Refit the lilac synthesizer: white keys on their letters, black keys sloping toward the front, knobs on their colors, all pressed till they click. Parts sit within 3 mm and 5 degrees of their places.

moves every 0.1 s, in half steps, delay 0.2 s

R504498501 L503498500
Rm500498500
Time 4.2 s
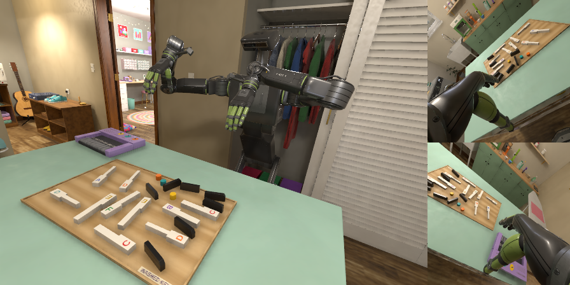C521 R445527473500600500448500415096t515488623i521606624m504606625r487607622l472604602e436526549 L525548436499600500553500585096t515512623i521394624m504394625r487393622l472396602e604512418

Ri498500500m500481499r500489501l500498501
Ri496500500m500456485r500458494l502476507 L503498502
Ri495500500m502446462r502437467l506446496
Rm502461457r503451448l507440468
R502496501i498500500m502484471r502479458l505464455
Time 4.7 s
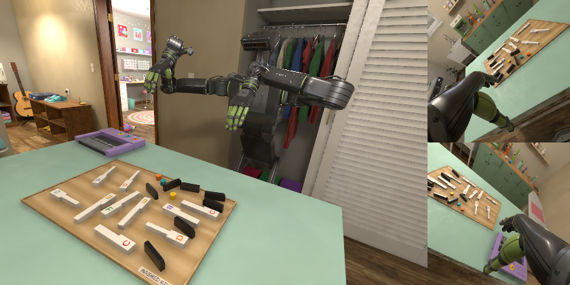C521 R445527473500600500448500415091t515488623i519605624m504582622r487588622l472597606e436526549 L525548436500600500553500585096t515512623i521394624m504394625r487393622l472396602e604512418

Rl501490466
Rm500499494l500501485
Rt500501500i500499500m500500495r500501495
R504500501t500512501i500489501l501501497
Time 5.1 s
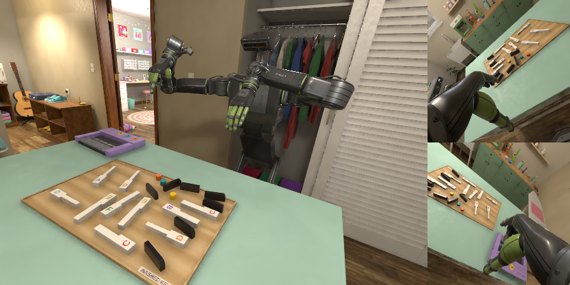C521 R445526473500600500448500415072t515488623i515605624m506544579r490539571l479538566e436526549 L525548436500600500553500585096t515512623i521394624m504394625r487393622l472396602e604512418

Rt500515501i500487501e499496504
R502500501t500513498i500485494l500500499
Rt500511492i500486486
Rt501512484i501487484
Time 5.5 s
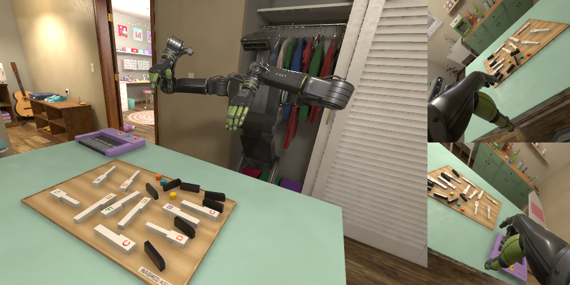C521 R445527473500600501448501415056t515498624i515595625m506544574r490540566l479539560e436525549 L525548436500600500553500585096t515512623i521394624m504394625r487393622l472396602e604512418

R504498501t501510485i501490489
Rt500511490i501490496
Rt499505498i500498498
Rt500501499i500499500
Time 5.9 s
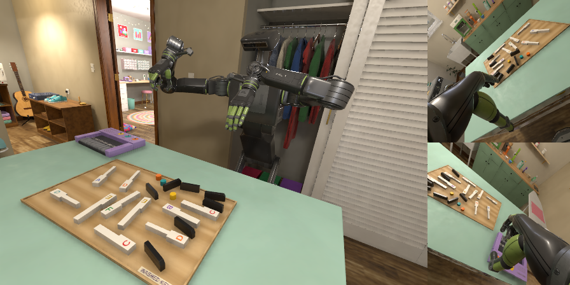C521 R445527473500600500448501415031t517514610i516576608m506544574r490540566l478539560e436525550 L525548436500600500553500585096t515512623i521394624m504394625r487393622l472396602e604512418

Rt500503499i500498500
Rt501503499 L506498499
L510496497502500501500
Rt501503500 L517494493506500502500
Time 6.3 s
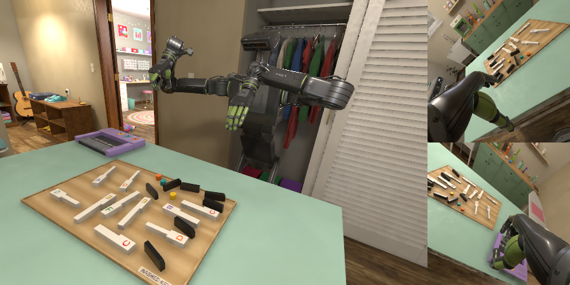C521 R445527473500600500448500415023t516520606i517572607m506544574r490540566l478539560e436525550 L525548436500600500553500585096t515512623i521394624m504394625r487393622l472396602e604512418

Rt500506499i501493498m500500499r500500499l501500499 L525492488509500501500
Rt500501500i500499500m501500500r500500501l501500500 L535490485510500502500e543518498
Ri500501501m500500501r500500501 L544488482512498504500e549526500
Rt500498501m500500501 L555486477512498504500e564524503
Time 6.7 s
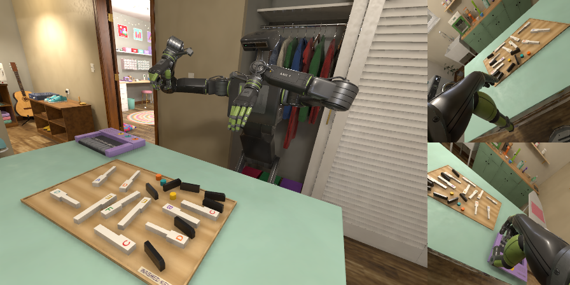C521 R445527473500600500448500415019t517523606i517570607m506544574r490540566l478539559e436525550 L527547435499600503553498585096t515512623i521394624m504394625r487393622l472396602e609513418

L562484475514500505500e575522508
L572482474513500506500e585524515
L579480475513498506500e590524521
L586478477510498507500e596522530
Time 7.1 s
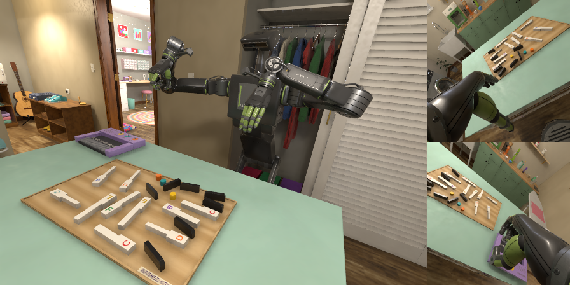C521 R445527473500600500448500415018t517524607i517569608m506544575r490540567l479539560e436525550 L539544430496599513552491585096t515512623i521394624m504394625r487393622l472396602e623518419

L593476479507498507500e599516540
L596474484505498506500e597514546
L599472491503498507500e595506556
L597472497499500504500e590500563
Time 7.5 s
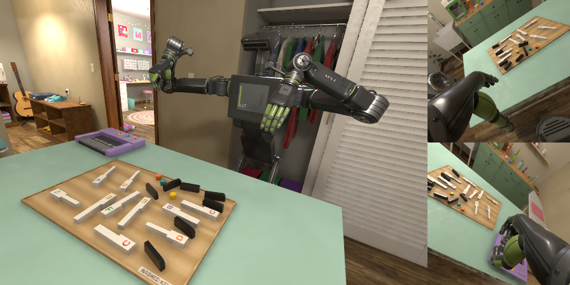C521 R445527473500600501448501415018t517524607i517569608m506544575r490540567l479539560e436525550 L557540424490597520552488585096t515512623i521394624m504394625r487393622l472396602e644523426

L597470504496500502500e584494568
L591470513493500500500e577486575
L585470518491500496500e567480579
L576468524489500495500e555478578
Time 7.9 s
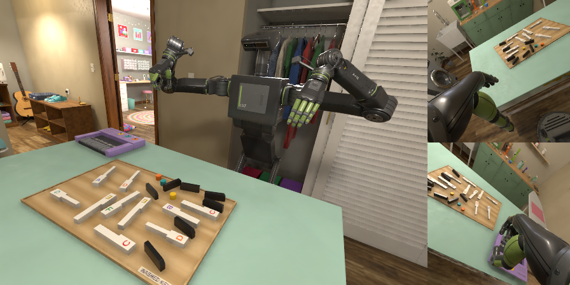C521 R445527473500600500448500415018t517524607i517569608m506544575r490540567l479539560e436525550 L579533423486597520552490585096t515512623i521394624m504394625r487393622l472396602e665523440

L568468528489500495500e547476579
L560470530489500492500e536472574
L550472530490502490500e526468567
L538476529491502489500e522468562
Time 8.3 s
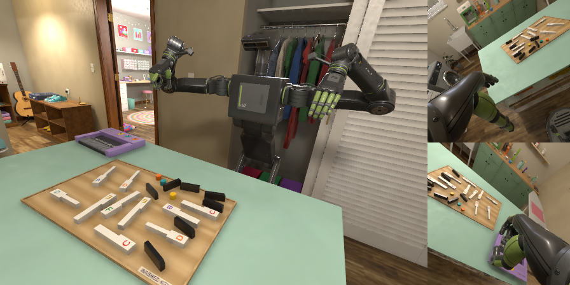C521 R445527473500600500448500415018t517524607i517569608m506544575r490540567l479539560e436525550 L597527427488599511551496586096t515512623i521394624m504394625r487393622l472396602e678518458

L530478526492502490500e517470556
L524482522494502491500e511476544
L517486517493502493500e504482532
L511490512496500495500e504486525
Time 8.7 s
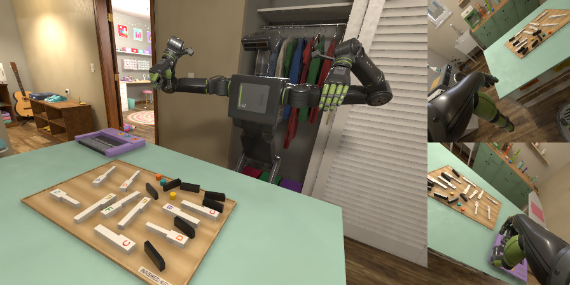C521 R445527473500600500448500415018t517524607i517569608m506544575r490540567l479539560e436525550 L606522433496600504552499585096t515512623i521394624m504394625r487393622l472396602e684511473

L506494509498500496500e503490517
hold
hold
hold
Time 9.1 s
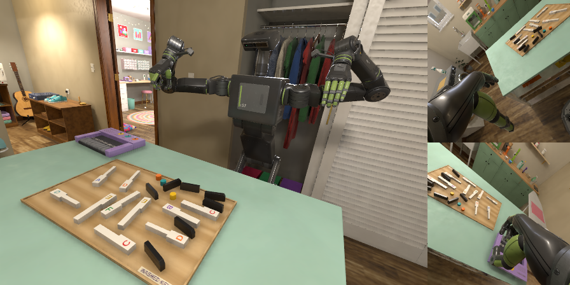C521 R445527473500600500448500415018t517524607i517569608m506544575r490540567l479539560e436525550 L609520436500600500553500585096t515512623i521394624m504394625r487393622l472396602e685508479

L500498500 B501499503
B504496512
B510491525
B515486539
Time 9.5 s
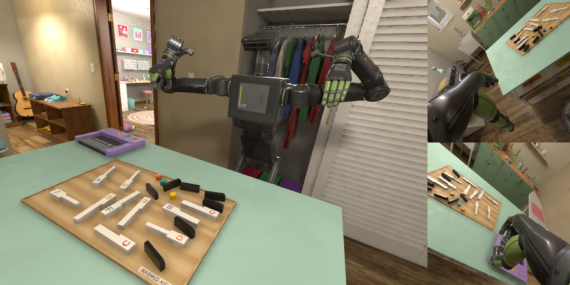C521 R446527472500600500449500414018t517524607i517569608m506544575r490540567l479539560e436525549 L610520436501600500552500585096t515512623i521394624m504394625r487393622l472396602e685508479

B520482552
B523479560
B527477568
B528476572
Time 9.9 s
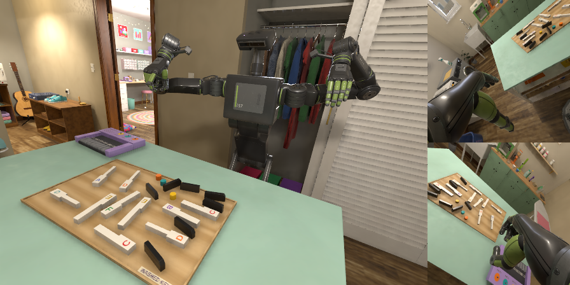C521 R445527454500600500460500408018t517524607i517569608m506544575r490540567l479539560e427525532 L613520440501600500540500591096t515512623i521394624m504394625r487393622l472396602e682508490

B528476573
B527476570
B525478565
B522481557
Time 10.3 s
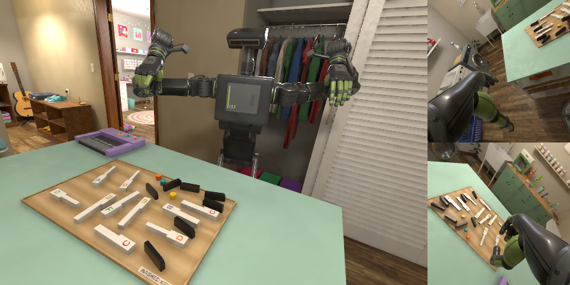C521 R449527427500600500479500402018t517524607i517569608m506544575r490540567l479539560e416525497 L616520445501600500522500598096t515512623i521394624m504394625r487393622l472396602e674508510

B518484546
B513488533
B507493520
hold
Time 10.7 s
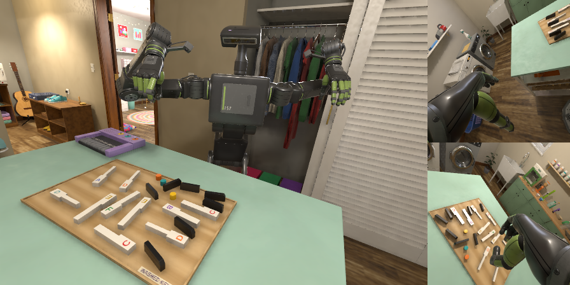C521 R458527401500600501498501400018t517524607i517569608m506544575r490540567l479539560e412525466 L618520451501600501503499600096t515512623i521394624m504394625r487393622l472396602e664508525

hold
hold
hold
hold
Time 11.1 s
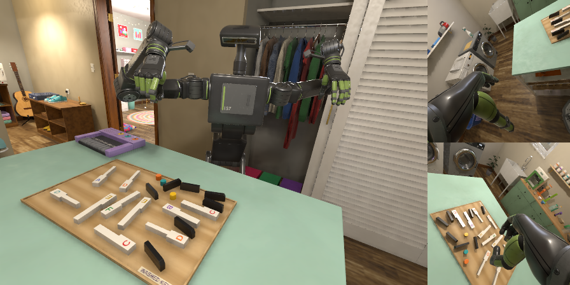C521 R460527399500600500500500400018t517524607i517569608m506544575r490540567l479539560e412525460 L619520452501600500501500600096t515512623i521394624m504394625r487393622l472396602e662508528

hold
hold
hold
hold
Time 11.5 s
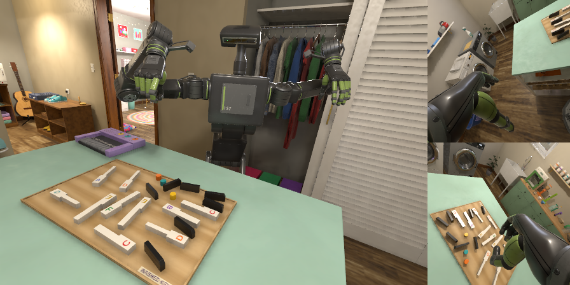C521 R460527399500600500500500400018t517524607i517569608m506544575r490540567l479539560e412525460 L619520452501600501501499600096t515512623i521394624m504394625r487393622l472396602e662508528

R502498501
R506500499501500496500
R512504496501502488500
R521508495503502482500e498502503
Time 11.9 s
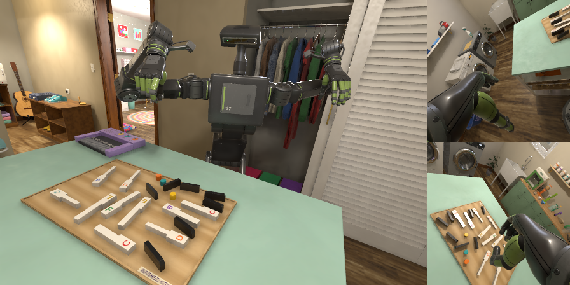C521 R460527399500600500500500400018t517524607i517569608m506544575r490540567l479539560e412525460 L619520452501600500501500600096t515512623i521394624m504394625r487393622l472396602e662508528

R528508495504502476500e497500505
R535508495507504469500e497502505
R543510494510508461500e497506505
R549506493510510454500e494508508
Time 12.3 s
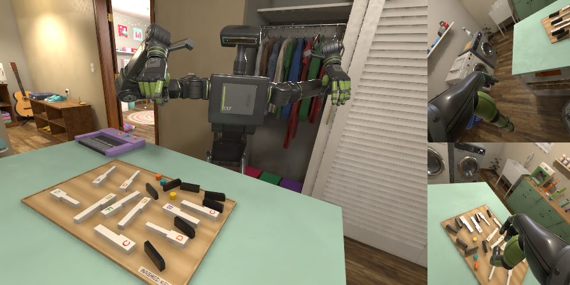C521 R466529398516599503499503400018t517524607i517569608m506544575r490540567l479539560e412526460 L619520452501600500501500600096t515512623i521394624m504394625r487393622l472396602e662508528

R555502492515512447500e493510510
R557496491521516439500e494508508
R558490490525520432500e497508508
R554482486532524427500e495510511 Le499498502
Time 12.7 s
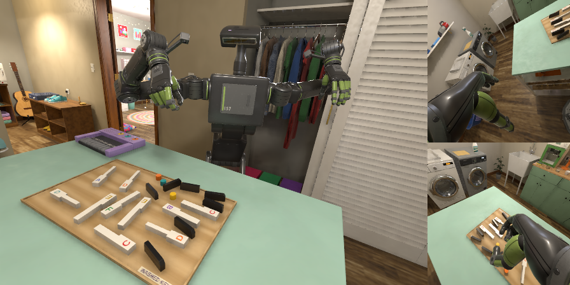C521 R480529396551585510494516401018t517524607i517569608m506544575r490540567l479539560e412527461 L619520452501600500501500600096t515512623i521394624m504394625r487393622l472396602e662508528

R547472482538528421500e495510511
R534464475546534417500e494512513 Le500504500
R521454463551538409500e491508516
R500456451558540406500e492512514
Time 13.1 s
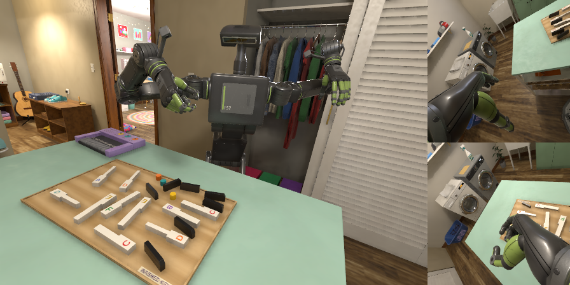C521 R493523393591540513492546412018t517524607i517569608m506544575r490540567l479539560e411529463 L619520452501600500501500600096t515512623i521394624m504394625r487393622l472396602e662508528

R479456436563542403500e494510513
R453466424570546400500e494510513
R428480415572548397500e494508513
R399498410573550392500e492512519
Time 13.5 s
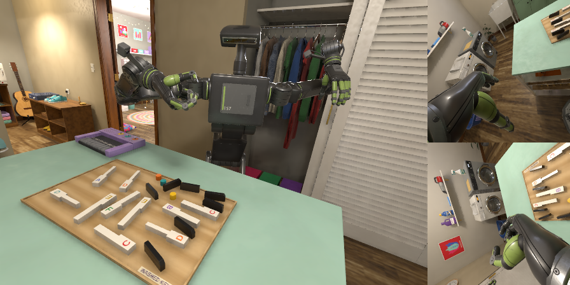C521 R491511379593469483516580442018t517524607i517569608m506544575r490540567l479539560e409531466 L619520452501600500501500600096t515512623i521394624m504394625r487393622l472396602e662508528

R375522410575552389500e493512517
R355542414573554385500e494504513
R342556426566556385500
R341558445556556388500
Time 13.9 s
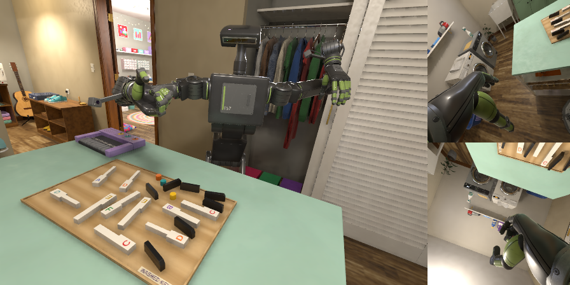C521 R465511357531440427567569472018t517524607i517569608m506544575r490540567l479539560e408533469 L619520452501600500501500600096t515512623i521394624m504394625r487393622l472396602e662508528

R347554464547556394500
R363550480539552403500
R375550493533550408500
R388554507529550410500
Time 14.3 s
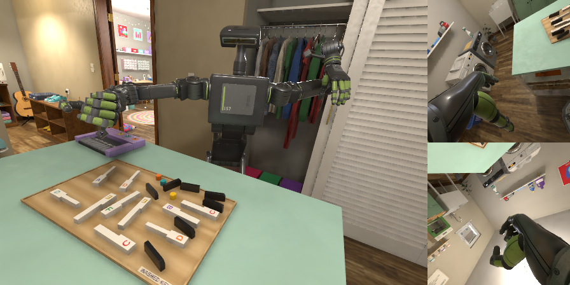C521 R427526345458481411588515455018t517524607i517569608m506544575r490540567l479539560e407533471 L619520452501600500501500600096t515512623i521394624m504394625r487393622l472396602e662508528

R401558519526550413500e497484505
R414560528525550420500e497480505
R430560534522548423500e498486503
R446560538522546427500e498486503
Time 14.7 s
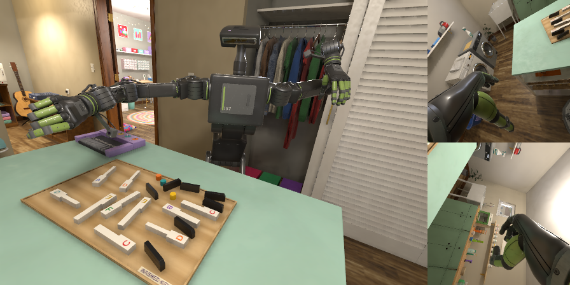C521 R402542348434538435560475424018t517524607i517569608m506544575r490540567l479539560e406530471 L619520452501600500501499600096t515512623i521394624m504394625r487393622l472396602e662508528

R459556542520546433500e499488502
R471550545519544438500e498490499
R481544545518540442500e498490499
R487538542517536448500e498492499
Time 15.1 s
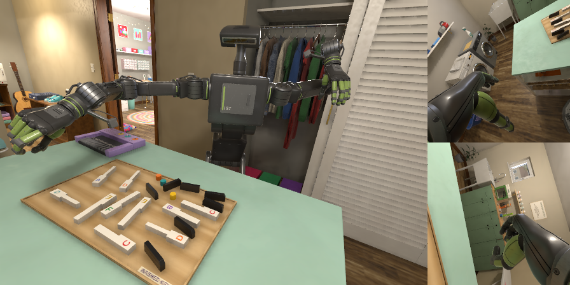C521 R391557358448579467512468406018t517524607i517569608m506544575r490540567l479539560e406527472 L619520452501600500501499600096t515512623i521394624m504394625r487393622l472396602e662508528

R495532538515532454500e498492499
R500526534513530460500e498492499
R505518531513526468500e500494500
R505514528512522472500e499496502
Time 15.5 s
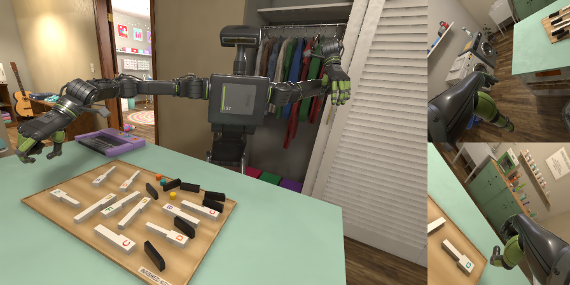C521 R390566368477597488476483404018t517524607i517569608m506544575r490540567l479539560e405525473 L619520452501600500501500600096t515512623i521394624m504394625r487393622l472396602e662508528

R505510521509518477500e500496500
R506506516507512483500
R505504511504508488500
R503502507503504492500
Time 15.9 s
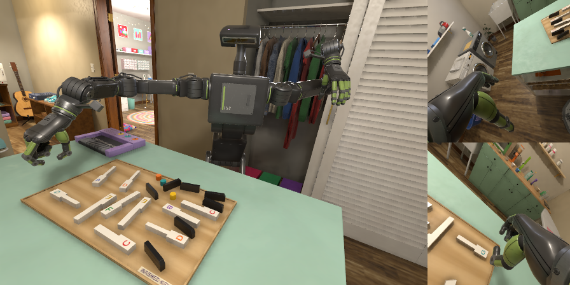C521 R392570374495600498459497409018t517524607i517569608m506544575r490540567l479539560e405524473 L619520452501600500501499600096t515512623i521394624m504394625r487393622l472396602e662508528

hold
R503496500500500500500
hold
R502498501
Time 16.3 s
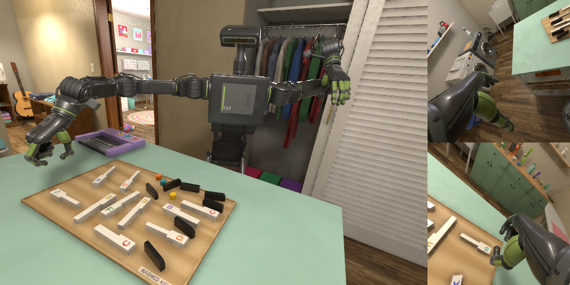C521 R392571375501600500456500410018t517524607i517569608m506544575r490540567l479539560e405524473 L619520452501600500501500600096t515512623i521394624m504394625r487393622l472396602e662508528

R502500501
R499508502
R499520502
R500542500
R500560500
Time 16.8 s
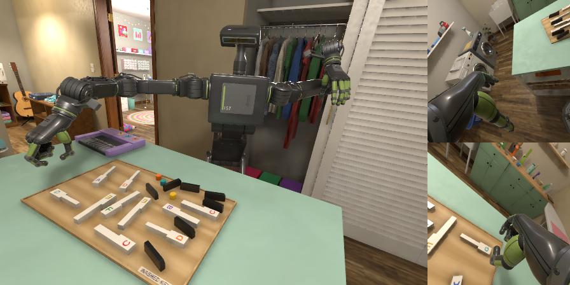C521 R392571375500600500456500410018t517524607i517569608m506544575r490540567l479539560e405524473 L619520452501600500501500600096t515512623i521394624m504394625r487393622l472396602e662508528

R500566500
R500558500
R500544500
R502528501
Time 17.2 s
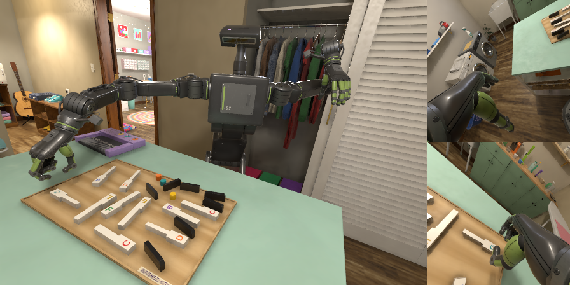C521 R392583375500600500456500410018t517524607i517569608m506544575r490540567l479539560e405528473 L619520452501600500501500600096t515512623i521394624m504394625r487393622l472396602e662508528

R502512501
R502502501
hold
hold
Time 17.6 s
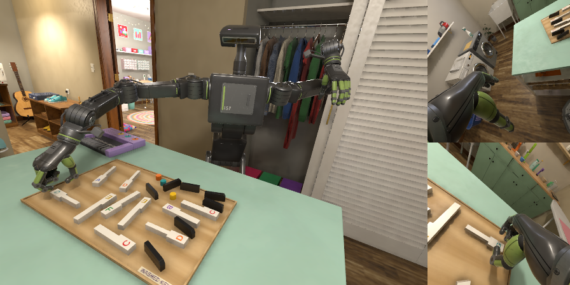C521 R392591375500600500456500410018t517524607i517569608m506544575r490540567l479539560e406530472 L619520452501600500501500600096t515512623i521394624m504394625r487393622l472396602e662508528

hold
hold
R502496501
R502494501
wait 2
R502500501
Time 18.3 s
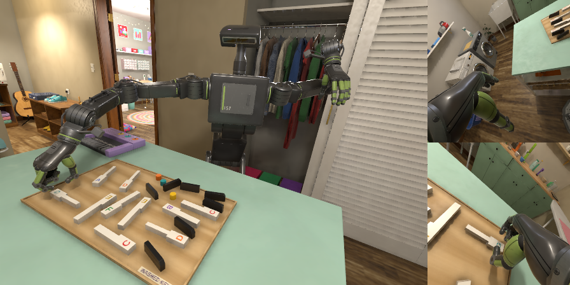C521 R392590375500600500456500410018t517524607i517569608m506544575r490540567l479539560e406530472 L619520452501600500501500600096t515512623i521394624m504394625r487393622l472396602e662508528

R501510498
R502522497
R503528495500500503500e505502489
R501528496
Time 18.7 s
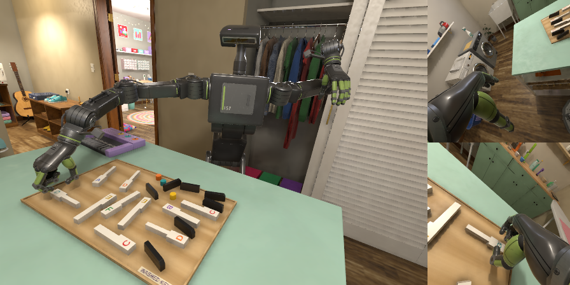C521 R392591375500600500456500410018t517524607i517569608m506544575r490540567l479539560e406530472 L619520452501600500501500600096t515512623i521394624m504394625r487393622l472396602e662508528

R501522498
R502518501
R500512500
R500506500
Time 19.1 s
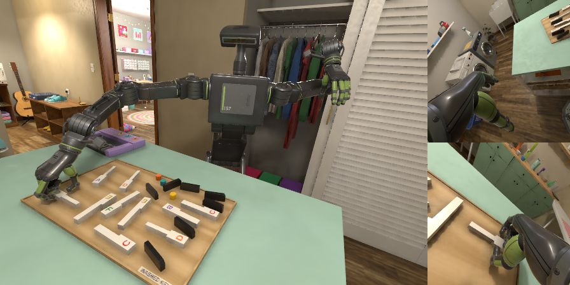C521 R393598374499600500456500410018t517524607i517569608m506544575r490540567l479539560e407531470 L619520452501600500501500600096t515512623i521394624m504394625r487393622l472396602e662508528

hold
hold
Rt501505500i501495500
hold
Ri500495500
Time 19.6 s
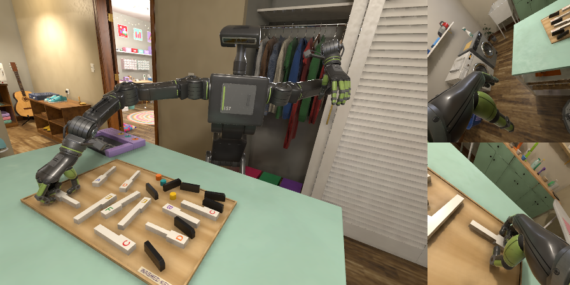C521 R393600374499600500456500410018t517524607i517569608m506544575r490540567l479539560e407532469 L619520452501600500501499600096t515512623i521394624m504394625r487393622l472396602e662508528

Rt500502500i500496500
Rt500502500i500499500
Rt500500499i501497499m500500499r500500499
Rt500503498i501494497m500500497r500500497l500500498
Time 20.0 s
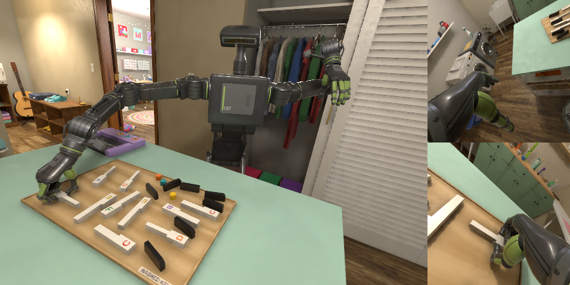C521 R393600374499600500456500410010t518528607i518564608m506544575r490540567l479539560e407532470 L619520452501600500501500600096t515512623i521394624m504394625r487393622l472396602e662508528

Rt500506497i501492496
Rm500500497r500500497l501500497
Rt501509496i502491496m500500497r500500497
Rm500500497r500500497l501501497
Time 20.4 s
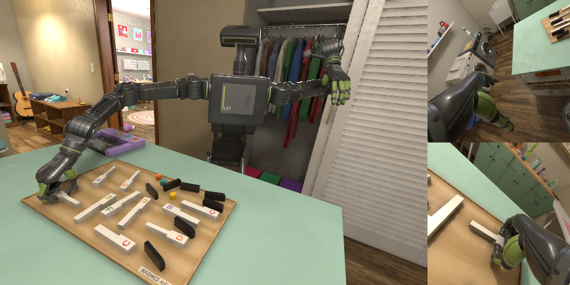C521 R392600374499600500456500410009t518529606i518562608m506544572r490540564l479539558e407532470 L619520452501600500501500600096t515512623i521394624m504394625r487393622l472396602e662508528

Rm500500497r500500497
Rt500508497i501490496m500500497r500500497l500500498
R502494501m500500497r500501497l500500498
R502480501
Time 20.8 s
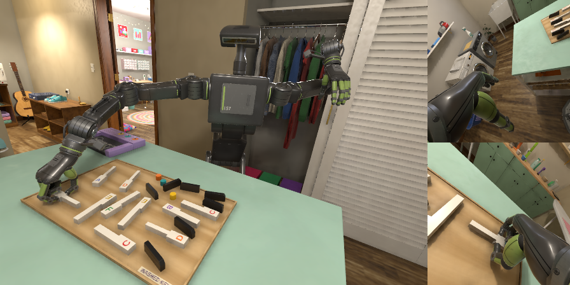C521 R392600374499600500456500410009t518530606i519563608m506544568r490540560l479540554e407532470 L619520452501600500501500600096t515512623i521394624m504394625r487393622l472396602e662508528

R499462504t500508496m500500497r500501498l500501498
R495444521500492500500
R491434540500484500500
R482444568500474500500m500501499r499501499l500501499
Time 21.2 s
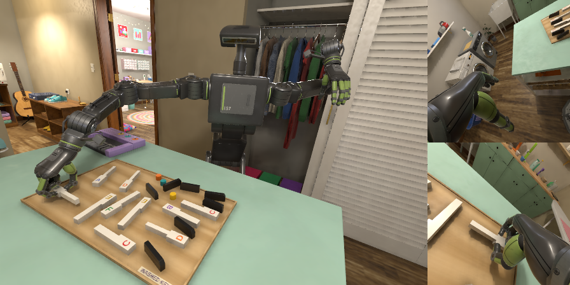C521 R392596374499600500456499410009t518530607i518563609m506544565r490541558l479540552e407531471 L619520452501600501501499600096t515512623i521394624m504394625r487393622l472396602e662508528

R475462592501464498500
R471480601501460498500
R471492604500458500500t500507496r500502499
R471498604500458500500
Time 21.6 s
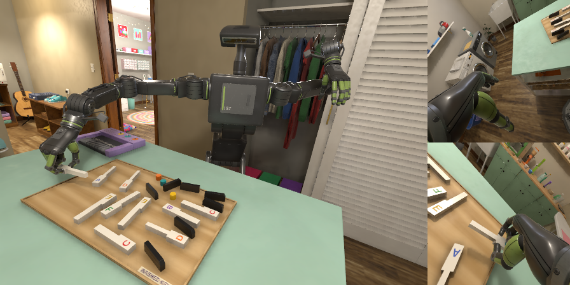C521 R388584390499600500478500403009t518530607i518563609m506545563r490542556l478541551e401527486 L619520452501600501501499600096t515512623i521394624m504394625r487393622l472396602e662508528

R471498604501458498500
R470500606503458500500
R470500606502458501500e503494566
R470500606501458498500e505500559
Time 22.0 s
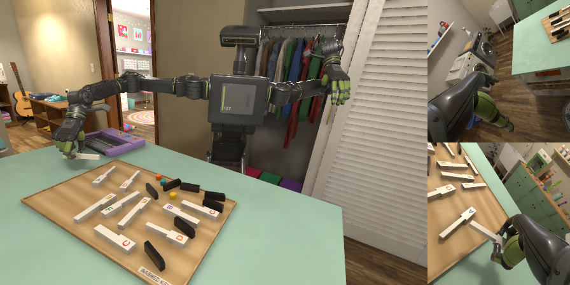C521 R381583413499600500509500400009t518530607i518563609m506545563r490543556l478542551e399523506 L619520453501600500501500600096t515512623i521394624m504394625r487393622l472396602e662508528

R471500604501458498500e507502549
R471500604503458500500
R472502603503458500500
R471500601501458498500
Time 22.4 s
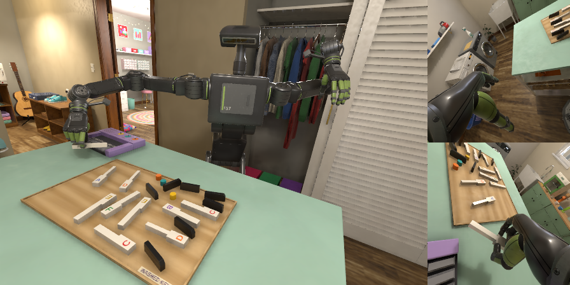C521 R375583437499600499540500408009t518530607i518563609m506545563r490543556l478542551e400522519 L619520453501600500501500600096t515512623i521394624m504394625r487393622l472396602e662508528

R471500601503458500500
R471502601502458501500
R473504598503460500500
R476508586503466500500
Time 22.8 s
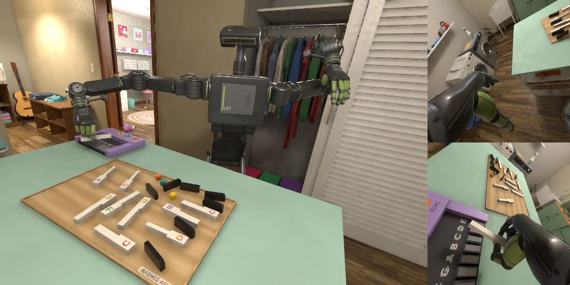C521 R368583459499600499567500426009t518530607i518563609m506545563r490543556l478542551e401522526 L619520453501600500501500600096t515512623i521394624m504394625r487393622l472396602e662508528

R482516568503472500500
R489522544503482500500
R495524518502490501500
R499516504
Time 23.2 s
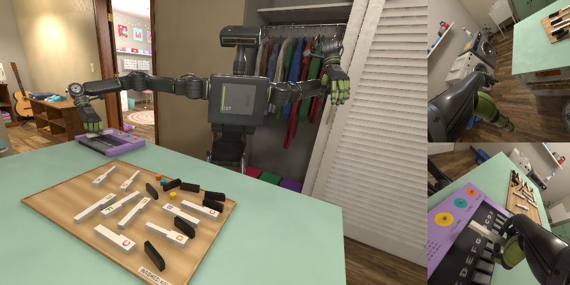C521 R364585476500600499582500442009t518530607i518563609m506545563r490543556l478542551e402523526 L619520453501600500501500600096t515512623i521394624m504394625r487393622l472396602e662508528

hold
hold
hold
hold
R502498497
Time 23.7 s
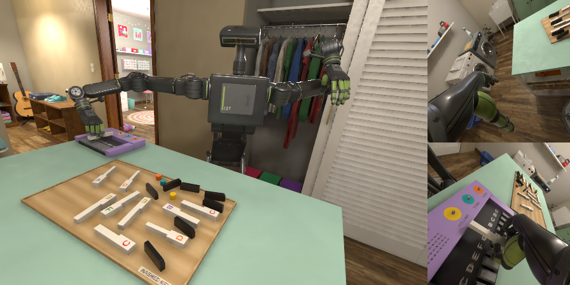C521 R363589479499600499584500446009t518530607i518563609m506545563r490543556l478542551e401523525 L619520453501600500501500600096t515512623i521394624m504394625r487393622l472396602e662508528

R502498494
hold
R502498497
hold
hold
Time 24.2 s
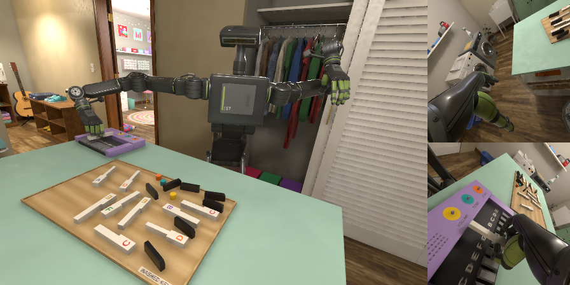C521 R363589478499600500584500446009t518530607i518563609m506545563r490543556l478542551e401523525 L619520453501600500501500600096t515512623i521394624m504394625r487393622l472396602e662508528

R503502495502498497500
R504506491505496493500
R502510490
R502512494503500500500
R503518500
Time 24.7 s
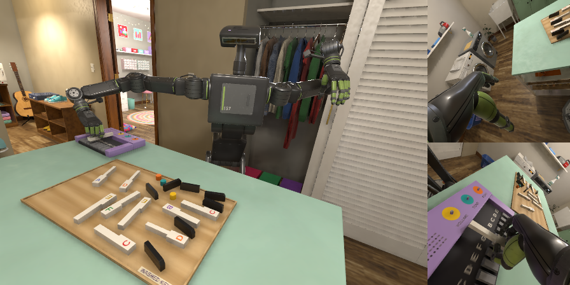C521 R363590477502600501585499447009t518530607i518563609m506545563r490543556l478542551e400524522 L619520453501600500501500600096t515512623i521394624m504394625r487393622l472396602e662508528

R503522502
R503516500
R501508498t500505498i501492496
Rt500502499i500497499
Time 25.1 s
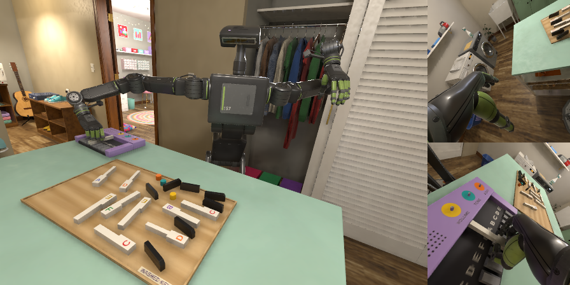C521 R364595477502600502585499447009t518530607i518563609m506545563r490543556l478542551e400525520 L619520453501600500501500600096t515512623i521394624m504394625r487393622l472396602e662508528

Rt500499500i500501500
Rt500496501i500503500
Rt500496501i500504500
Rt500497500
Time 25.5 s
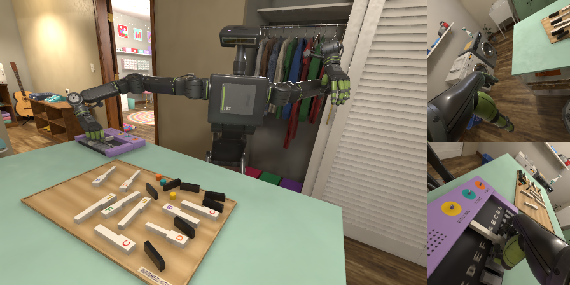C521 R363596477502600502585499447011t518529607i518564609m506545563r490543556l478542551e400525520 L619520453501600500501500600096t515512623i521394624m504394625r487393622l472396602e662508528

Rt500500499m500499504r500498504l500499503
Ri500500499m500498507
R504496498m500498507r500498507l501498506
R504488498502500504500m500500506
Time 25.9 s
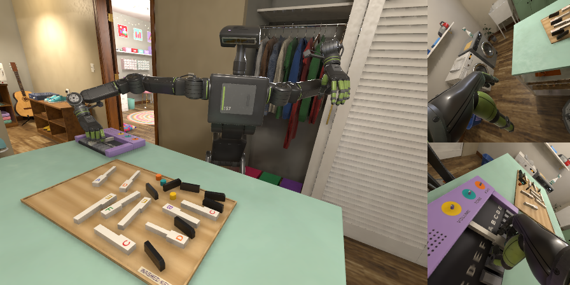C521 R363596477502600502585499447015t518526607i518567609m506544565r490542558l478541552e400525520 L619520453501600500501500600096t515512623i521394624m504394625r487393622l472396602e662508528

R500480500504500508500m500501504r500500504l500500503
R486480510506500516500m500501503r500500502l500500502
R476490517506500519500r500500502l500500502
R482500512505500513500
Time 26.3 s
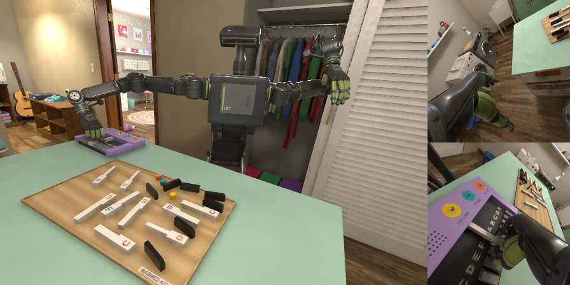C521 R363593478498600504585504447014t518526607i518567608m506543573r490541564l478540558e400524522 L619520453501600500501500600096t515512623i521394624m504394625r487393622l472396602e662508528

R493508503
R501510498
R501508498
R501506498i499501501
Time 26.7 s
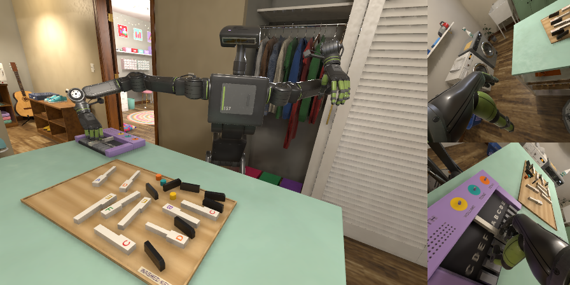C521 R359593480490599507584512447014t518526607i518567608m506544574r490541566l478539559e401523524 L619520453501600500501500600096t515512623i521394624m504394625r487393622l472396602e662508528

hold
Ri499502502
hold
Ri499503503
R498498499
R501490498i499504503
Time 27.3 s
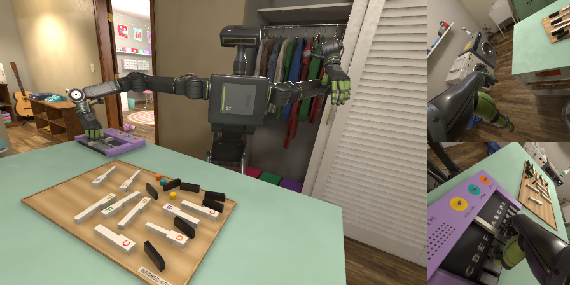C521 R359594480490599507584512447013t518526607i518565606m506544574r490541566l478539559e401523524 L619520453501600500501500600096t515512623i521394624m504394625r487393622l472396602e662508528

R503478495
R510464490500498500500i500501500
R530462467500494500500t499500500i500499499
R553468442498490499500
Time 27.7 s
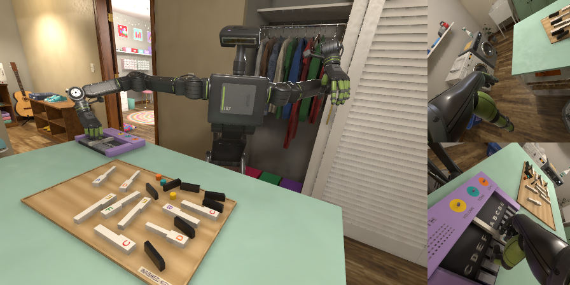C521 R359591480490599507584512448015t518526607i517569609m506544574r490541566l478539559e401523525 L619520453501600500501500600096t515512623i521394624m504394625r487393622l472396602e662508528

R568478423500488497500i500499499
R578488413498486496500
R580494410498486496500
R580498410498486496500
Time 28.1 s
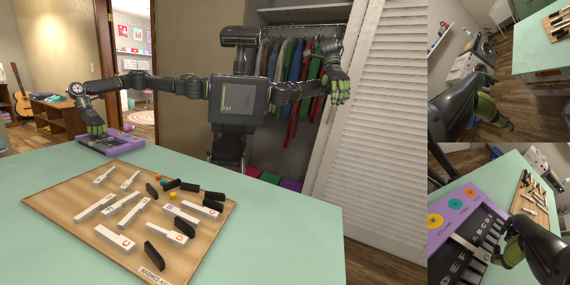C521 R371585467490599505588511455015t517526607i517568608m506544574r490541566l478539559e401521525 L619520453501600500501500600096t515512623i521394624m504394625r487393622l472396602e662508528

R582498411498484496500
R582498411499486494500
R580498410499486494500
R580500410498486496500
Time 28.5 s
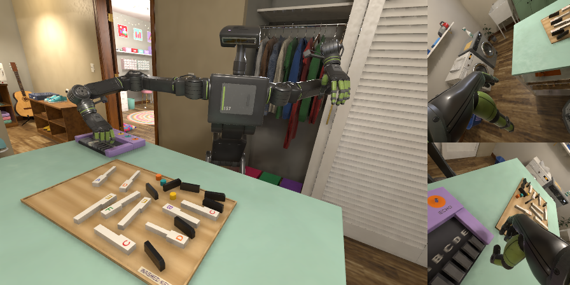C521 R389585447493600503593508465015t517526607i517568608m506544574r490541566l478539559e400522517 L619520453501600500501500600096t515512623i521394624m504394625r487393622l472396602e662508528

R581500412498486496500
R581498412498484496500
R579498411498484496500
R579498411498486496500e513504412
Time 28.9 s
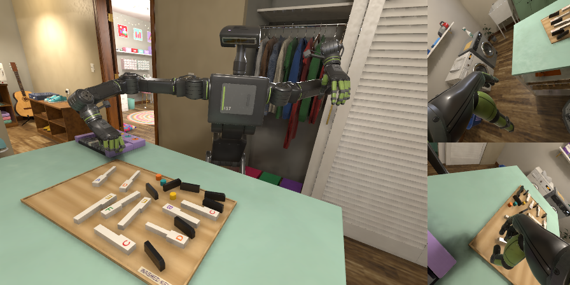C521 R407585427496600502597505476015t517526607i517568608m506544574r490541566l478539559e399524502 L619520453501600500501500600096t515512623i521394624m504394625r487393622l472396602e662508528

R581502412498486496500
R577506415500486497500
R566518429500488497500
R553526445500492497500
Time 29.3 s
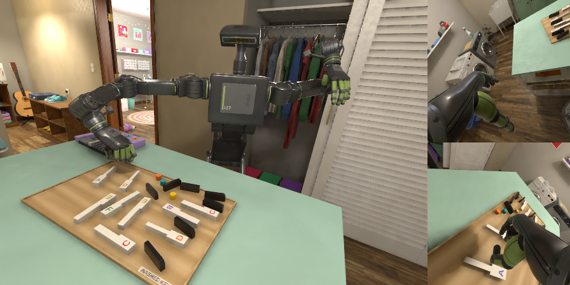C521 R425586407499600501599501487015t517526607i517568608m506544574r490541566l478539559e402526482 L619520452501600500501500600096t515512623i521394624m504394625r487393622l472396602e662508528

R530532467498496499500
R512530486
R501518498
hold
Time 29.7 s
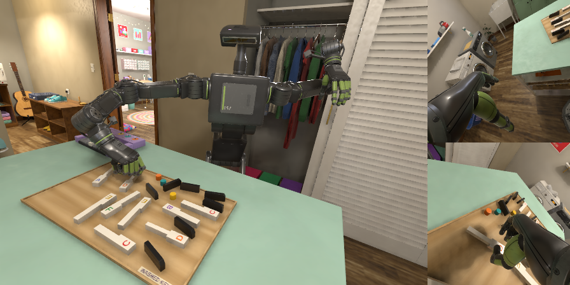C521 R434592397500600501600500492015t517526607i517568608m506544574r490541566l478539559e408530467 L619520452501600501501499600096t515512623i521394624m504394625r487393622l472396602e662508528

hold
R499498502500498500500
hold
R502498501
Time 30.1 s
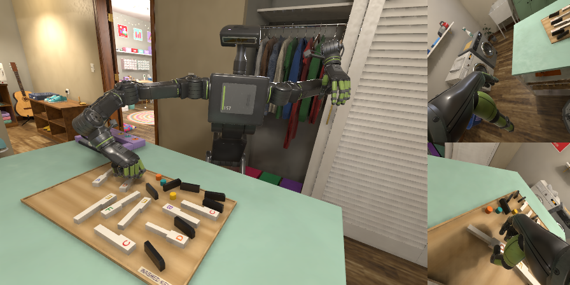C521 R434594397500600501600500492015t517526607i517568608m506544574r490541566l478539559e409531467 L619520452501600500501500600096t515512623i521394624m504394625r487393622l472396602e662508528

hold
R499508502499504502500
R496518502497506500500
R497520500e499500502
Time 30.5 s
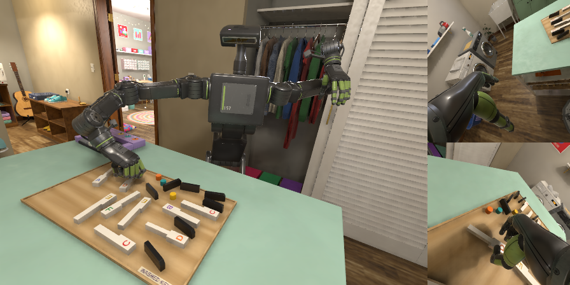C521 R435594397500600501600500493015t517526607i517568608m506544574r490541566l478539559e409531466 L619520452501600500501500600096t515512623i521394624m504394625r487393622l472396602e662508528

R500516500
R503510500
R502506501
hold
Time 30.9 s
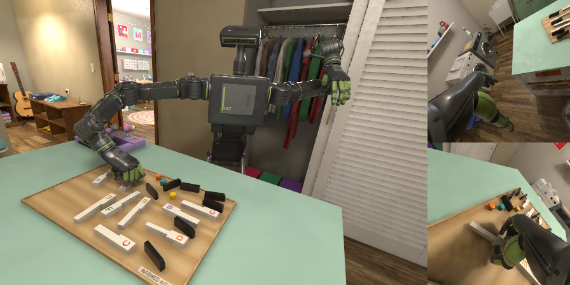C521 R434598397500600500600500491015t517526607i517568608m506544574r490541566l478539559e408531467 L619520452501600500501500600096t515512623i521394624m504394625r487393622l472396602e662508528

hold
Rt501505500i501495500
hold
Ri501495500
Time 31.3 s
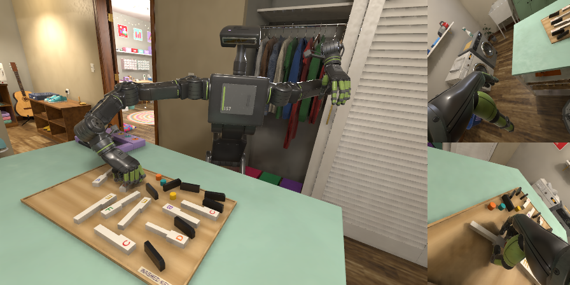C521 R434599397500600500600500491014t517526607i517568608m506544574r490541566l478539559e409532467 L619520452501600500501500600096t515512623i521394624m504394625r487393622l472396602e662508528

Rt500499499i500499499
Rt500502498i500496498m500500499r500500499l501500499
Rt500506497i501493496m500500497r500500497l501500497
Rt500507497i501492497
Rt501508497i502491497m500500497r500500497l501500497
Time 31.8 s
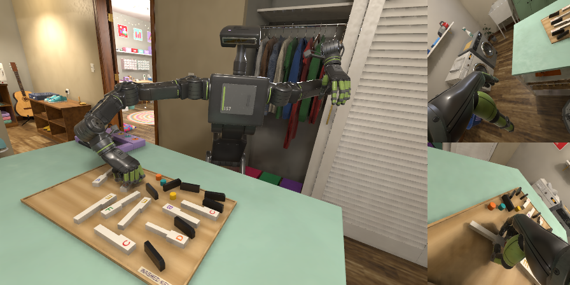C521 R434599397500600500600500491010t517529606i518564608m506544574r490541565l479539559e409532467 L619520452501600500501500600096t515512623i521394624m504394625r487393622l472396602e662508528

Rm500500497r500500497
Ri502491496m500500497l500500498
Rm500500497r500500497l500500498
hold
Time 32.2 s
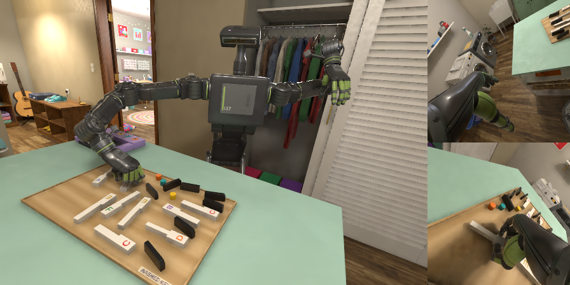C521 R434599397500600500600500491009t518530606i518563608m506544570r490540561l479539555e409532467 L619520452501600500501500600096t515512623i521394624m504394625r487393622l472396602e662508528

Rt500508496m500500497r500501497l500501498
R499498502
R498498503m500500497l500501498
Rm500501498r499501499l500501499
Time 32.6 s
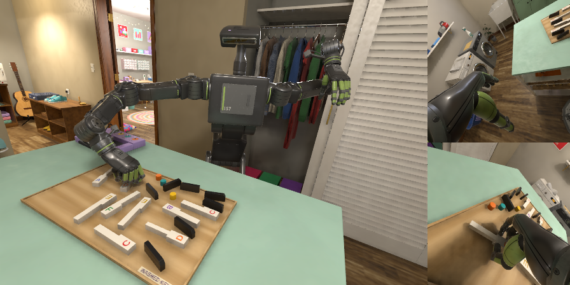C521 R434599397500600500600500491009t518530606i519563608m506544566r490541558l479540553e409532467 L619520452501600500501500600096t515512623i521394624m504394625r487393622l472396602e662508528

hold
R502500501
Rr500501499
R502488501
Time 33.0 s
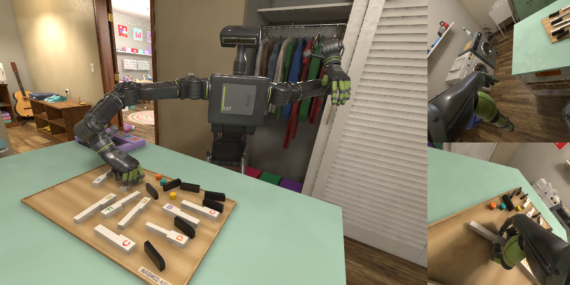C521 R434599397500600500600500491009t518530606i519563608m506545563r490542557l478541551e408532467 L619520452501600500501500600096t515512623i521394624m504394625r487393622l472396602e662508528

R500470503
R491450513500502500500
R477436533500506500500
R457438558500512500500
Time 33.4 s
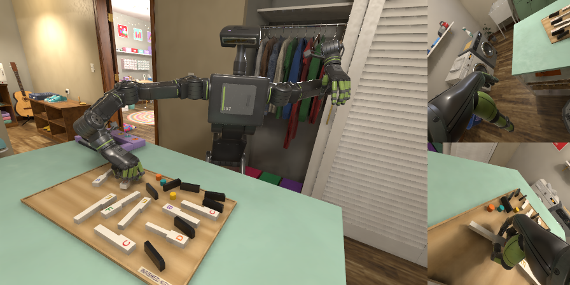C521 R434595398500600500600500491009t518530606i519563608m506545563r490543556l478541551e408531468 L619520452501600501501499600096t515512623i521394624m504394625r487393622l472396602e662508528

R441458581500516500500
R432478594500518500500
R428492599501520498500
R427498598501520498500
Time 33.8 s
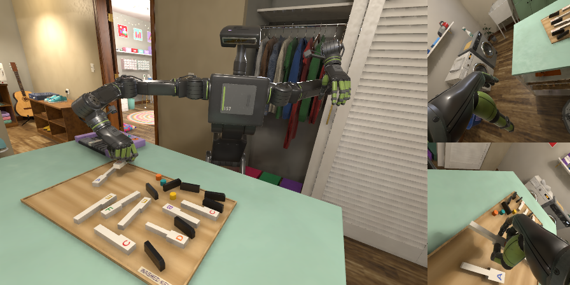C521 R423584412499600499598501480009t518530606i519563608m506545563r490543556l478541551e402526483 L619520452501600501501499600096t515512623i521394624m504394625r487393622l472396602e662508528

R427498598500520500500
R428498596500520500500
R430500597503520500500e507492588
R428500596503520500500e513496582
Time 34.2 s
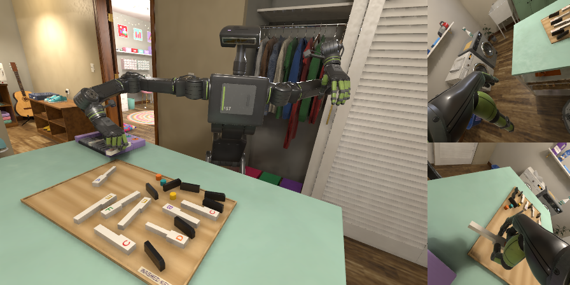C521 R407583434500600499594500465009t518530606i519563608m506545563r490543556l478541551e399524507 L619520453501600500501500600096t515512623i521394624m504394625r487393622l472396602e662508528

R428502596500520500500e516496575
R435504589500518500500
R443508578502516501500
R461516553503512500500
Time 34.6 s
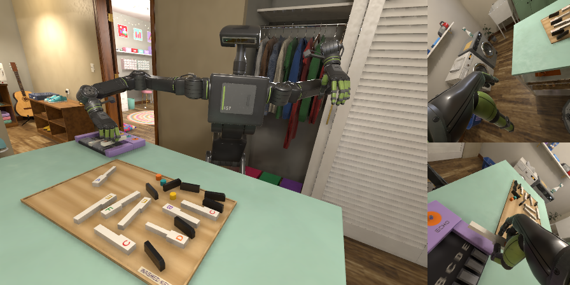C521 R391584455500600499587500451009t518530606i519563608m506545563r490543556l478541551e401522526 L619520453501600500501500600096t515512623i521394624m504394625r487393622l472396602e662508528

R478524528
R491522509502502501500
R498510499
hold
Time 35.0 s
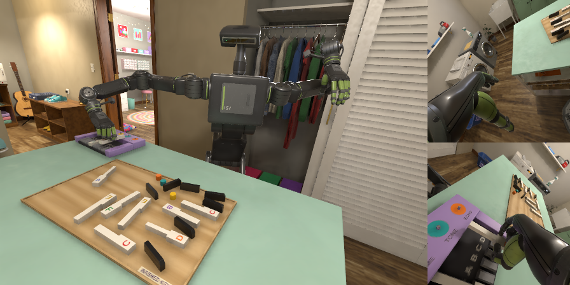C521 R383587466500600499584499445009t518530606i519563608m506545563r490543556l478541551e404522533 L619520453501600500501500600096t515512623i521394624m504394625r487393622l472396602e662508528

hold
hold
hold
R502498497
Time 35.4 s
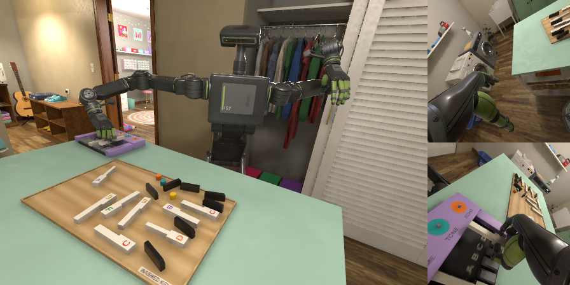C521 R383589466500600500583500445009t518530606i519563608m506545563r490543556l478541551e404522532 L619520453501600500501500600096t515512623i521394624m504394625r487393622l472396602e662508528

R503498495
Rt501508497i501490495
hold
hold
R501508496501498498500
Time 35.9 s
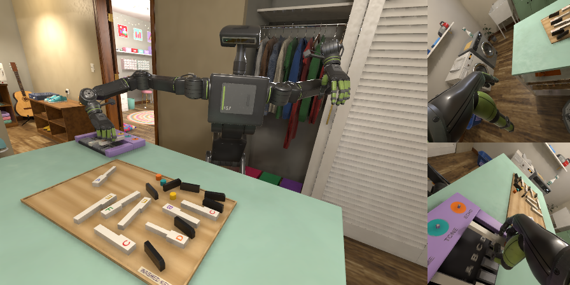C521 R383589465500600500583500445009t518530607i518563608m506545563r490543556l478541551e404522532 L619520453501600500501500600096t515512623i521394624m504394625r487393622l472396602e662508528

R500518493503498495500
R500522493502498497500
R501522498
R503516500
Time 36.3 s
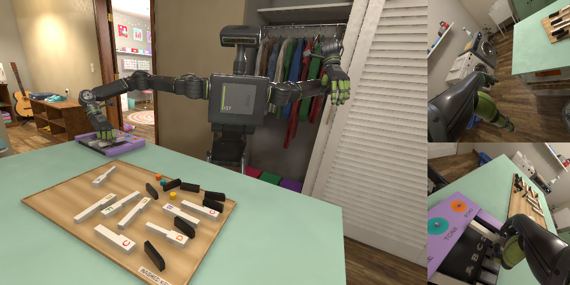C521 R383591465502600501584499446009t519530607i518563608m506545563r490543556l478541551e403522530 L619520453501600500501500600096t515512623i521394624m504394625r487393622l472396602e662508528

R501508498t500506497i501493496
Rt500502499i500497499
Rt500499500i500501500
Rt500496500i500503500
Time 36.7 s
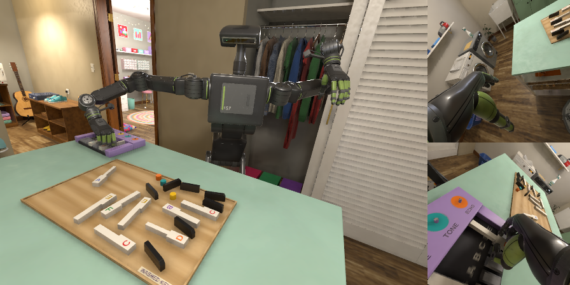C521 R383595465502600501584499446009t519530607i518563608m506545563r490543556l478541551e402523529 L619520453501600500501500600096t515512623i521394624m504394625r487393622l472396602e662508528

Ri500503500
hold
Ri500502500
R504490498502500504500i500502500
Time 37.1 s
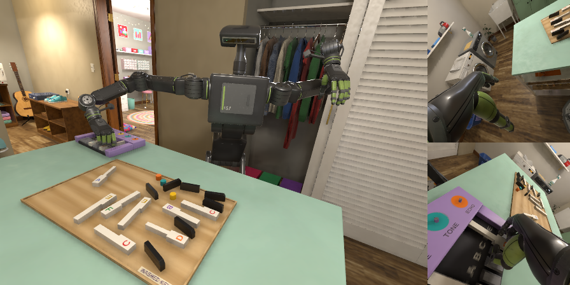C521 R383595465502600501584499446013t519527607i518565608m506545563r490543556l478541551e402523529 L619520453501600500501500600096t515512623i521394624m504394625r487393622l472396602e662508528

R500482500506500509500
R486486510509500516500t499501500m500499504r500498502l500499502
R476492517507500517500m500499507r500498506l500499503
R484502513504500512500m500499507r500500505
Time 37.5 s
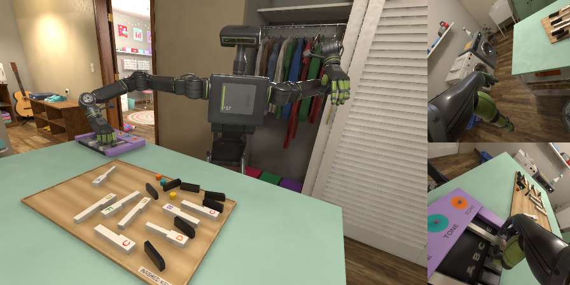C521 R383594465500600502584501446015t519526607i518567608m506545563r490543556l478541551e403522530 L619520453501600500501500600096t515512623i521394624m504394625r487393622l472396602e662508528

R495508504m500500506r500500503l501499505
R500510497m500500504r500500502
R500510497r500500502l501499504
R500508497502500501500i499500501r500500502l500500502
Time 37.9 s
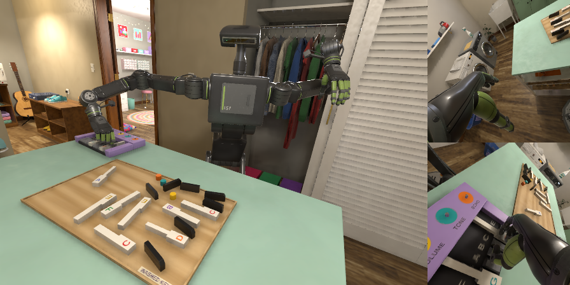C521 R379593468490599506584512446014t518527607i518567608m506543570r490541561l478540554e403521531 L619520453501600500501500600096t515512623i521394624m504394625r487393622l472396602e662508528

R498506499r500500502
Ri499501502
Ri499502502r500499501
Ri499502503
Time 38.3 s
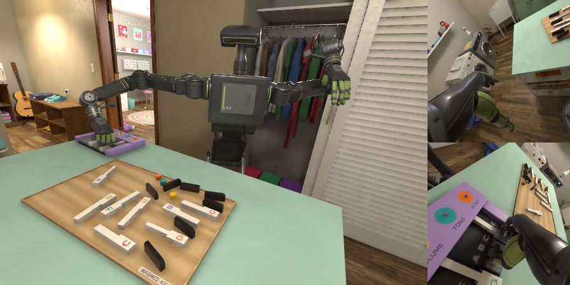C521 R379594468490599506584512447013t518527607i518566606m506543573r490541564l479539559e403521531 L619520453501600500501500600096t515512623i521394624m504394625r487393622l472396602e662508528

R498500499
R498492499i499503503
R501478496
R509462491500504500500t500501500i500499500m500500501r500500501
R531458473500512500500t500503499i501495498m499500500r500501500
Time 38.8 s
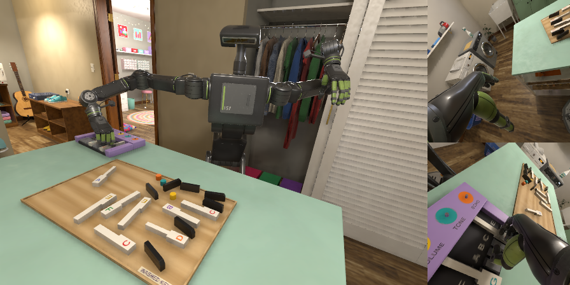C521 R379593468490599506584512447014t518527607i517568609m506543573r490540565l478539559e403521531 L619520453501600500501500600096t515512623i521394624m504394625r487393622l472396602e662508528

R556462451498520499500t500501500i501498499m500500501r500500501
R575474435498526499500t500503499i501496498m500500499r500500499
R584486425500530497500t500499500i500499500m500500501r500500501
R589494421498532496500t500501499i500497499m500500499r500500499
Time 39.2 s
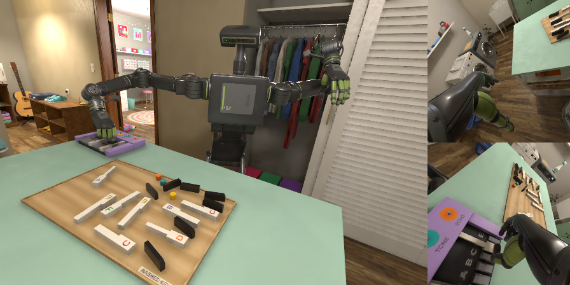C521 R387585461491599507577511437011t518529606i518565608m506543574r490540566l478539559e404519533 L619520453501600500501500600096t515512623i521394624m504394625r487393622l472396602e662508528

R589498421497534498500t500499500i500501500m500500501r500500501
R589498421497534498500e491500471
R589498421497534498500e487506459
R589498421497534498500e485510448
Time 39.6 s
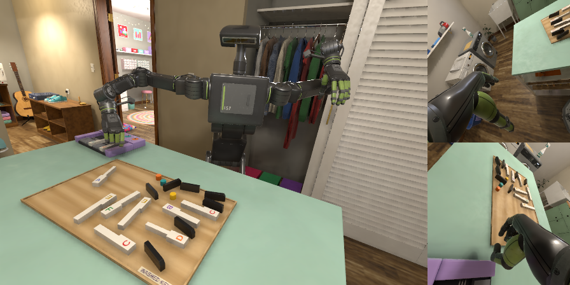C521 R405584446493599508562510422009t518529606i518563607m506543574r490540566l478539559e403517530 L619520453501600500501500600096t515512623i521394624m504394625r487393622l472396602e662508528

R589496421495534497500
R588498423495534497500
R588500423497532498500
R589500421497534498500
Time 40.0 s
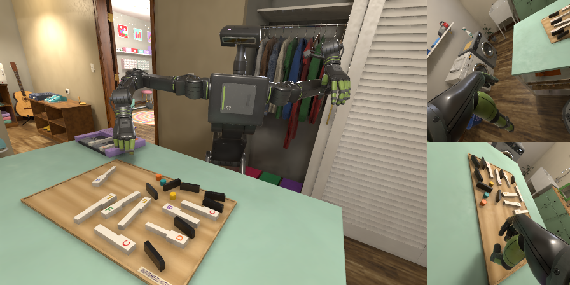C521 R424584429497600507540508409010t518529606i518565607m506543575r490540566l478539559e400519518 L619520453501600500501500600096t515512623i521394624m504394625r487393622l472396602e662508528

R589498421496534499500
R588498423497534500500
R589498421497534500500
R588498423496534499500
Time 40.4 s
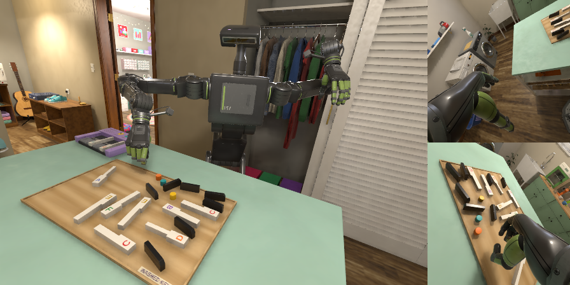C521 R446584409499600505514505401010t518529606i518565607m506543575r490540566l478539559e399525496 L619520453501600500501500600096t515512623i521394624m504394625r487393622l472396602e662508528

R589498425496534499500
R590498424497534500500e571524374
R588500423497534500500e584518380
R586504426497534500500e591518395
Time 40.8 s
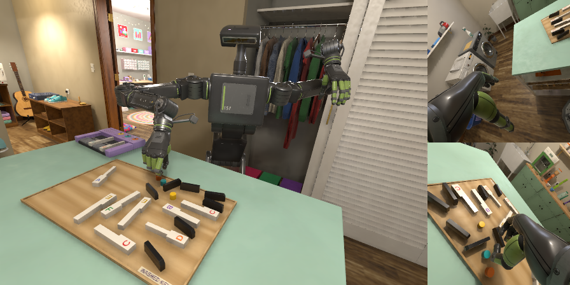C521 R464584394500600503491503400010t518529606i518565607m506543575r490540566l478539559e408533468 L619520452501600500501500600096t515512623i521394624m504394625r487393622l472396602e662508528

R585510430497532500500e596518408
R571522440497526500500e588518430
R554534455497520500500
R529538476497512500500
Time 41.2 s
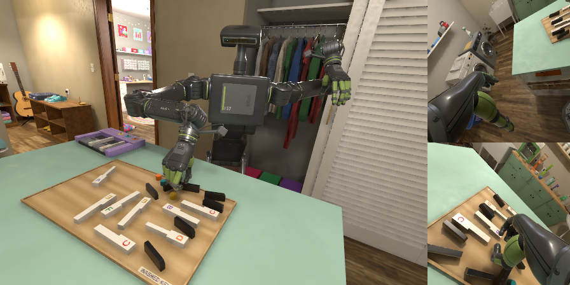C521 R485586376500600501464501407010t518529606i518565607m506543575r490540566l478539559e428537444 L619520452501600500501500600096t515512623i521394624m504394625r487393622l472396602e662508528

R509532494
R499520502
hold
hold
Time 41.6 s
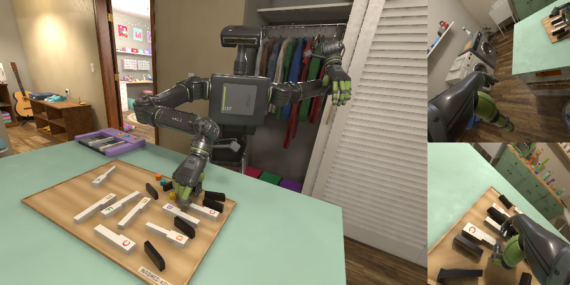C521 R491593370500600500457500410010t518529606i518565607m506543575r490540566l478539559e439541438 L620520452501600501501499600096t515512623i521394624m504394625r487393622l472396602e662508528

hold
R499498502
hold
R496498502
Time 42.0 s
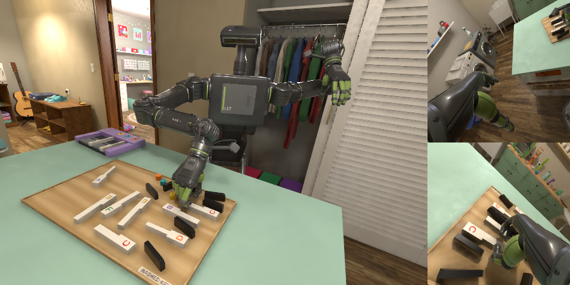C521 R491594370500600500457500410010t518529606i518565607m506543575r490540566l478539559e439542438 L619520452501600501501499600096t515512623i521394624m504394625r487393622l472396602e662508528

R495498504
R497498505
hold
hold
R497508500500502500500
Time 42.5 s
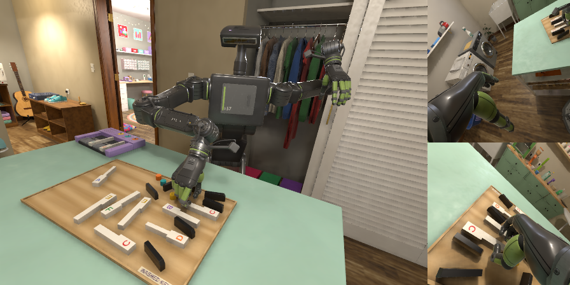C521 R491594371500600500457500410010t518529606i518565607m506543575r490540566l478539559e438542438 L619520452501600501501499600096t515512623i521394624m504394625r487393622l472396602e662508528

R498518499
R500522500
R499518502
R499512502
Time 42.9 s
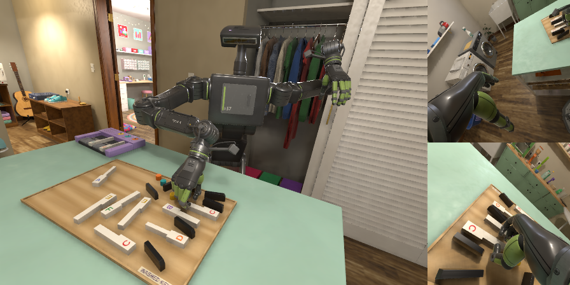C521 R491596371500600500456500410010t518529606i518565607m506543575r490540566l478539559e439543438 L619520452501600500501499600096t515512623i521394624m504394625r487393622l472396602e662508528

R499506502
hold
hold
Rt500505500i500496500
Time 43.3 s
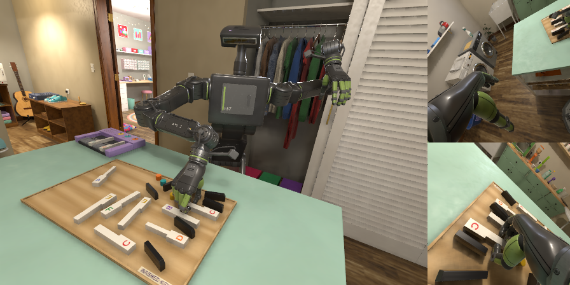C521 R491599371500600500456500410010t518529606i518565607m506543575r490540566l478539559e439545438 L619520452501600501501499600096t515512623i521394624m504394625r487393622l472396602e662508528

hold
Ri500495500
Rt500498500i500499500
Rt500501498i500497498m500500498r500500498
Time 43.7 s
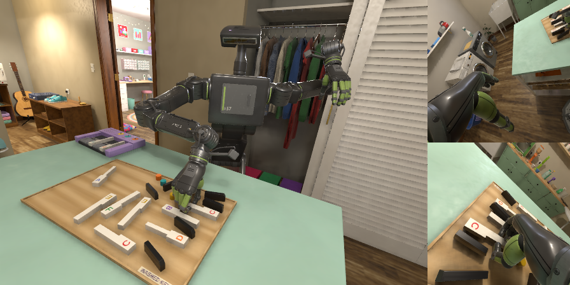C521 R491599371500600500456500410006t518532606i518562608m506543575r490540566l478539559e439545438 L619520452501600501501499600096t515512623i521394624m504394625r487393622l472396602e662508528

Rt500506497i501494496m500500497r500500497l501500497
Rt501509496i502492496m500500497r500500497
R499490502m500500497r500500497
R499480502t501509497i502491496m500500497r500500497l501500498
R498468503m500500497r500500497l500500498
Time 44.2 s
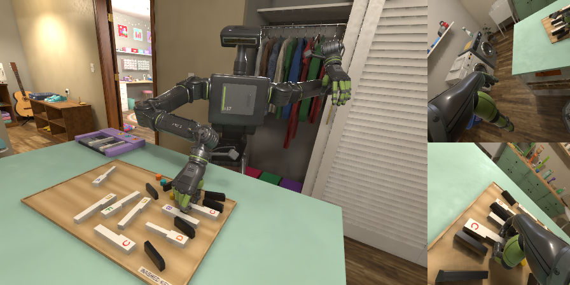C521 R491599371500600500456500410004t518533605i519561607m506543571r490540563l479539557e439545438 L619520452501600501501499600096t515512623i521394624m504394625r487393622l472396602e662508528

R498460503i501490495m500500497r500500497l500500498
R497458500t501509496i501490495m500500497r500500497l500500498e499476494
R497464500
R499480502m500500497r500501498l500501498
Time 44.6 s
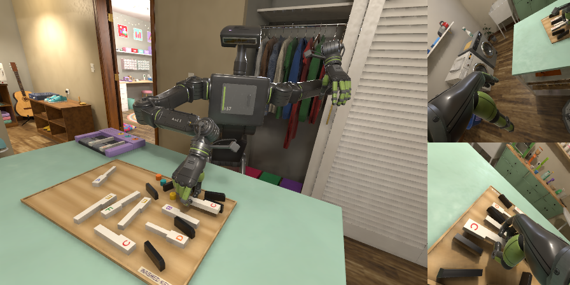C521 R491592371500600500456500410004t518533606i519560608m506543567r490540560l479539554e439542438 L619520452501600501501499600096t515512623i521394624m504394625r487393622l472396602e662508528

hold
hold
R494480505500502500500m500501499r499501499l500501499
R486464512500506500500
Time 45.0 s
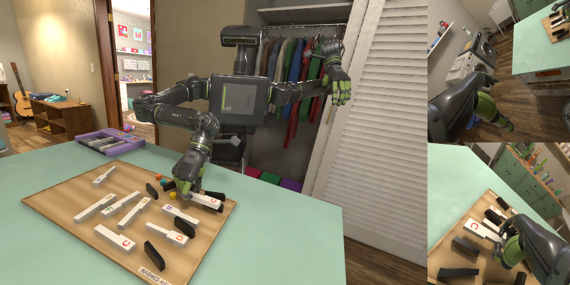C521 R491589371500600500456500410004t518533606i519560608m506543564r490541557l479540552e438540438 L619520452501600501501499600096t515512623i521394624m504394625r487393622l472396602e662508528

R466466535500516500500
R442478559500526500500m500501499r500502499
R426486575498532499500
R417494584500536500500e440494548
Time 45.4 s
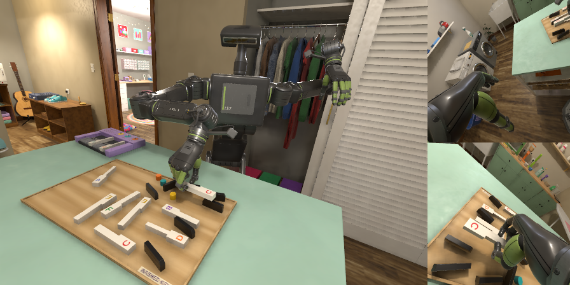C521 R486583376500600500449500414005t518533606i519560608m506544563r490541557l478541551e435538439 L620520452501600501501499600096t515512623i521394624m504394625r487393622l472396602e662508528

R415498587502538501500
R415500587502538501500
R415502587501540498500
R416500585501540498500
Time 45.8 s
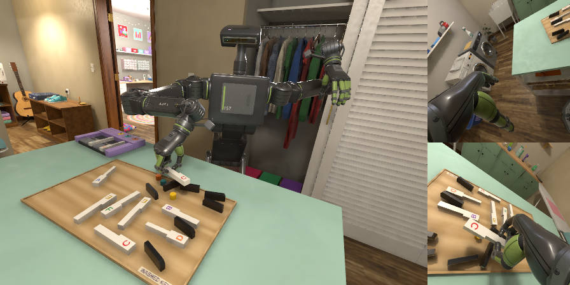C521 R468582394499600499427499431005t518533606i519560608m506545563r490543556l478541551e422537449 L619520452501600501501499600096t515512623i521394624m504394625r487393622l472396602e662508528

R416500585502538501500
R415500587502538501500
R416500585502538501500
R416502585502538501500
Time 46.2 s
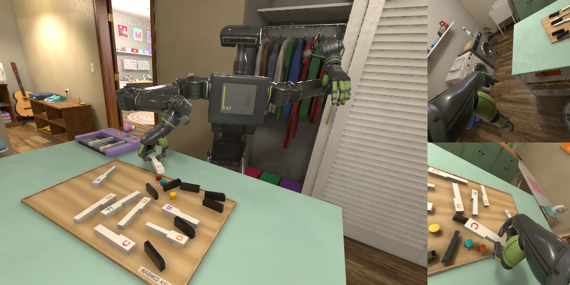C521 R450582413500600499411499455005t518533606i519560608m506545562r490543556l478541551e411536465 L619520452501600500501500600096t515512623i521394624m504394625r487393622l472396602e662508528

R416502585500538500500
R415500587503540500500
R417498584503538500500
R417498584502538501500
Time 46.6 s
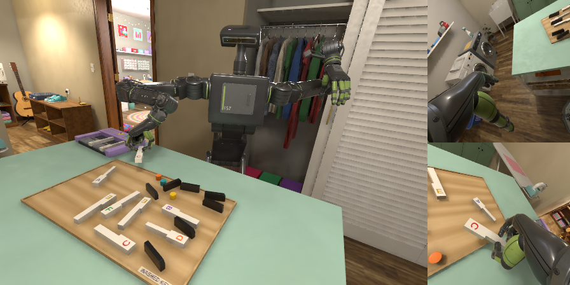C521 R431582432499600499401499483005t518533606i519560608m506545562r490543556l478541551e401531485 L619520452501600500501500600096t515512623i521394624m504394625r487393622l472396602e662508528

R417500584502538501500
R417500584500538500500e506460599
R417498584500538500500
R418500582500538500500
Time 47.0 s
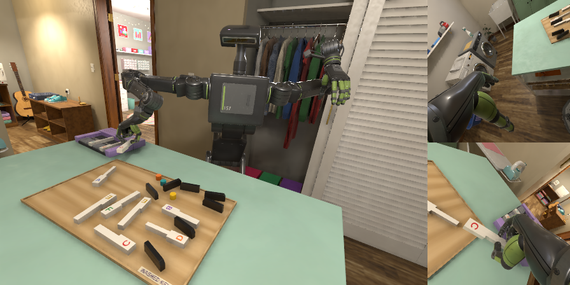C521 R412582451499600500401499512005t518533606i519560608m506545562r490543556l478541551e399521507 L619520453501600500501500600096t515512623i521394624m504394625r487393622l472396602e662508528

R417502584502538501500
R422504580502536501500
R429512570502532501500
R445520554502526501500
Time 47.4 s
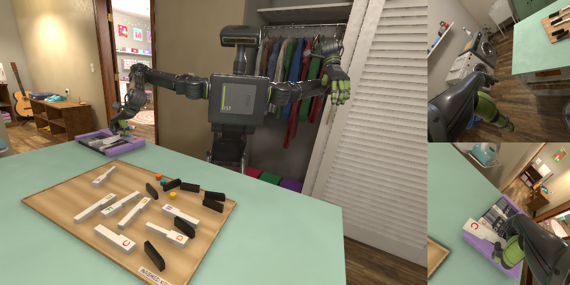C521 R394583469499600500409499541005t518533606i519560608m506545562r490543556l478541551e403512528 L619520453501600500501500600096t515512623i521394624m504394625r487393622l472396602e662508528

R465528532502516501500
R486530512
R497518500
hold
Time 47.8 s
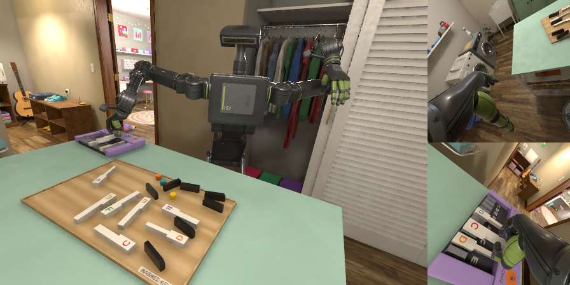C521 R384588480499600501416499555005t518533606i519560608m506545562r490543556l478541551e406509535 L619520453501600500501500600096t515512623i521394624m504394625r487393622l472396602e662508528

hold
hold
R501498498500502500500
R501500498
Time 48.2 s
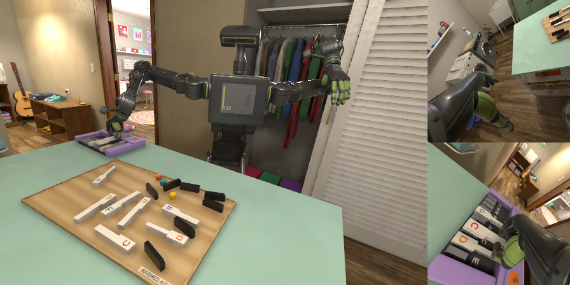C521 R384589480499600501416498555005t518533606i519560608m506545562r490543556l478541551e406509534 L619520453501600500501500600096t515512623i521394624m504394625r487393622l472396602e662508528

R499502494499498502500
R499506492
R501506491499498502500
R500506493
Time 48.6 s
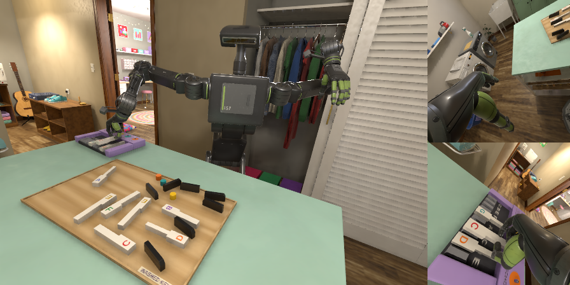C521 R383590480498600501416498555005t518533606i519560608m506545562r490543556l478541551e405509534 L619520453501600500501500600096t515512623i521394624m504394625r487393622l472396602e662508528

R501508496
R501508498
R501508498
R503508500
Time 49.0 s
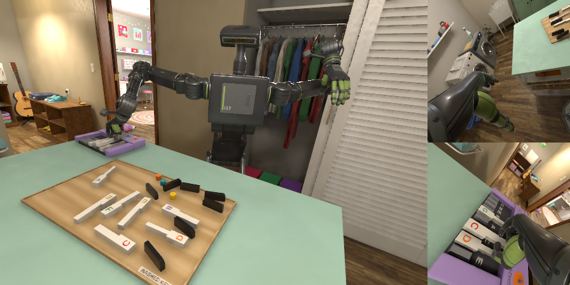C521 R383592479497600500416498554005t518533606i519560608m506545562r490543556l478541551e405510532 L619520453501600500501500600096t515512623i521394624m504394625r487393622l472396602e662508528

R503508500
hold
hold
hold
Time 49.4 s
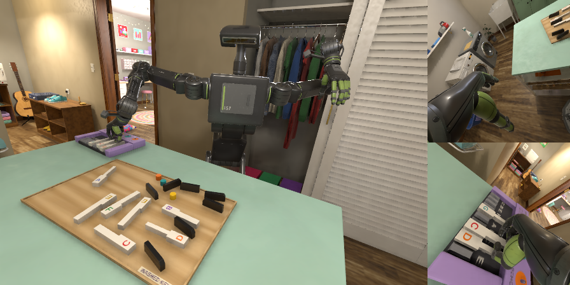C521 R384594479498600500416498554005t518533606i519560608m506545562r490543556l478541551e404510531 L619520453501600500501500600096t515512623i521394624m504394625r487393622l472396602e662508528

hold
R502498497
R503498495
hold
R502500494
R501500496
hold
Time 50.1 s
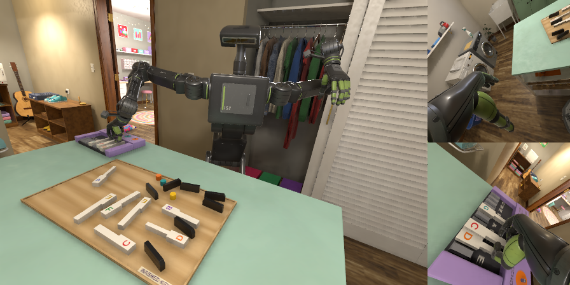C521 R384594479497600500416498554005t518533606i519560608m506545562r490543556l478541551e404510531 L619520453501600500501500600096t515512623i521394624m504394625r487393622l472396602e662508528

R501498498t500507497i501492496
Rt500502499i500497499
Rt500499500i500501500
Rt500496501i500503500
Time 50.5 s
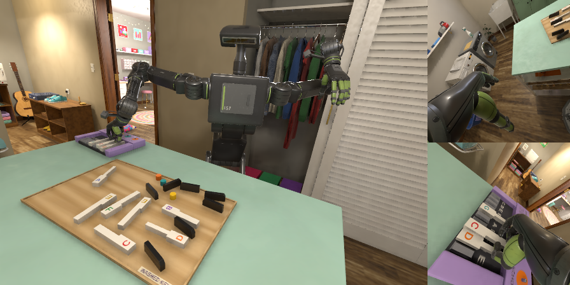C521 R384594478498600500416498554005t518533606i519560608m506545562r490543556l478541551e404510531 L619520453501600500501500600096t515512623i521394624m504394625r487393622l472396602e662508528

hold
Rt500498500
R501498498t500500499i500501500m500499505r500500503l501498502
R501488498498498496500m500499506r500499504l501498505
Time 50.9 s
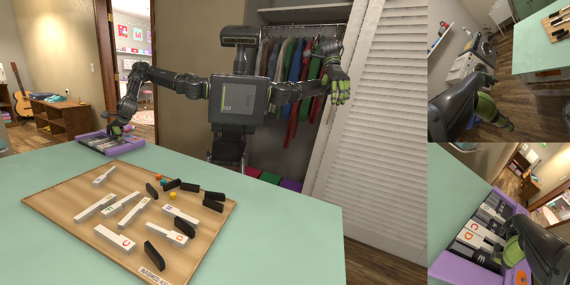C521 R384594478497600500416498554009t518530607i518562608m506545562r490543556l478541551e404510531 L619520453501600500501500600096t515512623i521394624m504394625r487393622l472396602e662508528

R499482492495498489500i499501500m500500506r500498507l500498505
R495490455491500484500t499500500m500500506r500499504e494518491
R492500421490500483500m500500505r500500503l500500502
R495508438494500488500m500499504r500500502l501500502
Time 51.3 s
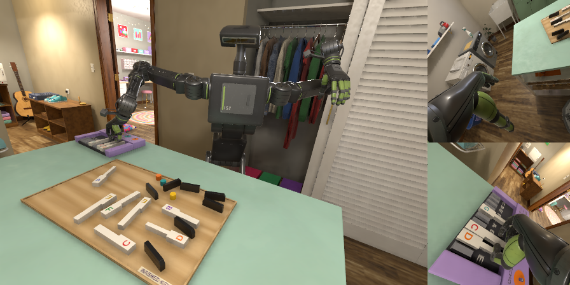C521 R384592478501600498416502553010t518529606i518564608m506544568r490542561l479539555e405509533 L619520453501600500501500600096t515512623i521394624m504394625r487393622l472396602e662508528

R499512477m500500502r500500502
R501510496498500499500l501500502
R502508501r500499501l500500501
R502508501r500499501
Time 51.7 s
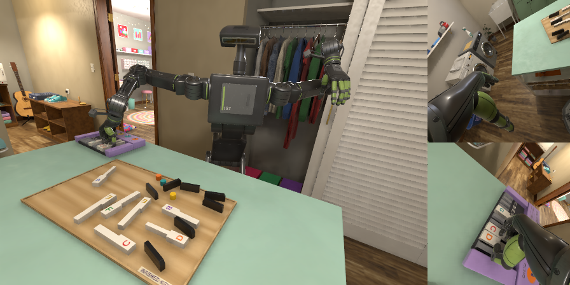C521 R383593466510599494416512553010t517529606i517564608m506543574r490541564l479539558e402514526 L619520452501600500501500600096t515512623i521394624m504394625r487393622l472396602e662508528

Rr500499501
hold
hold
R503500500
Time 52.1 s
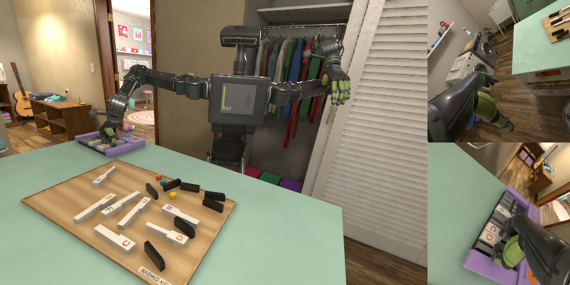C521 R383594467509599493416512553009t517529606i518563607m506544574r490540566l479539559e402514526 L619520453501600500501500600096t515512623i521394624m504394625r487393622l472396602e662508528

R503492500i499501502
R504476498i500501502
R509462491500496500500t500497500i500504500
R528460471502488501500i500503499
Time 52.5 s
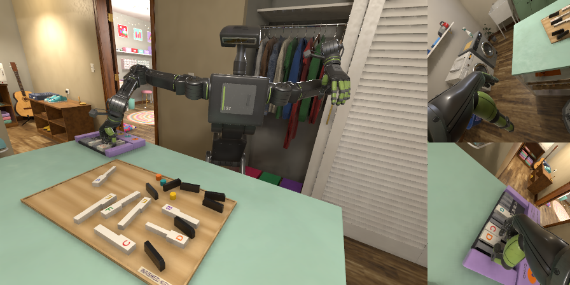C521 R383594467510599493416512553010t517529606i517564608m506544574r490540566l479539559e402514527 L619520453501600500501500600096t515512623i521394624m504394625r487393622l472396602e662508528

R548464448502478501500
R565476428502470501500
R573488417502464504500
R577496415502462504500
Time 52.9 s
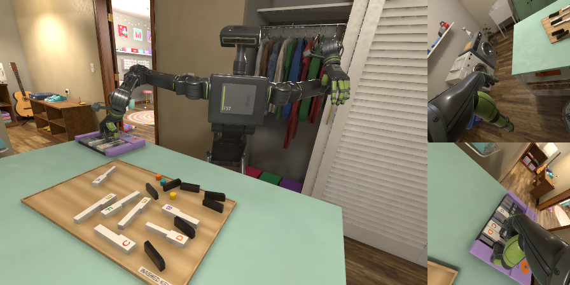C521 R387586462510599494413512548014t517527606i517568608m506544574r490540566l479539559e402514525 L619520453501600500501500600096t515512623i521394624m504394625r487393622l472396602e662508528

R577498417500464503500
R578498416499464502500
R580498414500462503500
R577500417500462503500
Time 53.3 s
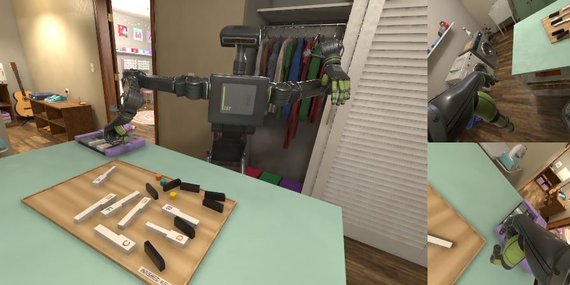C521 R405584443509600498402509519015t517526606i517568608m506544574r490540566l479539559e399521509 L619520452501600500501500600096t515512623i521394624m504394625r487393622l472396602e662508528

R578500416499462502500
R576498416498464503500e521524410
R576498416499464504500
R577498417500464503500
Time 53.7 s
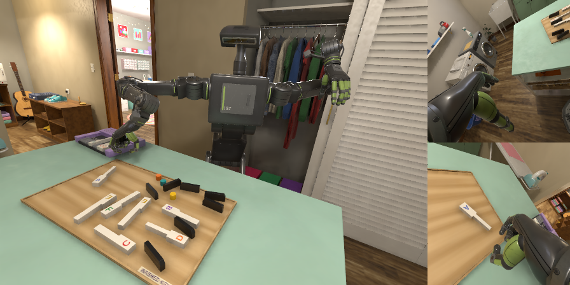C521 R423584424507600500401507490015t517526606i517568608m506544574r490540566l479539559e400529488 L619520452501600500501500600096t515512623i521394624m504394625r487393622l472396602e662508528

R579500419499462502500
R577498417496462502500
R576498419498464503500
R576498419498464503500
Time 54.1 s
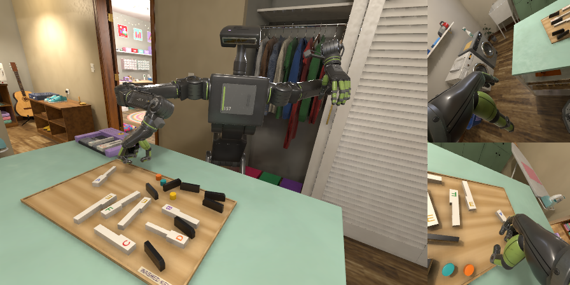C521 R437584408505600502406505466015t517526606i517568608m506544574r490540566l479539559e408534469 L619520452501600500501500600096t515512623i521394624m504394625r487393622l472396602e662508528

R576498419496462502500e547502440
R576498419496462502500e550498442
R575498421497464500500e552498446
R574504422497464500500
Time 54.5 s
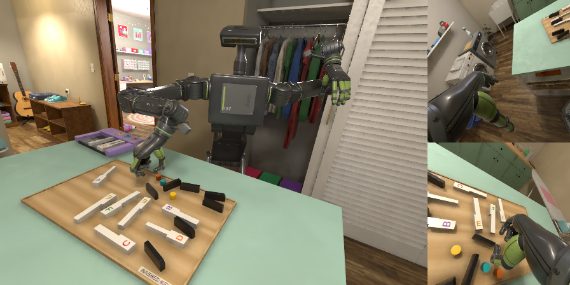C521 R457584387502600502422502438015t517526606i517568608m506544574r490540566l479539559e419536453 L619520452501600501501499600096t515512623i521394624m504394625r487393622l472396602e662508528

R570510424496464502500
R559522436496470502500
R543532452496478499500
R524538473498486499500
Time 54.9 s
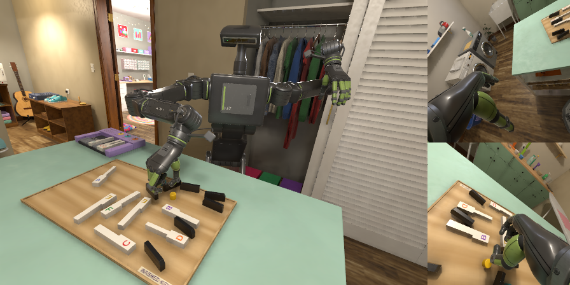C521 R474585369500600501442501418015t517526606i517568608m506544574r490540566l479539559e431536442 L619520452501600501501499600096t515512623i521394624m504394625r487393622l472396602e662508528

R507534490
R497520500
hold
hold
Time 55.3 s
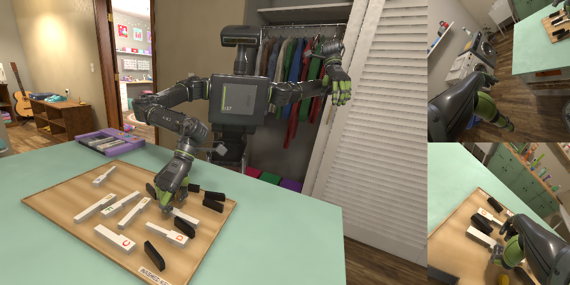C521 R480593362499600500452500412015t517526606i517568608m506544574r490540566l479539559e438540438 L619520452501600501501499600096t515512623i521394624m504394625r487393622l472396602e662508528

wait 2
R499498502
R498498503
R497498505
hold
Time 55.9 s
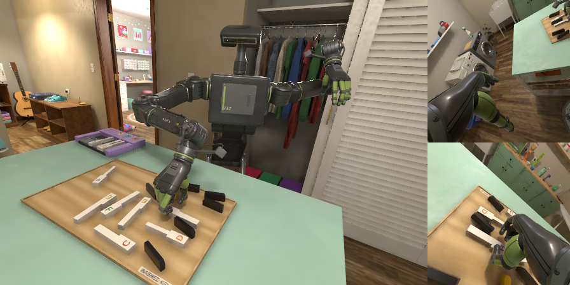C521 R480594362499600500451500413015t517526606i517568608m506544574r490540566l479539559e438541438 L619520452501600501501499600096t515512623i521394624m504394625r487393622l472396602e662508528

hold
hold
R499506504498498499500
R500514507498496499500
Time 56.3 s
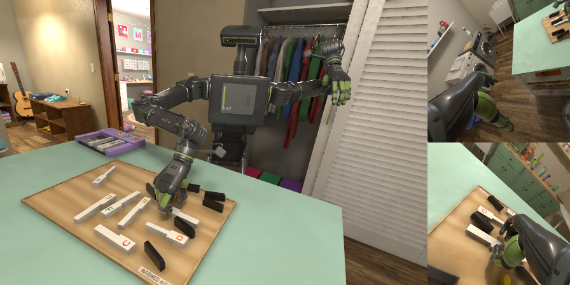C521 R480594362500600500451500413015t517526606i517568608m506544574r490540566l479539559e437541439 L619520452501600501501499600096t515512623i521394624m504394625r487393622l472396602e662508528

R500512507
R499508504
R499510502
R499514502
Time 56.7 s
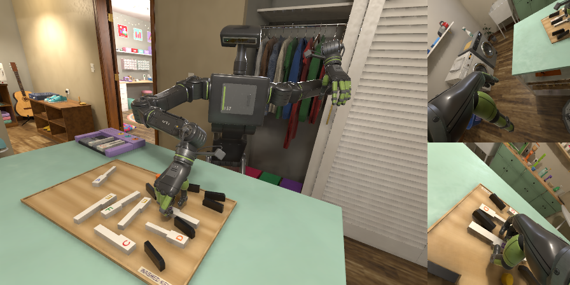C521 R480596363500600499453499412015t517526606i517568608m506544574r490540566l479539559e437542439 L619520452501600501501499600096t515512623i521394624m504394625r487393622l472396602e662508528

R499510502
R499506502
hold
hold
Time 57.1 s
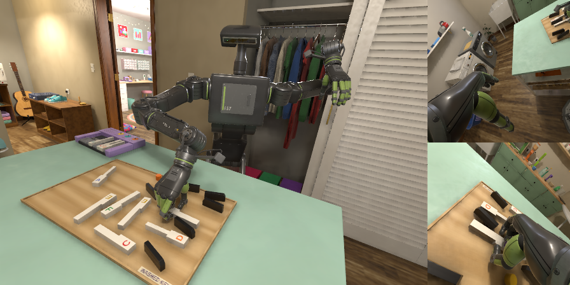C521 R480599363500600499453500412015t517526606i517568608m506544574r490540566l479539559e437543440 L619520452501600501501499600096t515512623i521394624m504394625r487393622l472396602e662508528

Rt500505500i500495500
hold
Ri500495500
Rt500499499i500499499
Rt500502498i501495497m500500498r500500498l500501499
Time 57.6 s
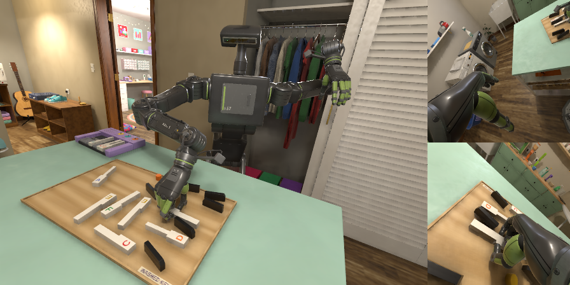C521 R480599363500600499453499412010t517529606i517565608m506544574r490540566l479539559e437543440 L619520452501600501501499600096t515512623i521394624m504394625r487393622l472396602e662508528

Rt501507497i502492496m500500497r500500497l501500497
Rt501508497i502492496m500500497r500500497l501501497
Rt501509497i502491497m500500497r500500497
Ri501490496m500500497r500500497l501501498
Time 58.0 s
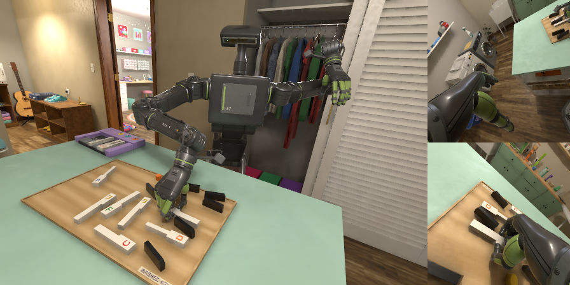C521 R480599363500600499453499412009t517530606i518563607m506544572r490540564l479539558e437543440 L619520452501600501501499600096t515512623i521394624m504394625r487393622l472396602e662508528

Rt501510496m500500497r500500497l500500498
Rm500500497r500500497l500500498
R499496502
R499480502m500500497r500501497l500501498e497486498
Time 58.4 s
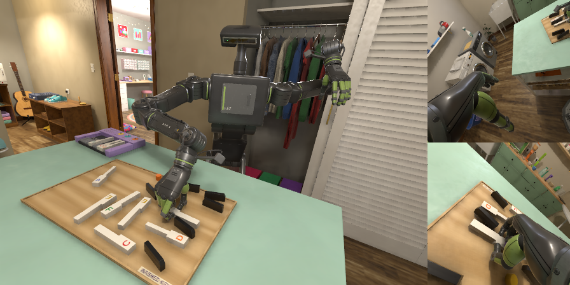C521 R480599363500600499453499412009t518530606i518563608m506544569r490540561l479540555e437543440 L619520452501600501501499600096t515512623i521394624m504394625r487393622l472396602e662508528

R495460504500498500500e491476499
R484440516500494500500m500500497l500501498e473472511
R472430529500490500500e453466526
R449438552500480500500m500501498r499501499l500501499
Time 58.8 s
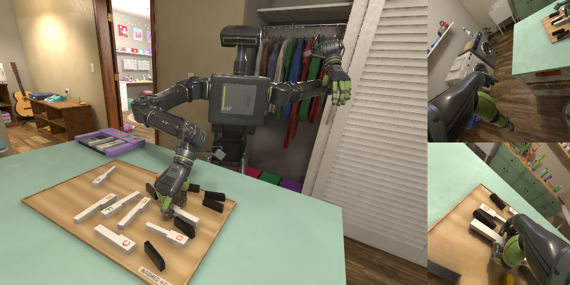C521 R480595363500600500454499411009t518530606i518563608m506544565r490541557l479541552e436541439 L619520452501600501501499600096t515512623i521394624m504394625r487393622l472396602e662508528

R432456570501472498500
R419476580501470498500
R417492584500468500500r500502499
R417498584500468500500
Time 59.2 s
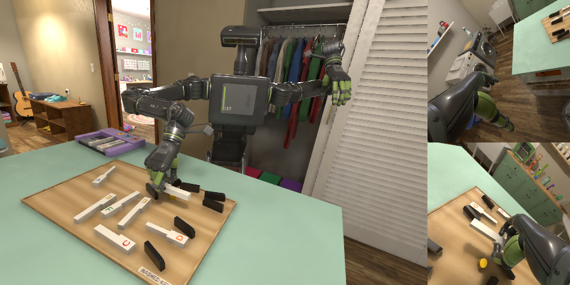C521 R470582373500600499466499406009t518530606i518563608m506545562r490542556l478542551e421534450 L619520452501600501501499600096t515512623i521394624m504394625r487393622l472396602e662508528

R421500581500468500500
R418500582500468500500
R418500582502468501500
R418500582503466500500
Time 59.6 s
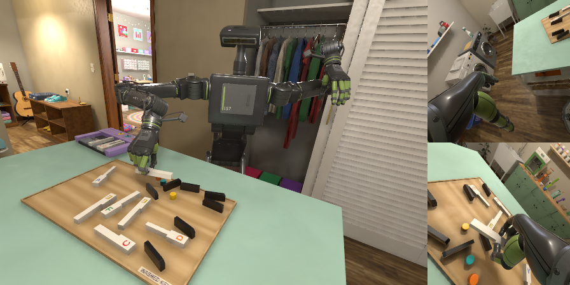C521 R452582392500600499490499401009t518530606i518563608m506545562r490543555l478542551e404531475 L619520452501600500501500600096t515512623i521394624m504394625r487393622l472396602e662508528

R419500580501466498500
R418500582500468500500
R419500580500470500500
R418500579502468501500e510478590
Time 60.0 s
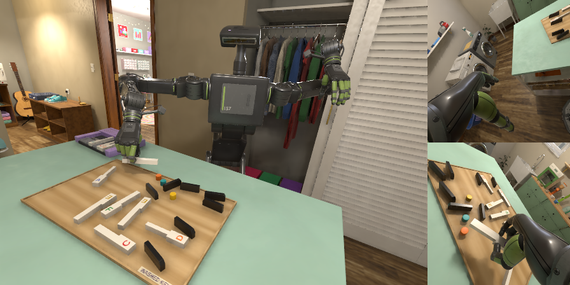C521 R436582408500600500513500401009t518530606i518563608m506545562r490543555l478542551e399524503 L619520452501600500501500600096t515512623i521394624m504394625r487393622l472396602e662508528

R419500580502466501500e514488574
R421500579500466500500e515500566
R422502580503468500500e515504552
R422500577502468501500e511506540 Le498498499
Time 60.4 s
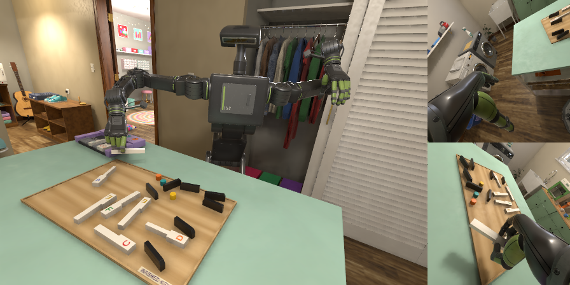C521 R416582428500600499539499408009t518530606i518563608m506545562r490543555l478542551e401518523 L619520453501600500501500600096t515512623i521394624m504394625r487393622l472396602e662508528

R421502579502466501500
R421500579502466501500
R421502581502466501500
R423502578502466501500
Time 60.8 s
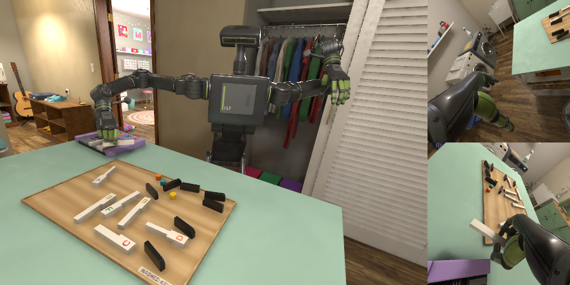C521 R400582444500600499557499418009t518530606i518563608m506545562r490543555l478542551e404520533 L619519453501600500501500600096t515512623i521394624m504394625r487393622l472396602e662508528

R426508575503468500500
R436514563503472500500
R448522549503478502500t499509495
R469528527503486502500
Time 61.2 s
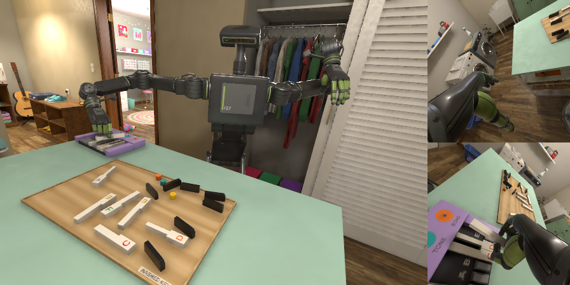C521 R383582462501600498576498435009t518530606i518563608m506545562r490543555l478542551e404521534 L619520453501600500501500600096t515512623i521394624m504394625r487393622l472396602e662508528

R489530509
R499518502
hold
hold
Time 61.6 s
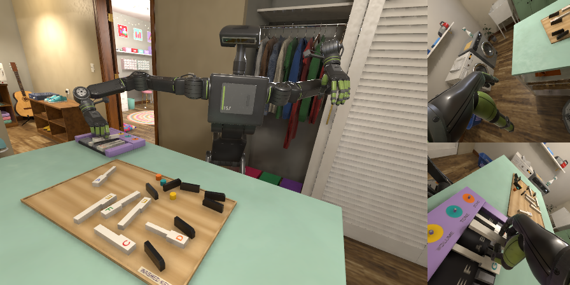C521 R373588471501600499584499445009t517530606i518563608m506545562r490543555l478542551e403523530 L619520453501600500501500600096t515512623i521394624m504394625r487393622l472396602e662508528

hold
hold
R502498497
R505498493
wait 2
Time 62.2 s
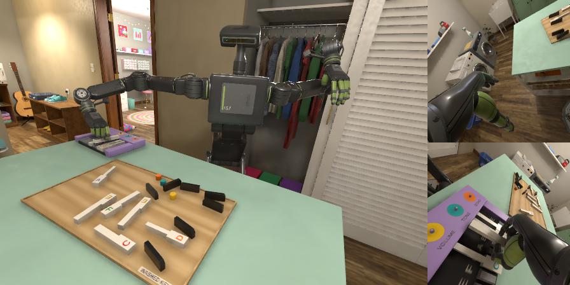C521 R373590472501600500584499446009t517530606i518563608m506545562r490543555l478542551e403523530 L619520453501600500501500600096t515512623i521394624m504394625r487393622l472396602e662508528

R501498498
hold
R501500498503498500500
R500506497507496497500
R497512498508496496500
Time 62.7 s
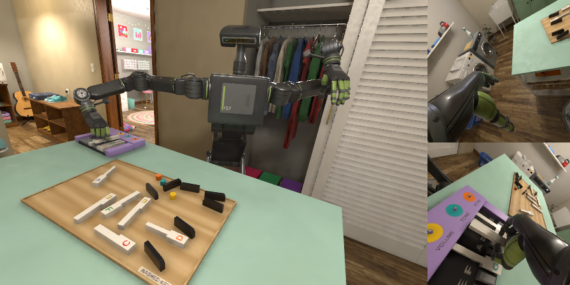C521 R373590471501600500584499446009t517530606i518563608m506545562r490543555l478542551e402523529 L619520453501600500501500600096t515512623i521394624m504394625r487393622l472396602e662508528

R498512499
R501510498503500500500
R506510499
R506508499500502500500t500506498i501493497
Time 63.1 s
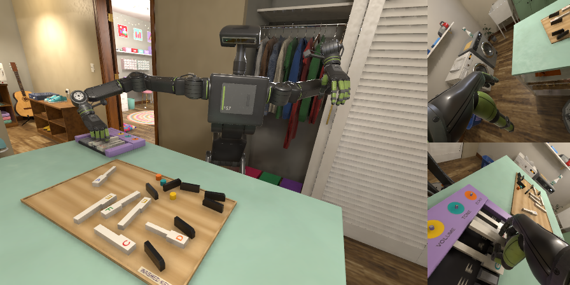C521 R373592471503600504585500448009t517530606i518563608m506545562r490543555l478542551e401523525 L619520453501600500501500600096t515512623i521394624m504394625r487393622l472396602e662508528

Rt500501500i500499500
Rt500498500i500502500
Rt500496501i500504500
hold
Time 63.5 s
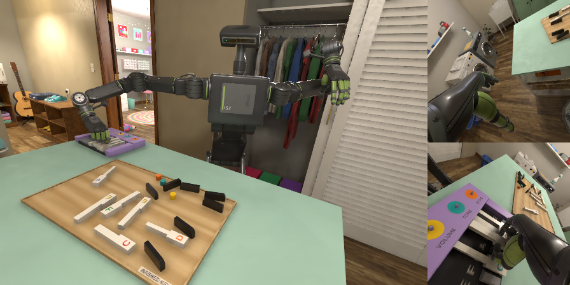C521 R373594472503600504585500447010t517530607i518564608m506545562r490543555l478542551e401523525 L619520453501600500501500600096t515512623i521394624m504394625r487393622l472396602e662508528

Rt500499500m500500501r500499501l500500501
R501496498500500503500t500500499m500499506r500498504l500498504
R502488497504500505500m500499508l500499503
R497484500505500511500m500498507r500499506l501498505
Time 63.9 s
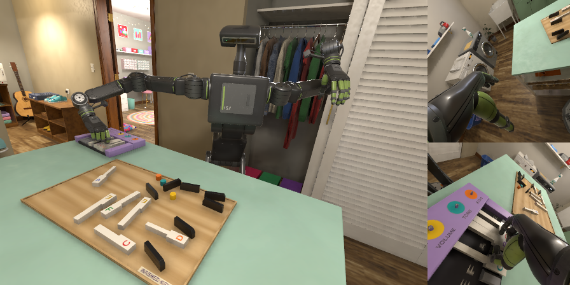C521 R373594472503600504585500447015t517527607i518567608m506545563r490543556l478542551e401523525 L619520453501600500501500600096t515512623i521394624m504394625r487393622l472396602e662508528

R481490513503500519500i500500499m500500506l500500503
R476500517501500520500r500500504l500500503
R486508510r500500502
R496510502500500503500m500500501r500500502l501500502
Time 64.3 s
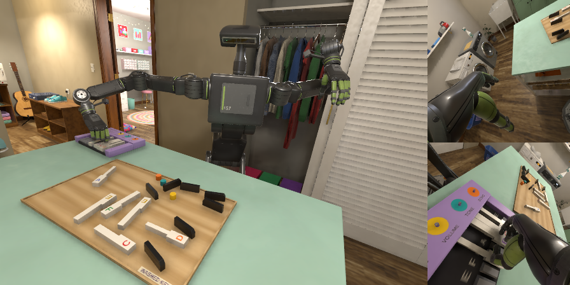C521 R370592474492599507584510447014t517527606i518567608m506543572r490541563l478540557e402522528 L619520453501600500501500600096t515512623i521394624m504394625r487393622l472396602e662508528

R500510497
R502508497
Rr500499501l500499501
Ri499501502
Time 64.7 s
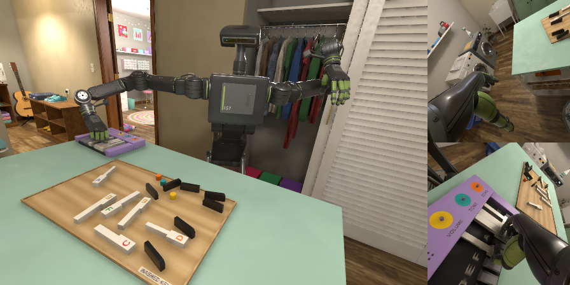C521 R369594474490599506584512447013t517527606i518566606m506543574r490541565l479540559e402522529 L619520453501600500501500600096t515512623i521394624m504394625r487393622l472396602e662508528

Ri499502503
hold
R500502500
R498496499i499503503
R500488497
R505474493502498501500
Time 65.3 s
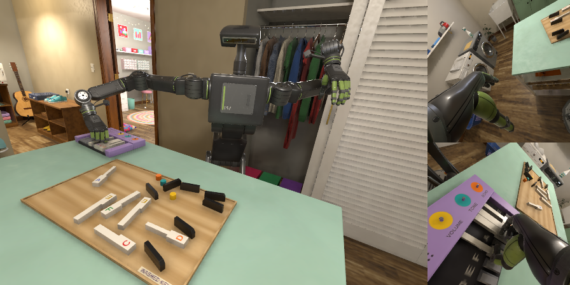C521 R369594474490599506584512447013t517527606i518565607m506543574r490540566l478539560e402522529 L619520453501600500501500600096t515512623i521394624m504394625r487393622l472396602e662508528

R514466480500496500500i500501499
R528466453498492499500i500500498
R540474428500486497500
R550486411500482497500
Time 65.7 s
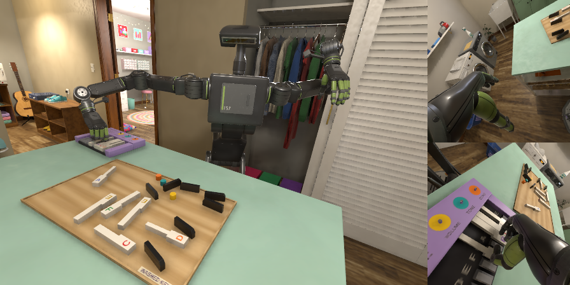C521 R370589473490599506585512448014t517527606i517568609m506543574r490540566l478539560e403521529 L619520453501600500501500600096t515512623i521394624m504394625r487393622l472396602e662508528

R555492400498480496500
R557496398497480493500
R555498400499482494500
R557498398498482496500
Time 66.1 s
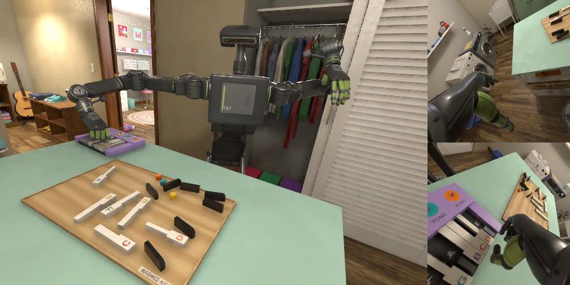C521 R380586454491600504591510459014t517527606i517568608m506543574r490540566l478539560e400522519 L619520453501600500501500600096t515512623i521394624m504394625r487393622l472396602e662508528

R557498398498480496500
R557498401498480496500
R558498399498480496500
R556502402498480496500
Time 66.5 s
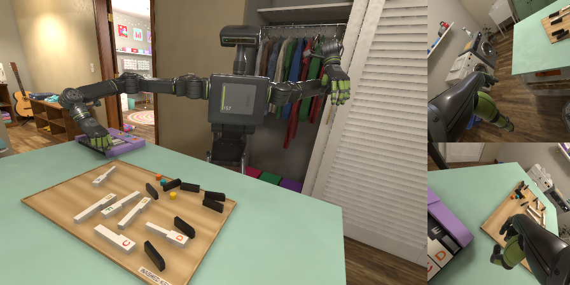C521 R392586432495600502596505473014t517527606i517568608m506543574r490540566l478539560e399524500 L619520453501600500501500600096t515512623i521394624m504394625r487393622l472396602e662508528

R553508407498482496500e528510397
R544518423500486497500e532508412
R533524442500490497500
R516528470498494499500
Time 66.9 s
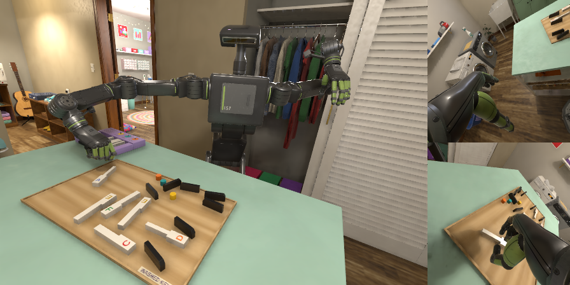C521 R404587410498600500599502488014t517527606i517568608m506543574r490540566l478539560e403527478 L619520452501600500501500600096t515512623i521394624m504394625r487393622l472396602e662508528

R505524489
R500512500
hold
hold
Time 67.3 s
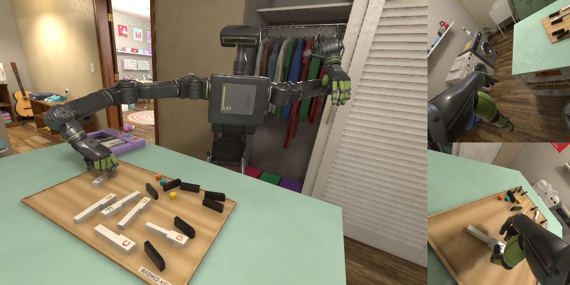C521 R409593402500600500600500493014t517527606i517568608m506543574r490540566l478539560e408530467 L619520452501600501501499600096t515512623i521394624m504394625r487393622l472396602e662508528

hold
hold
hold
R500496503
hold
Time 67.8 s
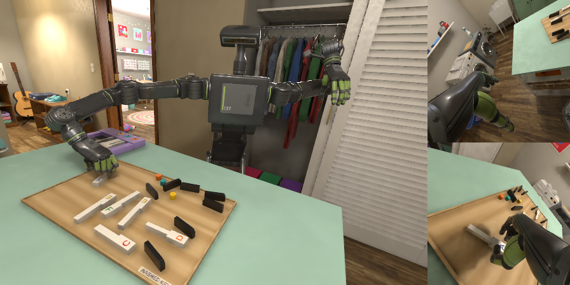C521 R409594402500600500600500493014t517527606i517568608m506543574r490540566l478539560e408530468 L619520452501600500501500600096t515512623i521394624m504394625r487393622l472396602e662508528

R500498503
hold
hold
R501510498
R500524497
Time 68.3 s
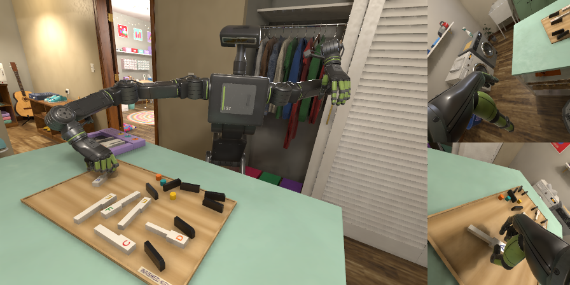C521 R409593402500600500600500493014t517527606i517568608m506543574r490540566l478539560e408530468 L619520452501600500501500600096t515512623i521394624m504394625r487393622l472396602e662508528

R501524498
R502518501
R500510500500500500500
R500506500
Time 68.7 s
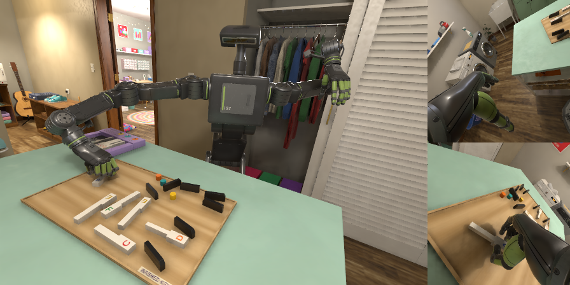C521 R409597402500600500600500493014t517527606i517568608m506543574r490540566l478539560e409532467 L619520452501600500501500600096t515512623i521394624m504394625r487393622l472396602e662508528

hold
hold
Rt500505500i500495500
hold
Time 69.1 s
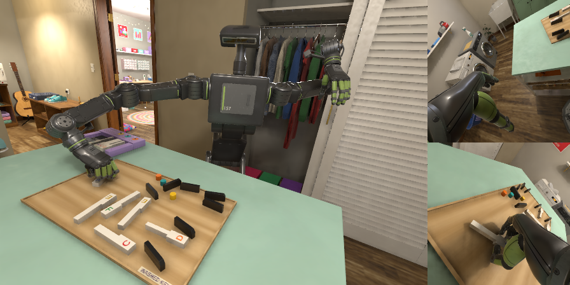C521 R409599402500600500600500493014t517527606i517568608m506543574r490540566l478539560e409533466 L619520452501600500501500600096t515512623i521394624m504394625r487393622l472396602e662508528

Ri500495500
Rt500498499i500499499
Rt501502498i501496498m500500499r500500499l501500499
Rt501506497i501493497m500500497r500500497l501500497
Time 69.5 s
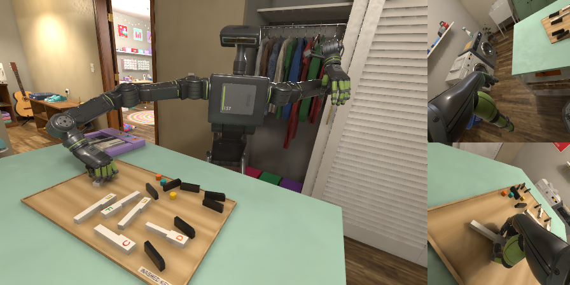C521 R409599402500600500600500493009t517530607i517565608m506543574r490540566l478539560e409533466 L619520452501600500501500600096t515512623i521394624m504394625r487393622l472396602e662508528

Rt501507497i501493497
Rt500508497i501492497m500500497r500500497l501500497
Rm500500497r500500497
Rm500500497l501501498
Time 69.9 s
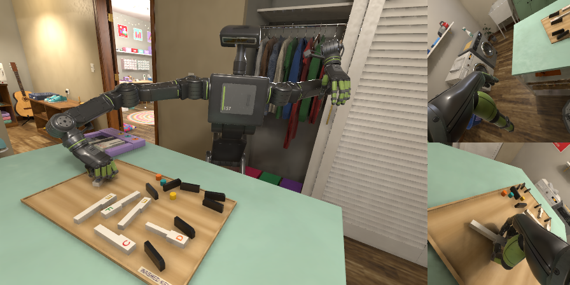C521 R409599402500600500600500493009t518530606i518564607m507543571r490540563l479539557e409533466 L619520452501600500501500600096t515512623i521394624m504394625r487393622l472396602e662508528

Ri502491496m500500497r500500497l500500498
R502494501
R502480501m500500497r500501497l500500498
R498460506
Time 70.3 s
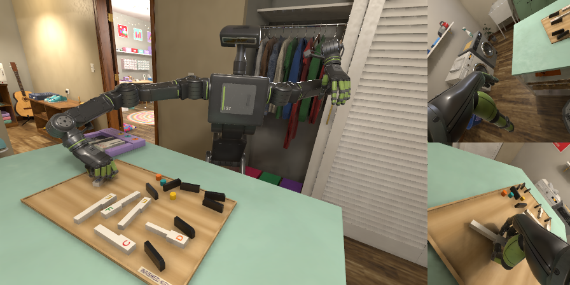C521 R409599402500600500600500493009t518530606i518564608m507544567r490540560l479539554e409533466 L619520452501600500501500600096t515512623i521394624m504394625r487393622l472396602e662508528

R488442524500504500500m500500497l500501498
R475434546500510500500t501508497m500501498r500501498
R458448573501514498500
R448466595501518498500
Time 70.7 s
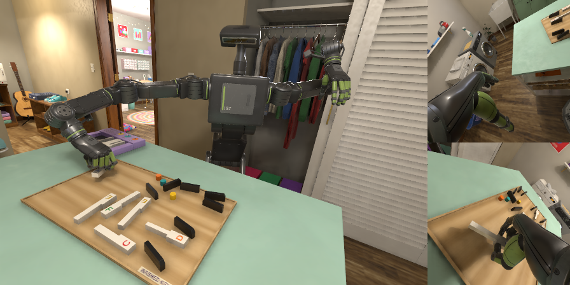C521 R408592404500600500600500492009t517530606i518564608m507544564r490541558l479540552e407530470 L619520452501600501501499600096t515512623i521394624m504394625r487393622l472396602e662508528

R442484604500520500500m500501499r499502499l500501499
R442494604500520500500
R442498604501520498500
R442498604501520498500
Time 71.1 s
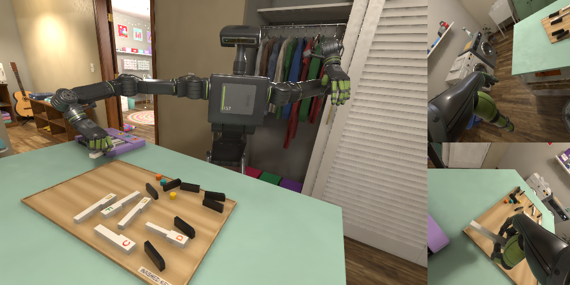C521 R395584426499600500597500477009t518530606i518563608m507545563r490542556l478541551e400526492 L619520453501600500501500600096t515512623i521394624m504394625r487393622l472396602e662508528

R441498605500520500500e504494586 Le500500500
R442498604500520500500
R442500604501520498500
R445502600503518500500
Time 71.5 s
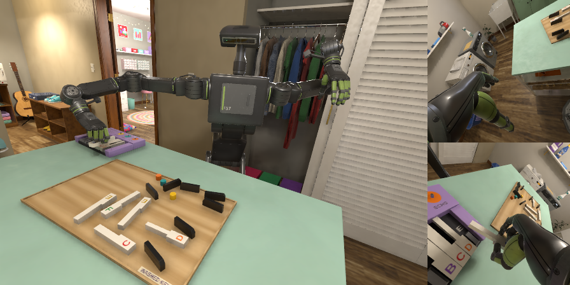C521 R384584446500600500593500464009t518530606i518563608m507545562r490543556l478541551e399523512 L619520453501600500501500600096t515512623i521394624m504394625r487393622l472396602e662508528

R452506586502516501500
R461510570502514501500
R475518543502510501500
R489524519
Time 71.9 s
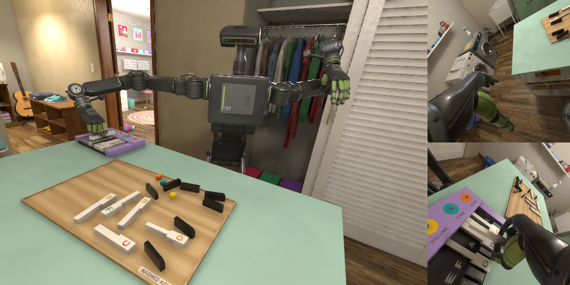C521 R370585470500600500587500450009t518530606i518563608m507545562r490543556l478541551e401522525 L619520453501600500501500600096t515512623i521394624m504394625r487393622l472396602e662508528

R498516503
hold
hold
hold
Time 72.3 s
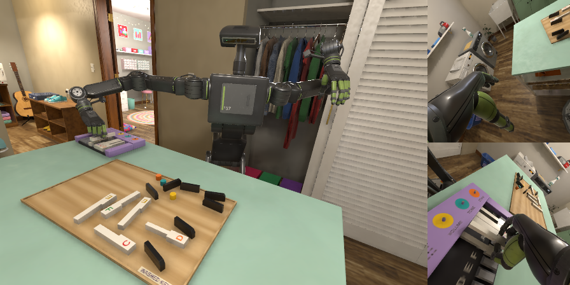C521 R368589475500600500585500447009t518530606i518563608m507545562r490543556l478541551e402522526 L619520453501600500501500600096t515512623i521394624m504394625r487393622l472396602e662508528

hold
hold
R503498495
hold
hold
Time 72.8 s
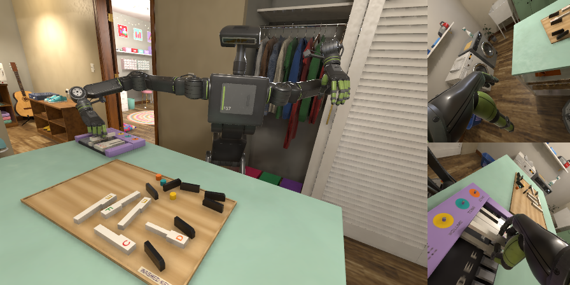C521 R368589475500600500585500447009t518530606i518563608m507545562r490543556l478541551e402522526 L619520453501600500501500600096t515512623i521394624m504394625r487393622l472396602e662508528

hold
R502508497505500493500
R502518494508500489500
R502516494
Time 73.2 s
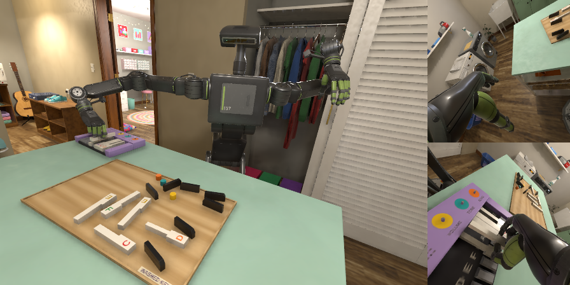C521 R368589475501600501585500447009t518530606i518563608m507545562r490543556l478541551e402522526 L619520453501600500501500600096t515512623i521394624m504394625r487393622l472396602e662508528

R502512497
R503508500
R503506500t500506498i500493497
Rt500502499i500498499
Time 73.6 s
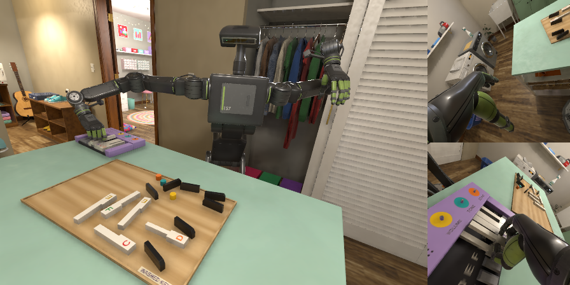C521 R368593474505600504585497447009t518530606i518563608m507545562r490543556l478541551e400523521 L619520452501600500501500600096t515512623i521394624m504394625r487393622l472396602e662508528

Rt500499500i500501500
R501498498t500497500i501503500
Rt500497500
hold
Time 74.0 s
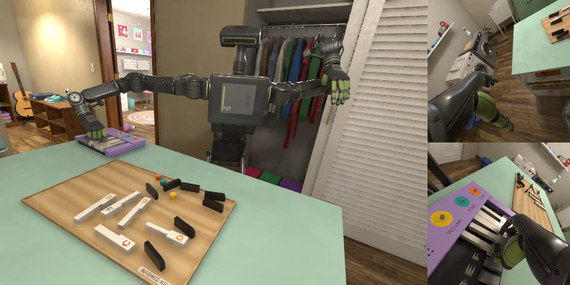C521 R368594474505600504585498447010t518530606i518564608m507545562r490543556l478541551e400523521 L619520453501600500501500600096t515512623i521394624m504394625r487393622l472396602e662508528

R503496500502498501500i500501500m500499504r500499502l500499503
R504488498505498503500i499501500m500499506r500498506
R501482498504500508500m500500506r500499504l501498506
R489488509502500518500i499500500m500500506r500497504l501499503
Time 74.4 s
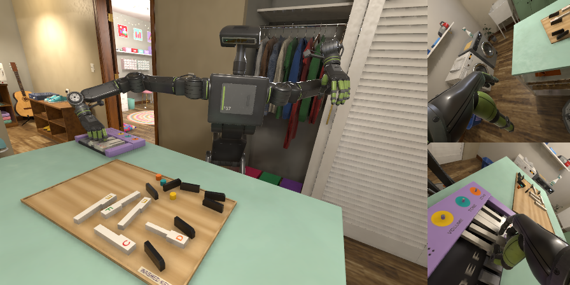C521 R368593474504600505585499448014t518527606i518567608m507545565r490542557l478541552e400523521 L619520453501600500501500600096t515512623i521394624m504394625r487393622l472396602e662508528

R476500520502500526500m500499505r500498504
R482508515500500517500m500499504l500500502
R494512505
R497516500r500501502
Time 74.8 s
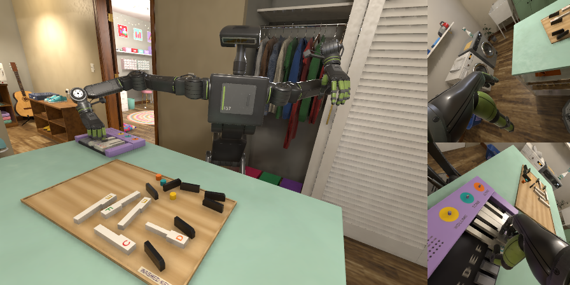C521 R365592477493600506585509448014t518527606i517567608m507544572r490539562l478539556e401522526 L619520453501600500501500600096t515512623i521394624m504394625r487393622l472396602e662508528

R496518499l501500502
R494518501t499500500
Ri499502504
Ri499503505
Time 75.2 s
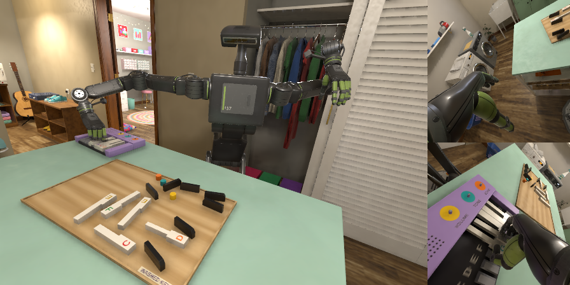C521 R365592477491599505585510448013t518527606i518565605m507543573r490540565l479539559e402522526 L620520453501600500501500600096t515512623i521394624m504394625r487393622l472396602e662508528

hold
Ri499504506
R494510501
R493504503i498504507
R494494501i498504506
R497488500t500501500i499501502m500500501
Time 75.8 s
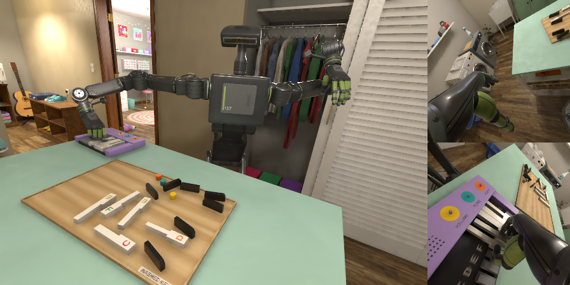C521 R365592477491599505585510448013t517527606i518566607m507543574r490540566l479539559e402522526 L620520453501600500501500600096t515512623i521394624m504394625r487393622l472396602e662508528

R501488498i500499499
R506490499i501498497
Ri500498498
Ri500499499
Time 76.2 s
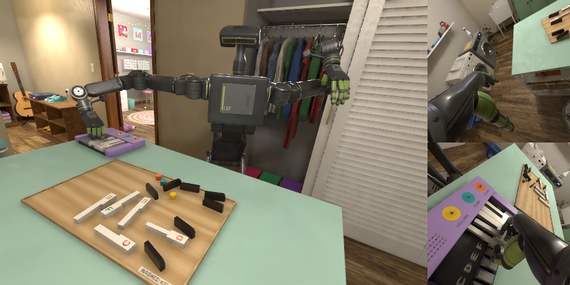C521 R364590477490599506585511448013t517528606i517567610m507543574r490540566l479539559e402521528 L619520453501600500501500600096t515512623i521394624m504394625r487393622l472396602e662508528

hold
R501498498
hold
R499500494
R497500490500500503500
R496500488
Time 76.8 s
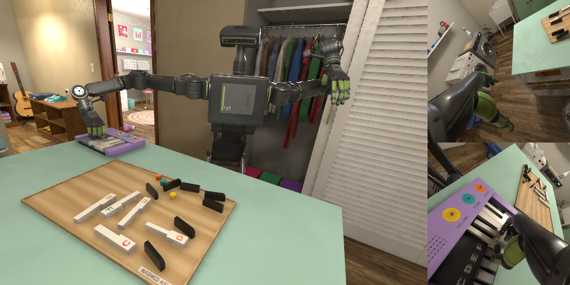C521 R364589478490599506585512448012t517528606i517566608m507543574r490540566l479539559e402521528 L619520453501600500501500600096t515512623i521394624m504394625r487393622l472396602e662508528

R497502490
R499504494
R501506498
R502504501
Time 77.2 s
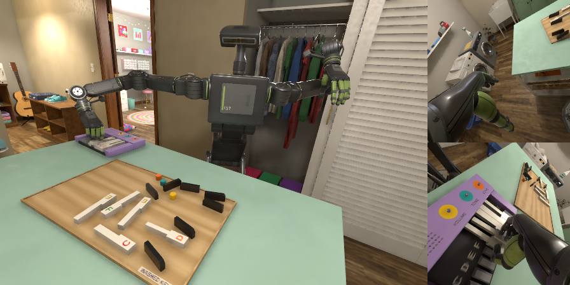C521 R363590476489599506585513448012t517528606i517566608m507543574r490540566l479539559e402521526 L619520453501600500501500600096t515512623i521394624m504394625r487393622l472396602e662508528

R503502502
hold
R503500502
R505502503
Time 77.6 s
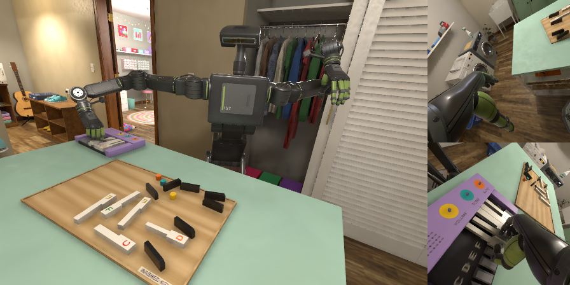C521 R363591476489599506585512448012t517528606i517566608m507543574r490540566l479539559e402521526 L619520453501600500501500600096t515512623i521394624m504394625r487393622l472396602e662508528

R505502503
R503504502
R503506500
R503508500
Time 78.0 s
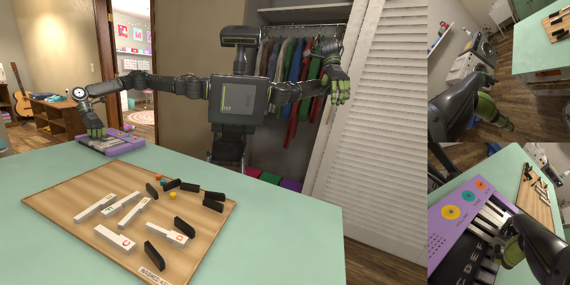C521 R364592477489599506584512448012t517528606i517565608m507543574r490540566l479539559e402521527 L619520453501600500501500600096t515512623i521394624m504394625r487393622l472396602e662508528

R501510498i500501501
R500512500
R499514502
R500498500502500501500i499503503
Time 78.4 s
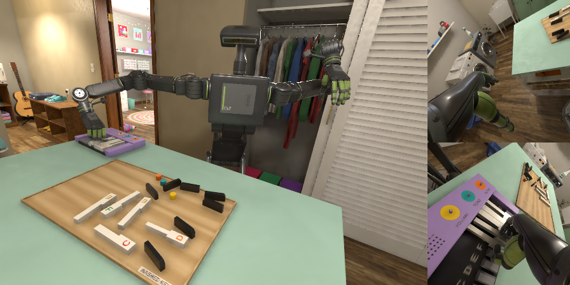C521 R364592477489599506584512448011t517528606i518564606m507543574r490540566l479539559e402521527 L619520453501600500501500600096t515512623i521394624m504394625r487393622l472396602e662508528

Ri499504504
Ri499503503
hold
Ri499503502
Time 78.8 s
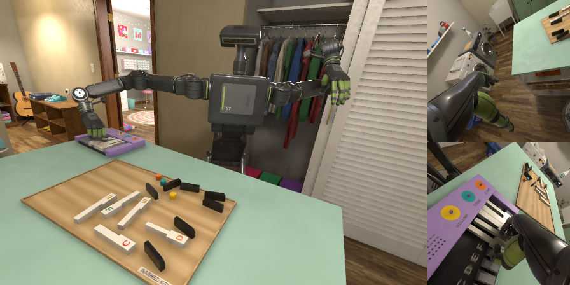C521 R364592477490599506584512448011t517528606i518565607m507543574r490540566l479539559e402521528 L619520453501600500501500600096t515512623i521394624m504394625r487393622l472396602e662508528

Ri499503502
R498500499
R497494498503498500500
R492488487
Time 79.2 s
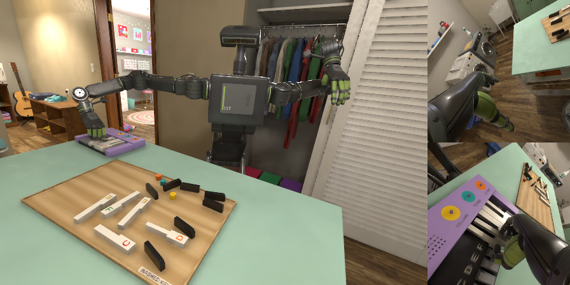C521 R364592477489599506584512448011t517528606i517565608m507543574r490540566l479539559e402521528 L619520453501600500501500600096t515512623i521394624m504394625r487393622l472396602e662508528

R485486470502500501500
R478488458i500498499
R474492450i500498498
R477500457
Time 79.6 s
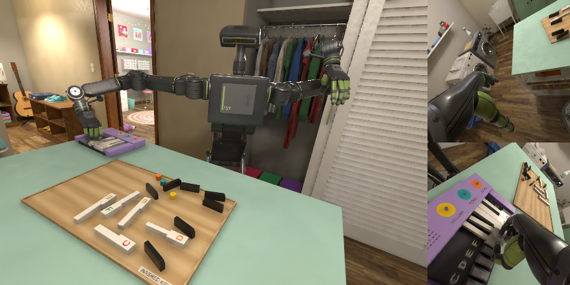C521 R361590473489599507585513448013t517528606i517568610m507543574r490540566l479539559e401521524 L619520453501600500501500600096t515512623i521394624m504394625r487393622l472396602e662508528

R485508472i500499499
R495512487
R499514494
R501512498
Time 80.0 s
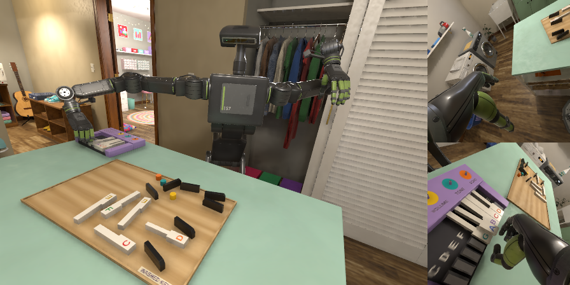C521 R357591466490599507585513448012t517528606i517566608m507543574r490540566l479539559e399524511 L619520452501600500501500600096t515512623i521394624m504394625r487393622l472396602e662508528

R503508500
R504504501
hold
hold
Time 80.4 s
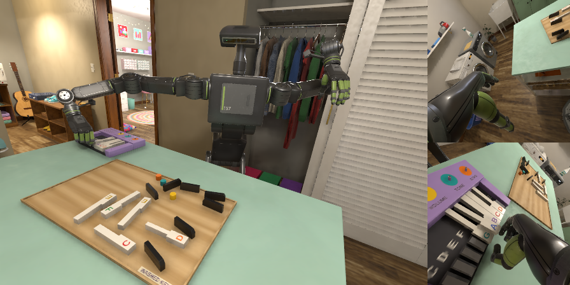C521 R357593466489599507585513448012t517528606i517566608m507543574r490540566l479539559e399524510 L619520453501600500501500600096t515512623i521394624m504394625r487393622l472396602e662508528

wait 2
R503498502
R505498503
R505496503
R505496503
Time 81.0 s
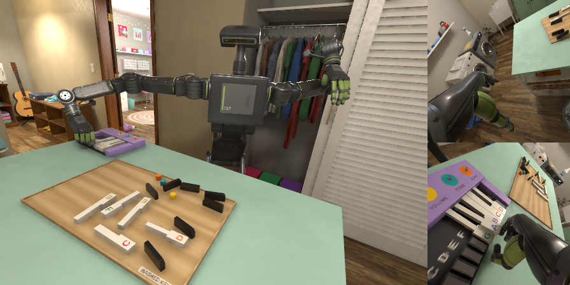C521 R357594466489599507585513448012t517528606i517566608m507543574r490540566l479539559e399524511 L619520453501600500501500600096t515512623i521394624m504394625r487393622l472396602e662508528

hold
hold
hold
R502492501
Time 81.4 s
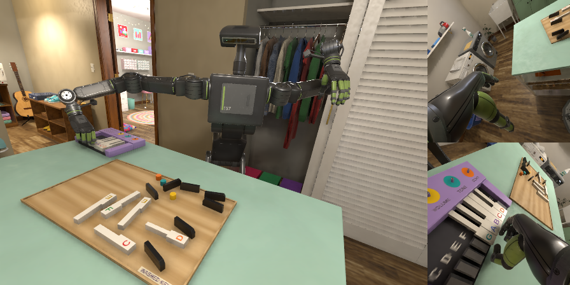C521 R358593467489599507585513448012t517528606i517566608m507543574r490540566l479539559e399523512 L619520453501600500501500600096t515512623i521394624m504394625r487393622l472396602e662508528

R505488506
R517488521
R525492534
R527496541
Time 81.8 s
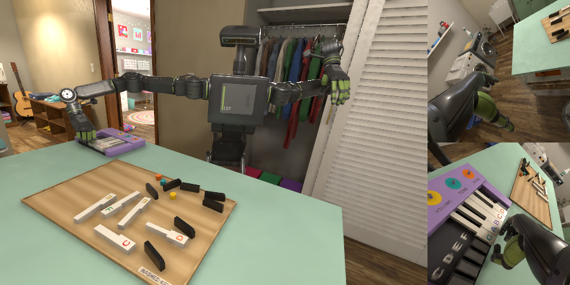C521 R358592468489599507585513448012t517528606i517566608m507543574r490540566l479539559e399523514 L619520453501600500501500600096t515512623i521394624m504394625r487393622l472396602e662508528

R527502538
R517506521
R505508506
R501506498
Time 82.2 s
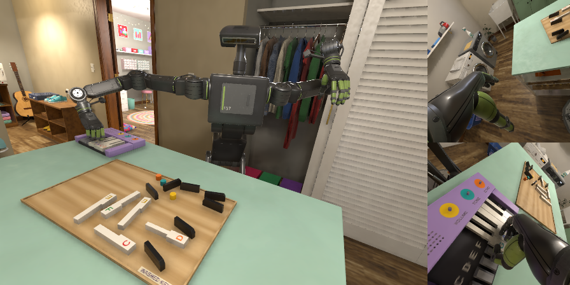C521 R363592476489599507585513448012t517528606i517566608m507543574r490540566l479539559e401521525 L619520453501600500501500600096t515512623i521394624m504394625r487393622l472396602e662508528

R501504498
R501504498
R501508498
hold
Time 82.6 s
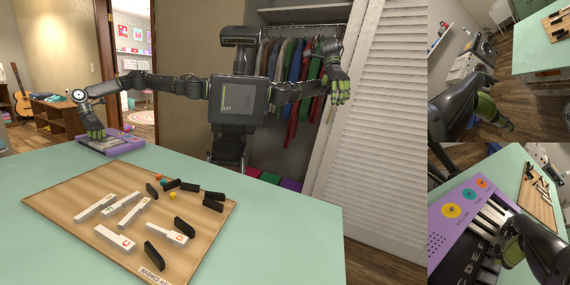C521 R364594477489599507585513448012t517528606i517565607m507543574r490540566l479539559e401521526 L619520453501600500501500600096t515512623i521394624m504394625r487393622l472396602e662508528

R500504500i500501502
hold
Ri499502502
Ri499502502
R499498502i499503503
R500490500
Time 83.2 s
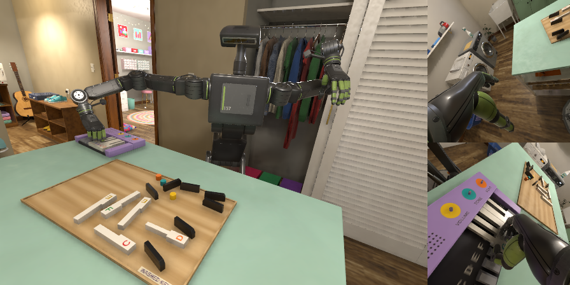C521 R364594477490599507585512448011t517528606i518564607m507543574r490540566l479539559e401521526 L619520453501600500501500600096t515512623i521394624m504394625r487393622l472396602e662508528

R503476495
R509462487t500498500i500502499
R531460463500498500500
R552466436498494499500i500500499
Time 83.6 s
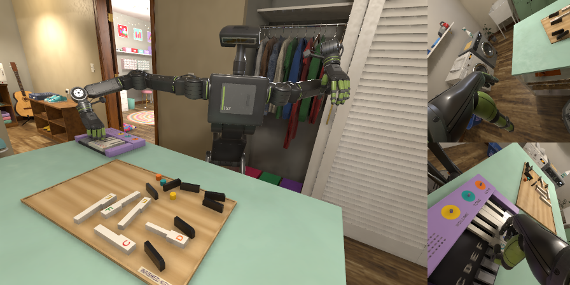C521 R364591477489599507585513448013t517528606i517567609m507543574r490540566l479539559e402520527 L619520453501600500501500600096t515512623i521394624m504394625r487393622l472396602e662508528

R566478417500494497500
R575488406500494497500
R578496403500492497500
R579498401498492496500
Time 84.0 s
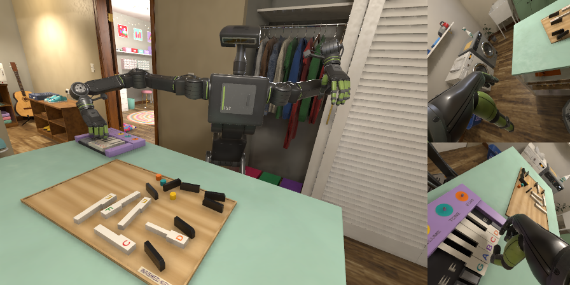C521 R376585462490599506587512451015t517526606i517568608m507543574r490540566l479539559e401519526 L619520453501600500501500600096t515512623i521394624m504394625r487393622l472396602e662508528

R579498401498494496500
R579498404498494496500
R579500404497492498500
R578500403497492498500
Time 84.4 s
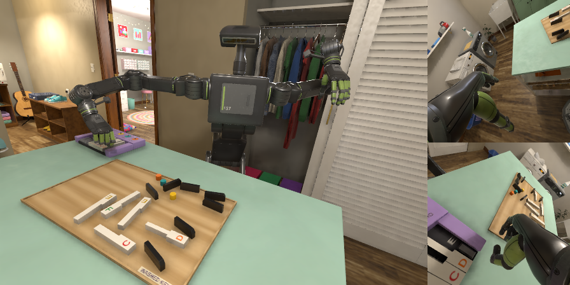C521 R393585441492600505589509456014t517526606i517568608m507543574r490540566l479539559e399521515 L619520453501600500501500600096t515512623i521394624m504394625r487393622l472396602e662508528

R579498401498492496500
R579498404500494497500
R579500404498494499500
R578500403497494498500e519512406
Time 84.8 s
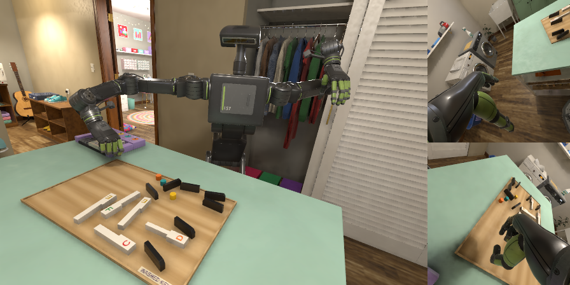C521 R410585419494600504592507461014t517526606i517568608m507543574r490540566l479539559e399525498 L619520453501600500501500600096t515512623i521394624m504394625r487393622l472396602e662508528

R576498405498492496500e528508407
R578498406498492496500e536508403
R578500406497494498500
R578500406498494499500
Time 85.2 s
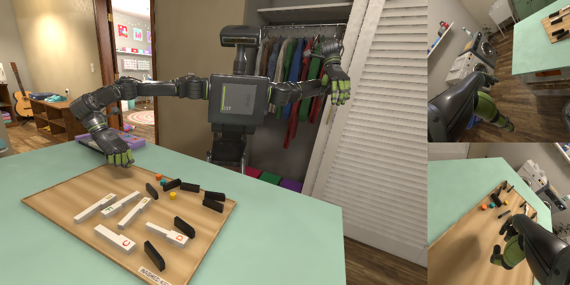C521 R428585398497600503594504467014t517526606i517568608m507543574r490540566l479539559e403528478 L619520452501600500501500600096t515512623i521394624m504394625r487393622l472396602e662508528

R578504406500492497500
R575508411498492496500
R564522423
R550532440497496500500
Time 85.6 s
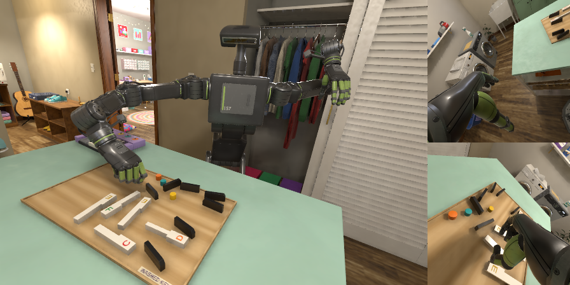C521 R445586377499600502596502472014t517526606i517568608m507543574r490540566l479539559e416531455 L619520452501600500501500600096t515512623i521394624m504394625r487393622l472396602e662508528

R527536468
R508534489
R498520499498500499500
hold
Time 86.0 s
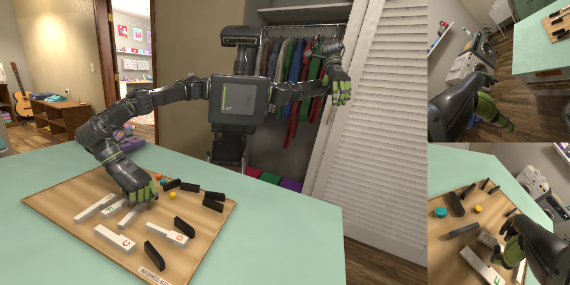C521 R454593365499600501597501474014t517526606i517568608m507543574r490540566l479539559e431535441 L619520452501600501501499600096t515512623i521394624m504394625r487393622l472396602e662508528

hold
hold
hold
hold
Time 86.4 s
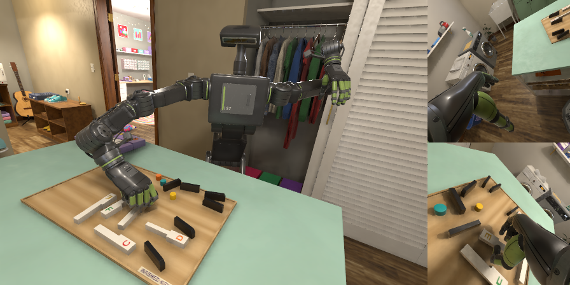C521 R454595365500600501597501474014t517526606i517568608m507543574r490540566l479539559e433536441 L619520452501600500501500600096t515512623i521394624m504394625r487393622l472396602e662508528

R498498506
hold
R497498505
hold
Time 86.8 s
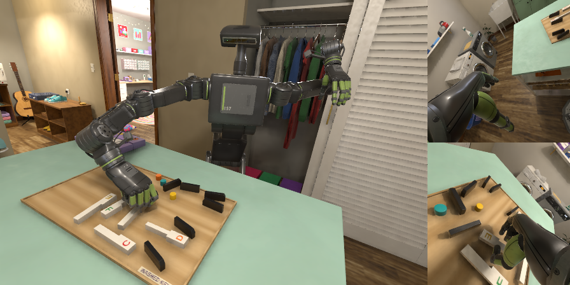C521 R454595366500600501597501474014t517526606i517568608m507543574r490540566l479539559e432536441 L619520452501600501501499600096t515512623i521394624m504394625r487393622l472396602e662508528

hold
hold
R500498497
R500500493497500500500
R500502493
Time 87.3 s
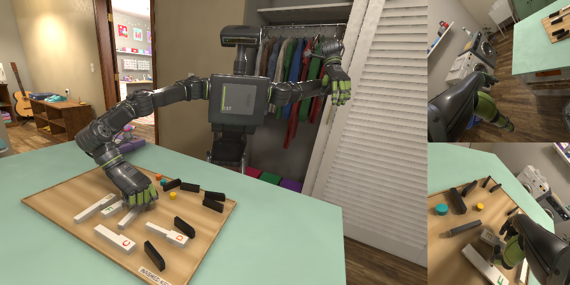C521 R454595366500600501597501474014t517526606i517568608m507543574r490540566l479539559e432536441 L619520452501600501501499600096t515512623i521394624m504394625r487393622l472396602e662508528

R500506497
R500510503
R499512504
R499510502
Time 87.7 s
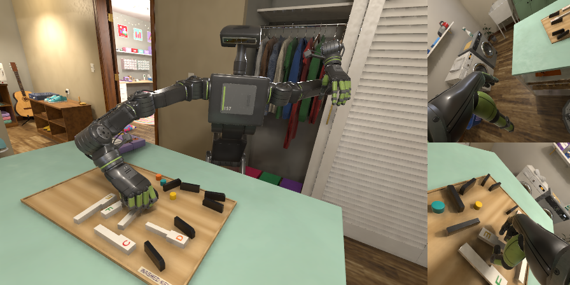C521 R454596364499600500597501474014t517526606i517568608m507543574r490540566l479539559e434537440 L619520452501600501501499600096t515512623i521394624m504394625r487393622l472396602e662508528

R499506502
hold
R499498502
hold
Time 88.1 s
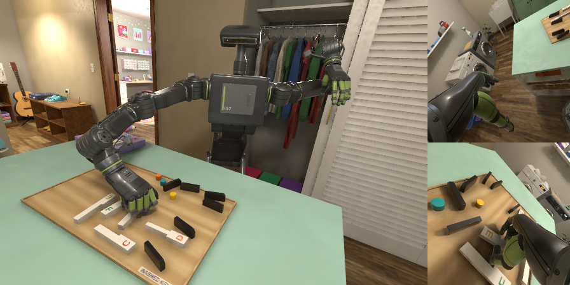C521 R454599364499600500597500474014t517526606i517568608m507543574r490540566l479539559e434538440 L619520452501600501501499600096t515512623i521394624m504394625r487393622l472396602e662508528

Rt501505500i501495500
hold
Ri500495500
Rt500499500i500498499
Rt500502498i501496497m500500498r500500499l500500499
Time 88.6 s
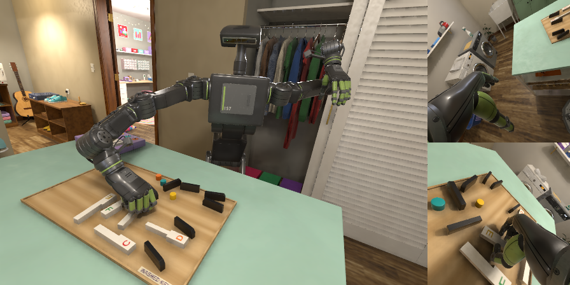C521 R454599364499600500597501474009t518530607i518564608m507543574r490540566l479539559e434538440 L619520452501600501501499600096t515512623i521394624m504394625r487393622l472396602e662508528

Rt500506497i501493496m500500497r500500497l500500497
Rt500508497i501493497m500500497
Rt500508497i501491497m500500497r500500497l501501497
Rm500500497r500500497
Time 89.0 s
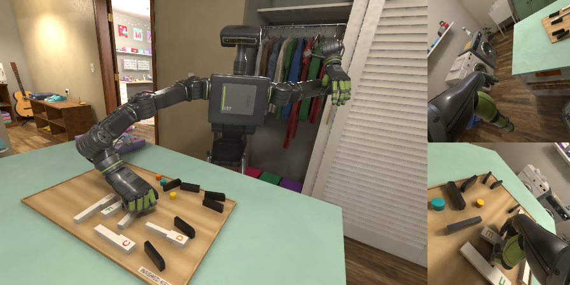C521 R454599364499600500597501474009t518530606i518563607m507544572r490540564l479539557e434538440 L619520452501600501501499600096t515512623i521394624m504394625r487393622l472396602e662508528

Rt501508497m500500497l501501498
Rm500500497r500500497l500500498
R499488502e496490502
R499470502i502491495m500500497r500501497l500500498e492480501
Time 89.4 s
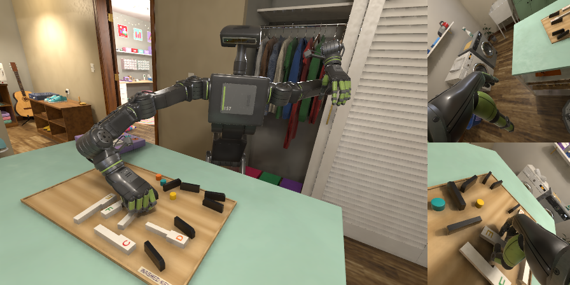C521 R454599364499600500597501474009t517530606i518563608m507544569r490540561l479540555e434538440 L619520452501600501501499600096t515512623i521394624m504394625r487393622l472396602e662508528

R493448510500506500500e470472515
R485428521501516498500m500500497l500501498e445468540
R468430539498530499500m500501498r500501499e419462563
R453448557498544499500e407468591
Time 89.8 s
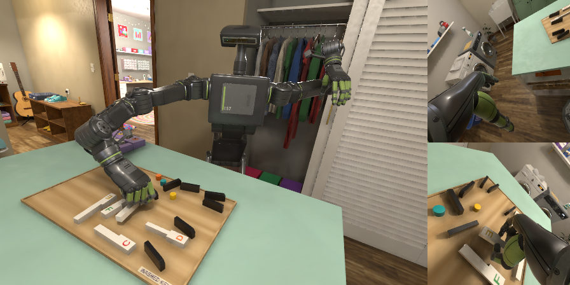C521 R453591366499600500596501471009t518530607i518563608m507544565r490541557l479540552e431534442 L619520452501600501501499600096t515512623i521394624m504394625r487393622l472396602e662508528

R442468569501554498500
R441484571501558498500t500509496i501491496m500501499r499501499l500501500
R444496573500558497500
R443498575500558497500
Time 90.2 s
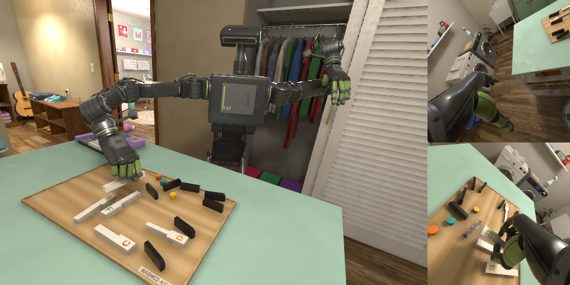C521 R442581378499600500580501439009t518530607i518563608m507545563r490542557l478541551e412527460 L619520452501600500501500600096t515512623i521394624m504394625r487393622l472396602e662508528

R443498575501558498500
R444498573500558500500
R442498572500558500500
R441498571501560498500
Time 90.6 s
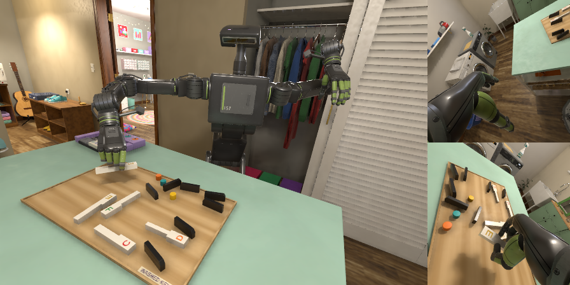C521 R429581394500600500545500411010t518530607i518563608m507545562r490542556l478542551e401525485 L619520452501600500501500600096t515512623i521394624m504394625r487393622l472396602e662508528

R442500569501558498500
R441500571501558498500
R442498572501560498500e505500577
R444498570502560501500e508502569
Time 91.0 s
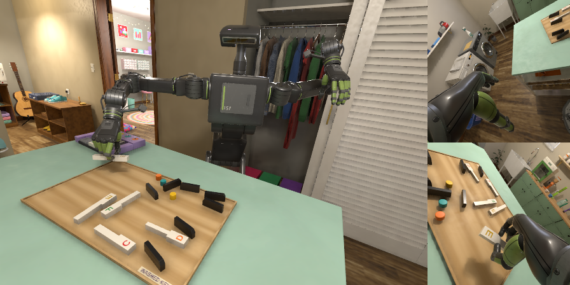C521 R416581410500600499502499400010t518530607i518563608m507545562r490542556l478542551e399524506 L619520453501600500501500600096t515512623i521394624m504394625r487393622l472396602e662508528

R442500569502558501500e509502565
R441500571501558498500
R442500569501560498500
R442500569502560501500
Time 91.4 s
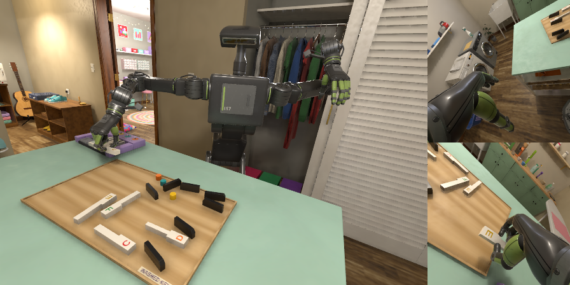C521 R403581427500600499457499410010t518530607i518563608m507545562r490542556l478542551e400523522 L619520453501600500501500600096t515512623i521394624m504394625r487393622l472396602e662509527

R442498569502558501500
R441500571501558498500e512506538
R442500569501558498500
R442500569500558500500
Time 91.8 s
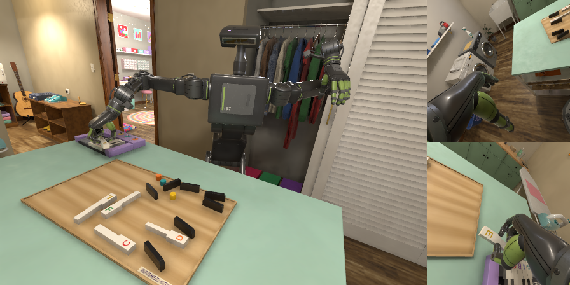C521 R391581441500600500425499433010t518530607i518563608m507545562r490542556l478542551e404522533 L619520453501600500501500600096t515512623i521394624m504394625r487393622l472396602e662508527

R442500569502558501500
R442500569503558500500
R440498568501560498500e505504511
R442498569500560500500e504506508
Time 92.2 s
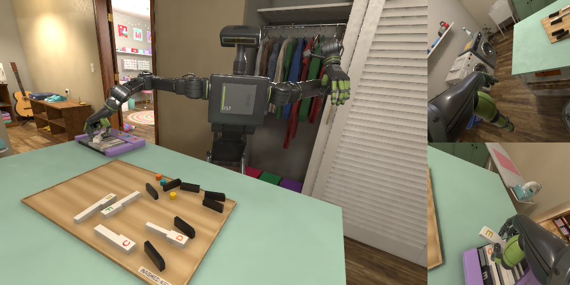C521 R376581459500600500402500478010t518530607i518563608m507545562r490542556l478542551e407523540 L619520453501600500501500600096t515512623i521394624m504394625r487393622l472396602e662508528

R443500568502558501500e504504505
R442502569502558501500
R446508563500552500500
R455518554501544498500
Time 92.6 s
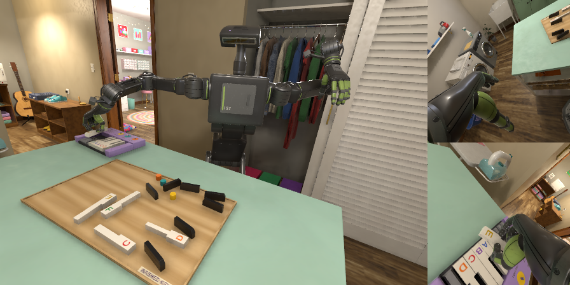C521 R363581475500600499403500524010t518530607i518563608m507545562r490542556l478542551e408524542 L619520453501600500501500600096t515512623i521394624m504394625r487393622l472396602e662508527

R469526537503532500500
R484530516502518501500
R496522502
R501508498
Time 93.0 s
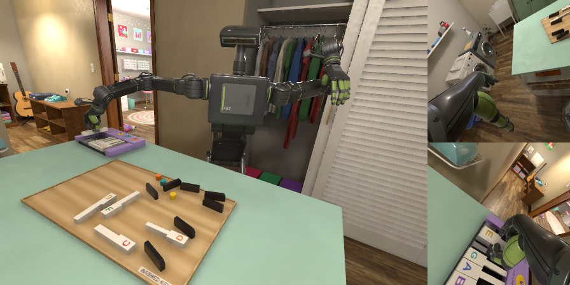C521 R354586485500600500414500551010t518530607i518563608m507545562r490542556l478542551e407524541 L619520453501600500501500600096t515512623i521394624m504394625r487393622l472396602e662508527

R503500500
hold
R501498498
hold
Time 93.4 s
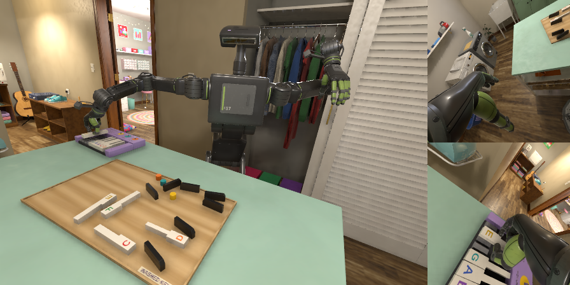C521 R354588485500600500415500552010t518530607i518563608m507545562r490542556l478542551e407524540 L619520453501600500501500600096t515512623i521394624m504394625r487393622l472396602e662508527

hold
R502498494
hold
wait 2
R504502501498500496500
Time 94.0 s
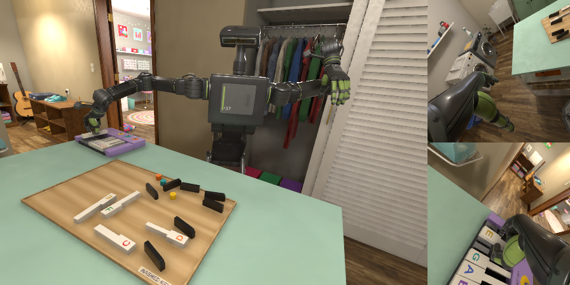C521 R354588485500600500415500552010t518530607i518563608m507545562r490542556l478542551e407524540 L619520453501600500501500600096t515512623i521394624m504394625r487393622l472396602e662508527

R505504503496500492500
R503510502
R503516500
R502522497
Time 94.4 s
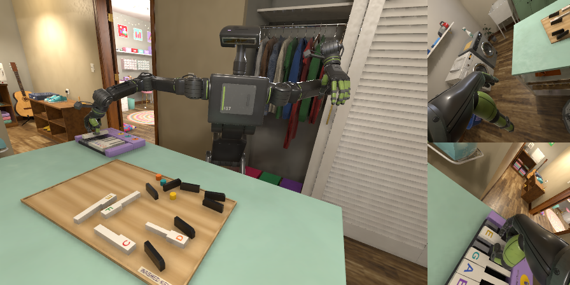C521 R354589485502600499415502552010t518530607i518563608m507545562r490542556l478542551e407524541 L619520453501600500501500600096t515512623i521394624m504394625r487393622l472396602e662508527

R501524498
R503518500e502512501
R501508498t500507496i501493497e500508500
Rt500502499i500498499
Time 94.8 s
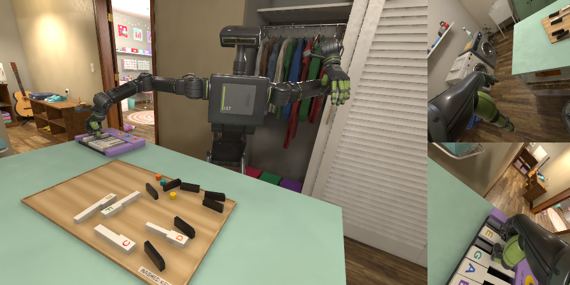C521 R355594486504600498415504552010t518530607i518563608m507545562r489542556l478542551e407525540 L619520453501600500501500600096t515512623i521394624m504394625r487393622l472396602e662508527

Rt500499500i500501500
Rt500496501i500503500
Rt500496501i500503500
Rt500497500
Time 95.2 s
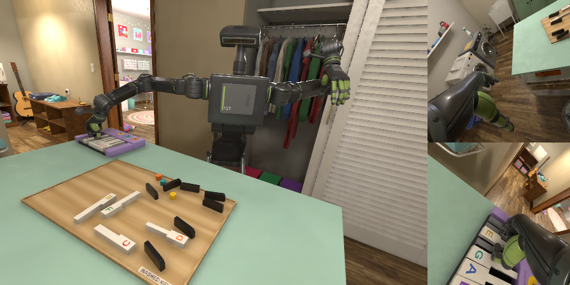C521 R355595486504600498415504552010t518530607i518563608m507545562r490542556l478542551e407526540 L619520453501600500501500600096t515512623i521394624m504394625r487393622l472396602e662508527

Rt500500499i500502499m500499505r500500503l501498503
Rm500498507r500499504l500499503
R501496498m500498507r500500505l500499504
R501490498498500499500m500500506r500500504
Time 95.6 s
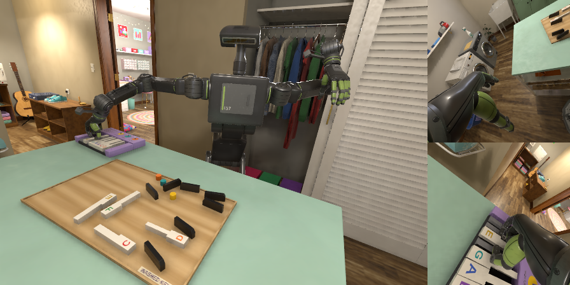C521 R355595486504600498415504552015t518526607i518567608m507545564r490542557l478541552e407526540 L619520453501600500501500600096t515512623i521394624m504394625r487393622l472396602e662508527

R505484496496500495500m500500505r500500503
R518484485494500491500l501498503
R528490473494500491500i500499500r500500502
R522498479496500495500l501499503
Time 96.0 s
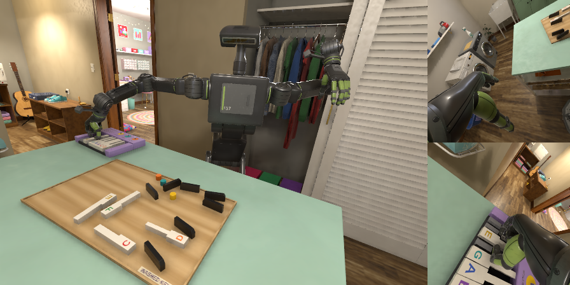C521 R355593486505600496415506552014t518527606i518567607m507543573r490542562l478540556e407526541 L619520453501600500501500600096t515512623i521394624m504394625r487393622l472396602e662508527

R509506491
R501510498r500499501
R501510498
R501506498r500499501
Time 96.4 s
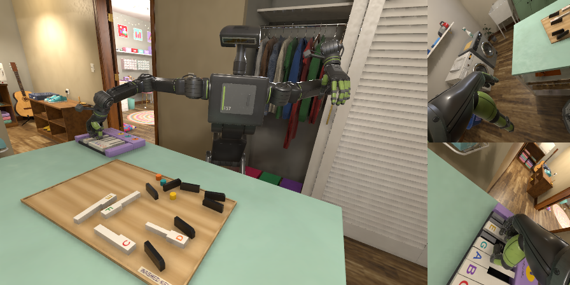C521 R359593482510599494415511552014t518527606i518567607m507543574r490542564l479539559e407526540 L619520453501600500501500600096t515512623i521394624m504394625r487393622l472396602e662508527

hold
Ri499501502
hold
Ri499502502
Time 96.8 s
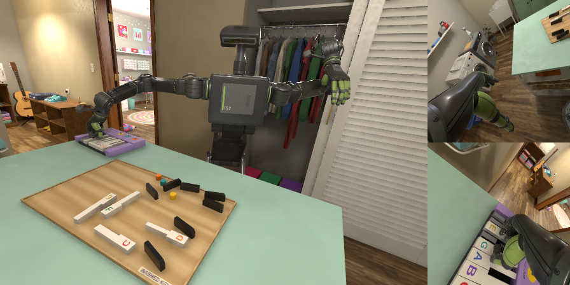C521 R359594482509599493415511552013t518527606i518566606m507543574r490540566l479539559e407526540 L619520453501600500501500600096t515512623i521394624m504394625r487393622l472396602e662508527

R501498498
R501490498500498497500
R502474497
R509460491500498500500t500505500i501495500
R528456466502490501500t500503499i501496498
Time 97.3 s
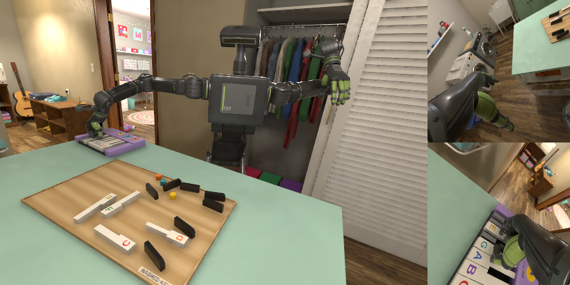C521 R359593482510599493415512551014t518527606i517568608m507543574r490540566l479539559e407526540 L619520453501600500501500600096t515512623i521394624m504394625r487393622l472396602e662508527

R550458440502480501500t500504500i501496499e491502481
R566472419502472501500t500501499i500497498e486504471
R573486410502468501500t500501500i500499500e481498457
R576494405500468503500i500498499e479496446
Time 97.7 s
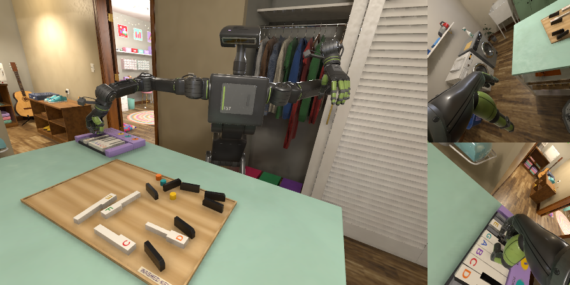C521 R366584473510599495410511542008t518531606i518563607m507543574r490540566l479539559e406525539 L619520453501600500501500600096t515512623i521394624m504394625r487393622l472396602e662508527

R578498406500468503500i500500501e480502437
R578498406502468501500t500502500i500498500
R579498404499466502500t500500501i500501501
R578500406499466502500
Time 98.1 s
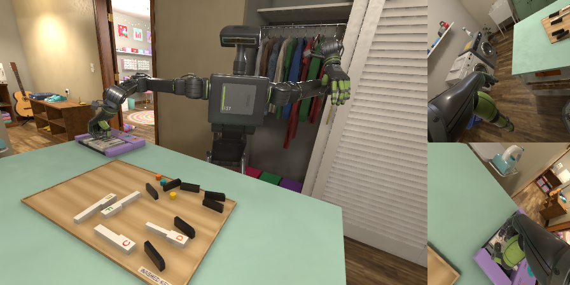C521 R383583453509600498402509518007t518531606i518562607m507543574r490540566l479539559e402525527 L619520453501600500501500600096t515512623i521394624m504394625r487393622l472396602e662508527

R578498406500468503500t500499500
R578498406500468503500
R577498407499468502500
R578498406499466502500
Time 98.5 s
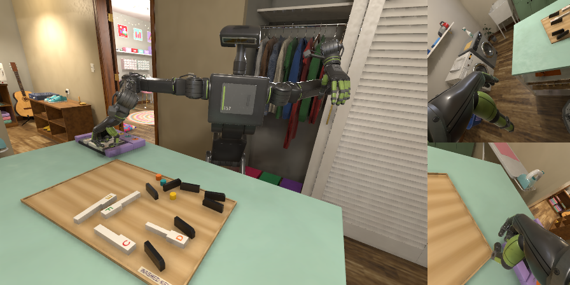C521 R400583432507600500400507493007t518531606i518563608m507543574r490540566l479539559e399524508 L619520453501600500501500600096t515512623i521394624m504394625r487393622l472396602e662508528

R577498407499468502500
R577498407499468502500
R576498409499468502500e526496411
R577498407499466502500e531492410
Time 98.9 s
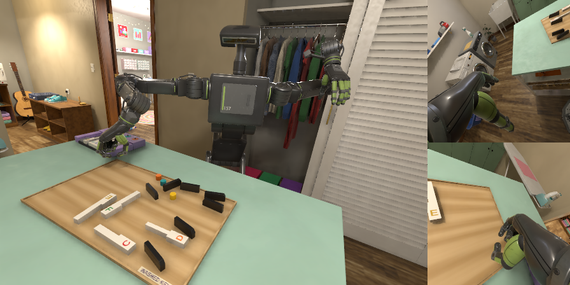C521 R417583411505600502405506469007t518531606i518563608m507543574r490540566l479539559e400525487 L619520452501600500501500600096t515512623i521394624m504394625r487393622l472396602e662508528

R577498407498466503500e538494414
R579498409498468503500
R577498410497468500500
R576498409497468500500
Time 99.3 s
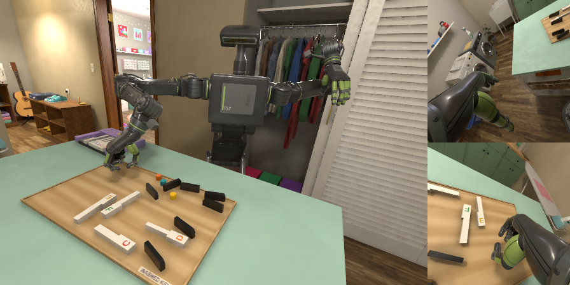C521 R434583391503600503416504445007t518531606i518563608m507543574r490540566l479539559e408524467 L619520452501600500501500600096t515512623i521394624m504394625r487393622l472396602e662508528

R576498409496468502500
R576498409496466502500e561498433
R576498409496466502500
R575502411497468500500
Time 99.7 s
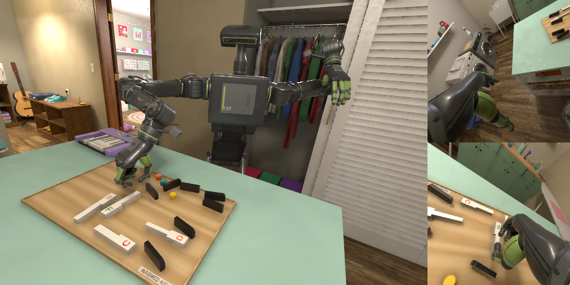C521 R452583370501600502432502426007t518531606i518563608m507543574r490540566l479539559e420525451 L619520452501600500501500600096t515512623i521394624m504394625r487393622l472396602e662508528

R571512416497470500500
R559524429496474502500
R542538447497480500500
R522542469496488499500
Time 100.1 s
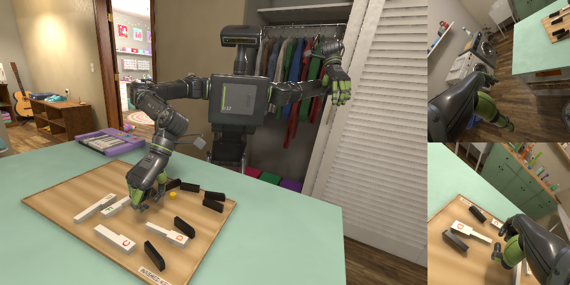C521 R468585350500600501452501412007t518531606i518563608m507543574r490540566l479539559e436526437 L619520452501600501501499600096t515512623i521394624m504394625r487393622l472396602e662508528

R504536491
R497520500
R496506502
hold
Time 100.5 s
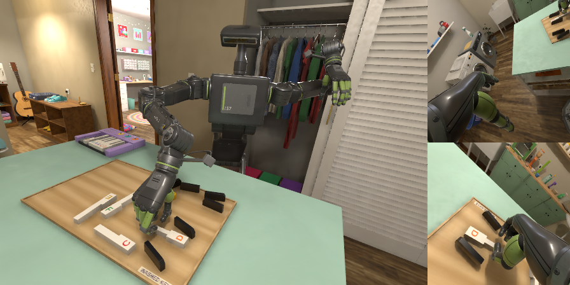C521 R473594344499600500459500409007t518531606i518563608m507543574r490540566l479539559e445531433 L619520452501600501501499600096t515512623i521394624m504394625r487393622l472396602e662508528

hold
hold
R498498503
R495498507
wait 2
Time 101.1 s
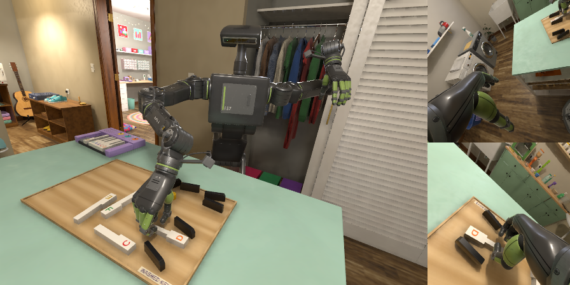C521 R473594344500600499459499409007t518531606i518563608m507543574r490540566l479539559e445532433 L619520452501600501501499600096t515512623i521394624m504394625r487393622l472396602e662508528

hold
R501506506501498498500e501496498
R503512510
R501510508
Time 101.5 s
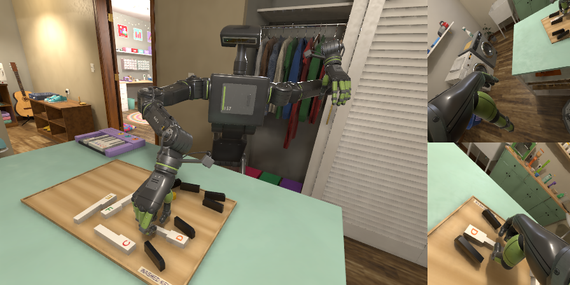C521 R473594345500600499459499409007t518531606i518563608m507543574r490540566l479539559e444532433 L619520452501600501501499600096t515512623i521394624m504394625r487393622l472396602e662508528

R501508506
R500510503
R500514503
R499512502
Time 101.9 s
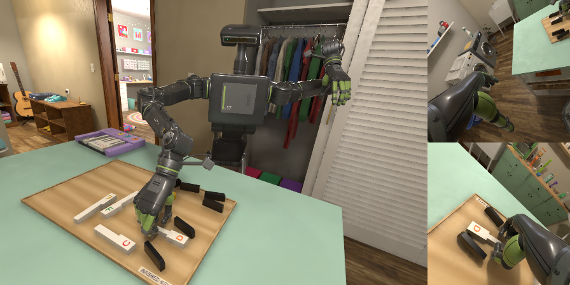C521 R473596346500600500459500409007t518531606i518563608m507543574r490540566l479539559e444532434 L619520452501600501501499600096t515512623i521394624m504394625r487393622l472396602e662508528

R497506500
hold
hold
Rt500505500i500495500
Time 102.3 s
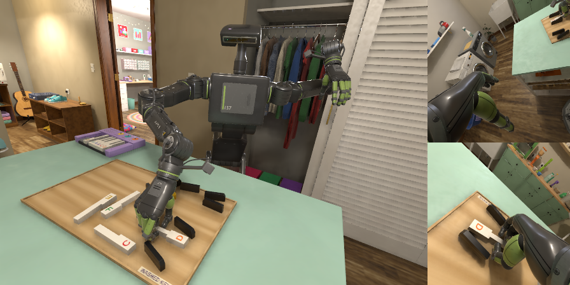C521 R474599346500600500459500409007t518531606i518563608m507543574r490540566l479539559e444534433 L619520452501600501501499600096t515512623i521394624m504394625r487393622l472396602e662508528

hold
Ri501495500
Rt500501500i500499500
Rt500500498i500497498
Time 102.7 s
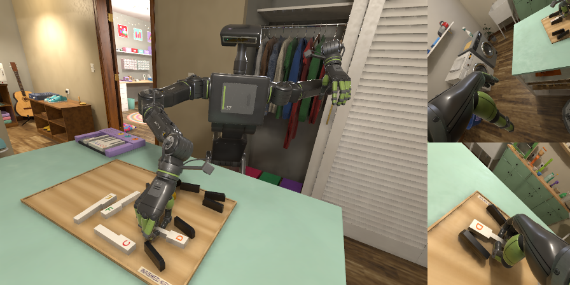C521 R473599346500600500459500409001t518535607i518559608m507543574r490540566l479539559e444534433 L619520452501600501501499600096t515512623i521394624m504394625r487393622l472396602e662508528

Rt501503497i501495497m500500497r500500497l500501498
Rt501506497i502493496l501500497
R499490502i501494497m500500497r500500497l501501497
R499478502t500507497i501492496m500500497r500500497l501501497
R499466502m500500497
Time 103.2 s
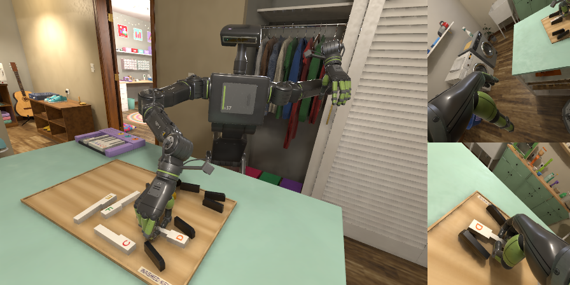C521 R473599346500600500459500409000t518535605i519557607m507543572r490540563l479539558e444534433 L619520452501600501501499600096t515512623i521394624m504394625r487393622l472396602e662508528

R498460503m500500497r500500497l500500498
R498460503m500500497r500501497l500500498
R499466502
R499482502m500500497r500501497l500501498
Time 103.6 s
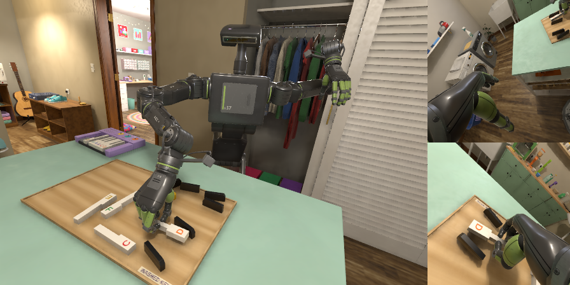C521 R473594346500600500459500409000t518535606i518557608m507543568r490541561l479540555e443531434 L619520452501600501501499600096t515512623i521394624m504394625r487393622l472396602e662508528

hold
hold
R497478505m500501498r500501499l500501499
R491462513500504500500
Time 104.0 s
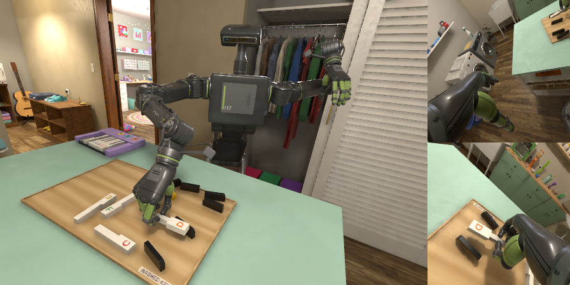C521 R473589346500600500459500409000t518535606i518557608m507543565r490542557l478541552e443529434 L619520452501600501501499600096t515512623i521394624m504394625r487393622l472396602e662508528

R470460535500512500500e463472518
R450470560500520500500
R434478581500526500500
R427488590500528500500
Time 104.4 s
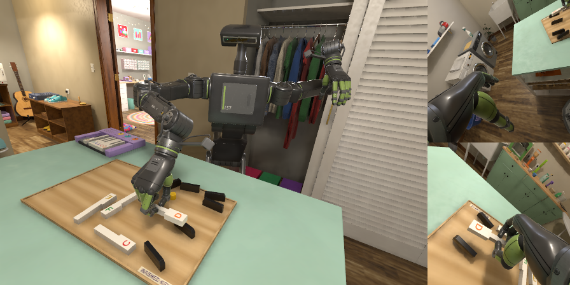C521 R471583349500600500456500410001t518535606i518557608m507544563r490542556l478542551e438525436 L619520452501600501501499600096t515512623i521394624m504394625r487393622l472396602e662508528

R424498595501530498500
R424500595503532500500e435496565
R424500595502532501500e441494566
R425498594502532501500e446496570
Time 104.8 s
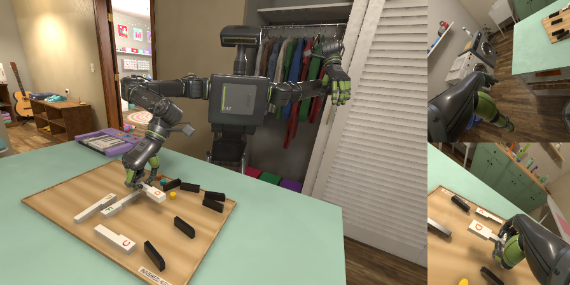C521 R458580366500600499440499420001t518535606i518557608m507544563r490542556l478542551e422524448 L619520452501600500501500600096t515512623i521394624m504394625r487393622l472396602e662508527

R424500595502532501500e450500572
R424500595502532501500e453502577
R424500595502532501500e457502582
R425500594502530501500e463504584
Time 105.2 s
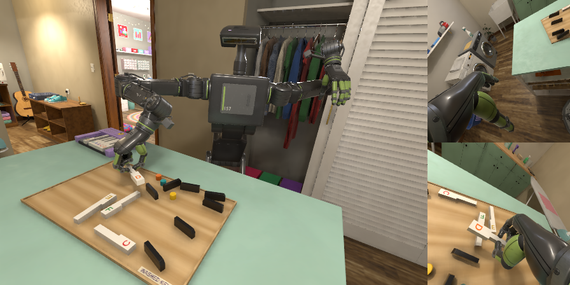C521 R441580386499600499423499436001t518535606i518557608m507544563r490542556l478542551e410523463 L619520452501600501501499600096t515512623i521394624m504394625r487393622l472396602e662508527

R424500595500532500500e469504590
R425500594501532498500e475502592
R424500595503532500500
R426500592502530501500
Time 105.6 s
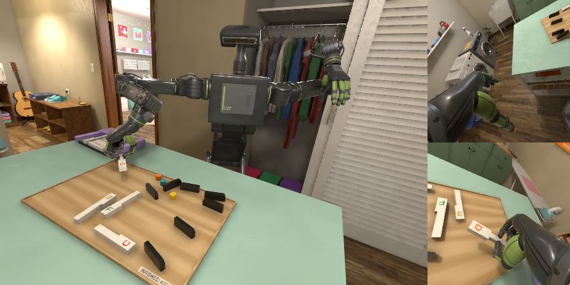C521 R422580409499600498409498459001t518535606i518557608m507544563r490542556l478542551e402524483 L619520452501600500501500600096t515512623i521394624m504394625r487393622l472396602e662508528

R426500592502530501500
R427498590502530501500
R426498592502532501500e507506595
R427498590502532501500e512510591
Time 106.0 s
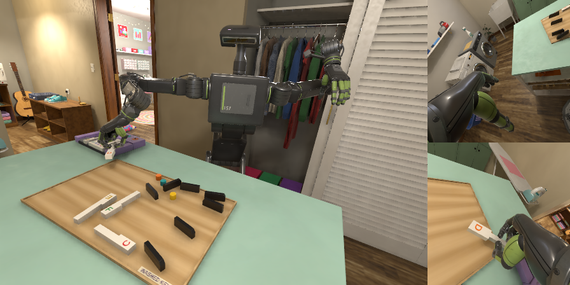C521 R406580430498600499402498482001t518535606i518557608m507544563r490542556l478542551e399524504 L619520453501600500501500600096t515512623i521394624m504394625r487393622l472396602e662508528

R426500592502532501500
R426500592500530503500
R427498590500530503500
R425498589502532501500e525502569
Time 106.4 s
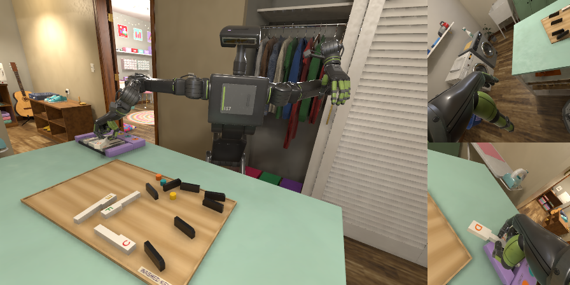C521 R389580451498600500400498507001t518535606i518557608m507544563r490542556l478542551e401525524 L619520453501600500501500600096t515512623i521394624m504394625r487393622l472396602e662509527

R425498589500532500500e526504560
R427500590500530500500e527504553
R428502589502530501500e521502539
R429506587502530501500e518500530
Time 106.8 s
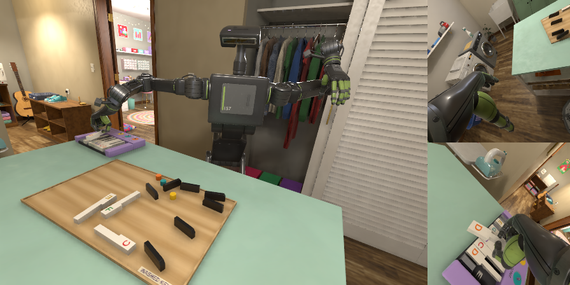C521 R372580472498600501405498530001t518535606i518557608m507544563r490542556l478542551e407526540 L619520453501600500501500600096t515512623i521394624m504394625r487393622l472396602e662508527

R438516574500526503500e514504522
R453526557500520503500
R473532532502512501500
R489530512
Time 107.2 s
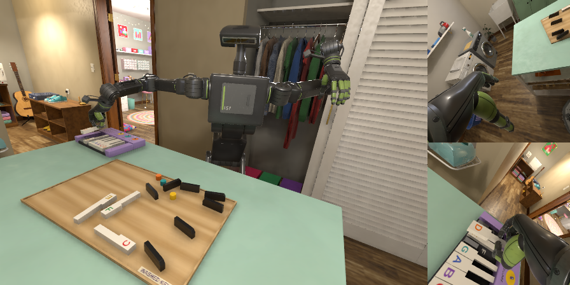C521 R357582491498600501413497550001t518535606i518557608m507544563r490542556l478542551e411526547 L619520453501600500501500600096t515512623i521394624m504394625r487393622l472396602e662508527

R500518500
hold
hold
hold
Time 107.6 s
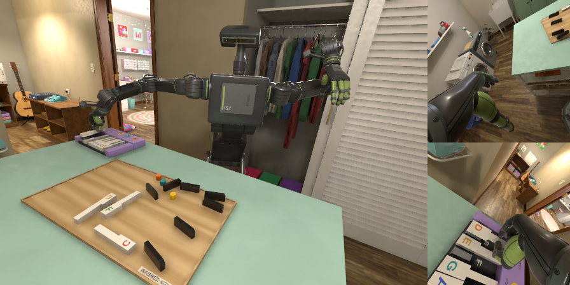C521 R353588496498600502416497554001t518535606i518557608m507544563r490542556l478542551e411527547 L619520453501600500501500600096t515512623i521394624m504394625r487393622l472396602e662508527

hold
hold
R502498497
R505498493
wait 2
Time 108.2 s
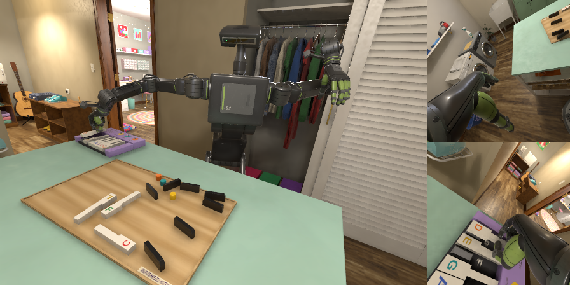C521 R353588496497600502416496554001t518535606i518557608m507544563r490542556l478542551e411527548 L619520453501600500501500600096t515512623i521394624m504394625r487393622l472396602e662508527

hold
R500500497499500502500
R500506497495500504500
R500508497494500505500
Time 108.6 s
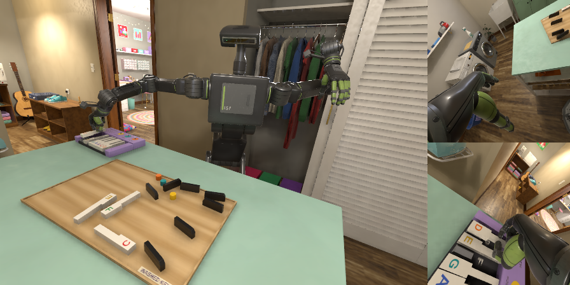C521 R353588495497600502416496554001t518535606i518557608m507544563r490542556l478542551e411527547 L619520453501600500501500600096t515512623i521394624m504394625r487393622l472396602e662508527

R500508497494500505500
R500508497
R501508498
R501508498
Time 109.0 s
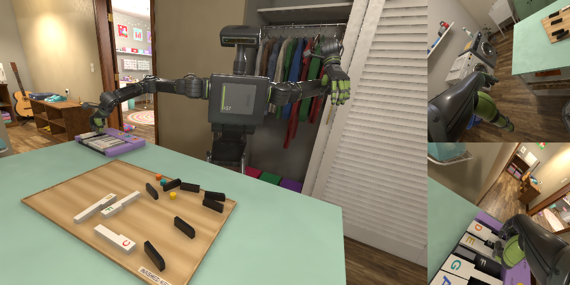C521 R353591495494600498416496554001t518535606i518557608m507544563r490542556l478542551e412528548 L619520453501600500501500600096t515512623i521394624m504394625r487393622l472396602e662508527

R501508498
R503508500
R503506500
R503502500
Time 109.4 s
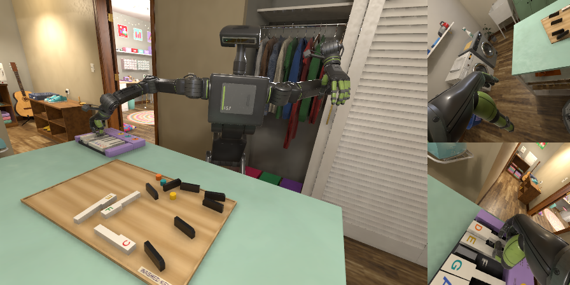C521 R353593495494600498416496554001t518535606i518557608m507544563r490542556l478542551e412528548 L619520453501600500501500600096t515512623i521394624m504394625r487393622l472396602e662508527

hold
hold
Rt501504499i501496498
Rt501500500i500499500
Rt500498500i500502500
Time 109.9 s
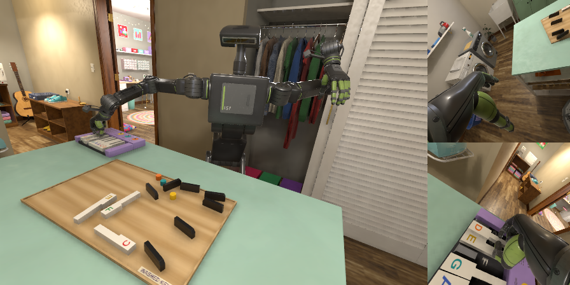C521 R353594495494600498416496554001t518535606i518557608m507544563r490542556l478542551e412528548 L619520453501600500501500600096t515512623i521394624m504394625r487393622l472396602e662508527

Rt500497501i500503500
Rt500498500
Rt499500500i500502500m500499502r500499502l500499501
R501494498497500498500m500499506r500499504l501498503
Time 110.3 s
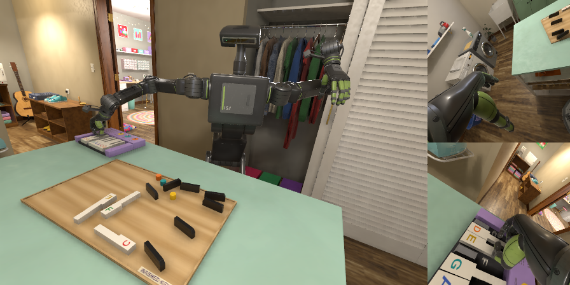C521 R353594495494600498416496554004t518533606i518559608m507544563r490542556l478542551e412528548 L619520453501600500501500600096t515512623i521394624m504394625r487393622l472396602e662508527

R500484497496500492500m500499508l501498506
R497484481496500485500r500499506
R493496447494500477500t500499500m499500505
R494506439496500478500r500499505l500500502
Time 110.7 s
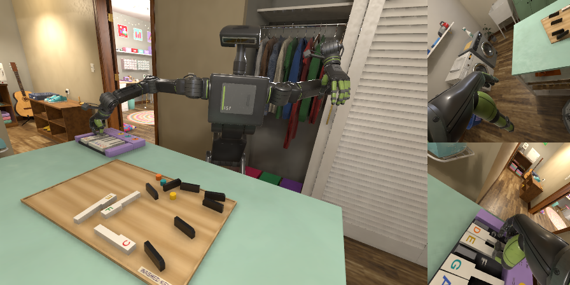C521 R353592495498600496416501555004t517533606i518561608m507543570r490541560l479540556e412528549 L619520453501600500501500600096t515512623i521394624m504394625r487393622l472396602e662508527

R498510464m500501503r500500502l500500502
R501510491500500497500r500500502
R502508501
R502506501i499501500
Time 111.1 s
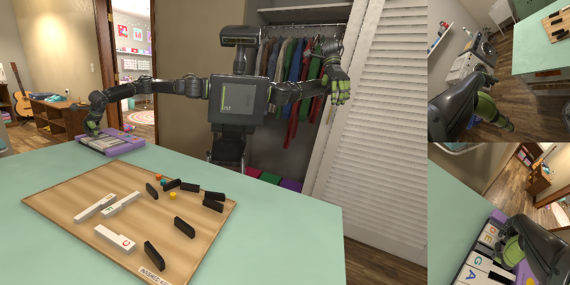C521 R352593485510599493417512554005t517532606i518561608m506543573r490540565l478540558e407528540 L619520452501600500501500600096t515512623i521394624m504394625r487393622l472396602e662508527

hold
hold
Ri499502502
hold
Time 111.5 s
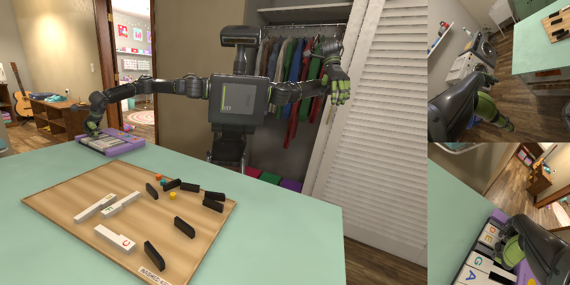C521 R352594486510599493417512554005t517532606i518560606m507544574r490540566l478540559e407528540 L619520453501600500501500600096t515512623i521394624m504394625r487393622l472396602e662508527

R503500500i499502503
R502494501
R502484501i499502502e504504508
R502470501e504504508
R501454498502500504500t501497500i500503499
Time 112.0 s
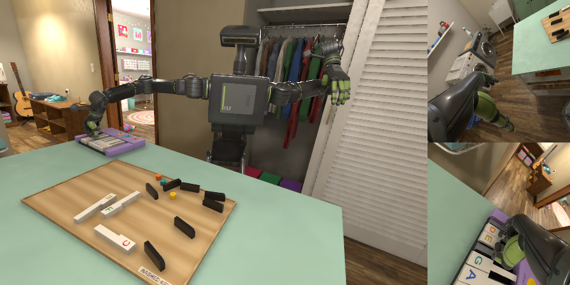C521 R352594485510599493417512554005t517532606i518561608m507544574r490540566l478540559e407528540 L619520453501600500501500600096t515512623i521394624m504394625r487393622l472396602e662508527

R502442497504500508500
R505452496508500510500
R505476496510500514500t500499500
R503494495508500513500
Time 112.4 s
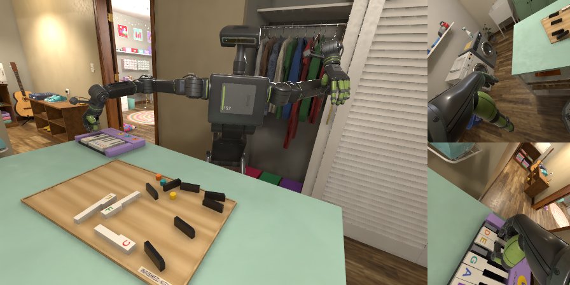C521 R352586486508599494417510555009t518531606i518564608m507544574r490540566l478540559e408528541 L619520453501600500501500600096t515512623i521394624m504394625r487393622l472396602e662508527

hold
hold
hold
B502504500
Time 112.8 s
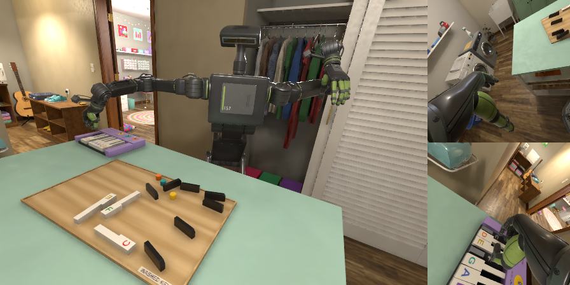C521 R353582486499600499416500555010t518529606i518565608m507544574r490540566l478540559e407526541 L619520453501600500501500600096t515512623i521394624m504394625r487393622l472396602e662508527

B508514500
B515527500
B520538500
B523545500
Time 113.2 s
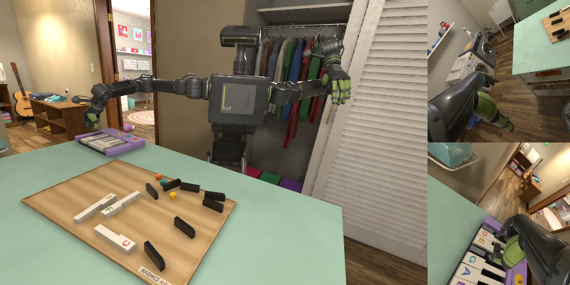C521 R354583485500600499416501555011t518529606i518565608m507544574r490540566l478540559e410526539 L620519452502600500501500600096t515512623i521394624m504394625r487393622l472396602e665508526

B523544500
B520537499
B513524499
B505510500
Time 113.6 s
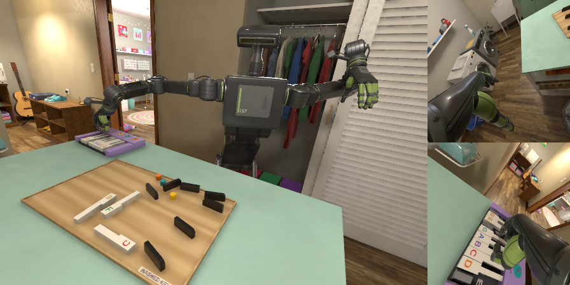C521 R372581475499600500416500555011t518529606i518565608m507544574r490540566l478540559e428526530 L638520442501600501501499600096t515512623i521394624m504394625r487393622l472396602e683509516

hold
hold
hold
hold
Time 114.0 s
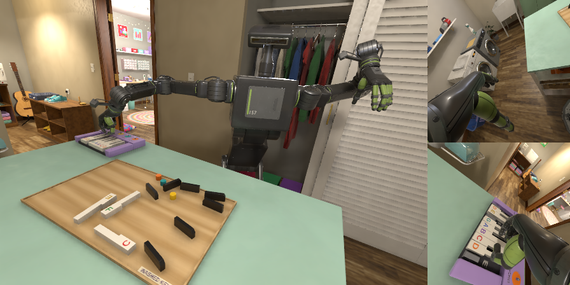C521 R380582471499600500416500555011t518529606i518565608m507544574r490540566l478540559e434526526 L646520438501600501501499600096t515512623i521394624m504394625r487393622l472396602e689508512

hold
hold
hold
hold
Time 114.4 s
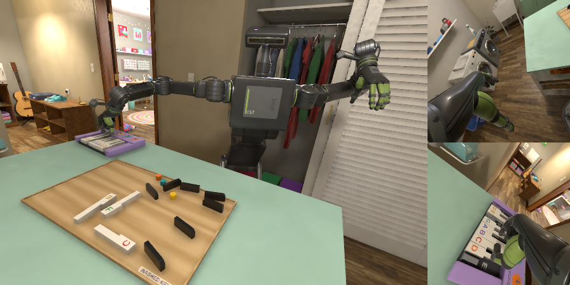C521 R380582471499600499416500555011t518529606i518565608m507544574r490540566l478540559e434526527 L646520438501600500501500600096t515512623i521394624m504394625r487393622l472396602e689508513

hold
R511498481
R525498461
R537498440
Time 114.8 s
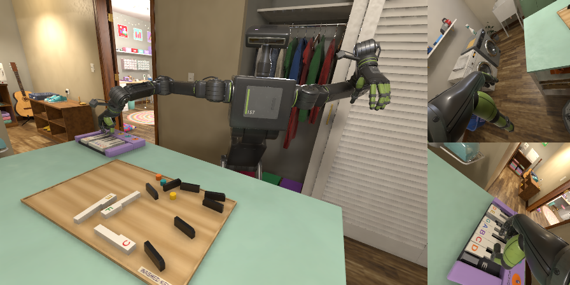C521 R379582472500600499416500555011t518529606i518565608m507544574r490540566l478540559e434526527 L646520438501600500501500600096t515512623i521394624m504394625r487393622l472396602e689508513

R547498423500498500500
R556498410
R563498400
R565498397
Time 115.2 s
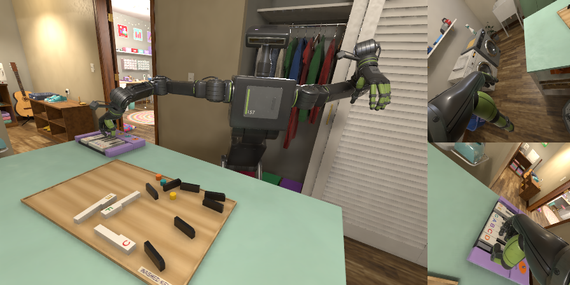C521 R385582462499600499416500555011t518529606i518565608m507544574r490540566l478540559e431526519 L646520438501600500501500600096t515512623i521394624m504394625r487393622l472396602e689508513

R565498397501498498500
R563498395
R564498394
R565498397
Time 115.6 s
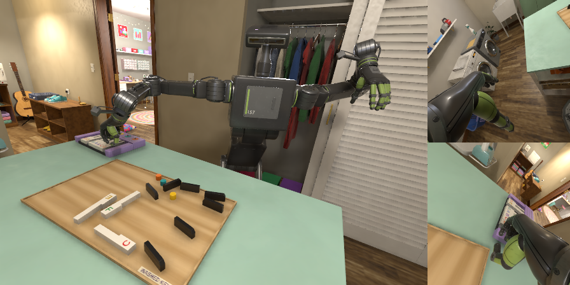C521 R400582438499600500416500554011t518529606i518565608m507544574r490540566l478540559e426525499 L646520438501600500501500600096t515512623i521394624m504394625r487393622l472396602e689508513

R565498397500498500500
R565498397e521490393 Le500500500
R565496397
R565494397498498499500
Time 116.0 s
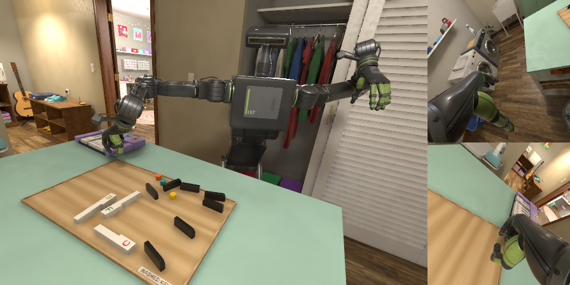C521 R413582417500600500415500553011t518529606i518565608m507544574r490540566l478540559e427524476 L646520438501600500501500600096t515512623i521394624m504394625r487393622l472396602e689508513

R564500398
R563506400500498500500
R561514406
R551530421e562512421
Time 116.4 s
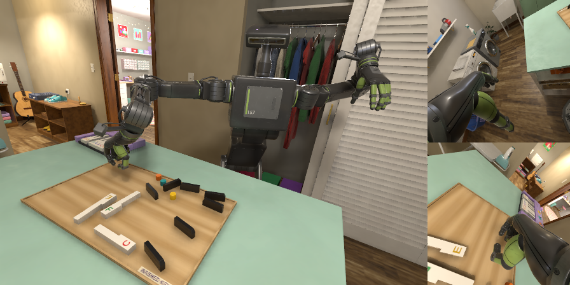C521 R429582391500600500415500552011t518529606i518565608m507544574r490540566l478540559e436523452 L646520438501600500501500600096t515512623i521394624m504394625r487393622l472396602e689508513

R536542442e552514443
R518542471
R506534492
R499518502
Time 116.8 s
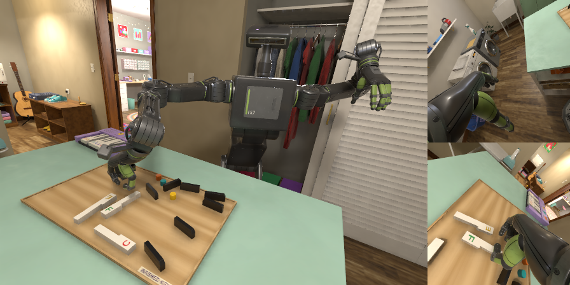C521 R440588374500600501415499552011t518529606i518565608m507544574r490540566l478540559e449526434 L646520437501600500501500600096t515512623i521394624m504394625r487393622l472396602e689509513

hold
hold
hold
hold
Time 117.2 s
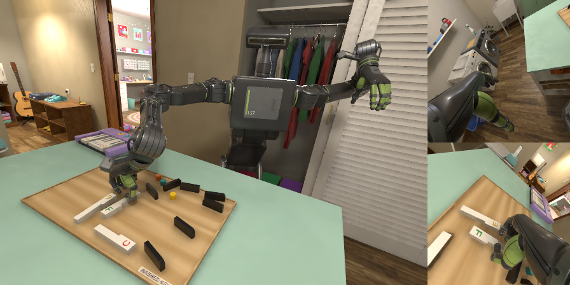C521 R441593372500600500414500552011t518529606i518565608m507544574r490540566l478540559e451528432 L646520438501600500501500600096t515512623i521394624m504394625r487393622l472396602e689509513

hold
R499498504
hold
R499498504
hold
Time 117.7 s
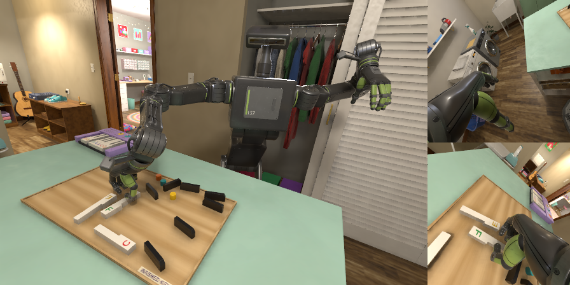C521 R440593373500600500414500552011t518529606i518565608m507544574r490540566l478540559e450528433 L646520438501600501501499600096t515512623i521394624m504394625r487393622l472396602e689509513

hold
hold
R500510500498498499500
R502520501498496499500
R500522503
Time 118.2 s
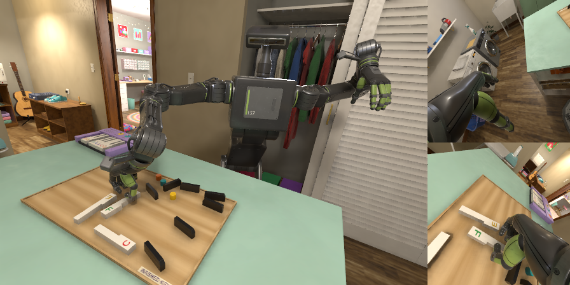C521 R440593373500600500414500552011t518529606i518565608m507544574r490540566l478540559e450528433 L646520438501600501501499600096t515512623i521394624m504394625r487393622l472396602e689509513

R502518501
R500512500
R499506502
hold
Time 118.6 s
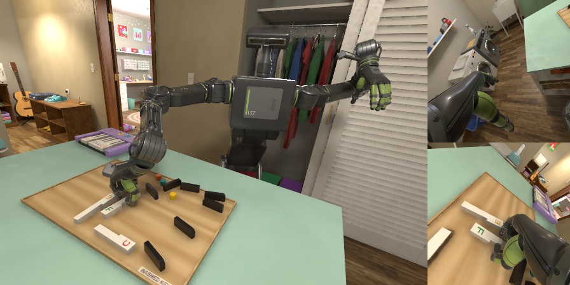C521 R441598373500600500414500550011t518529606i518565608m507544574r490540566l478540559e450530433 L646520438501600501501499600096t515512623i521394624m504394625r487393622l472396602e689509513

R499500502
Rt500505500i501495500
hold
Ri501495500
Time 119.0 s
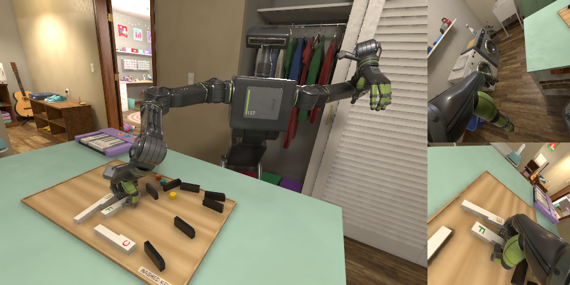C521 R441599373500600500414500550011t518529606i518565608m507544574r490540566l478540559e451531433 L646520438501600501501499600096t515512623i521394624m504394625r487393622l472396602e689509513

Rt500499500i500498499
Rt500502498i500495497m500500498r500500498l501500499
Rt501507496i501492495m500500497r500500497l501500497
Rt501509496i502492496m500500497
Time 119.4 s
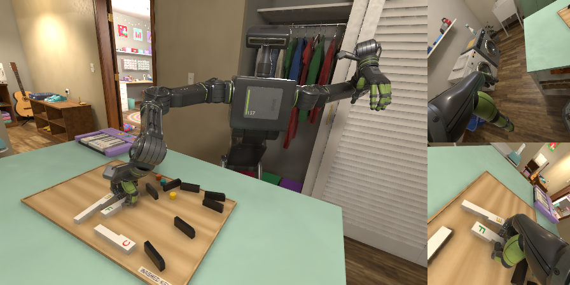C521 R441599373500600500414500550005t518533607i519561609m507544574r490540566l478540559e451531433 L646520438501600501501499600096t515512623i521394624m504394625r487393622l472396602e689509513

R500490503t501509496i502490495m500500497r500500497l500500498
R500478503m500500497r500500497l500500498
R499466502t500509496m500500497r500500497l500500498
R499460502m500500497r500500497l500501498
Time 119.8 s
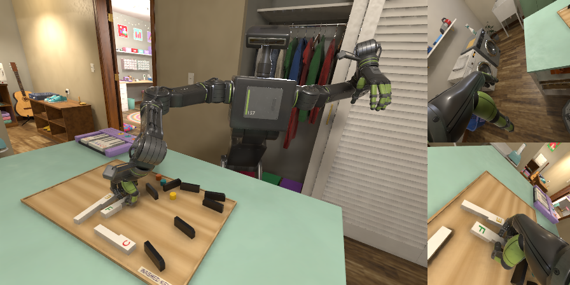C521 R441599373500600500414500550005t518533606i519560608m507544571r490540563l479540556e450530433 L646520438501600501501499600096t515512623i521394624m504394625r487393622l472396602e689509513

R500460500
R500468503m500500497r500501497l500501498
R500480503
Rm500500497l500501498
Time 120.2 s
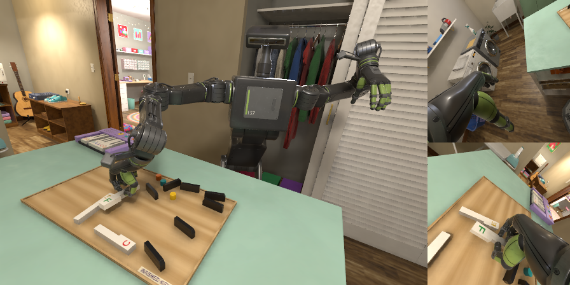C521 R441592373500600499413500550005t518533606i518560608m507544567r491540560l479540554e449527434 L646520438501600501501499600096t515512623i521394624m504394625r487393622l472396602e689509513

Rm500501498r499501499
hold
hold
Rm500500499r500501499
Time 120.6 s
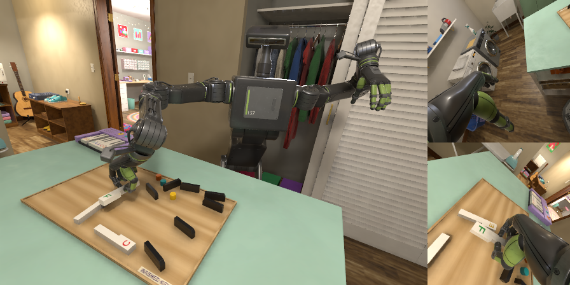C521 R441588373500600499414500550005t518533606i518560608m507544564r491541557l478541552e449526434 L646520438501600501501499600096t515512623i521394624m504394625r487393622l472396602e689509513

R498490503
R495474507
R483466525e477478523
R465472554
R448484578
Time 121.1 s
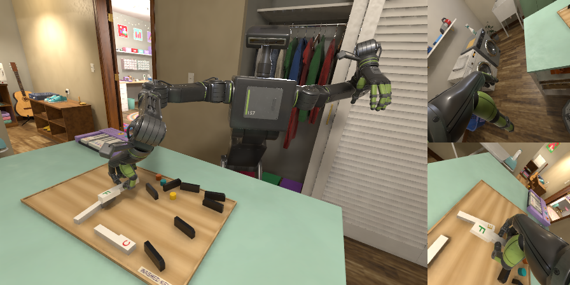C521 R440585374500600499413500550005t518533606i518560608m507545562r490542556l478542551e448526435 L646520438501600501501499600096t515512623i521394624m504394625r487393622l472396602e689509513

R436492592
R432494597500502500500
R433498600
R433498600
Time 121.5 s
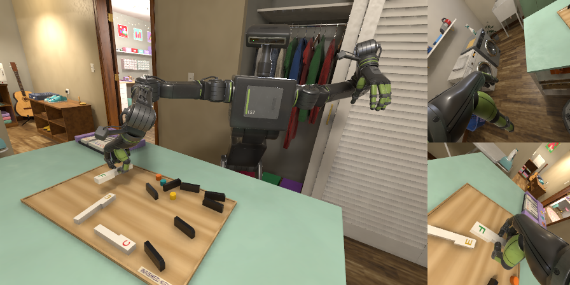C521 R430582388500600499413500550005t518533606i518560608m507545562r490542556l478542551e437523450 L646520438501600501501499600096t515512623i521394624m504394625r487393622l472396602e689508513

R434498598
R434498598
R435500596
R432500597502502501500
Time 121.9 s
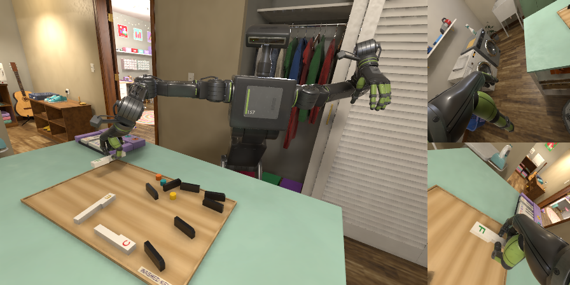C521 R415582411500600499414501551005t518533606i518560608m507545562r490542556l478542551e427524473 L646520438501600500501500600096t515512623i521394624m504394625r487393622l472396602e689508513

R432498597e501508593
R434498598e507510595
R435498596e513510590
R435498596e518508583
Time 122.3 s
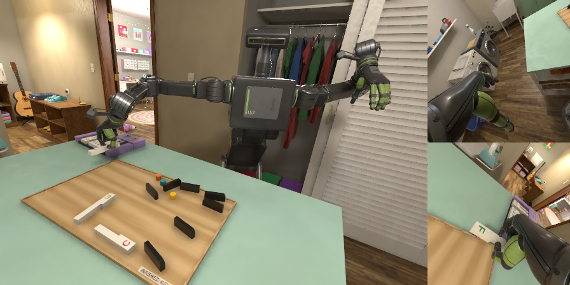C521 R399582432500600500414500552005t518533606i518560608m507545562r490542556l478542551e426525495 L646520438501600500501500600096t515512623i521394624m504394625r487393622l472396602e689509513

R435500596502502501500
R436500595
R434498595
R434498595e524506556
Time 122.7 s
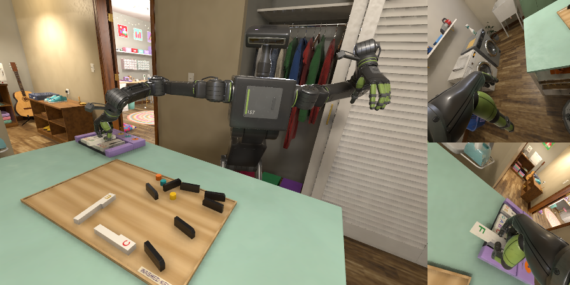C521 R385582454500600500415500552005t518533606i518560608m507545562r490542556l478542551e429526514 L646520438501600500501500600096t515512623i521394624m504394625r487393622l472396602e689508513

R436500592
R442508586
R451514573
R464520551
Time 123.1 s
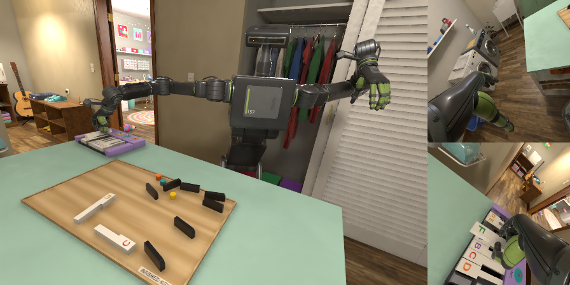C521 R370583476500600500415500552005t518533606i518560608m507545562r490542556l478542551e434527526 L646520438501600500501500600096t515512623i521394624m504394625r487393622l472396602e689508513

R484528523
R497522505
R501508498
R502500497500502500500
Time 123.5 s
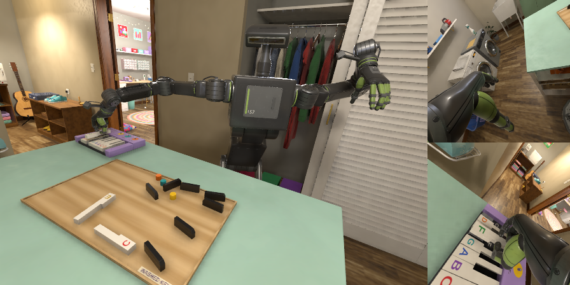C521 R362589488500600500415500552005t518533606i518560608m507545562r490542556l478542551e436527529 L646520438501600500501500600096t515512623i521394624m504394625r487393622l472396602e689508513

hold
hold
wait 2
R503496495
hold
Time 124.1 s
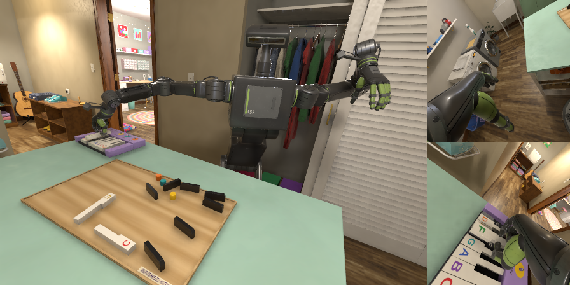C521 R362589488500600500415500553005t518533606i518560608m507545562r490542556l478542551e436528529 L646520438501600500501500600096t515512623i521394624m504394625r487393622l472396602e689508513

hold
R502498497
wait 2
R501500498
R501506496499502502500
R501508496
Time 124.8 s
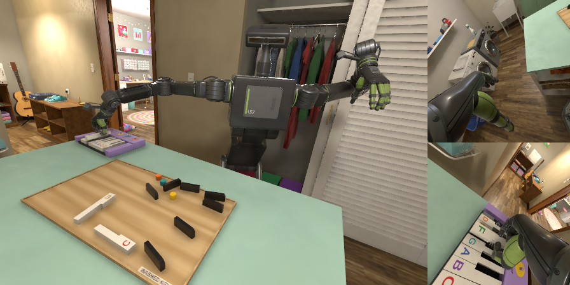C521 R362589487500600500415500553005t518533606i518560608m507545562r490542556l478542551e436528529 L646520438501600500501500600096t515512623i521394624m504394625r487393622l472396602e689508513

R501508498
R501508498
R501506498
R501506498
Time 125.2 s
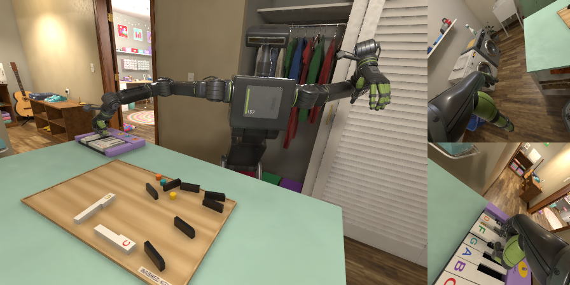C521 R362591487500600499416500554005t518533606i518560608m507545562r490542556l478542551e435528529 L646520438501600500501500600096t515512623i521394624m504394625r487393622l472396602e689508513

R503506500502498501500
R502506501
R502502501
hold
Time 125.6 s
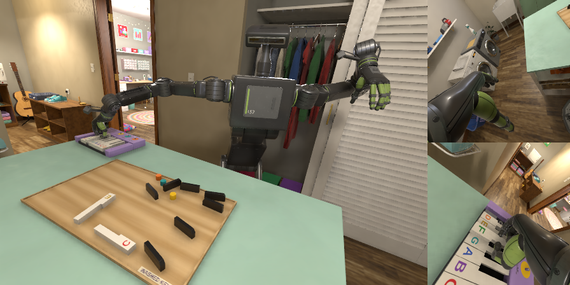C521 R362593487499600500415500553005t518533606i518560608m507545562r490542556l478542551e435528528 L646520438501600500501500600096t515512623i521394624m504394625r487393622l472396602e689508513

hold
Rt501506497i501494497
Rt500501500i500499500
Rt500498500i500502500
Rt500497500i500503500
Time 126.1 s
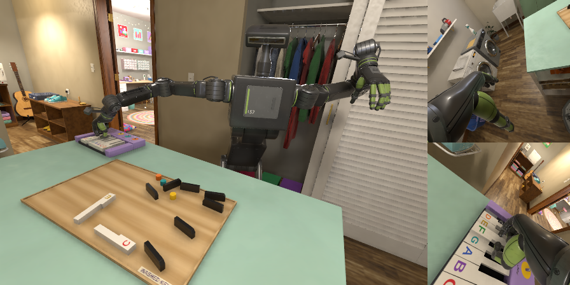C521 R362594487499600500415499553005t518533606i518560608m507545562r490542556l478542551e435528528 L646520438501600500501500600096t515512623i521394624m504394625r487393622l472396602e689508513

Rt500497500
Rt500499500i500502500m500500501r500500501l500500501
R501494498498500499500m500499505r500500503l501498503
R501486498496500495500m500499506r500499503l501497504
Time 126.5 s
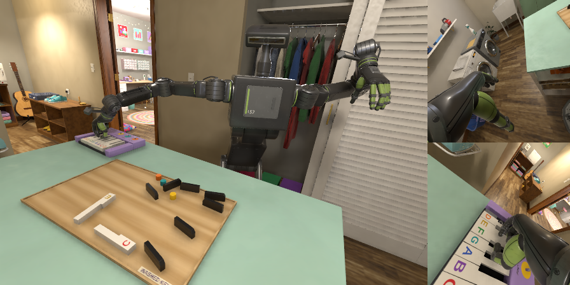C521 R362594487499600500415499553009t518530606i518563608m507545562r490542556l478542551e435528528 L646520438501600500501500600096t515512623i521394624m504394625r487393622l472396602e689508513

R502482487494500491500m500500506r500498506l501497504
R507492459492500487500m500500506r500499505l500499505
R507502444491498484500m500500505l500501503
R505508465r500500502l500501503
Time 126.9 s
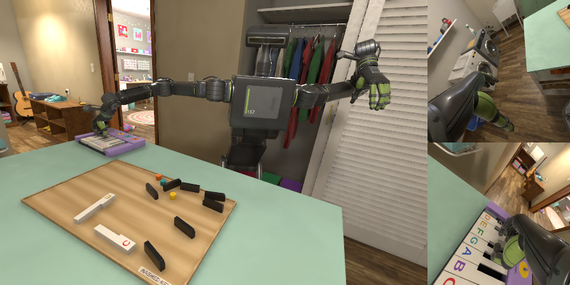C521 R362592487503600497415504553009t518530606i518564608m507544568r490541560l479539555e435528528 L646520438501600500501500600096t515512623i521394624m504394625r487393622l472396602e689508513

R502510490m500500502r500500502e497512493
R503510500r500500502e500508500
R502508501i499500500e500502500
hold
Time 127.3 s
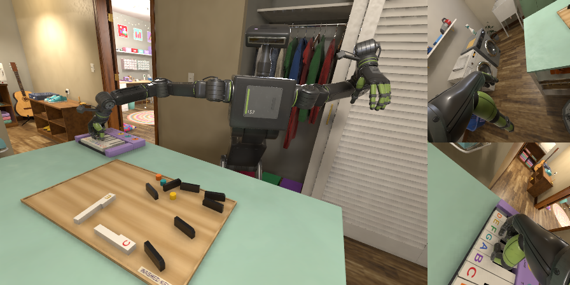C521 R363594479510599494415512552009t518530606i518564608m507544574r490540565l479539559e433530523 L646520438501600500501500600096t515512623i521394624m504394625r487393622l472396602e689508513

hold
R503498500
R503490500i499502502
R504474498
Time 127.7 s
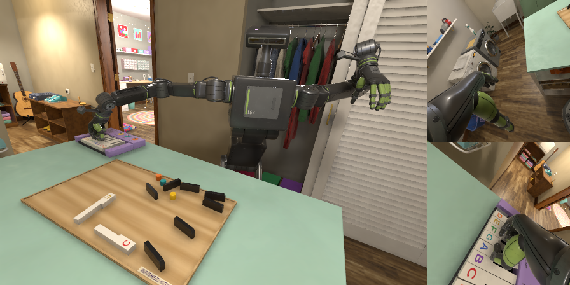C521 R363594479510599493415512552009t518530606i518563607m507544574r490541566l479539560e433530523 L646520438501600500501500600096t515512623i521394624m504394625r487393622l472396602e689508513

R509460487t499496500i499504500
R525460461i500503499
R541466431500496503500
R551476409502494504500
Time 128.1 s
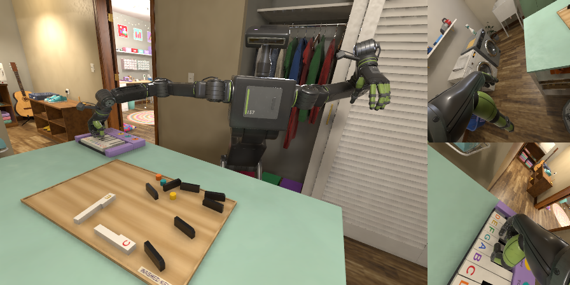C521 R363591479510599493415512552010t518530606i517565609m507544574r490541566l479539560e433529524 L646520438501600500501500600096t515512623i521394624m504394625r487393622l472396602e689508513

R558486396503494502500
R561494391502496501500e481502443
R561498391500496503500
R561498391500494503500
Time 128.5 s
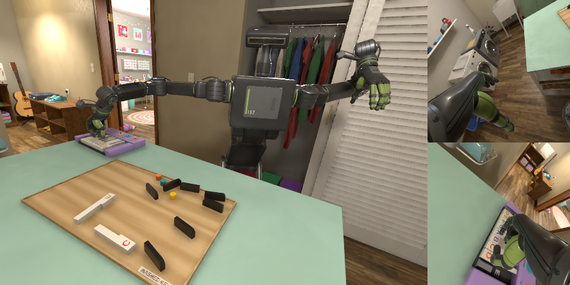C521 R374584460508600495413510549015t517526606i517568608m507544574r490541566l479539560e430527516 L646520438501600500501500600096t515512623i521394624m504394625r487393622l472396602e689508513

R563498393503494502500
R562498394503496502500
R563498393502494501500
R563498393500494503500
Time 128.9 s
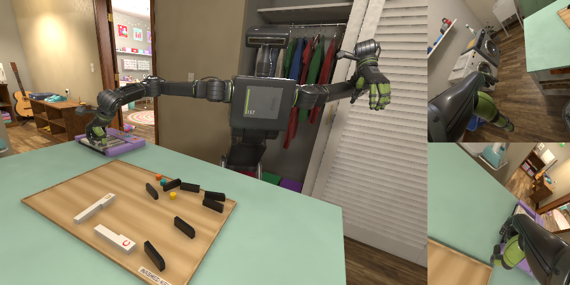C521 R387584437506600496412507546015t517526606i517568608m507544574r490541566l479539560e426526500 L646520438501600500501500600096t515512623i521394624m504394625r487393622l472396602e689508513

R562498394500494503500
R562498394500494503500
R561498396500496503500e524492395
R562496394500496503500e534490392
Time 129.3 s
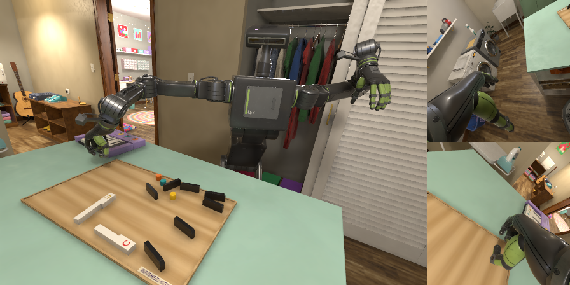C521 R401584413504600498410505542015t517526606i517568608m507544574r490541566l479539560e426524479 L646520438501600500501500600096t515512623i521394624m504394625r487393622l472396602e689508513

R562498394500494503500e544494394
R559502398502494504500e553500396
R558506399500494503500e560504400
R551516413500496503500
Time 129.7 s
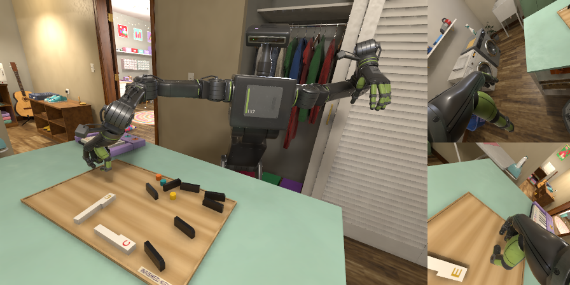C521 R412584392502600499408503540015t517526606i517568608m507544574r490541566l479539560e433522455 L646520438501600500501500600096t515512623i521394624m504394625r487393622l472396602e689508513

R540528435500496503500
R522534464
R508532486
R501518498
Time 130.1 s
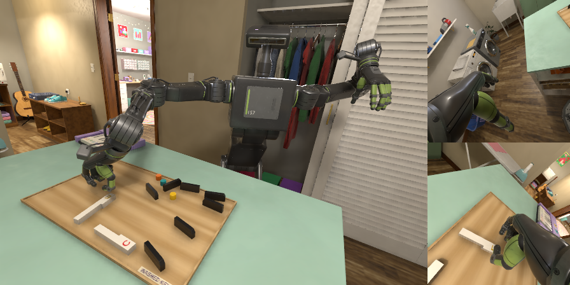C521 R425589370500600501407500536015t517526606i517568608m507544574r490541566l479539560e447525436 L646520438501600501501499600096t515512623i521394624m504394625r487393622l472396602e689509513

R500504503
hold
hold
hold
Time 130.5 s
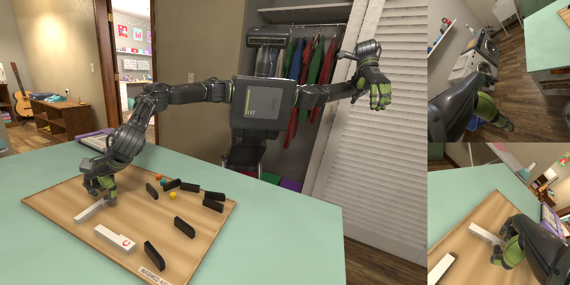C521 R426593368500600500407500536015t517526606i517568608m507544574r490541566l479539560e449527434 L646520438501600500501499600096t515512623i521394624m504394625r487393622l472396602e689509513

R499498502
R497498505
hold
hold
hold
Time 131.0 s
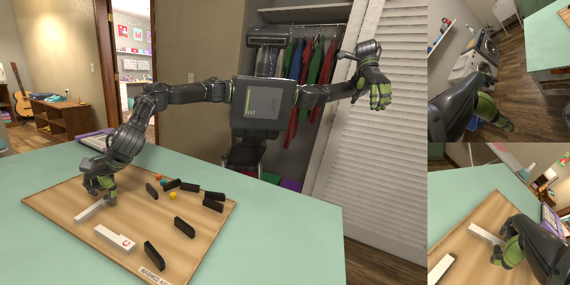C521 R426593369500600500407500536015t517526606i517568608m507544574r490541566l479539560e449527434 L646520438501600501501499600096t515512623i521394624m504394625r487393622l472396602e689509513

R502510501500494500500
R499520502498490499500
R498522503498492499500
R499518502
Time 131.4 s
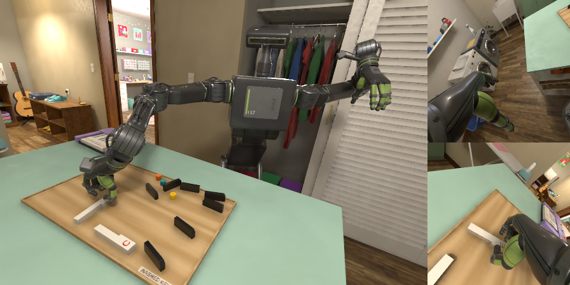C521 R426594369500600500406500534015t517526606i517568608m507544574r490541566l479539560e448528435 L646520438501600501501499600096t515512623i521394624m504394625r487393622l472396602e689509513

R499512502
R500504500
hold
hold
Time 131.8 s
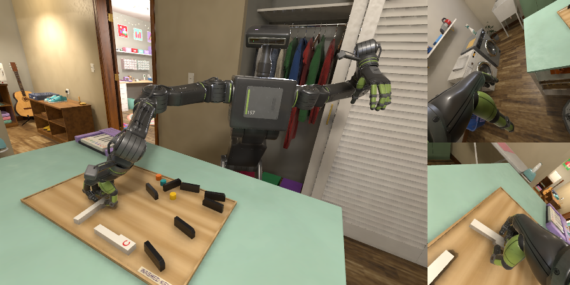C521 R426599369500600499405500530015t517526606i517568608m507544574r490541566l479539560e448530435 L646520438501600500501499600096t515512623i521394624m504394625r487393622l472396602e689509513

R500498503t500505500i500495500
hold
Ri501495500
Rt500498500i500499500
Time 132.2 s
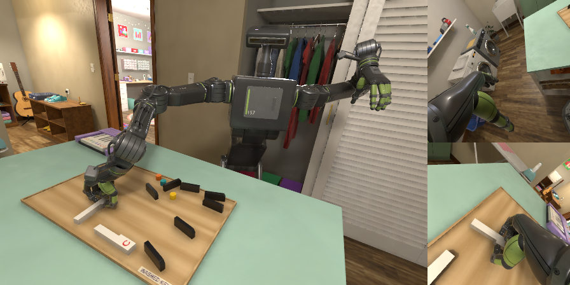C521 R426599369500600499405500530011t517528606i517565608m507544574r490541566l479539560e448530435 L646520438501600501501499600096t515512623i521394624m504394625r487393622l472396602e689509513

Rt501501499i501497498m500500499r500500499l500500499
Rt501506497i501493496m500500497r500500497l500500497
Rt501509496i501492496l501500497
Rm500500497r500500497
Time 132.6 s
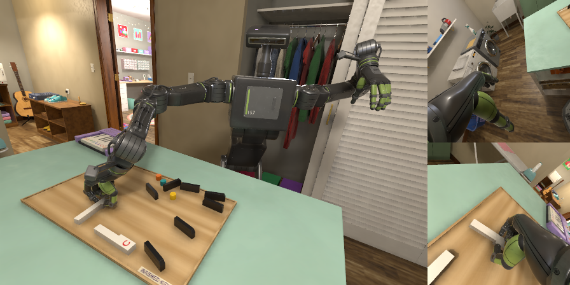C521 R426599369500600499405500531010t517529606i518563607m507544574r490541565l478539559e448530435 L646520438501600501501499600096t515512623i521394624m504394625r487393622l472396602e689509513

Rt501509496i502490496m500500497r500500497l501501498
Rm500500497l501500498
Rm500500497r500500497l500500498
R499496502t500509496m500500497l500500498
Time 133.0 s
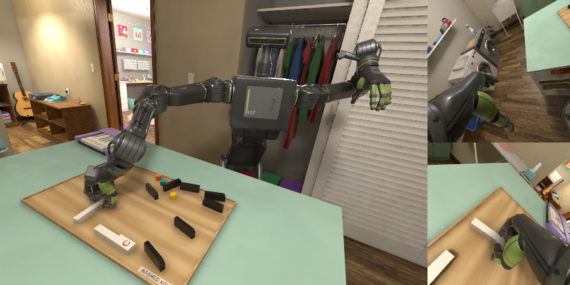C521 R426599369500600499405500531009t518530606i518563607m507544570r490540562l479540556e448530435 L646520438501600501501499600096t515512623i521394624m504394625r487393622l472396602e689509513

R499482502m500500497r500501497l500500498
R499462504500498500500
R497442515500488500500m500500497l500501498
R489432529500476500500m500501498r499501498e456462550
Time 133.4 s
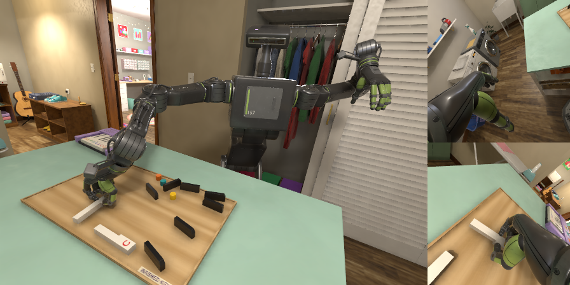C521 R425598369500600499405500531009t518530606i518563608m507544566r490541559l479540553e447529436 L646520438501600501501499600096t515512623i521394624m504394625r487393622l472396602e689509513

R480442547500460500500e443466578
R474462562500446500500e435480603
R474484569500440500500m500500499r500501499l500501499
R474492572500438500500
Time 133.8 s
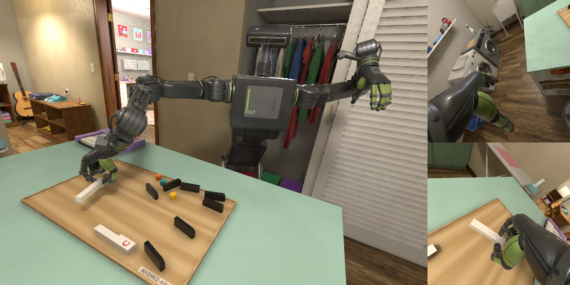C521 R422584376500600500400500507009t518530606i518563608m507545563r490542556l478541552e438522447 L646520438501600501501499600096t515512623i521394624m504394625r487393622l472396602e689508513

R474496569500438500500
R475498568499438502500
R474500569499438502500
R472500571500438500500
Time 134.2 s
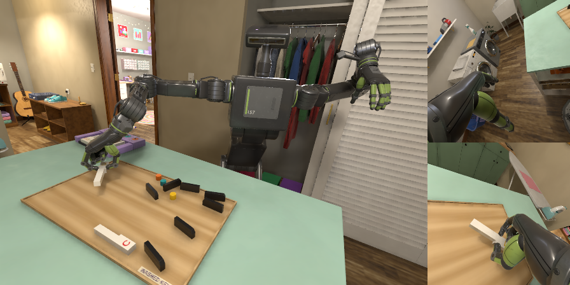C521 R416583392500600500408500460009t518530606i518563608m507545562r490543555l478542551e427523474 L646520438501600500501500600096t515512623i521394624m504394625r487393622l472396602e689508513

R474498569500438500500
R473498567500436500500e514520598
R473500567502438501500
R474500565502440501500
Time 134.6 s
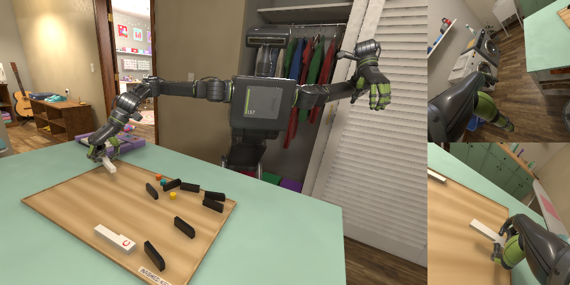C521 R411583406500600499432500426009t518530606i518563608m507545562r490543555l478542551e426526500 L646520438501600500501500600096t515512623i521394624m504394625r487393622l472396602e689508513

R473500567502440501500
R471500565500440500500
R474500565500438500500e512522528
R476500566500436500500e509526516
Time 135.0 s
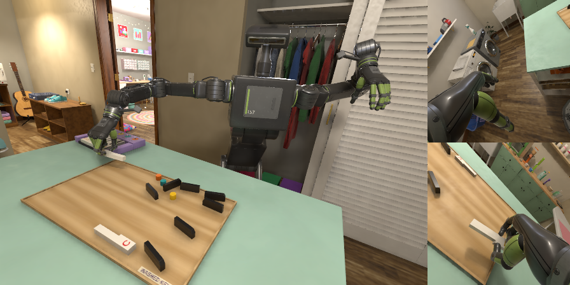C521 R404583423500600500478500402009t518530606i518563608m507545562r490543555l478542551e430529516 L646520438501600500501500600096t515512623i521394624m504394625r487393622l472396602e689508513

R476500566500436500500e503522502
R474500565502436501500e498516489
R474500565502434501500
R476500566502434501500
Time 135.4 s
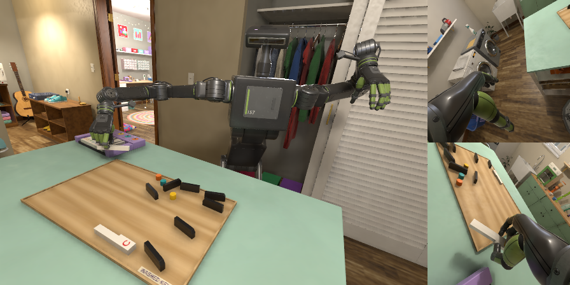C521 R398583438500600499525499403009t518530606i518563608m507545562r490543555l478542551e432533521 L646520438501600500501500600096t515512623i521394624m504394625r487393622l472396602e689509513

R475500568502436501500
R476502566502438501500
R479508558504444501500
R482512546504452501500
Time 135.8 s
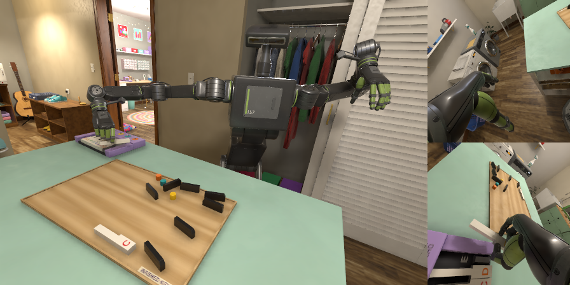C521 R392583453500600498568498426009t518530606i518563608m507545562r490543555l478542551e430534516 L646520438501600500501500600096t515512623i521394624m504394625r487393622l472396602e689508513

R489518529503468502500
R496524512503484502500
R500518503
hold
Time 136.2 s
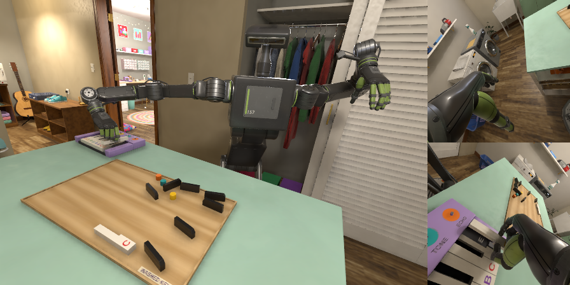C521 R388587462500600499586499449009t518530606i518563608m507545562r490543555l478542551e428531508 L646520438501600500501500600096t515512623i521394624m504394625r487393622l472396602e689508513

hold
hold
R501498498
R502502497504500498500
R500508493511500495500
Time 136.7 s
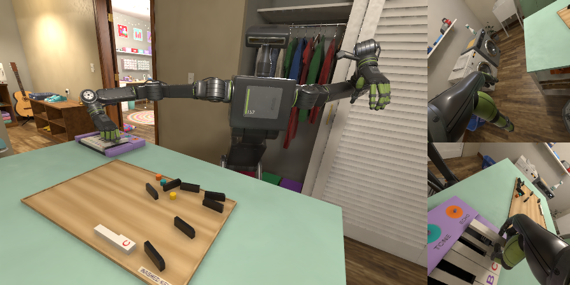C521 R388589462500600499587500451009t518530606i518563608m507545562r490543555l478542551e428531507 L646520438501600500501500600096t515512623i521394624m504394625r487393622l472396602e689508513

R499512492513498495500
R499512494508498499500
R501510498
R503508502502502501500
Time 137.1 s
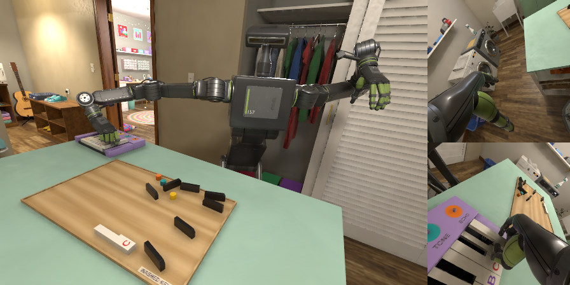C521 R388591462503600506587500451009t518530606i518563608m507545562r490543555l478542551e427530501 L646520438501600500501500600096t515512623i521394624m504394625r487393622l472396602e689508513

R503504502500504500500t500505497i501494497
Rt500501500i500499500
Rt500498500i500502500
R502498497t500496500i500503500
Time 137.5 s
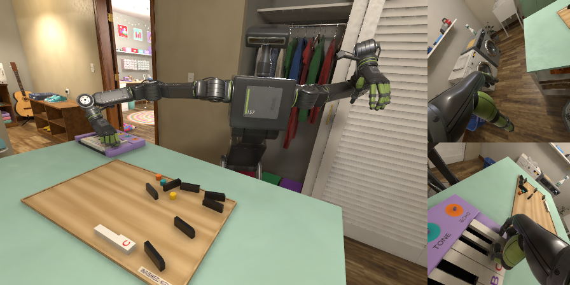C521 R388593462503600507587501450009t518530606i518563608m507545562r490543555l478542551e426530501 L646520438501600500501500600096t515512623i521394624m504394625r487393622l472396602e689508513

hold
Rt500499500m500499504r500498502l500499501
R501494498i499501500m500498507r500498506l501498505
R502486497500500503500m500499509r500499505l500499504
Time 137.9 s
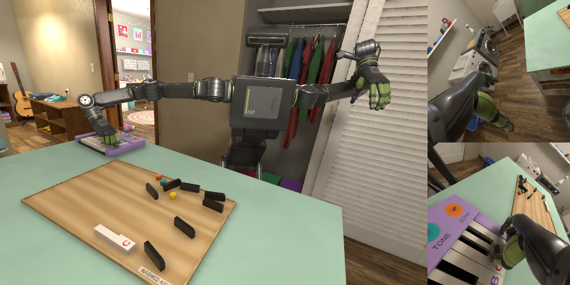C521 R388593462503600507587501450014t518526606i518566608m507545563r490542556l478542551e427530501 L646520438501600500501500600096t515512623i521394624m504394625r487393622l472396602e689508513

R496484502500500507500r500500503l500499503
R481494516496500512500m499501504r500500502l501498503
R473506521495500514500t499500500r500500502
R483510510496500509500m500500502r500500502l501499502
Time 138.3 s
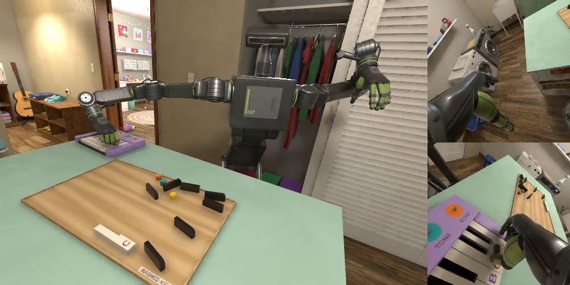C521 R387591463499600506586504450013t518527606i517567608m507543572r490541561l478540555e427530503 L646520438501600500501500600096t515512623i521394624m504394625r487393622l472396602e689508513

R496510502r500500502l500500502
R501510498m500500501r500500502
R502508497r500500502l500501501
Rr500500502l500501501
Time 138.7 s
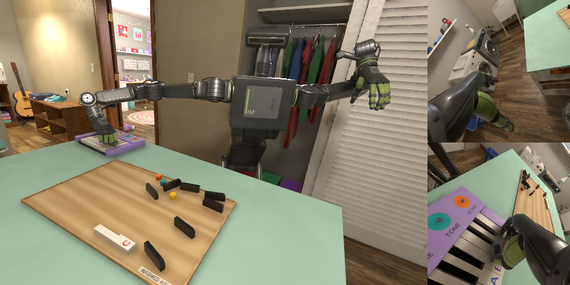C521 R383594465494600503586507450013t517527606i517567607m506543574r490540564l479538558e427531505 L646520438501600500501500600096t515512623i521394624m504394625r487393622l472396602e689508513

hold
hold
R500496500i499502502
R500488500
R503474495
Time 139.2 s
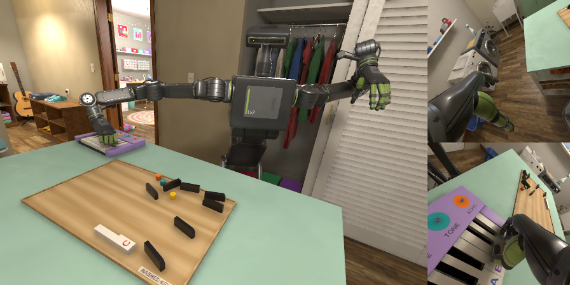C521 R384594465494600503586507450013t517527606i518566607m506543574r490540566l478539560e427531504 L646520438501600500501500600096t515512623i521394624m504394625r487393622l472396602e689508513

R508462489500502500500t500499500
R521458463500512500500i500500499
R535464436500522500500
R545474414501528498500
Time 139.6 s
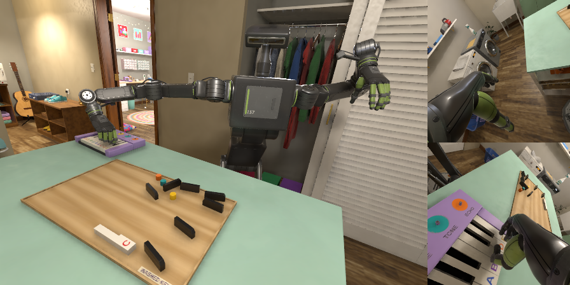C521 R384591465494600503586507449014t517527606i517568609m506543574r490540566l478539560e427530506 L645520438501600500501500600096t515512623i521394624m504394625r487393622l472396602e689508513

R550486403500532497500e500508500
R553494396498534499500
R555496397497536500500
R555498397497536498500
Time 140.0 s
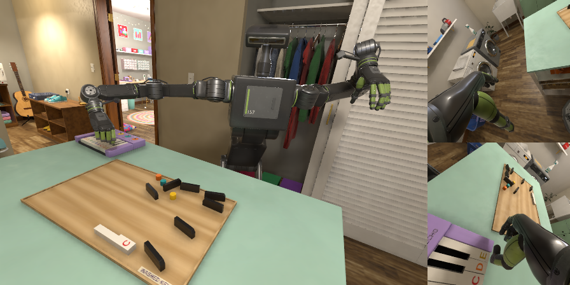C521 R393584447496600505574507433015t517526606i517568608m506543574r490540566l478539560e428531508 L646520438501600500501500600096t515512623i521394624m504394625r487393622l472396602e689508513

R556498395497536498500
R556498395497536500500
R556498395497536500500
R555498397496534499500
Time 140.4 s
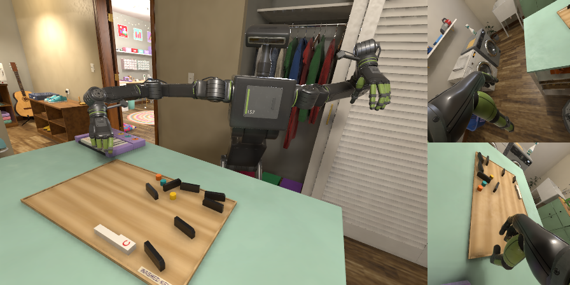C521 R405584425498600505553506416015t517526606i517568608m506543574r490540566l478539560e427529504 L646520438501600500501500600096t515512623i521394624m504394625r487393622l472396602e689508513

R555500397496534499500
R555500397497536500500
R554498394497536500500
R553498396497534500500
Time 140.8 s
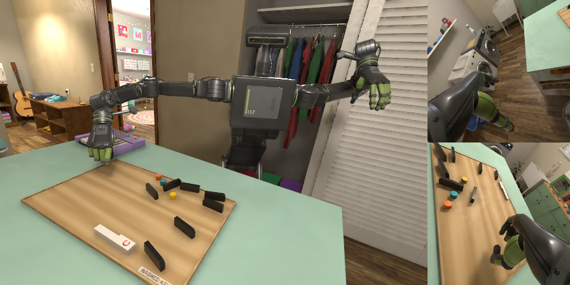C521 R417584402499600504529504404015t517526606i517568608m506543574r490540566l478539560e426526494 L646520438501600500501500600096t515512623i521394624m504394625r487393622l472396602e689508513

R555500397497534500500
R554498399497536500500e519480406
R555498397497536500500e529476396
R553498396497536500500
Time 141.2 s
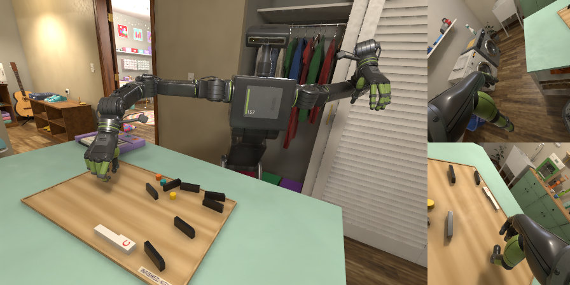C521 R427584382500600503506503400015t517526606i517568608m506543574r490540566l478539560e427523476 L646520438501600500501500600096t515512623i521394624m504394625r487393622l472396602e689508513

R551500399498536503500
R554502399498536503500
R552510402499534502500
R544522416499528502500e573506407
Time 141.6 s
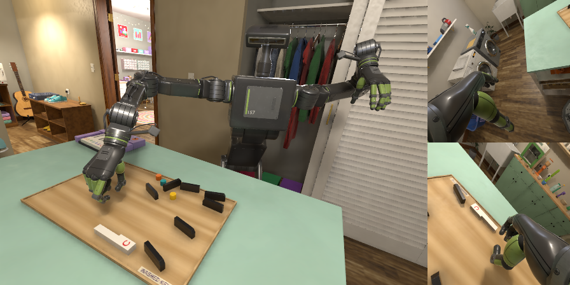C521 R439584360501600502479502402015t517526606i517568608m506543574r490540566l478539560e435519453 L646520438501600500501500600096t515512623i521394624m504394625r487393622l472396602e689508513

R534532438498522503500e563512431
R517534465498514503500e541516458
R504532488
R497518500
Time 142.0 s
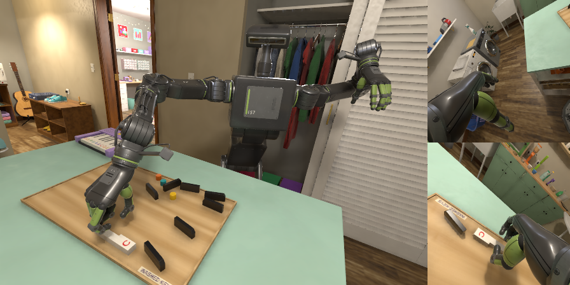C521 R451589339500600501456501410015t517526606i517568608m506543574r490540566l478539560e449520434 L646520437501600501501499600096t515512623i521394624m504394625r487393622l472396602e689508513

hold
hold
R500498500
R500498500
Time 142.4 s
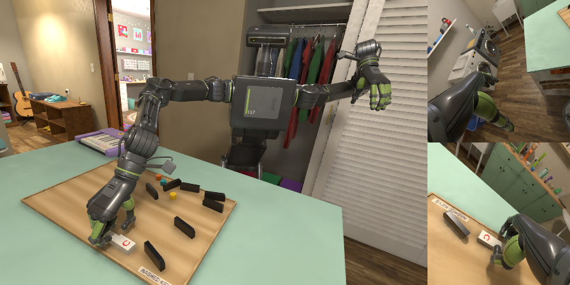C521 R451594337500600501454501411015t517526606i517568608m506543574r490540566l478539560e452522431 L646520438501600500501500600096t515512623i521394624m504394625r487393622l472396602e689508513

hold
R502504504498502499500
R503510507
R503510507
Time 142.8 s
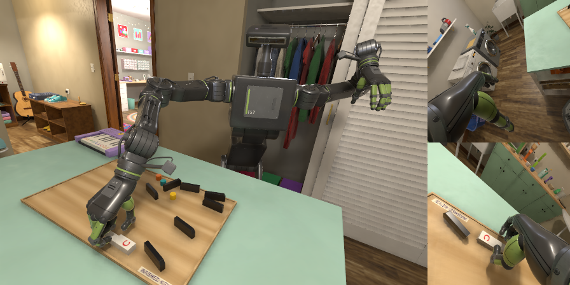C521 R451594337499600501454500411015t517526606i517568608m506543574r490540566l478539560e452522431 L646520438501600501501499600096t515512623i521394624m504394625r487393622l472396602e689508513

R500506503
R500510503
R500512503
R499510502
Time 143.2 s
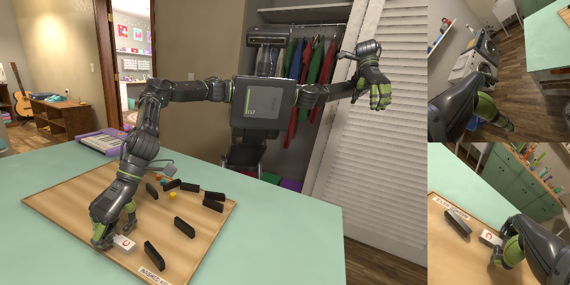C521 R452596337500600500453500412015t517526606i517568608m506543574r490540566l478539560e452523431 L646520438501600501501499600096t515512623i521394624m504394625r487393622l472396602e689508513

R500504500498500499500
hold
hold
Rt501505500i501495500
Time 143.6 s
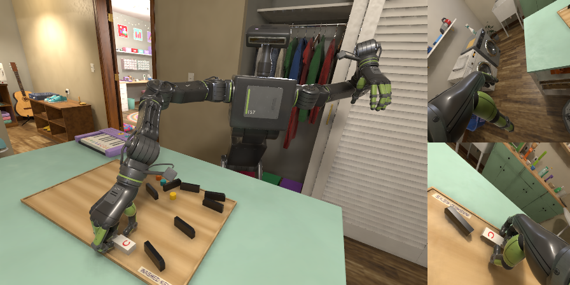C521 R452599337500600500453500412015t517526606i517568608m506543574r490540566l478539560e452525431 L646520438501600501501499600096t515512623i521394624m504394625r487393622l472396602e689508513

hold
Rt500504500i500495500
Rt500498500i500499500
Rt500501498i501497498m500500499r500500499l501500499
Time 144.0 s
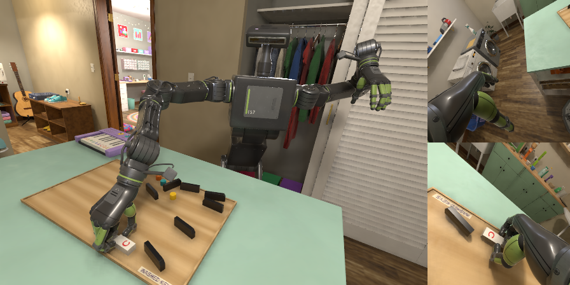C521 R452599337500600500453500412009t518530607i518564608m506543574r490540566l478539560e452525431 L646520438501600501501499600096t515512623i521394624m504394625r487393622l472396602e689508513

Rt500505497i501494497m500500497r500500497l501500497
Rt500508497i501493497
Ri501493497m500500497r500500497l501500497
Rt501508497i502491497m500500497r500500497
Rm500500497r500500497l500500498
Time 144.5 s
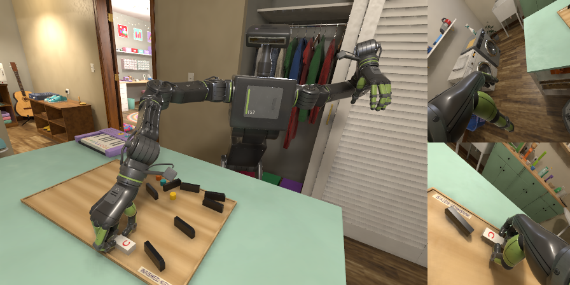C521 R452599337500600500453500412009t517530606i518563607m506543571r490540563l479539557e452525431 L646520438501600501501499600096t515512623i521394624m504394625r487393622l472396602e689508513

R499500502t501508497i501491496m500500497r500500497l500500498
R499498502m500500497r500500497l500500498
R500480503
R498460506m500500497r500501498l500501498
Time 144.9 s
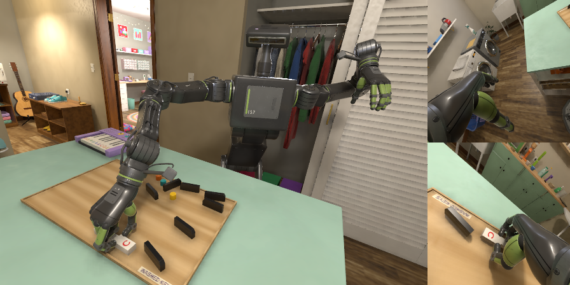C521 R452599337500600499453500412009t518530607i518563608m506544568r490540560l479539554e452525431 L646520438501600501501499600096t515512623i521394624m504394625r487393622l472396602e689508513

R487436518500506500500
R475422536500510500500e466456538
R458430563500518500500t500509496m500501498r499501499l500501499
R442454586501526498500
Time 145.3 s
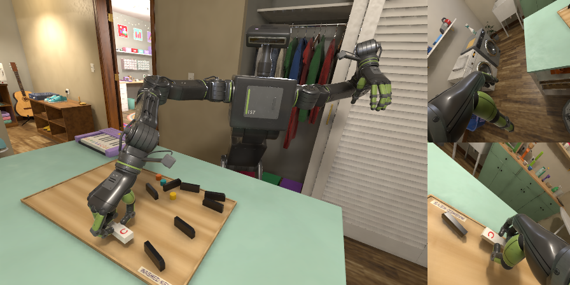C521 R451591339500600500452500413009t518530607i518563608m506544565r490541558l479540552e449521434 L646520437501600501501499600096t515512623i521394624m504394625r487393622l472396602e689508513

R432476597501530498500
R431492598503530500500r500501499l500501499
R429500602503530500500e456504584
R430502600500530500500
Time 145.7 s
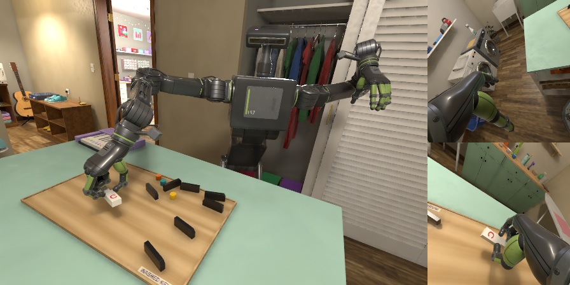C521 R437580358500600499435500424009t518530607i518563608m506545563r490542557l478541551e438515449 L646520438501600500501499600096t515512623i521394624m504394625r487393622l472396602e689509513

R430500600500532500500
R433500600503530500500
R432500601503530500500
R430500600503530500500
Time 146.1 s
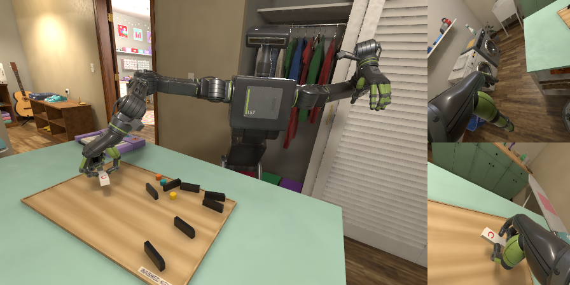C521 R424580378500600499420499439009t518530607i518563608m506545563r490542556l478542551e429518468 L646520438501600501501499600096t515512623i521394624m504394625r487393622l472396602e689509513

R431500598500530500500
R431500598500532500500
R431500598503532500500
R432500597503530500500e508536569
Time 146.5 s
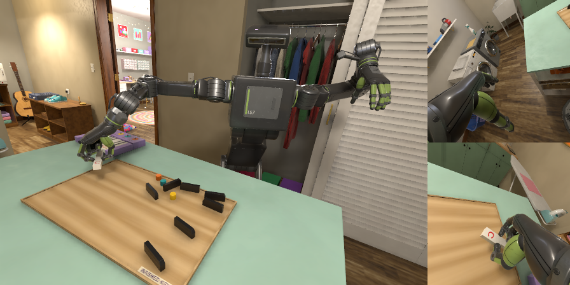C521 R408580400501600499409500459009t518530607i518563608m506545563r490542556l478542551e426525487 L646520438501600500501500600096t515512623i521394624m504394625r487393622l472396602e689509513

R431500598502530501500
R432500597502530501500
R433500600502530501500
R432500597500530500500
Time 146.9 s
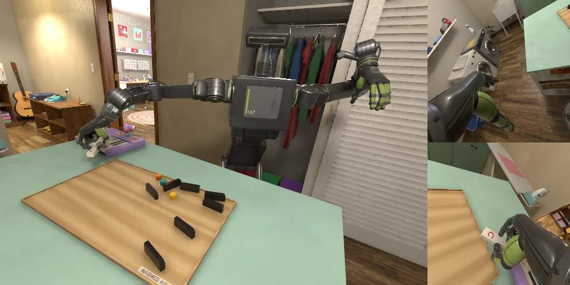C521 R391580424501600499401500485009t518530607i518563608m506545563r490542556l478542551e427532503 L646520438501600500501500600096t515512623i521394624m504394625r487393622l472396602e689508513

R431500598500532500500
R432498597502532501500e515520535
R432498597502530501500
R434500595500530500500
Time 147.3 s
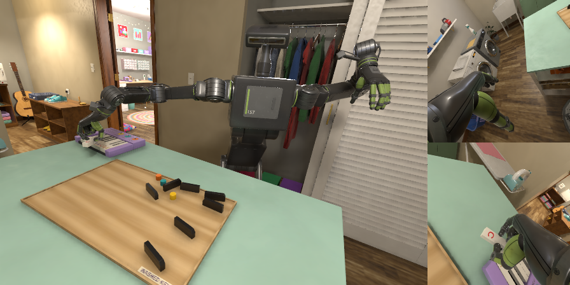C521 R376581447501600499400501508009t518530607i518563608m506545563r490542556l478542551e430536515 L646520438501600500501500600096t515512623i521394624m504394625r487393622l472396602e689508513

R432500597502530501500
R432498597502530501500
R434502595502532501500e502502501
R437506593502530501500e497504493
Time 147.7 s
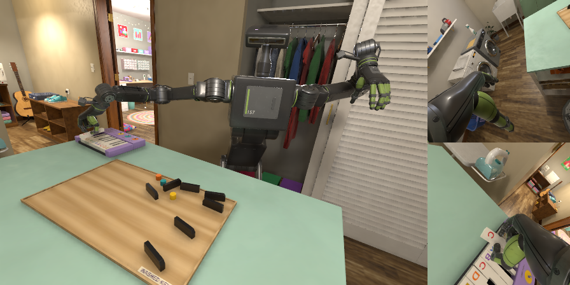C521 R360581469501600499405501531009t518530607i518563608m506545563r490542556l478542551e433538520 L646520438501600500501500600096t515512623i521394624m504394625r487393622l472396602e689509513

R444516580502526501500
R456524562502520501500
R474530533502512501500
R490530510
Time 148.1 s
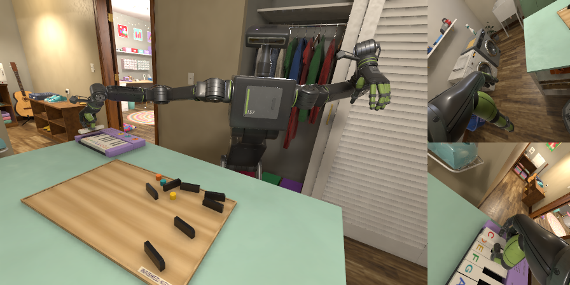C521 R348583487501600499413501549009t518530607i518563608m506545563r490542556l478542551e432538519 L646520438501600500501500600096t515512623i521394624m504394625r487393622l472396602e689509513

R500518500
hold
R502496497499500502500
hold
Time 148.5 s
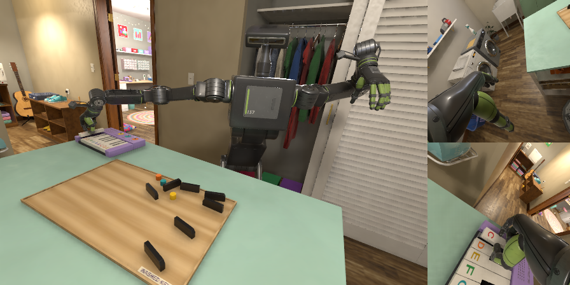C521 R345590492501600500415501553009t518530607i518563608m506545563r490542556l478542551e432539517 L646520438501600500501500600096t515512623i521394624m504394625r487393622l472396602e689509513

hold
R497500493500498503500
R495502489500496503500
R499502492499496502500
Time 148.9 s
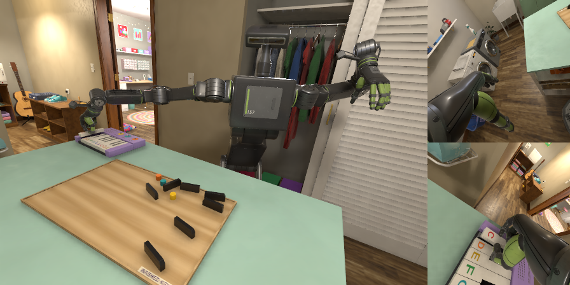C521 R344589492500600499415501553009t518530607i518563608m506545563r490542556l478542551e432539518 L646520438501600500501500600096t515512623i521394624m504394625r487393622l472396602e689509513

R501504496
R501506498
R501508498
R503508500500498500500
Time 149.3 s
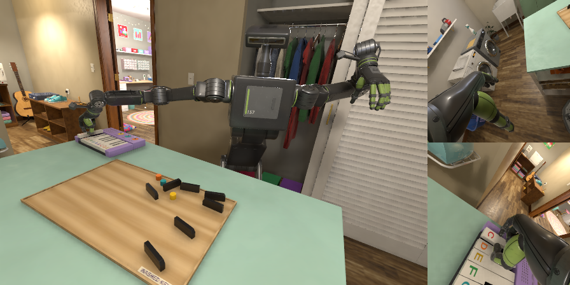C521 R343591490499600499414500551009t518530607i518563608m506545563r490542556l478542551e432539517 L646520438501600500501500600096t515512623i521394624m504394625r487393622l472396602e689508513

R503506500t499507497i501493497
R503504500t500502499i501498499
Rt500499500i500501500
Rt500496501i499503500
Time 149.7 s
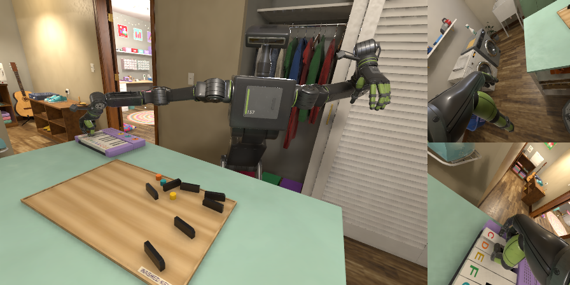C521 R344593491499600499414500551009t518530607i518563608m506545563r490542556l478542551e432540517 L646520438501600500501500600096t515512623i521394624m504394625r487393622l472396602e689509513

R502496497t500496501i499504500
Rt500498500m500499503r500499502l500499502
R501496498t500500499m500499507r500499504l500499503
R501490498500500497500m500498507r500497505l501498506
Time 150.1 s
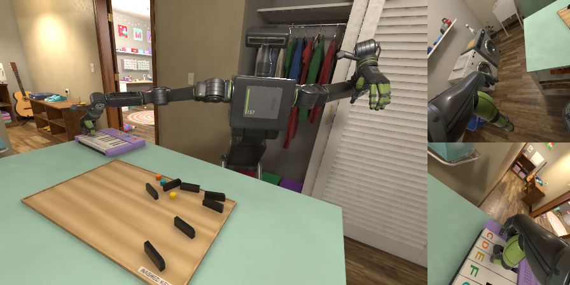C521 R344593491499600499414500551015t518526608i517566608m506545563r490542556l478542551e432540518 L646520438501600500501500600096t515512623i521394624m504394625r487393622l472396602e689509513

R505484496498498496500m500500506r500499506l501499503
R521490488497498493500m500501505
R536502484497500490500r500501503l500500502
R526508487497500493500m500500502r500500502
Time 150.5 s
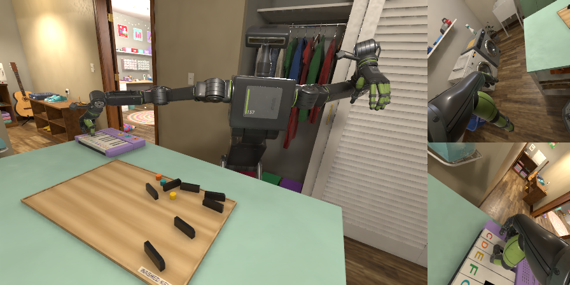C521 R344591490501600498413503550014t518526607i517567608m506543571r490540563l479540556e432539517 L646520438501600500501500600096t515512623i521394624m504394625r487393622l472396602e689508513

R510510492r500500502
R502510497l500500502
R501508498
hold
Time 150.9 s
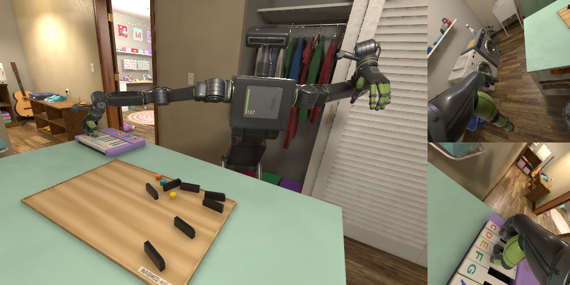C521 R349593488505600496414507550014t518526607i517567608m506543574r490540565l478540558e433540519 L646520438501600500501500600096t515512623i521394624m504394625r487393622l472396602e689508513

Rl501499501
hold
hold
R501496498
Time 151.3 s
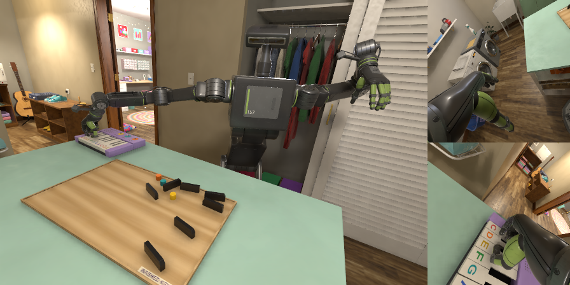C521 R349594488505600496414506550014t518526607i517567607m506543574r490540566l479539560e433540519 L646520438501600500501500600096t515512623i521394624m504394625r487393622l472396602e689508513

R503488500
R504474498
R510460492500498500500t500505500i501496500
R532456479500488500500t500503499i501497499l500500499
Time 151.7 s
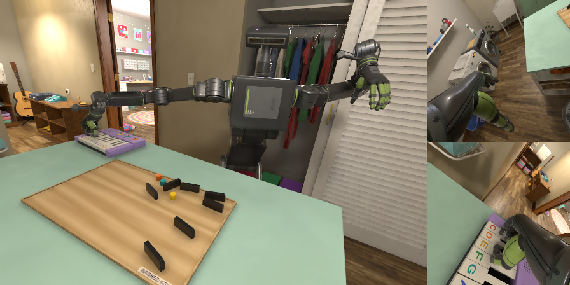C521 R349593488506600496414507550014t518526607i517567608m506543574r490540566l479539560e433540519 L646520438501600500501500600096t515512623i521394624m504394625r487393622l472396602e689509512

R556460461502478501500t500504500i501496500l500501500e516508533
R577470446502472501500t500501499i500498499e521514537
R588482437500466500500t500501500i500499500l500500501
R593492433500464500500t500500499i500497499l500499500
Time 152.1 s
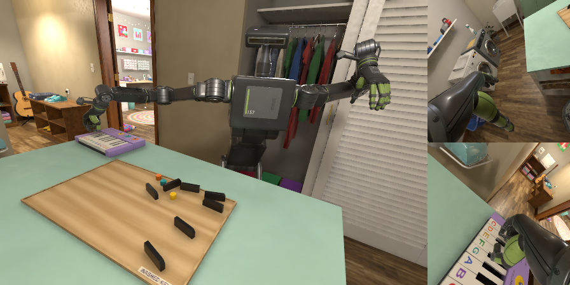C521 R358584482505600497408506540008t518530606i518563608m506543574r490540566l479539559e435540524 L646520438501600500501500600096t515512623i521394624m504394625r487393622l472396602e689509513

R594498432502464501500t500500501i500500501
R596500433500462500500t500502499i500498499l500500499e513508516
R596500433500462500500t500500501i500501500e509510509
R596500433500462500500e505506506
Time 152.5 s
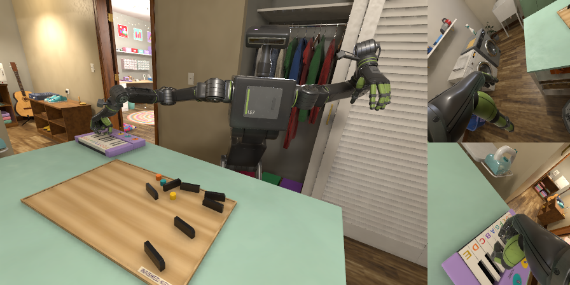C521 R375583470504600499402504517007t518531606i518562607m506543574r490540566l478539560e439542530 L646520438501600500501500600096t515512623i521394624m504394625r487393622l472396602e689509512

R594500432500464500500l501500500e498500499
R594500432500464500500e492494490
R594500432500462500500e490496486
R596500433500462500500e487494481
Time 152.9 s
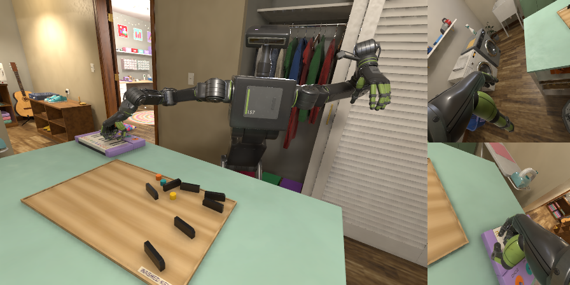C521 R398583454503600500401503486007t518531607i518562607m506543574r490540566l479539559e440543532 L646520438501600500501500600096t515512623i521394624m504394625r487393622l472396602e689509512

R595498434498464499500e482490473
R593498433498464499500e478488465
R593500433500462500500e476488451
R593500433500464500500e472482446
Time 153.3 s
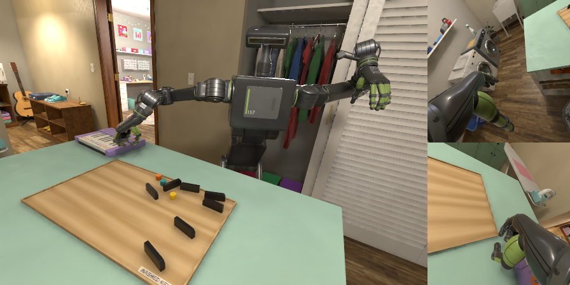C521 R419583440502600501409503459007t518531607i518563607m506543574r490540566l479539559e437541527 L646520438501600500501500600096t515512623i521394624m504394625r487393622l472396602e689509512

R593498433500464500500e470478438
R593498433499464502500e472476429
R592498435497464500500
R595498434498462499500
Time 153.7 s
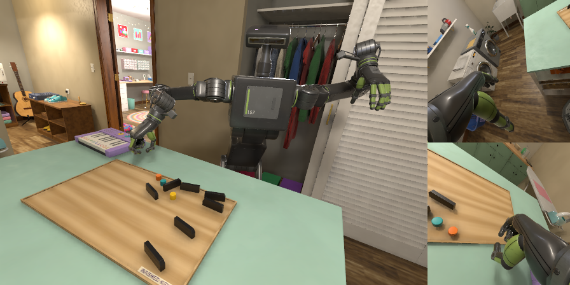C521 R440583425501600502424502435007t518531607i518563607m506543574r490540566l479539559e430537514 L646520438501600500501500600096t515512623i521394624m504394625r487393622l472396602e689509513

R594500436500464500500
R595500434500464500500
R592500435499464502500
R592502435497464500500
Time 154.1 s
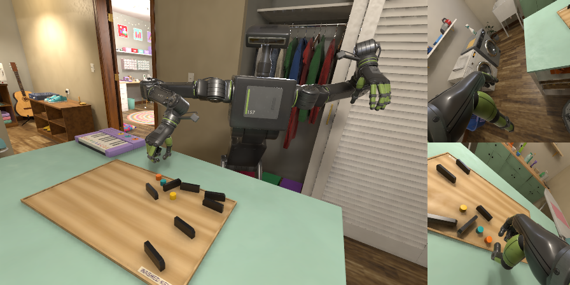C521 R460583411500600501445501416007t518531607i518563607m506543574r490540566l479539559e426528494 L646520438501600500501500600096t515512623i521394624m504394625r487393622l472396602e689509513

R588504440498466499500
R577512446498470499500
R561522458498476499500
R534528475498484499500
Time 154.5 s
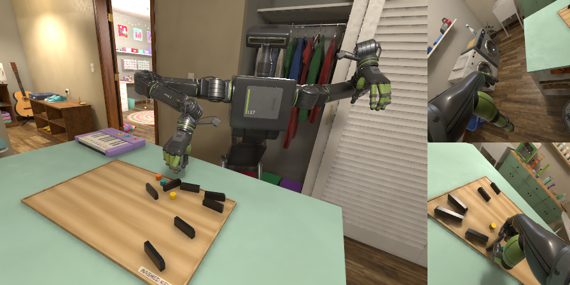C521 R478584399499600501466500406007t518531607i518563607m506543574r490540566l479539559e428519470 L646520438501600500501500600096t515512623i521394624m504394625r487393622l472396602e689509513

R511528491
R501518498
hold
hold
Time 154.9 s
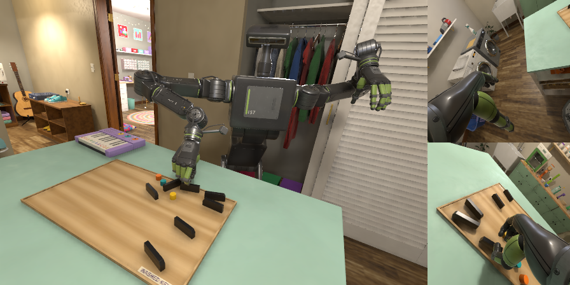C521 R487591393500600500479500402007t518531607i518563607m506543574r490540566l479539559e432518459 L646520438501600500501500600096t515512623i521394624m504394625r487393622l472396602e689509513

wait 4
R498500499
hold
hold
R500498500
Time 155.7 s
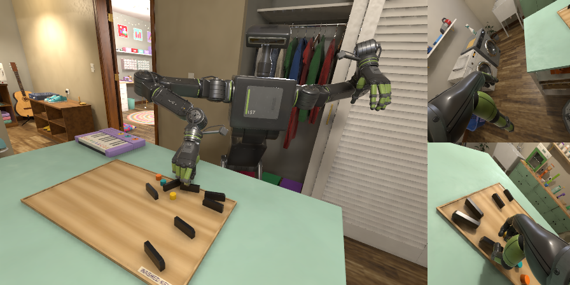C521 R487591393500600500478500402007t518531607i518563607m506543574r490540566l479539559e432519459 L646520438501600500501500600096t515512623i521394624m504394625r487393622l472396602e689509513

hold
R500502503
R501510506500498500500
R501512508
R501508506
R499508502
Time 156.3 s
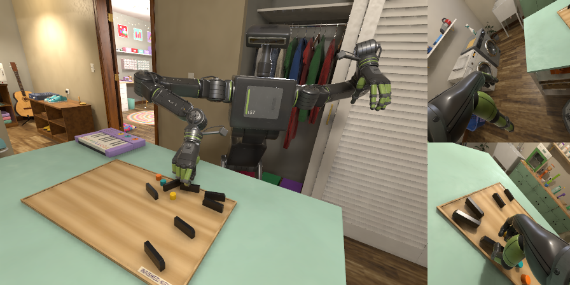C521 R487592393500600500479500402007t518531607i518563607m506543574r490540566l479539559e432519459 L646520438501600500501500600096t515512623i521394624m504394625r487393622l472396602e689509513

R498514499
R500514500
R500510500
R500504500
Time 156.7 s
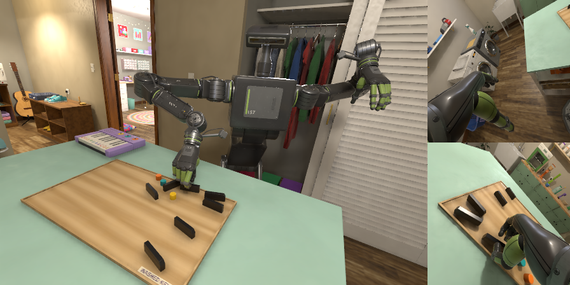C521 R487595394500600500479500402007t518531607i518563607m506543574r490540566l479539559e432520459 L646520438501600500501500600096t515512623i521394624m504394625r487393622l472396602e689509513

hold
hold
Rt500505500i500496501
hold
Ri500495500
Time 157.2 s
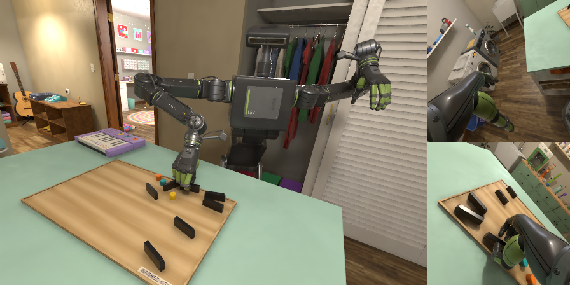C521 R487596394500600500479500402007t518531607i518563607m506543574r490540566l479539559e432521458 L646520438501600500501500600096t515512623i521394624m504394625r487393622l472396602e689509513

hold
Rt500497499i500499499
Rt500500498i500497498r500500499
Rt500503497i501495497m500500497r500500497l500500498
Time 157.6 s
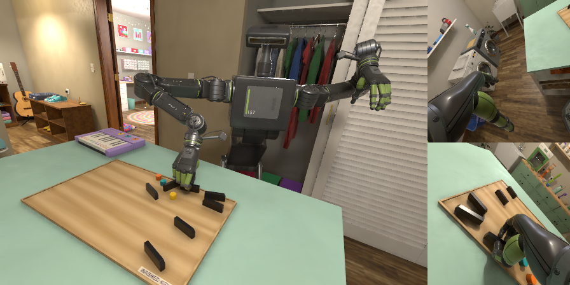C521 R487596394500600500479500402000t518535607i518559608m506543574r490540566l479539559e432521458 L646520438501600500501500600096t515512623i521394624m504394625r487393622l472396602e689509513

Rt500505498i501495498
R500494500i501495498m500500497r500500497l501500497
R500486500m500500497r500500497
R499474502t501505498i501495498m500500497r500500497l501501498
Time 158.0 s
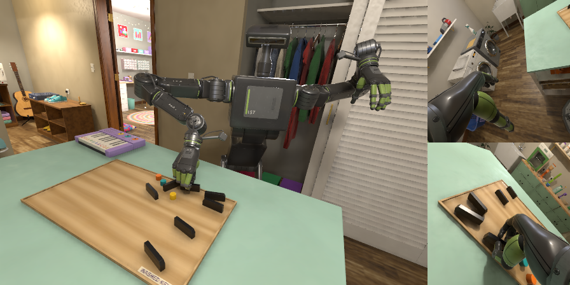C521 R487596394500600500479500402001t518535606i519557607m506543572r490540564l479539558e432521458 L646520438501600500501500600096t515512623i521394624m504394625r487393622l472396602e689509513

R499464502m500500497r500500497l500500498
R500460500i501494498m500500497r500500497l500500498
R500464500
R500474500t501506497m500500497r500501498l500501498
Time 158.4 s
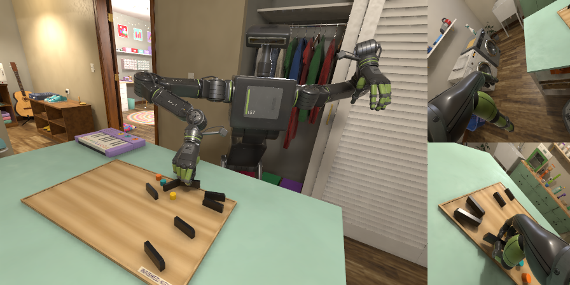C521 R487592394500600500479500402000t518534606i519556608m506543568r490540561l479540555e432520460 L646520438501600500501500600096t515512623i521394624m504394625r487393622l472396602e689509513

hold
hold
Rt500506497m500501499r499501499l500501499
R500498500
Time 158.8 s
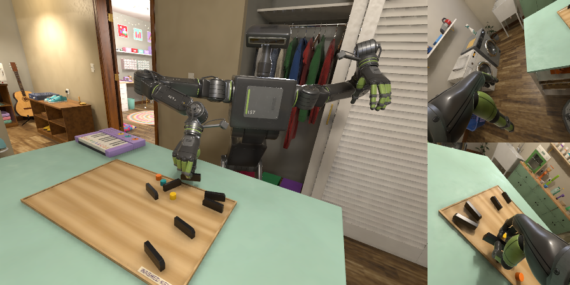C521 R487586394500600500479500402000t518534606i519556608m506543565r490541558l479540553e431518461 L646520438501600500501500600096t515512623i521394624m504394625r487393622l472396602e689509513

R496490502
R494474505500498500500t501506497i501495496m500501499r500501499l500501499
R477468518500492500500
R453474540500482500500
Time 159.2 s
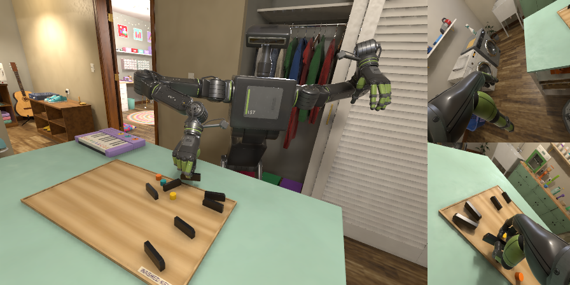C521 R487585394500600500479500402001t517534606i519556608m506544563r490542557l478541551e431518462 L646520438501600500501500600096t515512623i521394624m504394625r487393622l472396602e689509513

R429484560497474500500
R415492570497470500500
R411496575497468500500e507568668
R408500575497468500500e527568653
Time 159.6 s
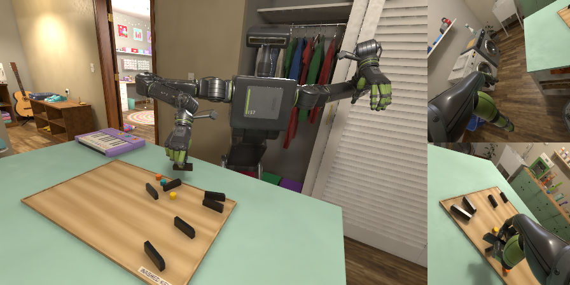C521 R480580400500600500489500401001t518535606i519556608m506545563r490542556l478542551e426523482 L646520438501600501501499600096t515512623i521394624m504394625r487393622l472396602e689509513

R411500572498468499500e538552631
R410500573499468502500e543536610
R410500573499466502500e541528585
R411502572500466500500e535526561
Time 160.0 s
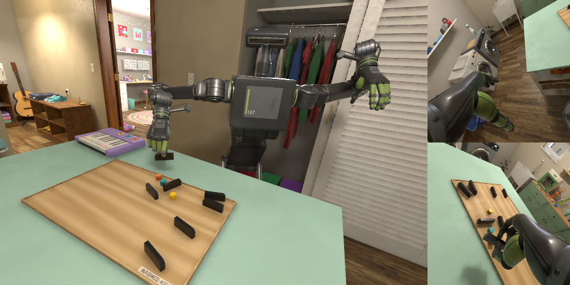C521 R460579416501600497512497401001t518535606i519556608m506545563r490542556l478542551e431536515 L646520438501600500501500600096t515512623i521394624m504394625r487393622l472396602e689509513

R409500571500466500500e527522541
R408500572500466500500e518518523
R410500573500466500500
R411500572500466500500
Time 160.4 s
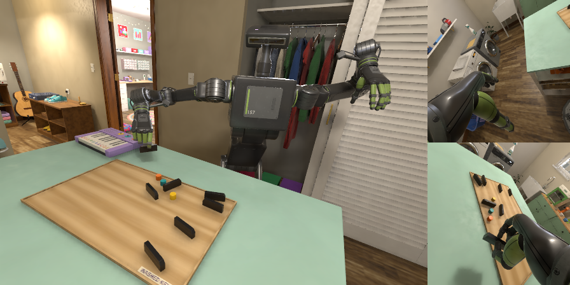C521 R438579435502600495539494408001t518535606i519556608m506545563r490542556l478542551e439542530 L646520438501600500501500600096t515512623i521394624m504394625r487393622l472396602e689509512

R411500572500466500500
R412500570500466500500
R412500570500466500500e477488467
R413502569503468500500
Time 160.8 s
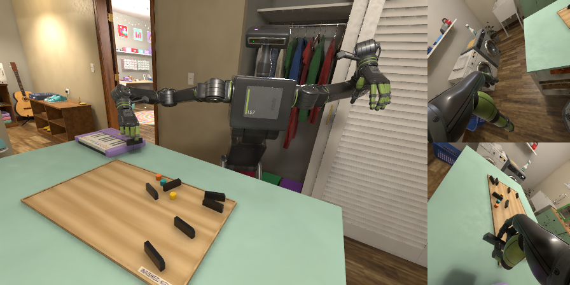C521 R418579452505600493560492421001t518535606i519556608m506545563r490542556l478542551e440543531 L646520438501600500501500600096t515512623i521394624m504394625r487393622l472396602e689509512

R420508562503470500500
R432516552503472500500e471454451
R452522537504480501500e474452457
R476528517503490502500e485476472
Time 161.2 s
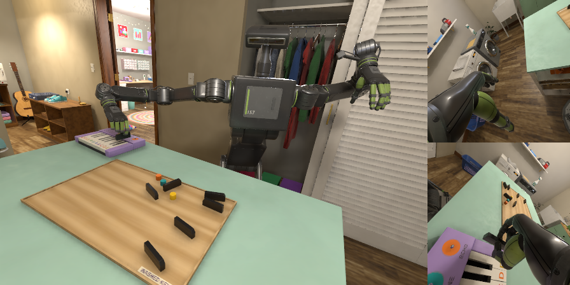C521 R399580467508599493577489437001t518535606i519556608m506545562r490542556l478542551e434540523 L646520438501600500501500600096t515512623i521394624m504394625r487393622l472396602e689509512

R492524504
R501510498503498502500
hold
hold
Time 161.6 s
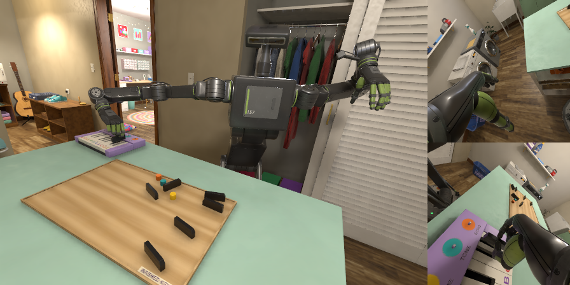C521 R392586473509599493582489444001t518534606i519556608m506545562r490542556l478542551e431534517 L646520438501600500501500600096t515512623i521394624m504394625r487393622l472396602e689509512

hold
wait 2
R502498497
R503498495
hold
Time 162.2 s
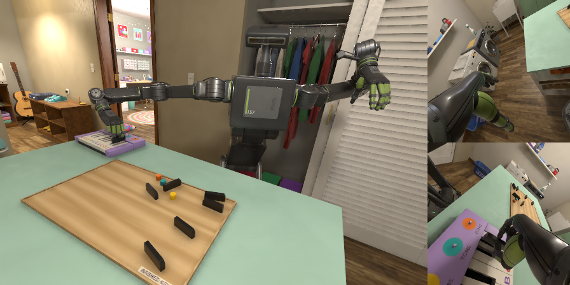C521 R392586473508600495583490445001t518534606i519556608m506545562r490542556l478542551e431534517 L646520438501600500501500600096t515512623i521394624m504394625r487393622l472396602e689509512

hold
hold
R503500500498500499500
R502504501
R502506501500500497500
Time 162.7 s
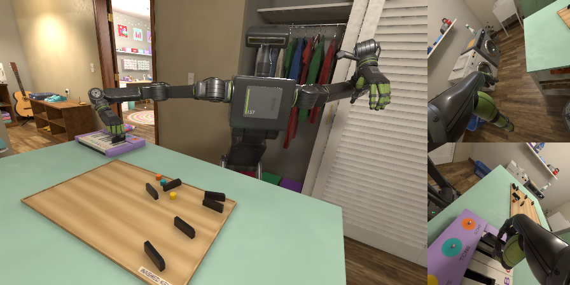C521 R392586472508600495583490445001t518534606i519556608m506545562r490542556l478542551e431534517 L646520438501600500501500600096t515512623i521394624m504394625r487393622l472396602e689509512

R503506500
R503506500
R501506498
R501506498
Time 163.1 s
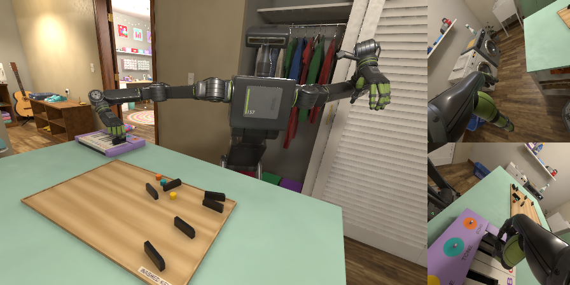C521 R392588473510599494583488445001t518534606i519556608m506545562r490542556l478542551e431534516 L646520438501600500501500600096t515512623i521394624m504394625r487393622l472396602e689509512

R503506500
R501498498
R501494498
hold
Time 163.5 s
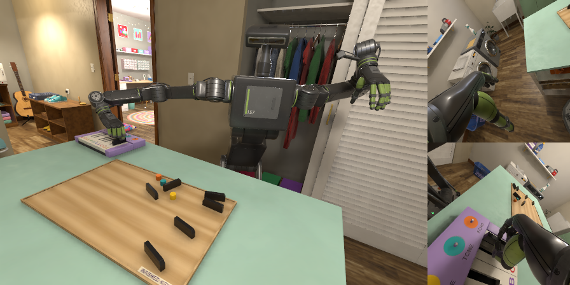C521 R392590473510599494583489445001t518535606i519556608m506545563r490542556l478542551e431535516 L646520438501600500501500600096t515512623i521394624m504394625r487393622l472396602e689509512

hold
hold
hold
R503492500
R503490500
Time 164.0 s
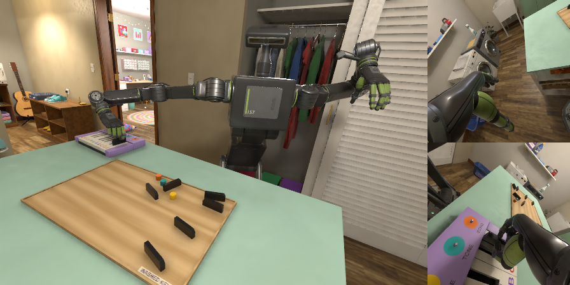C521 R392589473510599494583489445001t518535606i519556608m506545562r490542556l478542551e431535516 L646520438501600500501500600096t515512623i521394624m504394625r487393622l472396602e689509512

R502490497499502502500
R501492496
hold
R502496497502500501500
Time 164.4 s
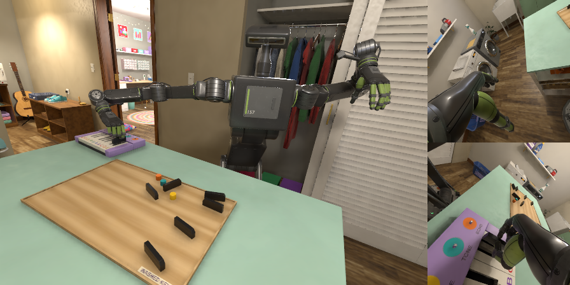C521 R392588473509599494582489444001t518535606i519556608m506545562r490542556l478542551e431535517 L646520438501600500501500600096t515512623i521394624m504394625r487393622l472396602e689509512

hold
hold
R501498498
R501500498498500499500
R501502498
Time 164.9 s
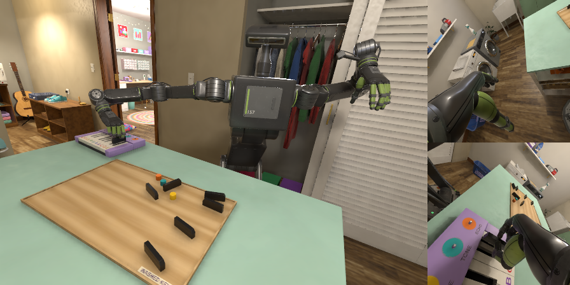C521 R392587473509599494582490444001t518535606i519556608m506545562r490542556l478542551e431534517 L646520438501600500501500600096t515512623i521394624m504394625r487393622l472396602e689509512

R501504498
R503504500
R503504500
R503506500
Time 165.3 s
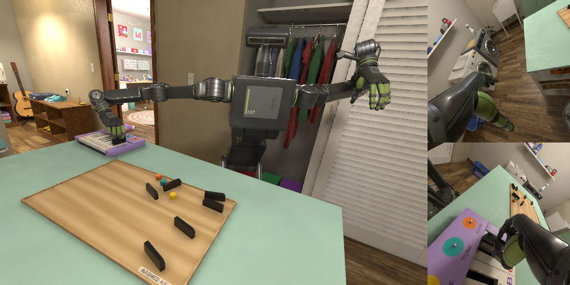C521 R392588473509599493582489444001t518535606i519556608m506545562r490542556l478542551e431535517 L646520438501600500501500600096t515512623i521394624m504394625r487393622l472396602e689509512

R502506497
R501508498
R501508498
R502508497
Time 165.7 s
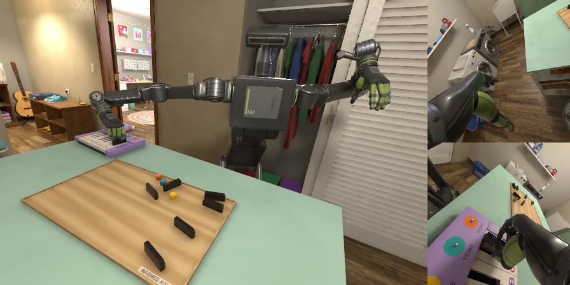C521 R392590473509599493582489444001t518535606i519556608m506545562r490542556l478542551e431535517 L646520438501600500501500600096t515512623i521394624m504394625r487393622l472396602e689509512

R502508497
R501506498t502506498i500495498r500501500
R501502498
R503502500
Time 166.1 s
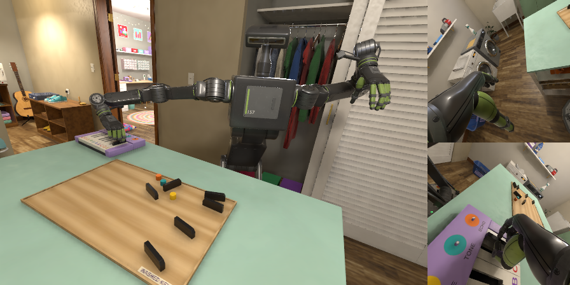C521 R392592473509599493582489444001t518535606i519556608m506545562r490542556l478542551e431536516 L646520438501600500501500600096t515512623i521394624m504394625r487393622l472396602e689509512

R503504500
R503506500
R501496498
R501496498
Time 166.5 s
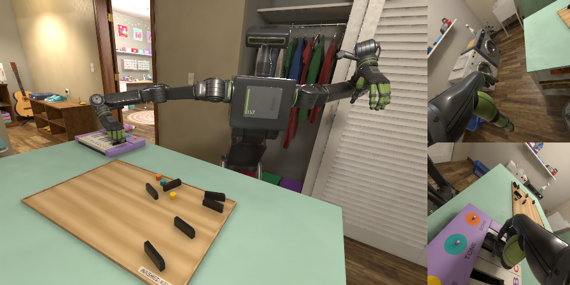C521 R392593473509599493582489444001t518535606i518557608m506545562r490543556l478542551e431536516 L646520438501600500501500600096t515512623i521394624m504394625r487393622l472396602e689509512

hold
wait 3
R503498500500498500500t501503498i501497498
Rt500501500i500499500
Rt500498500i500502500
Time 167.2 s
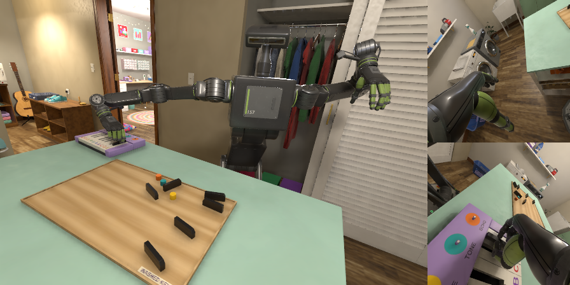C521 R392593473509599493582489444001t519535607i518557608m506545562r490543556l478542551e431536516 L646520438501600500501500600096t515512623i521394624m504394625r487393622l472396602e689509512

R504494498t500496501i499503500
R505482496
R510468490t500499500i500503500m500500501r500500501l500500501
R531464470499502502500t500500499i500504499m500499505r500497503l500498504
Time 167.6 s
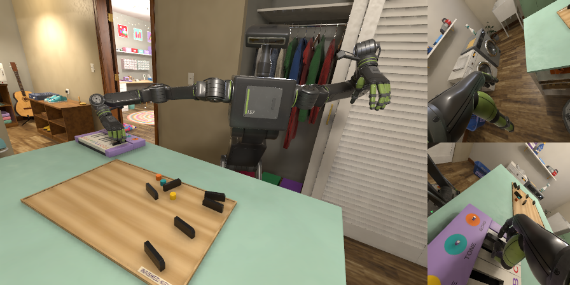C521 R392592473509599493583489445005t518532607i518559608m506545562r490543556l478542551e431536516 L646520438501600500501500600096t515512623i521394624m504394625r487393622l472396602e689509512

R554468447500504503500m500498507r500497504l500499503
R571478430503506502500t499500500m500498508r500500505l500499504
R581488420502506501500m500500506r500500504l500500503
R586494416502506501500l501498504
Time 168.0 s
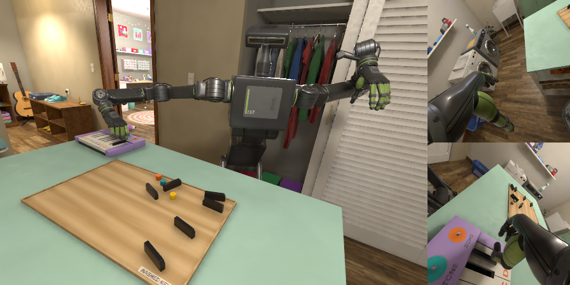C521 R401586465507600494582490443007t518532606i518563607m506543568r490540560l478541554e433535521 L646520438501600500501500600096t515512623i521394624m504394625r487393622l472396602e689509512

R586496416502506501500i500499500m500501502r500500502
R586498416500506503500r500500502l501499503
R586498416500506503500m500500501r500500502
R586498416502508501500r500500502
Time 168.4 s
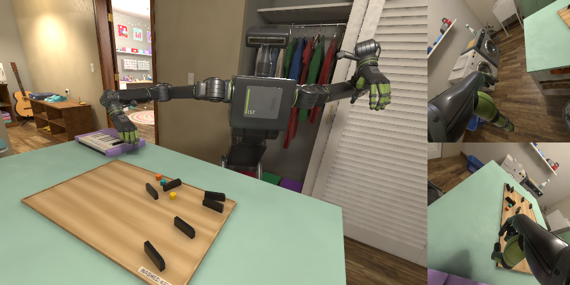C521 R419585447505600496579493439007t517532607i518563608m506544573r490541564l478539558e434535523 L646520438501600500501500600096t515512623i521394624m504394625r487393622l472396602e689509512

R586498416502508501500e485494462
R587500414502506501500
R587498414500506503500
R587500414500506503500
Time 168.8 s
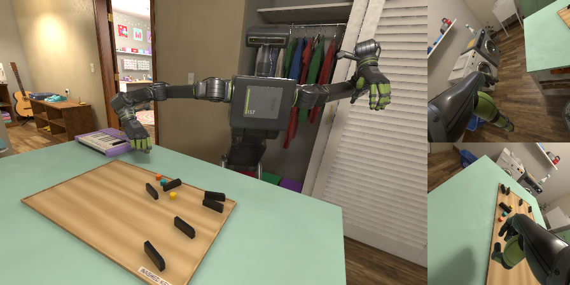C521 R437585429503600497576496435007t517532607i518563608m506544574r490541566l479539560e431533517 L646520438501600500501500600096t515512623i521394624m504394625r487393622l472396602e689509512

R586500416500506503500
R584502418502506501500
R582502418502506501500
R572508428502506501500
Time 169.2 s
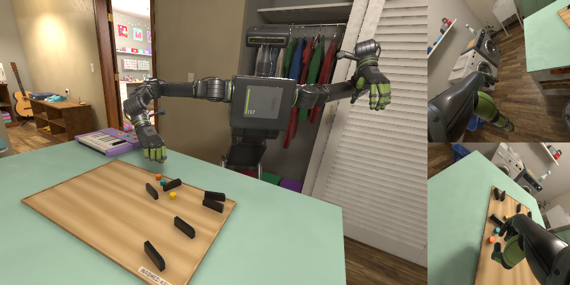C521 R456585411501600499573498432007t517532607i518563608m506544574r490541566l479539560e426528501 L646520438501600500501500600096t515512623i521394624m504394625r487393622l472396602e689508513

R558514441499504502500
R536522462499502502500
R517524483
R503516495
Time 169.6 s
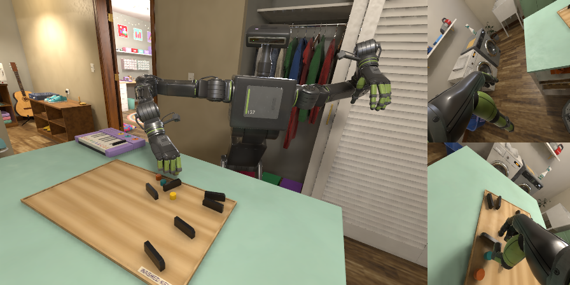C521 R471587397500600500571500430007t517532607i518563608m506544574r490541566l479539560e426524482 L646520438501600500501500600096t515512623i521394624m504394625r487393622l472396602e689508513

hold
R500500500
hold
hold
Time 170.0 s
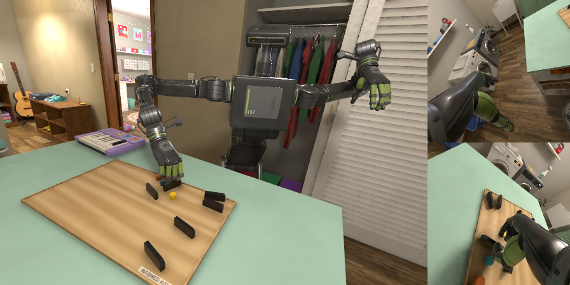C521 R472590396500600500571500429007t517532607i518563608m506544574r490541566l479539560e426523478 L646520438501600500501500600096t515512623i521394624m504394625r487393622l472396602e689508513

hold
hold
R499500502
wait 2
R500498500
hold
R500504500500502500500
R501514498
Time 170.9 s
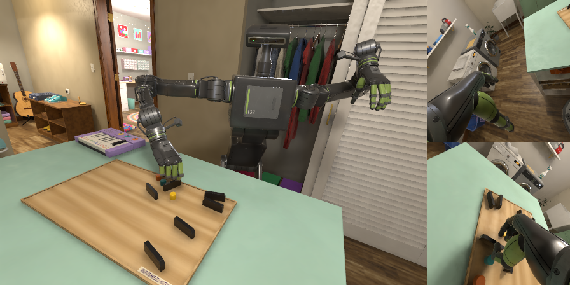C521 R471590396500600500571500429007t517532607i518563608m506544574r490541566l479539560e426523479 L646520438501600500501500600096t515512623i521394624m504394625r487393622l472396602e689508513

R501522498
R500522500
R500514500
R500508500
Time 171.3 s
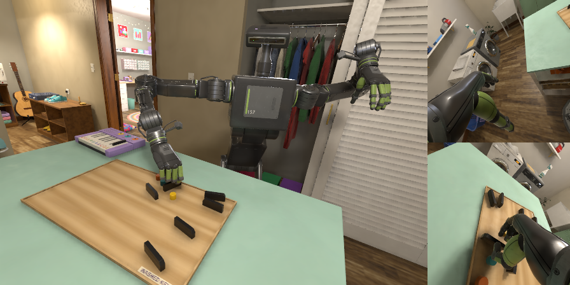C521 R472593396500600500570500429007t517532607i518563608m506544574r490541566l479539560e426524478 L646520438501600500501500600096t515512623i521394624m504394625r487393622l472396602e689508513

R500504500
hold
hold
Rt500505499i500495500
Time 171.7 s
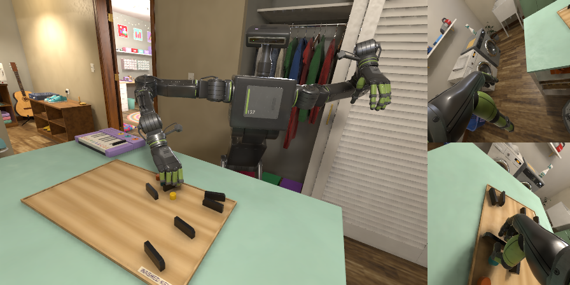C521 R471596396500600500570500429007t517532607i518563608m506544574r490541566l479539560e427524477 L646520438501600500501500600096t515512623i521394624m504394625r487393622l472396602e689508513

hold
Rt500504500i500495500
Ri500497500
Rt500498499i500499499
Rt501501498i501497498m500500498r500500498l500500498
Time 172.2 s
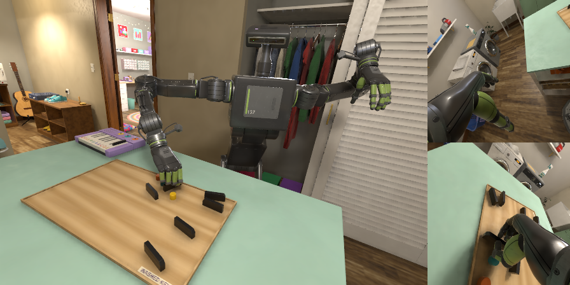C521 R471596396500600500570500429000t517536606i518558608m506544574r490541566l479539560e427524477 L646520438501600500501500600096t515512623i521394624m504394625r487393622l472396602e689508513

Rt501503497i501496497m500500497r500500497l501500497
Rm500500497
R500494500t500505498i501495498m500500497r500500497l501501497
R500486500m500500497r500500497
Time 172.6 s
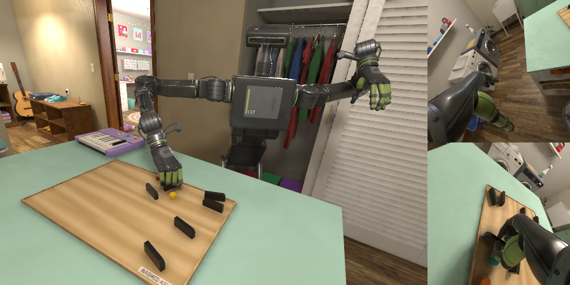C521 R471596396500600500570500429000t518535606i519557607m506544572r490541564l479539558e427524477 L646520438501600500501500600096t515512623i521394624m504394625r487393622l472396602e689508513

R500474500m500500497l500500498
R500464500m500500497r500500497l500500498
R503460500m500500497l500500498
R503464500
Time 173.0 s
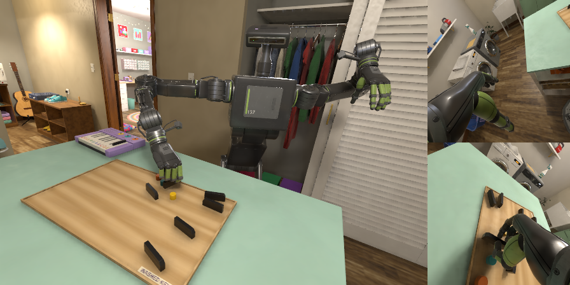C521 R471592396500600500570500429000t518535606i519557607m507544568r490541560l479540555e426524478 L646520438501600500501500600096t515512623i521394624m504394625r487393622l472396602e689508513

R500474500m500500497r500501498l500501498
hold
hold
Rm500501499r499501499l500501499
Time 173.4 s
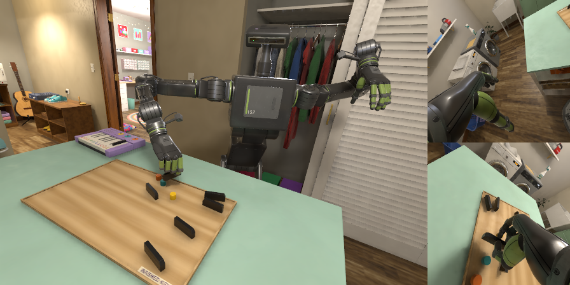C521 R471586396500600500570500429000t518535606i519557608m507544564r491541558l479540552e426523480 L646520438501600500501500600096t515512623i521394624m504394625r487393622l472396602e689508513

hold
R499490502500502500500
R495474504500506500500
R483468517500516500500
R463476535500532500500
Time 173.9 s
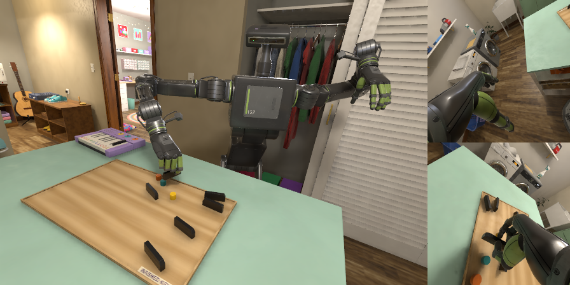C521 R471585396500600500570500428001t518535606i519557608m507545563r490542556l478542551e426523480 L646520438501600500501500600096t515512623i521394624m504394625r487393622l472396602e689508513

R446484550498548499500e502526592
R439492560500556497500e508538601
R435498562501558498500e514538602
R432500562500560500500e521528595
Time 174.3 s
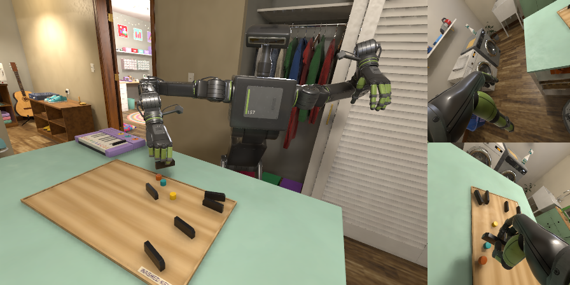C521 R464580403500600499551499414001t518535606i519557608m507545563r490542556l478542551e426526494 L646520438501600500501499600096t515512623i521394624m504394625r487393622l472396602e689509512

R432500562500562500500e526522592
R435500562500562500500e530522582
R436498560500560500500e532520569
R434498559500560500500e533520565
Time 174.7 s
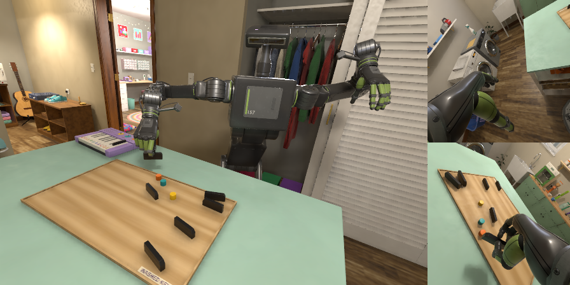C521 R447579419500600498501498400001t518535606i519557608m507545563r490542556l478542551e430533515 L646520438501600500501500600096t515512623i521394624m504394625r487393622l472396602e689509512

R432500560500560500500
R433500561502560501500
R433500561502560501500e527510541
R434500559499560502500e528518534
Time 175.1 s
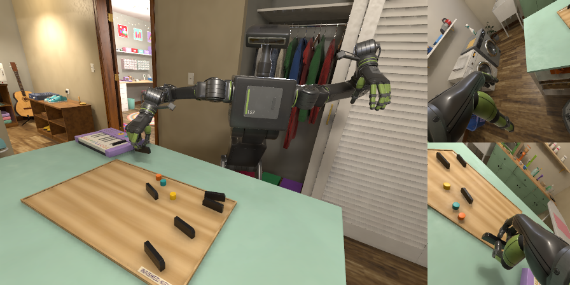C521 R432579433500600498456498410001t518535606i519557608m507545563r490542556l478542551e438538530 L646520438501600500501500600096t515512623i521394624m504394625r487393622l472396602e689509512

R434498559500560503500e522514525
R434498559502560501500e515506518
R434500559502560501500e511506512
R432500560502560501500e507506507
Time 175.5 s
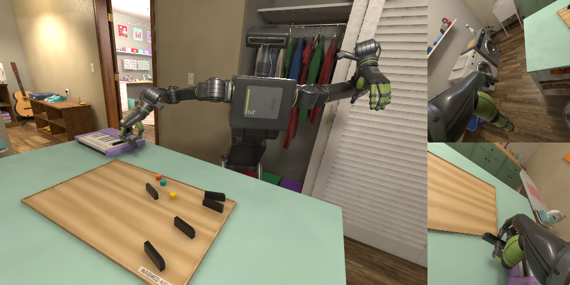C521 R419579445498600498424497435001t518535606i519557608m507545563r490542556l478542551e444540538 L646520438501600500501500600096t515512623i521394624m504394625r487393622l472396602e689509512

R434500559502560501500e502504501
R434500559502562501500e496502495
R434500559502560501500e494504491
R433498558502560501500
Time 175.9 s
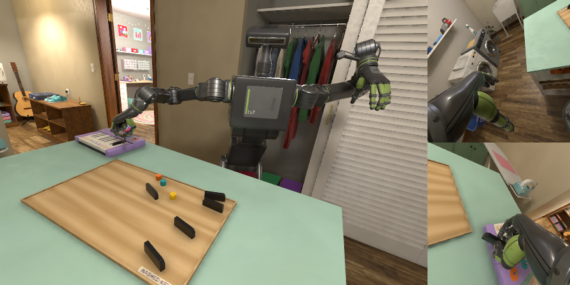C521 R402579461496600499402496482001t518535606i519557608m507545563r490542556l478542551e445542540 L646520438501600500501500600096t515512623i521394624m504394625r487393622l472396602e689509512

R433500558502560501500
R435502557500560503500
R441508554500556503500t501506498r500501499
R448516547502548501500
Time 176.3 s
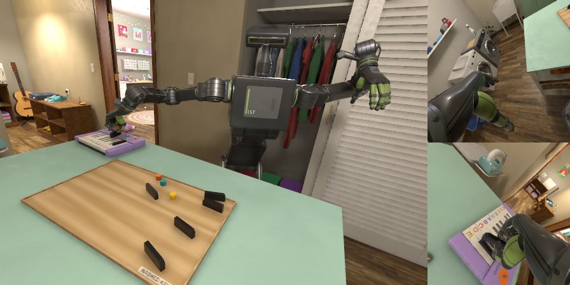C521 R387580474496600501404496528001t518535606i519557608m507545563r490542556l478542551e443542537 L646520438501600500501500600096t515512623i521394624m504394625r487393622l472396602e689509512

R464522531502532501500
R482528515502516501500
R493524503502506501500e501512496
R500510500
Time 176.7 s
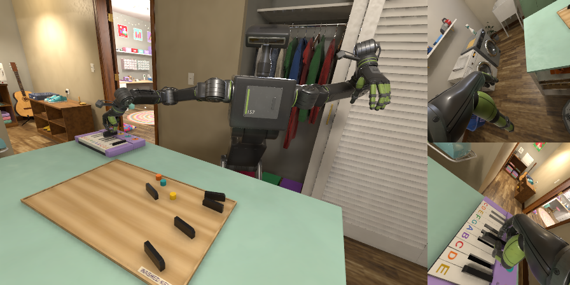C521 R377584484496600503417495556000t518535606i519557608m507545563r490543556l478542551e441542533 L646520438501600500501500600096t515512623i521394624m504394625r487393622l472396602e689509512

hold
hold
hold
hold
hold
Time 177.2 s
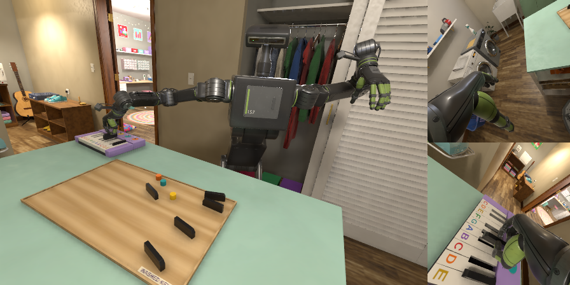C521 R377586484495600504418494557000t518535606i519557608m507545563r490543556l478542551e441543533 L646520438501600500501500600096t515512623i521394624m504394625r487393622l472396602e689509512

R501498496
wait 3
R503504495500496500500
R503508492498494499500
R502506494
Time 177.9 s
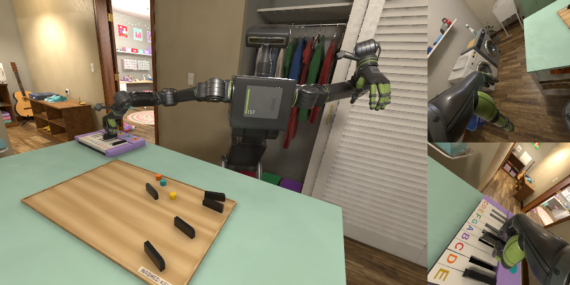C521 R377586484495600503418494557000t518535606i519557608m507545563r490543556l478542551e440543532 L646520438501600500501500600096t515512623i521394624m504394625r487393622l472396602e689509512

hold
R501498498
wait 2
R500498500500498500500
hold
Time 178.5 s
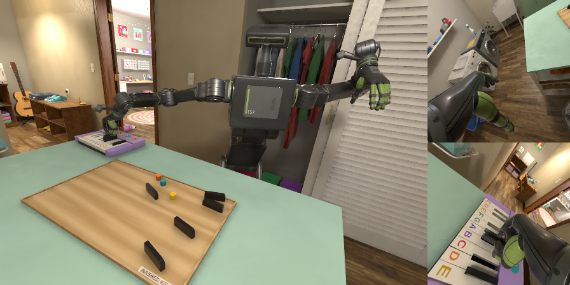C521 R377588483496600503417495555000t518535606i519557608m507545563r490543556l478542551e441543533 L646520438501600500501500600096t515512623i521394624m504394625r487393622l472396602e689509512

R502500501
R503504500
R501506498
R501506498
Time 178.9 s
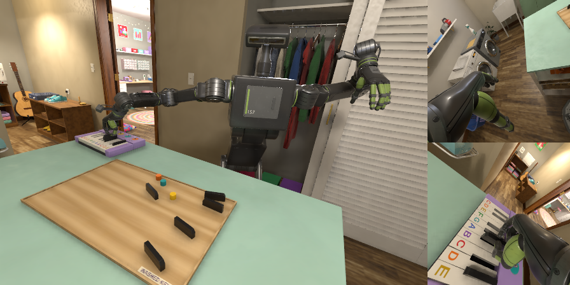C521 R377588484496600503416495555000t518535606i519557608m507545563r490543556l478542551e441543533 L646520438501600500501500600096t515512623i521394624m504394625r487393622l472396602e689509512

R501506498
R501506498
R501508498
R501510498
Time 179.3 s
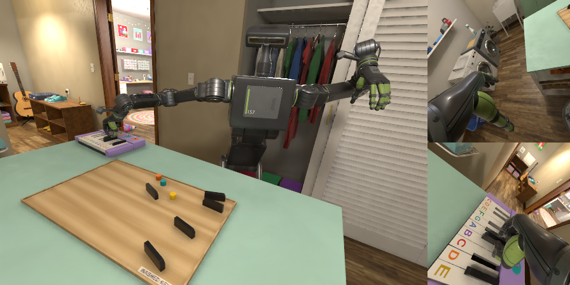C521 R377590484496600503416495554000t518535606i519557608m507545563r490543556l478542551e441544533 L646520438501600500501500600096t515512623i521394624m504394625r487393622l472396602e689509512

R501508498
R501504498
R501504498
R501504498
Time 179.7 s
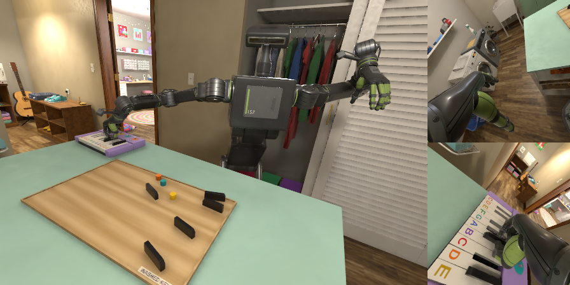C521 R377592484496600502416495554000t518535606i519557608m507545563r490543556l478542551e441544533 L646520438501600500501500600096t515512623i521394624m504394625r487393622l472396602e689509512

R501504498
R501506498
R501498498
hold
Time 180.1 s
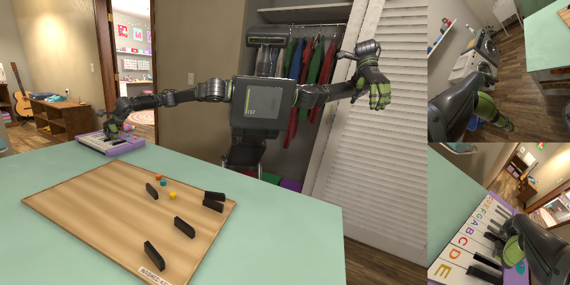C521 R377593484496600502416495554000t518535606i519557608m507545563r490543556l478542551e441544533 L646520438501600500501500600096t515512623i521394624m504394625r487393622l472396602e689509512

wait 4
R500498500t501504498i500497499
Rt500501500i500499500
Rt500498500i500502500
R501496498t500497501i500504500
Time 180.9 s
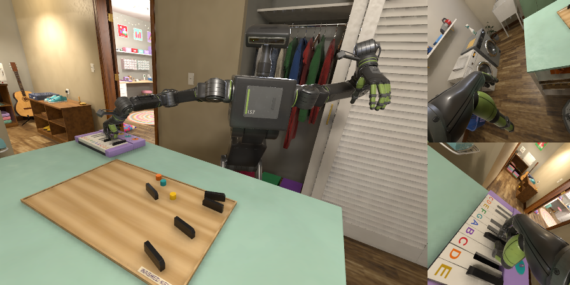C521 R377593483496600502416495554001t518535606i519557608m507545563r490543556l478542551e441544533 L646520438501600500501500600096t515512623i521394624m504394625r487393622l472396602e689509512

R502482497i500503500
R507464490500498500500t500500499i500501500
R526458467500490500500t500499499i500502500m500499505r500498504l500499501
R545460443500484500500i499502500m500498507r500499504l501498505
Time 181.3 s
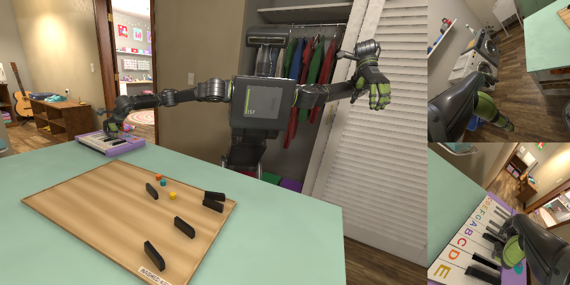C521 R377590483496600502416495554005t518533607i519560608m507545563r490543556l478542551e441544533 L646520438501600500501500600096t515512623i521394624m504394625r487393622l472396602e689509512

R561470423500478500500i499502500m500498507r500498507l500499504
R571484413498474499500m500500506r500499505l500499503e484496474
R574494408500472497500r500500503l500500502e481502467
R574498408500472497500m500501503r500500502
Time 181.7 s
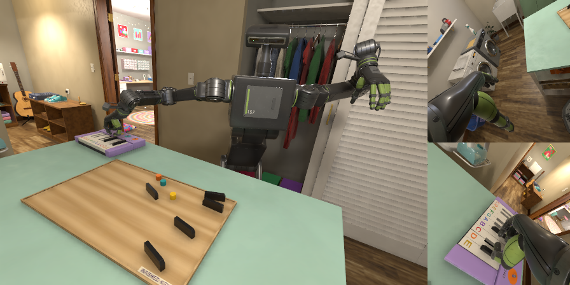C521 R388583470495600502409495542006t518532606i518562608m507542570r490541562l478540555e439542531 L646520438501600500501500600096t515512623i521394624m504394625r487393622l472396602e689509512

R574498408501472498500r500500502l501500502
R574498408500472500500r500500502
R576498409498470499500l500500502
R574496408500470497500r500500501
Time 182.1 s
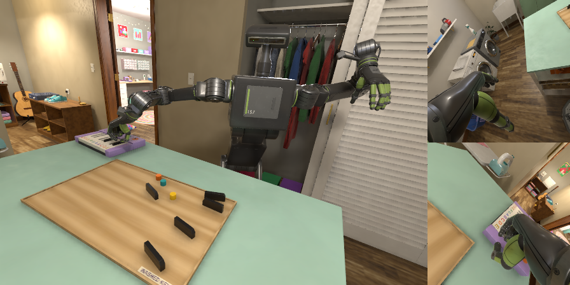C521 R402583453496600501403496525006t518532606i518563608m507543574r490540565l478540557e434540522 L646520438501600500501500600096t515512623i521394624m504394625r487393622l472396602e689509512

R574498408500472497500
R575498406500472497500l501499501
R576498409501472498500
R576498409500472500500
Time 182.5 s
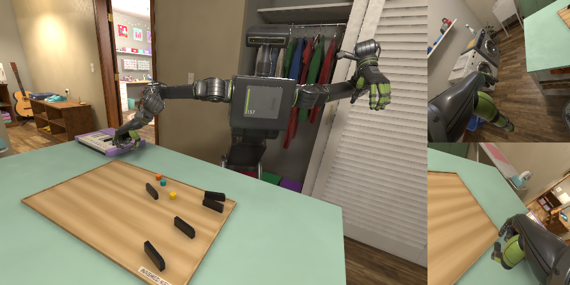C521 R421583430497600500400497500006t518532606i518563608m507543574r490540566l478540559e428533506 L646520438501600500501500600096t515512623i521394624m504394625r487393622l472396602e689509513

R573500410498472499500
R574498408500472497500
R576498409500472497500
R576498409500470497500
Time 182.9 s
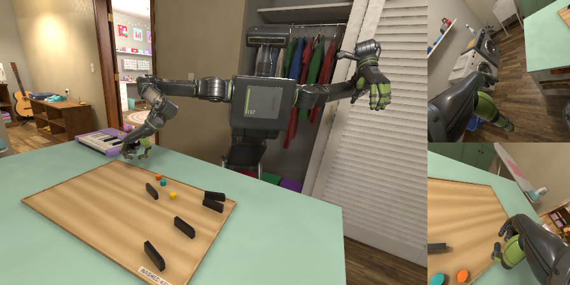C521 R437583410497600499402497479007t518532606i518563608m507543574r490540566l479539560e426524484 L646520438501600500501500600096t515512623i521394624m504394625r487393622l472396602e689509513

R572498411500472500500
R573496410500472500500e536474410
R576496409500470497500e541478417
R575498411498472499500e546484420
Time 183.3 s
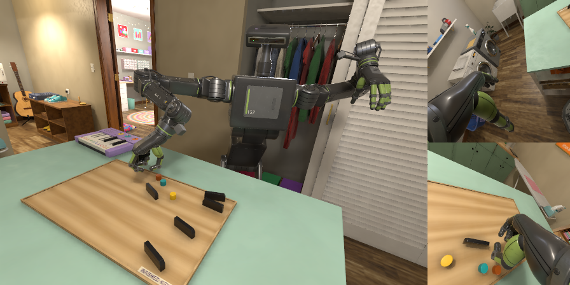C521 R454583390498600500409498458007t518532606i518563608m507543574r490540566l479539560e431517462 L646520438501600500501500600096t515512623i521394624m504394625r487393622l472396602e689509513

R574498412500472500500e550490425
R574498412500472500500e554490430
R571500413498472499500e559494434
R570504414498472499500
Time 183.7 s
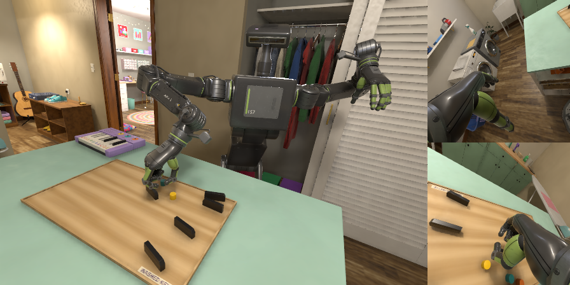C521 R470583370499600500421499439007t518532606i518563608m507543574r490540566l479539560e442513443 L646520438501600500501500600096t515512623i521394624m504394625r487393622l472396602e689508513

R558514428498476499500
R547522443498482499500
R526528467498490499500
R506528487
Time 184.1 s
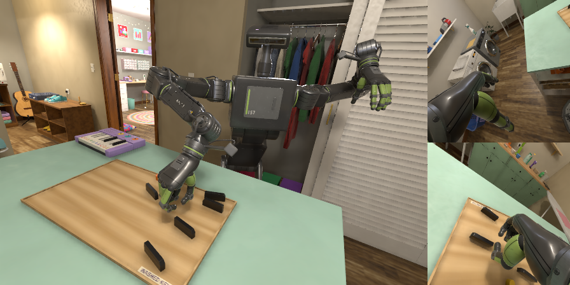C521 R485586352500600500434500425007t518532606i518563608m507543574r490540566l479539560e454513430 L646520438501600501501499600096t515512623i521394624m504394625r487393622l472396602e689509512

R498518499
hold
R498498503500498500500
hold
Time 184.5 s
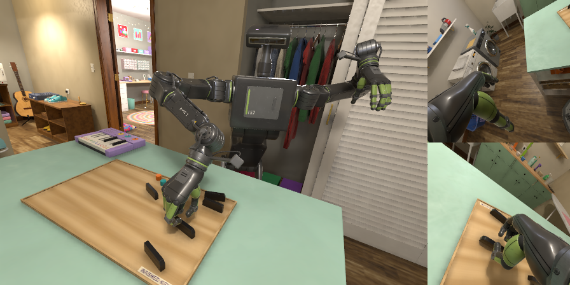C521 R488591349500600500436500423007t518532606i518563608m507543574r490540566l479539560e459517426 L646520438501600501501499600096t515512623i521394624m504394625r487393622l472396602e689509512

hold
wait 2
R496498502
R494498505
hold
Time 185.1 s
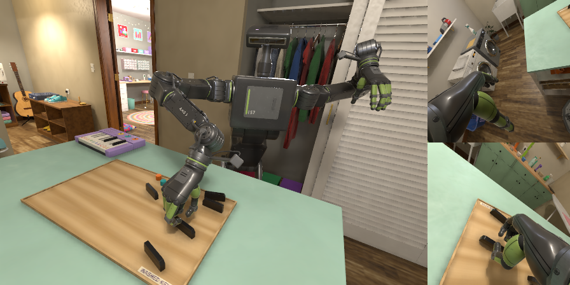C521 R488591349500600500437500423007t518532606i518563608m507543574r490540566l479539560e459517426 L646520438501600501501499600096t515512623i521394624m504394625r487393622l472396602e689509512

hold
hold
R503506502
R505514503
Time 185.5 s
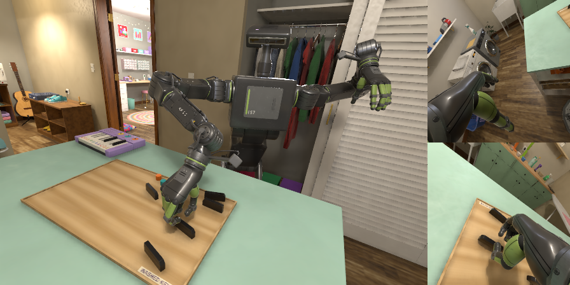C521 R487591349500600500437500423007t518532606i518563608m507543574r490540566l479539560e458517427 L646520438501600501501499600096t515512623i521394624m504394625r487393622l472396602e689509512

R500512503
R499506502
R499510502
R499514502
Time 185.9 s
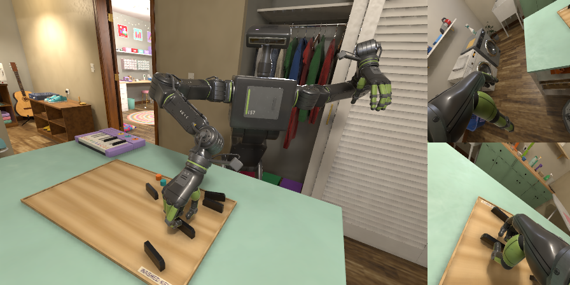C521 R488593349500600500437500423007t518532606i518563608m507543574r490540566l479539560e458518426 L646520438501600501501499600096t515512623i521394624m504394625r487393622l472396602e689509512

R499510502
R499506502e504494498
Re505494496
hold
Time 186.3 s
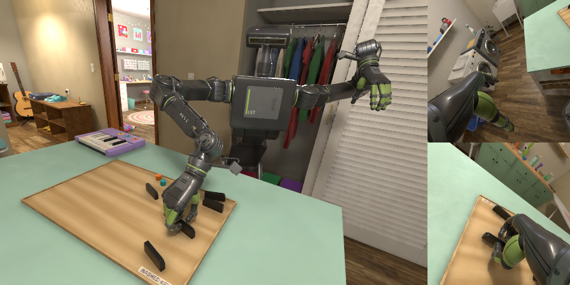C521 R488596349500600500437500423007t518532606i518563608m507543574r490540566l479539560e459520426 L646520438501600501501499600096t515512623i521394624m504394625r487393622l472396602e689509512

hold
Rt499505500i500495500
hold
Rt500504500i501495500
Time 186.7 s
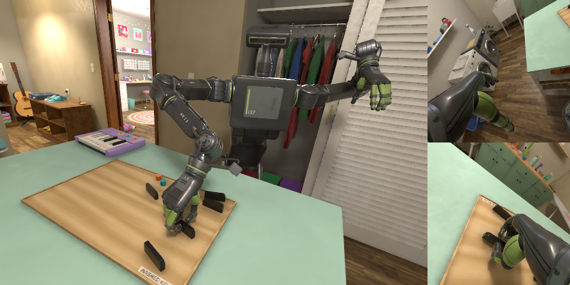C521 R488596349500600500437500423006t518532606i518562608m507543574r490540566l479539560e459519425 L646520438501600501501499600096t515512623i521394624m504394625r487393622l472396602e689509512

hold
Rt500499499i500498498r500500499
Rt500501498i500496497m500500497r500500497l500501498
Rt501503497i501495497l501500497
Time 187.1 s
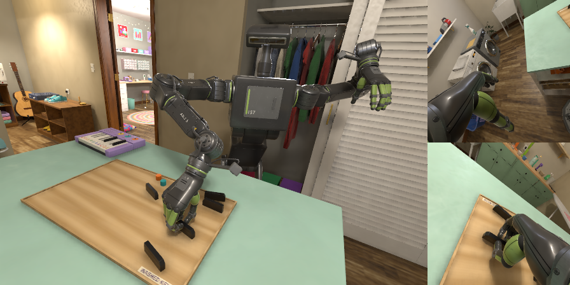C521 R488596349500600500437500423000t517536607i519558609m507544574r490540566l479539560e459519425 L646520438501600501501499600096t515512623i521394624m504394625r487393622l472396602e689509512

R499490502i501496498m500500497r500500497l501500497
R499480502t501505498i501495498m500500497r500500497l501500497
R498466503t500505498m500500497r500500497
R498458503m500500497r500500497l500500498
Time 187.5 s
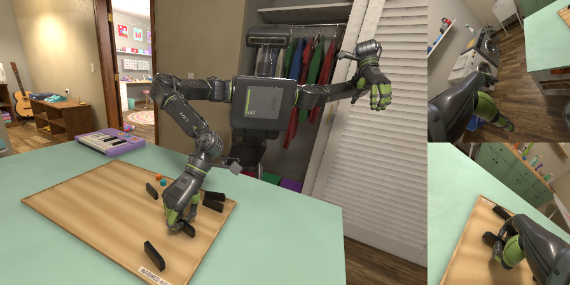C521 R488596349500600500437500423001t518535605i519557607m507544571r490540563l479539557e459519425 L646520438501600501501499600096t515512623i521394624m504394625r487393622l472396602e689509512

R499460502m500500497r500500497l500500498
R500466503
R500480503m500500497r500501497l500501498
R499492502
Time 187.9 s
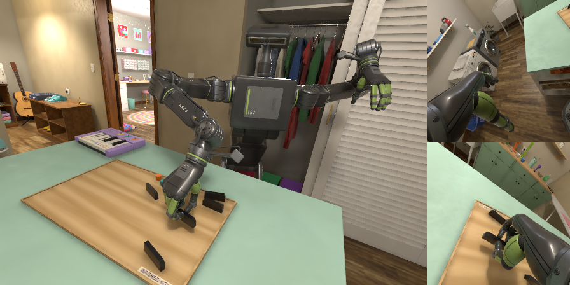C521 R488587349500600500437500423000t517535606i519557608m507544567r490540559l479539554e458515427 L646520438501600501501499600096t515512623i521394624m504394625r487393622l472396602e689509512

hold
Rm500501498r499501499l500501499
R499496502
R497480505499502502500
R488464514497504500500r500502499l500501499
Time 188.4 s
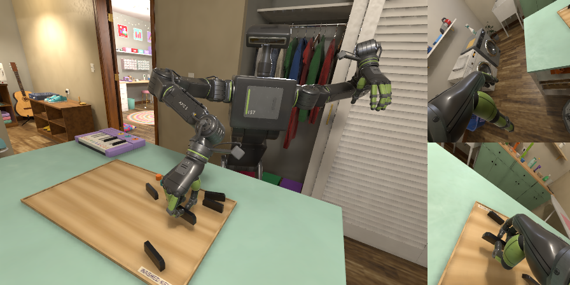C521 R488586350500600500437500423001t517535606i519557608m507544564r490541557l479540552e458514427 L646520438501600501501499600096t515512623i521394624m504394625r487393622l472396602e689509512

R468464539498512499500
R445474564500518500500e450482548
R428484582500524500500e440488561
R420492593500528500500e439494570
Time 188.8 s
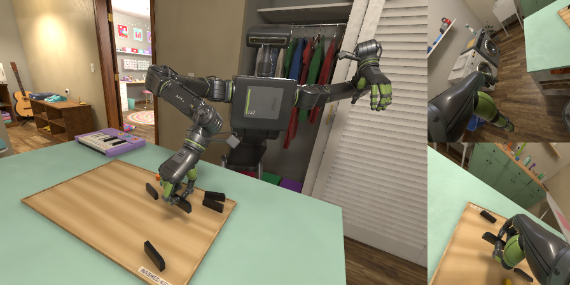C521 R483579355500600499432499427001t517535606i519557608m507545563r490543556l478542551e454512431 L646520437501600501501499600096t515512623i521394624m504394625r487393622l472396602e689509512

R418498596500528500500
R418500596502528501500
R419502595502528501500
R419502595502528501500
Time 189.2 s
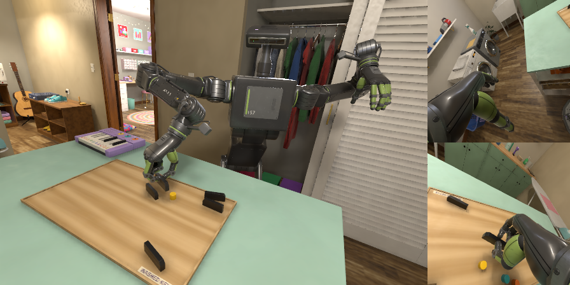C521 R468578372499600498420498440001t517535606i519557608m507545563r490543556l478542550e440511446 L646520438501600500501499600096t515512623i521394624m504394625r487393622l472396602e689509512

R418502596502528501500
R419500595500528500500
R419500595500530500500
R420500593502528501500
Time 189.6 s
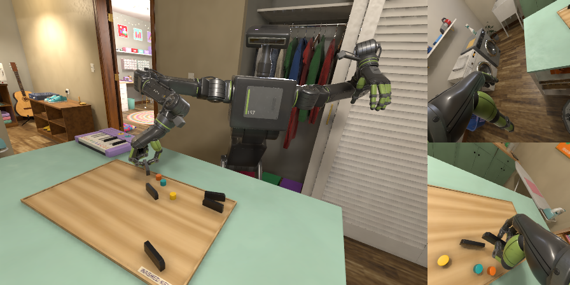C521 R450578393498600498409498458001t517535606i519557608m507545563r490543556l478542550e430517466 L646520438501600501501499600096t515512623i521394624m504394625r487393622l472396602e689509512

R420500593502528501500
R417500594502528501500
R421500591502528501500e510546597
R421500591502528501500e518550593
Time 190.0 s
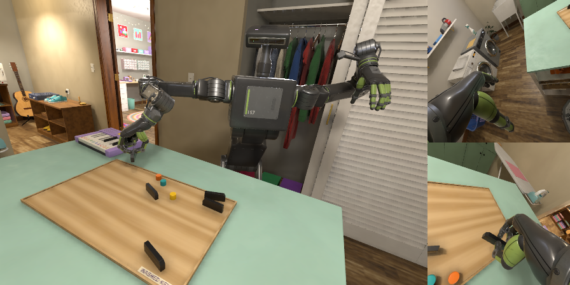C521 R430578417498600498402498481001t517535606i519557608m507545563r490543556l478542550e425526490 L646520438501600500501500600096t515512623i521394624m504394625r487393622l472396602e689509512

R421502591502528501500
R421502591502528501500
R420500593500530503500
R421500591500528503500
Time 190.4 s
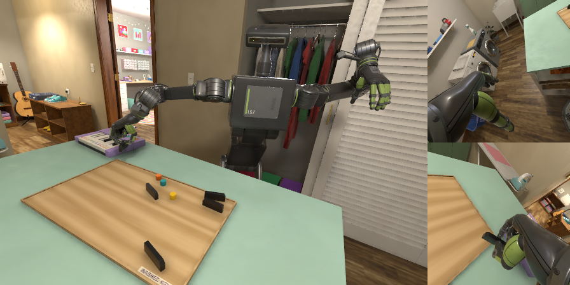C521 R412579438498600499400498503001t517535606i519557608m507545563r490543556l478542550e429536511 L646520438501600500501500600096t515512623i521394624m504394625r487393622l472396602e689509513

R423500590502528501500e528520554
R423500590502528501500e526518543
R421500589500528503500e524510539
R420500590500528503500e520504531
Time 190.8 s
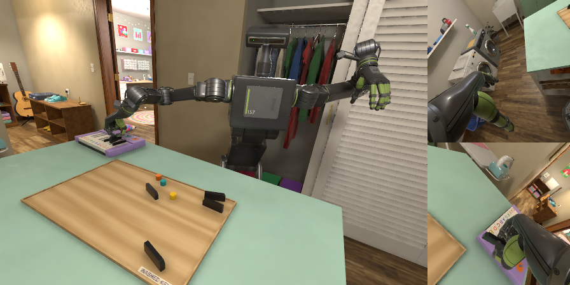C521 R395579459497600500403497524001t517535606i519557608m507545563r490543556l478542550e436541525 L646520438501600500501500600096t515512623i521394624m504394625r487393622l472396602e689509512

R423502590502528501500e514502522
R425506587502528501500e510502514
R436516575500524503500
R449528559500518503500
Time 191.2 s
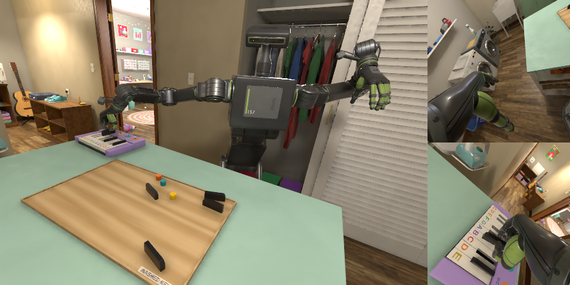C521 R377579479497600501411497545001t517535606i519557608m507545563r490543556l478542550e440542532 L646520438501600500501500600096t515512623i521394624m504394625r487393622l472396602e689509512

R469534534502510501500
R489532509502504501500
R500518497
hold
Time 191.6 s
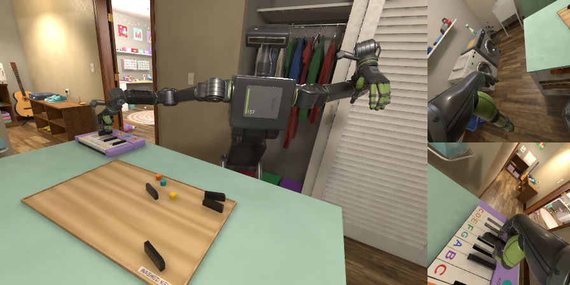C521 R367586491497600502416496555001t517535606i519557608m507545563r490543556l478542550e441543533 L646520438501600500501500600096t515512623i521394624m504394625r487393622l472396602e689509512

hold
hold
R501498498
hold
R502498497
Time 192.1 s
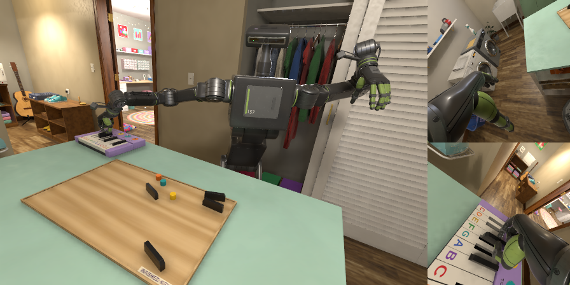C521 R367588490496600502416496555001t517535606i519557608m507545563r490543556l478542550e441543533 L646520438501600500501500600096t515512623i521394624m504394625r487393622l472396602e689509512

R505498493
hold
Rt501506497i500496498
R501498498
hold
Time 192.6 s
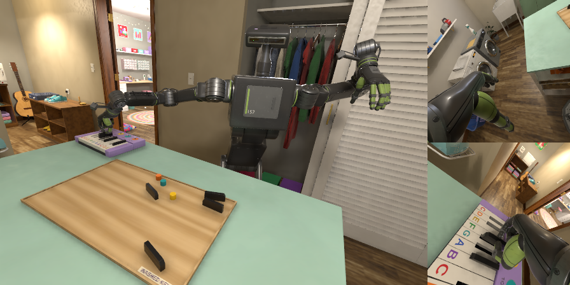C521 R368588490496600502416496555001t517535606i519557608m507545563r490543556l478542550e441543533 L646520438501600500501500600096t515512623i521394624m504394625r487393622l472396602e689508512

R500498497
R499498494503500502500
R497500493
R500502497
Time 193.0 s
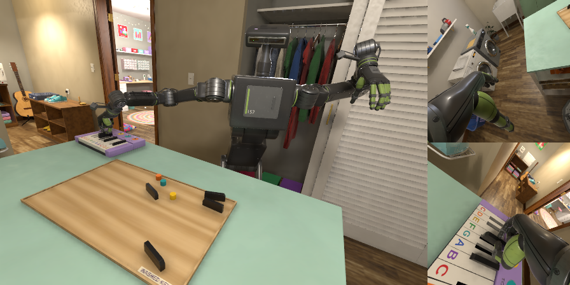C521 R367588490496600502416495555001t518535606i518557608m507545563r490543556l478542550e441543533 L646520438501600500501500600096t515512623i521394624m504394625r487393622l472396602e689509512

R502504501
R503506500
R501506498
R501506498
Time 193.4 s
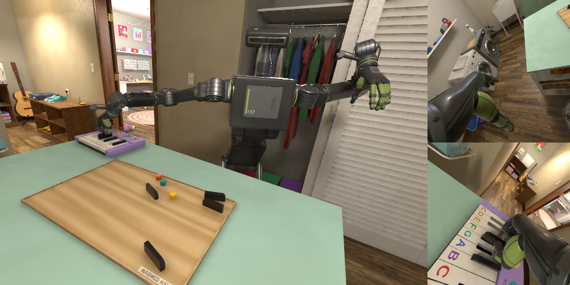C521 R367589490495600503416494554001t518535606i518557608m507545563r490543556l478542550e441543532 L646520438501600500501500600096t515512623i521394624m504394625r487393622l472396602e689508512

R501508498
R501508498
R501508498
R501508498
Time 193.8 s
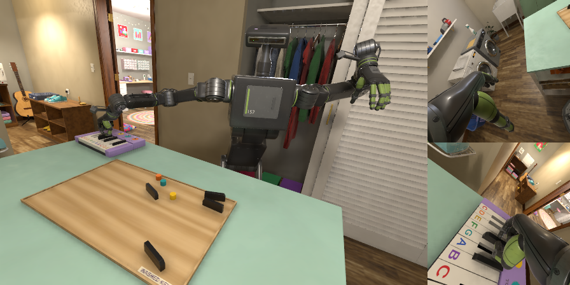C521 R367591490495600503416494555001t518535606i518557608m507545563r490543556l478542550e441544532 L646520438501600500501500600096t515512623i521394624m504394625r487393622l472396602e689509512

R501506498
R502502497
R502502497
R501504498
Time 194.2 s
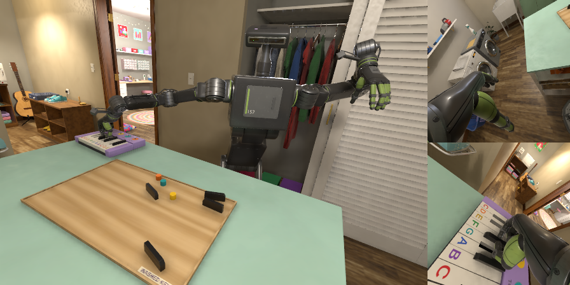C521 R367593490495600503416494554001t517535606i518557608m507545563r490543556l478542550e441544532 L646520438501600500501500600096t515512623i521394624m504394625r487393622l472396602e689509512

R501504498
R501498498
hold
hold
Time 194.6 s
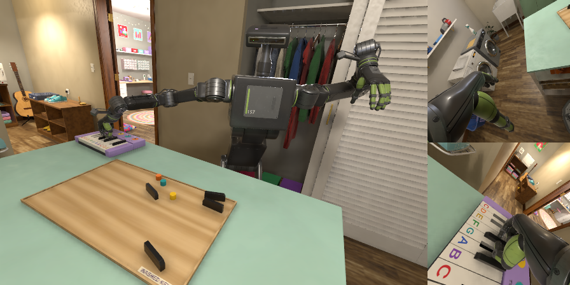C521 R367593490495600503416494555001t518535606i518557608m507545563r490543556l478542550e441544532 L646520438501600500501500600096t515512623i521394624m504394625r487393622l472396602e689508512

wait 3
R501496498503500500500t501504499i501497499
R501496498503498500500t500501500i500499500
Rt500498500i500502500
R501494498t500497500i500503500
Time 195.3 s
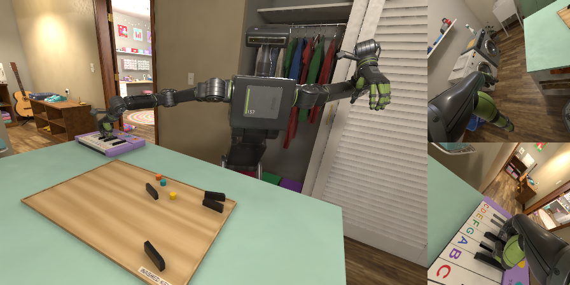C521 R367593490495600504416494554001t518535606i518557608m507545563r490543556l478542550e441544532 L646520438501600500501500600096t515512623i521394624m504394625r487393622l472396602e689509512

R503480495
R509464487500496500500t500497500i499504500m500499502r500499502l500499501
R528460466500488500500t500499500m500499506r500498504l500499503
R549466444500480500500m500498507r500497505l501498506
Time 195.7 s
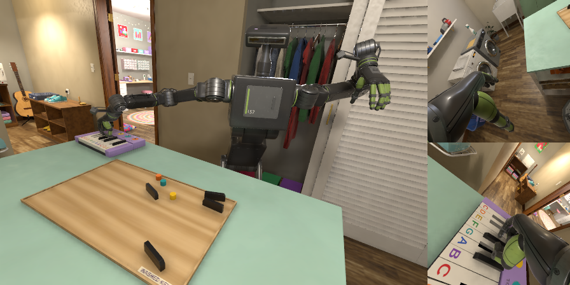C521 R367591489496600504416494554005t518532606i519559608m507545563r490543556l478542550e440543532 L646520438501600500501500600096t515512623i521394624m504394625r487393622l472396602e689509512

R564478425500474500500m500499507r500499506l500499504
R572486414500470497500m500500505l500500502
R576494412500468497500m499501504r500501503l500500502e491504484
R577498410500468497500r500500502e488502479
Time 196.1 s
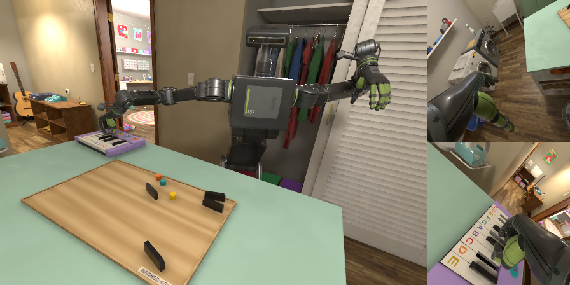C521 R379584476495600503408494539006t518532606i518563608m507542571r490541562l478540556e440542533 L646520438501600500501500600096t515512623i521394624m504394625r487393622l472396602e689508512

R577498407500468497500r500500502e482496473
R576500409500468497500l501500502e480494466
R577500410500468497500r500499501e477490460
R576498412500468497500e474486453
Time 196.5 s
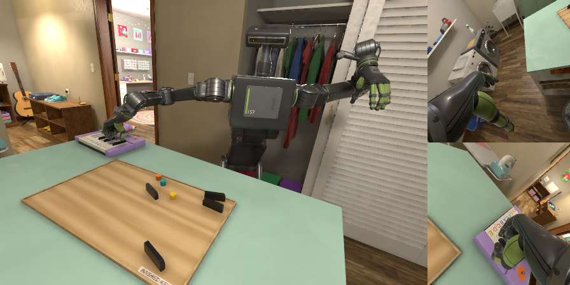C521 R396584456496600502401495515007t518532606i518563608m506543574r490541565l478540558e437541528 L646520438501600500501500600096t515512623i521394624m504394625r487393622l472396602e689509512

R577498407500466497500l500499501e472482442
R577498407500468497500e473480434
R576498409498468499500
R577500410498468499500
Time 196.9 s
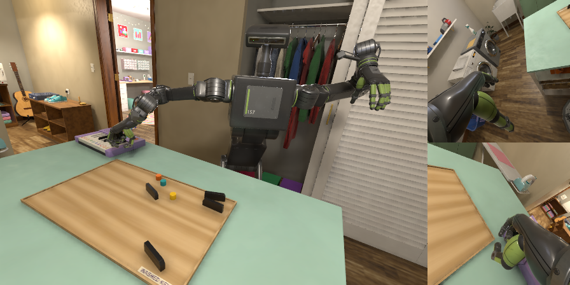C521 R413584437497600501401497490007t518532606i518563608m506543574r490540566l479539560e431538517 L646520438501600500501500600096t515512623i521394624m504394625r487393622l472396602e689509512

R577500410500468497500
R575498411500468497500
R576498412501468498500
R577498410501468498500
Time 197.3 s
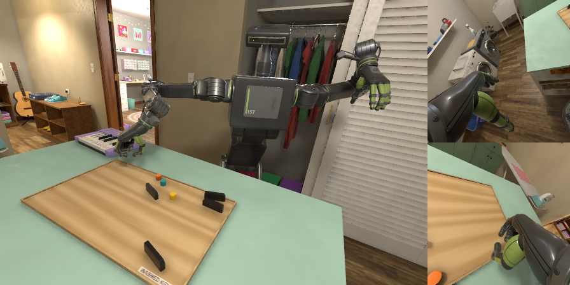C521 R429584417498600500406498466007t518532606i518563608m506543574r490540566l478539560e426530499 L646520438501600500501500600096t515512623i521394624m504394625r487393622l472396602e689509513

R577500410500466497500
R572504414500468497500
R563510427500474497500
R551516441500478497500
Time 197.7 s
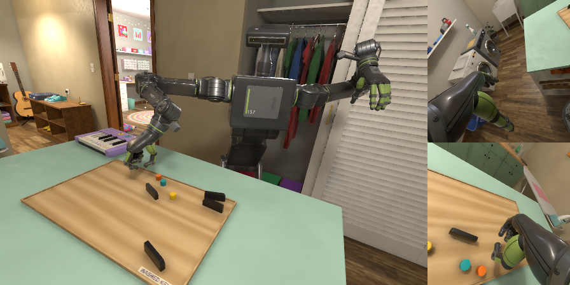C521 R444585399499600501416499446007t518532606i518563608m506543574r490540566l478539560e427521477 L646520438501600500501500600096t515512623i521394624m504394625r487393622l472396602e689509513

R531524463498486499500
R514526483498494499500
R502516497
R499504502
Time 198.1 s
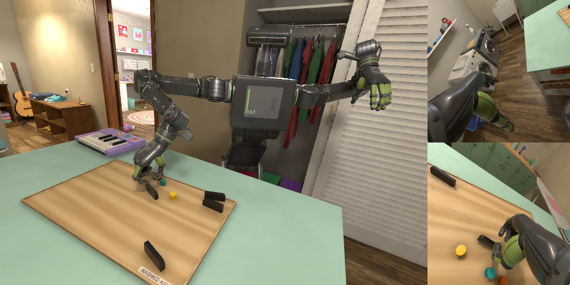C521 R456590386500600501426500433007t518532606i518563608m506543574r490540566l478539560e431517462 L646520438501600500501500600096t515512623i521394624m504394625r487393622l472396602e689509513

hold
hold
hold
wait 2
R499498502
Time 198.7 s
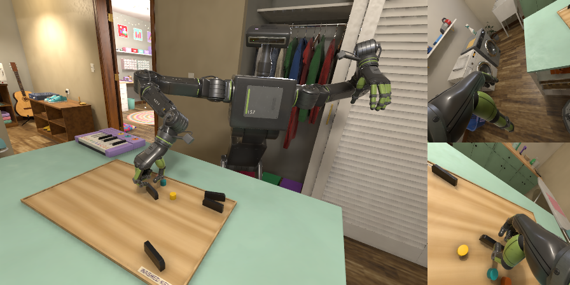C521 R456591386500600500426500433007t518532606i518563608m506543574r490540566l478539560e431518461 L646520438501600500501500600096t515512623i521394624m504394625r487393622l472396602e689509513

hold
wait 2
R500510503
R500520503499500502500
R500522500
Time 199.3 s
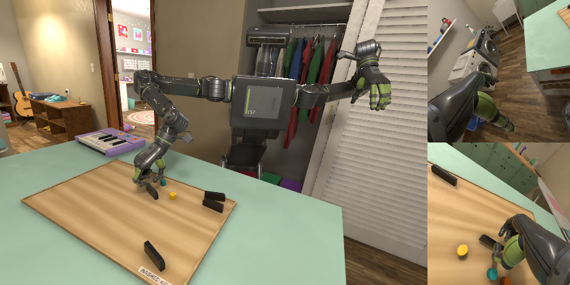C521 R456591386500600500426500433007t518532606i518563608m506543574r490540566l478539560e431518462 L646520438501600500501500600096t515512623i521394624m504394625r487393622l472396602e689509513

R500518500
R500512500
R500506500
hold
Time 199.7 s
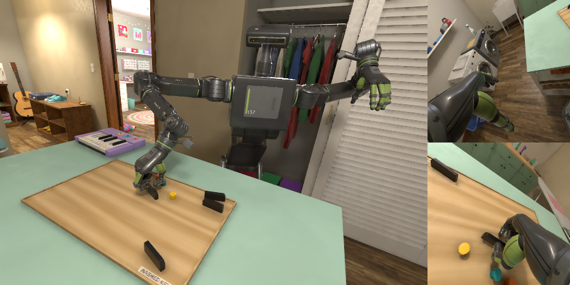C521 R456595386500600500426500433007t518532606i518563608m506543574r490540566l478539560e431519460 L646520438501600500501500600096t515512623i521394624m504394625r487393622l472396602e689509513

hold
Rt500505501i501495500
hold
Rt500504500i501494500
hold
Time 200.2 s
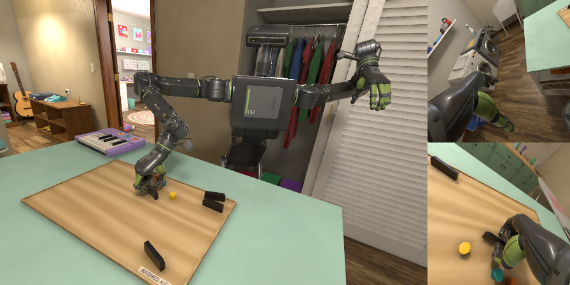C521 R456596386500600500426500433005t518533606i518562608m506543574r490540566l478539560e431520460 L646520438501600500501500600096t515512623i521394624m504394625r487393622l472396602e689509513

Rt500498499i500498499
Rt500501497i500497497m500500498r500501498l501501498
Rt501503497i501496497m501500497r500500497
R500490500m501500497r500500497l501500497
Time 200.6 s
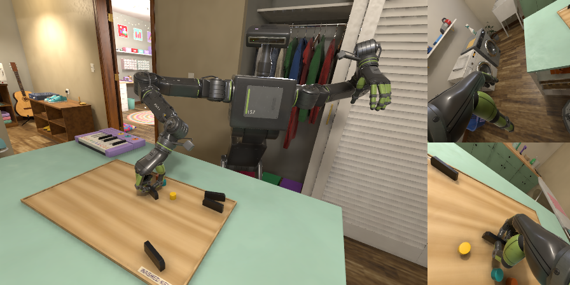C521 R456596386500600500426500433001t517535607i519558609m506543574r490540566l478539560e431520460 L646520438501600500501500600096t515512623i521394624m504394625r487393622l472396602e689509513

R500480500t501505498i501495498m500500497r500500497l500500497
R499468502m500500497r500500497
R499462502m500500497r500500497l500500498
R502462501m500500497r500500497l501501498
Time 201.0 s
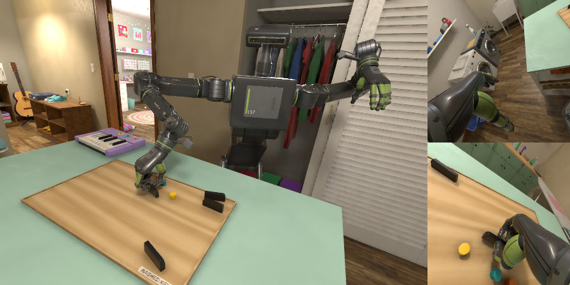C521 R456594386500600500426500433001t518535606i519557607m507543570r490540562l479539556e431519461 L646520438501600500501500600096t515512623i521394624m504394625r487393622l472396602e689509513

R502466501
R500480500m500500497r500501497l500501498
hold
hold
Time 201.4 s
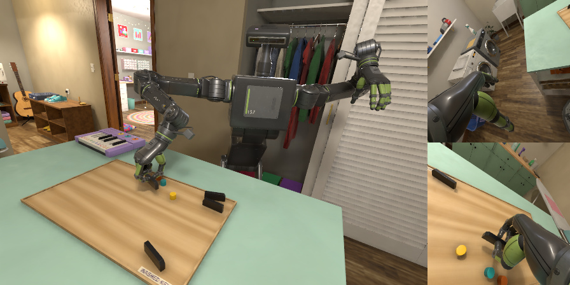C521 R456587386500600500426500433001t518535606i519557608m506543567r490540559l479540554e430518463 L646520438501600500501500600096t515512623i521394624m504394625r487393622l472396602e689509513

Rm500501498r499501499l500501498
R499496502
R495482507500502500500
R490468515500506500500r500502499
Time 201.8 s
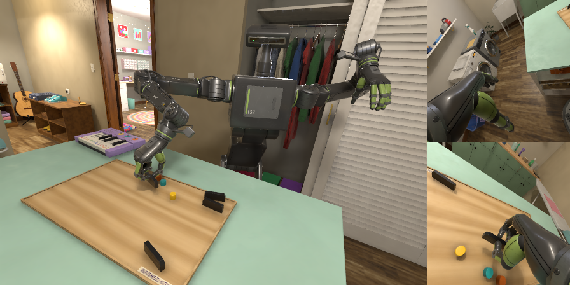C521 R456586386500600500426500433001t518535606i519557608m507544564r490541557l478541552e430518463 L646520438501600500501500600096t515512623i521394624m504394625r487393622l472396602e689509513

R468472539500516500500
R447482565500524500500
R432490584499530502500
R423494593499534502500
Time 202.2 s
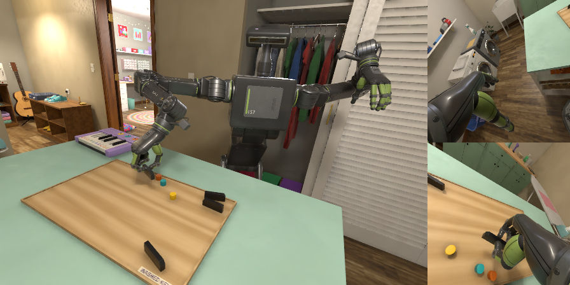C521 R451581392499600500420499439001t518535606i519557608m507545563r490543556l478542551e429518468 L646520438501600501501499600096t515512623i521394624m504394625r487393622l472396602e689509513

R422498594500536500500
R423500593502536501500e502540594
R424502591500534503500e509544592
R424500591500534503500e516544589
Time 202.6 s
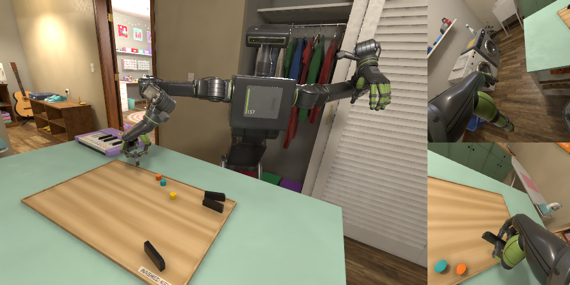C521 R434580413499600499408499462001t518535606i519557608m507545563r490543556l478542550e425525490 L646520438501600500501500600096t515512623i521394624m504394625r487393622l472396602e689509513

R423500593502534501500
R423500593502536501500
R423500593500536503500
R424500591500534503500e530526565
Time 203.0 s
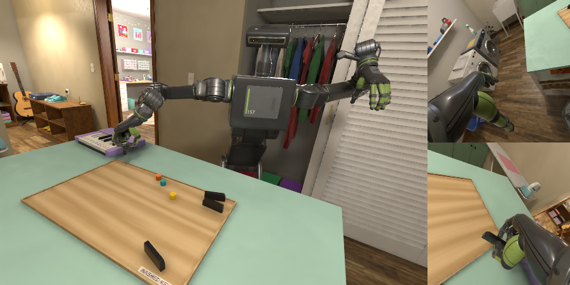C521 R419580431498600499401498484001t518535606i519557608m507545563r490543556l478542550e429535510 L646520438501600500501500600096t515512623i521394624m504394625r487393622l472396602e689509513

R424500591500534503500e530522555
R425498589502536501500e527518546
R423498590503536502500
R423500590502534504500
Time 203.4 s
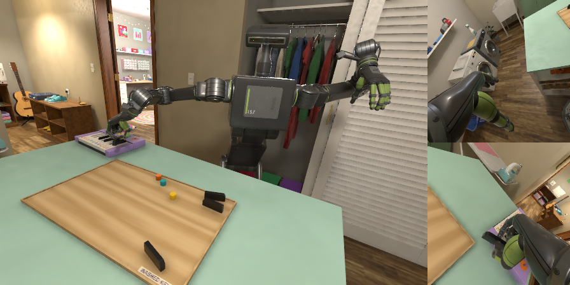C521 R402580452497600500401497511001t518535606i519557608m507545563r490543556l478542550e435540525 L646520438501600500501500600096t515512623i521394624m504394625r487393622l472396602e689509513

R424502591500534503500
R425504589500534503500
R433510578502532501500e508506510
R448518561502526501500
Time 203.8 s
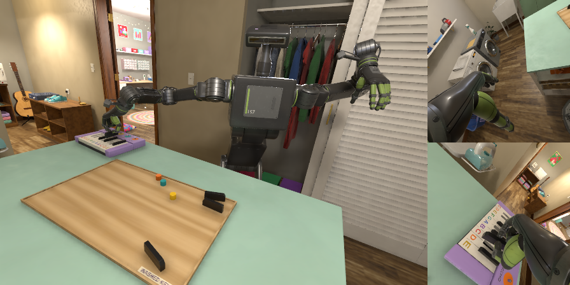C521 R385580472496600502407496537001t518535606i519557608m507545563r490543556l478542550e440541532 L646520438501600500501500600096t515512623i521394624m504394625r487393622l472396602e689508513

R469528537500516503500
R488530514
R497518500
R501504498502500501500
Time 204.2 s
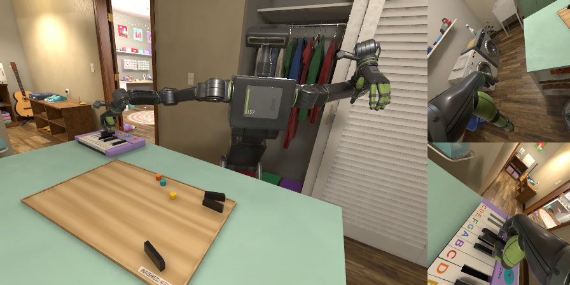C521 R373586487496600503416495554001t518535606i519557608m507545563r490543556l478542550e441542534 L646520438501600500501500600096t515512623i521394624m504394625r487393622l472396602e689509512

hold
hold
hold
hold
R503496495
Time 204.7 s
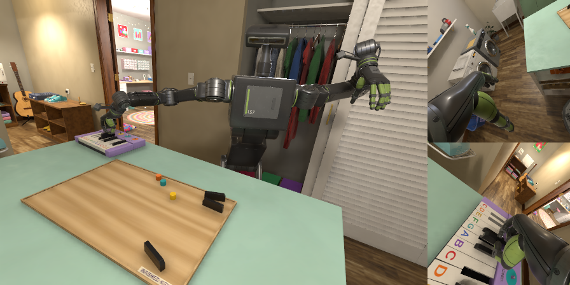C521 R372587487495600503416494554001t518535606i519557608m507545563r490543556l478542550e441543534 L646520438501600500501500600096t515512623i521394624m504394625r487393622l472396602e689509512

hold
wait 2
R501500496
R497504493500500503500
R497506493
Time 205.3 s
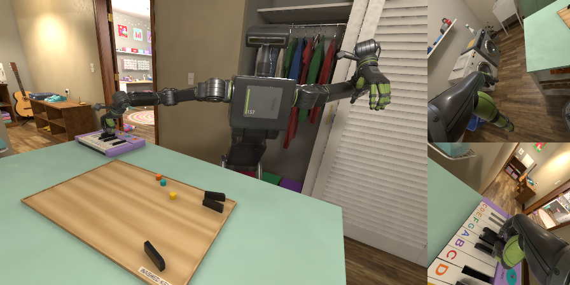C521 R373587487495600503416494554001t518535606i519557608m507545563r490543556l478542550e441543534 L646520438501600500501500600096t515512623i521394624m504394625r487393622l472396602e689509512

R500506497
R503506500
R503506500
R501506498
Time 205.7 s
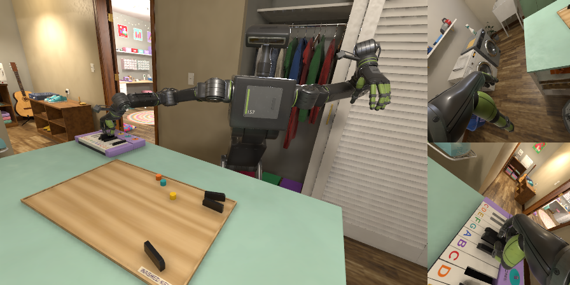C521 R372589486494600504416493554001t518535606i519557608m507545563r490543556l478542550e441543533 L646520438501600500501500600096t515512623i521394624m504394625r487393622l472396602e689509512

R501506498
R501506498
hold
R501500498
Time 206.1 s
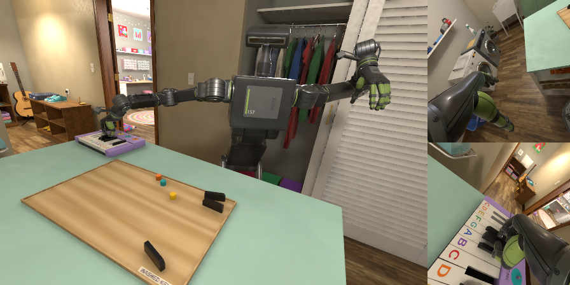C521 R372591486494600504416493554001t518535606i519557608m507545563r490543556l478542550e441543533 L646520438501600500501500600096t515512623i521394624m504394625r487393622l472396602e689509512

hold
hold
Rt500504499
Rt500502499i500498499
Rt500499500i500501500
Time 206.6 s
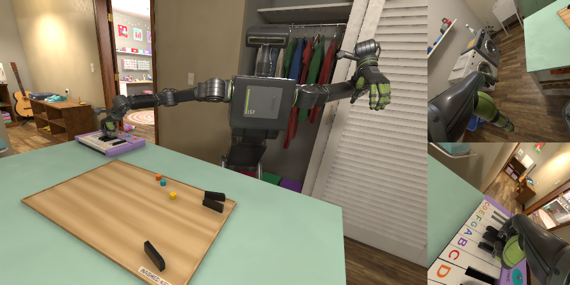C521 R372591487494600504416493554001t518535606i519557608m507545563r490543556l478542550e441543533 L646520438501600500501500600096t515512623i521394624m504394625r487393622l472396602e689509512

Rt500497500i500503500
hold
Ri500503500m500500501
Rt500501500i499502500m500499505r500499502l500499501
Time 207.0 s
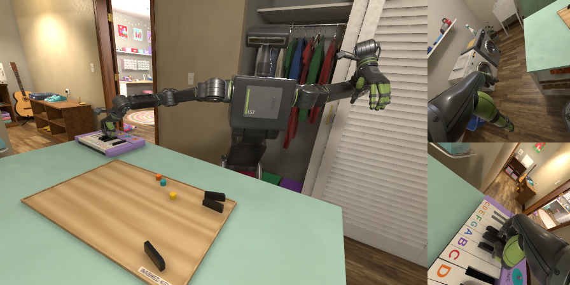C521 R372591486494600503416493554003t518533606i519558608m507545563r490543556l478542550e441543533 L646520438501600500501500600096t515512623i521394624m504394625r487393622l472396602e689509512

R501490498498500496500t500501500m500498507r500498506l501498505
R501480498494500488500m500499507r500498504l501497505
R507486493488500479500m500500506r500499506l500499506
R520500485482500473500m500500502r500499505
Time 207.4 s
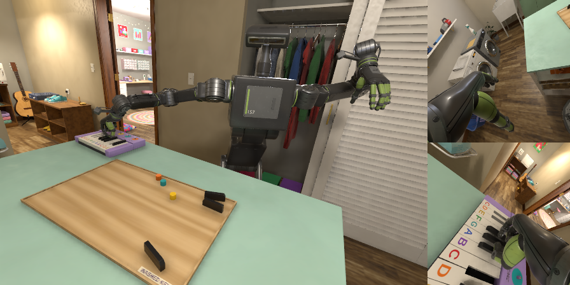C521 R372591486494600503416493554005t518532606i518561608m507544566r490542557l478541551e441543533 L646520438501600500501500600096t515512623i521394624m504394625r487393622l472396602e689509512

R519508487487500481500m500500502
R509510494494500491500m500501502r500500502l501500502
R502510497r500500501
R501508498
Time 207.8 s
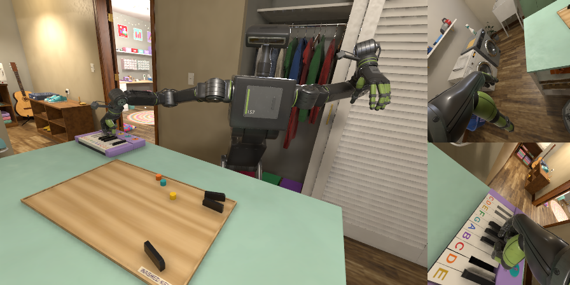C521 R375590484510599493417512554005t518533606i518561608m507543572r490540564l478539558e441544533 L646520438501600500501500600096t515512623i521394624m504394625r487393622l472396602e689509512

R502506497i500501501
hold
hold
R500498497
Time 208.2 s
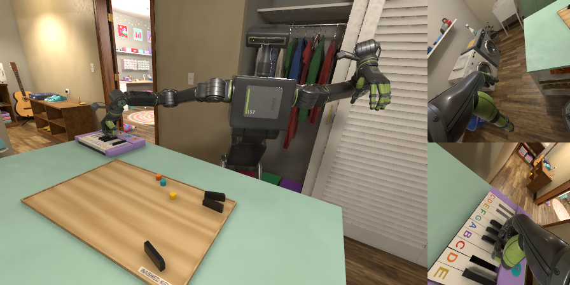C521 R376591484512599492417514554005t518533606i518561607m507544574r490540566l479539559e441545532 L646520438501600500501500600096t515512623i521394624m504394625r487393622l472396602e689509512

R502490497
R503478495502498501500i500501501e502500501
R512466489502496501500t500499500i500501500
R536464469500488500500
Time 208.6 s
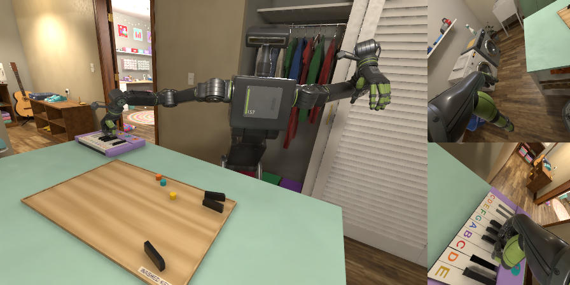C521 R376590484512599492417514554005t518533606i518562608m507544574r490540566l479539559e441544532 L646520438501600500501500600096t515512623i521394624m504394625r487393622l472396602e689509512

R558472448500480503500
R575482435500474503500
R586490426502470501500e497506493
R589496421502468501500
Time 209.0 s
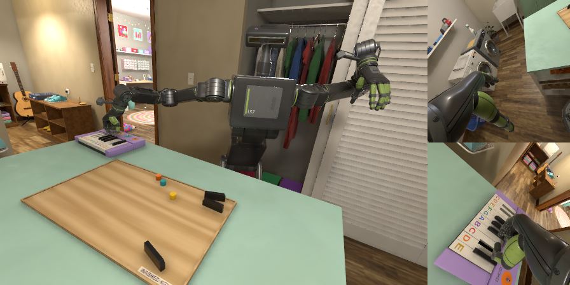C521 R385584476511599494411513544007t518532606i518563608m507544574r490540566l479539560e441544533 L646520438501600500501500600096t515512623i521394624m504394625r487393622l472396602e689508512

R591498419500468503500e484482481
R589498421502468501500e477470477
R592498420500468500500
R592498420499468502500
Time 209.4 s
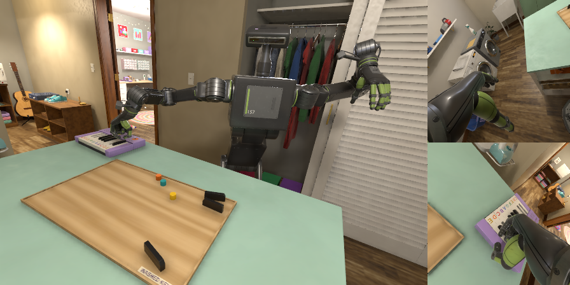C521 R405583459510599497403510522007t518532606i518563608m507544574r490540566l479539560e439542531 L646520438501600500501500600096t515512623i521394624m504394625r487393622l472396602e689509512

R589500421499468502500
R588500423500470500500
R591498422502470501500
R591498422500468503500
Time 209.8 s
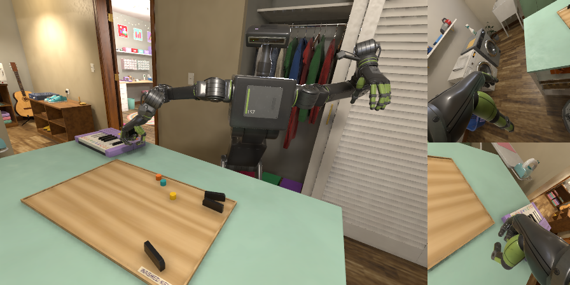C521 R424583443509600500400509498007t518532606i518563608m507544574r490540566l479539560e433537520 L646520438501600500501500600096t515512623i521394624m504394625r487393622l472396602e689508512

R589498421499468502500
R589498421499468502500
R588498423499468502500
R591498422499468502500
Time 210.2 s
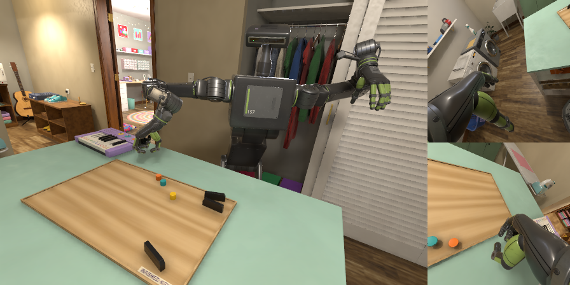C521 R442583428506600502403507477007t518532606i518563608m507544574r490540566l479539560e426529500 L646520438501600500501500600096t515512623i521394624m504394625r487393622l472396602e689508513

R591498422497470500500e519456382
R590498424497470500500
R590496424499468502500
R589498425499468502500
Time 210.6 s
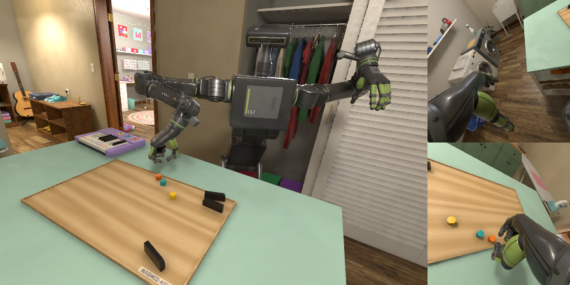C521 R462583411504600502411505455007t518532606i518563608m507544574r490540566l479539560e427519473 L646520438501600500501500600096t515512623i521394624m504394625r487393622l472396602e689509513

R589498425496468502500e551476406
R588498427496468502500e554476416
R589496425497468500500
R588500427497470500500
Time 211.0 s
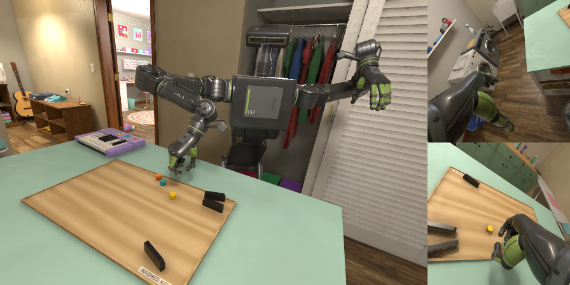C521 R484583392501600502427502432007t518532606i518563608m507544574r490540566l479539560e437513450 L646520438501600500501500600096t515512623i521394624m504394625r487393622l472396602e689509513

R584504429497470500500
R572514438497474500500
R556522451497480500500e546508459
R531528470497488500500e530508475
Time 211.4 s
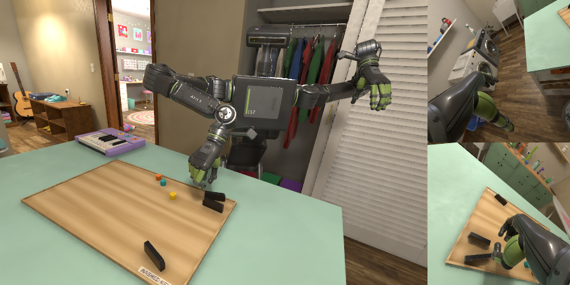C521 R503584376500600501444501417007t518532606i518563608m507544574r490540566l479539560e451511433 L646520438501600500501499600096t515512623i521394624m504394625r487393622l472396602e689509512

R511528488
R500518500
R496504502498500499500
hold
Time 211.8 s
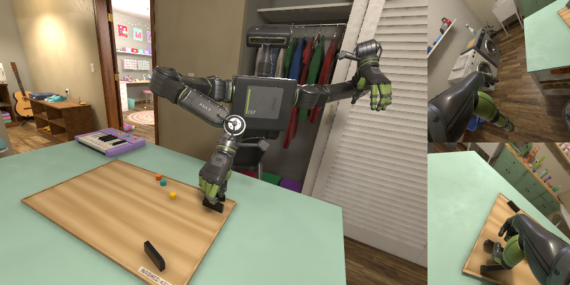C521 R510590370500600500451500413007t518532606i518563608m507544574r490540566l479539560e459513426 L646520438501600501501499600096t515512623i521394624m504394625r487393622l472396602e689509512

hold
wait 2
R496498502
R495498504
hold
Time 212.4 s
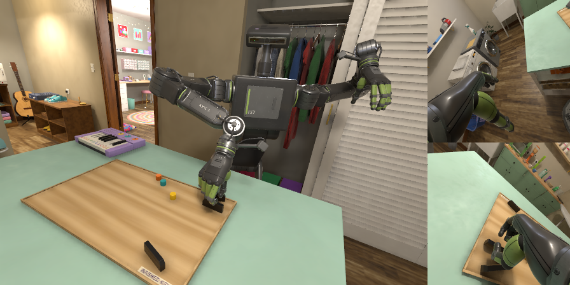C521 R510590370500600500451500413007t518532606i518563608m507544574r490540566l479539560e459514426 L646520438501600501501499600096t515512623i521394624m504394625r487393622l472396602e689509512

hold
hold
R498510506
R499518509500498500500
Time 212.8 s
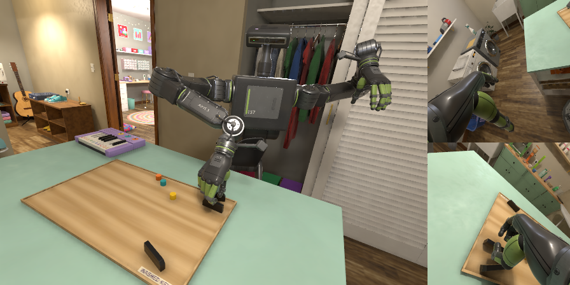C521 R509590370500600500451500413007t518532606i518563608m507544574r490540566l479539560e458514427 L646520438501600501501499600096t515512623i521394624m504394625r487393622l472396602e689509512

R500514507
R499508504
R499510502
R499514502
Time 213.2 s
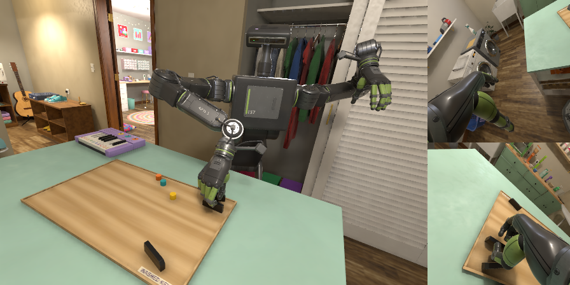C521 R509593371500600500452500413007t518532606i518563608m507544574r490540566l479539560e458515427 L646520438501600501501499600096t515512623i521394624m504394625r487393622l472396602e689509512

R499512502
R499506502
hold
R497500500
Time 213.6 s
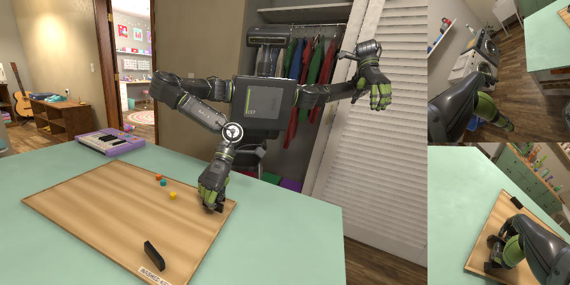C521 R509596371500600500452500413007t518532606i518563608m507544574r490540566l479539560e458517426 L646520438501600501501499600096t515512623i521394624m504394625r487393622l472396602e689509512

Rt500505500i500495500
hold
R499498502i501495500
hold
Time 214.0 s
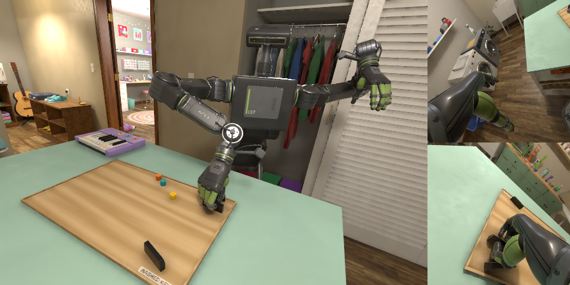C521 R509596371500600500452500413003t518534606i518560608m507544574r490540566l479539560e458517426 L646520438501600501501499600096t515512623i521394624m504394625r487393622l472396602e689509512

Rt500499499i500498498
Rt500501498i500496497m500500497r500500498l500500498
R499496502t501503497i501495497r500500497
R499490502i501496498m500500497r500500497l501500497
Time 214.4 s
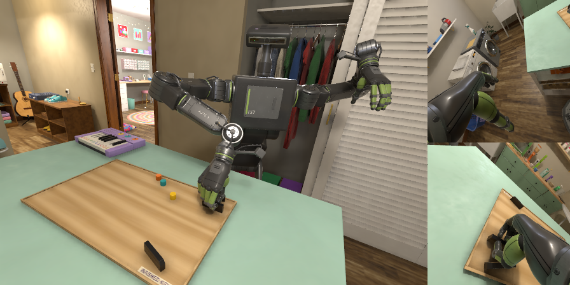C521 R509596371500600500452500413001t518535606i518557608m507544574r490540566l479539559e458517426 L646520438501600501501499600096t515512623i521394624m504394625r487393622l472396602e689509512

R499480502t501505498i501495498m500500497r500500497
R499468502t500505498m500500497r500500497l501501498
R499460502m500500497r500500497l500500498
R499460502m500500497r500500497l500500498e495476507
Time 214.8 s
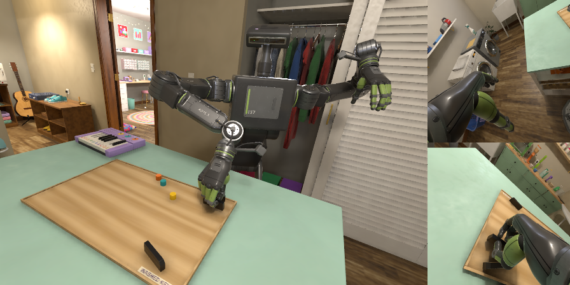C521 R509593371500600500452500413001t518535606i519557607m507544570r490540562l479539556e458516426 L646520438501600501501499600096t515512623i521394624m504394625r487393622l472396602e689509512

R499466502e499478504
R499480502m500500497r500501497l500501498
hold
Rm500500497l500501498
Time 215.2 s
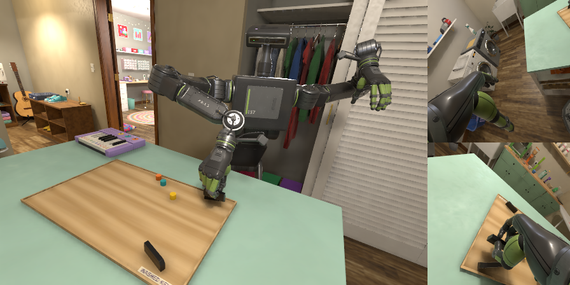C521 R509586371500600500452500413001t518535606i519557608m507544566r490540559l479540554e457512428 L646520438501600500501499600096t515512623i521394624m504394625r487393622l472396602e689509512

hold
Rm500501498r499501499l500501499
hold
R496490502
R494474505r500502499
R478466521500492500500
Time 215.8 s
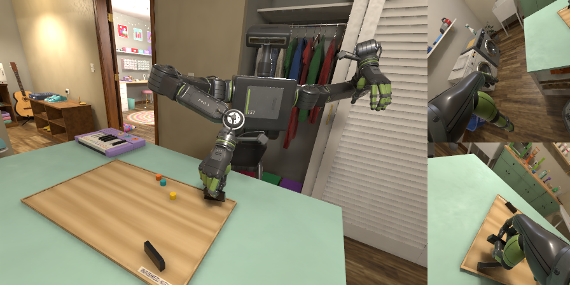C521 R509586371500600500452500413001t518535606i519557608m507545563r490541556l478541551e457512428 L646520438501600501501499600096t515512623i521394624m504394625r487393622l472396602e689509512

R451472542500484500500
R430482561500476500500e419496585
R418490572500472500500e409508610
R412494577497470500500e410526632
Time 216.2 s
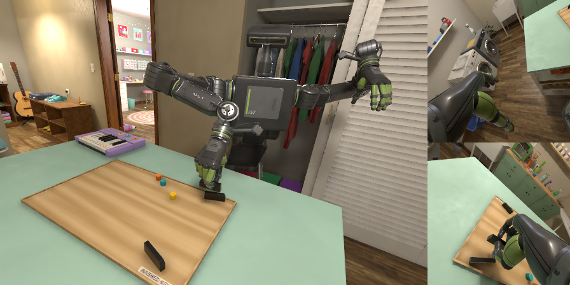C521 R504580376500600500457500410001t518535606i519557608m507545562r490543556l478542551e450510435 L646520437501600501501499600096t515512623i521394624m504394625r487393622l472396602e689509512

R412498577497468500500
R413500579500468500500
R412500577502470501500
R412500577500470500500
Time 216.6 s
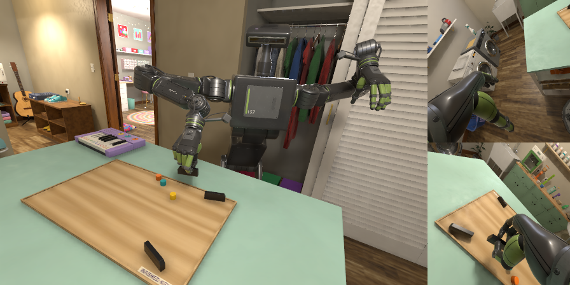C521 R486579392500600498479498402001t518535606i519557608m507545562r490543556l478542551e431515463 L646520438501600500501500600096t515512623i521394624m504394625r487393622l472396602e689509513

R412500577500468500500
R412500577499468502500e528572649
R412502577499468502500e540560628
R413502576502468501500e542544605
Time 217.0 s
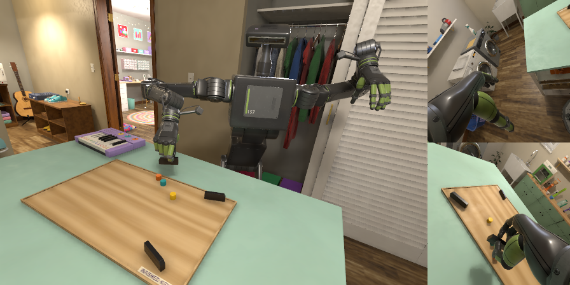C521 R467579410501600498502498400001t518535606i519557608m507545562r490543556l478542551e426530501 L646520438501600500501500600096t515512623i521394624m504394625r487393622l472396602e689509513

R411500575502468501500e540530579
R411500575502468501500e536524564
R413502576502468501500e529522542
R412502577502468501500
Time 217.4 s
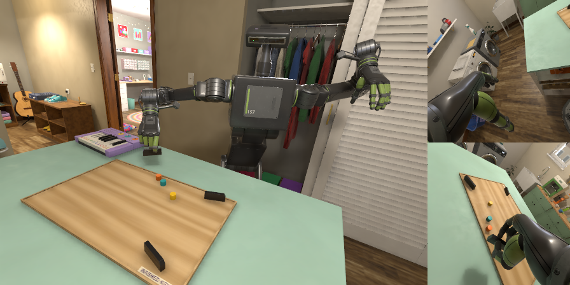C521 R450579425501600497523497403001t518535606i519557608m507545562r490543556l478542551e436541525 L646520438501600500501500600096t515512623i521394624m504394625r487393622l472396602e689509512

R412500573500468500500
R411500575502468501500
R413500576502466501500e495496494
R414502574502466501500e489494485
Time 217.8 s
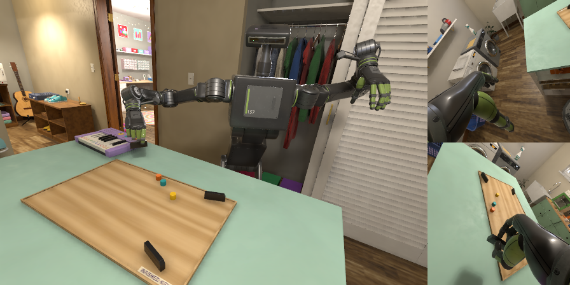C521 R428579444503600496548495412001t518535606i519557608m507545562r490543556l478542551e441545532 L646520438501600500501500600096t515512623i521394624m504394625r487393622l472396602e689509512

R412500573502468501500e479486473
R412500573504468501500
R415504572504468501500e468452463
R424512567503470502500e466436462
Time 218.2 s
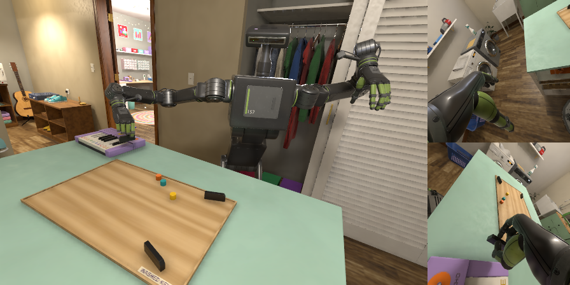C521 R408579461504600495568494427001t518535606i519557608m507545562r490543556l478542551e439543530 L646520438501600500501500600096t515512623i521394624m504394625r487393622l472396602e689509512

R434520556503474502500e469456449
R455526537503482502500e477484452
R480530515504490501500e489496470
R495524504
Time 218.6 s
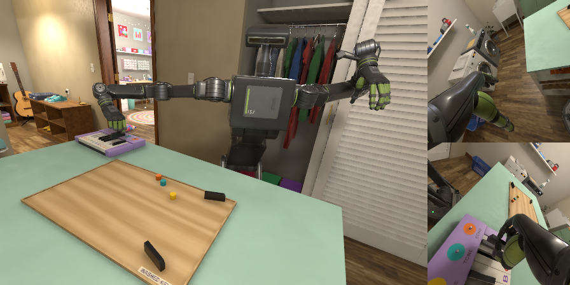C521 R393581475505600495580494441001t518535606i519557608m507545562r490543556l478542551e432534521 L646520438501600500501500600096t515512623i521394624m504394625r487393622l472396602e689509512

R500510500
R501500498
hold
hold
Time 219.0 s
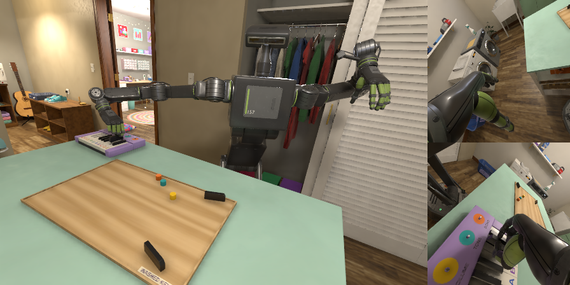C521 R388587479505600497584494446001t518535606i519557608m507545562r490543556l478542551e431534517 L646520438501600500501500600096t515512623i521394624m504394625r487393622l472396602e689509512

hold
R502498497
R503498495t501506498i500496499
R503498495
hold
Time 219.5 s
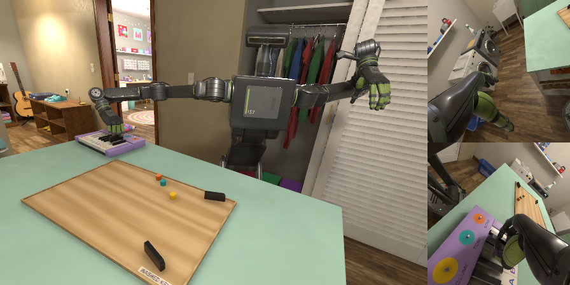C521 R388587479505600497584495446001t518535606i519557608m507545562r490543556l478542551e431534517 L646520438501600500501500600096t515512623i521394624m504394625r487393622l472396602e689509512

R504498498i501494497
hold
hold
R500498497498498499500
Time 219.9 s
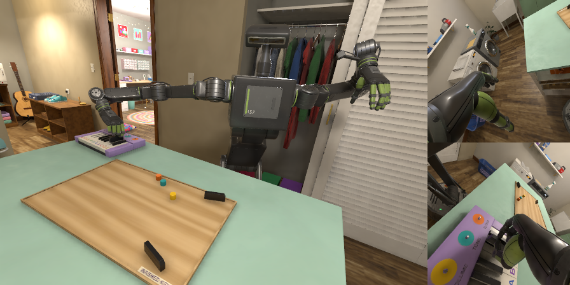C521 R389587478505600497584495446001t518535606i518557608m507545562r490543556l478542551e431534517 L646520438501600500501500600096t515512623i521394624m504394625r487393622l472396602e689509512

R498500496497496498500
R501504496
R502506497500498500500
R503506500
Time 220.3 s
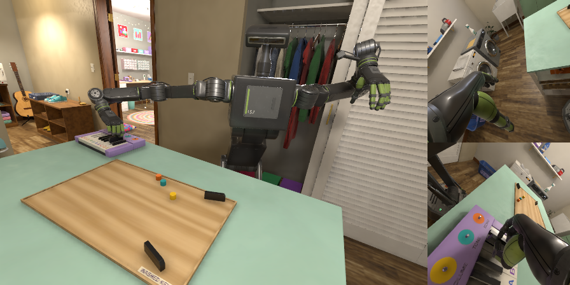C521 R388588478506600496585493448001t518535606i518557608m507545562r490543556l478542551e430534516 L646520438501600500501500600096t515512623i521394624m504394625r487393622l472396602e689509512

R503504500
R503504500
R501508498
R501498498
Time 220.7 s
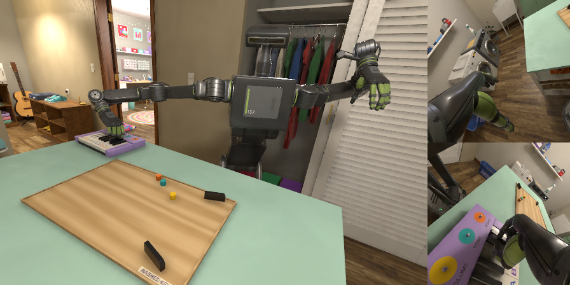C521 R389589478506600496585493448001t518535606i518557608m507545562r490543556l478542551e430534515 L646520438501600500501500600096t515512623i521394624m504394625r487393622l472396602e689509512

hold
hold
hold
hold
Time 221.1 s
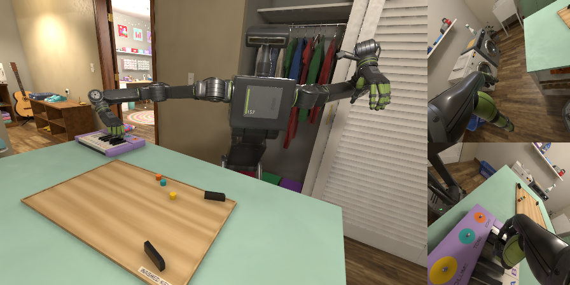C521 R389589478506600496585493448001t518535606i518557608m507545562r490543556l478542551e430534515 L646520438501600500501500600096t515512623i521394624m504394625r487393622l472396602e689509512

hold
R501492498
R501490498
R501490496
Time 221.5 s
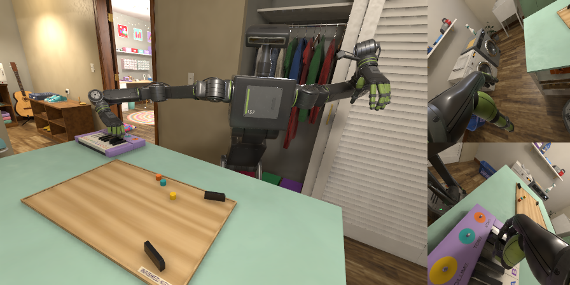C521 R389589478506600496585493448001t518535606i518557608m507545562r490543556l478542551e430534515 L646520438501600500501500600096t515512623i521394624m504394625r487393622l472396602e689509512

R501492496
hold
hold
hold
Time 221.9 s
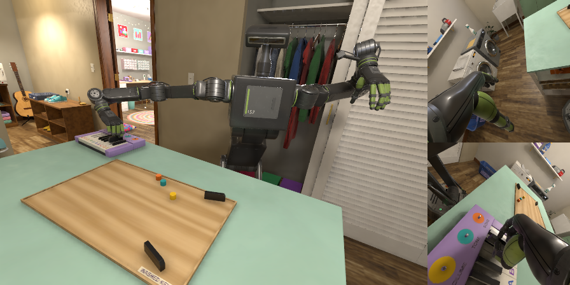C521 R388588478506600496585493448001t518535606i518557608m507545562r490543556l478542551e430534515 L646520438501600500501500600096t515512623i521394624m504394625r487393622l472396602e689509512

hold
R501498498500498500500
R503500500
R504504498
R503506500
R503504500
R501504498
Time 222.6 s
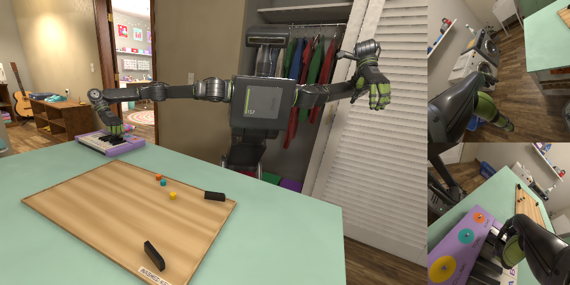C521 R389588478506600496586493449001t518535606i518557608m507545562r490543556l478542551e430534515 L646520438501600500501500600096t515512623i521394624m504394625r487393622l472396602e689509512

R501506498
R501498498
hold
hold
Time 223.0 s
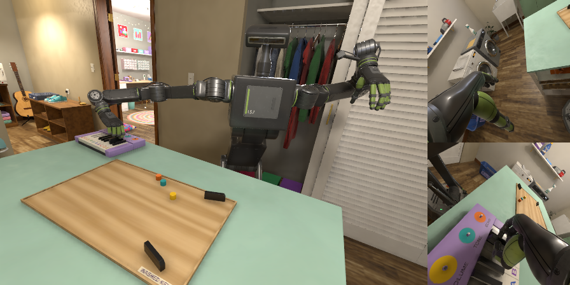C521 R389590478506600496586493449001t518535606i518557608m507545562r490543556l478542551e430534514 L646520438501600500501500600096t515512623i521394624m504394625r487393622l472396602e689509512

hold
hold
hold
R501494498
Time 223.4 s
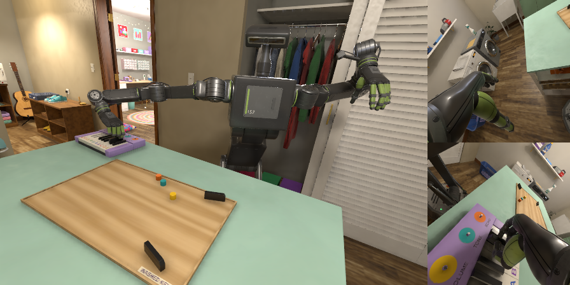C521 R388589478506600496586493449001t518535606i518557608m507545562r490543556l478542551e430534515 L646520438501600500501500600096t515512623i521394624m504394625r487393622l472396602e689509512

R502490497500498503500
R502490497503496507500
R502492497506494509500
R502494497505494506500
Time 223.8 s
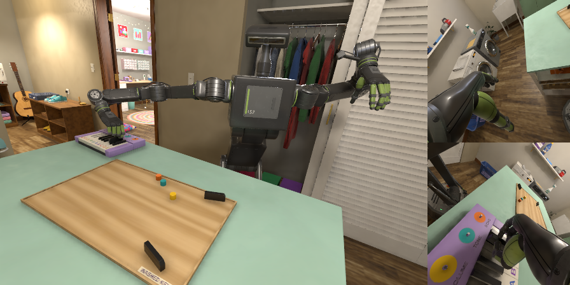C521 R388589478505600496586494449001t518535606i518557608m507545562r490543556l478542551e430534515 L646520438501600500501500600096t515512623i521394624m504394625r487393622l472396602e689509512

hold
hold
hold
R502498497
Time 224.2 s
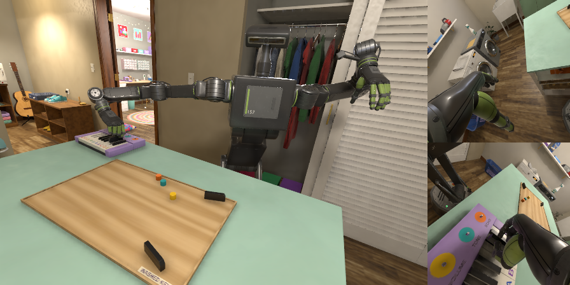C521 R388588478501600499588499452001t518535606i518557608m507545562r490543556l478542551e430533516 L646520438501600500501500600096t515512623i521394624m504394625r487393622l472396602e689509512

R501498496500502500500
R502502497
R503504500
R503504500
R501504498
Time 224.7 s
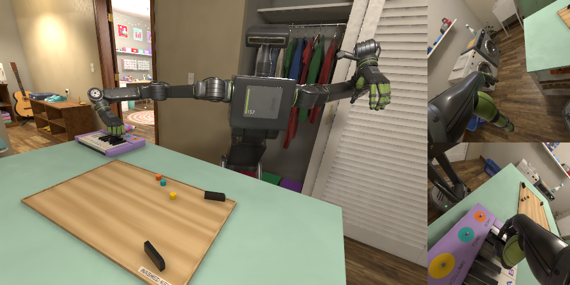C521 R388589478501600499587498452001t518535606i518557608m507545562r490543556l478542551e430533516 L646520438501600500501500600096t515512623i521394624m504394625r487393622l472396602e689509512

R501506498
R501508498
hold
R502500497
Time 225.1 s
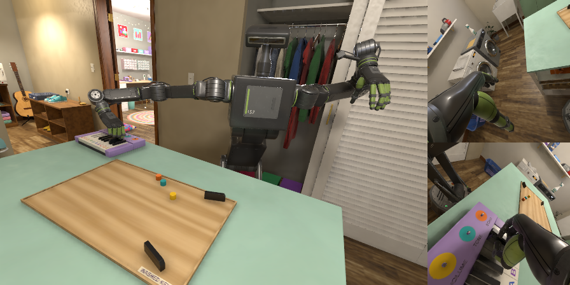C521 R388590478501600499587498452001t518535606i518557608m507545562r490543556l478542551e430534516 L646520438501600500501500600096t515512623i521394624m504394625r487393622l472396602e689509512

hold
hold
Rt500505497i500496498
Rt500502499i500499499
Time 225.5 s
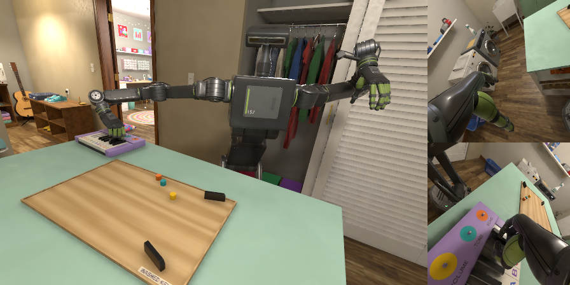C521 R389591478501600499587498452001t518535606i518557608m507545562r490543556l478542551e430534516 L646520438501600500501500600096t515512623i521394624m504394625r487393622l472396602e689509512

Rt500499500i500501500
Rt500496501i500503500
Ri500503500
Rt500498500
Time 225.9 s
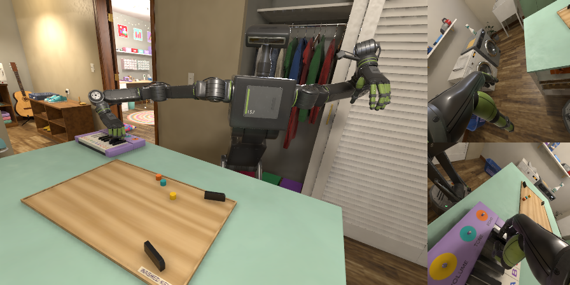C521 R389591478501600499587498452002t518534606i518558608m507545562r490543556l478542551e430534516 L646520438501600500501500600096t515512623i521394624m504394625r487393622l472396602e689509512

Rt500501500i500502500m500499505r500498504l501498502
R503488500502500504500m500498507l501497503
R501480498505500511500t499501500m500499509r500498507l500498505
R488488504509500519500r500500504
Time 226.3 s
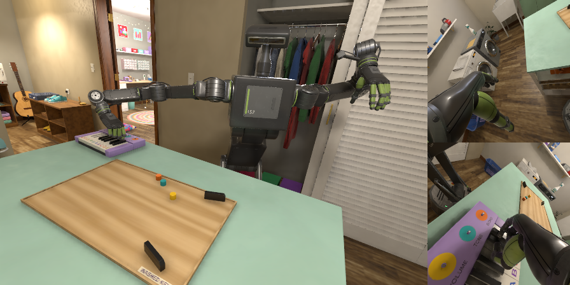C521 R388591478501600499588499452006t518532607i518561608m507544565r490542558l479540552e430534516 L646520438501600500501500600096t515512623i521394624m504394625r487393622l472396602e689509512

R474500506512500521500m500500504r500500502l500500503
R481508503510500514500r500500502
R494510498m499500502l501500502
R501510498r500500502
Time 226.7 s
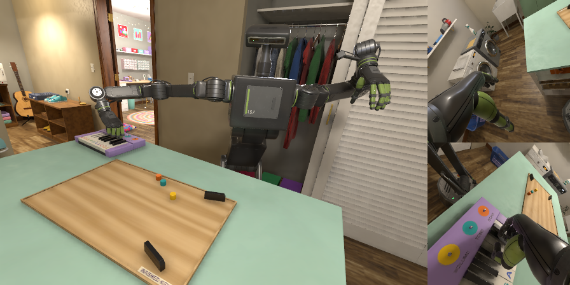C521 R384589479488599506587513452005t518533607i518561608m507543573r490541563l478539557e431532518 L646520438501600500501500600096t515512623i521394624m504394625r487393622l472396602e689509512

R501508498r500500502l500500502
Rl500500501
R500504500i499501501
Ri499502501
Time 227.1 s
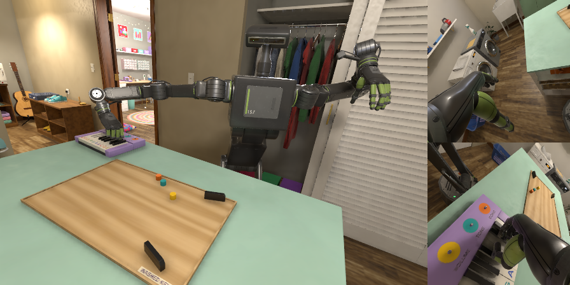C521 R384591479488599507587514452004t517533607i519560607m506543574r490541565l479539559e431532518 L646520438501600500501500600096t515512623i521394624m504394625r487393622l472396602e689509512

hold
Ri499502502
R500498500
R501490498i499503503
R506476495500502500500
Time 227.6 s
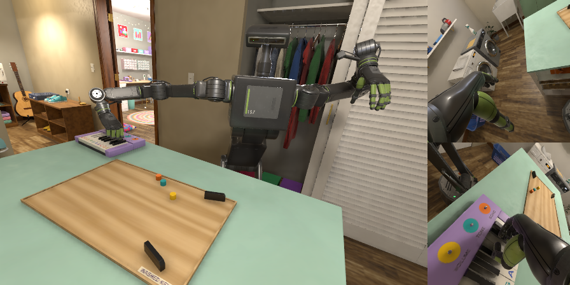C521 R384591479488599507587514452004t517533607i518560606m506543574r490541566l479539559e431532518 L646520438501600500501500600096t515512623i521394624m504394625r487393622l472396602e689509512

R516466487500504500500t500499500i500501500
R542468468500510500500i500500499
R565474448498518499500
R582484435497524498500
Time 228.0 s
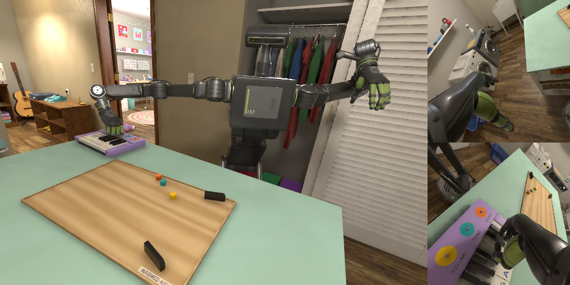C521 R385587478488599507586514451006t517533607i518563609m506543574r490541566l479539559e431531520 L645520438501600500501500600096t515512623i521394624m504394625r487393622l472396602e689509512

R593492426498526496500
R598496422498528496500
R595498423495528497500
R597500424495526497500e508510510
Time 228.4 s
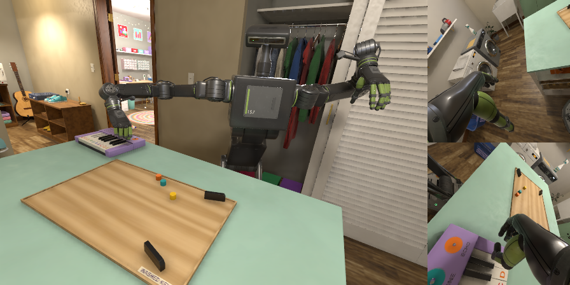C521 R405584463490599508575513435007t517532607i518563608m506543574r490541566l479539559e435533527 L646520438501600500501500600096t515512623i521394624m504394625r487393622l472396602e689509512

R597500424496526495500e502508501
R597498421495528497500e496500492
R597498421497528498500e490496483
R595498423497526498500
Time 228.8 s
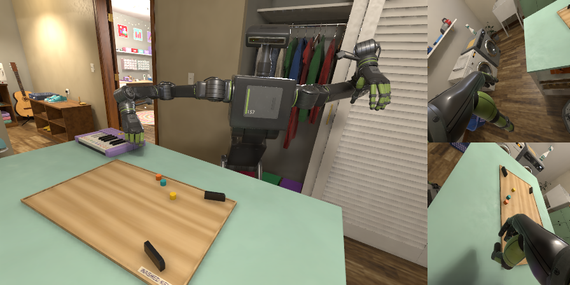C521 R426584446494599508561510421007t517532607i518563608m506543574r490541566l479539559e437534530 L646520438501600500501500600096t515512623i521394624m504394625r487393622l472396602e689509512

R597500421495526497500
R598500422495528497500
R597500424495528497500e473488430
R598500422496526499500e470488413
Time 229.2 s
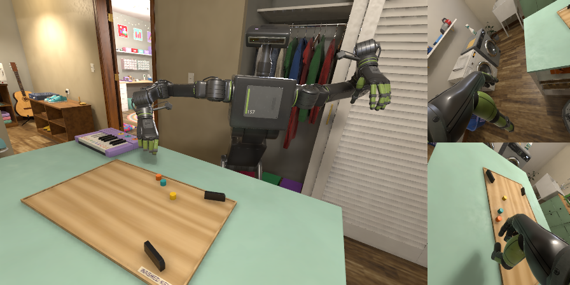C521 R447584430496600507543508410007t517532607i518563608m506543574r490541566l479539559e433531523 L646520438501600500501500600096t515512623i521394624m504394625r487393622l472396602e689509512

R595498423496526499500
R595500423497528498500
R597500424497528498500
R597500424496528499500
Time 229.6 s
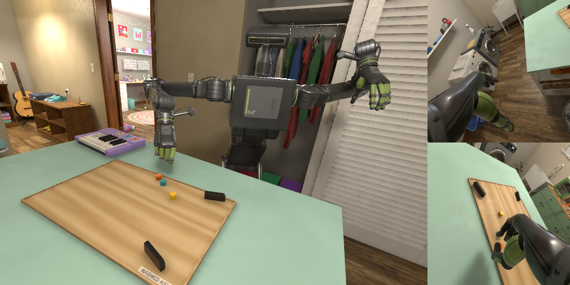C521 R469584413498600505524505403007t517532607i518563608m506543574r490541566l479539559e427528503 L646520438501600500501500600096t515512623i521394624m504394625r487393622l472396602e689509512

R597498424494528498500
R596500426494528498500e544476346
R594504429496526499500
R581510437497522500500
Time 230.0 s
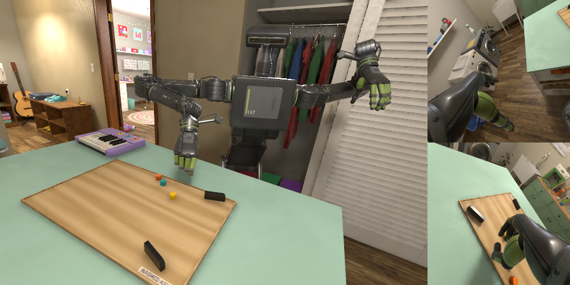C521 R490584396499600502504502400007t517532607i518563608m506543574r490541566l479539559e428522470 L646520438501600500501500600096t515512623i521394624m504394625r487393622l472396602e689509512

R566520451498518499500
R539528471498512499500
R515528489498506499500
R501518498
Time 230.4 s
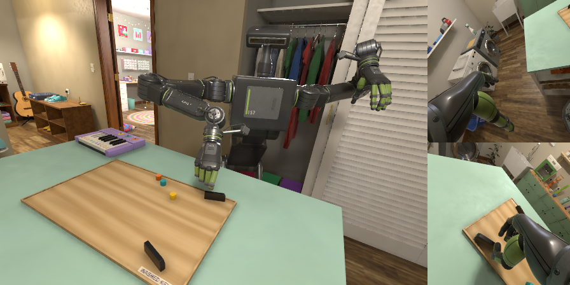C521 R505587384499600501489501401007t517532607i518563608m506543574r490541566l479539559e441520443 L646520438501600500501499600096t515512623i521394624m504394625r487393622l472396602e689509512

hold
hold
hold
hold
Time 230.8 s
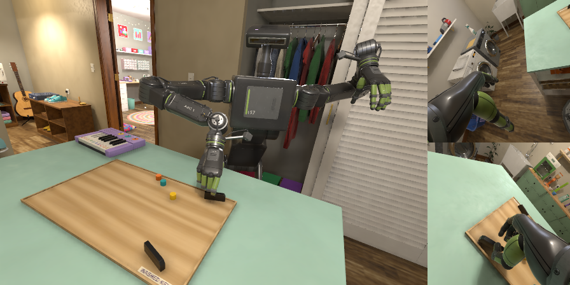C521 R508591383500600500486500401007t517532607i518563608m506543574r490541566l479539559e444523439 L646520438501600500501500600096t515512623i521394624m504394625r487393622l472396602e689509512

hold
R498498503
hold
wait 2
R498506503
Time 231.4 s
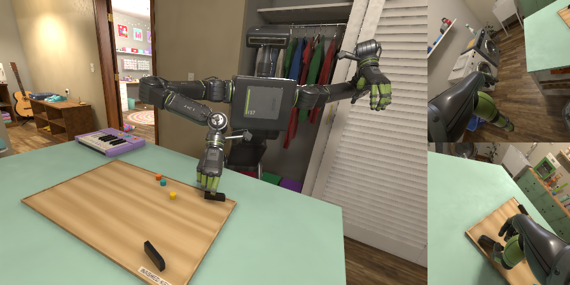C521 R507591383499600500486500401007t517532607i518563608m506543574r490541566l479539559e444523440 L646520438501600500501500600096t515512623i521394624m504394625r487393622l472396602e689509512

R499512504
R501510506498500499500
R500506503
R499510502
R499516502e502498497
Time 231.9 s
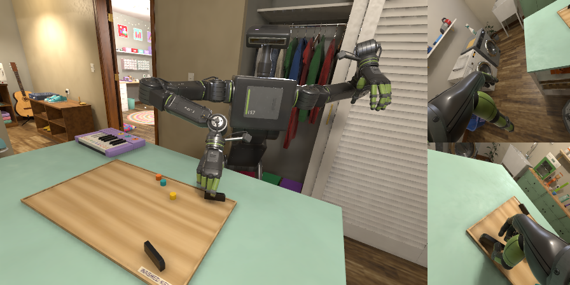C521 R507593383500600500486500401007t517532607i518563608m506543574r490541566l479539559e443524440 L646520438501600500501500600096t515512623i521394624m504394625r487393622l472396602e689509512

R500512500e502498497
R498506499
hold
hold
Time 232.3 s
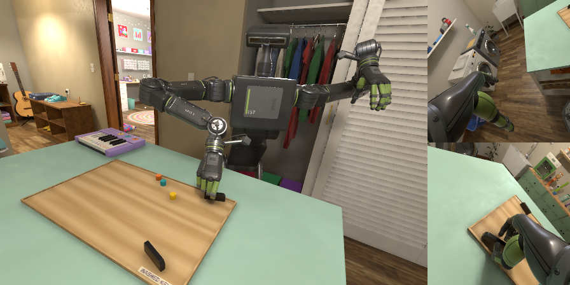C521 R508596384500600499486499401007t517532607i518563608m506543574r490541566l479539559e444524439 L646520438501600501501499600096t515512623i521394624m504394625r487393622l472396602e689509512

Rt500505500i501495500
hold
Ri501494500
hold
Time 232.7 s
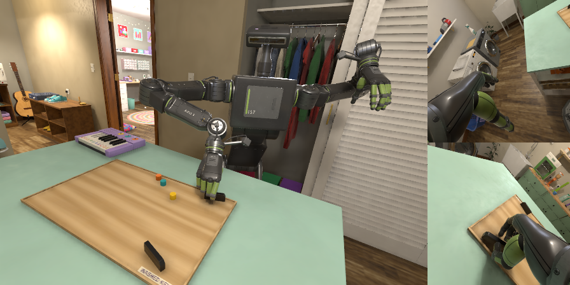C521 R507596384500600499486499401006t517532607i518563608m506543574r490541566l479539559e444524439 L646520438501600500501500600096t515512623i521394624m504394625r487393622l472396602e689509512

Rt500498499i500498499
Rt500501497i500497497m500500498r500500498l500500499
R500498500t501503497i501495497m501500497r500500497l501500497
R500490500i501496498m501500497r500500497
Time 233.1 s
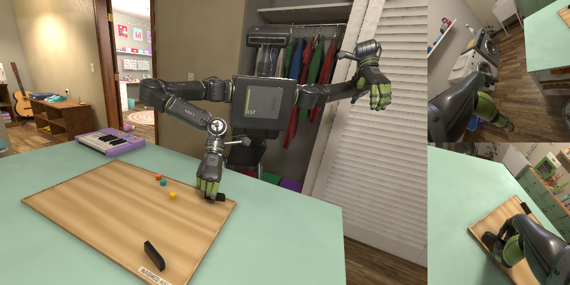C521 R507596384500600499486499401001t517535607i519558609m506543574r490541566l479539559e444524439 L646520438501600500501500600096t515512623i521394624m504394625r487393622l472396602e689509512

R499480502t501505498i501495498m500500497r500500497l501501497
R499468502t500506498m500500497r500500497
R499460502m500500497r500500497l500501498
R499462502m500500497r500500497l500500498
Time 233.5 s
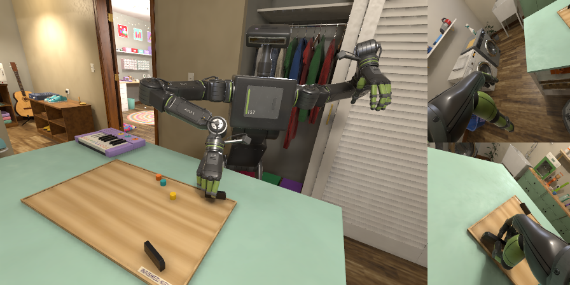C521 R508595384500600500486500401001t518534606i519557607m507543571r490541563l479539557e444523440 L646520438501600501501499600096t515512623i521394624m504394625r487393622l472396602e689509512

R500468500
R500480500m500500497r500501497l500501498
hold
hold
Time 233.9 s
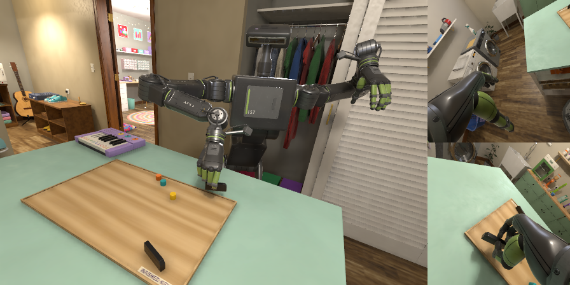C521 R508587384500600499486499401000t517535606i519557608m506543567r490541559l479540554e443520441 L646520438501600500501500600096t515512623i521394624m504394625r487393622l472396602e689509512

R499500502m500501498r499501499l500501499
hold
hold
R495482504
R487464508500504500500
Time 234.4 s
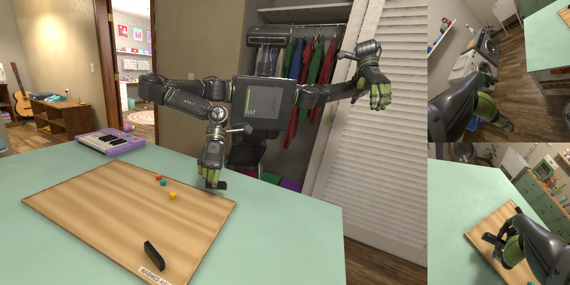C521 R508586384500600499486499401001t517535606i519557608m506544564r490542556l478542551e443520441 L646520438501600500501500600096t515512623i521394624m504394625r487393622l472396602e689509512

R461462521500514500500e477482533
R432472538500524500500e464488555
R408484551500532500500e455502576
R398492558500534500500e455512588
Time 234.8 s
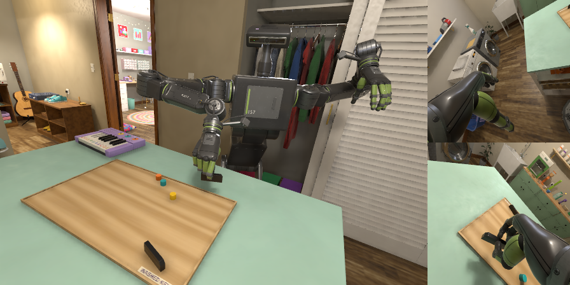C521 R502579387500600499479499402001t517535606i519557608m506544563r490542556l478542551e440518445 L646520438501600501501499600096t515512623i521394624m504394625r487393622l472396602e689509512

R397496560499536502500e458514595
R399500561499536502500e465518600
R398500563499538502500
R398500563499538502500
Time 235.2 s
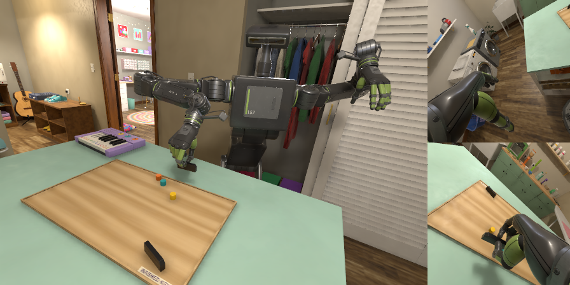C521 R480578400499600498454498411001t517535606i519557608m506544563r490542556l478542551e430519464 L646520438501600500501500600096t515512623i521394624m504394625r487393622l472396602e689509512

R399500564500536500500
R401498565502536501500
R400498567500536503500
R400500567500538503500e514528602
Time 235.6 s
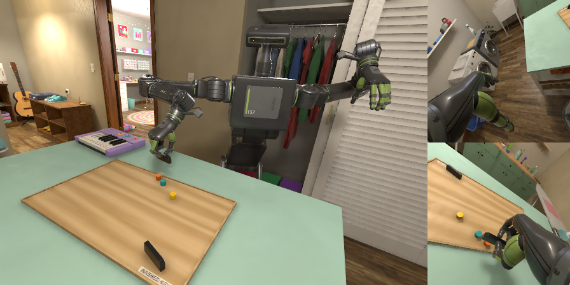C521 R457578414499600498431498428001t517535606i519557608m506544563r490542556l478542551e425525489 L646520438501600500501500600096t515512623i521394624m504394625r487393622l472396602e689509512

R403500566499538502500
R404500567499536502500
R405498570500536503500
R405498570502538501500
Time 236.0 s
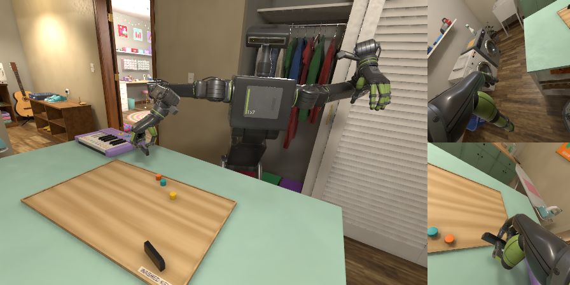C521 R435578429497600498413496450001t517535606i519557608m506544563r490542556l478542551e429530512 L646520438501600500501500600096t515512623i521394624m504394625r487393622l472396602e689509512

R406500571502538501500e528514554
R406500571500536503500e529516549
R409500571500536503500e524508539
R411498572500538503500t502505497m500501499r500501499e520506531
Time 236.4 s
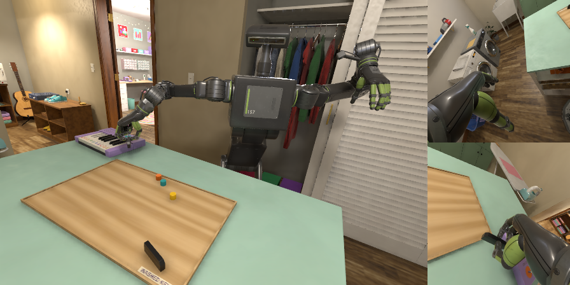C521 R414578445496600499403496477001t517535606i519557608m506544563r490542556l478542551e435533527 L646520438501600500501500600096t515512623i521394624m504394625r487393622l472396602e689509512

R411498572500538503500
R414498571500536503500
R415498572500538503500
R416498575500538503500
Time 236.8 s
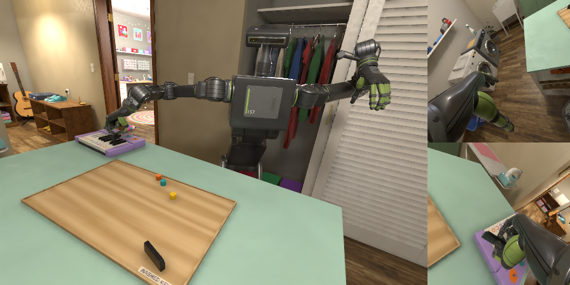C521 R394578462495600500400495505001t518535606i519557608m506545562r490543556l478542551e440534534 L646520438501600500501500600096t515512623i521394624m504394625r487393622l472396602e689509512

R417500574502536501500e500502500
R418500572502536501500e494504491
R421500571502538504500e490502486
R425506569502536504500
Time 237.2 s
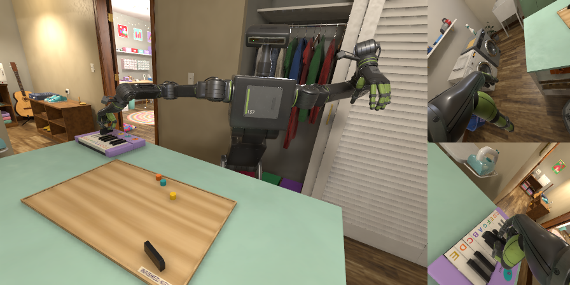C521 R377578477494600502405494529002t518535606i519557608m506545562r490543556l478542551e441534536 L646520438501600500501500600096t515512623i521394624m504394625r487393622l472396602e689509512

R434516559500530503500
R450526543500524503500
R471532524502514501500
R491532506502506501500
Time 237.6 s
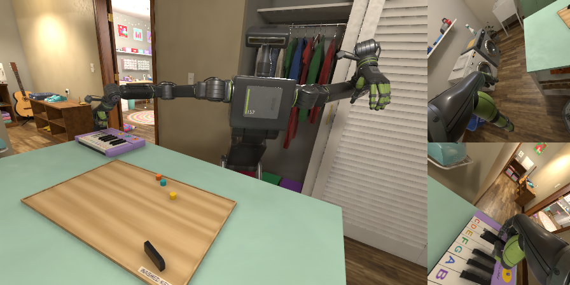C521 R360580492494600504416493553002t518535606i519557608m506545562r490543556l478542551e438534532 L646520438501600500501500600096t515512623i521394624m504394625r487393622l472396602e689509512

R501518498
hold
hold
R501498498
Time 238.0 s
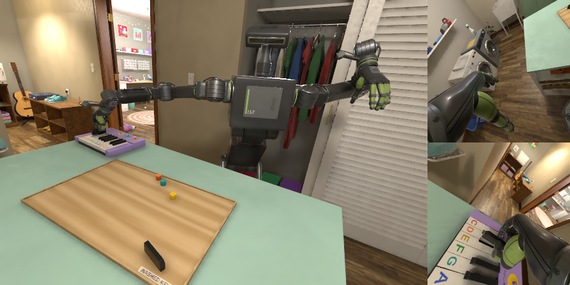C521 R356587496494600505420492559002t518535606i519557608m506545562r490543556l478542551e437535530 L646520438501600500501500600096t515512623i521394624m504394625r487393622l472396602e689509512

R501498498500498500500
R503502495500488500500
R506508495501478498500
R506506499501484498500
hold
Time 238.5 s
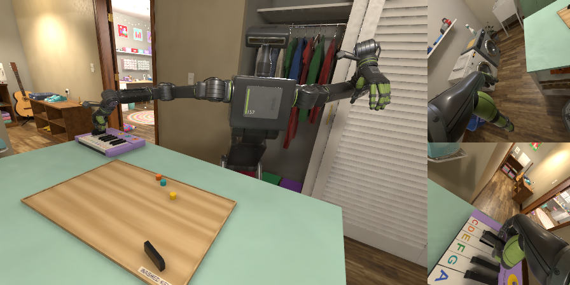C521 R356587496494600505418492556001t518535606i519557608m506545562r490543556l478542551e437535531 L646520438501600500501500600096t515512623i521394624m504394625r487393622l472396602e689509512

hold
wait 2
R502496497
R503496495
hold
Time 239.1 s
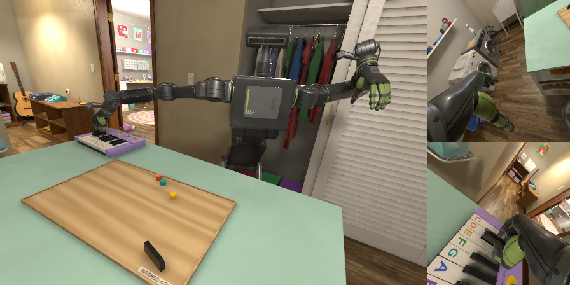C521 R357588496494600505414493550001t518535606i519557608m506545562r490543556l478542551e438535532 L646520438501600500501500600096t515512623i521394624m504394625r487393622l472396602e689509512

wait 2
R503498500
R502498501
R500500503
R502504501
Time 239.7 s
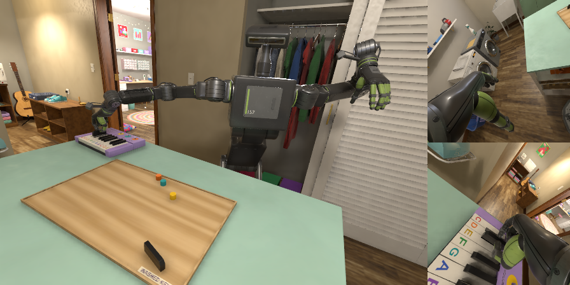C521 R357588495494600505414493550001t518535606i519557608m506545562r490543556l478542551e438535532 L646520438501600500501500600096t515512623i521394624m504394625r487393622l472396602e689509512

R503506500
R503504500
R501504498
R501506498
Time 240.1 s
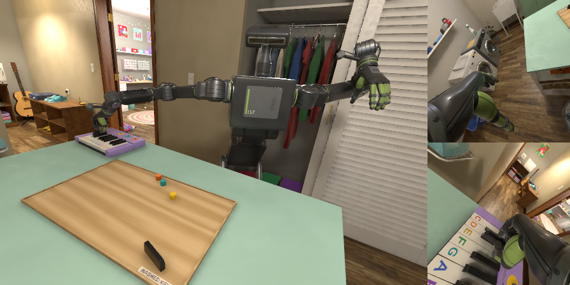C521 R357589496494600505414493550001t518535606i519557608m506545562r490543556l478542551e439535533 L646520438501600500501500600096t515512623i521394624m504394625r487393622l472396602e689509512

R501508498
R501508498
R502508497t500505498i501495497
R502508497
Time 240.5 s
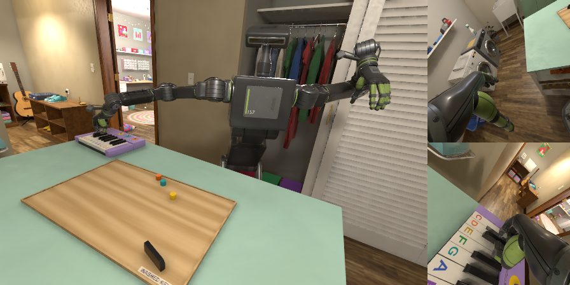C521 R357591496494600504414493550001t518535606i519557608m506545562r490543556l478542551e439536532 L646520438501600500501500600096t515512623i521394624m504394625r487393622l472396602e689509512

hold
hold
hold
Rt500502499i500497499
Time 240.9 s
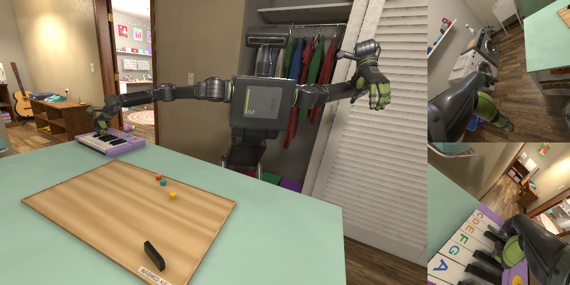C521 R357593496494600505414493550001t518535606i519557608m506545562r490543556l478542551e439536532 L646520438501600500501500600096t515512623i521394624m504394625r487393622l472396602e689509512

Rt500499500i500501500
Rt500497500i500502500
Ri500503500
hold
hold
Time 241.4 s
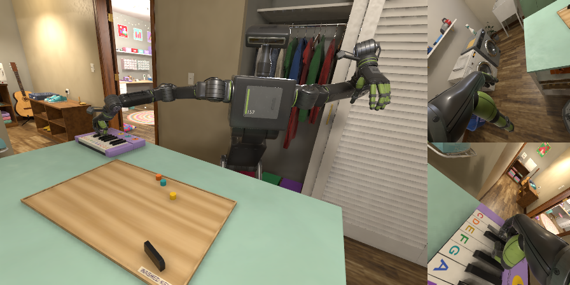C521 R357593496494600504414493550003t518534606i519558608m506545562r490543556l478542551e439536532 L646520438501600500501500600096t515512623i521394624m504394625r487393622l472396602e689509512

R501492498498500496500
R501482498495500489500t500498501
R508480496488500482500t500500501i500501500m500499503r500499502l500499501
R521484488481500475500i499501500m500499506r501497503l500500503
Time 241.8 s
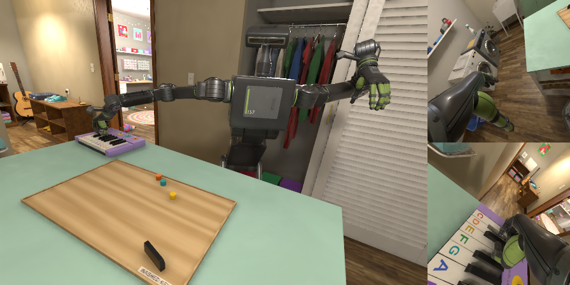C521 R357593496495600504414494550005t518533606i519560608m506545562r490543556l478542551e438536532 L646520438501600500501500600096t515512623i521394624m504394625r487393622l472396602e689509512

R521494488485500480500t499501500r500499505l500499504
R510504492494500491500m500500506r500499504
R503510495500500497500m500500506l501498504
R502510497m500499504r500500502e501510498
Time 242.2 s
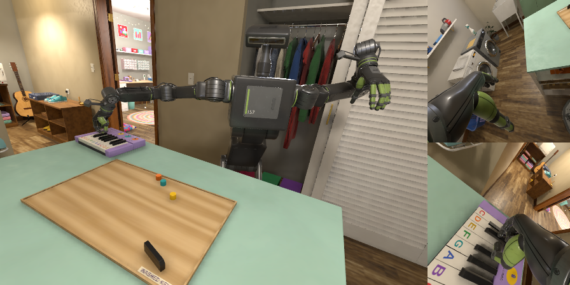C521 R360590494510599494414512550005t518532607i518561608m506544567r490541558l478541553e438536532 L646520438501600500501500600096t515512623i521394624m504394625r487393622l472396602e689509512

Rm500500502r500500502l501499503
Ri500501501m500500501r500500502
Rr500500502
Rr500500502
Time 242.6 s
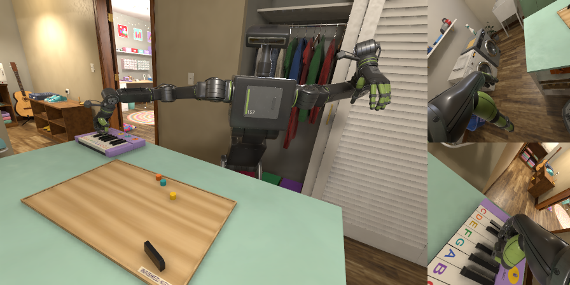C521 R361591494512599493414514550005t517533607i518560607m507543573r490541563l479539558e438537531 L646520438501600500501500600096t515512623i521394624m504394625r487393622l472396602e689509512

Ri499501502
R502500497
R501494498i499502502
R503482495
R506466492500498500500t500499500
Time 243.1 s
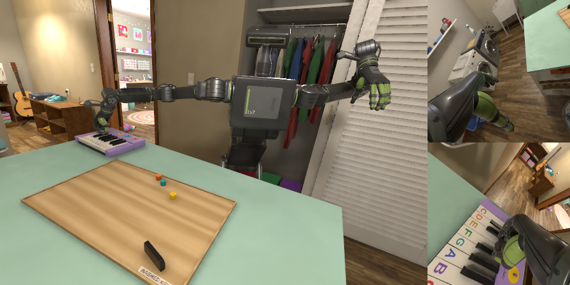C521 R361591494512599493414514550005t517533607i518561608m507544573r490540565l479539559e438537531 L646520438501600500501500600096t515512623i521394624m504394625r487393622l472396602e689509512

R521462470500494500500t500498500
R541464441502488501500i500500499m500500501r500500501
R557474415500482503500t500499500l500500501
R566486402500478503500
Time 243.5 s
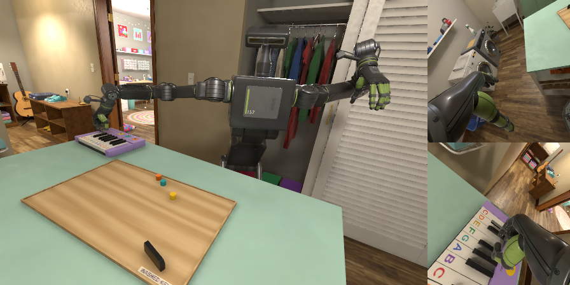C521 R363586491512599493413514548006t517532607i518562609m507544574r490540565l479539559e438536531 L646520438501600500501500600096t515512623i521394624m504394625r487393622l472396602e689509512

R569494397502476501500e489502480
R571496396502476501500e485502472
R572498394499476502500e481496465
R569498397500476500500e478492458
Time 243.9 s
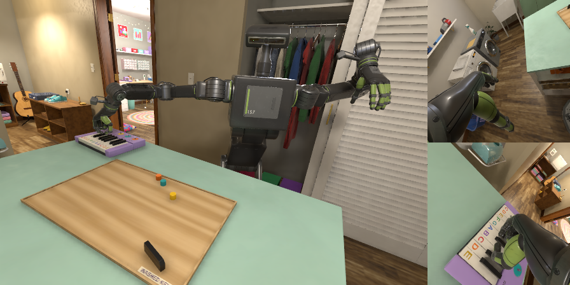C521 R379582468511599496406512531007t517531607i518562608m507544574r490540566l479539560e436535529 L646520438501600500501500600096t515512623i521394624m504394625r487393622l472396602e689509512

R572496394502476501500e475488446
R572496394500476503500e475486438
R572498397499476502500e477484435
R572498397499476502500e479482429
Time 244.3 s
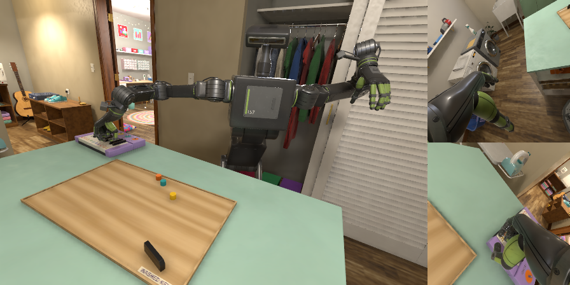C521 R394582445509600499401510514007t517531607i518562608m507544574r490540566l479539560e431533519 L646520438501600500501500600096t515512623i521394624m504394625r487393622l472396602e689509512

R569498397499476502500
R571496396499476502500
R571498398500478503500
R573498395500476503500
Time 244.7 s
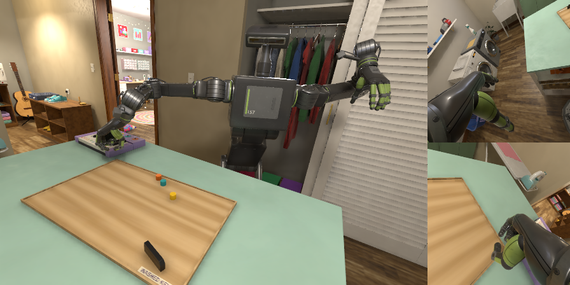C521 R410582422508600500400508495007t517531607i518562608m507544574r490540566l479539560e427529503 L646520438501600500501500600096t515512623i521394624m504394625r487393622l472396602e689509512

R572498394499476502500
R569496397499476502500
R571496398499476502500e522472403
R571496398498476503500
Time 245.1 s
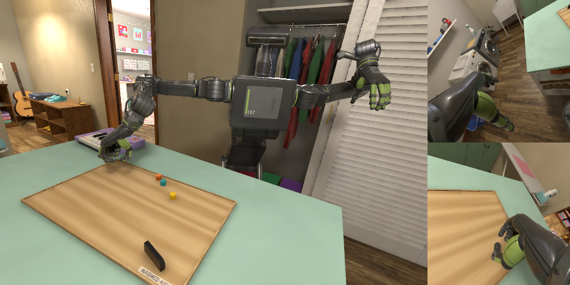C521 R423582402506600501402506480007t517531607i518562608m507544574r490540566l479539560e426523481 L646520438501600500501500600096t515512623i521394624m504394625r487393622l472396602e689509512

R570496400498478503500
R573498400499476502500
R571496398497476500500
R571496398496476502500e555490414
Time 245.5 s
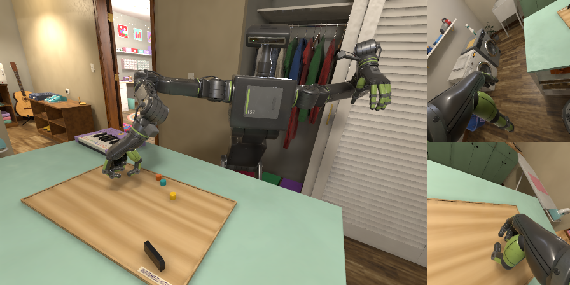C521 R441582377504600502408504460007t517531607i518562608m507544574r490540566l479539560e432518459 L646520438501600500501500600096t515512623i521394624m504394625r487393622l472396602e689509512

R570498400498476503500
R568496399498476503500
R569498402496478502500
R569502402496476502500
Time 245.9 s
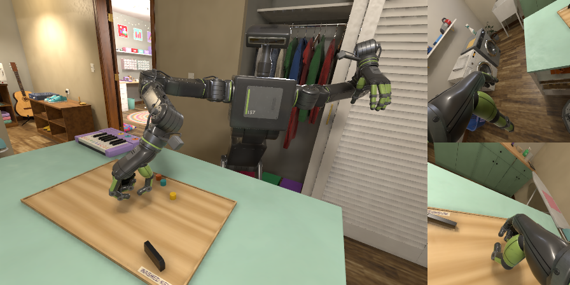C521 R455582357502600502416503446007t517531607i518562608m507544574r490540566l479539560e445517439 L646520438501600500501500600096t515512623i521394624m504394625r487393622l472396602e689509512

R562510411496478502500
R550522425496482502500e577522449
R533530450497488500500
R513534478497494500500
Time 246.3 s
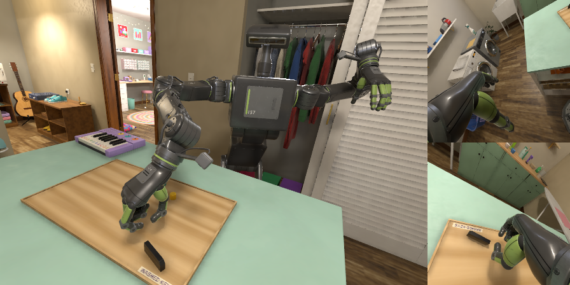C521 R471584333501600501428501431007t517531607i518562608m507544574r490540566l479539560e462520423 L646520437501600501501499600096t515512623i521394624m504394625r487393622l472396602e689509512

R499524494
hold
R498500503
R498500503
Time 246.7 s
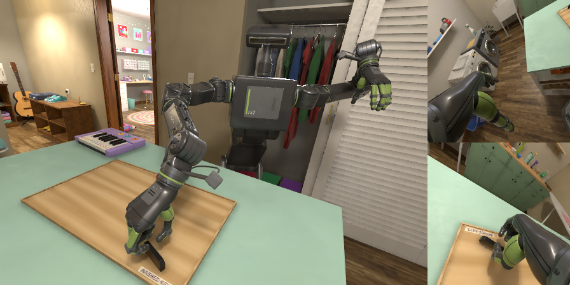C521 R475590327500600500431500428007t517531607i518562608m507544574r490540566l479539560e471525419 L646520438501600501501499600096t515512623i521394624m504394625r487393622l472396602e689509512

hold
hold
hold
R497498505
hold
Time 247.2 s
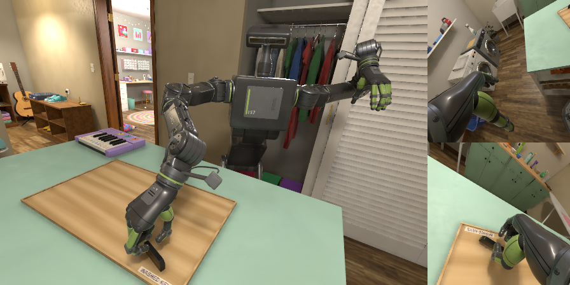C521 R474590328500600499431500428007t517531607i518562608m507544574r490540566l479539560e471525419 L646520438501600501501499600096t515512623i521394624m504394625r487393622l472396602e689509512

hold
R498498503
hold
hold
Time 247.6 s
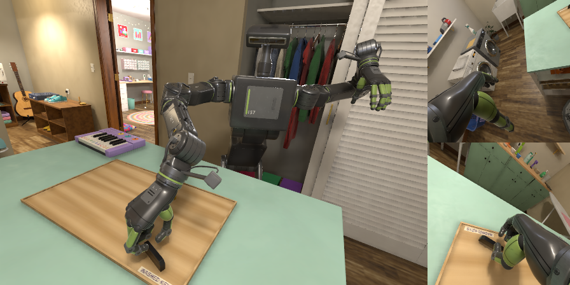C521 R474590328500600499431500428007t517531607i518562608m507544574r490540566l479539560e470525419 L646520438501600501501499600096t515512623i521394624m504394625r487393622l472396602e689509512

R500508503
R499520504502500501500
R499524504
R499520502
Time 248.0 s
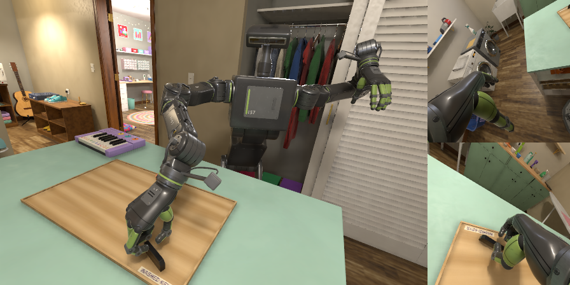C521 R474592328500600500431500428007t517531607i518562608m507544574r490540566l479539560e470525419 L646520438501600501501499600096t515512623i521394624m504394625r487393622l472396602e689509512

R499514502
R500506503
R499502502
R499500502
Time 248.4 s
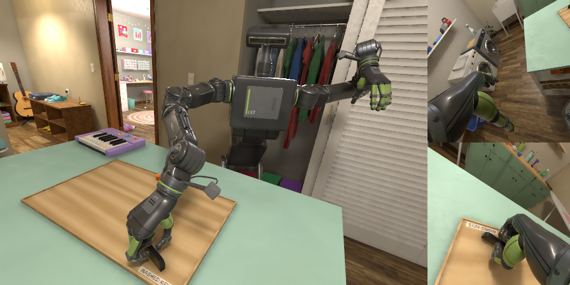C521 R474596328500600500431500428007t517531607i518562608m507544574r490540566l479539560e471528419 L646520438501600501501499600096t515512623i521394624m504394625r487393622l472396602e689509512

hold
Rt500504500i500496500
Rt500505500i501495500
Ri501495500
hold
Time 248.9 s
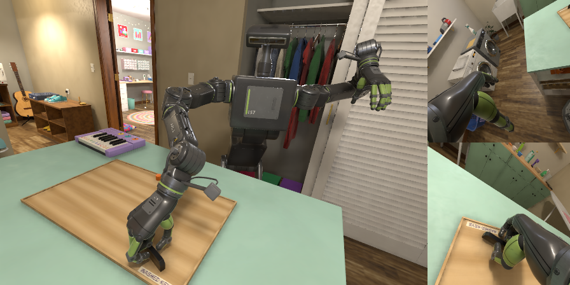C521 R474597328500600500431500428007t517531607i518562608m507544574r490540566l479539560e471528419 L646520438501600501501499600096t515512623i521394624m504394625r487393622l472396602e689509512

Rt500498499i500499499
Rt500500498i500497498m500500498r500500498l500500498
Rt501503497i501495497m500500497r500500497l501500497
R499490502t501504498i501496498m500500497r500500497
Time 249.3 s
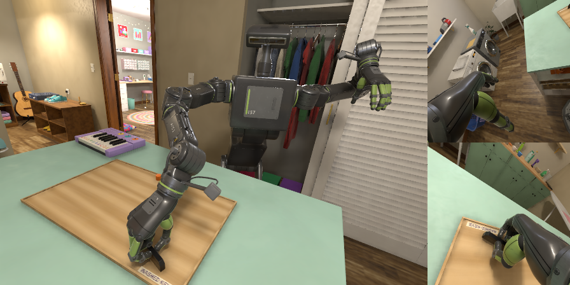C521 R474596328500600500431500428001t517535607i519558608m507544574r490540566l479539560e471528419 L646520438501600501501499600096t515512623i521394624m504394625r487393622l472396602e689509512

R499482502t501505498i501495498m500500497r500500497l501501497
R499470502m500500497r500500497
R498460503m500500497r500500497l500500498
R498460503t500506498m500500497r500500497l500500498
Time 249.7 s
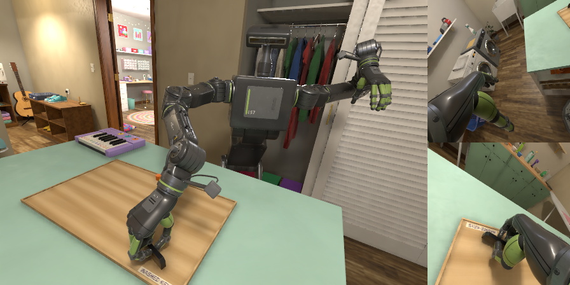C521 R474595328500600500431500428001t518534606i519557607m507544571r490540563l479539557e471527419 L646520438501600501501499600096t515512623i521394624m504394625r487393622l472396602e689509512

R499464502e499478502
R499478502m500500497r500501497l500501498
hold
Rm500500497l500501498
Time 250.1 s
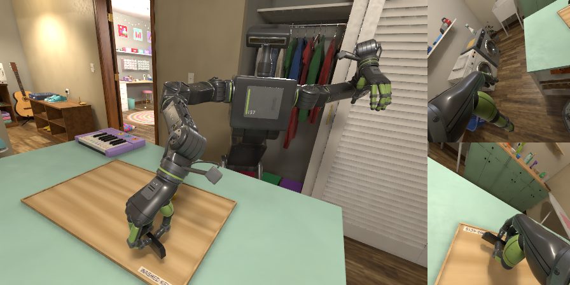C521 R474587329500600500431500428001t517535606i519557608m507544567r490540559l479540554e469523419 L646520438501600501501499600096t515512623i521394624m504394625r487393622l472396602e689509512

Rm500501498r499501499
R499496504
R498482506
R493466510500502500500m500500499r500501499l500501499
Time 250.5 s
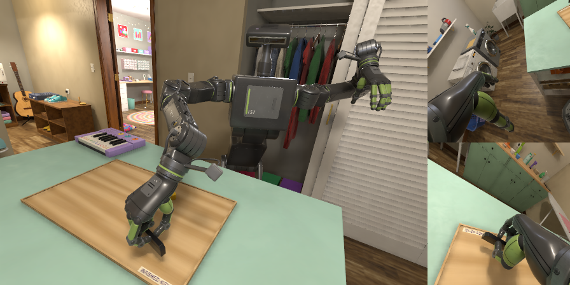C521 R474586328500600500431500428001t517535606i519557608m507544564r490541557l478541552e469522419 L646520438501600501501499600096t515512623i521394624m504394625r487393622l472396602e689509512

R478460531500508500500
R456464560500514500500
R437476583500518500500e420474559
R430488597498522499500e417482566
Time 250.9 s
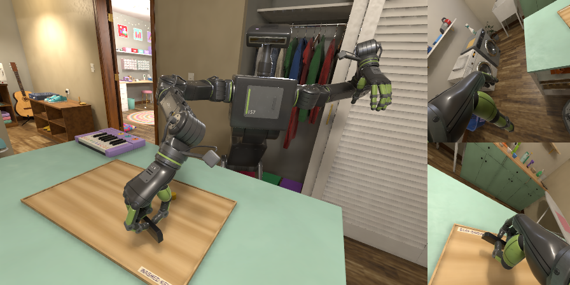C521 R471579333499600500428500431001t517535606i519557608m507545563r490543556l478542551e465519421 L646520437501600501501499600096t515512623i521394624m504394625r487393622l472396602e689509512

R426496602500524500500e422490573
R427498600500524500500e431494574
R429502602502524501500e438498579
R428500603502524501500
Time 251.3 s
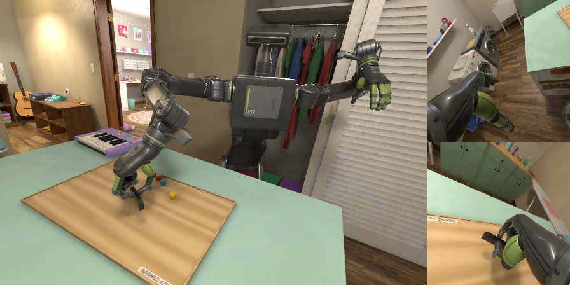C521 R458577351499600499419499442001t517535606i519557608m507545562r490543556l478542551e448515436 L646520438501600500501500600096t515512623i521394624m504394625r487393622l472396602e689509512

R428500603500524500500
R426500602500524500500
R426500602502524501500
R429500602502524501500
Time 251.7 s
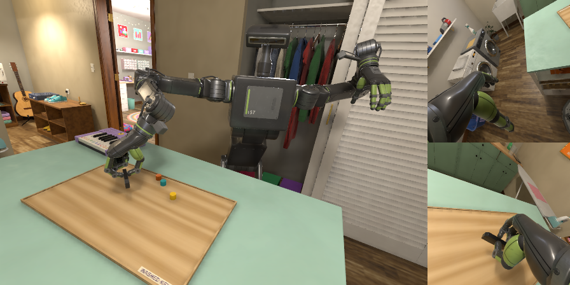C521 R440577376498600498409498459001t517535606i519557608m507545562r490543556l478542551e435516454 L646520438501600501501499600096t515512623i521394624m504394625r487393622l472396602e689509512

R430500600502524501500
R428500599502524501500
R428498599500524500500
R428498599500524500500
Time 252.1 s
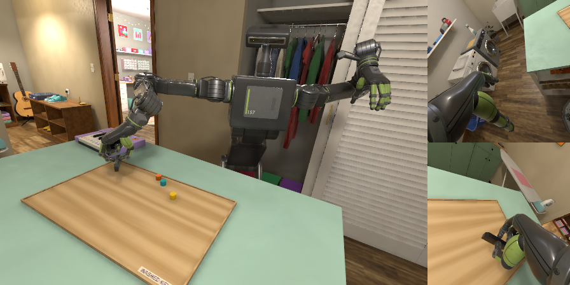C521 R424577398497600499403497477001t517535606i519557608m507545562r490543556l478542551e427521475 L646520438501600500501499600096t515512623i521394624m504394625r487393622l472396602e689509512

R430500600502524501500
R430500600502524501500e509532585
R430500597502524501500e513532582
R430502597502524501500e518528576
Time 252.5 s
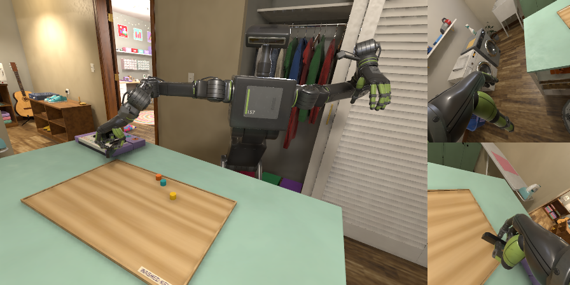C521 R408577421497600500400497495001t517535606i519557608m507545562r490543556l478542551e426527496 L646520438501600500501500600096t515512623i521394624m504394625r487393622l472396602e689509512

R431502598502524501500e521526571
R431498598500524503500
R430498597500524503500
R430500597502524501500
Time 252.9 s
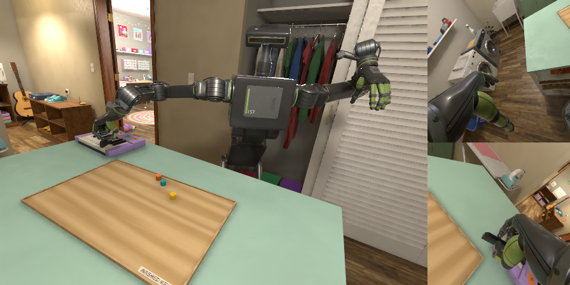C521 R393578443497600500401497513001t517535606i519557608m507545562r490543556l478542551e430533514 L646520438501600500501500600096t515512623i521394624m504394625r487393622l472396602e689509512

R431500598502524501500
R432498594500524503500e519510535
R431498596500524503500e517510529
R431500596502524501500e512504521
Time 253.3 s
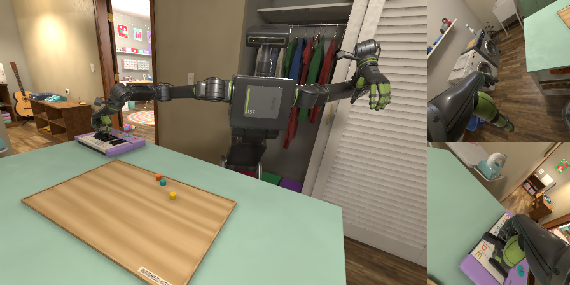C521 R379578462496600501404496529001t517535606i519557608m507545562r490543556l478542551e435535525 L646520438501600500501500600096t515512623i521394624m504394625r487393622l472396602e689509512

R432502597502524501500e510500517
R432506594500522503500e506502509
R441518581502520504500
R454530566503516502500
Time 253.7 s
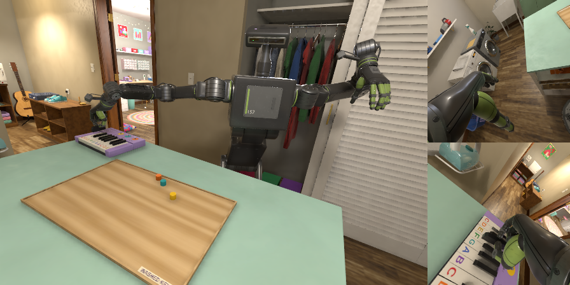C521 R361578487496600502412496548001t517535606i519557608m507545562r490543556l478542551e437537530 L646520438501600500501500600096t515512623i521394624m504394625r487393622l472396602e689509512

R473534539502510501500
R489534512
R498522499
hold
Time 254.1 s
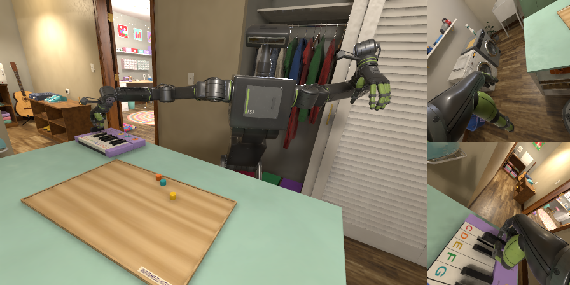C521 R353584500496600503418495556001t517535606i519557608m507545562r490543556l478542551e437537530 L646520438501600500501500600096t515512623i521394624m504394625r487393622l472396602e689509512

hold
hold
Rt502505497
hold
R502498497
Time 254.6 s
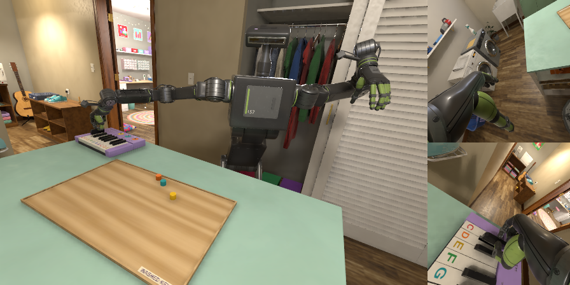C521 R352587500495600503418494556001t517535606i519557608m507545562r490543556l478542551e437538529 L646520438501600500501500600096t515512623i521394624m504394625r487393622l472396602e689509512

R505496493
hold
hold
hold
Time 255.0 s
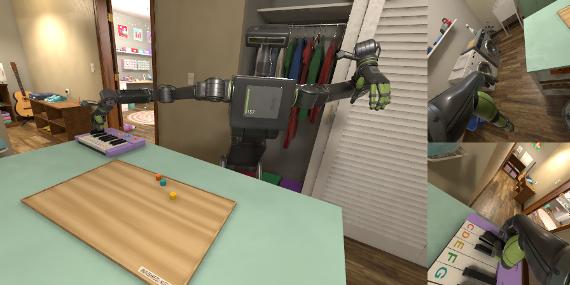C521 R352587500495600503418494556001t519535606i519556608m507545562r490543556l478542551e437538529 L646520438501600500501500600096t515512623i521394624m504394625r487393622l472396602e689509512

R501500496501488498500
R499502494501478498500
R500500497501484498500
hold
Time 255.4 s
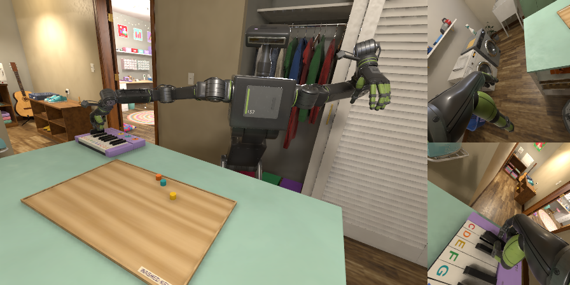C521 R352587499496600503416495553001t519535606i519556608m507545562r490543556l478542551e437538530 L646520438501600500501500600096t515512623i521394624m504394625r487393622l472396602e689509512

hold
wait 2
R501498498
R501500498501500498500
R503504500
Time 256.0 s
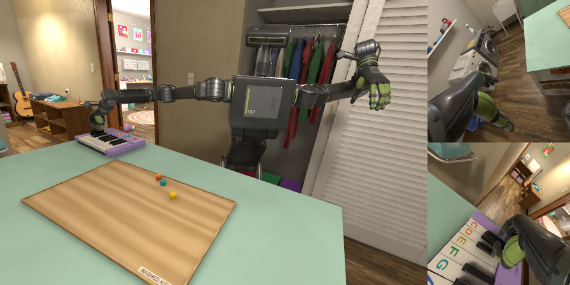C521 R352588499496600504412495547001t519535606i519556608m507545562r490543556l478542551e438538531 L646520438501600500501500600096t515512623i521394624m504394625r487393622l472396602e689509512

R503506500
R503504500
R501504498
R501506498
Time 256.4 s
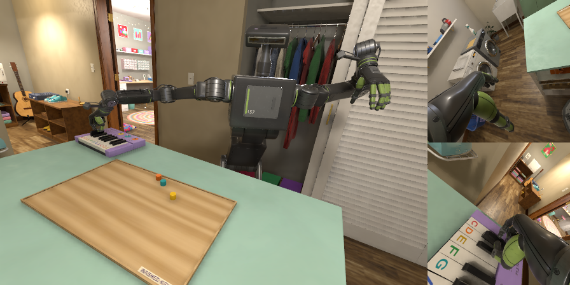C521 R352589499497600504412496547001t519535606i519556608m507545562r490543556l478542551e438538530 L646520438501600500501500600096t515512623i521394624m504394625r487393622l472396602e689509512

R501506498
hold
hold
R502498497
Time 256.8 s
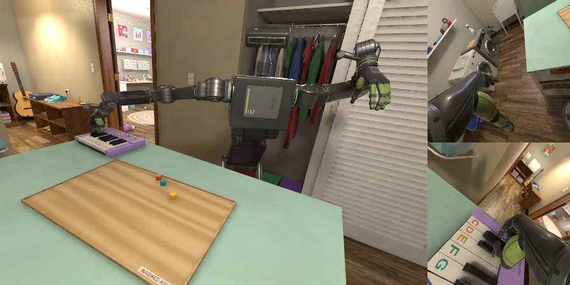C521 R352591499497600504412496547001t519535606i519556608m507545562r490543556l478542551e438539530 L646520438501600500501500600096t515512623i521394624m504394625r487393622l472396602e689509512

Rt500505498
hold
hold
Rt500503499i500497499
Rt500500499i500499500
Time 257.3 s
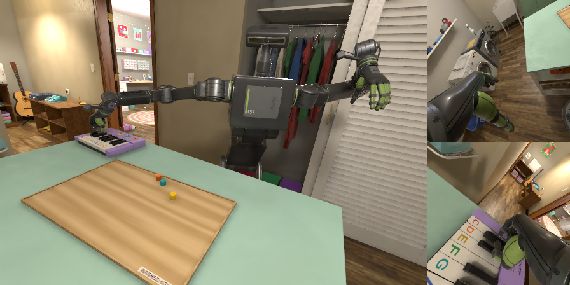C521 R352591499497600504412496547001t519535606i519556608m507545562r490543556l478542551e438539530 L646520438501600500501500600096t515512623i521394624m504394625r487393622l472396602e689509512

Rt500498500i500502500
Rt500497500i500503500
hold
Rt500501500i500503500m500499503r500499502l500499501
R500492500500500497500t500501500m500499506r500497503l501497503
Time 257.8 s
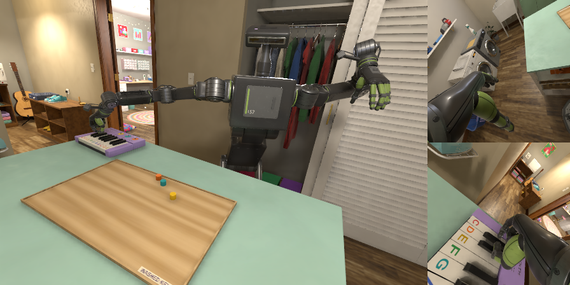C521 R352591499497600504412496547005t518532606i519559608m507545562r490543556l478542551e438539530 L646520438501600500501500600096t515512623i521394624m504394625r487393622l472396602e689509512

R500482500496500492500t499501500m500500506r500498506l500498504
R508484496490500486500i499500500m500500506r500499504l500500505
R521494488483500479500m500500506r500500503l501500505
R522504486484500481500r500500502l501499504
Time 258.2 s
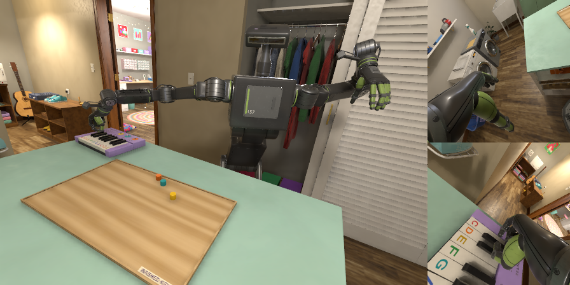C521 R352589499501600502412501547005t518533606i519561608m507544569r490540561l478540554e437538530 L646520438501600500501500600096t515512623i521394624m504394625r487393622l472396602e689509512

R511508491r500500502l501499503
R505510496500500497500r500500502
R504510498r500500502
R501506498r500500502
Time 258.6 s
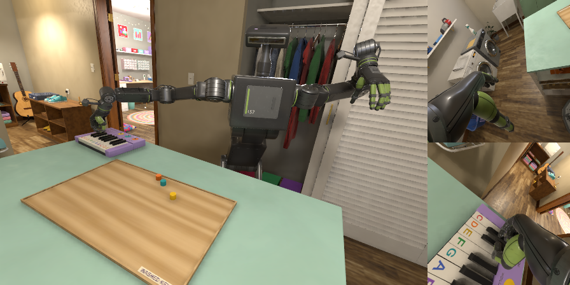C521 R356591497512599493413514547005t517533606i518561608m507544574r490540564l479539559e437539529 L646520438501600500501500600096t515512623i521394624m504394625r487393622l472396602e689509512

hold
Ri500501501
R502504497
hold
R502500497i499501502
R502494497i499501502
R505484496
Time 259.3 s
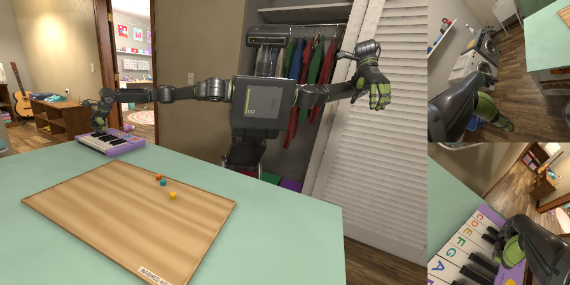C521 R356591497512599493413513547004t517533606i518561607m507544574r490540566l479539560e437539529 L646520438501600500501500600096t515512623i521394624m504394625r487393622l472396602e689509512

R510470492
R529468476500498500500t500493501i499506499
R553474452500492503500e512506518
R576482433502490504500e513510519
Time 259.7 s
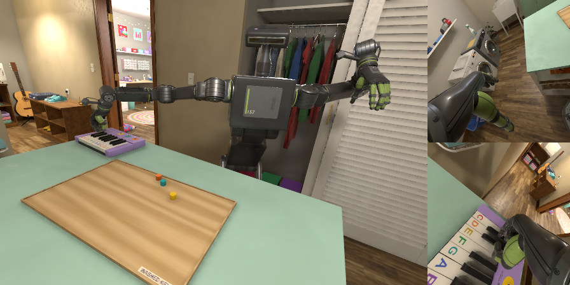C521 R357588496512599493413514547005t517533606i518562609m507544574r490540566l479539560e437538529 L646520438501600500501500600096t515512623i521394624m504394625r487393622l472396602e689509512

R589488421502488504500t500498499e509510511
R594494417502488501500t500500499
R593498416502488501500
R594500414500486503500
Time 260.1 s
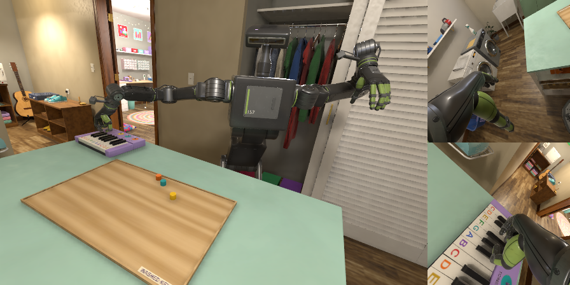C521 R372584483509599495409511540015t517526607i517568608m507544574r490540566l479539560e440540533 L646520438501600500501500600096t515512623i521394624m504394625r487393622l472396602e689509512

R597500414500486503500
R596498416502488501500e480498466
R596498416502488501500e474500453
R597498414502486501500
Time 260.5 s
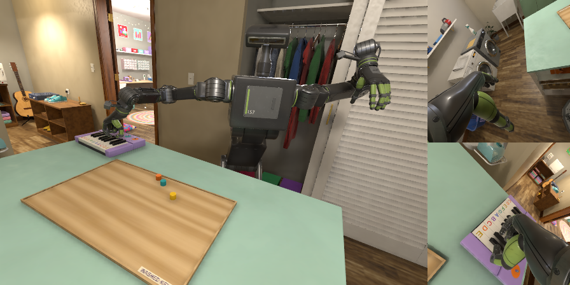C521 R390584467507600496406508533014t517527606i517568608m507544574r490540566l479539560e438539531 L646520438501600500501500600096t515512623i521394624m504394625r487393622l472396602e689509512

R594498414502486501500
R594500414500488503500e462458418
R596500416500488503500
R596500418502486501500
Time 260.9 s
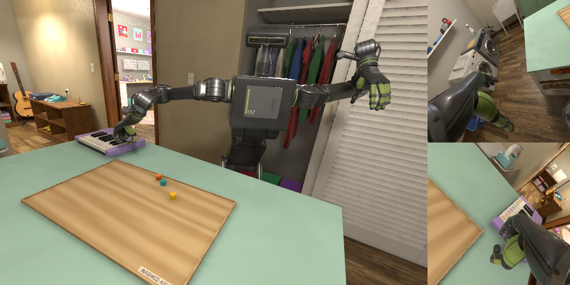C521 R413584447505600498403505522014t517527606i517568608m507544574r490540566l479539560e432537518 L646520438501600500501500600096t515512623i521394624m504394625r487393622l472396602e689509512

R594498417500486503500
R594500417500488503500
R594502417500488503500
R588508423500488503500
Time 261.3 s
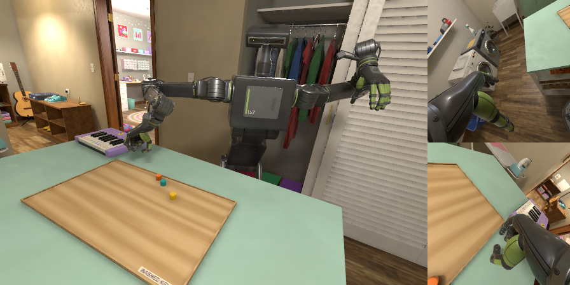C521 R434584429502600499401502512014t517527606i517568608m507544574r490540566l479539560e426527494 L646520438501600500501500600096t515512623i521394624m504394625r487393622l472396602e689509512

R575520435500490500500e528472390
R552528453500492500500
R526530477
R509526494
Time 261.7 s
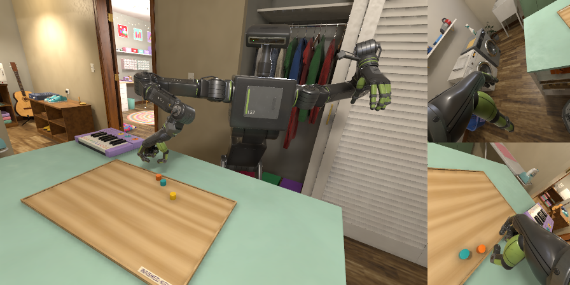C521 R453587413500600500400500504014t517527606i517568608m507544574r490540566l479539560e429519466 L646520438501600500501500600096t515512623i521394624m504394625r487393622l472396602e689509512

hold
hold
hold
hold
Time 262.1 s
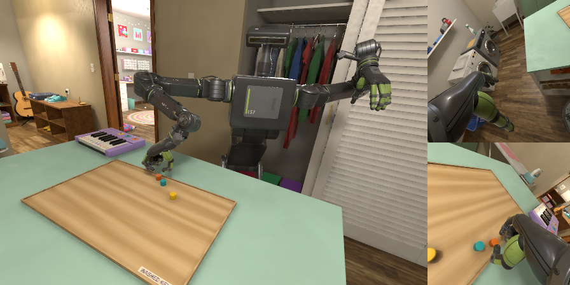C521 R456592409499600500400499503014t517527606i517568608m507544574r490540566l479539560e432519459 L646520438501600500501500600096t515512623i521394624m504394625r487393622l472396602e689509512

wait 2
R499500502
hold
R499500502
hold
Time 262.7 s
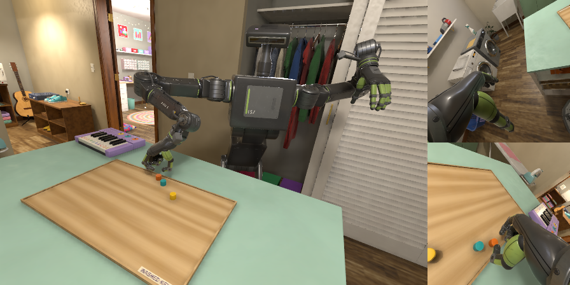C521 R456592409500600500400500502014t517527606i517568608m507544574r490540566l479539560e432519460 L646520438501600500501500600096t515512623i521394624m504394625r487393622l472396602e689509512

hold
R499512502
R500522503
R500524503
R500518500
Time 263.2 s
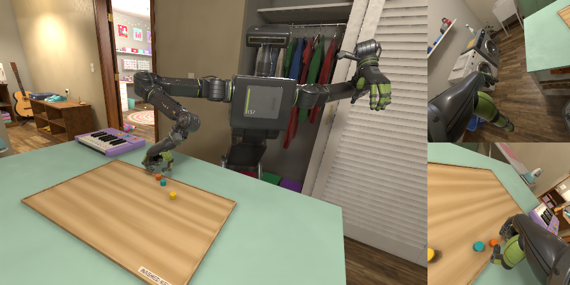C521 R456593410500600500400500502014t517527606i517568608m507544574r490540566l479539560e432520460 L646520438501600500501500600096t515512623i521394624m504394625r487393622l472396602e689509512

R500512500
R500506500
R500502500
hold
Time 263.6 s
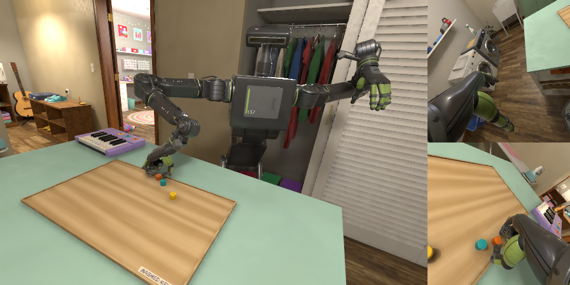C521 R456598410500600500400500502014t517527606i517568608m507544574r490540566l479539560e432521459 L646520438501600500501500600096t515512623i521394624m504394625r487393622l472396602e689509512

Rt500505500i501495500
hold
Ri501495500
Ri500495500
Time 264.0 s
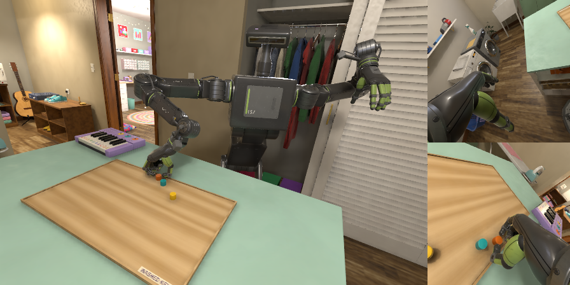C521 R456598410500600500400500502013t517528606i517566608m507544574r490540566l479539560e432521458 L646520438501600500501500600096t515512623i521394624m504394625r487393622l472396602e689509512

Rt500499500i499500500
Rt500499499i500498499l500500499
Rt500502498i501496498m500500497r500500498l500500498
Rt500504498i501494497r500500497l501500497
Rm500500497r500500497
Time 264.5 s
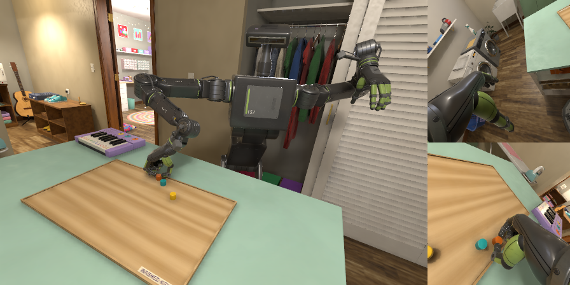C521 R456598410500600500400500502008t517530606i518562608m507544574r490540566l479539559e432521459 L646520438501600500501500600096t515512623i521394624m504394625r487393622l472396602e689509512

Rt500506498i501493497m500500497r500500497l501501497
Rm500500497r500500497
Rm500500497r500500497l500500498
Rm500500497r500500497l500500498
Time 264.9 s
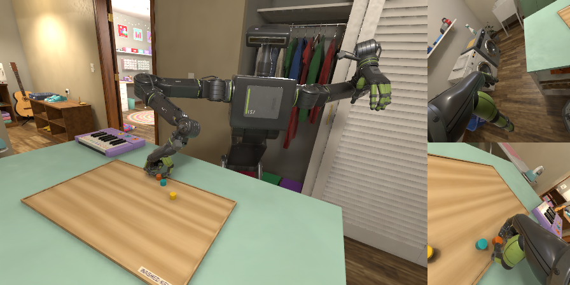C521 R456598410500600500400500502007t518531606i518562608m507544570r490540563l479539557e432521459 L646520438501600500501500600096t515512623i521394624m504394625r487393622l472396602e689509512

R499498502
R499482502m500500497r500501498l500501498
R498462503
R489442516498502499500
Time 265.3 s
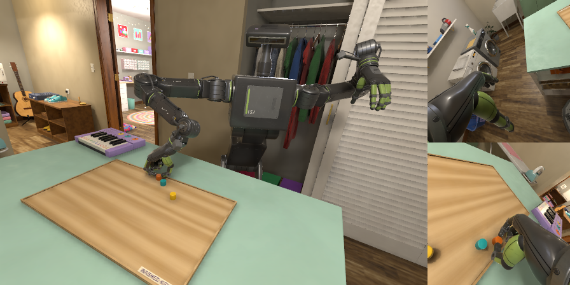C521 R456598410500600500400500502007t517531607i518562608m507544566r490540559l479540553e432521459 L646520438501600500501500600096t515512623i521394624m504394625r487393622l472396602e689509512

R478432536498506499500m500501498r500501499l500501499
R461444563500512500500
R445462586502518501500
R437480597502520501500r499501499
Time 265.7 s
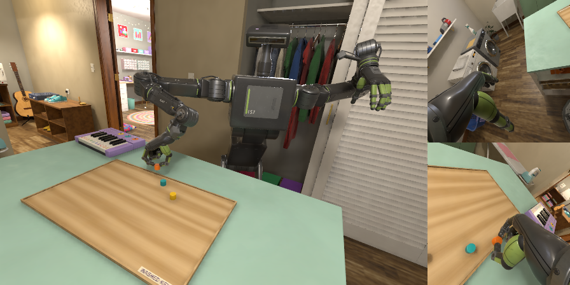C521 R454586414500600499400500504007t517531607i518561608m507544563r490541558l479541552e429520467 L646520438501600501501499600096t515512623i521394624m504394625r487393622l472396602e689509512

R436492599500520500500e496544634
R437500597500520500500e506540634
R438502599501520498500e520520629
R437500597502520501500e527486622
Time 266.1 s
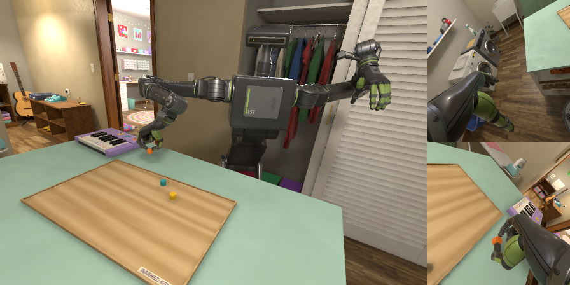C521 R440581434500600499402500518008t517531607i518561608m507545562r490542556l478542551e426527494 L646520438501600500501500600096t515512623i521394624m504394625r487393622l472396602e689509512

R437500597502520501500e535460615
R438500596502518501500e544440601
R436498595502518501500e550446596
R437498593502520501500
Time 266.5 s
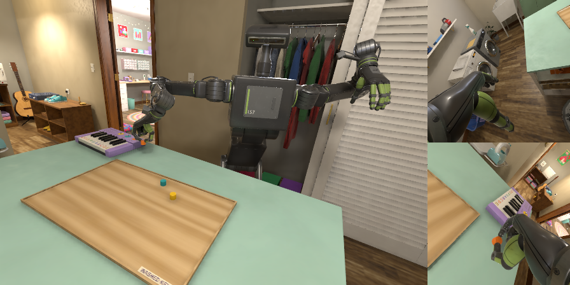C521 R427582456501600499406501533008t517531607i518561608m507545562r490542556l478542551e432525521 L646520438501600500501500600096t515512623i521394624m504394625r487393622l472396602e689509512

R439500591500520500500
R446502581499516502500
R457506568502514501500
R473514542502508501500
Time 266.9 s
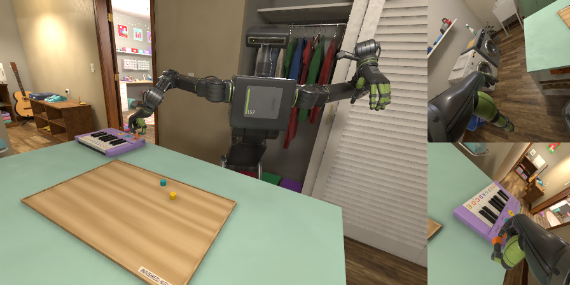C521 R413581478501600499412501547008t517531607i518561608m507545562r490542556l478542551e443517540 L646520438501600500501500600096t515512623i521394624m504394625r487393622l472396602e690509511

R486518520500504500500
R494512505
hold
hold
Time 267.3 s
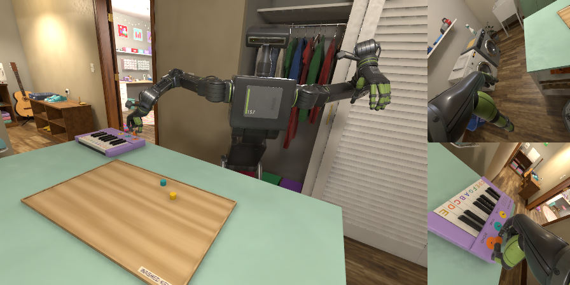C521 R406584488500600499415501552008t517531607i518561608m507545562r490542556l478542551e449516546 L646520438501600500501500600096t515512623i521394624m504394625r487393622l472396602e690509511

hold
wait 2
R502500497
hold
R501498496
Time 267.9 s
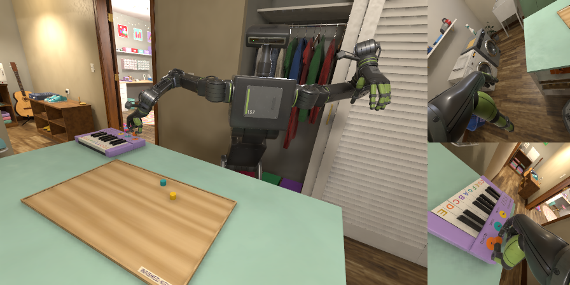C521 R406585489500600499415501553008t517531607i518561608m507545562r490542556l478542551e448516546 L646520438501600500501500600096t515512623i521394624m504394625r487393622l472396602e690509511

hold
hold
R501500498
R501504498502500501500
R501506498503500502500
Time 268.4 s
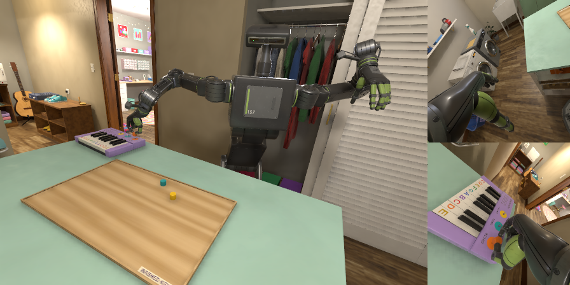C521 R406585488500600499415501553008t517531607i518561608m507545562r490542556l478542551e448516545 L646520438501600500501500600096t515512623i521394624m504394625r487393622l472396602e690509511

R500506500e500508503
R500508500 Le497496508
R501508498
R501508498
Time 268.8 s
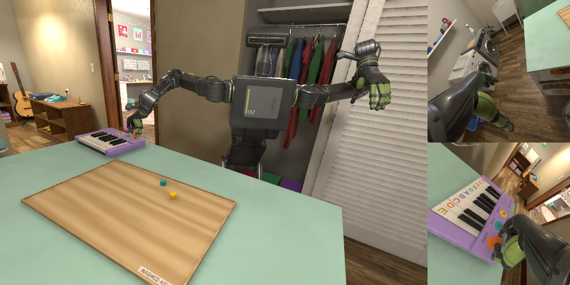C521 R406586488500600501415499553008t517531607i518561608m507545562r490542556l478542551e448517545 L646520438501600500501500600096t515512623i521394624m504394625r487393622l472396602e690509511

R500508497
R500506497
R501504498
R501504498
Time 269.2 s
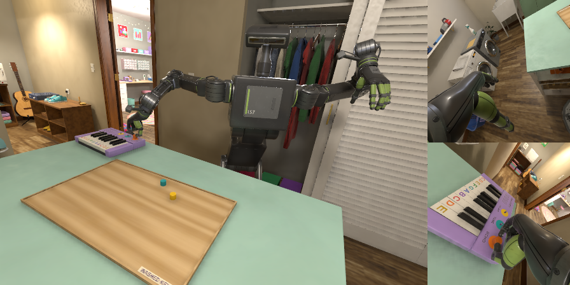C521 R406588488500600501415499553008t517531607i518561608m507545562r490542556l478542551e447517545 L646520438501600500501500600096t515512623i521394624m504394625r487393622l472396602e689509512

R501504498
R500506497
R500506497
R500498497
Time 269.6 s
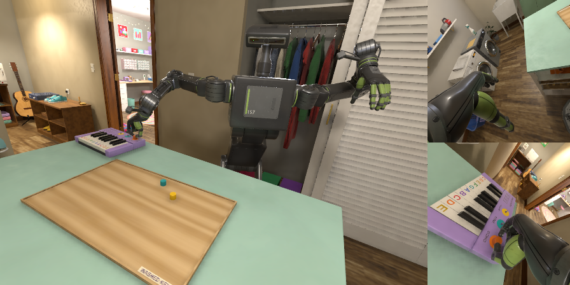C521 R406589489499600501415499553008t517531607i518561608m507545562r490542556l478542551e447518545 L646520438501600500501500600096t515512623i521394624m504394625r487393622l472396602e689509512

hold
hold
hold
hold
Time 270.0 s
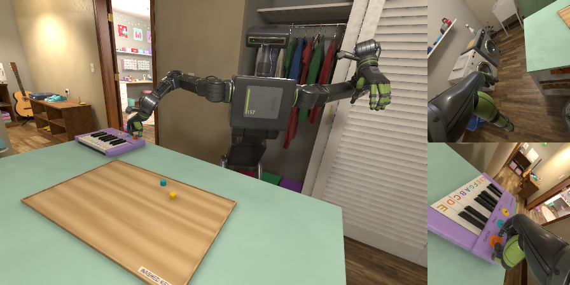C521 R406590488500600501415499553007t517531607i518562608m507545562r490542556l478542551e447518544 L646520438501600500501500600096t515512623i521394624m504394625r487393622l472396602e689509512

hold
R501498498t500503498i501496498
Rt500501500i500499500
Rt500498500i500502500
R500494497t500496501i500504500
R505480493t500496500
R511466484500498500500t500497500i499504500m500499503r500499502l500499501
R528466456500492500500m500499506r500499504l501497503
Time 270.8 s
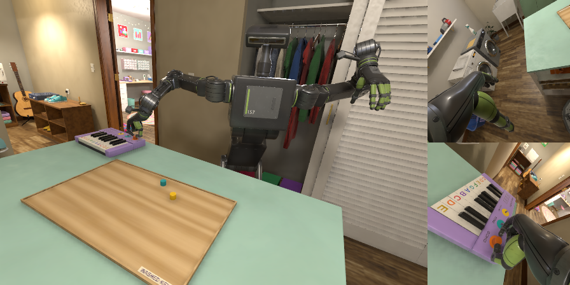C521 R406589488500600501415499553012t517528607i518565608m507545562r490542556l478542551e447517544 L646520438501600500501500600096t515512623i521394624m504394625r487393622l472396602e689509512

R545474429500486500500i500502499m499500507l501498505
R557484408500484500500m499500506r500499506l500500504
R565494397500482500500m500500506l500500503e443516424
R567498393500482500500r500500504e442512406
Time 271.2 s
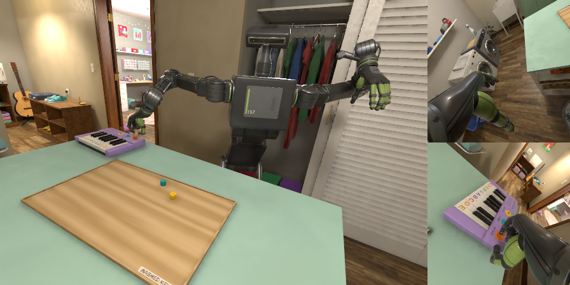C521 R413582477499600500411499546015t517526607i517568608m506544569r490541560l479539555e444517540 L646520438501600500501500600096t515512623i521394624m504394625r487393622l472396602e689509512

R567498393498480499500r500500502l500500502e449506388
R569500394501480498500e453510382
R569498394501482498500r500500501l501500502
R569498394498482499500
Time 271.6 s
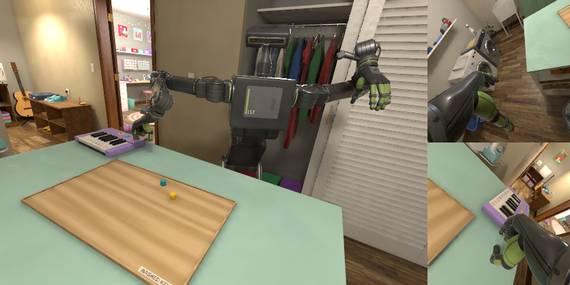C521 R428582454499600500406499533015t517526607i518568608m507544574r490540565l478539558e431519519 L646520438501600500501500600096t515512623i521394624m504394625r487393622l472396602e689509512

R569500394498480499500
R568500396500480500500
R569498394500482500500
R568502396500482500500
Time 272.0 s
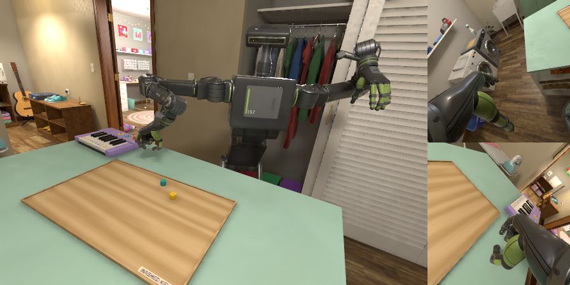C521 R443582431500600500402500519015t517526607i518568608m507544574r490540566l479539560e425523491 L646520438501600500501500600096t515512623i521394624m504394625r487393622l472396602e689509512

R565510399498482499500e532512388
R554524416498484499500e533510411
R541534434498486499500e530510433
R525538464500492500500
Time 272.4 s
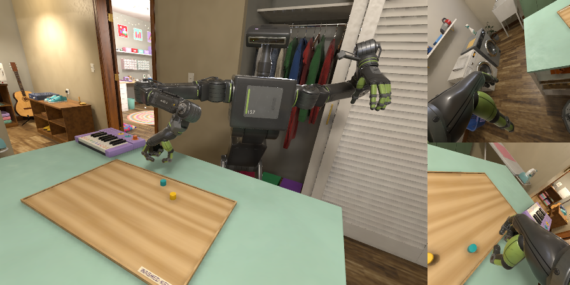C521 R456583411500600500400500507015t517526607i518568608m507544574r490540566l479539560e430527463 L646520438501600500501500600096t515512623i521394624m504394625r487393622l472396602e689509512

R509534487
R500520500
R499504502
hold
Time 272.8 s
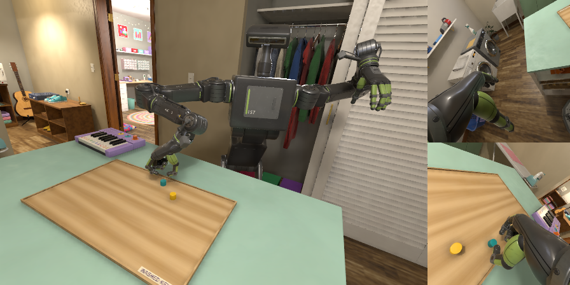C521 R462592401499600501400499501015t517526607i518568608m507544574r490540566l479539560e435530453 L646520438501600501501499600096t515512623i521394624m504394625r487393622l472396602e689509512

hold
hold
R500500500
R499500502
hold
R499500502
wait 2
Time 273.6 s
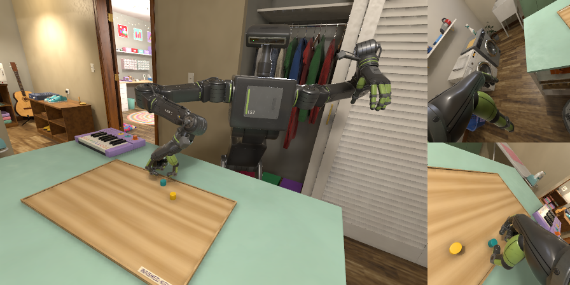C521 R462592401500600500400500500015t517526607i518568608m507544574r490540566l479539560e435530453 L646520438501600500501500600096t515512623i521394624m504394625r487393622l472396602e689509512

hold
R500512503
R500524503498500499500
R502524501
R500518500
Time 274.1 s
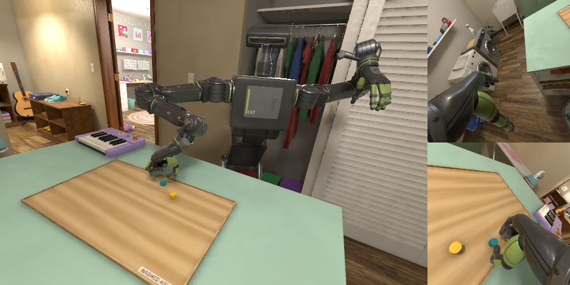C521 R462593401500600500400500501015t517526607i518568608m507544574r490540566l479539560e435531453 L646520438501600500501500600096t515512623i521394624m504394625r487393622l472396602e689509512

R500512500
R500506500
R500502500
hold
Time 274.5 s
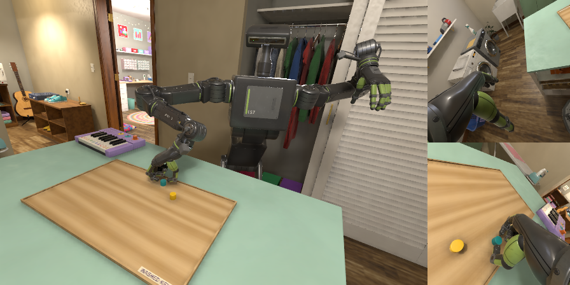C521 R462598402500600499400500500015t517526607i518568608m507544574r490540566l479539560e435532453 L646520438501600500501500600096t515512623i521394624m504394625r487393622l472396602e689509512

hold
Rt500505499i500495500
hold
Rt500504500i500495500
Ri500495500
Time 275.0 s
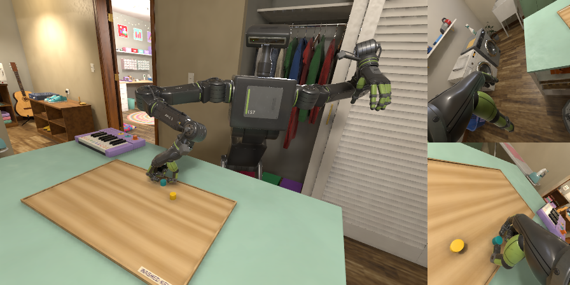C521 R462598401500600499400500500011t517528606i518565608m507544574r490540566l479539560e435533453 L646520438501600500501500600096t515512623i521394624m504394625r487393622l472396602e689509512

Rt500501500i500495500
Rt500498499i500499499
Rt500501498i500498498m500500499r500500498l500500499
Rt501504497i501496497m500500497r500500497l500500497
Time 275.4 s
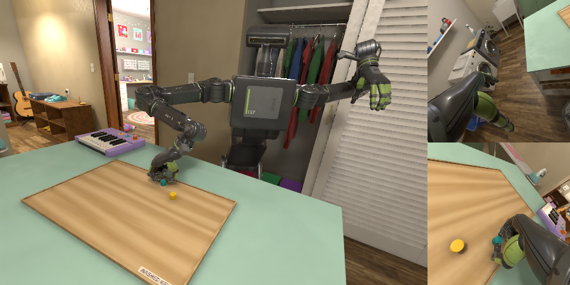C521 R462598401500600499400500500008t517530607i518561608m507544574r490540566l479539560e435533453 L646520438501600500501500600096t515512623i521394624m504394625r487393622l472396602e689509512

Rt501505498r500500497
Rt500506498i501494498m500500497r500500497l501500497
Rm500500497r500500497
Rt500505498i501493497m500500497r500500497l501501498
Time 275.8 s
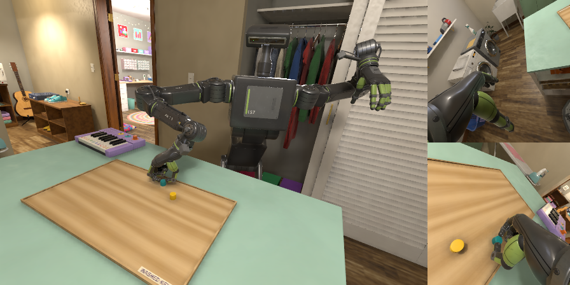C521 R462598401500600499400500500007t518531606i518562607m507544571r490540563l479539557e435533453 L646520438501600500501500600096t515512623i521394624m504394625r487393622l472396602e689509512

Rm500500497r500500497l500500498
R499490502
R499472502m500500497r500501497l500500498
R493450510500502500500
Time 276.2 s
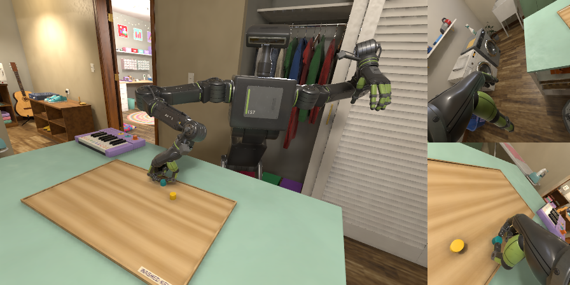C521 R463598402500600499400500500007t518531606i518562608m507544567r490540560l479540554e435533453 L646520438501600500501500600096t515512623i521394624m504394625r487393622l472396602e689509512

R482430522500506500500m500500497l500501498
R465426544500514500500
R442440569500522500500m500501498r500501499l500501499e467468575
R426462588500528500500e467470596
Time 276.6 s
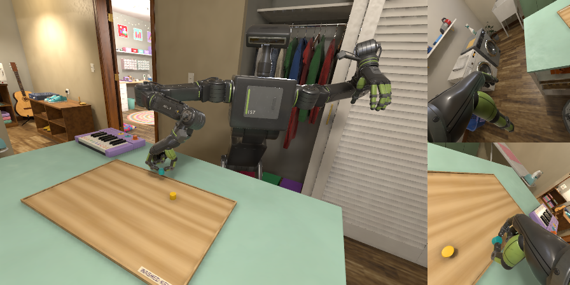C521 R461588404500600499400500502007t518531606i518562608m507544564r490541557l479540552e433529457 L646520438501600501501499600096t515512623i521394624m504394625r487393622l472396602e689509512

R422482597503530500500e472486607
R423496600503530500500r499502499l500501500
R424502598500530500500
R426500595500532500500
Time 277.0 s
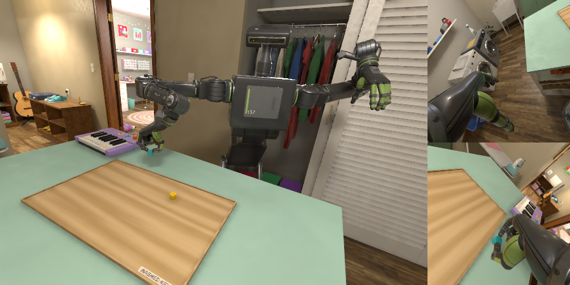C521 R444579424500600499403500525008t518531606i518562608m507545563r490541556l478541551e427524477 L646520438501600500501500600096t515512623i521394624m504394625r487393622l472396602e689509512

R429498594502532501500
R432500594502530501500e518482603
R431500596500532500500e526460596
R432500594500532500500e530438582
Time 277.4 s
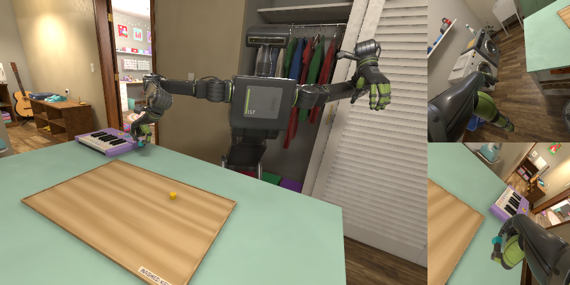C521 R428579446500600499412501547008t518531606i518562608m507545562r490543556l478542551e426523503 L646520438501600500501500600096t515512623i521394624m504394625r487393622l472396602e689509512

R436498592502530501500e533444572
R437498590502530501500e534460563
R437498590500532500500e533478557
R440500590500532500500
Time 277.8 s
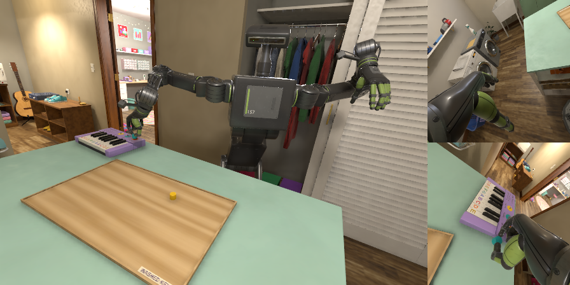C521 R413579467500600499425501567008t518531606i518562608m507545562r490543556l478542551e433512522 L646520438501600500501500600096t515512623i521394624m504394625r487393622l472396602e689509512

R441502588500530500500
R447506580503528500500
R456510567502524501500
R468518546502518501500
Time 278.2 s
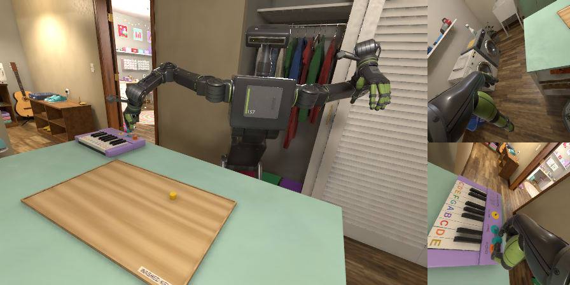C521 R399580488500600499443501582008t518531606i518562608m507545562r490543556l478542551e440508533 L646520438501600500501500600096t515512623i521394624m504394625r487393622l472396602e689509512

R485526521
R495522507
R500510500
R501500498500502500500
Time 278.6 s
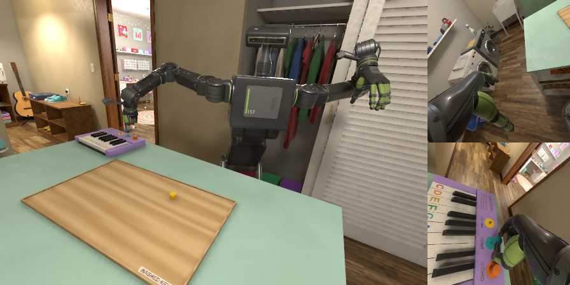C521 R394584496500600500452501588008t518531606i518562608m507545562r490543556l478542551e441508535 L646520438501600500501500600096t515512623i521394624m504394625r487393622l472396602e689509512

hold
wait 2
R501498496
R502498494
R502496497
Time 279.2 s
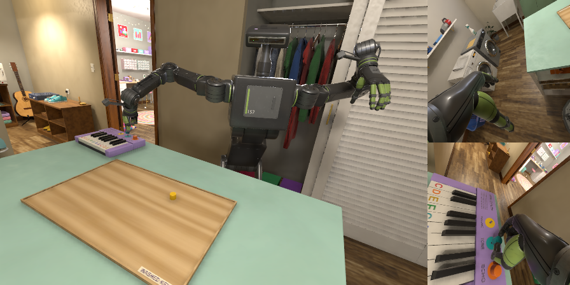C521 R393585497500600499453501588008t518531606i518562608m507545562r490543556l478542551e441508535 L646520438501600500501500600096t515512623i521394624m504394625r487393622l472396602e689509512

hold
R501498498
hold
hold
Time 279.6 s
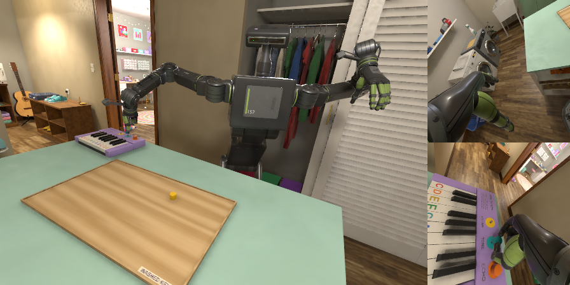C521 R393585496500600500453501588008t518531606i518562608m507545562r490543556l478542551e441508535 L646520438501600500501500600096t515512623i521394624m504394625r487393622l472396602e689509512

R501502498502500501500
R501508498
R501508498502500501500
R500506497e499510502
R501508498
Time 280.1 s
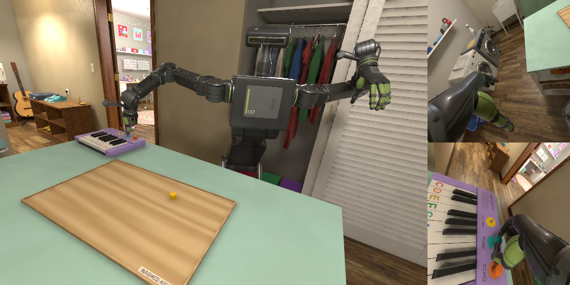C521 R394586496500600500453500588008t518531606i518562608m507545562r490543556l478542551e440508534 L646520438501600500501500600096t515512623i521394624m504394625r487393622l472396602e689509512

R501508498
R501508498
R501506498
R500504497
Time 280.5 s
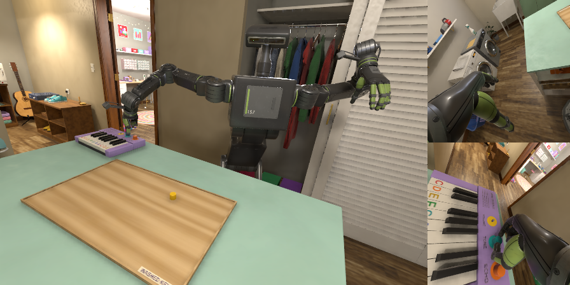C521 R393588496500600501453499588008t518531606i518562608m507545562r490543556l478542551e440510534 L646520438501600500501500600096t515512623i521394624m504394625r487393622l472396602e689509512

R500502497
R501504498
R501506498
R500498497
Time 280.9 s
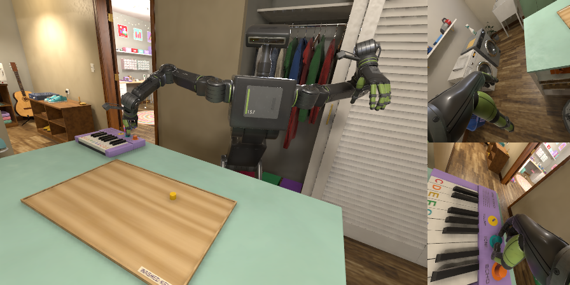C521 R393589496500600501453499588008t518531606i518562608m507545562r490543556l478542551e440510533 L646520438501600500501500600096t515512623i521394624m504394625r487393622l472396602e689509512

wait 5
Rt499504498i501494497
Rt500501499i501498499
Rt500499500i500501500
R502494497t500496501i499503500
R505478493500498500500i499504500
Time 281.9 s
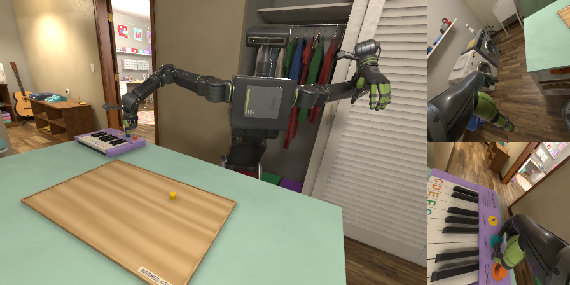C521 R393590496500600500453499588008t517531606i518562608m507545562r490543556l478542551e439510533 L646520438501600500501500600096t515512623i521394624m504394625r487393622l472396602e689509512

R511464488500494500500t500499500i500501500
R528462463502484501500t500498499i500503499m500499505r500499502l500500502
R549468434502474501500m500498507r500498506l501498505
R562480414500468500500i500502500m500498508r500499504l500499503
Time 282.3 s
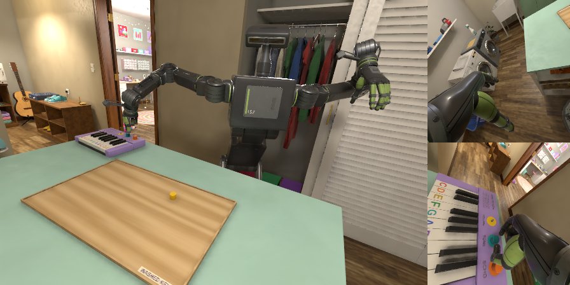C521 R395584494499600500450499587012t517528607i517565608m507545563r490543556l478542551e440509534 L646520438501600500501500600096t515512623i521394624m504394625r487393622l472396602e689509512

R568490403501464498500m500500506r501497504l501498505
R570496400501460498500m500501504r501498504e470518455
R572498401500460500500e469524447
R572500401498462499500m500500502r500500502l500500502e468522434
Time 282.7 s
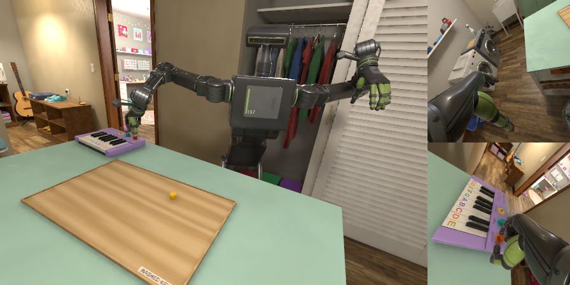C521 R408581475499600501429499571015t517526606i517568608m507543572r490540562l478540557e437508529 L646520438501600500501500600096t515512623i521394624m504394625r487393622l472396602e689509512

R570500400498462499500e468526427
R571500398500460500500r499501501
R570500403500460500500
R570500403500462500500r500501501
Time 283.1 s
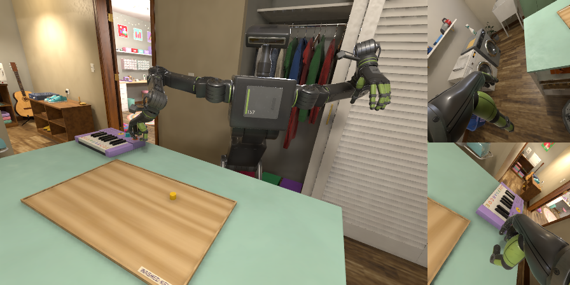C521 R422581456499600500413499550015t517526606i517568608m507543574r491539565l478539559e430514514 L646520438501600500501500600096t515512623i521394624m504394625r487393622l472396602e689509512

R572498401500462500500
R570498400501460498500
R570500400498460499500
R570500403498462499500
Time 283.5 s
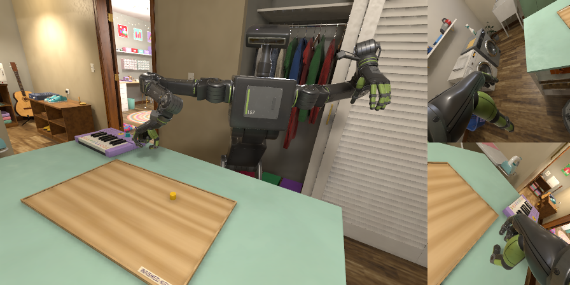C521 R438581434499600500402499522015t517526606i517568608m507543575r490540566l478539560e426522493 L646520438501600500501500600096t515512623i521394624m504394625r487393622l472396602e689509512

R570498403500462500500e519528403
R570498403500460500500e526520406
R570500403498460499500e531516414
R569506404498462499500
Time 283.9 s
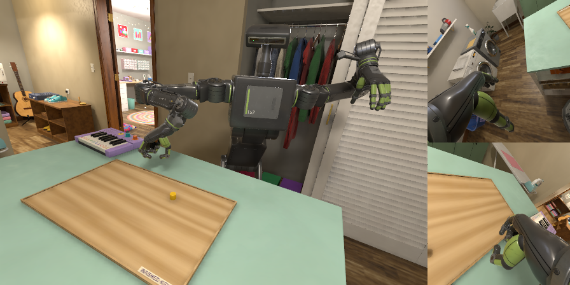C521 R455581410499600501401499488015t517526606i517568608m507543575r490540566l478539560e428529470 L646520438501600500501500600096t515512623i521394624m504394625r487393622l472396602e689509512

R567512408499462502500
R554528423499468502500
R541542441498476499500
R522544469498486499500
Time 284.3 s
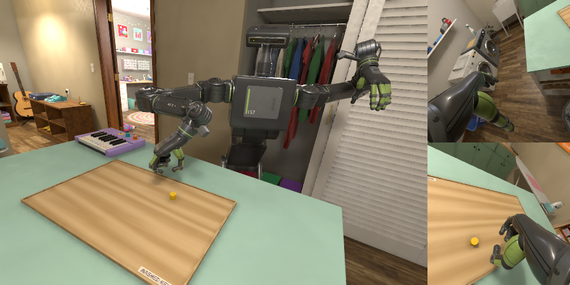C521 R470583389499600501408499460015t517526606i517568608m507543575r490540566l478539560e436533452 L646520438501600500501500600096t515512623i521394624m504394625r487393622l472396602e689509512

R507538490
R500524500
hold
hold
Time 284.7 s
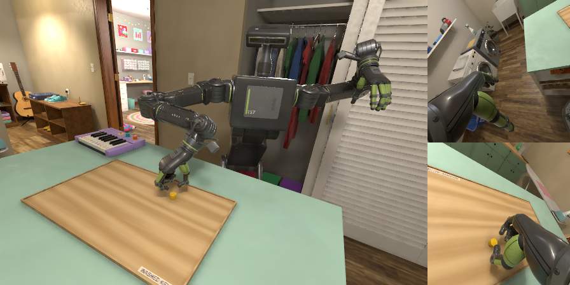C521 R475592383499600500412499452015t517526606i517568608m507543575r490540566l478539560e441538446 L646520438501600501501499600096t515512623i521394624m504394625r487393622l472396602e689509512

hold
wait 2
R498498503
R497500505
hold
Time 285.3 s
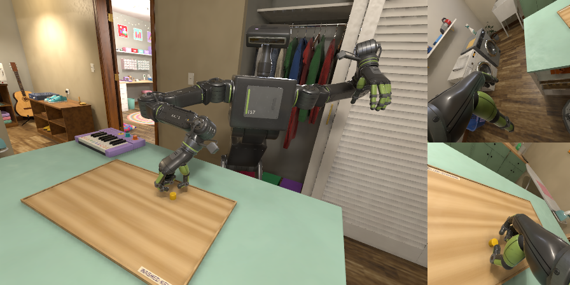C521 R475592383499600500412499452015t517526606i517568608m507543575r490540566l478539560e441538446 L646520438501600500501500600096t515512623i521394624m504394625r487393622l472396602e689509512

hold
hold
R499510502
R499522502500500497500
R500524500
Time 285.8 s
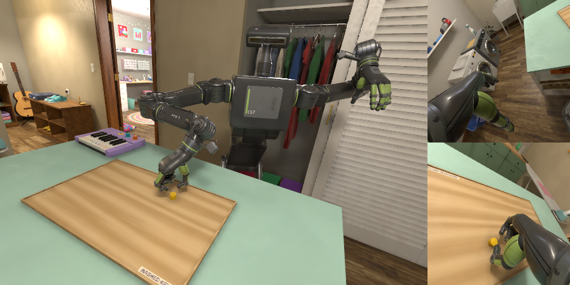C521 R474593383499600500412499452015t517526606i517568608m507543575r490540566l478539560e440538447 L646520438501600500501500600096t515512623i521394624m504394625r487393622l472396602e689509512

R498518499
R500512500
R500506500
hold
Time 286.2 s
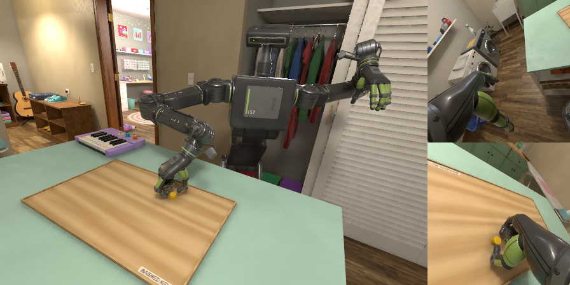C521 R474598383500600500412500452015t517526606i517568608m507543575r490540566l478539560e440540447 L646520438501600500501500600096t515512623i521394624m504394625r487393622l472396602e689509512

hold
R499498502t500505500i500495500
hold
Ri500495500
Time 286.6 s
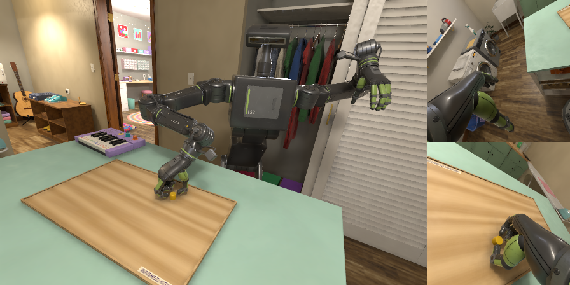C521 R474599383500600500412500452014t517526606i517567608m507543575r490540566l478539560e441541447 L646520438501600500501500600096t515512623i521394624m504394625r487393622l472396602e689509512

Rt500502500i501495500
Rt500499500i500499500
Rt500499499i500498498m500500499
Rt500502498i500496497m500500497r500500497l501500498
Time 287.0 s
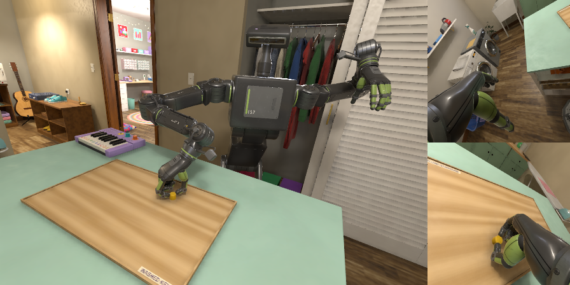C521 R474598383500600500412500452008t517530606i518562608m507543575r490540566l478539560e440540447 L646520438501600500501500600096t515512623i521394624m504394625r487393622l472396602e689509512

Rt501505498i501495498
Rm500500497r500500497l501500497
Rt500506498i501493498m500500497r500500497
Rm500500497r500500497l501500498
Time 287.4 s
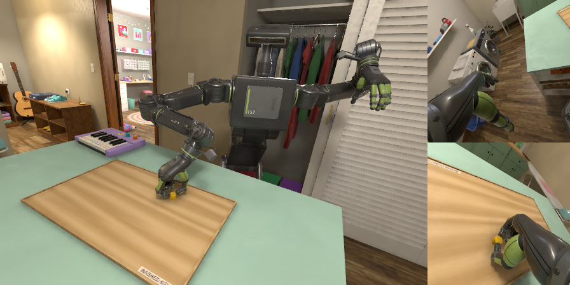C521 R474598383500600500412500452007t518530606i518562608m507543572r490540563l479539558e440540447 L646520438501600500501500600096t515512623i521394624m504394625r487393622l472396602e689509512

Rm500500497r500500497l500500498
Rm500500497r500500497l500500498
R499498502
R499482502i501492496m500500497r500501498l500501498e500488497
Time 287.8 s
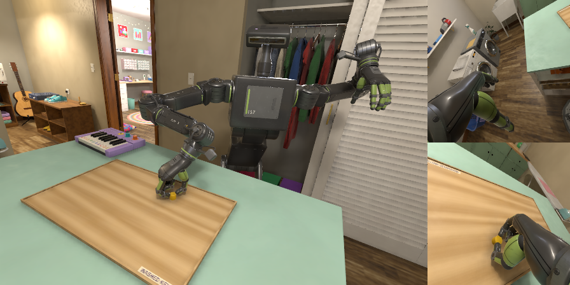C521 R474598383500600500412500452007t518531606i518562609m507543568r490540560l479539555e440540447 L646520438501600500501500600096t515512623i521394624m504394625r487393622l472396602e689509512

R498462503e494480501
R492438511500496500500e486474512
R481422523500494500500m500501498r499501499l500501498e475466529
R461428549500488500500
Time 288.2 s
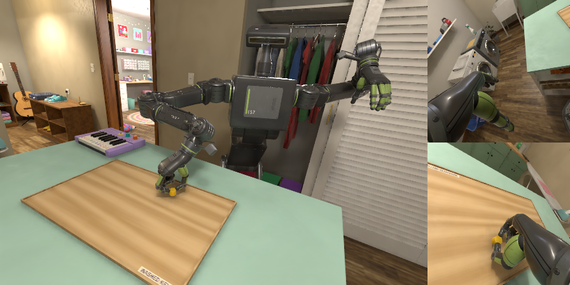C521 R474594383500600500412500452007t518531607i518562609m507544565r491541558l479540553e440538447 L646520438501600501501499600096t515512623i521394624m504394625r487393622l472396602e689509512

R444442570500482500500
R433464585500480500500r500501499
R429484592500478500500
R427496593500478500500
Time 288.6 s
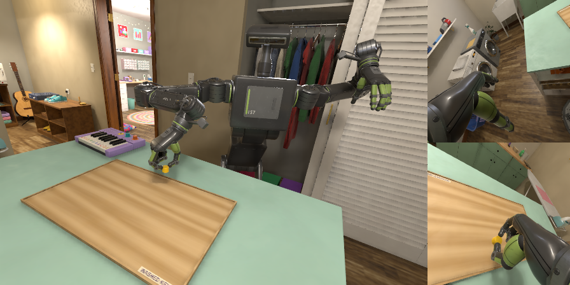C521 R465578395500600499418500443007t518531607i518561609m507544563r490542557l478541551e431530461 L646520438501600501501499600096t515512623i521394624m504394625r487393622l472396602e689509512

R426500592502478501500
R426500592502478501500
R429498592500476500500e533452662
R430498590500476500500e549458649
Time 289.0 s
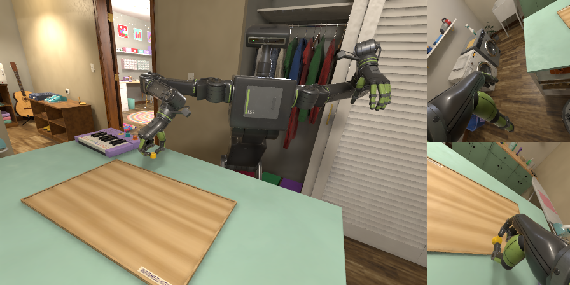C521 R448578416500600500429500429007t518531607i518561609m507544563r490542556l478541551e426521494 L646520438501600500501500600096t515512623i521394624m504394625r487393622l472396602e689509512

R427500590500478500500e562458631
R426500592500478500500e571454615
R428500589500478500500e569454587
R430500586500478500500e563450564
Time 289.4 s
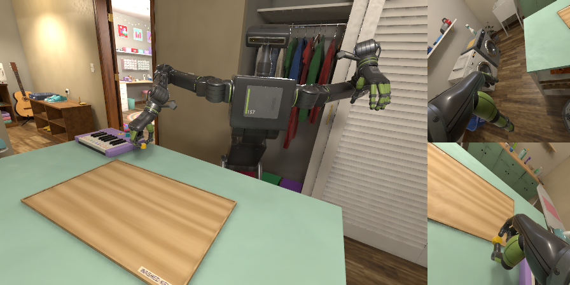C521 R433578437500600500443500418007t518531607i518561609m507544563r490542556l478541551e436511527 L646520438501600500501500600096t515512623i521394624m504394625r487393622l472396602e689509512

R435500579500478500500e550440533
R436498575502480501500
R438496571500482503500
R442498572499482502500
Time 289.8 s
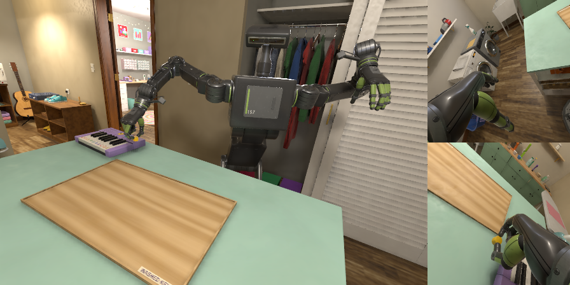C521 R420578454501600500455500411007t518531607i518561609m507544563r490542556l478541551e449499541 L646520438501600500501500600096t515512623i521394624m504394625r487393622l472396602e689509512

R439500580500480500500
R432502587501478498500t500504498i501494497m500501500r500501499l500501500
R428500589503476500500t500505497i501493496
R431500588502476501500
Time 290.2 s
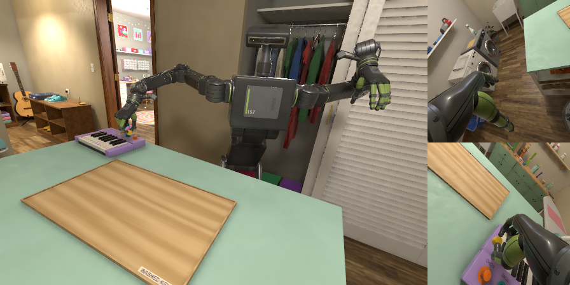C521 R404578473500600499470499405007t518531607i518561609m507545563r490542556l478541551e455509551 L646520438501600500501500600096t515512623i521394624m504394625r487393622l472396602e689509512

R432502587502476501500
R433506585502476501500
R442514572502480501500
R453522557502486501500
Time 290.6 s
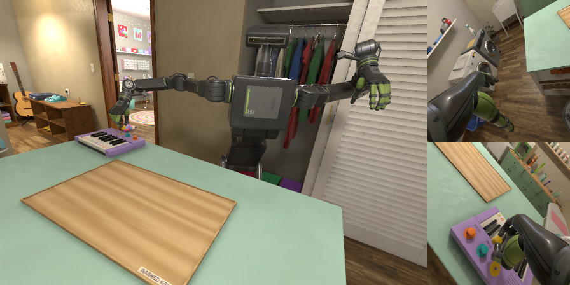C521 R388578493501600499487499401008t518531607i518561608m507545563r490543555l478542551e454522551 L646520438501600500501500600096t515512623i521394624m504394625r487393622l472396602e689509512

R473528532503492502500
R490528510
R500514500t500503498i501494497
Rt500501499i501496498m500499501r500500501l501499501
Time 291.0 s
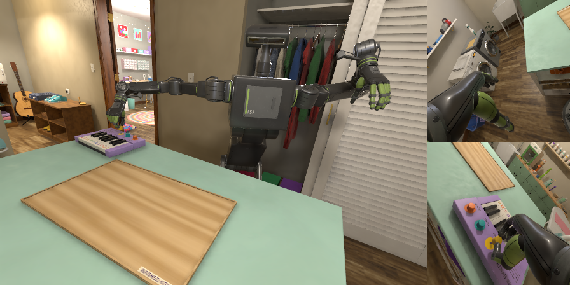C521 R380584504500600499497499400008t518531607i518561608m507545563r490543555l478542551e448528546 L646520438501600500501500600096t515512623i521394624m504394625r487393622l472396602e689509512

Rm500499502r500499502l501499502
Rm500499503r500499503
Rt500502498l500499502
hold
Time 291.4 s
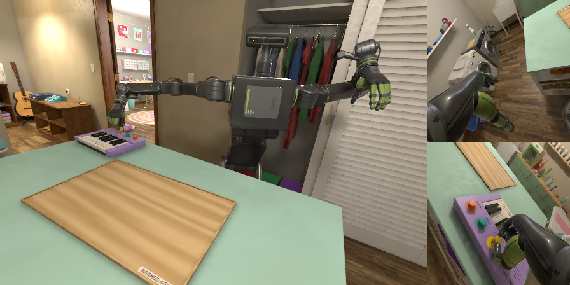C521 R380585504500600500497500400007t518531607i518561608m507544564r490542557l479541552e448529546 L646520438501600500501500600096t515512623i521394624m504394625r487393622l472396602e689509512

R502498497
hold
R502496497
hold
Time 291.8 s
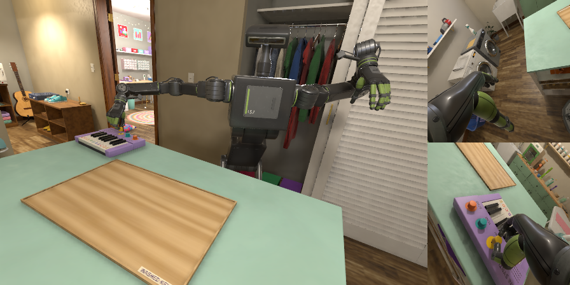C521 R380585504500600500496500400007t518531606i518562608m507544566r490542559l478540553e448529546 L646520438501600500501500600096t515512623i521394624m504394625r487393622l472396602e689509512

hold
hold
R501502498
R501506498
R501508498
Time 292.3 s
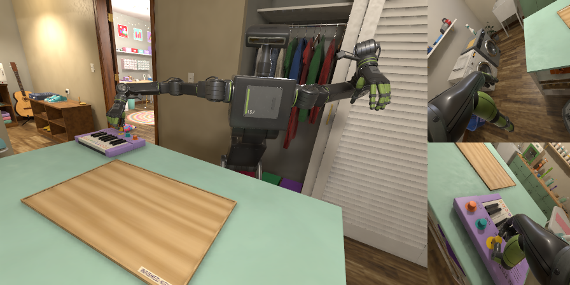C521 R380585504500600500496500400007t518531606i518562608m507544566r490542559l478540553e448529546 L646520438501600500501500600096t515512623i521394624m504394625r487393622l472396602e689509512

R501506498
R502506497
R502508497
R501508498
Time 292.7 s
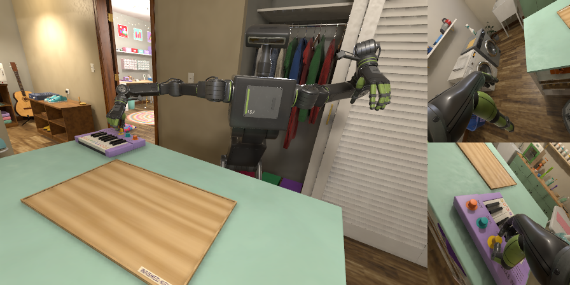C521 R380587504500600500496500400007t518531606i518562608m507544566r490542559l478540553e448530545 L646520438501600500501500600096t515512623i521394624m504394625r487393622l472396602e689509512

R501506498
R501504498
R501502498
R501502498
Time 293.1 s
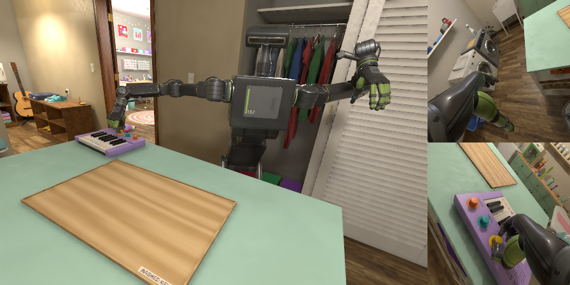C521 R380589504500600500496500400007t518531606i518562608m507544566r490542559l478540553e448531545 L646520438501600500501500600096t515512623i521394624m504394625r487393622l472396602e689509512

R502504497
R502506497m500500501
R501496498t500502499i501494497
Rm500500499
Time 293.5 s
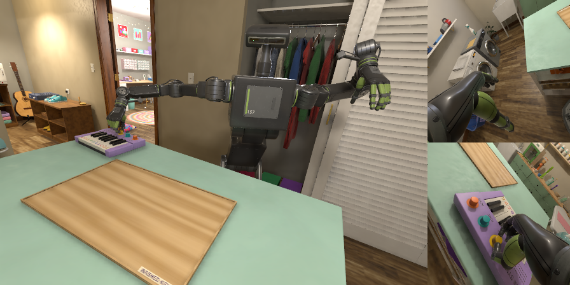C521 R380590504500600500496500400007t518531606i518562608m507544566r490542559l478540553e448532545 L646520438501600500501500600096t515512623i521394624m504394625r487393622l472396602e689509512

Rr500500499l501501499
hold
hold
hold
Rt500501500i501497499
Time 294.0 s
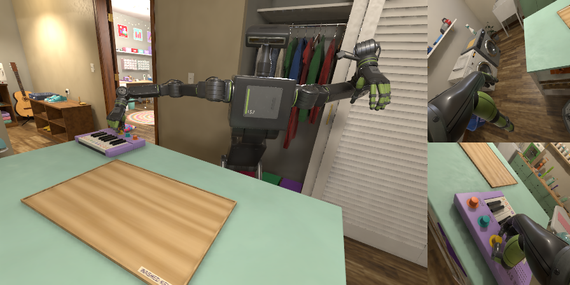C521 R380590504500600500496500400007t518531606i518562609m507544565r490542558l479541553e448531545 L646520438501600500501500600096t515512623i521394624m504394625r487393622l472396602e689509512

R503496500t500501500i500499500
Rt500498500i500502500
R501494498t500495501i499504500
R501480498t500496500
R502462497t500499500i500503500m500500501r500500501l500499501
R504440498t499490500i499513499m500499505r500498503l500500503
R506420499t497484509i497521512m500500506r500497504l500500503
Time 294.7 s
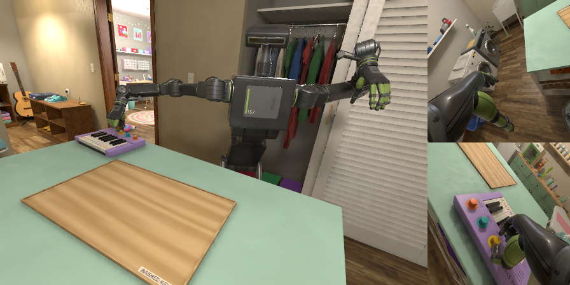C521 R380587504500600500496500400013t518527607i517566609m507544565r490542558l479541553e448531545 L646520438501600500501500600096t515512623i521394624m504394625r487393622l472396602e689509512

R511404498t498481515i498516515m499500506r500498504l500500503
R519394497t498487513
R537396496i500504504m500500503r500500502l500500502e527448521
R553406498t500498502i500503501r500500502l500500502e537450528
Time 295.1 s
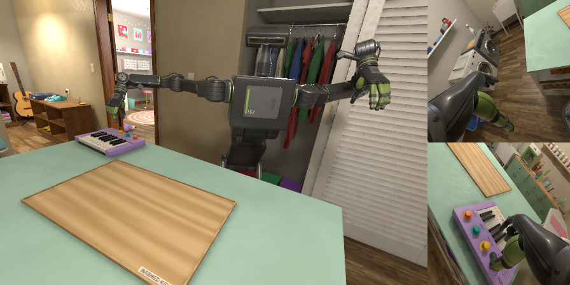C521 R381571504500600500496500400038t516512616i515586620m506544571r490539562l479541556e449523547 L646520438501600500501500600096t515512623i521394624m504394625r487393622l472396602e689509512

R554440496500498497500t500499501
R549474496r500501502l500498502e521546522
R542492495t500499500e511606512
R538494498e504608501
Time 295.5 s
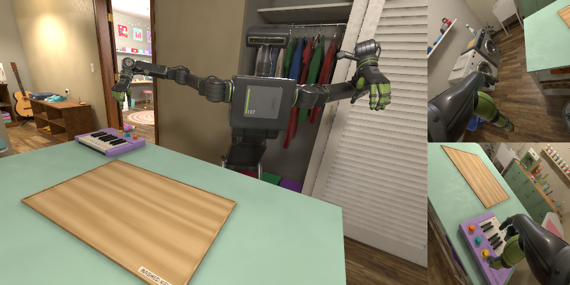C521 R392552503500600500497500400047t515505623i515589624m506544574r490539565l478541558e456513552 L646520438501600500501500600096t515512623i521394624m504394625r487393622l472396602e689509512

R542492500e502598490
R556494497e502604480
R567496495e502606470
R558498497e502582470
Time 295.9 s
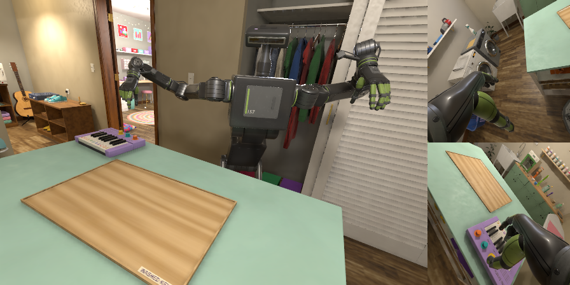C521 R401551503500600500497500400047t515504623i515589624m506544574r490540566l478539560e458535553 L646520438501600500501500600096t515512623i521394624m504394625r487393622l472396602e690509511

R541498497e500552476
R519500497501500498500
hold
hold
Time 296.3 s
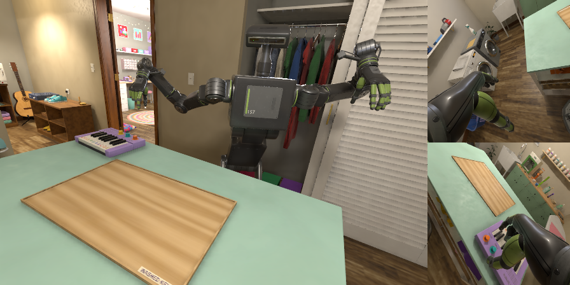C521 R412551503500600500497500400047t515504623i515590624m506544574r490540566l478539560e458553547 L646520438501600500501500600096t515512623i521394624m504394625r487393622l472396602e690509511

R501498498
hold
hold
hold
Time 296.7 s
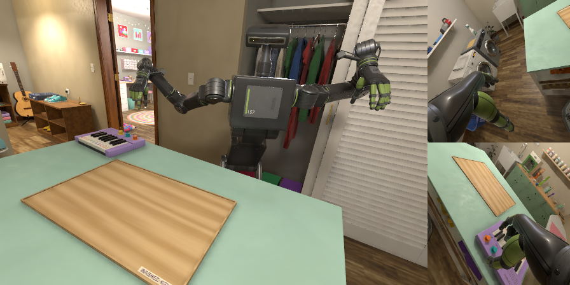C521 R412551503500600500497500400047t515504623i515590624m506544574r490540566l478539560e458554547 L646520438501600500501500600096t515512623i521394624m504394625r487393622l472396602e690509511

hold
hold
hold
hold
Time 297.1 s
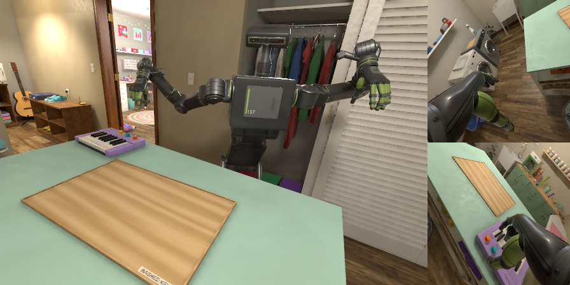C521 R412551503500600500497500400047t515504623i515590624m506544574r490540566l478539560e458554547 L646520438501600500501500600096t515512623i521394624m504394625r487393622l472396602e690509511

hold
hold
hold
hold
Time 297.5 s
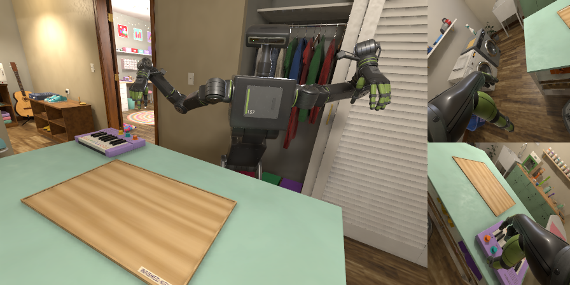C521 R412551503500600500497500400047t515504623i515590624m506544574r490540566l478539560e458554547 L646520438501600500501500600096t515512623i521394624m504394625r487393622l472396602e690509511

done
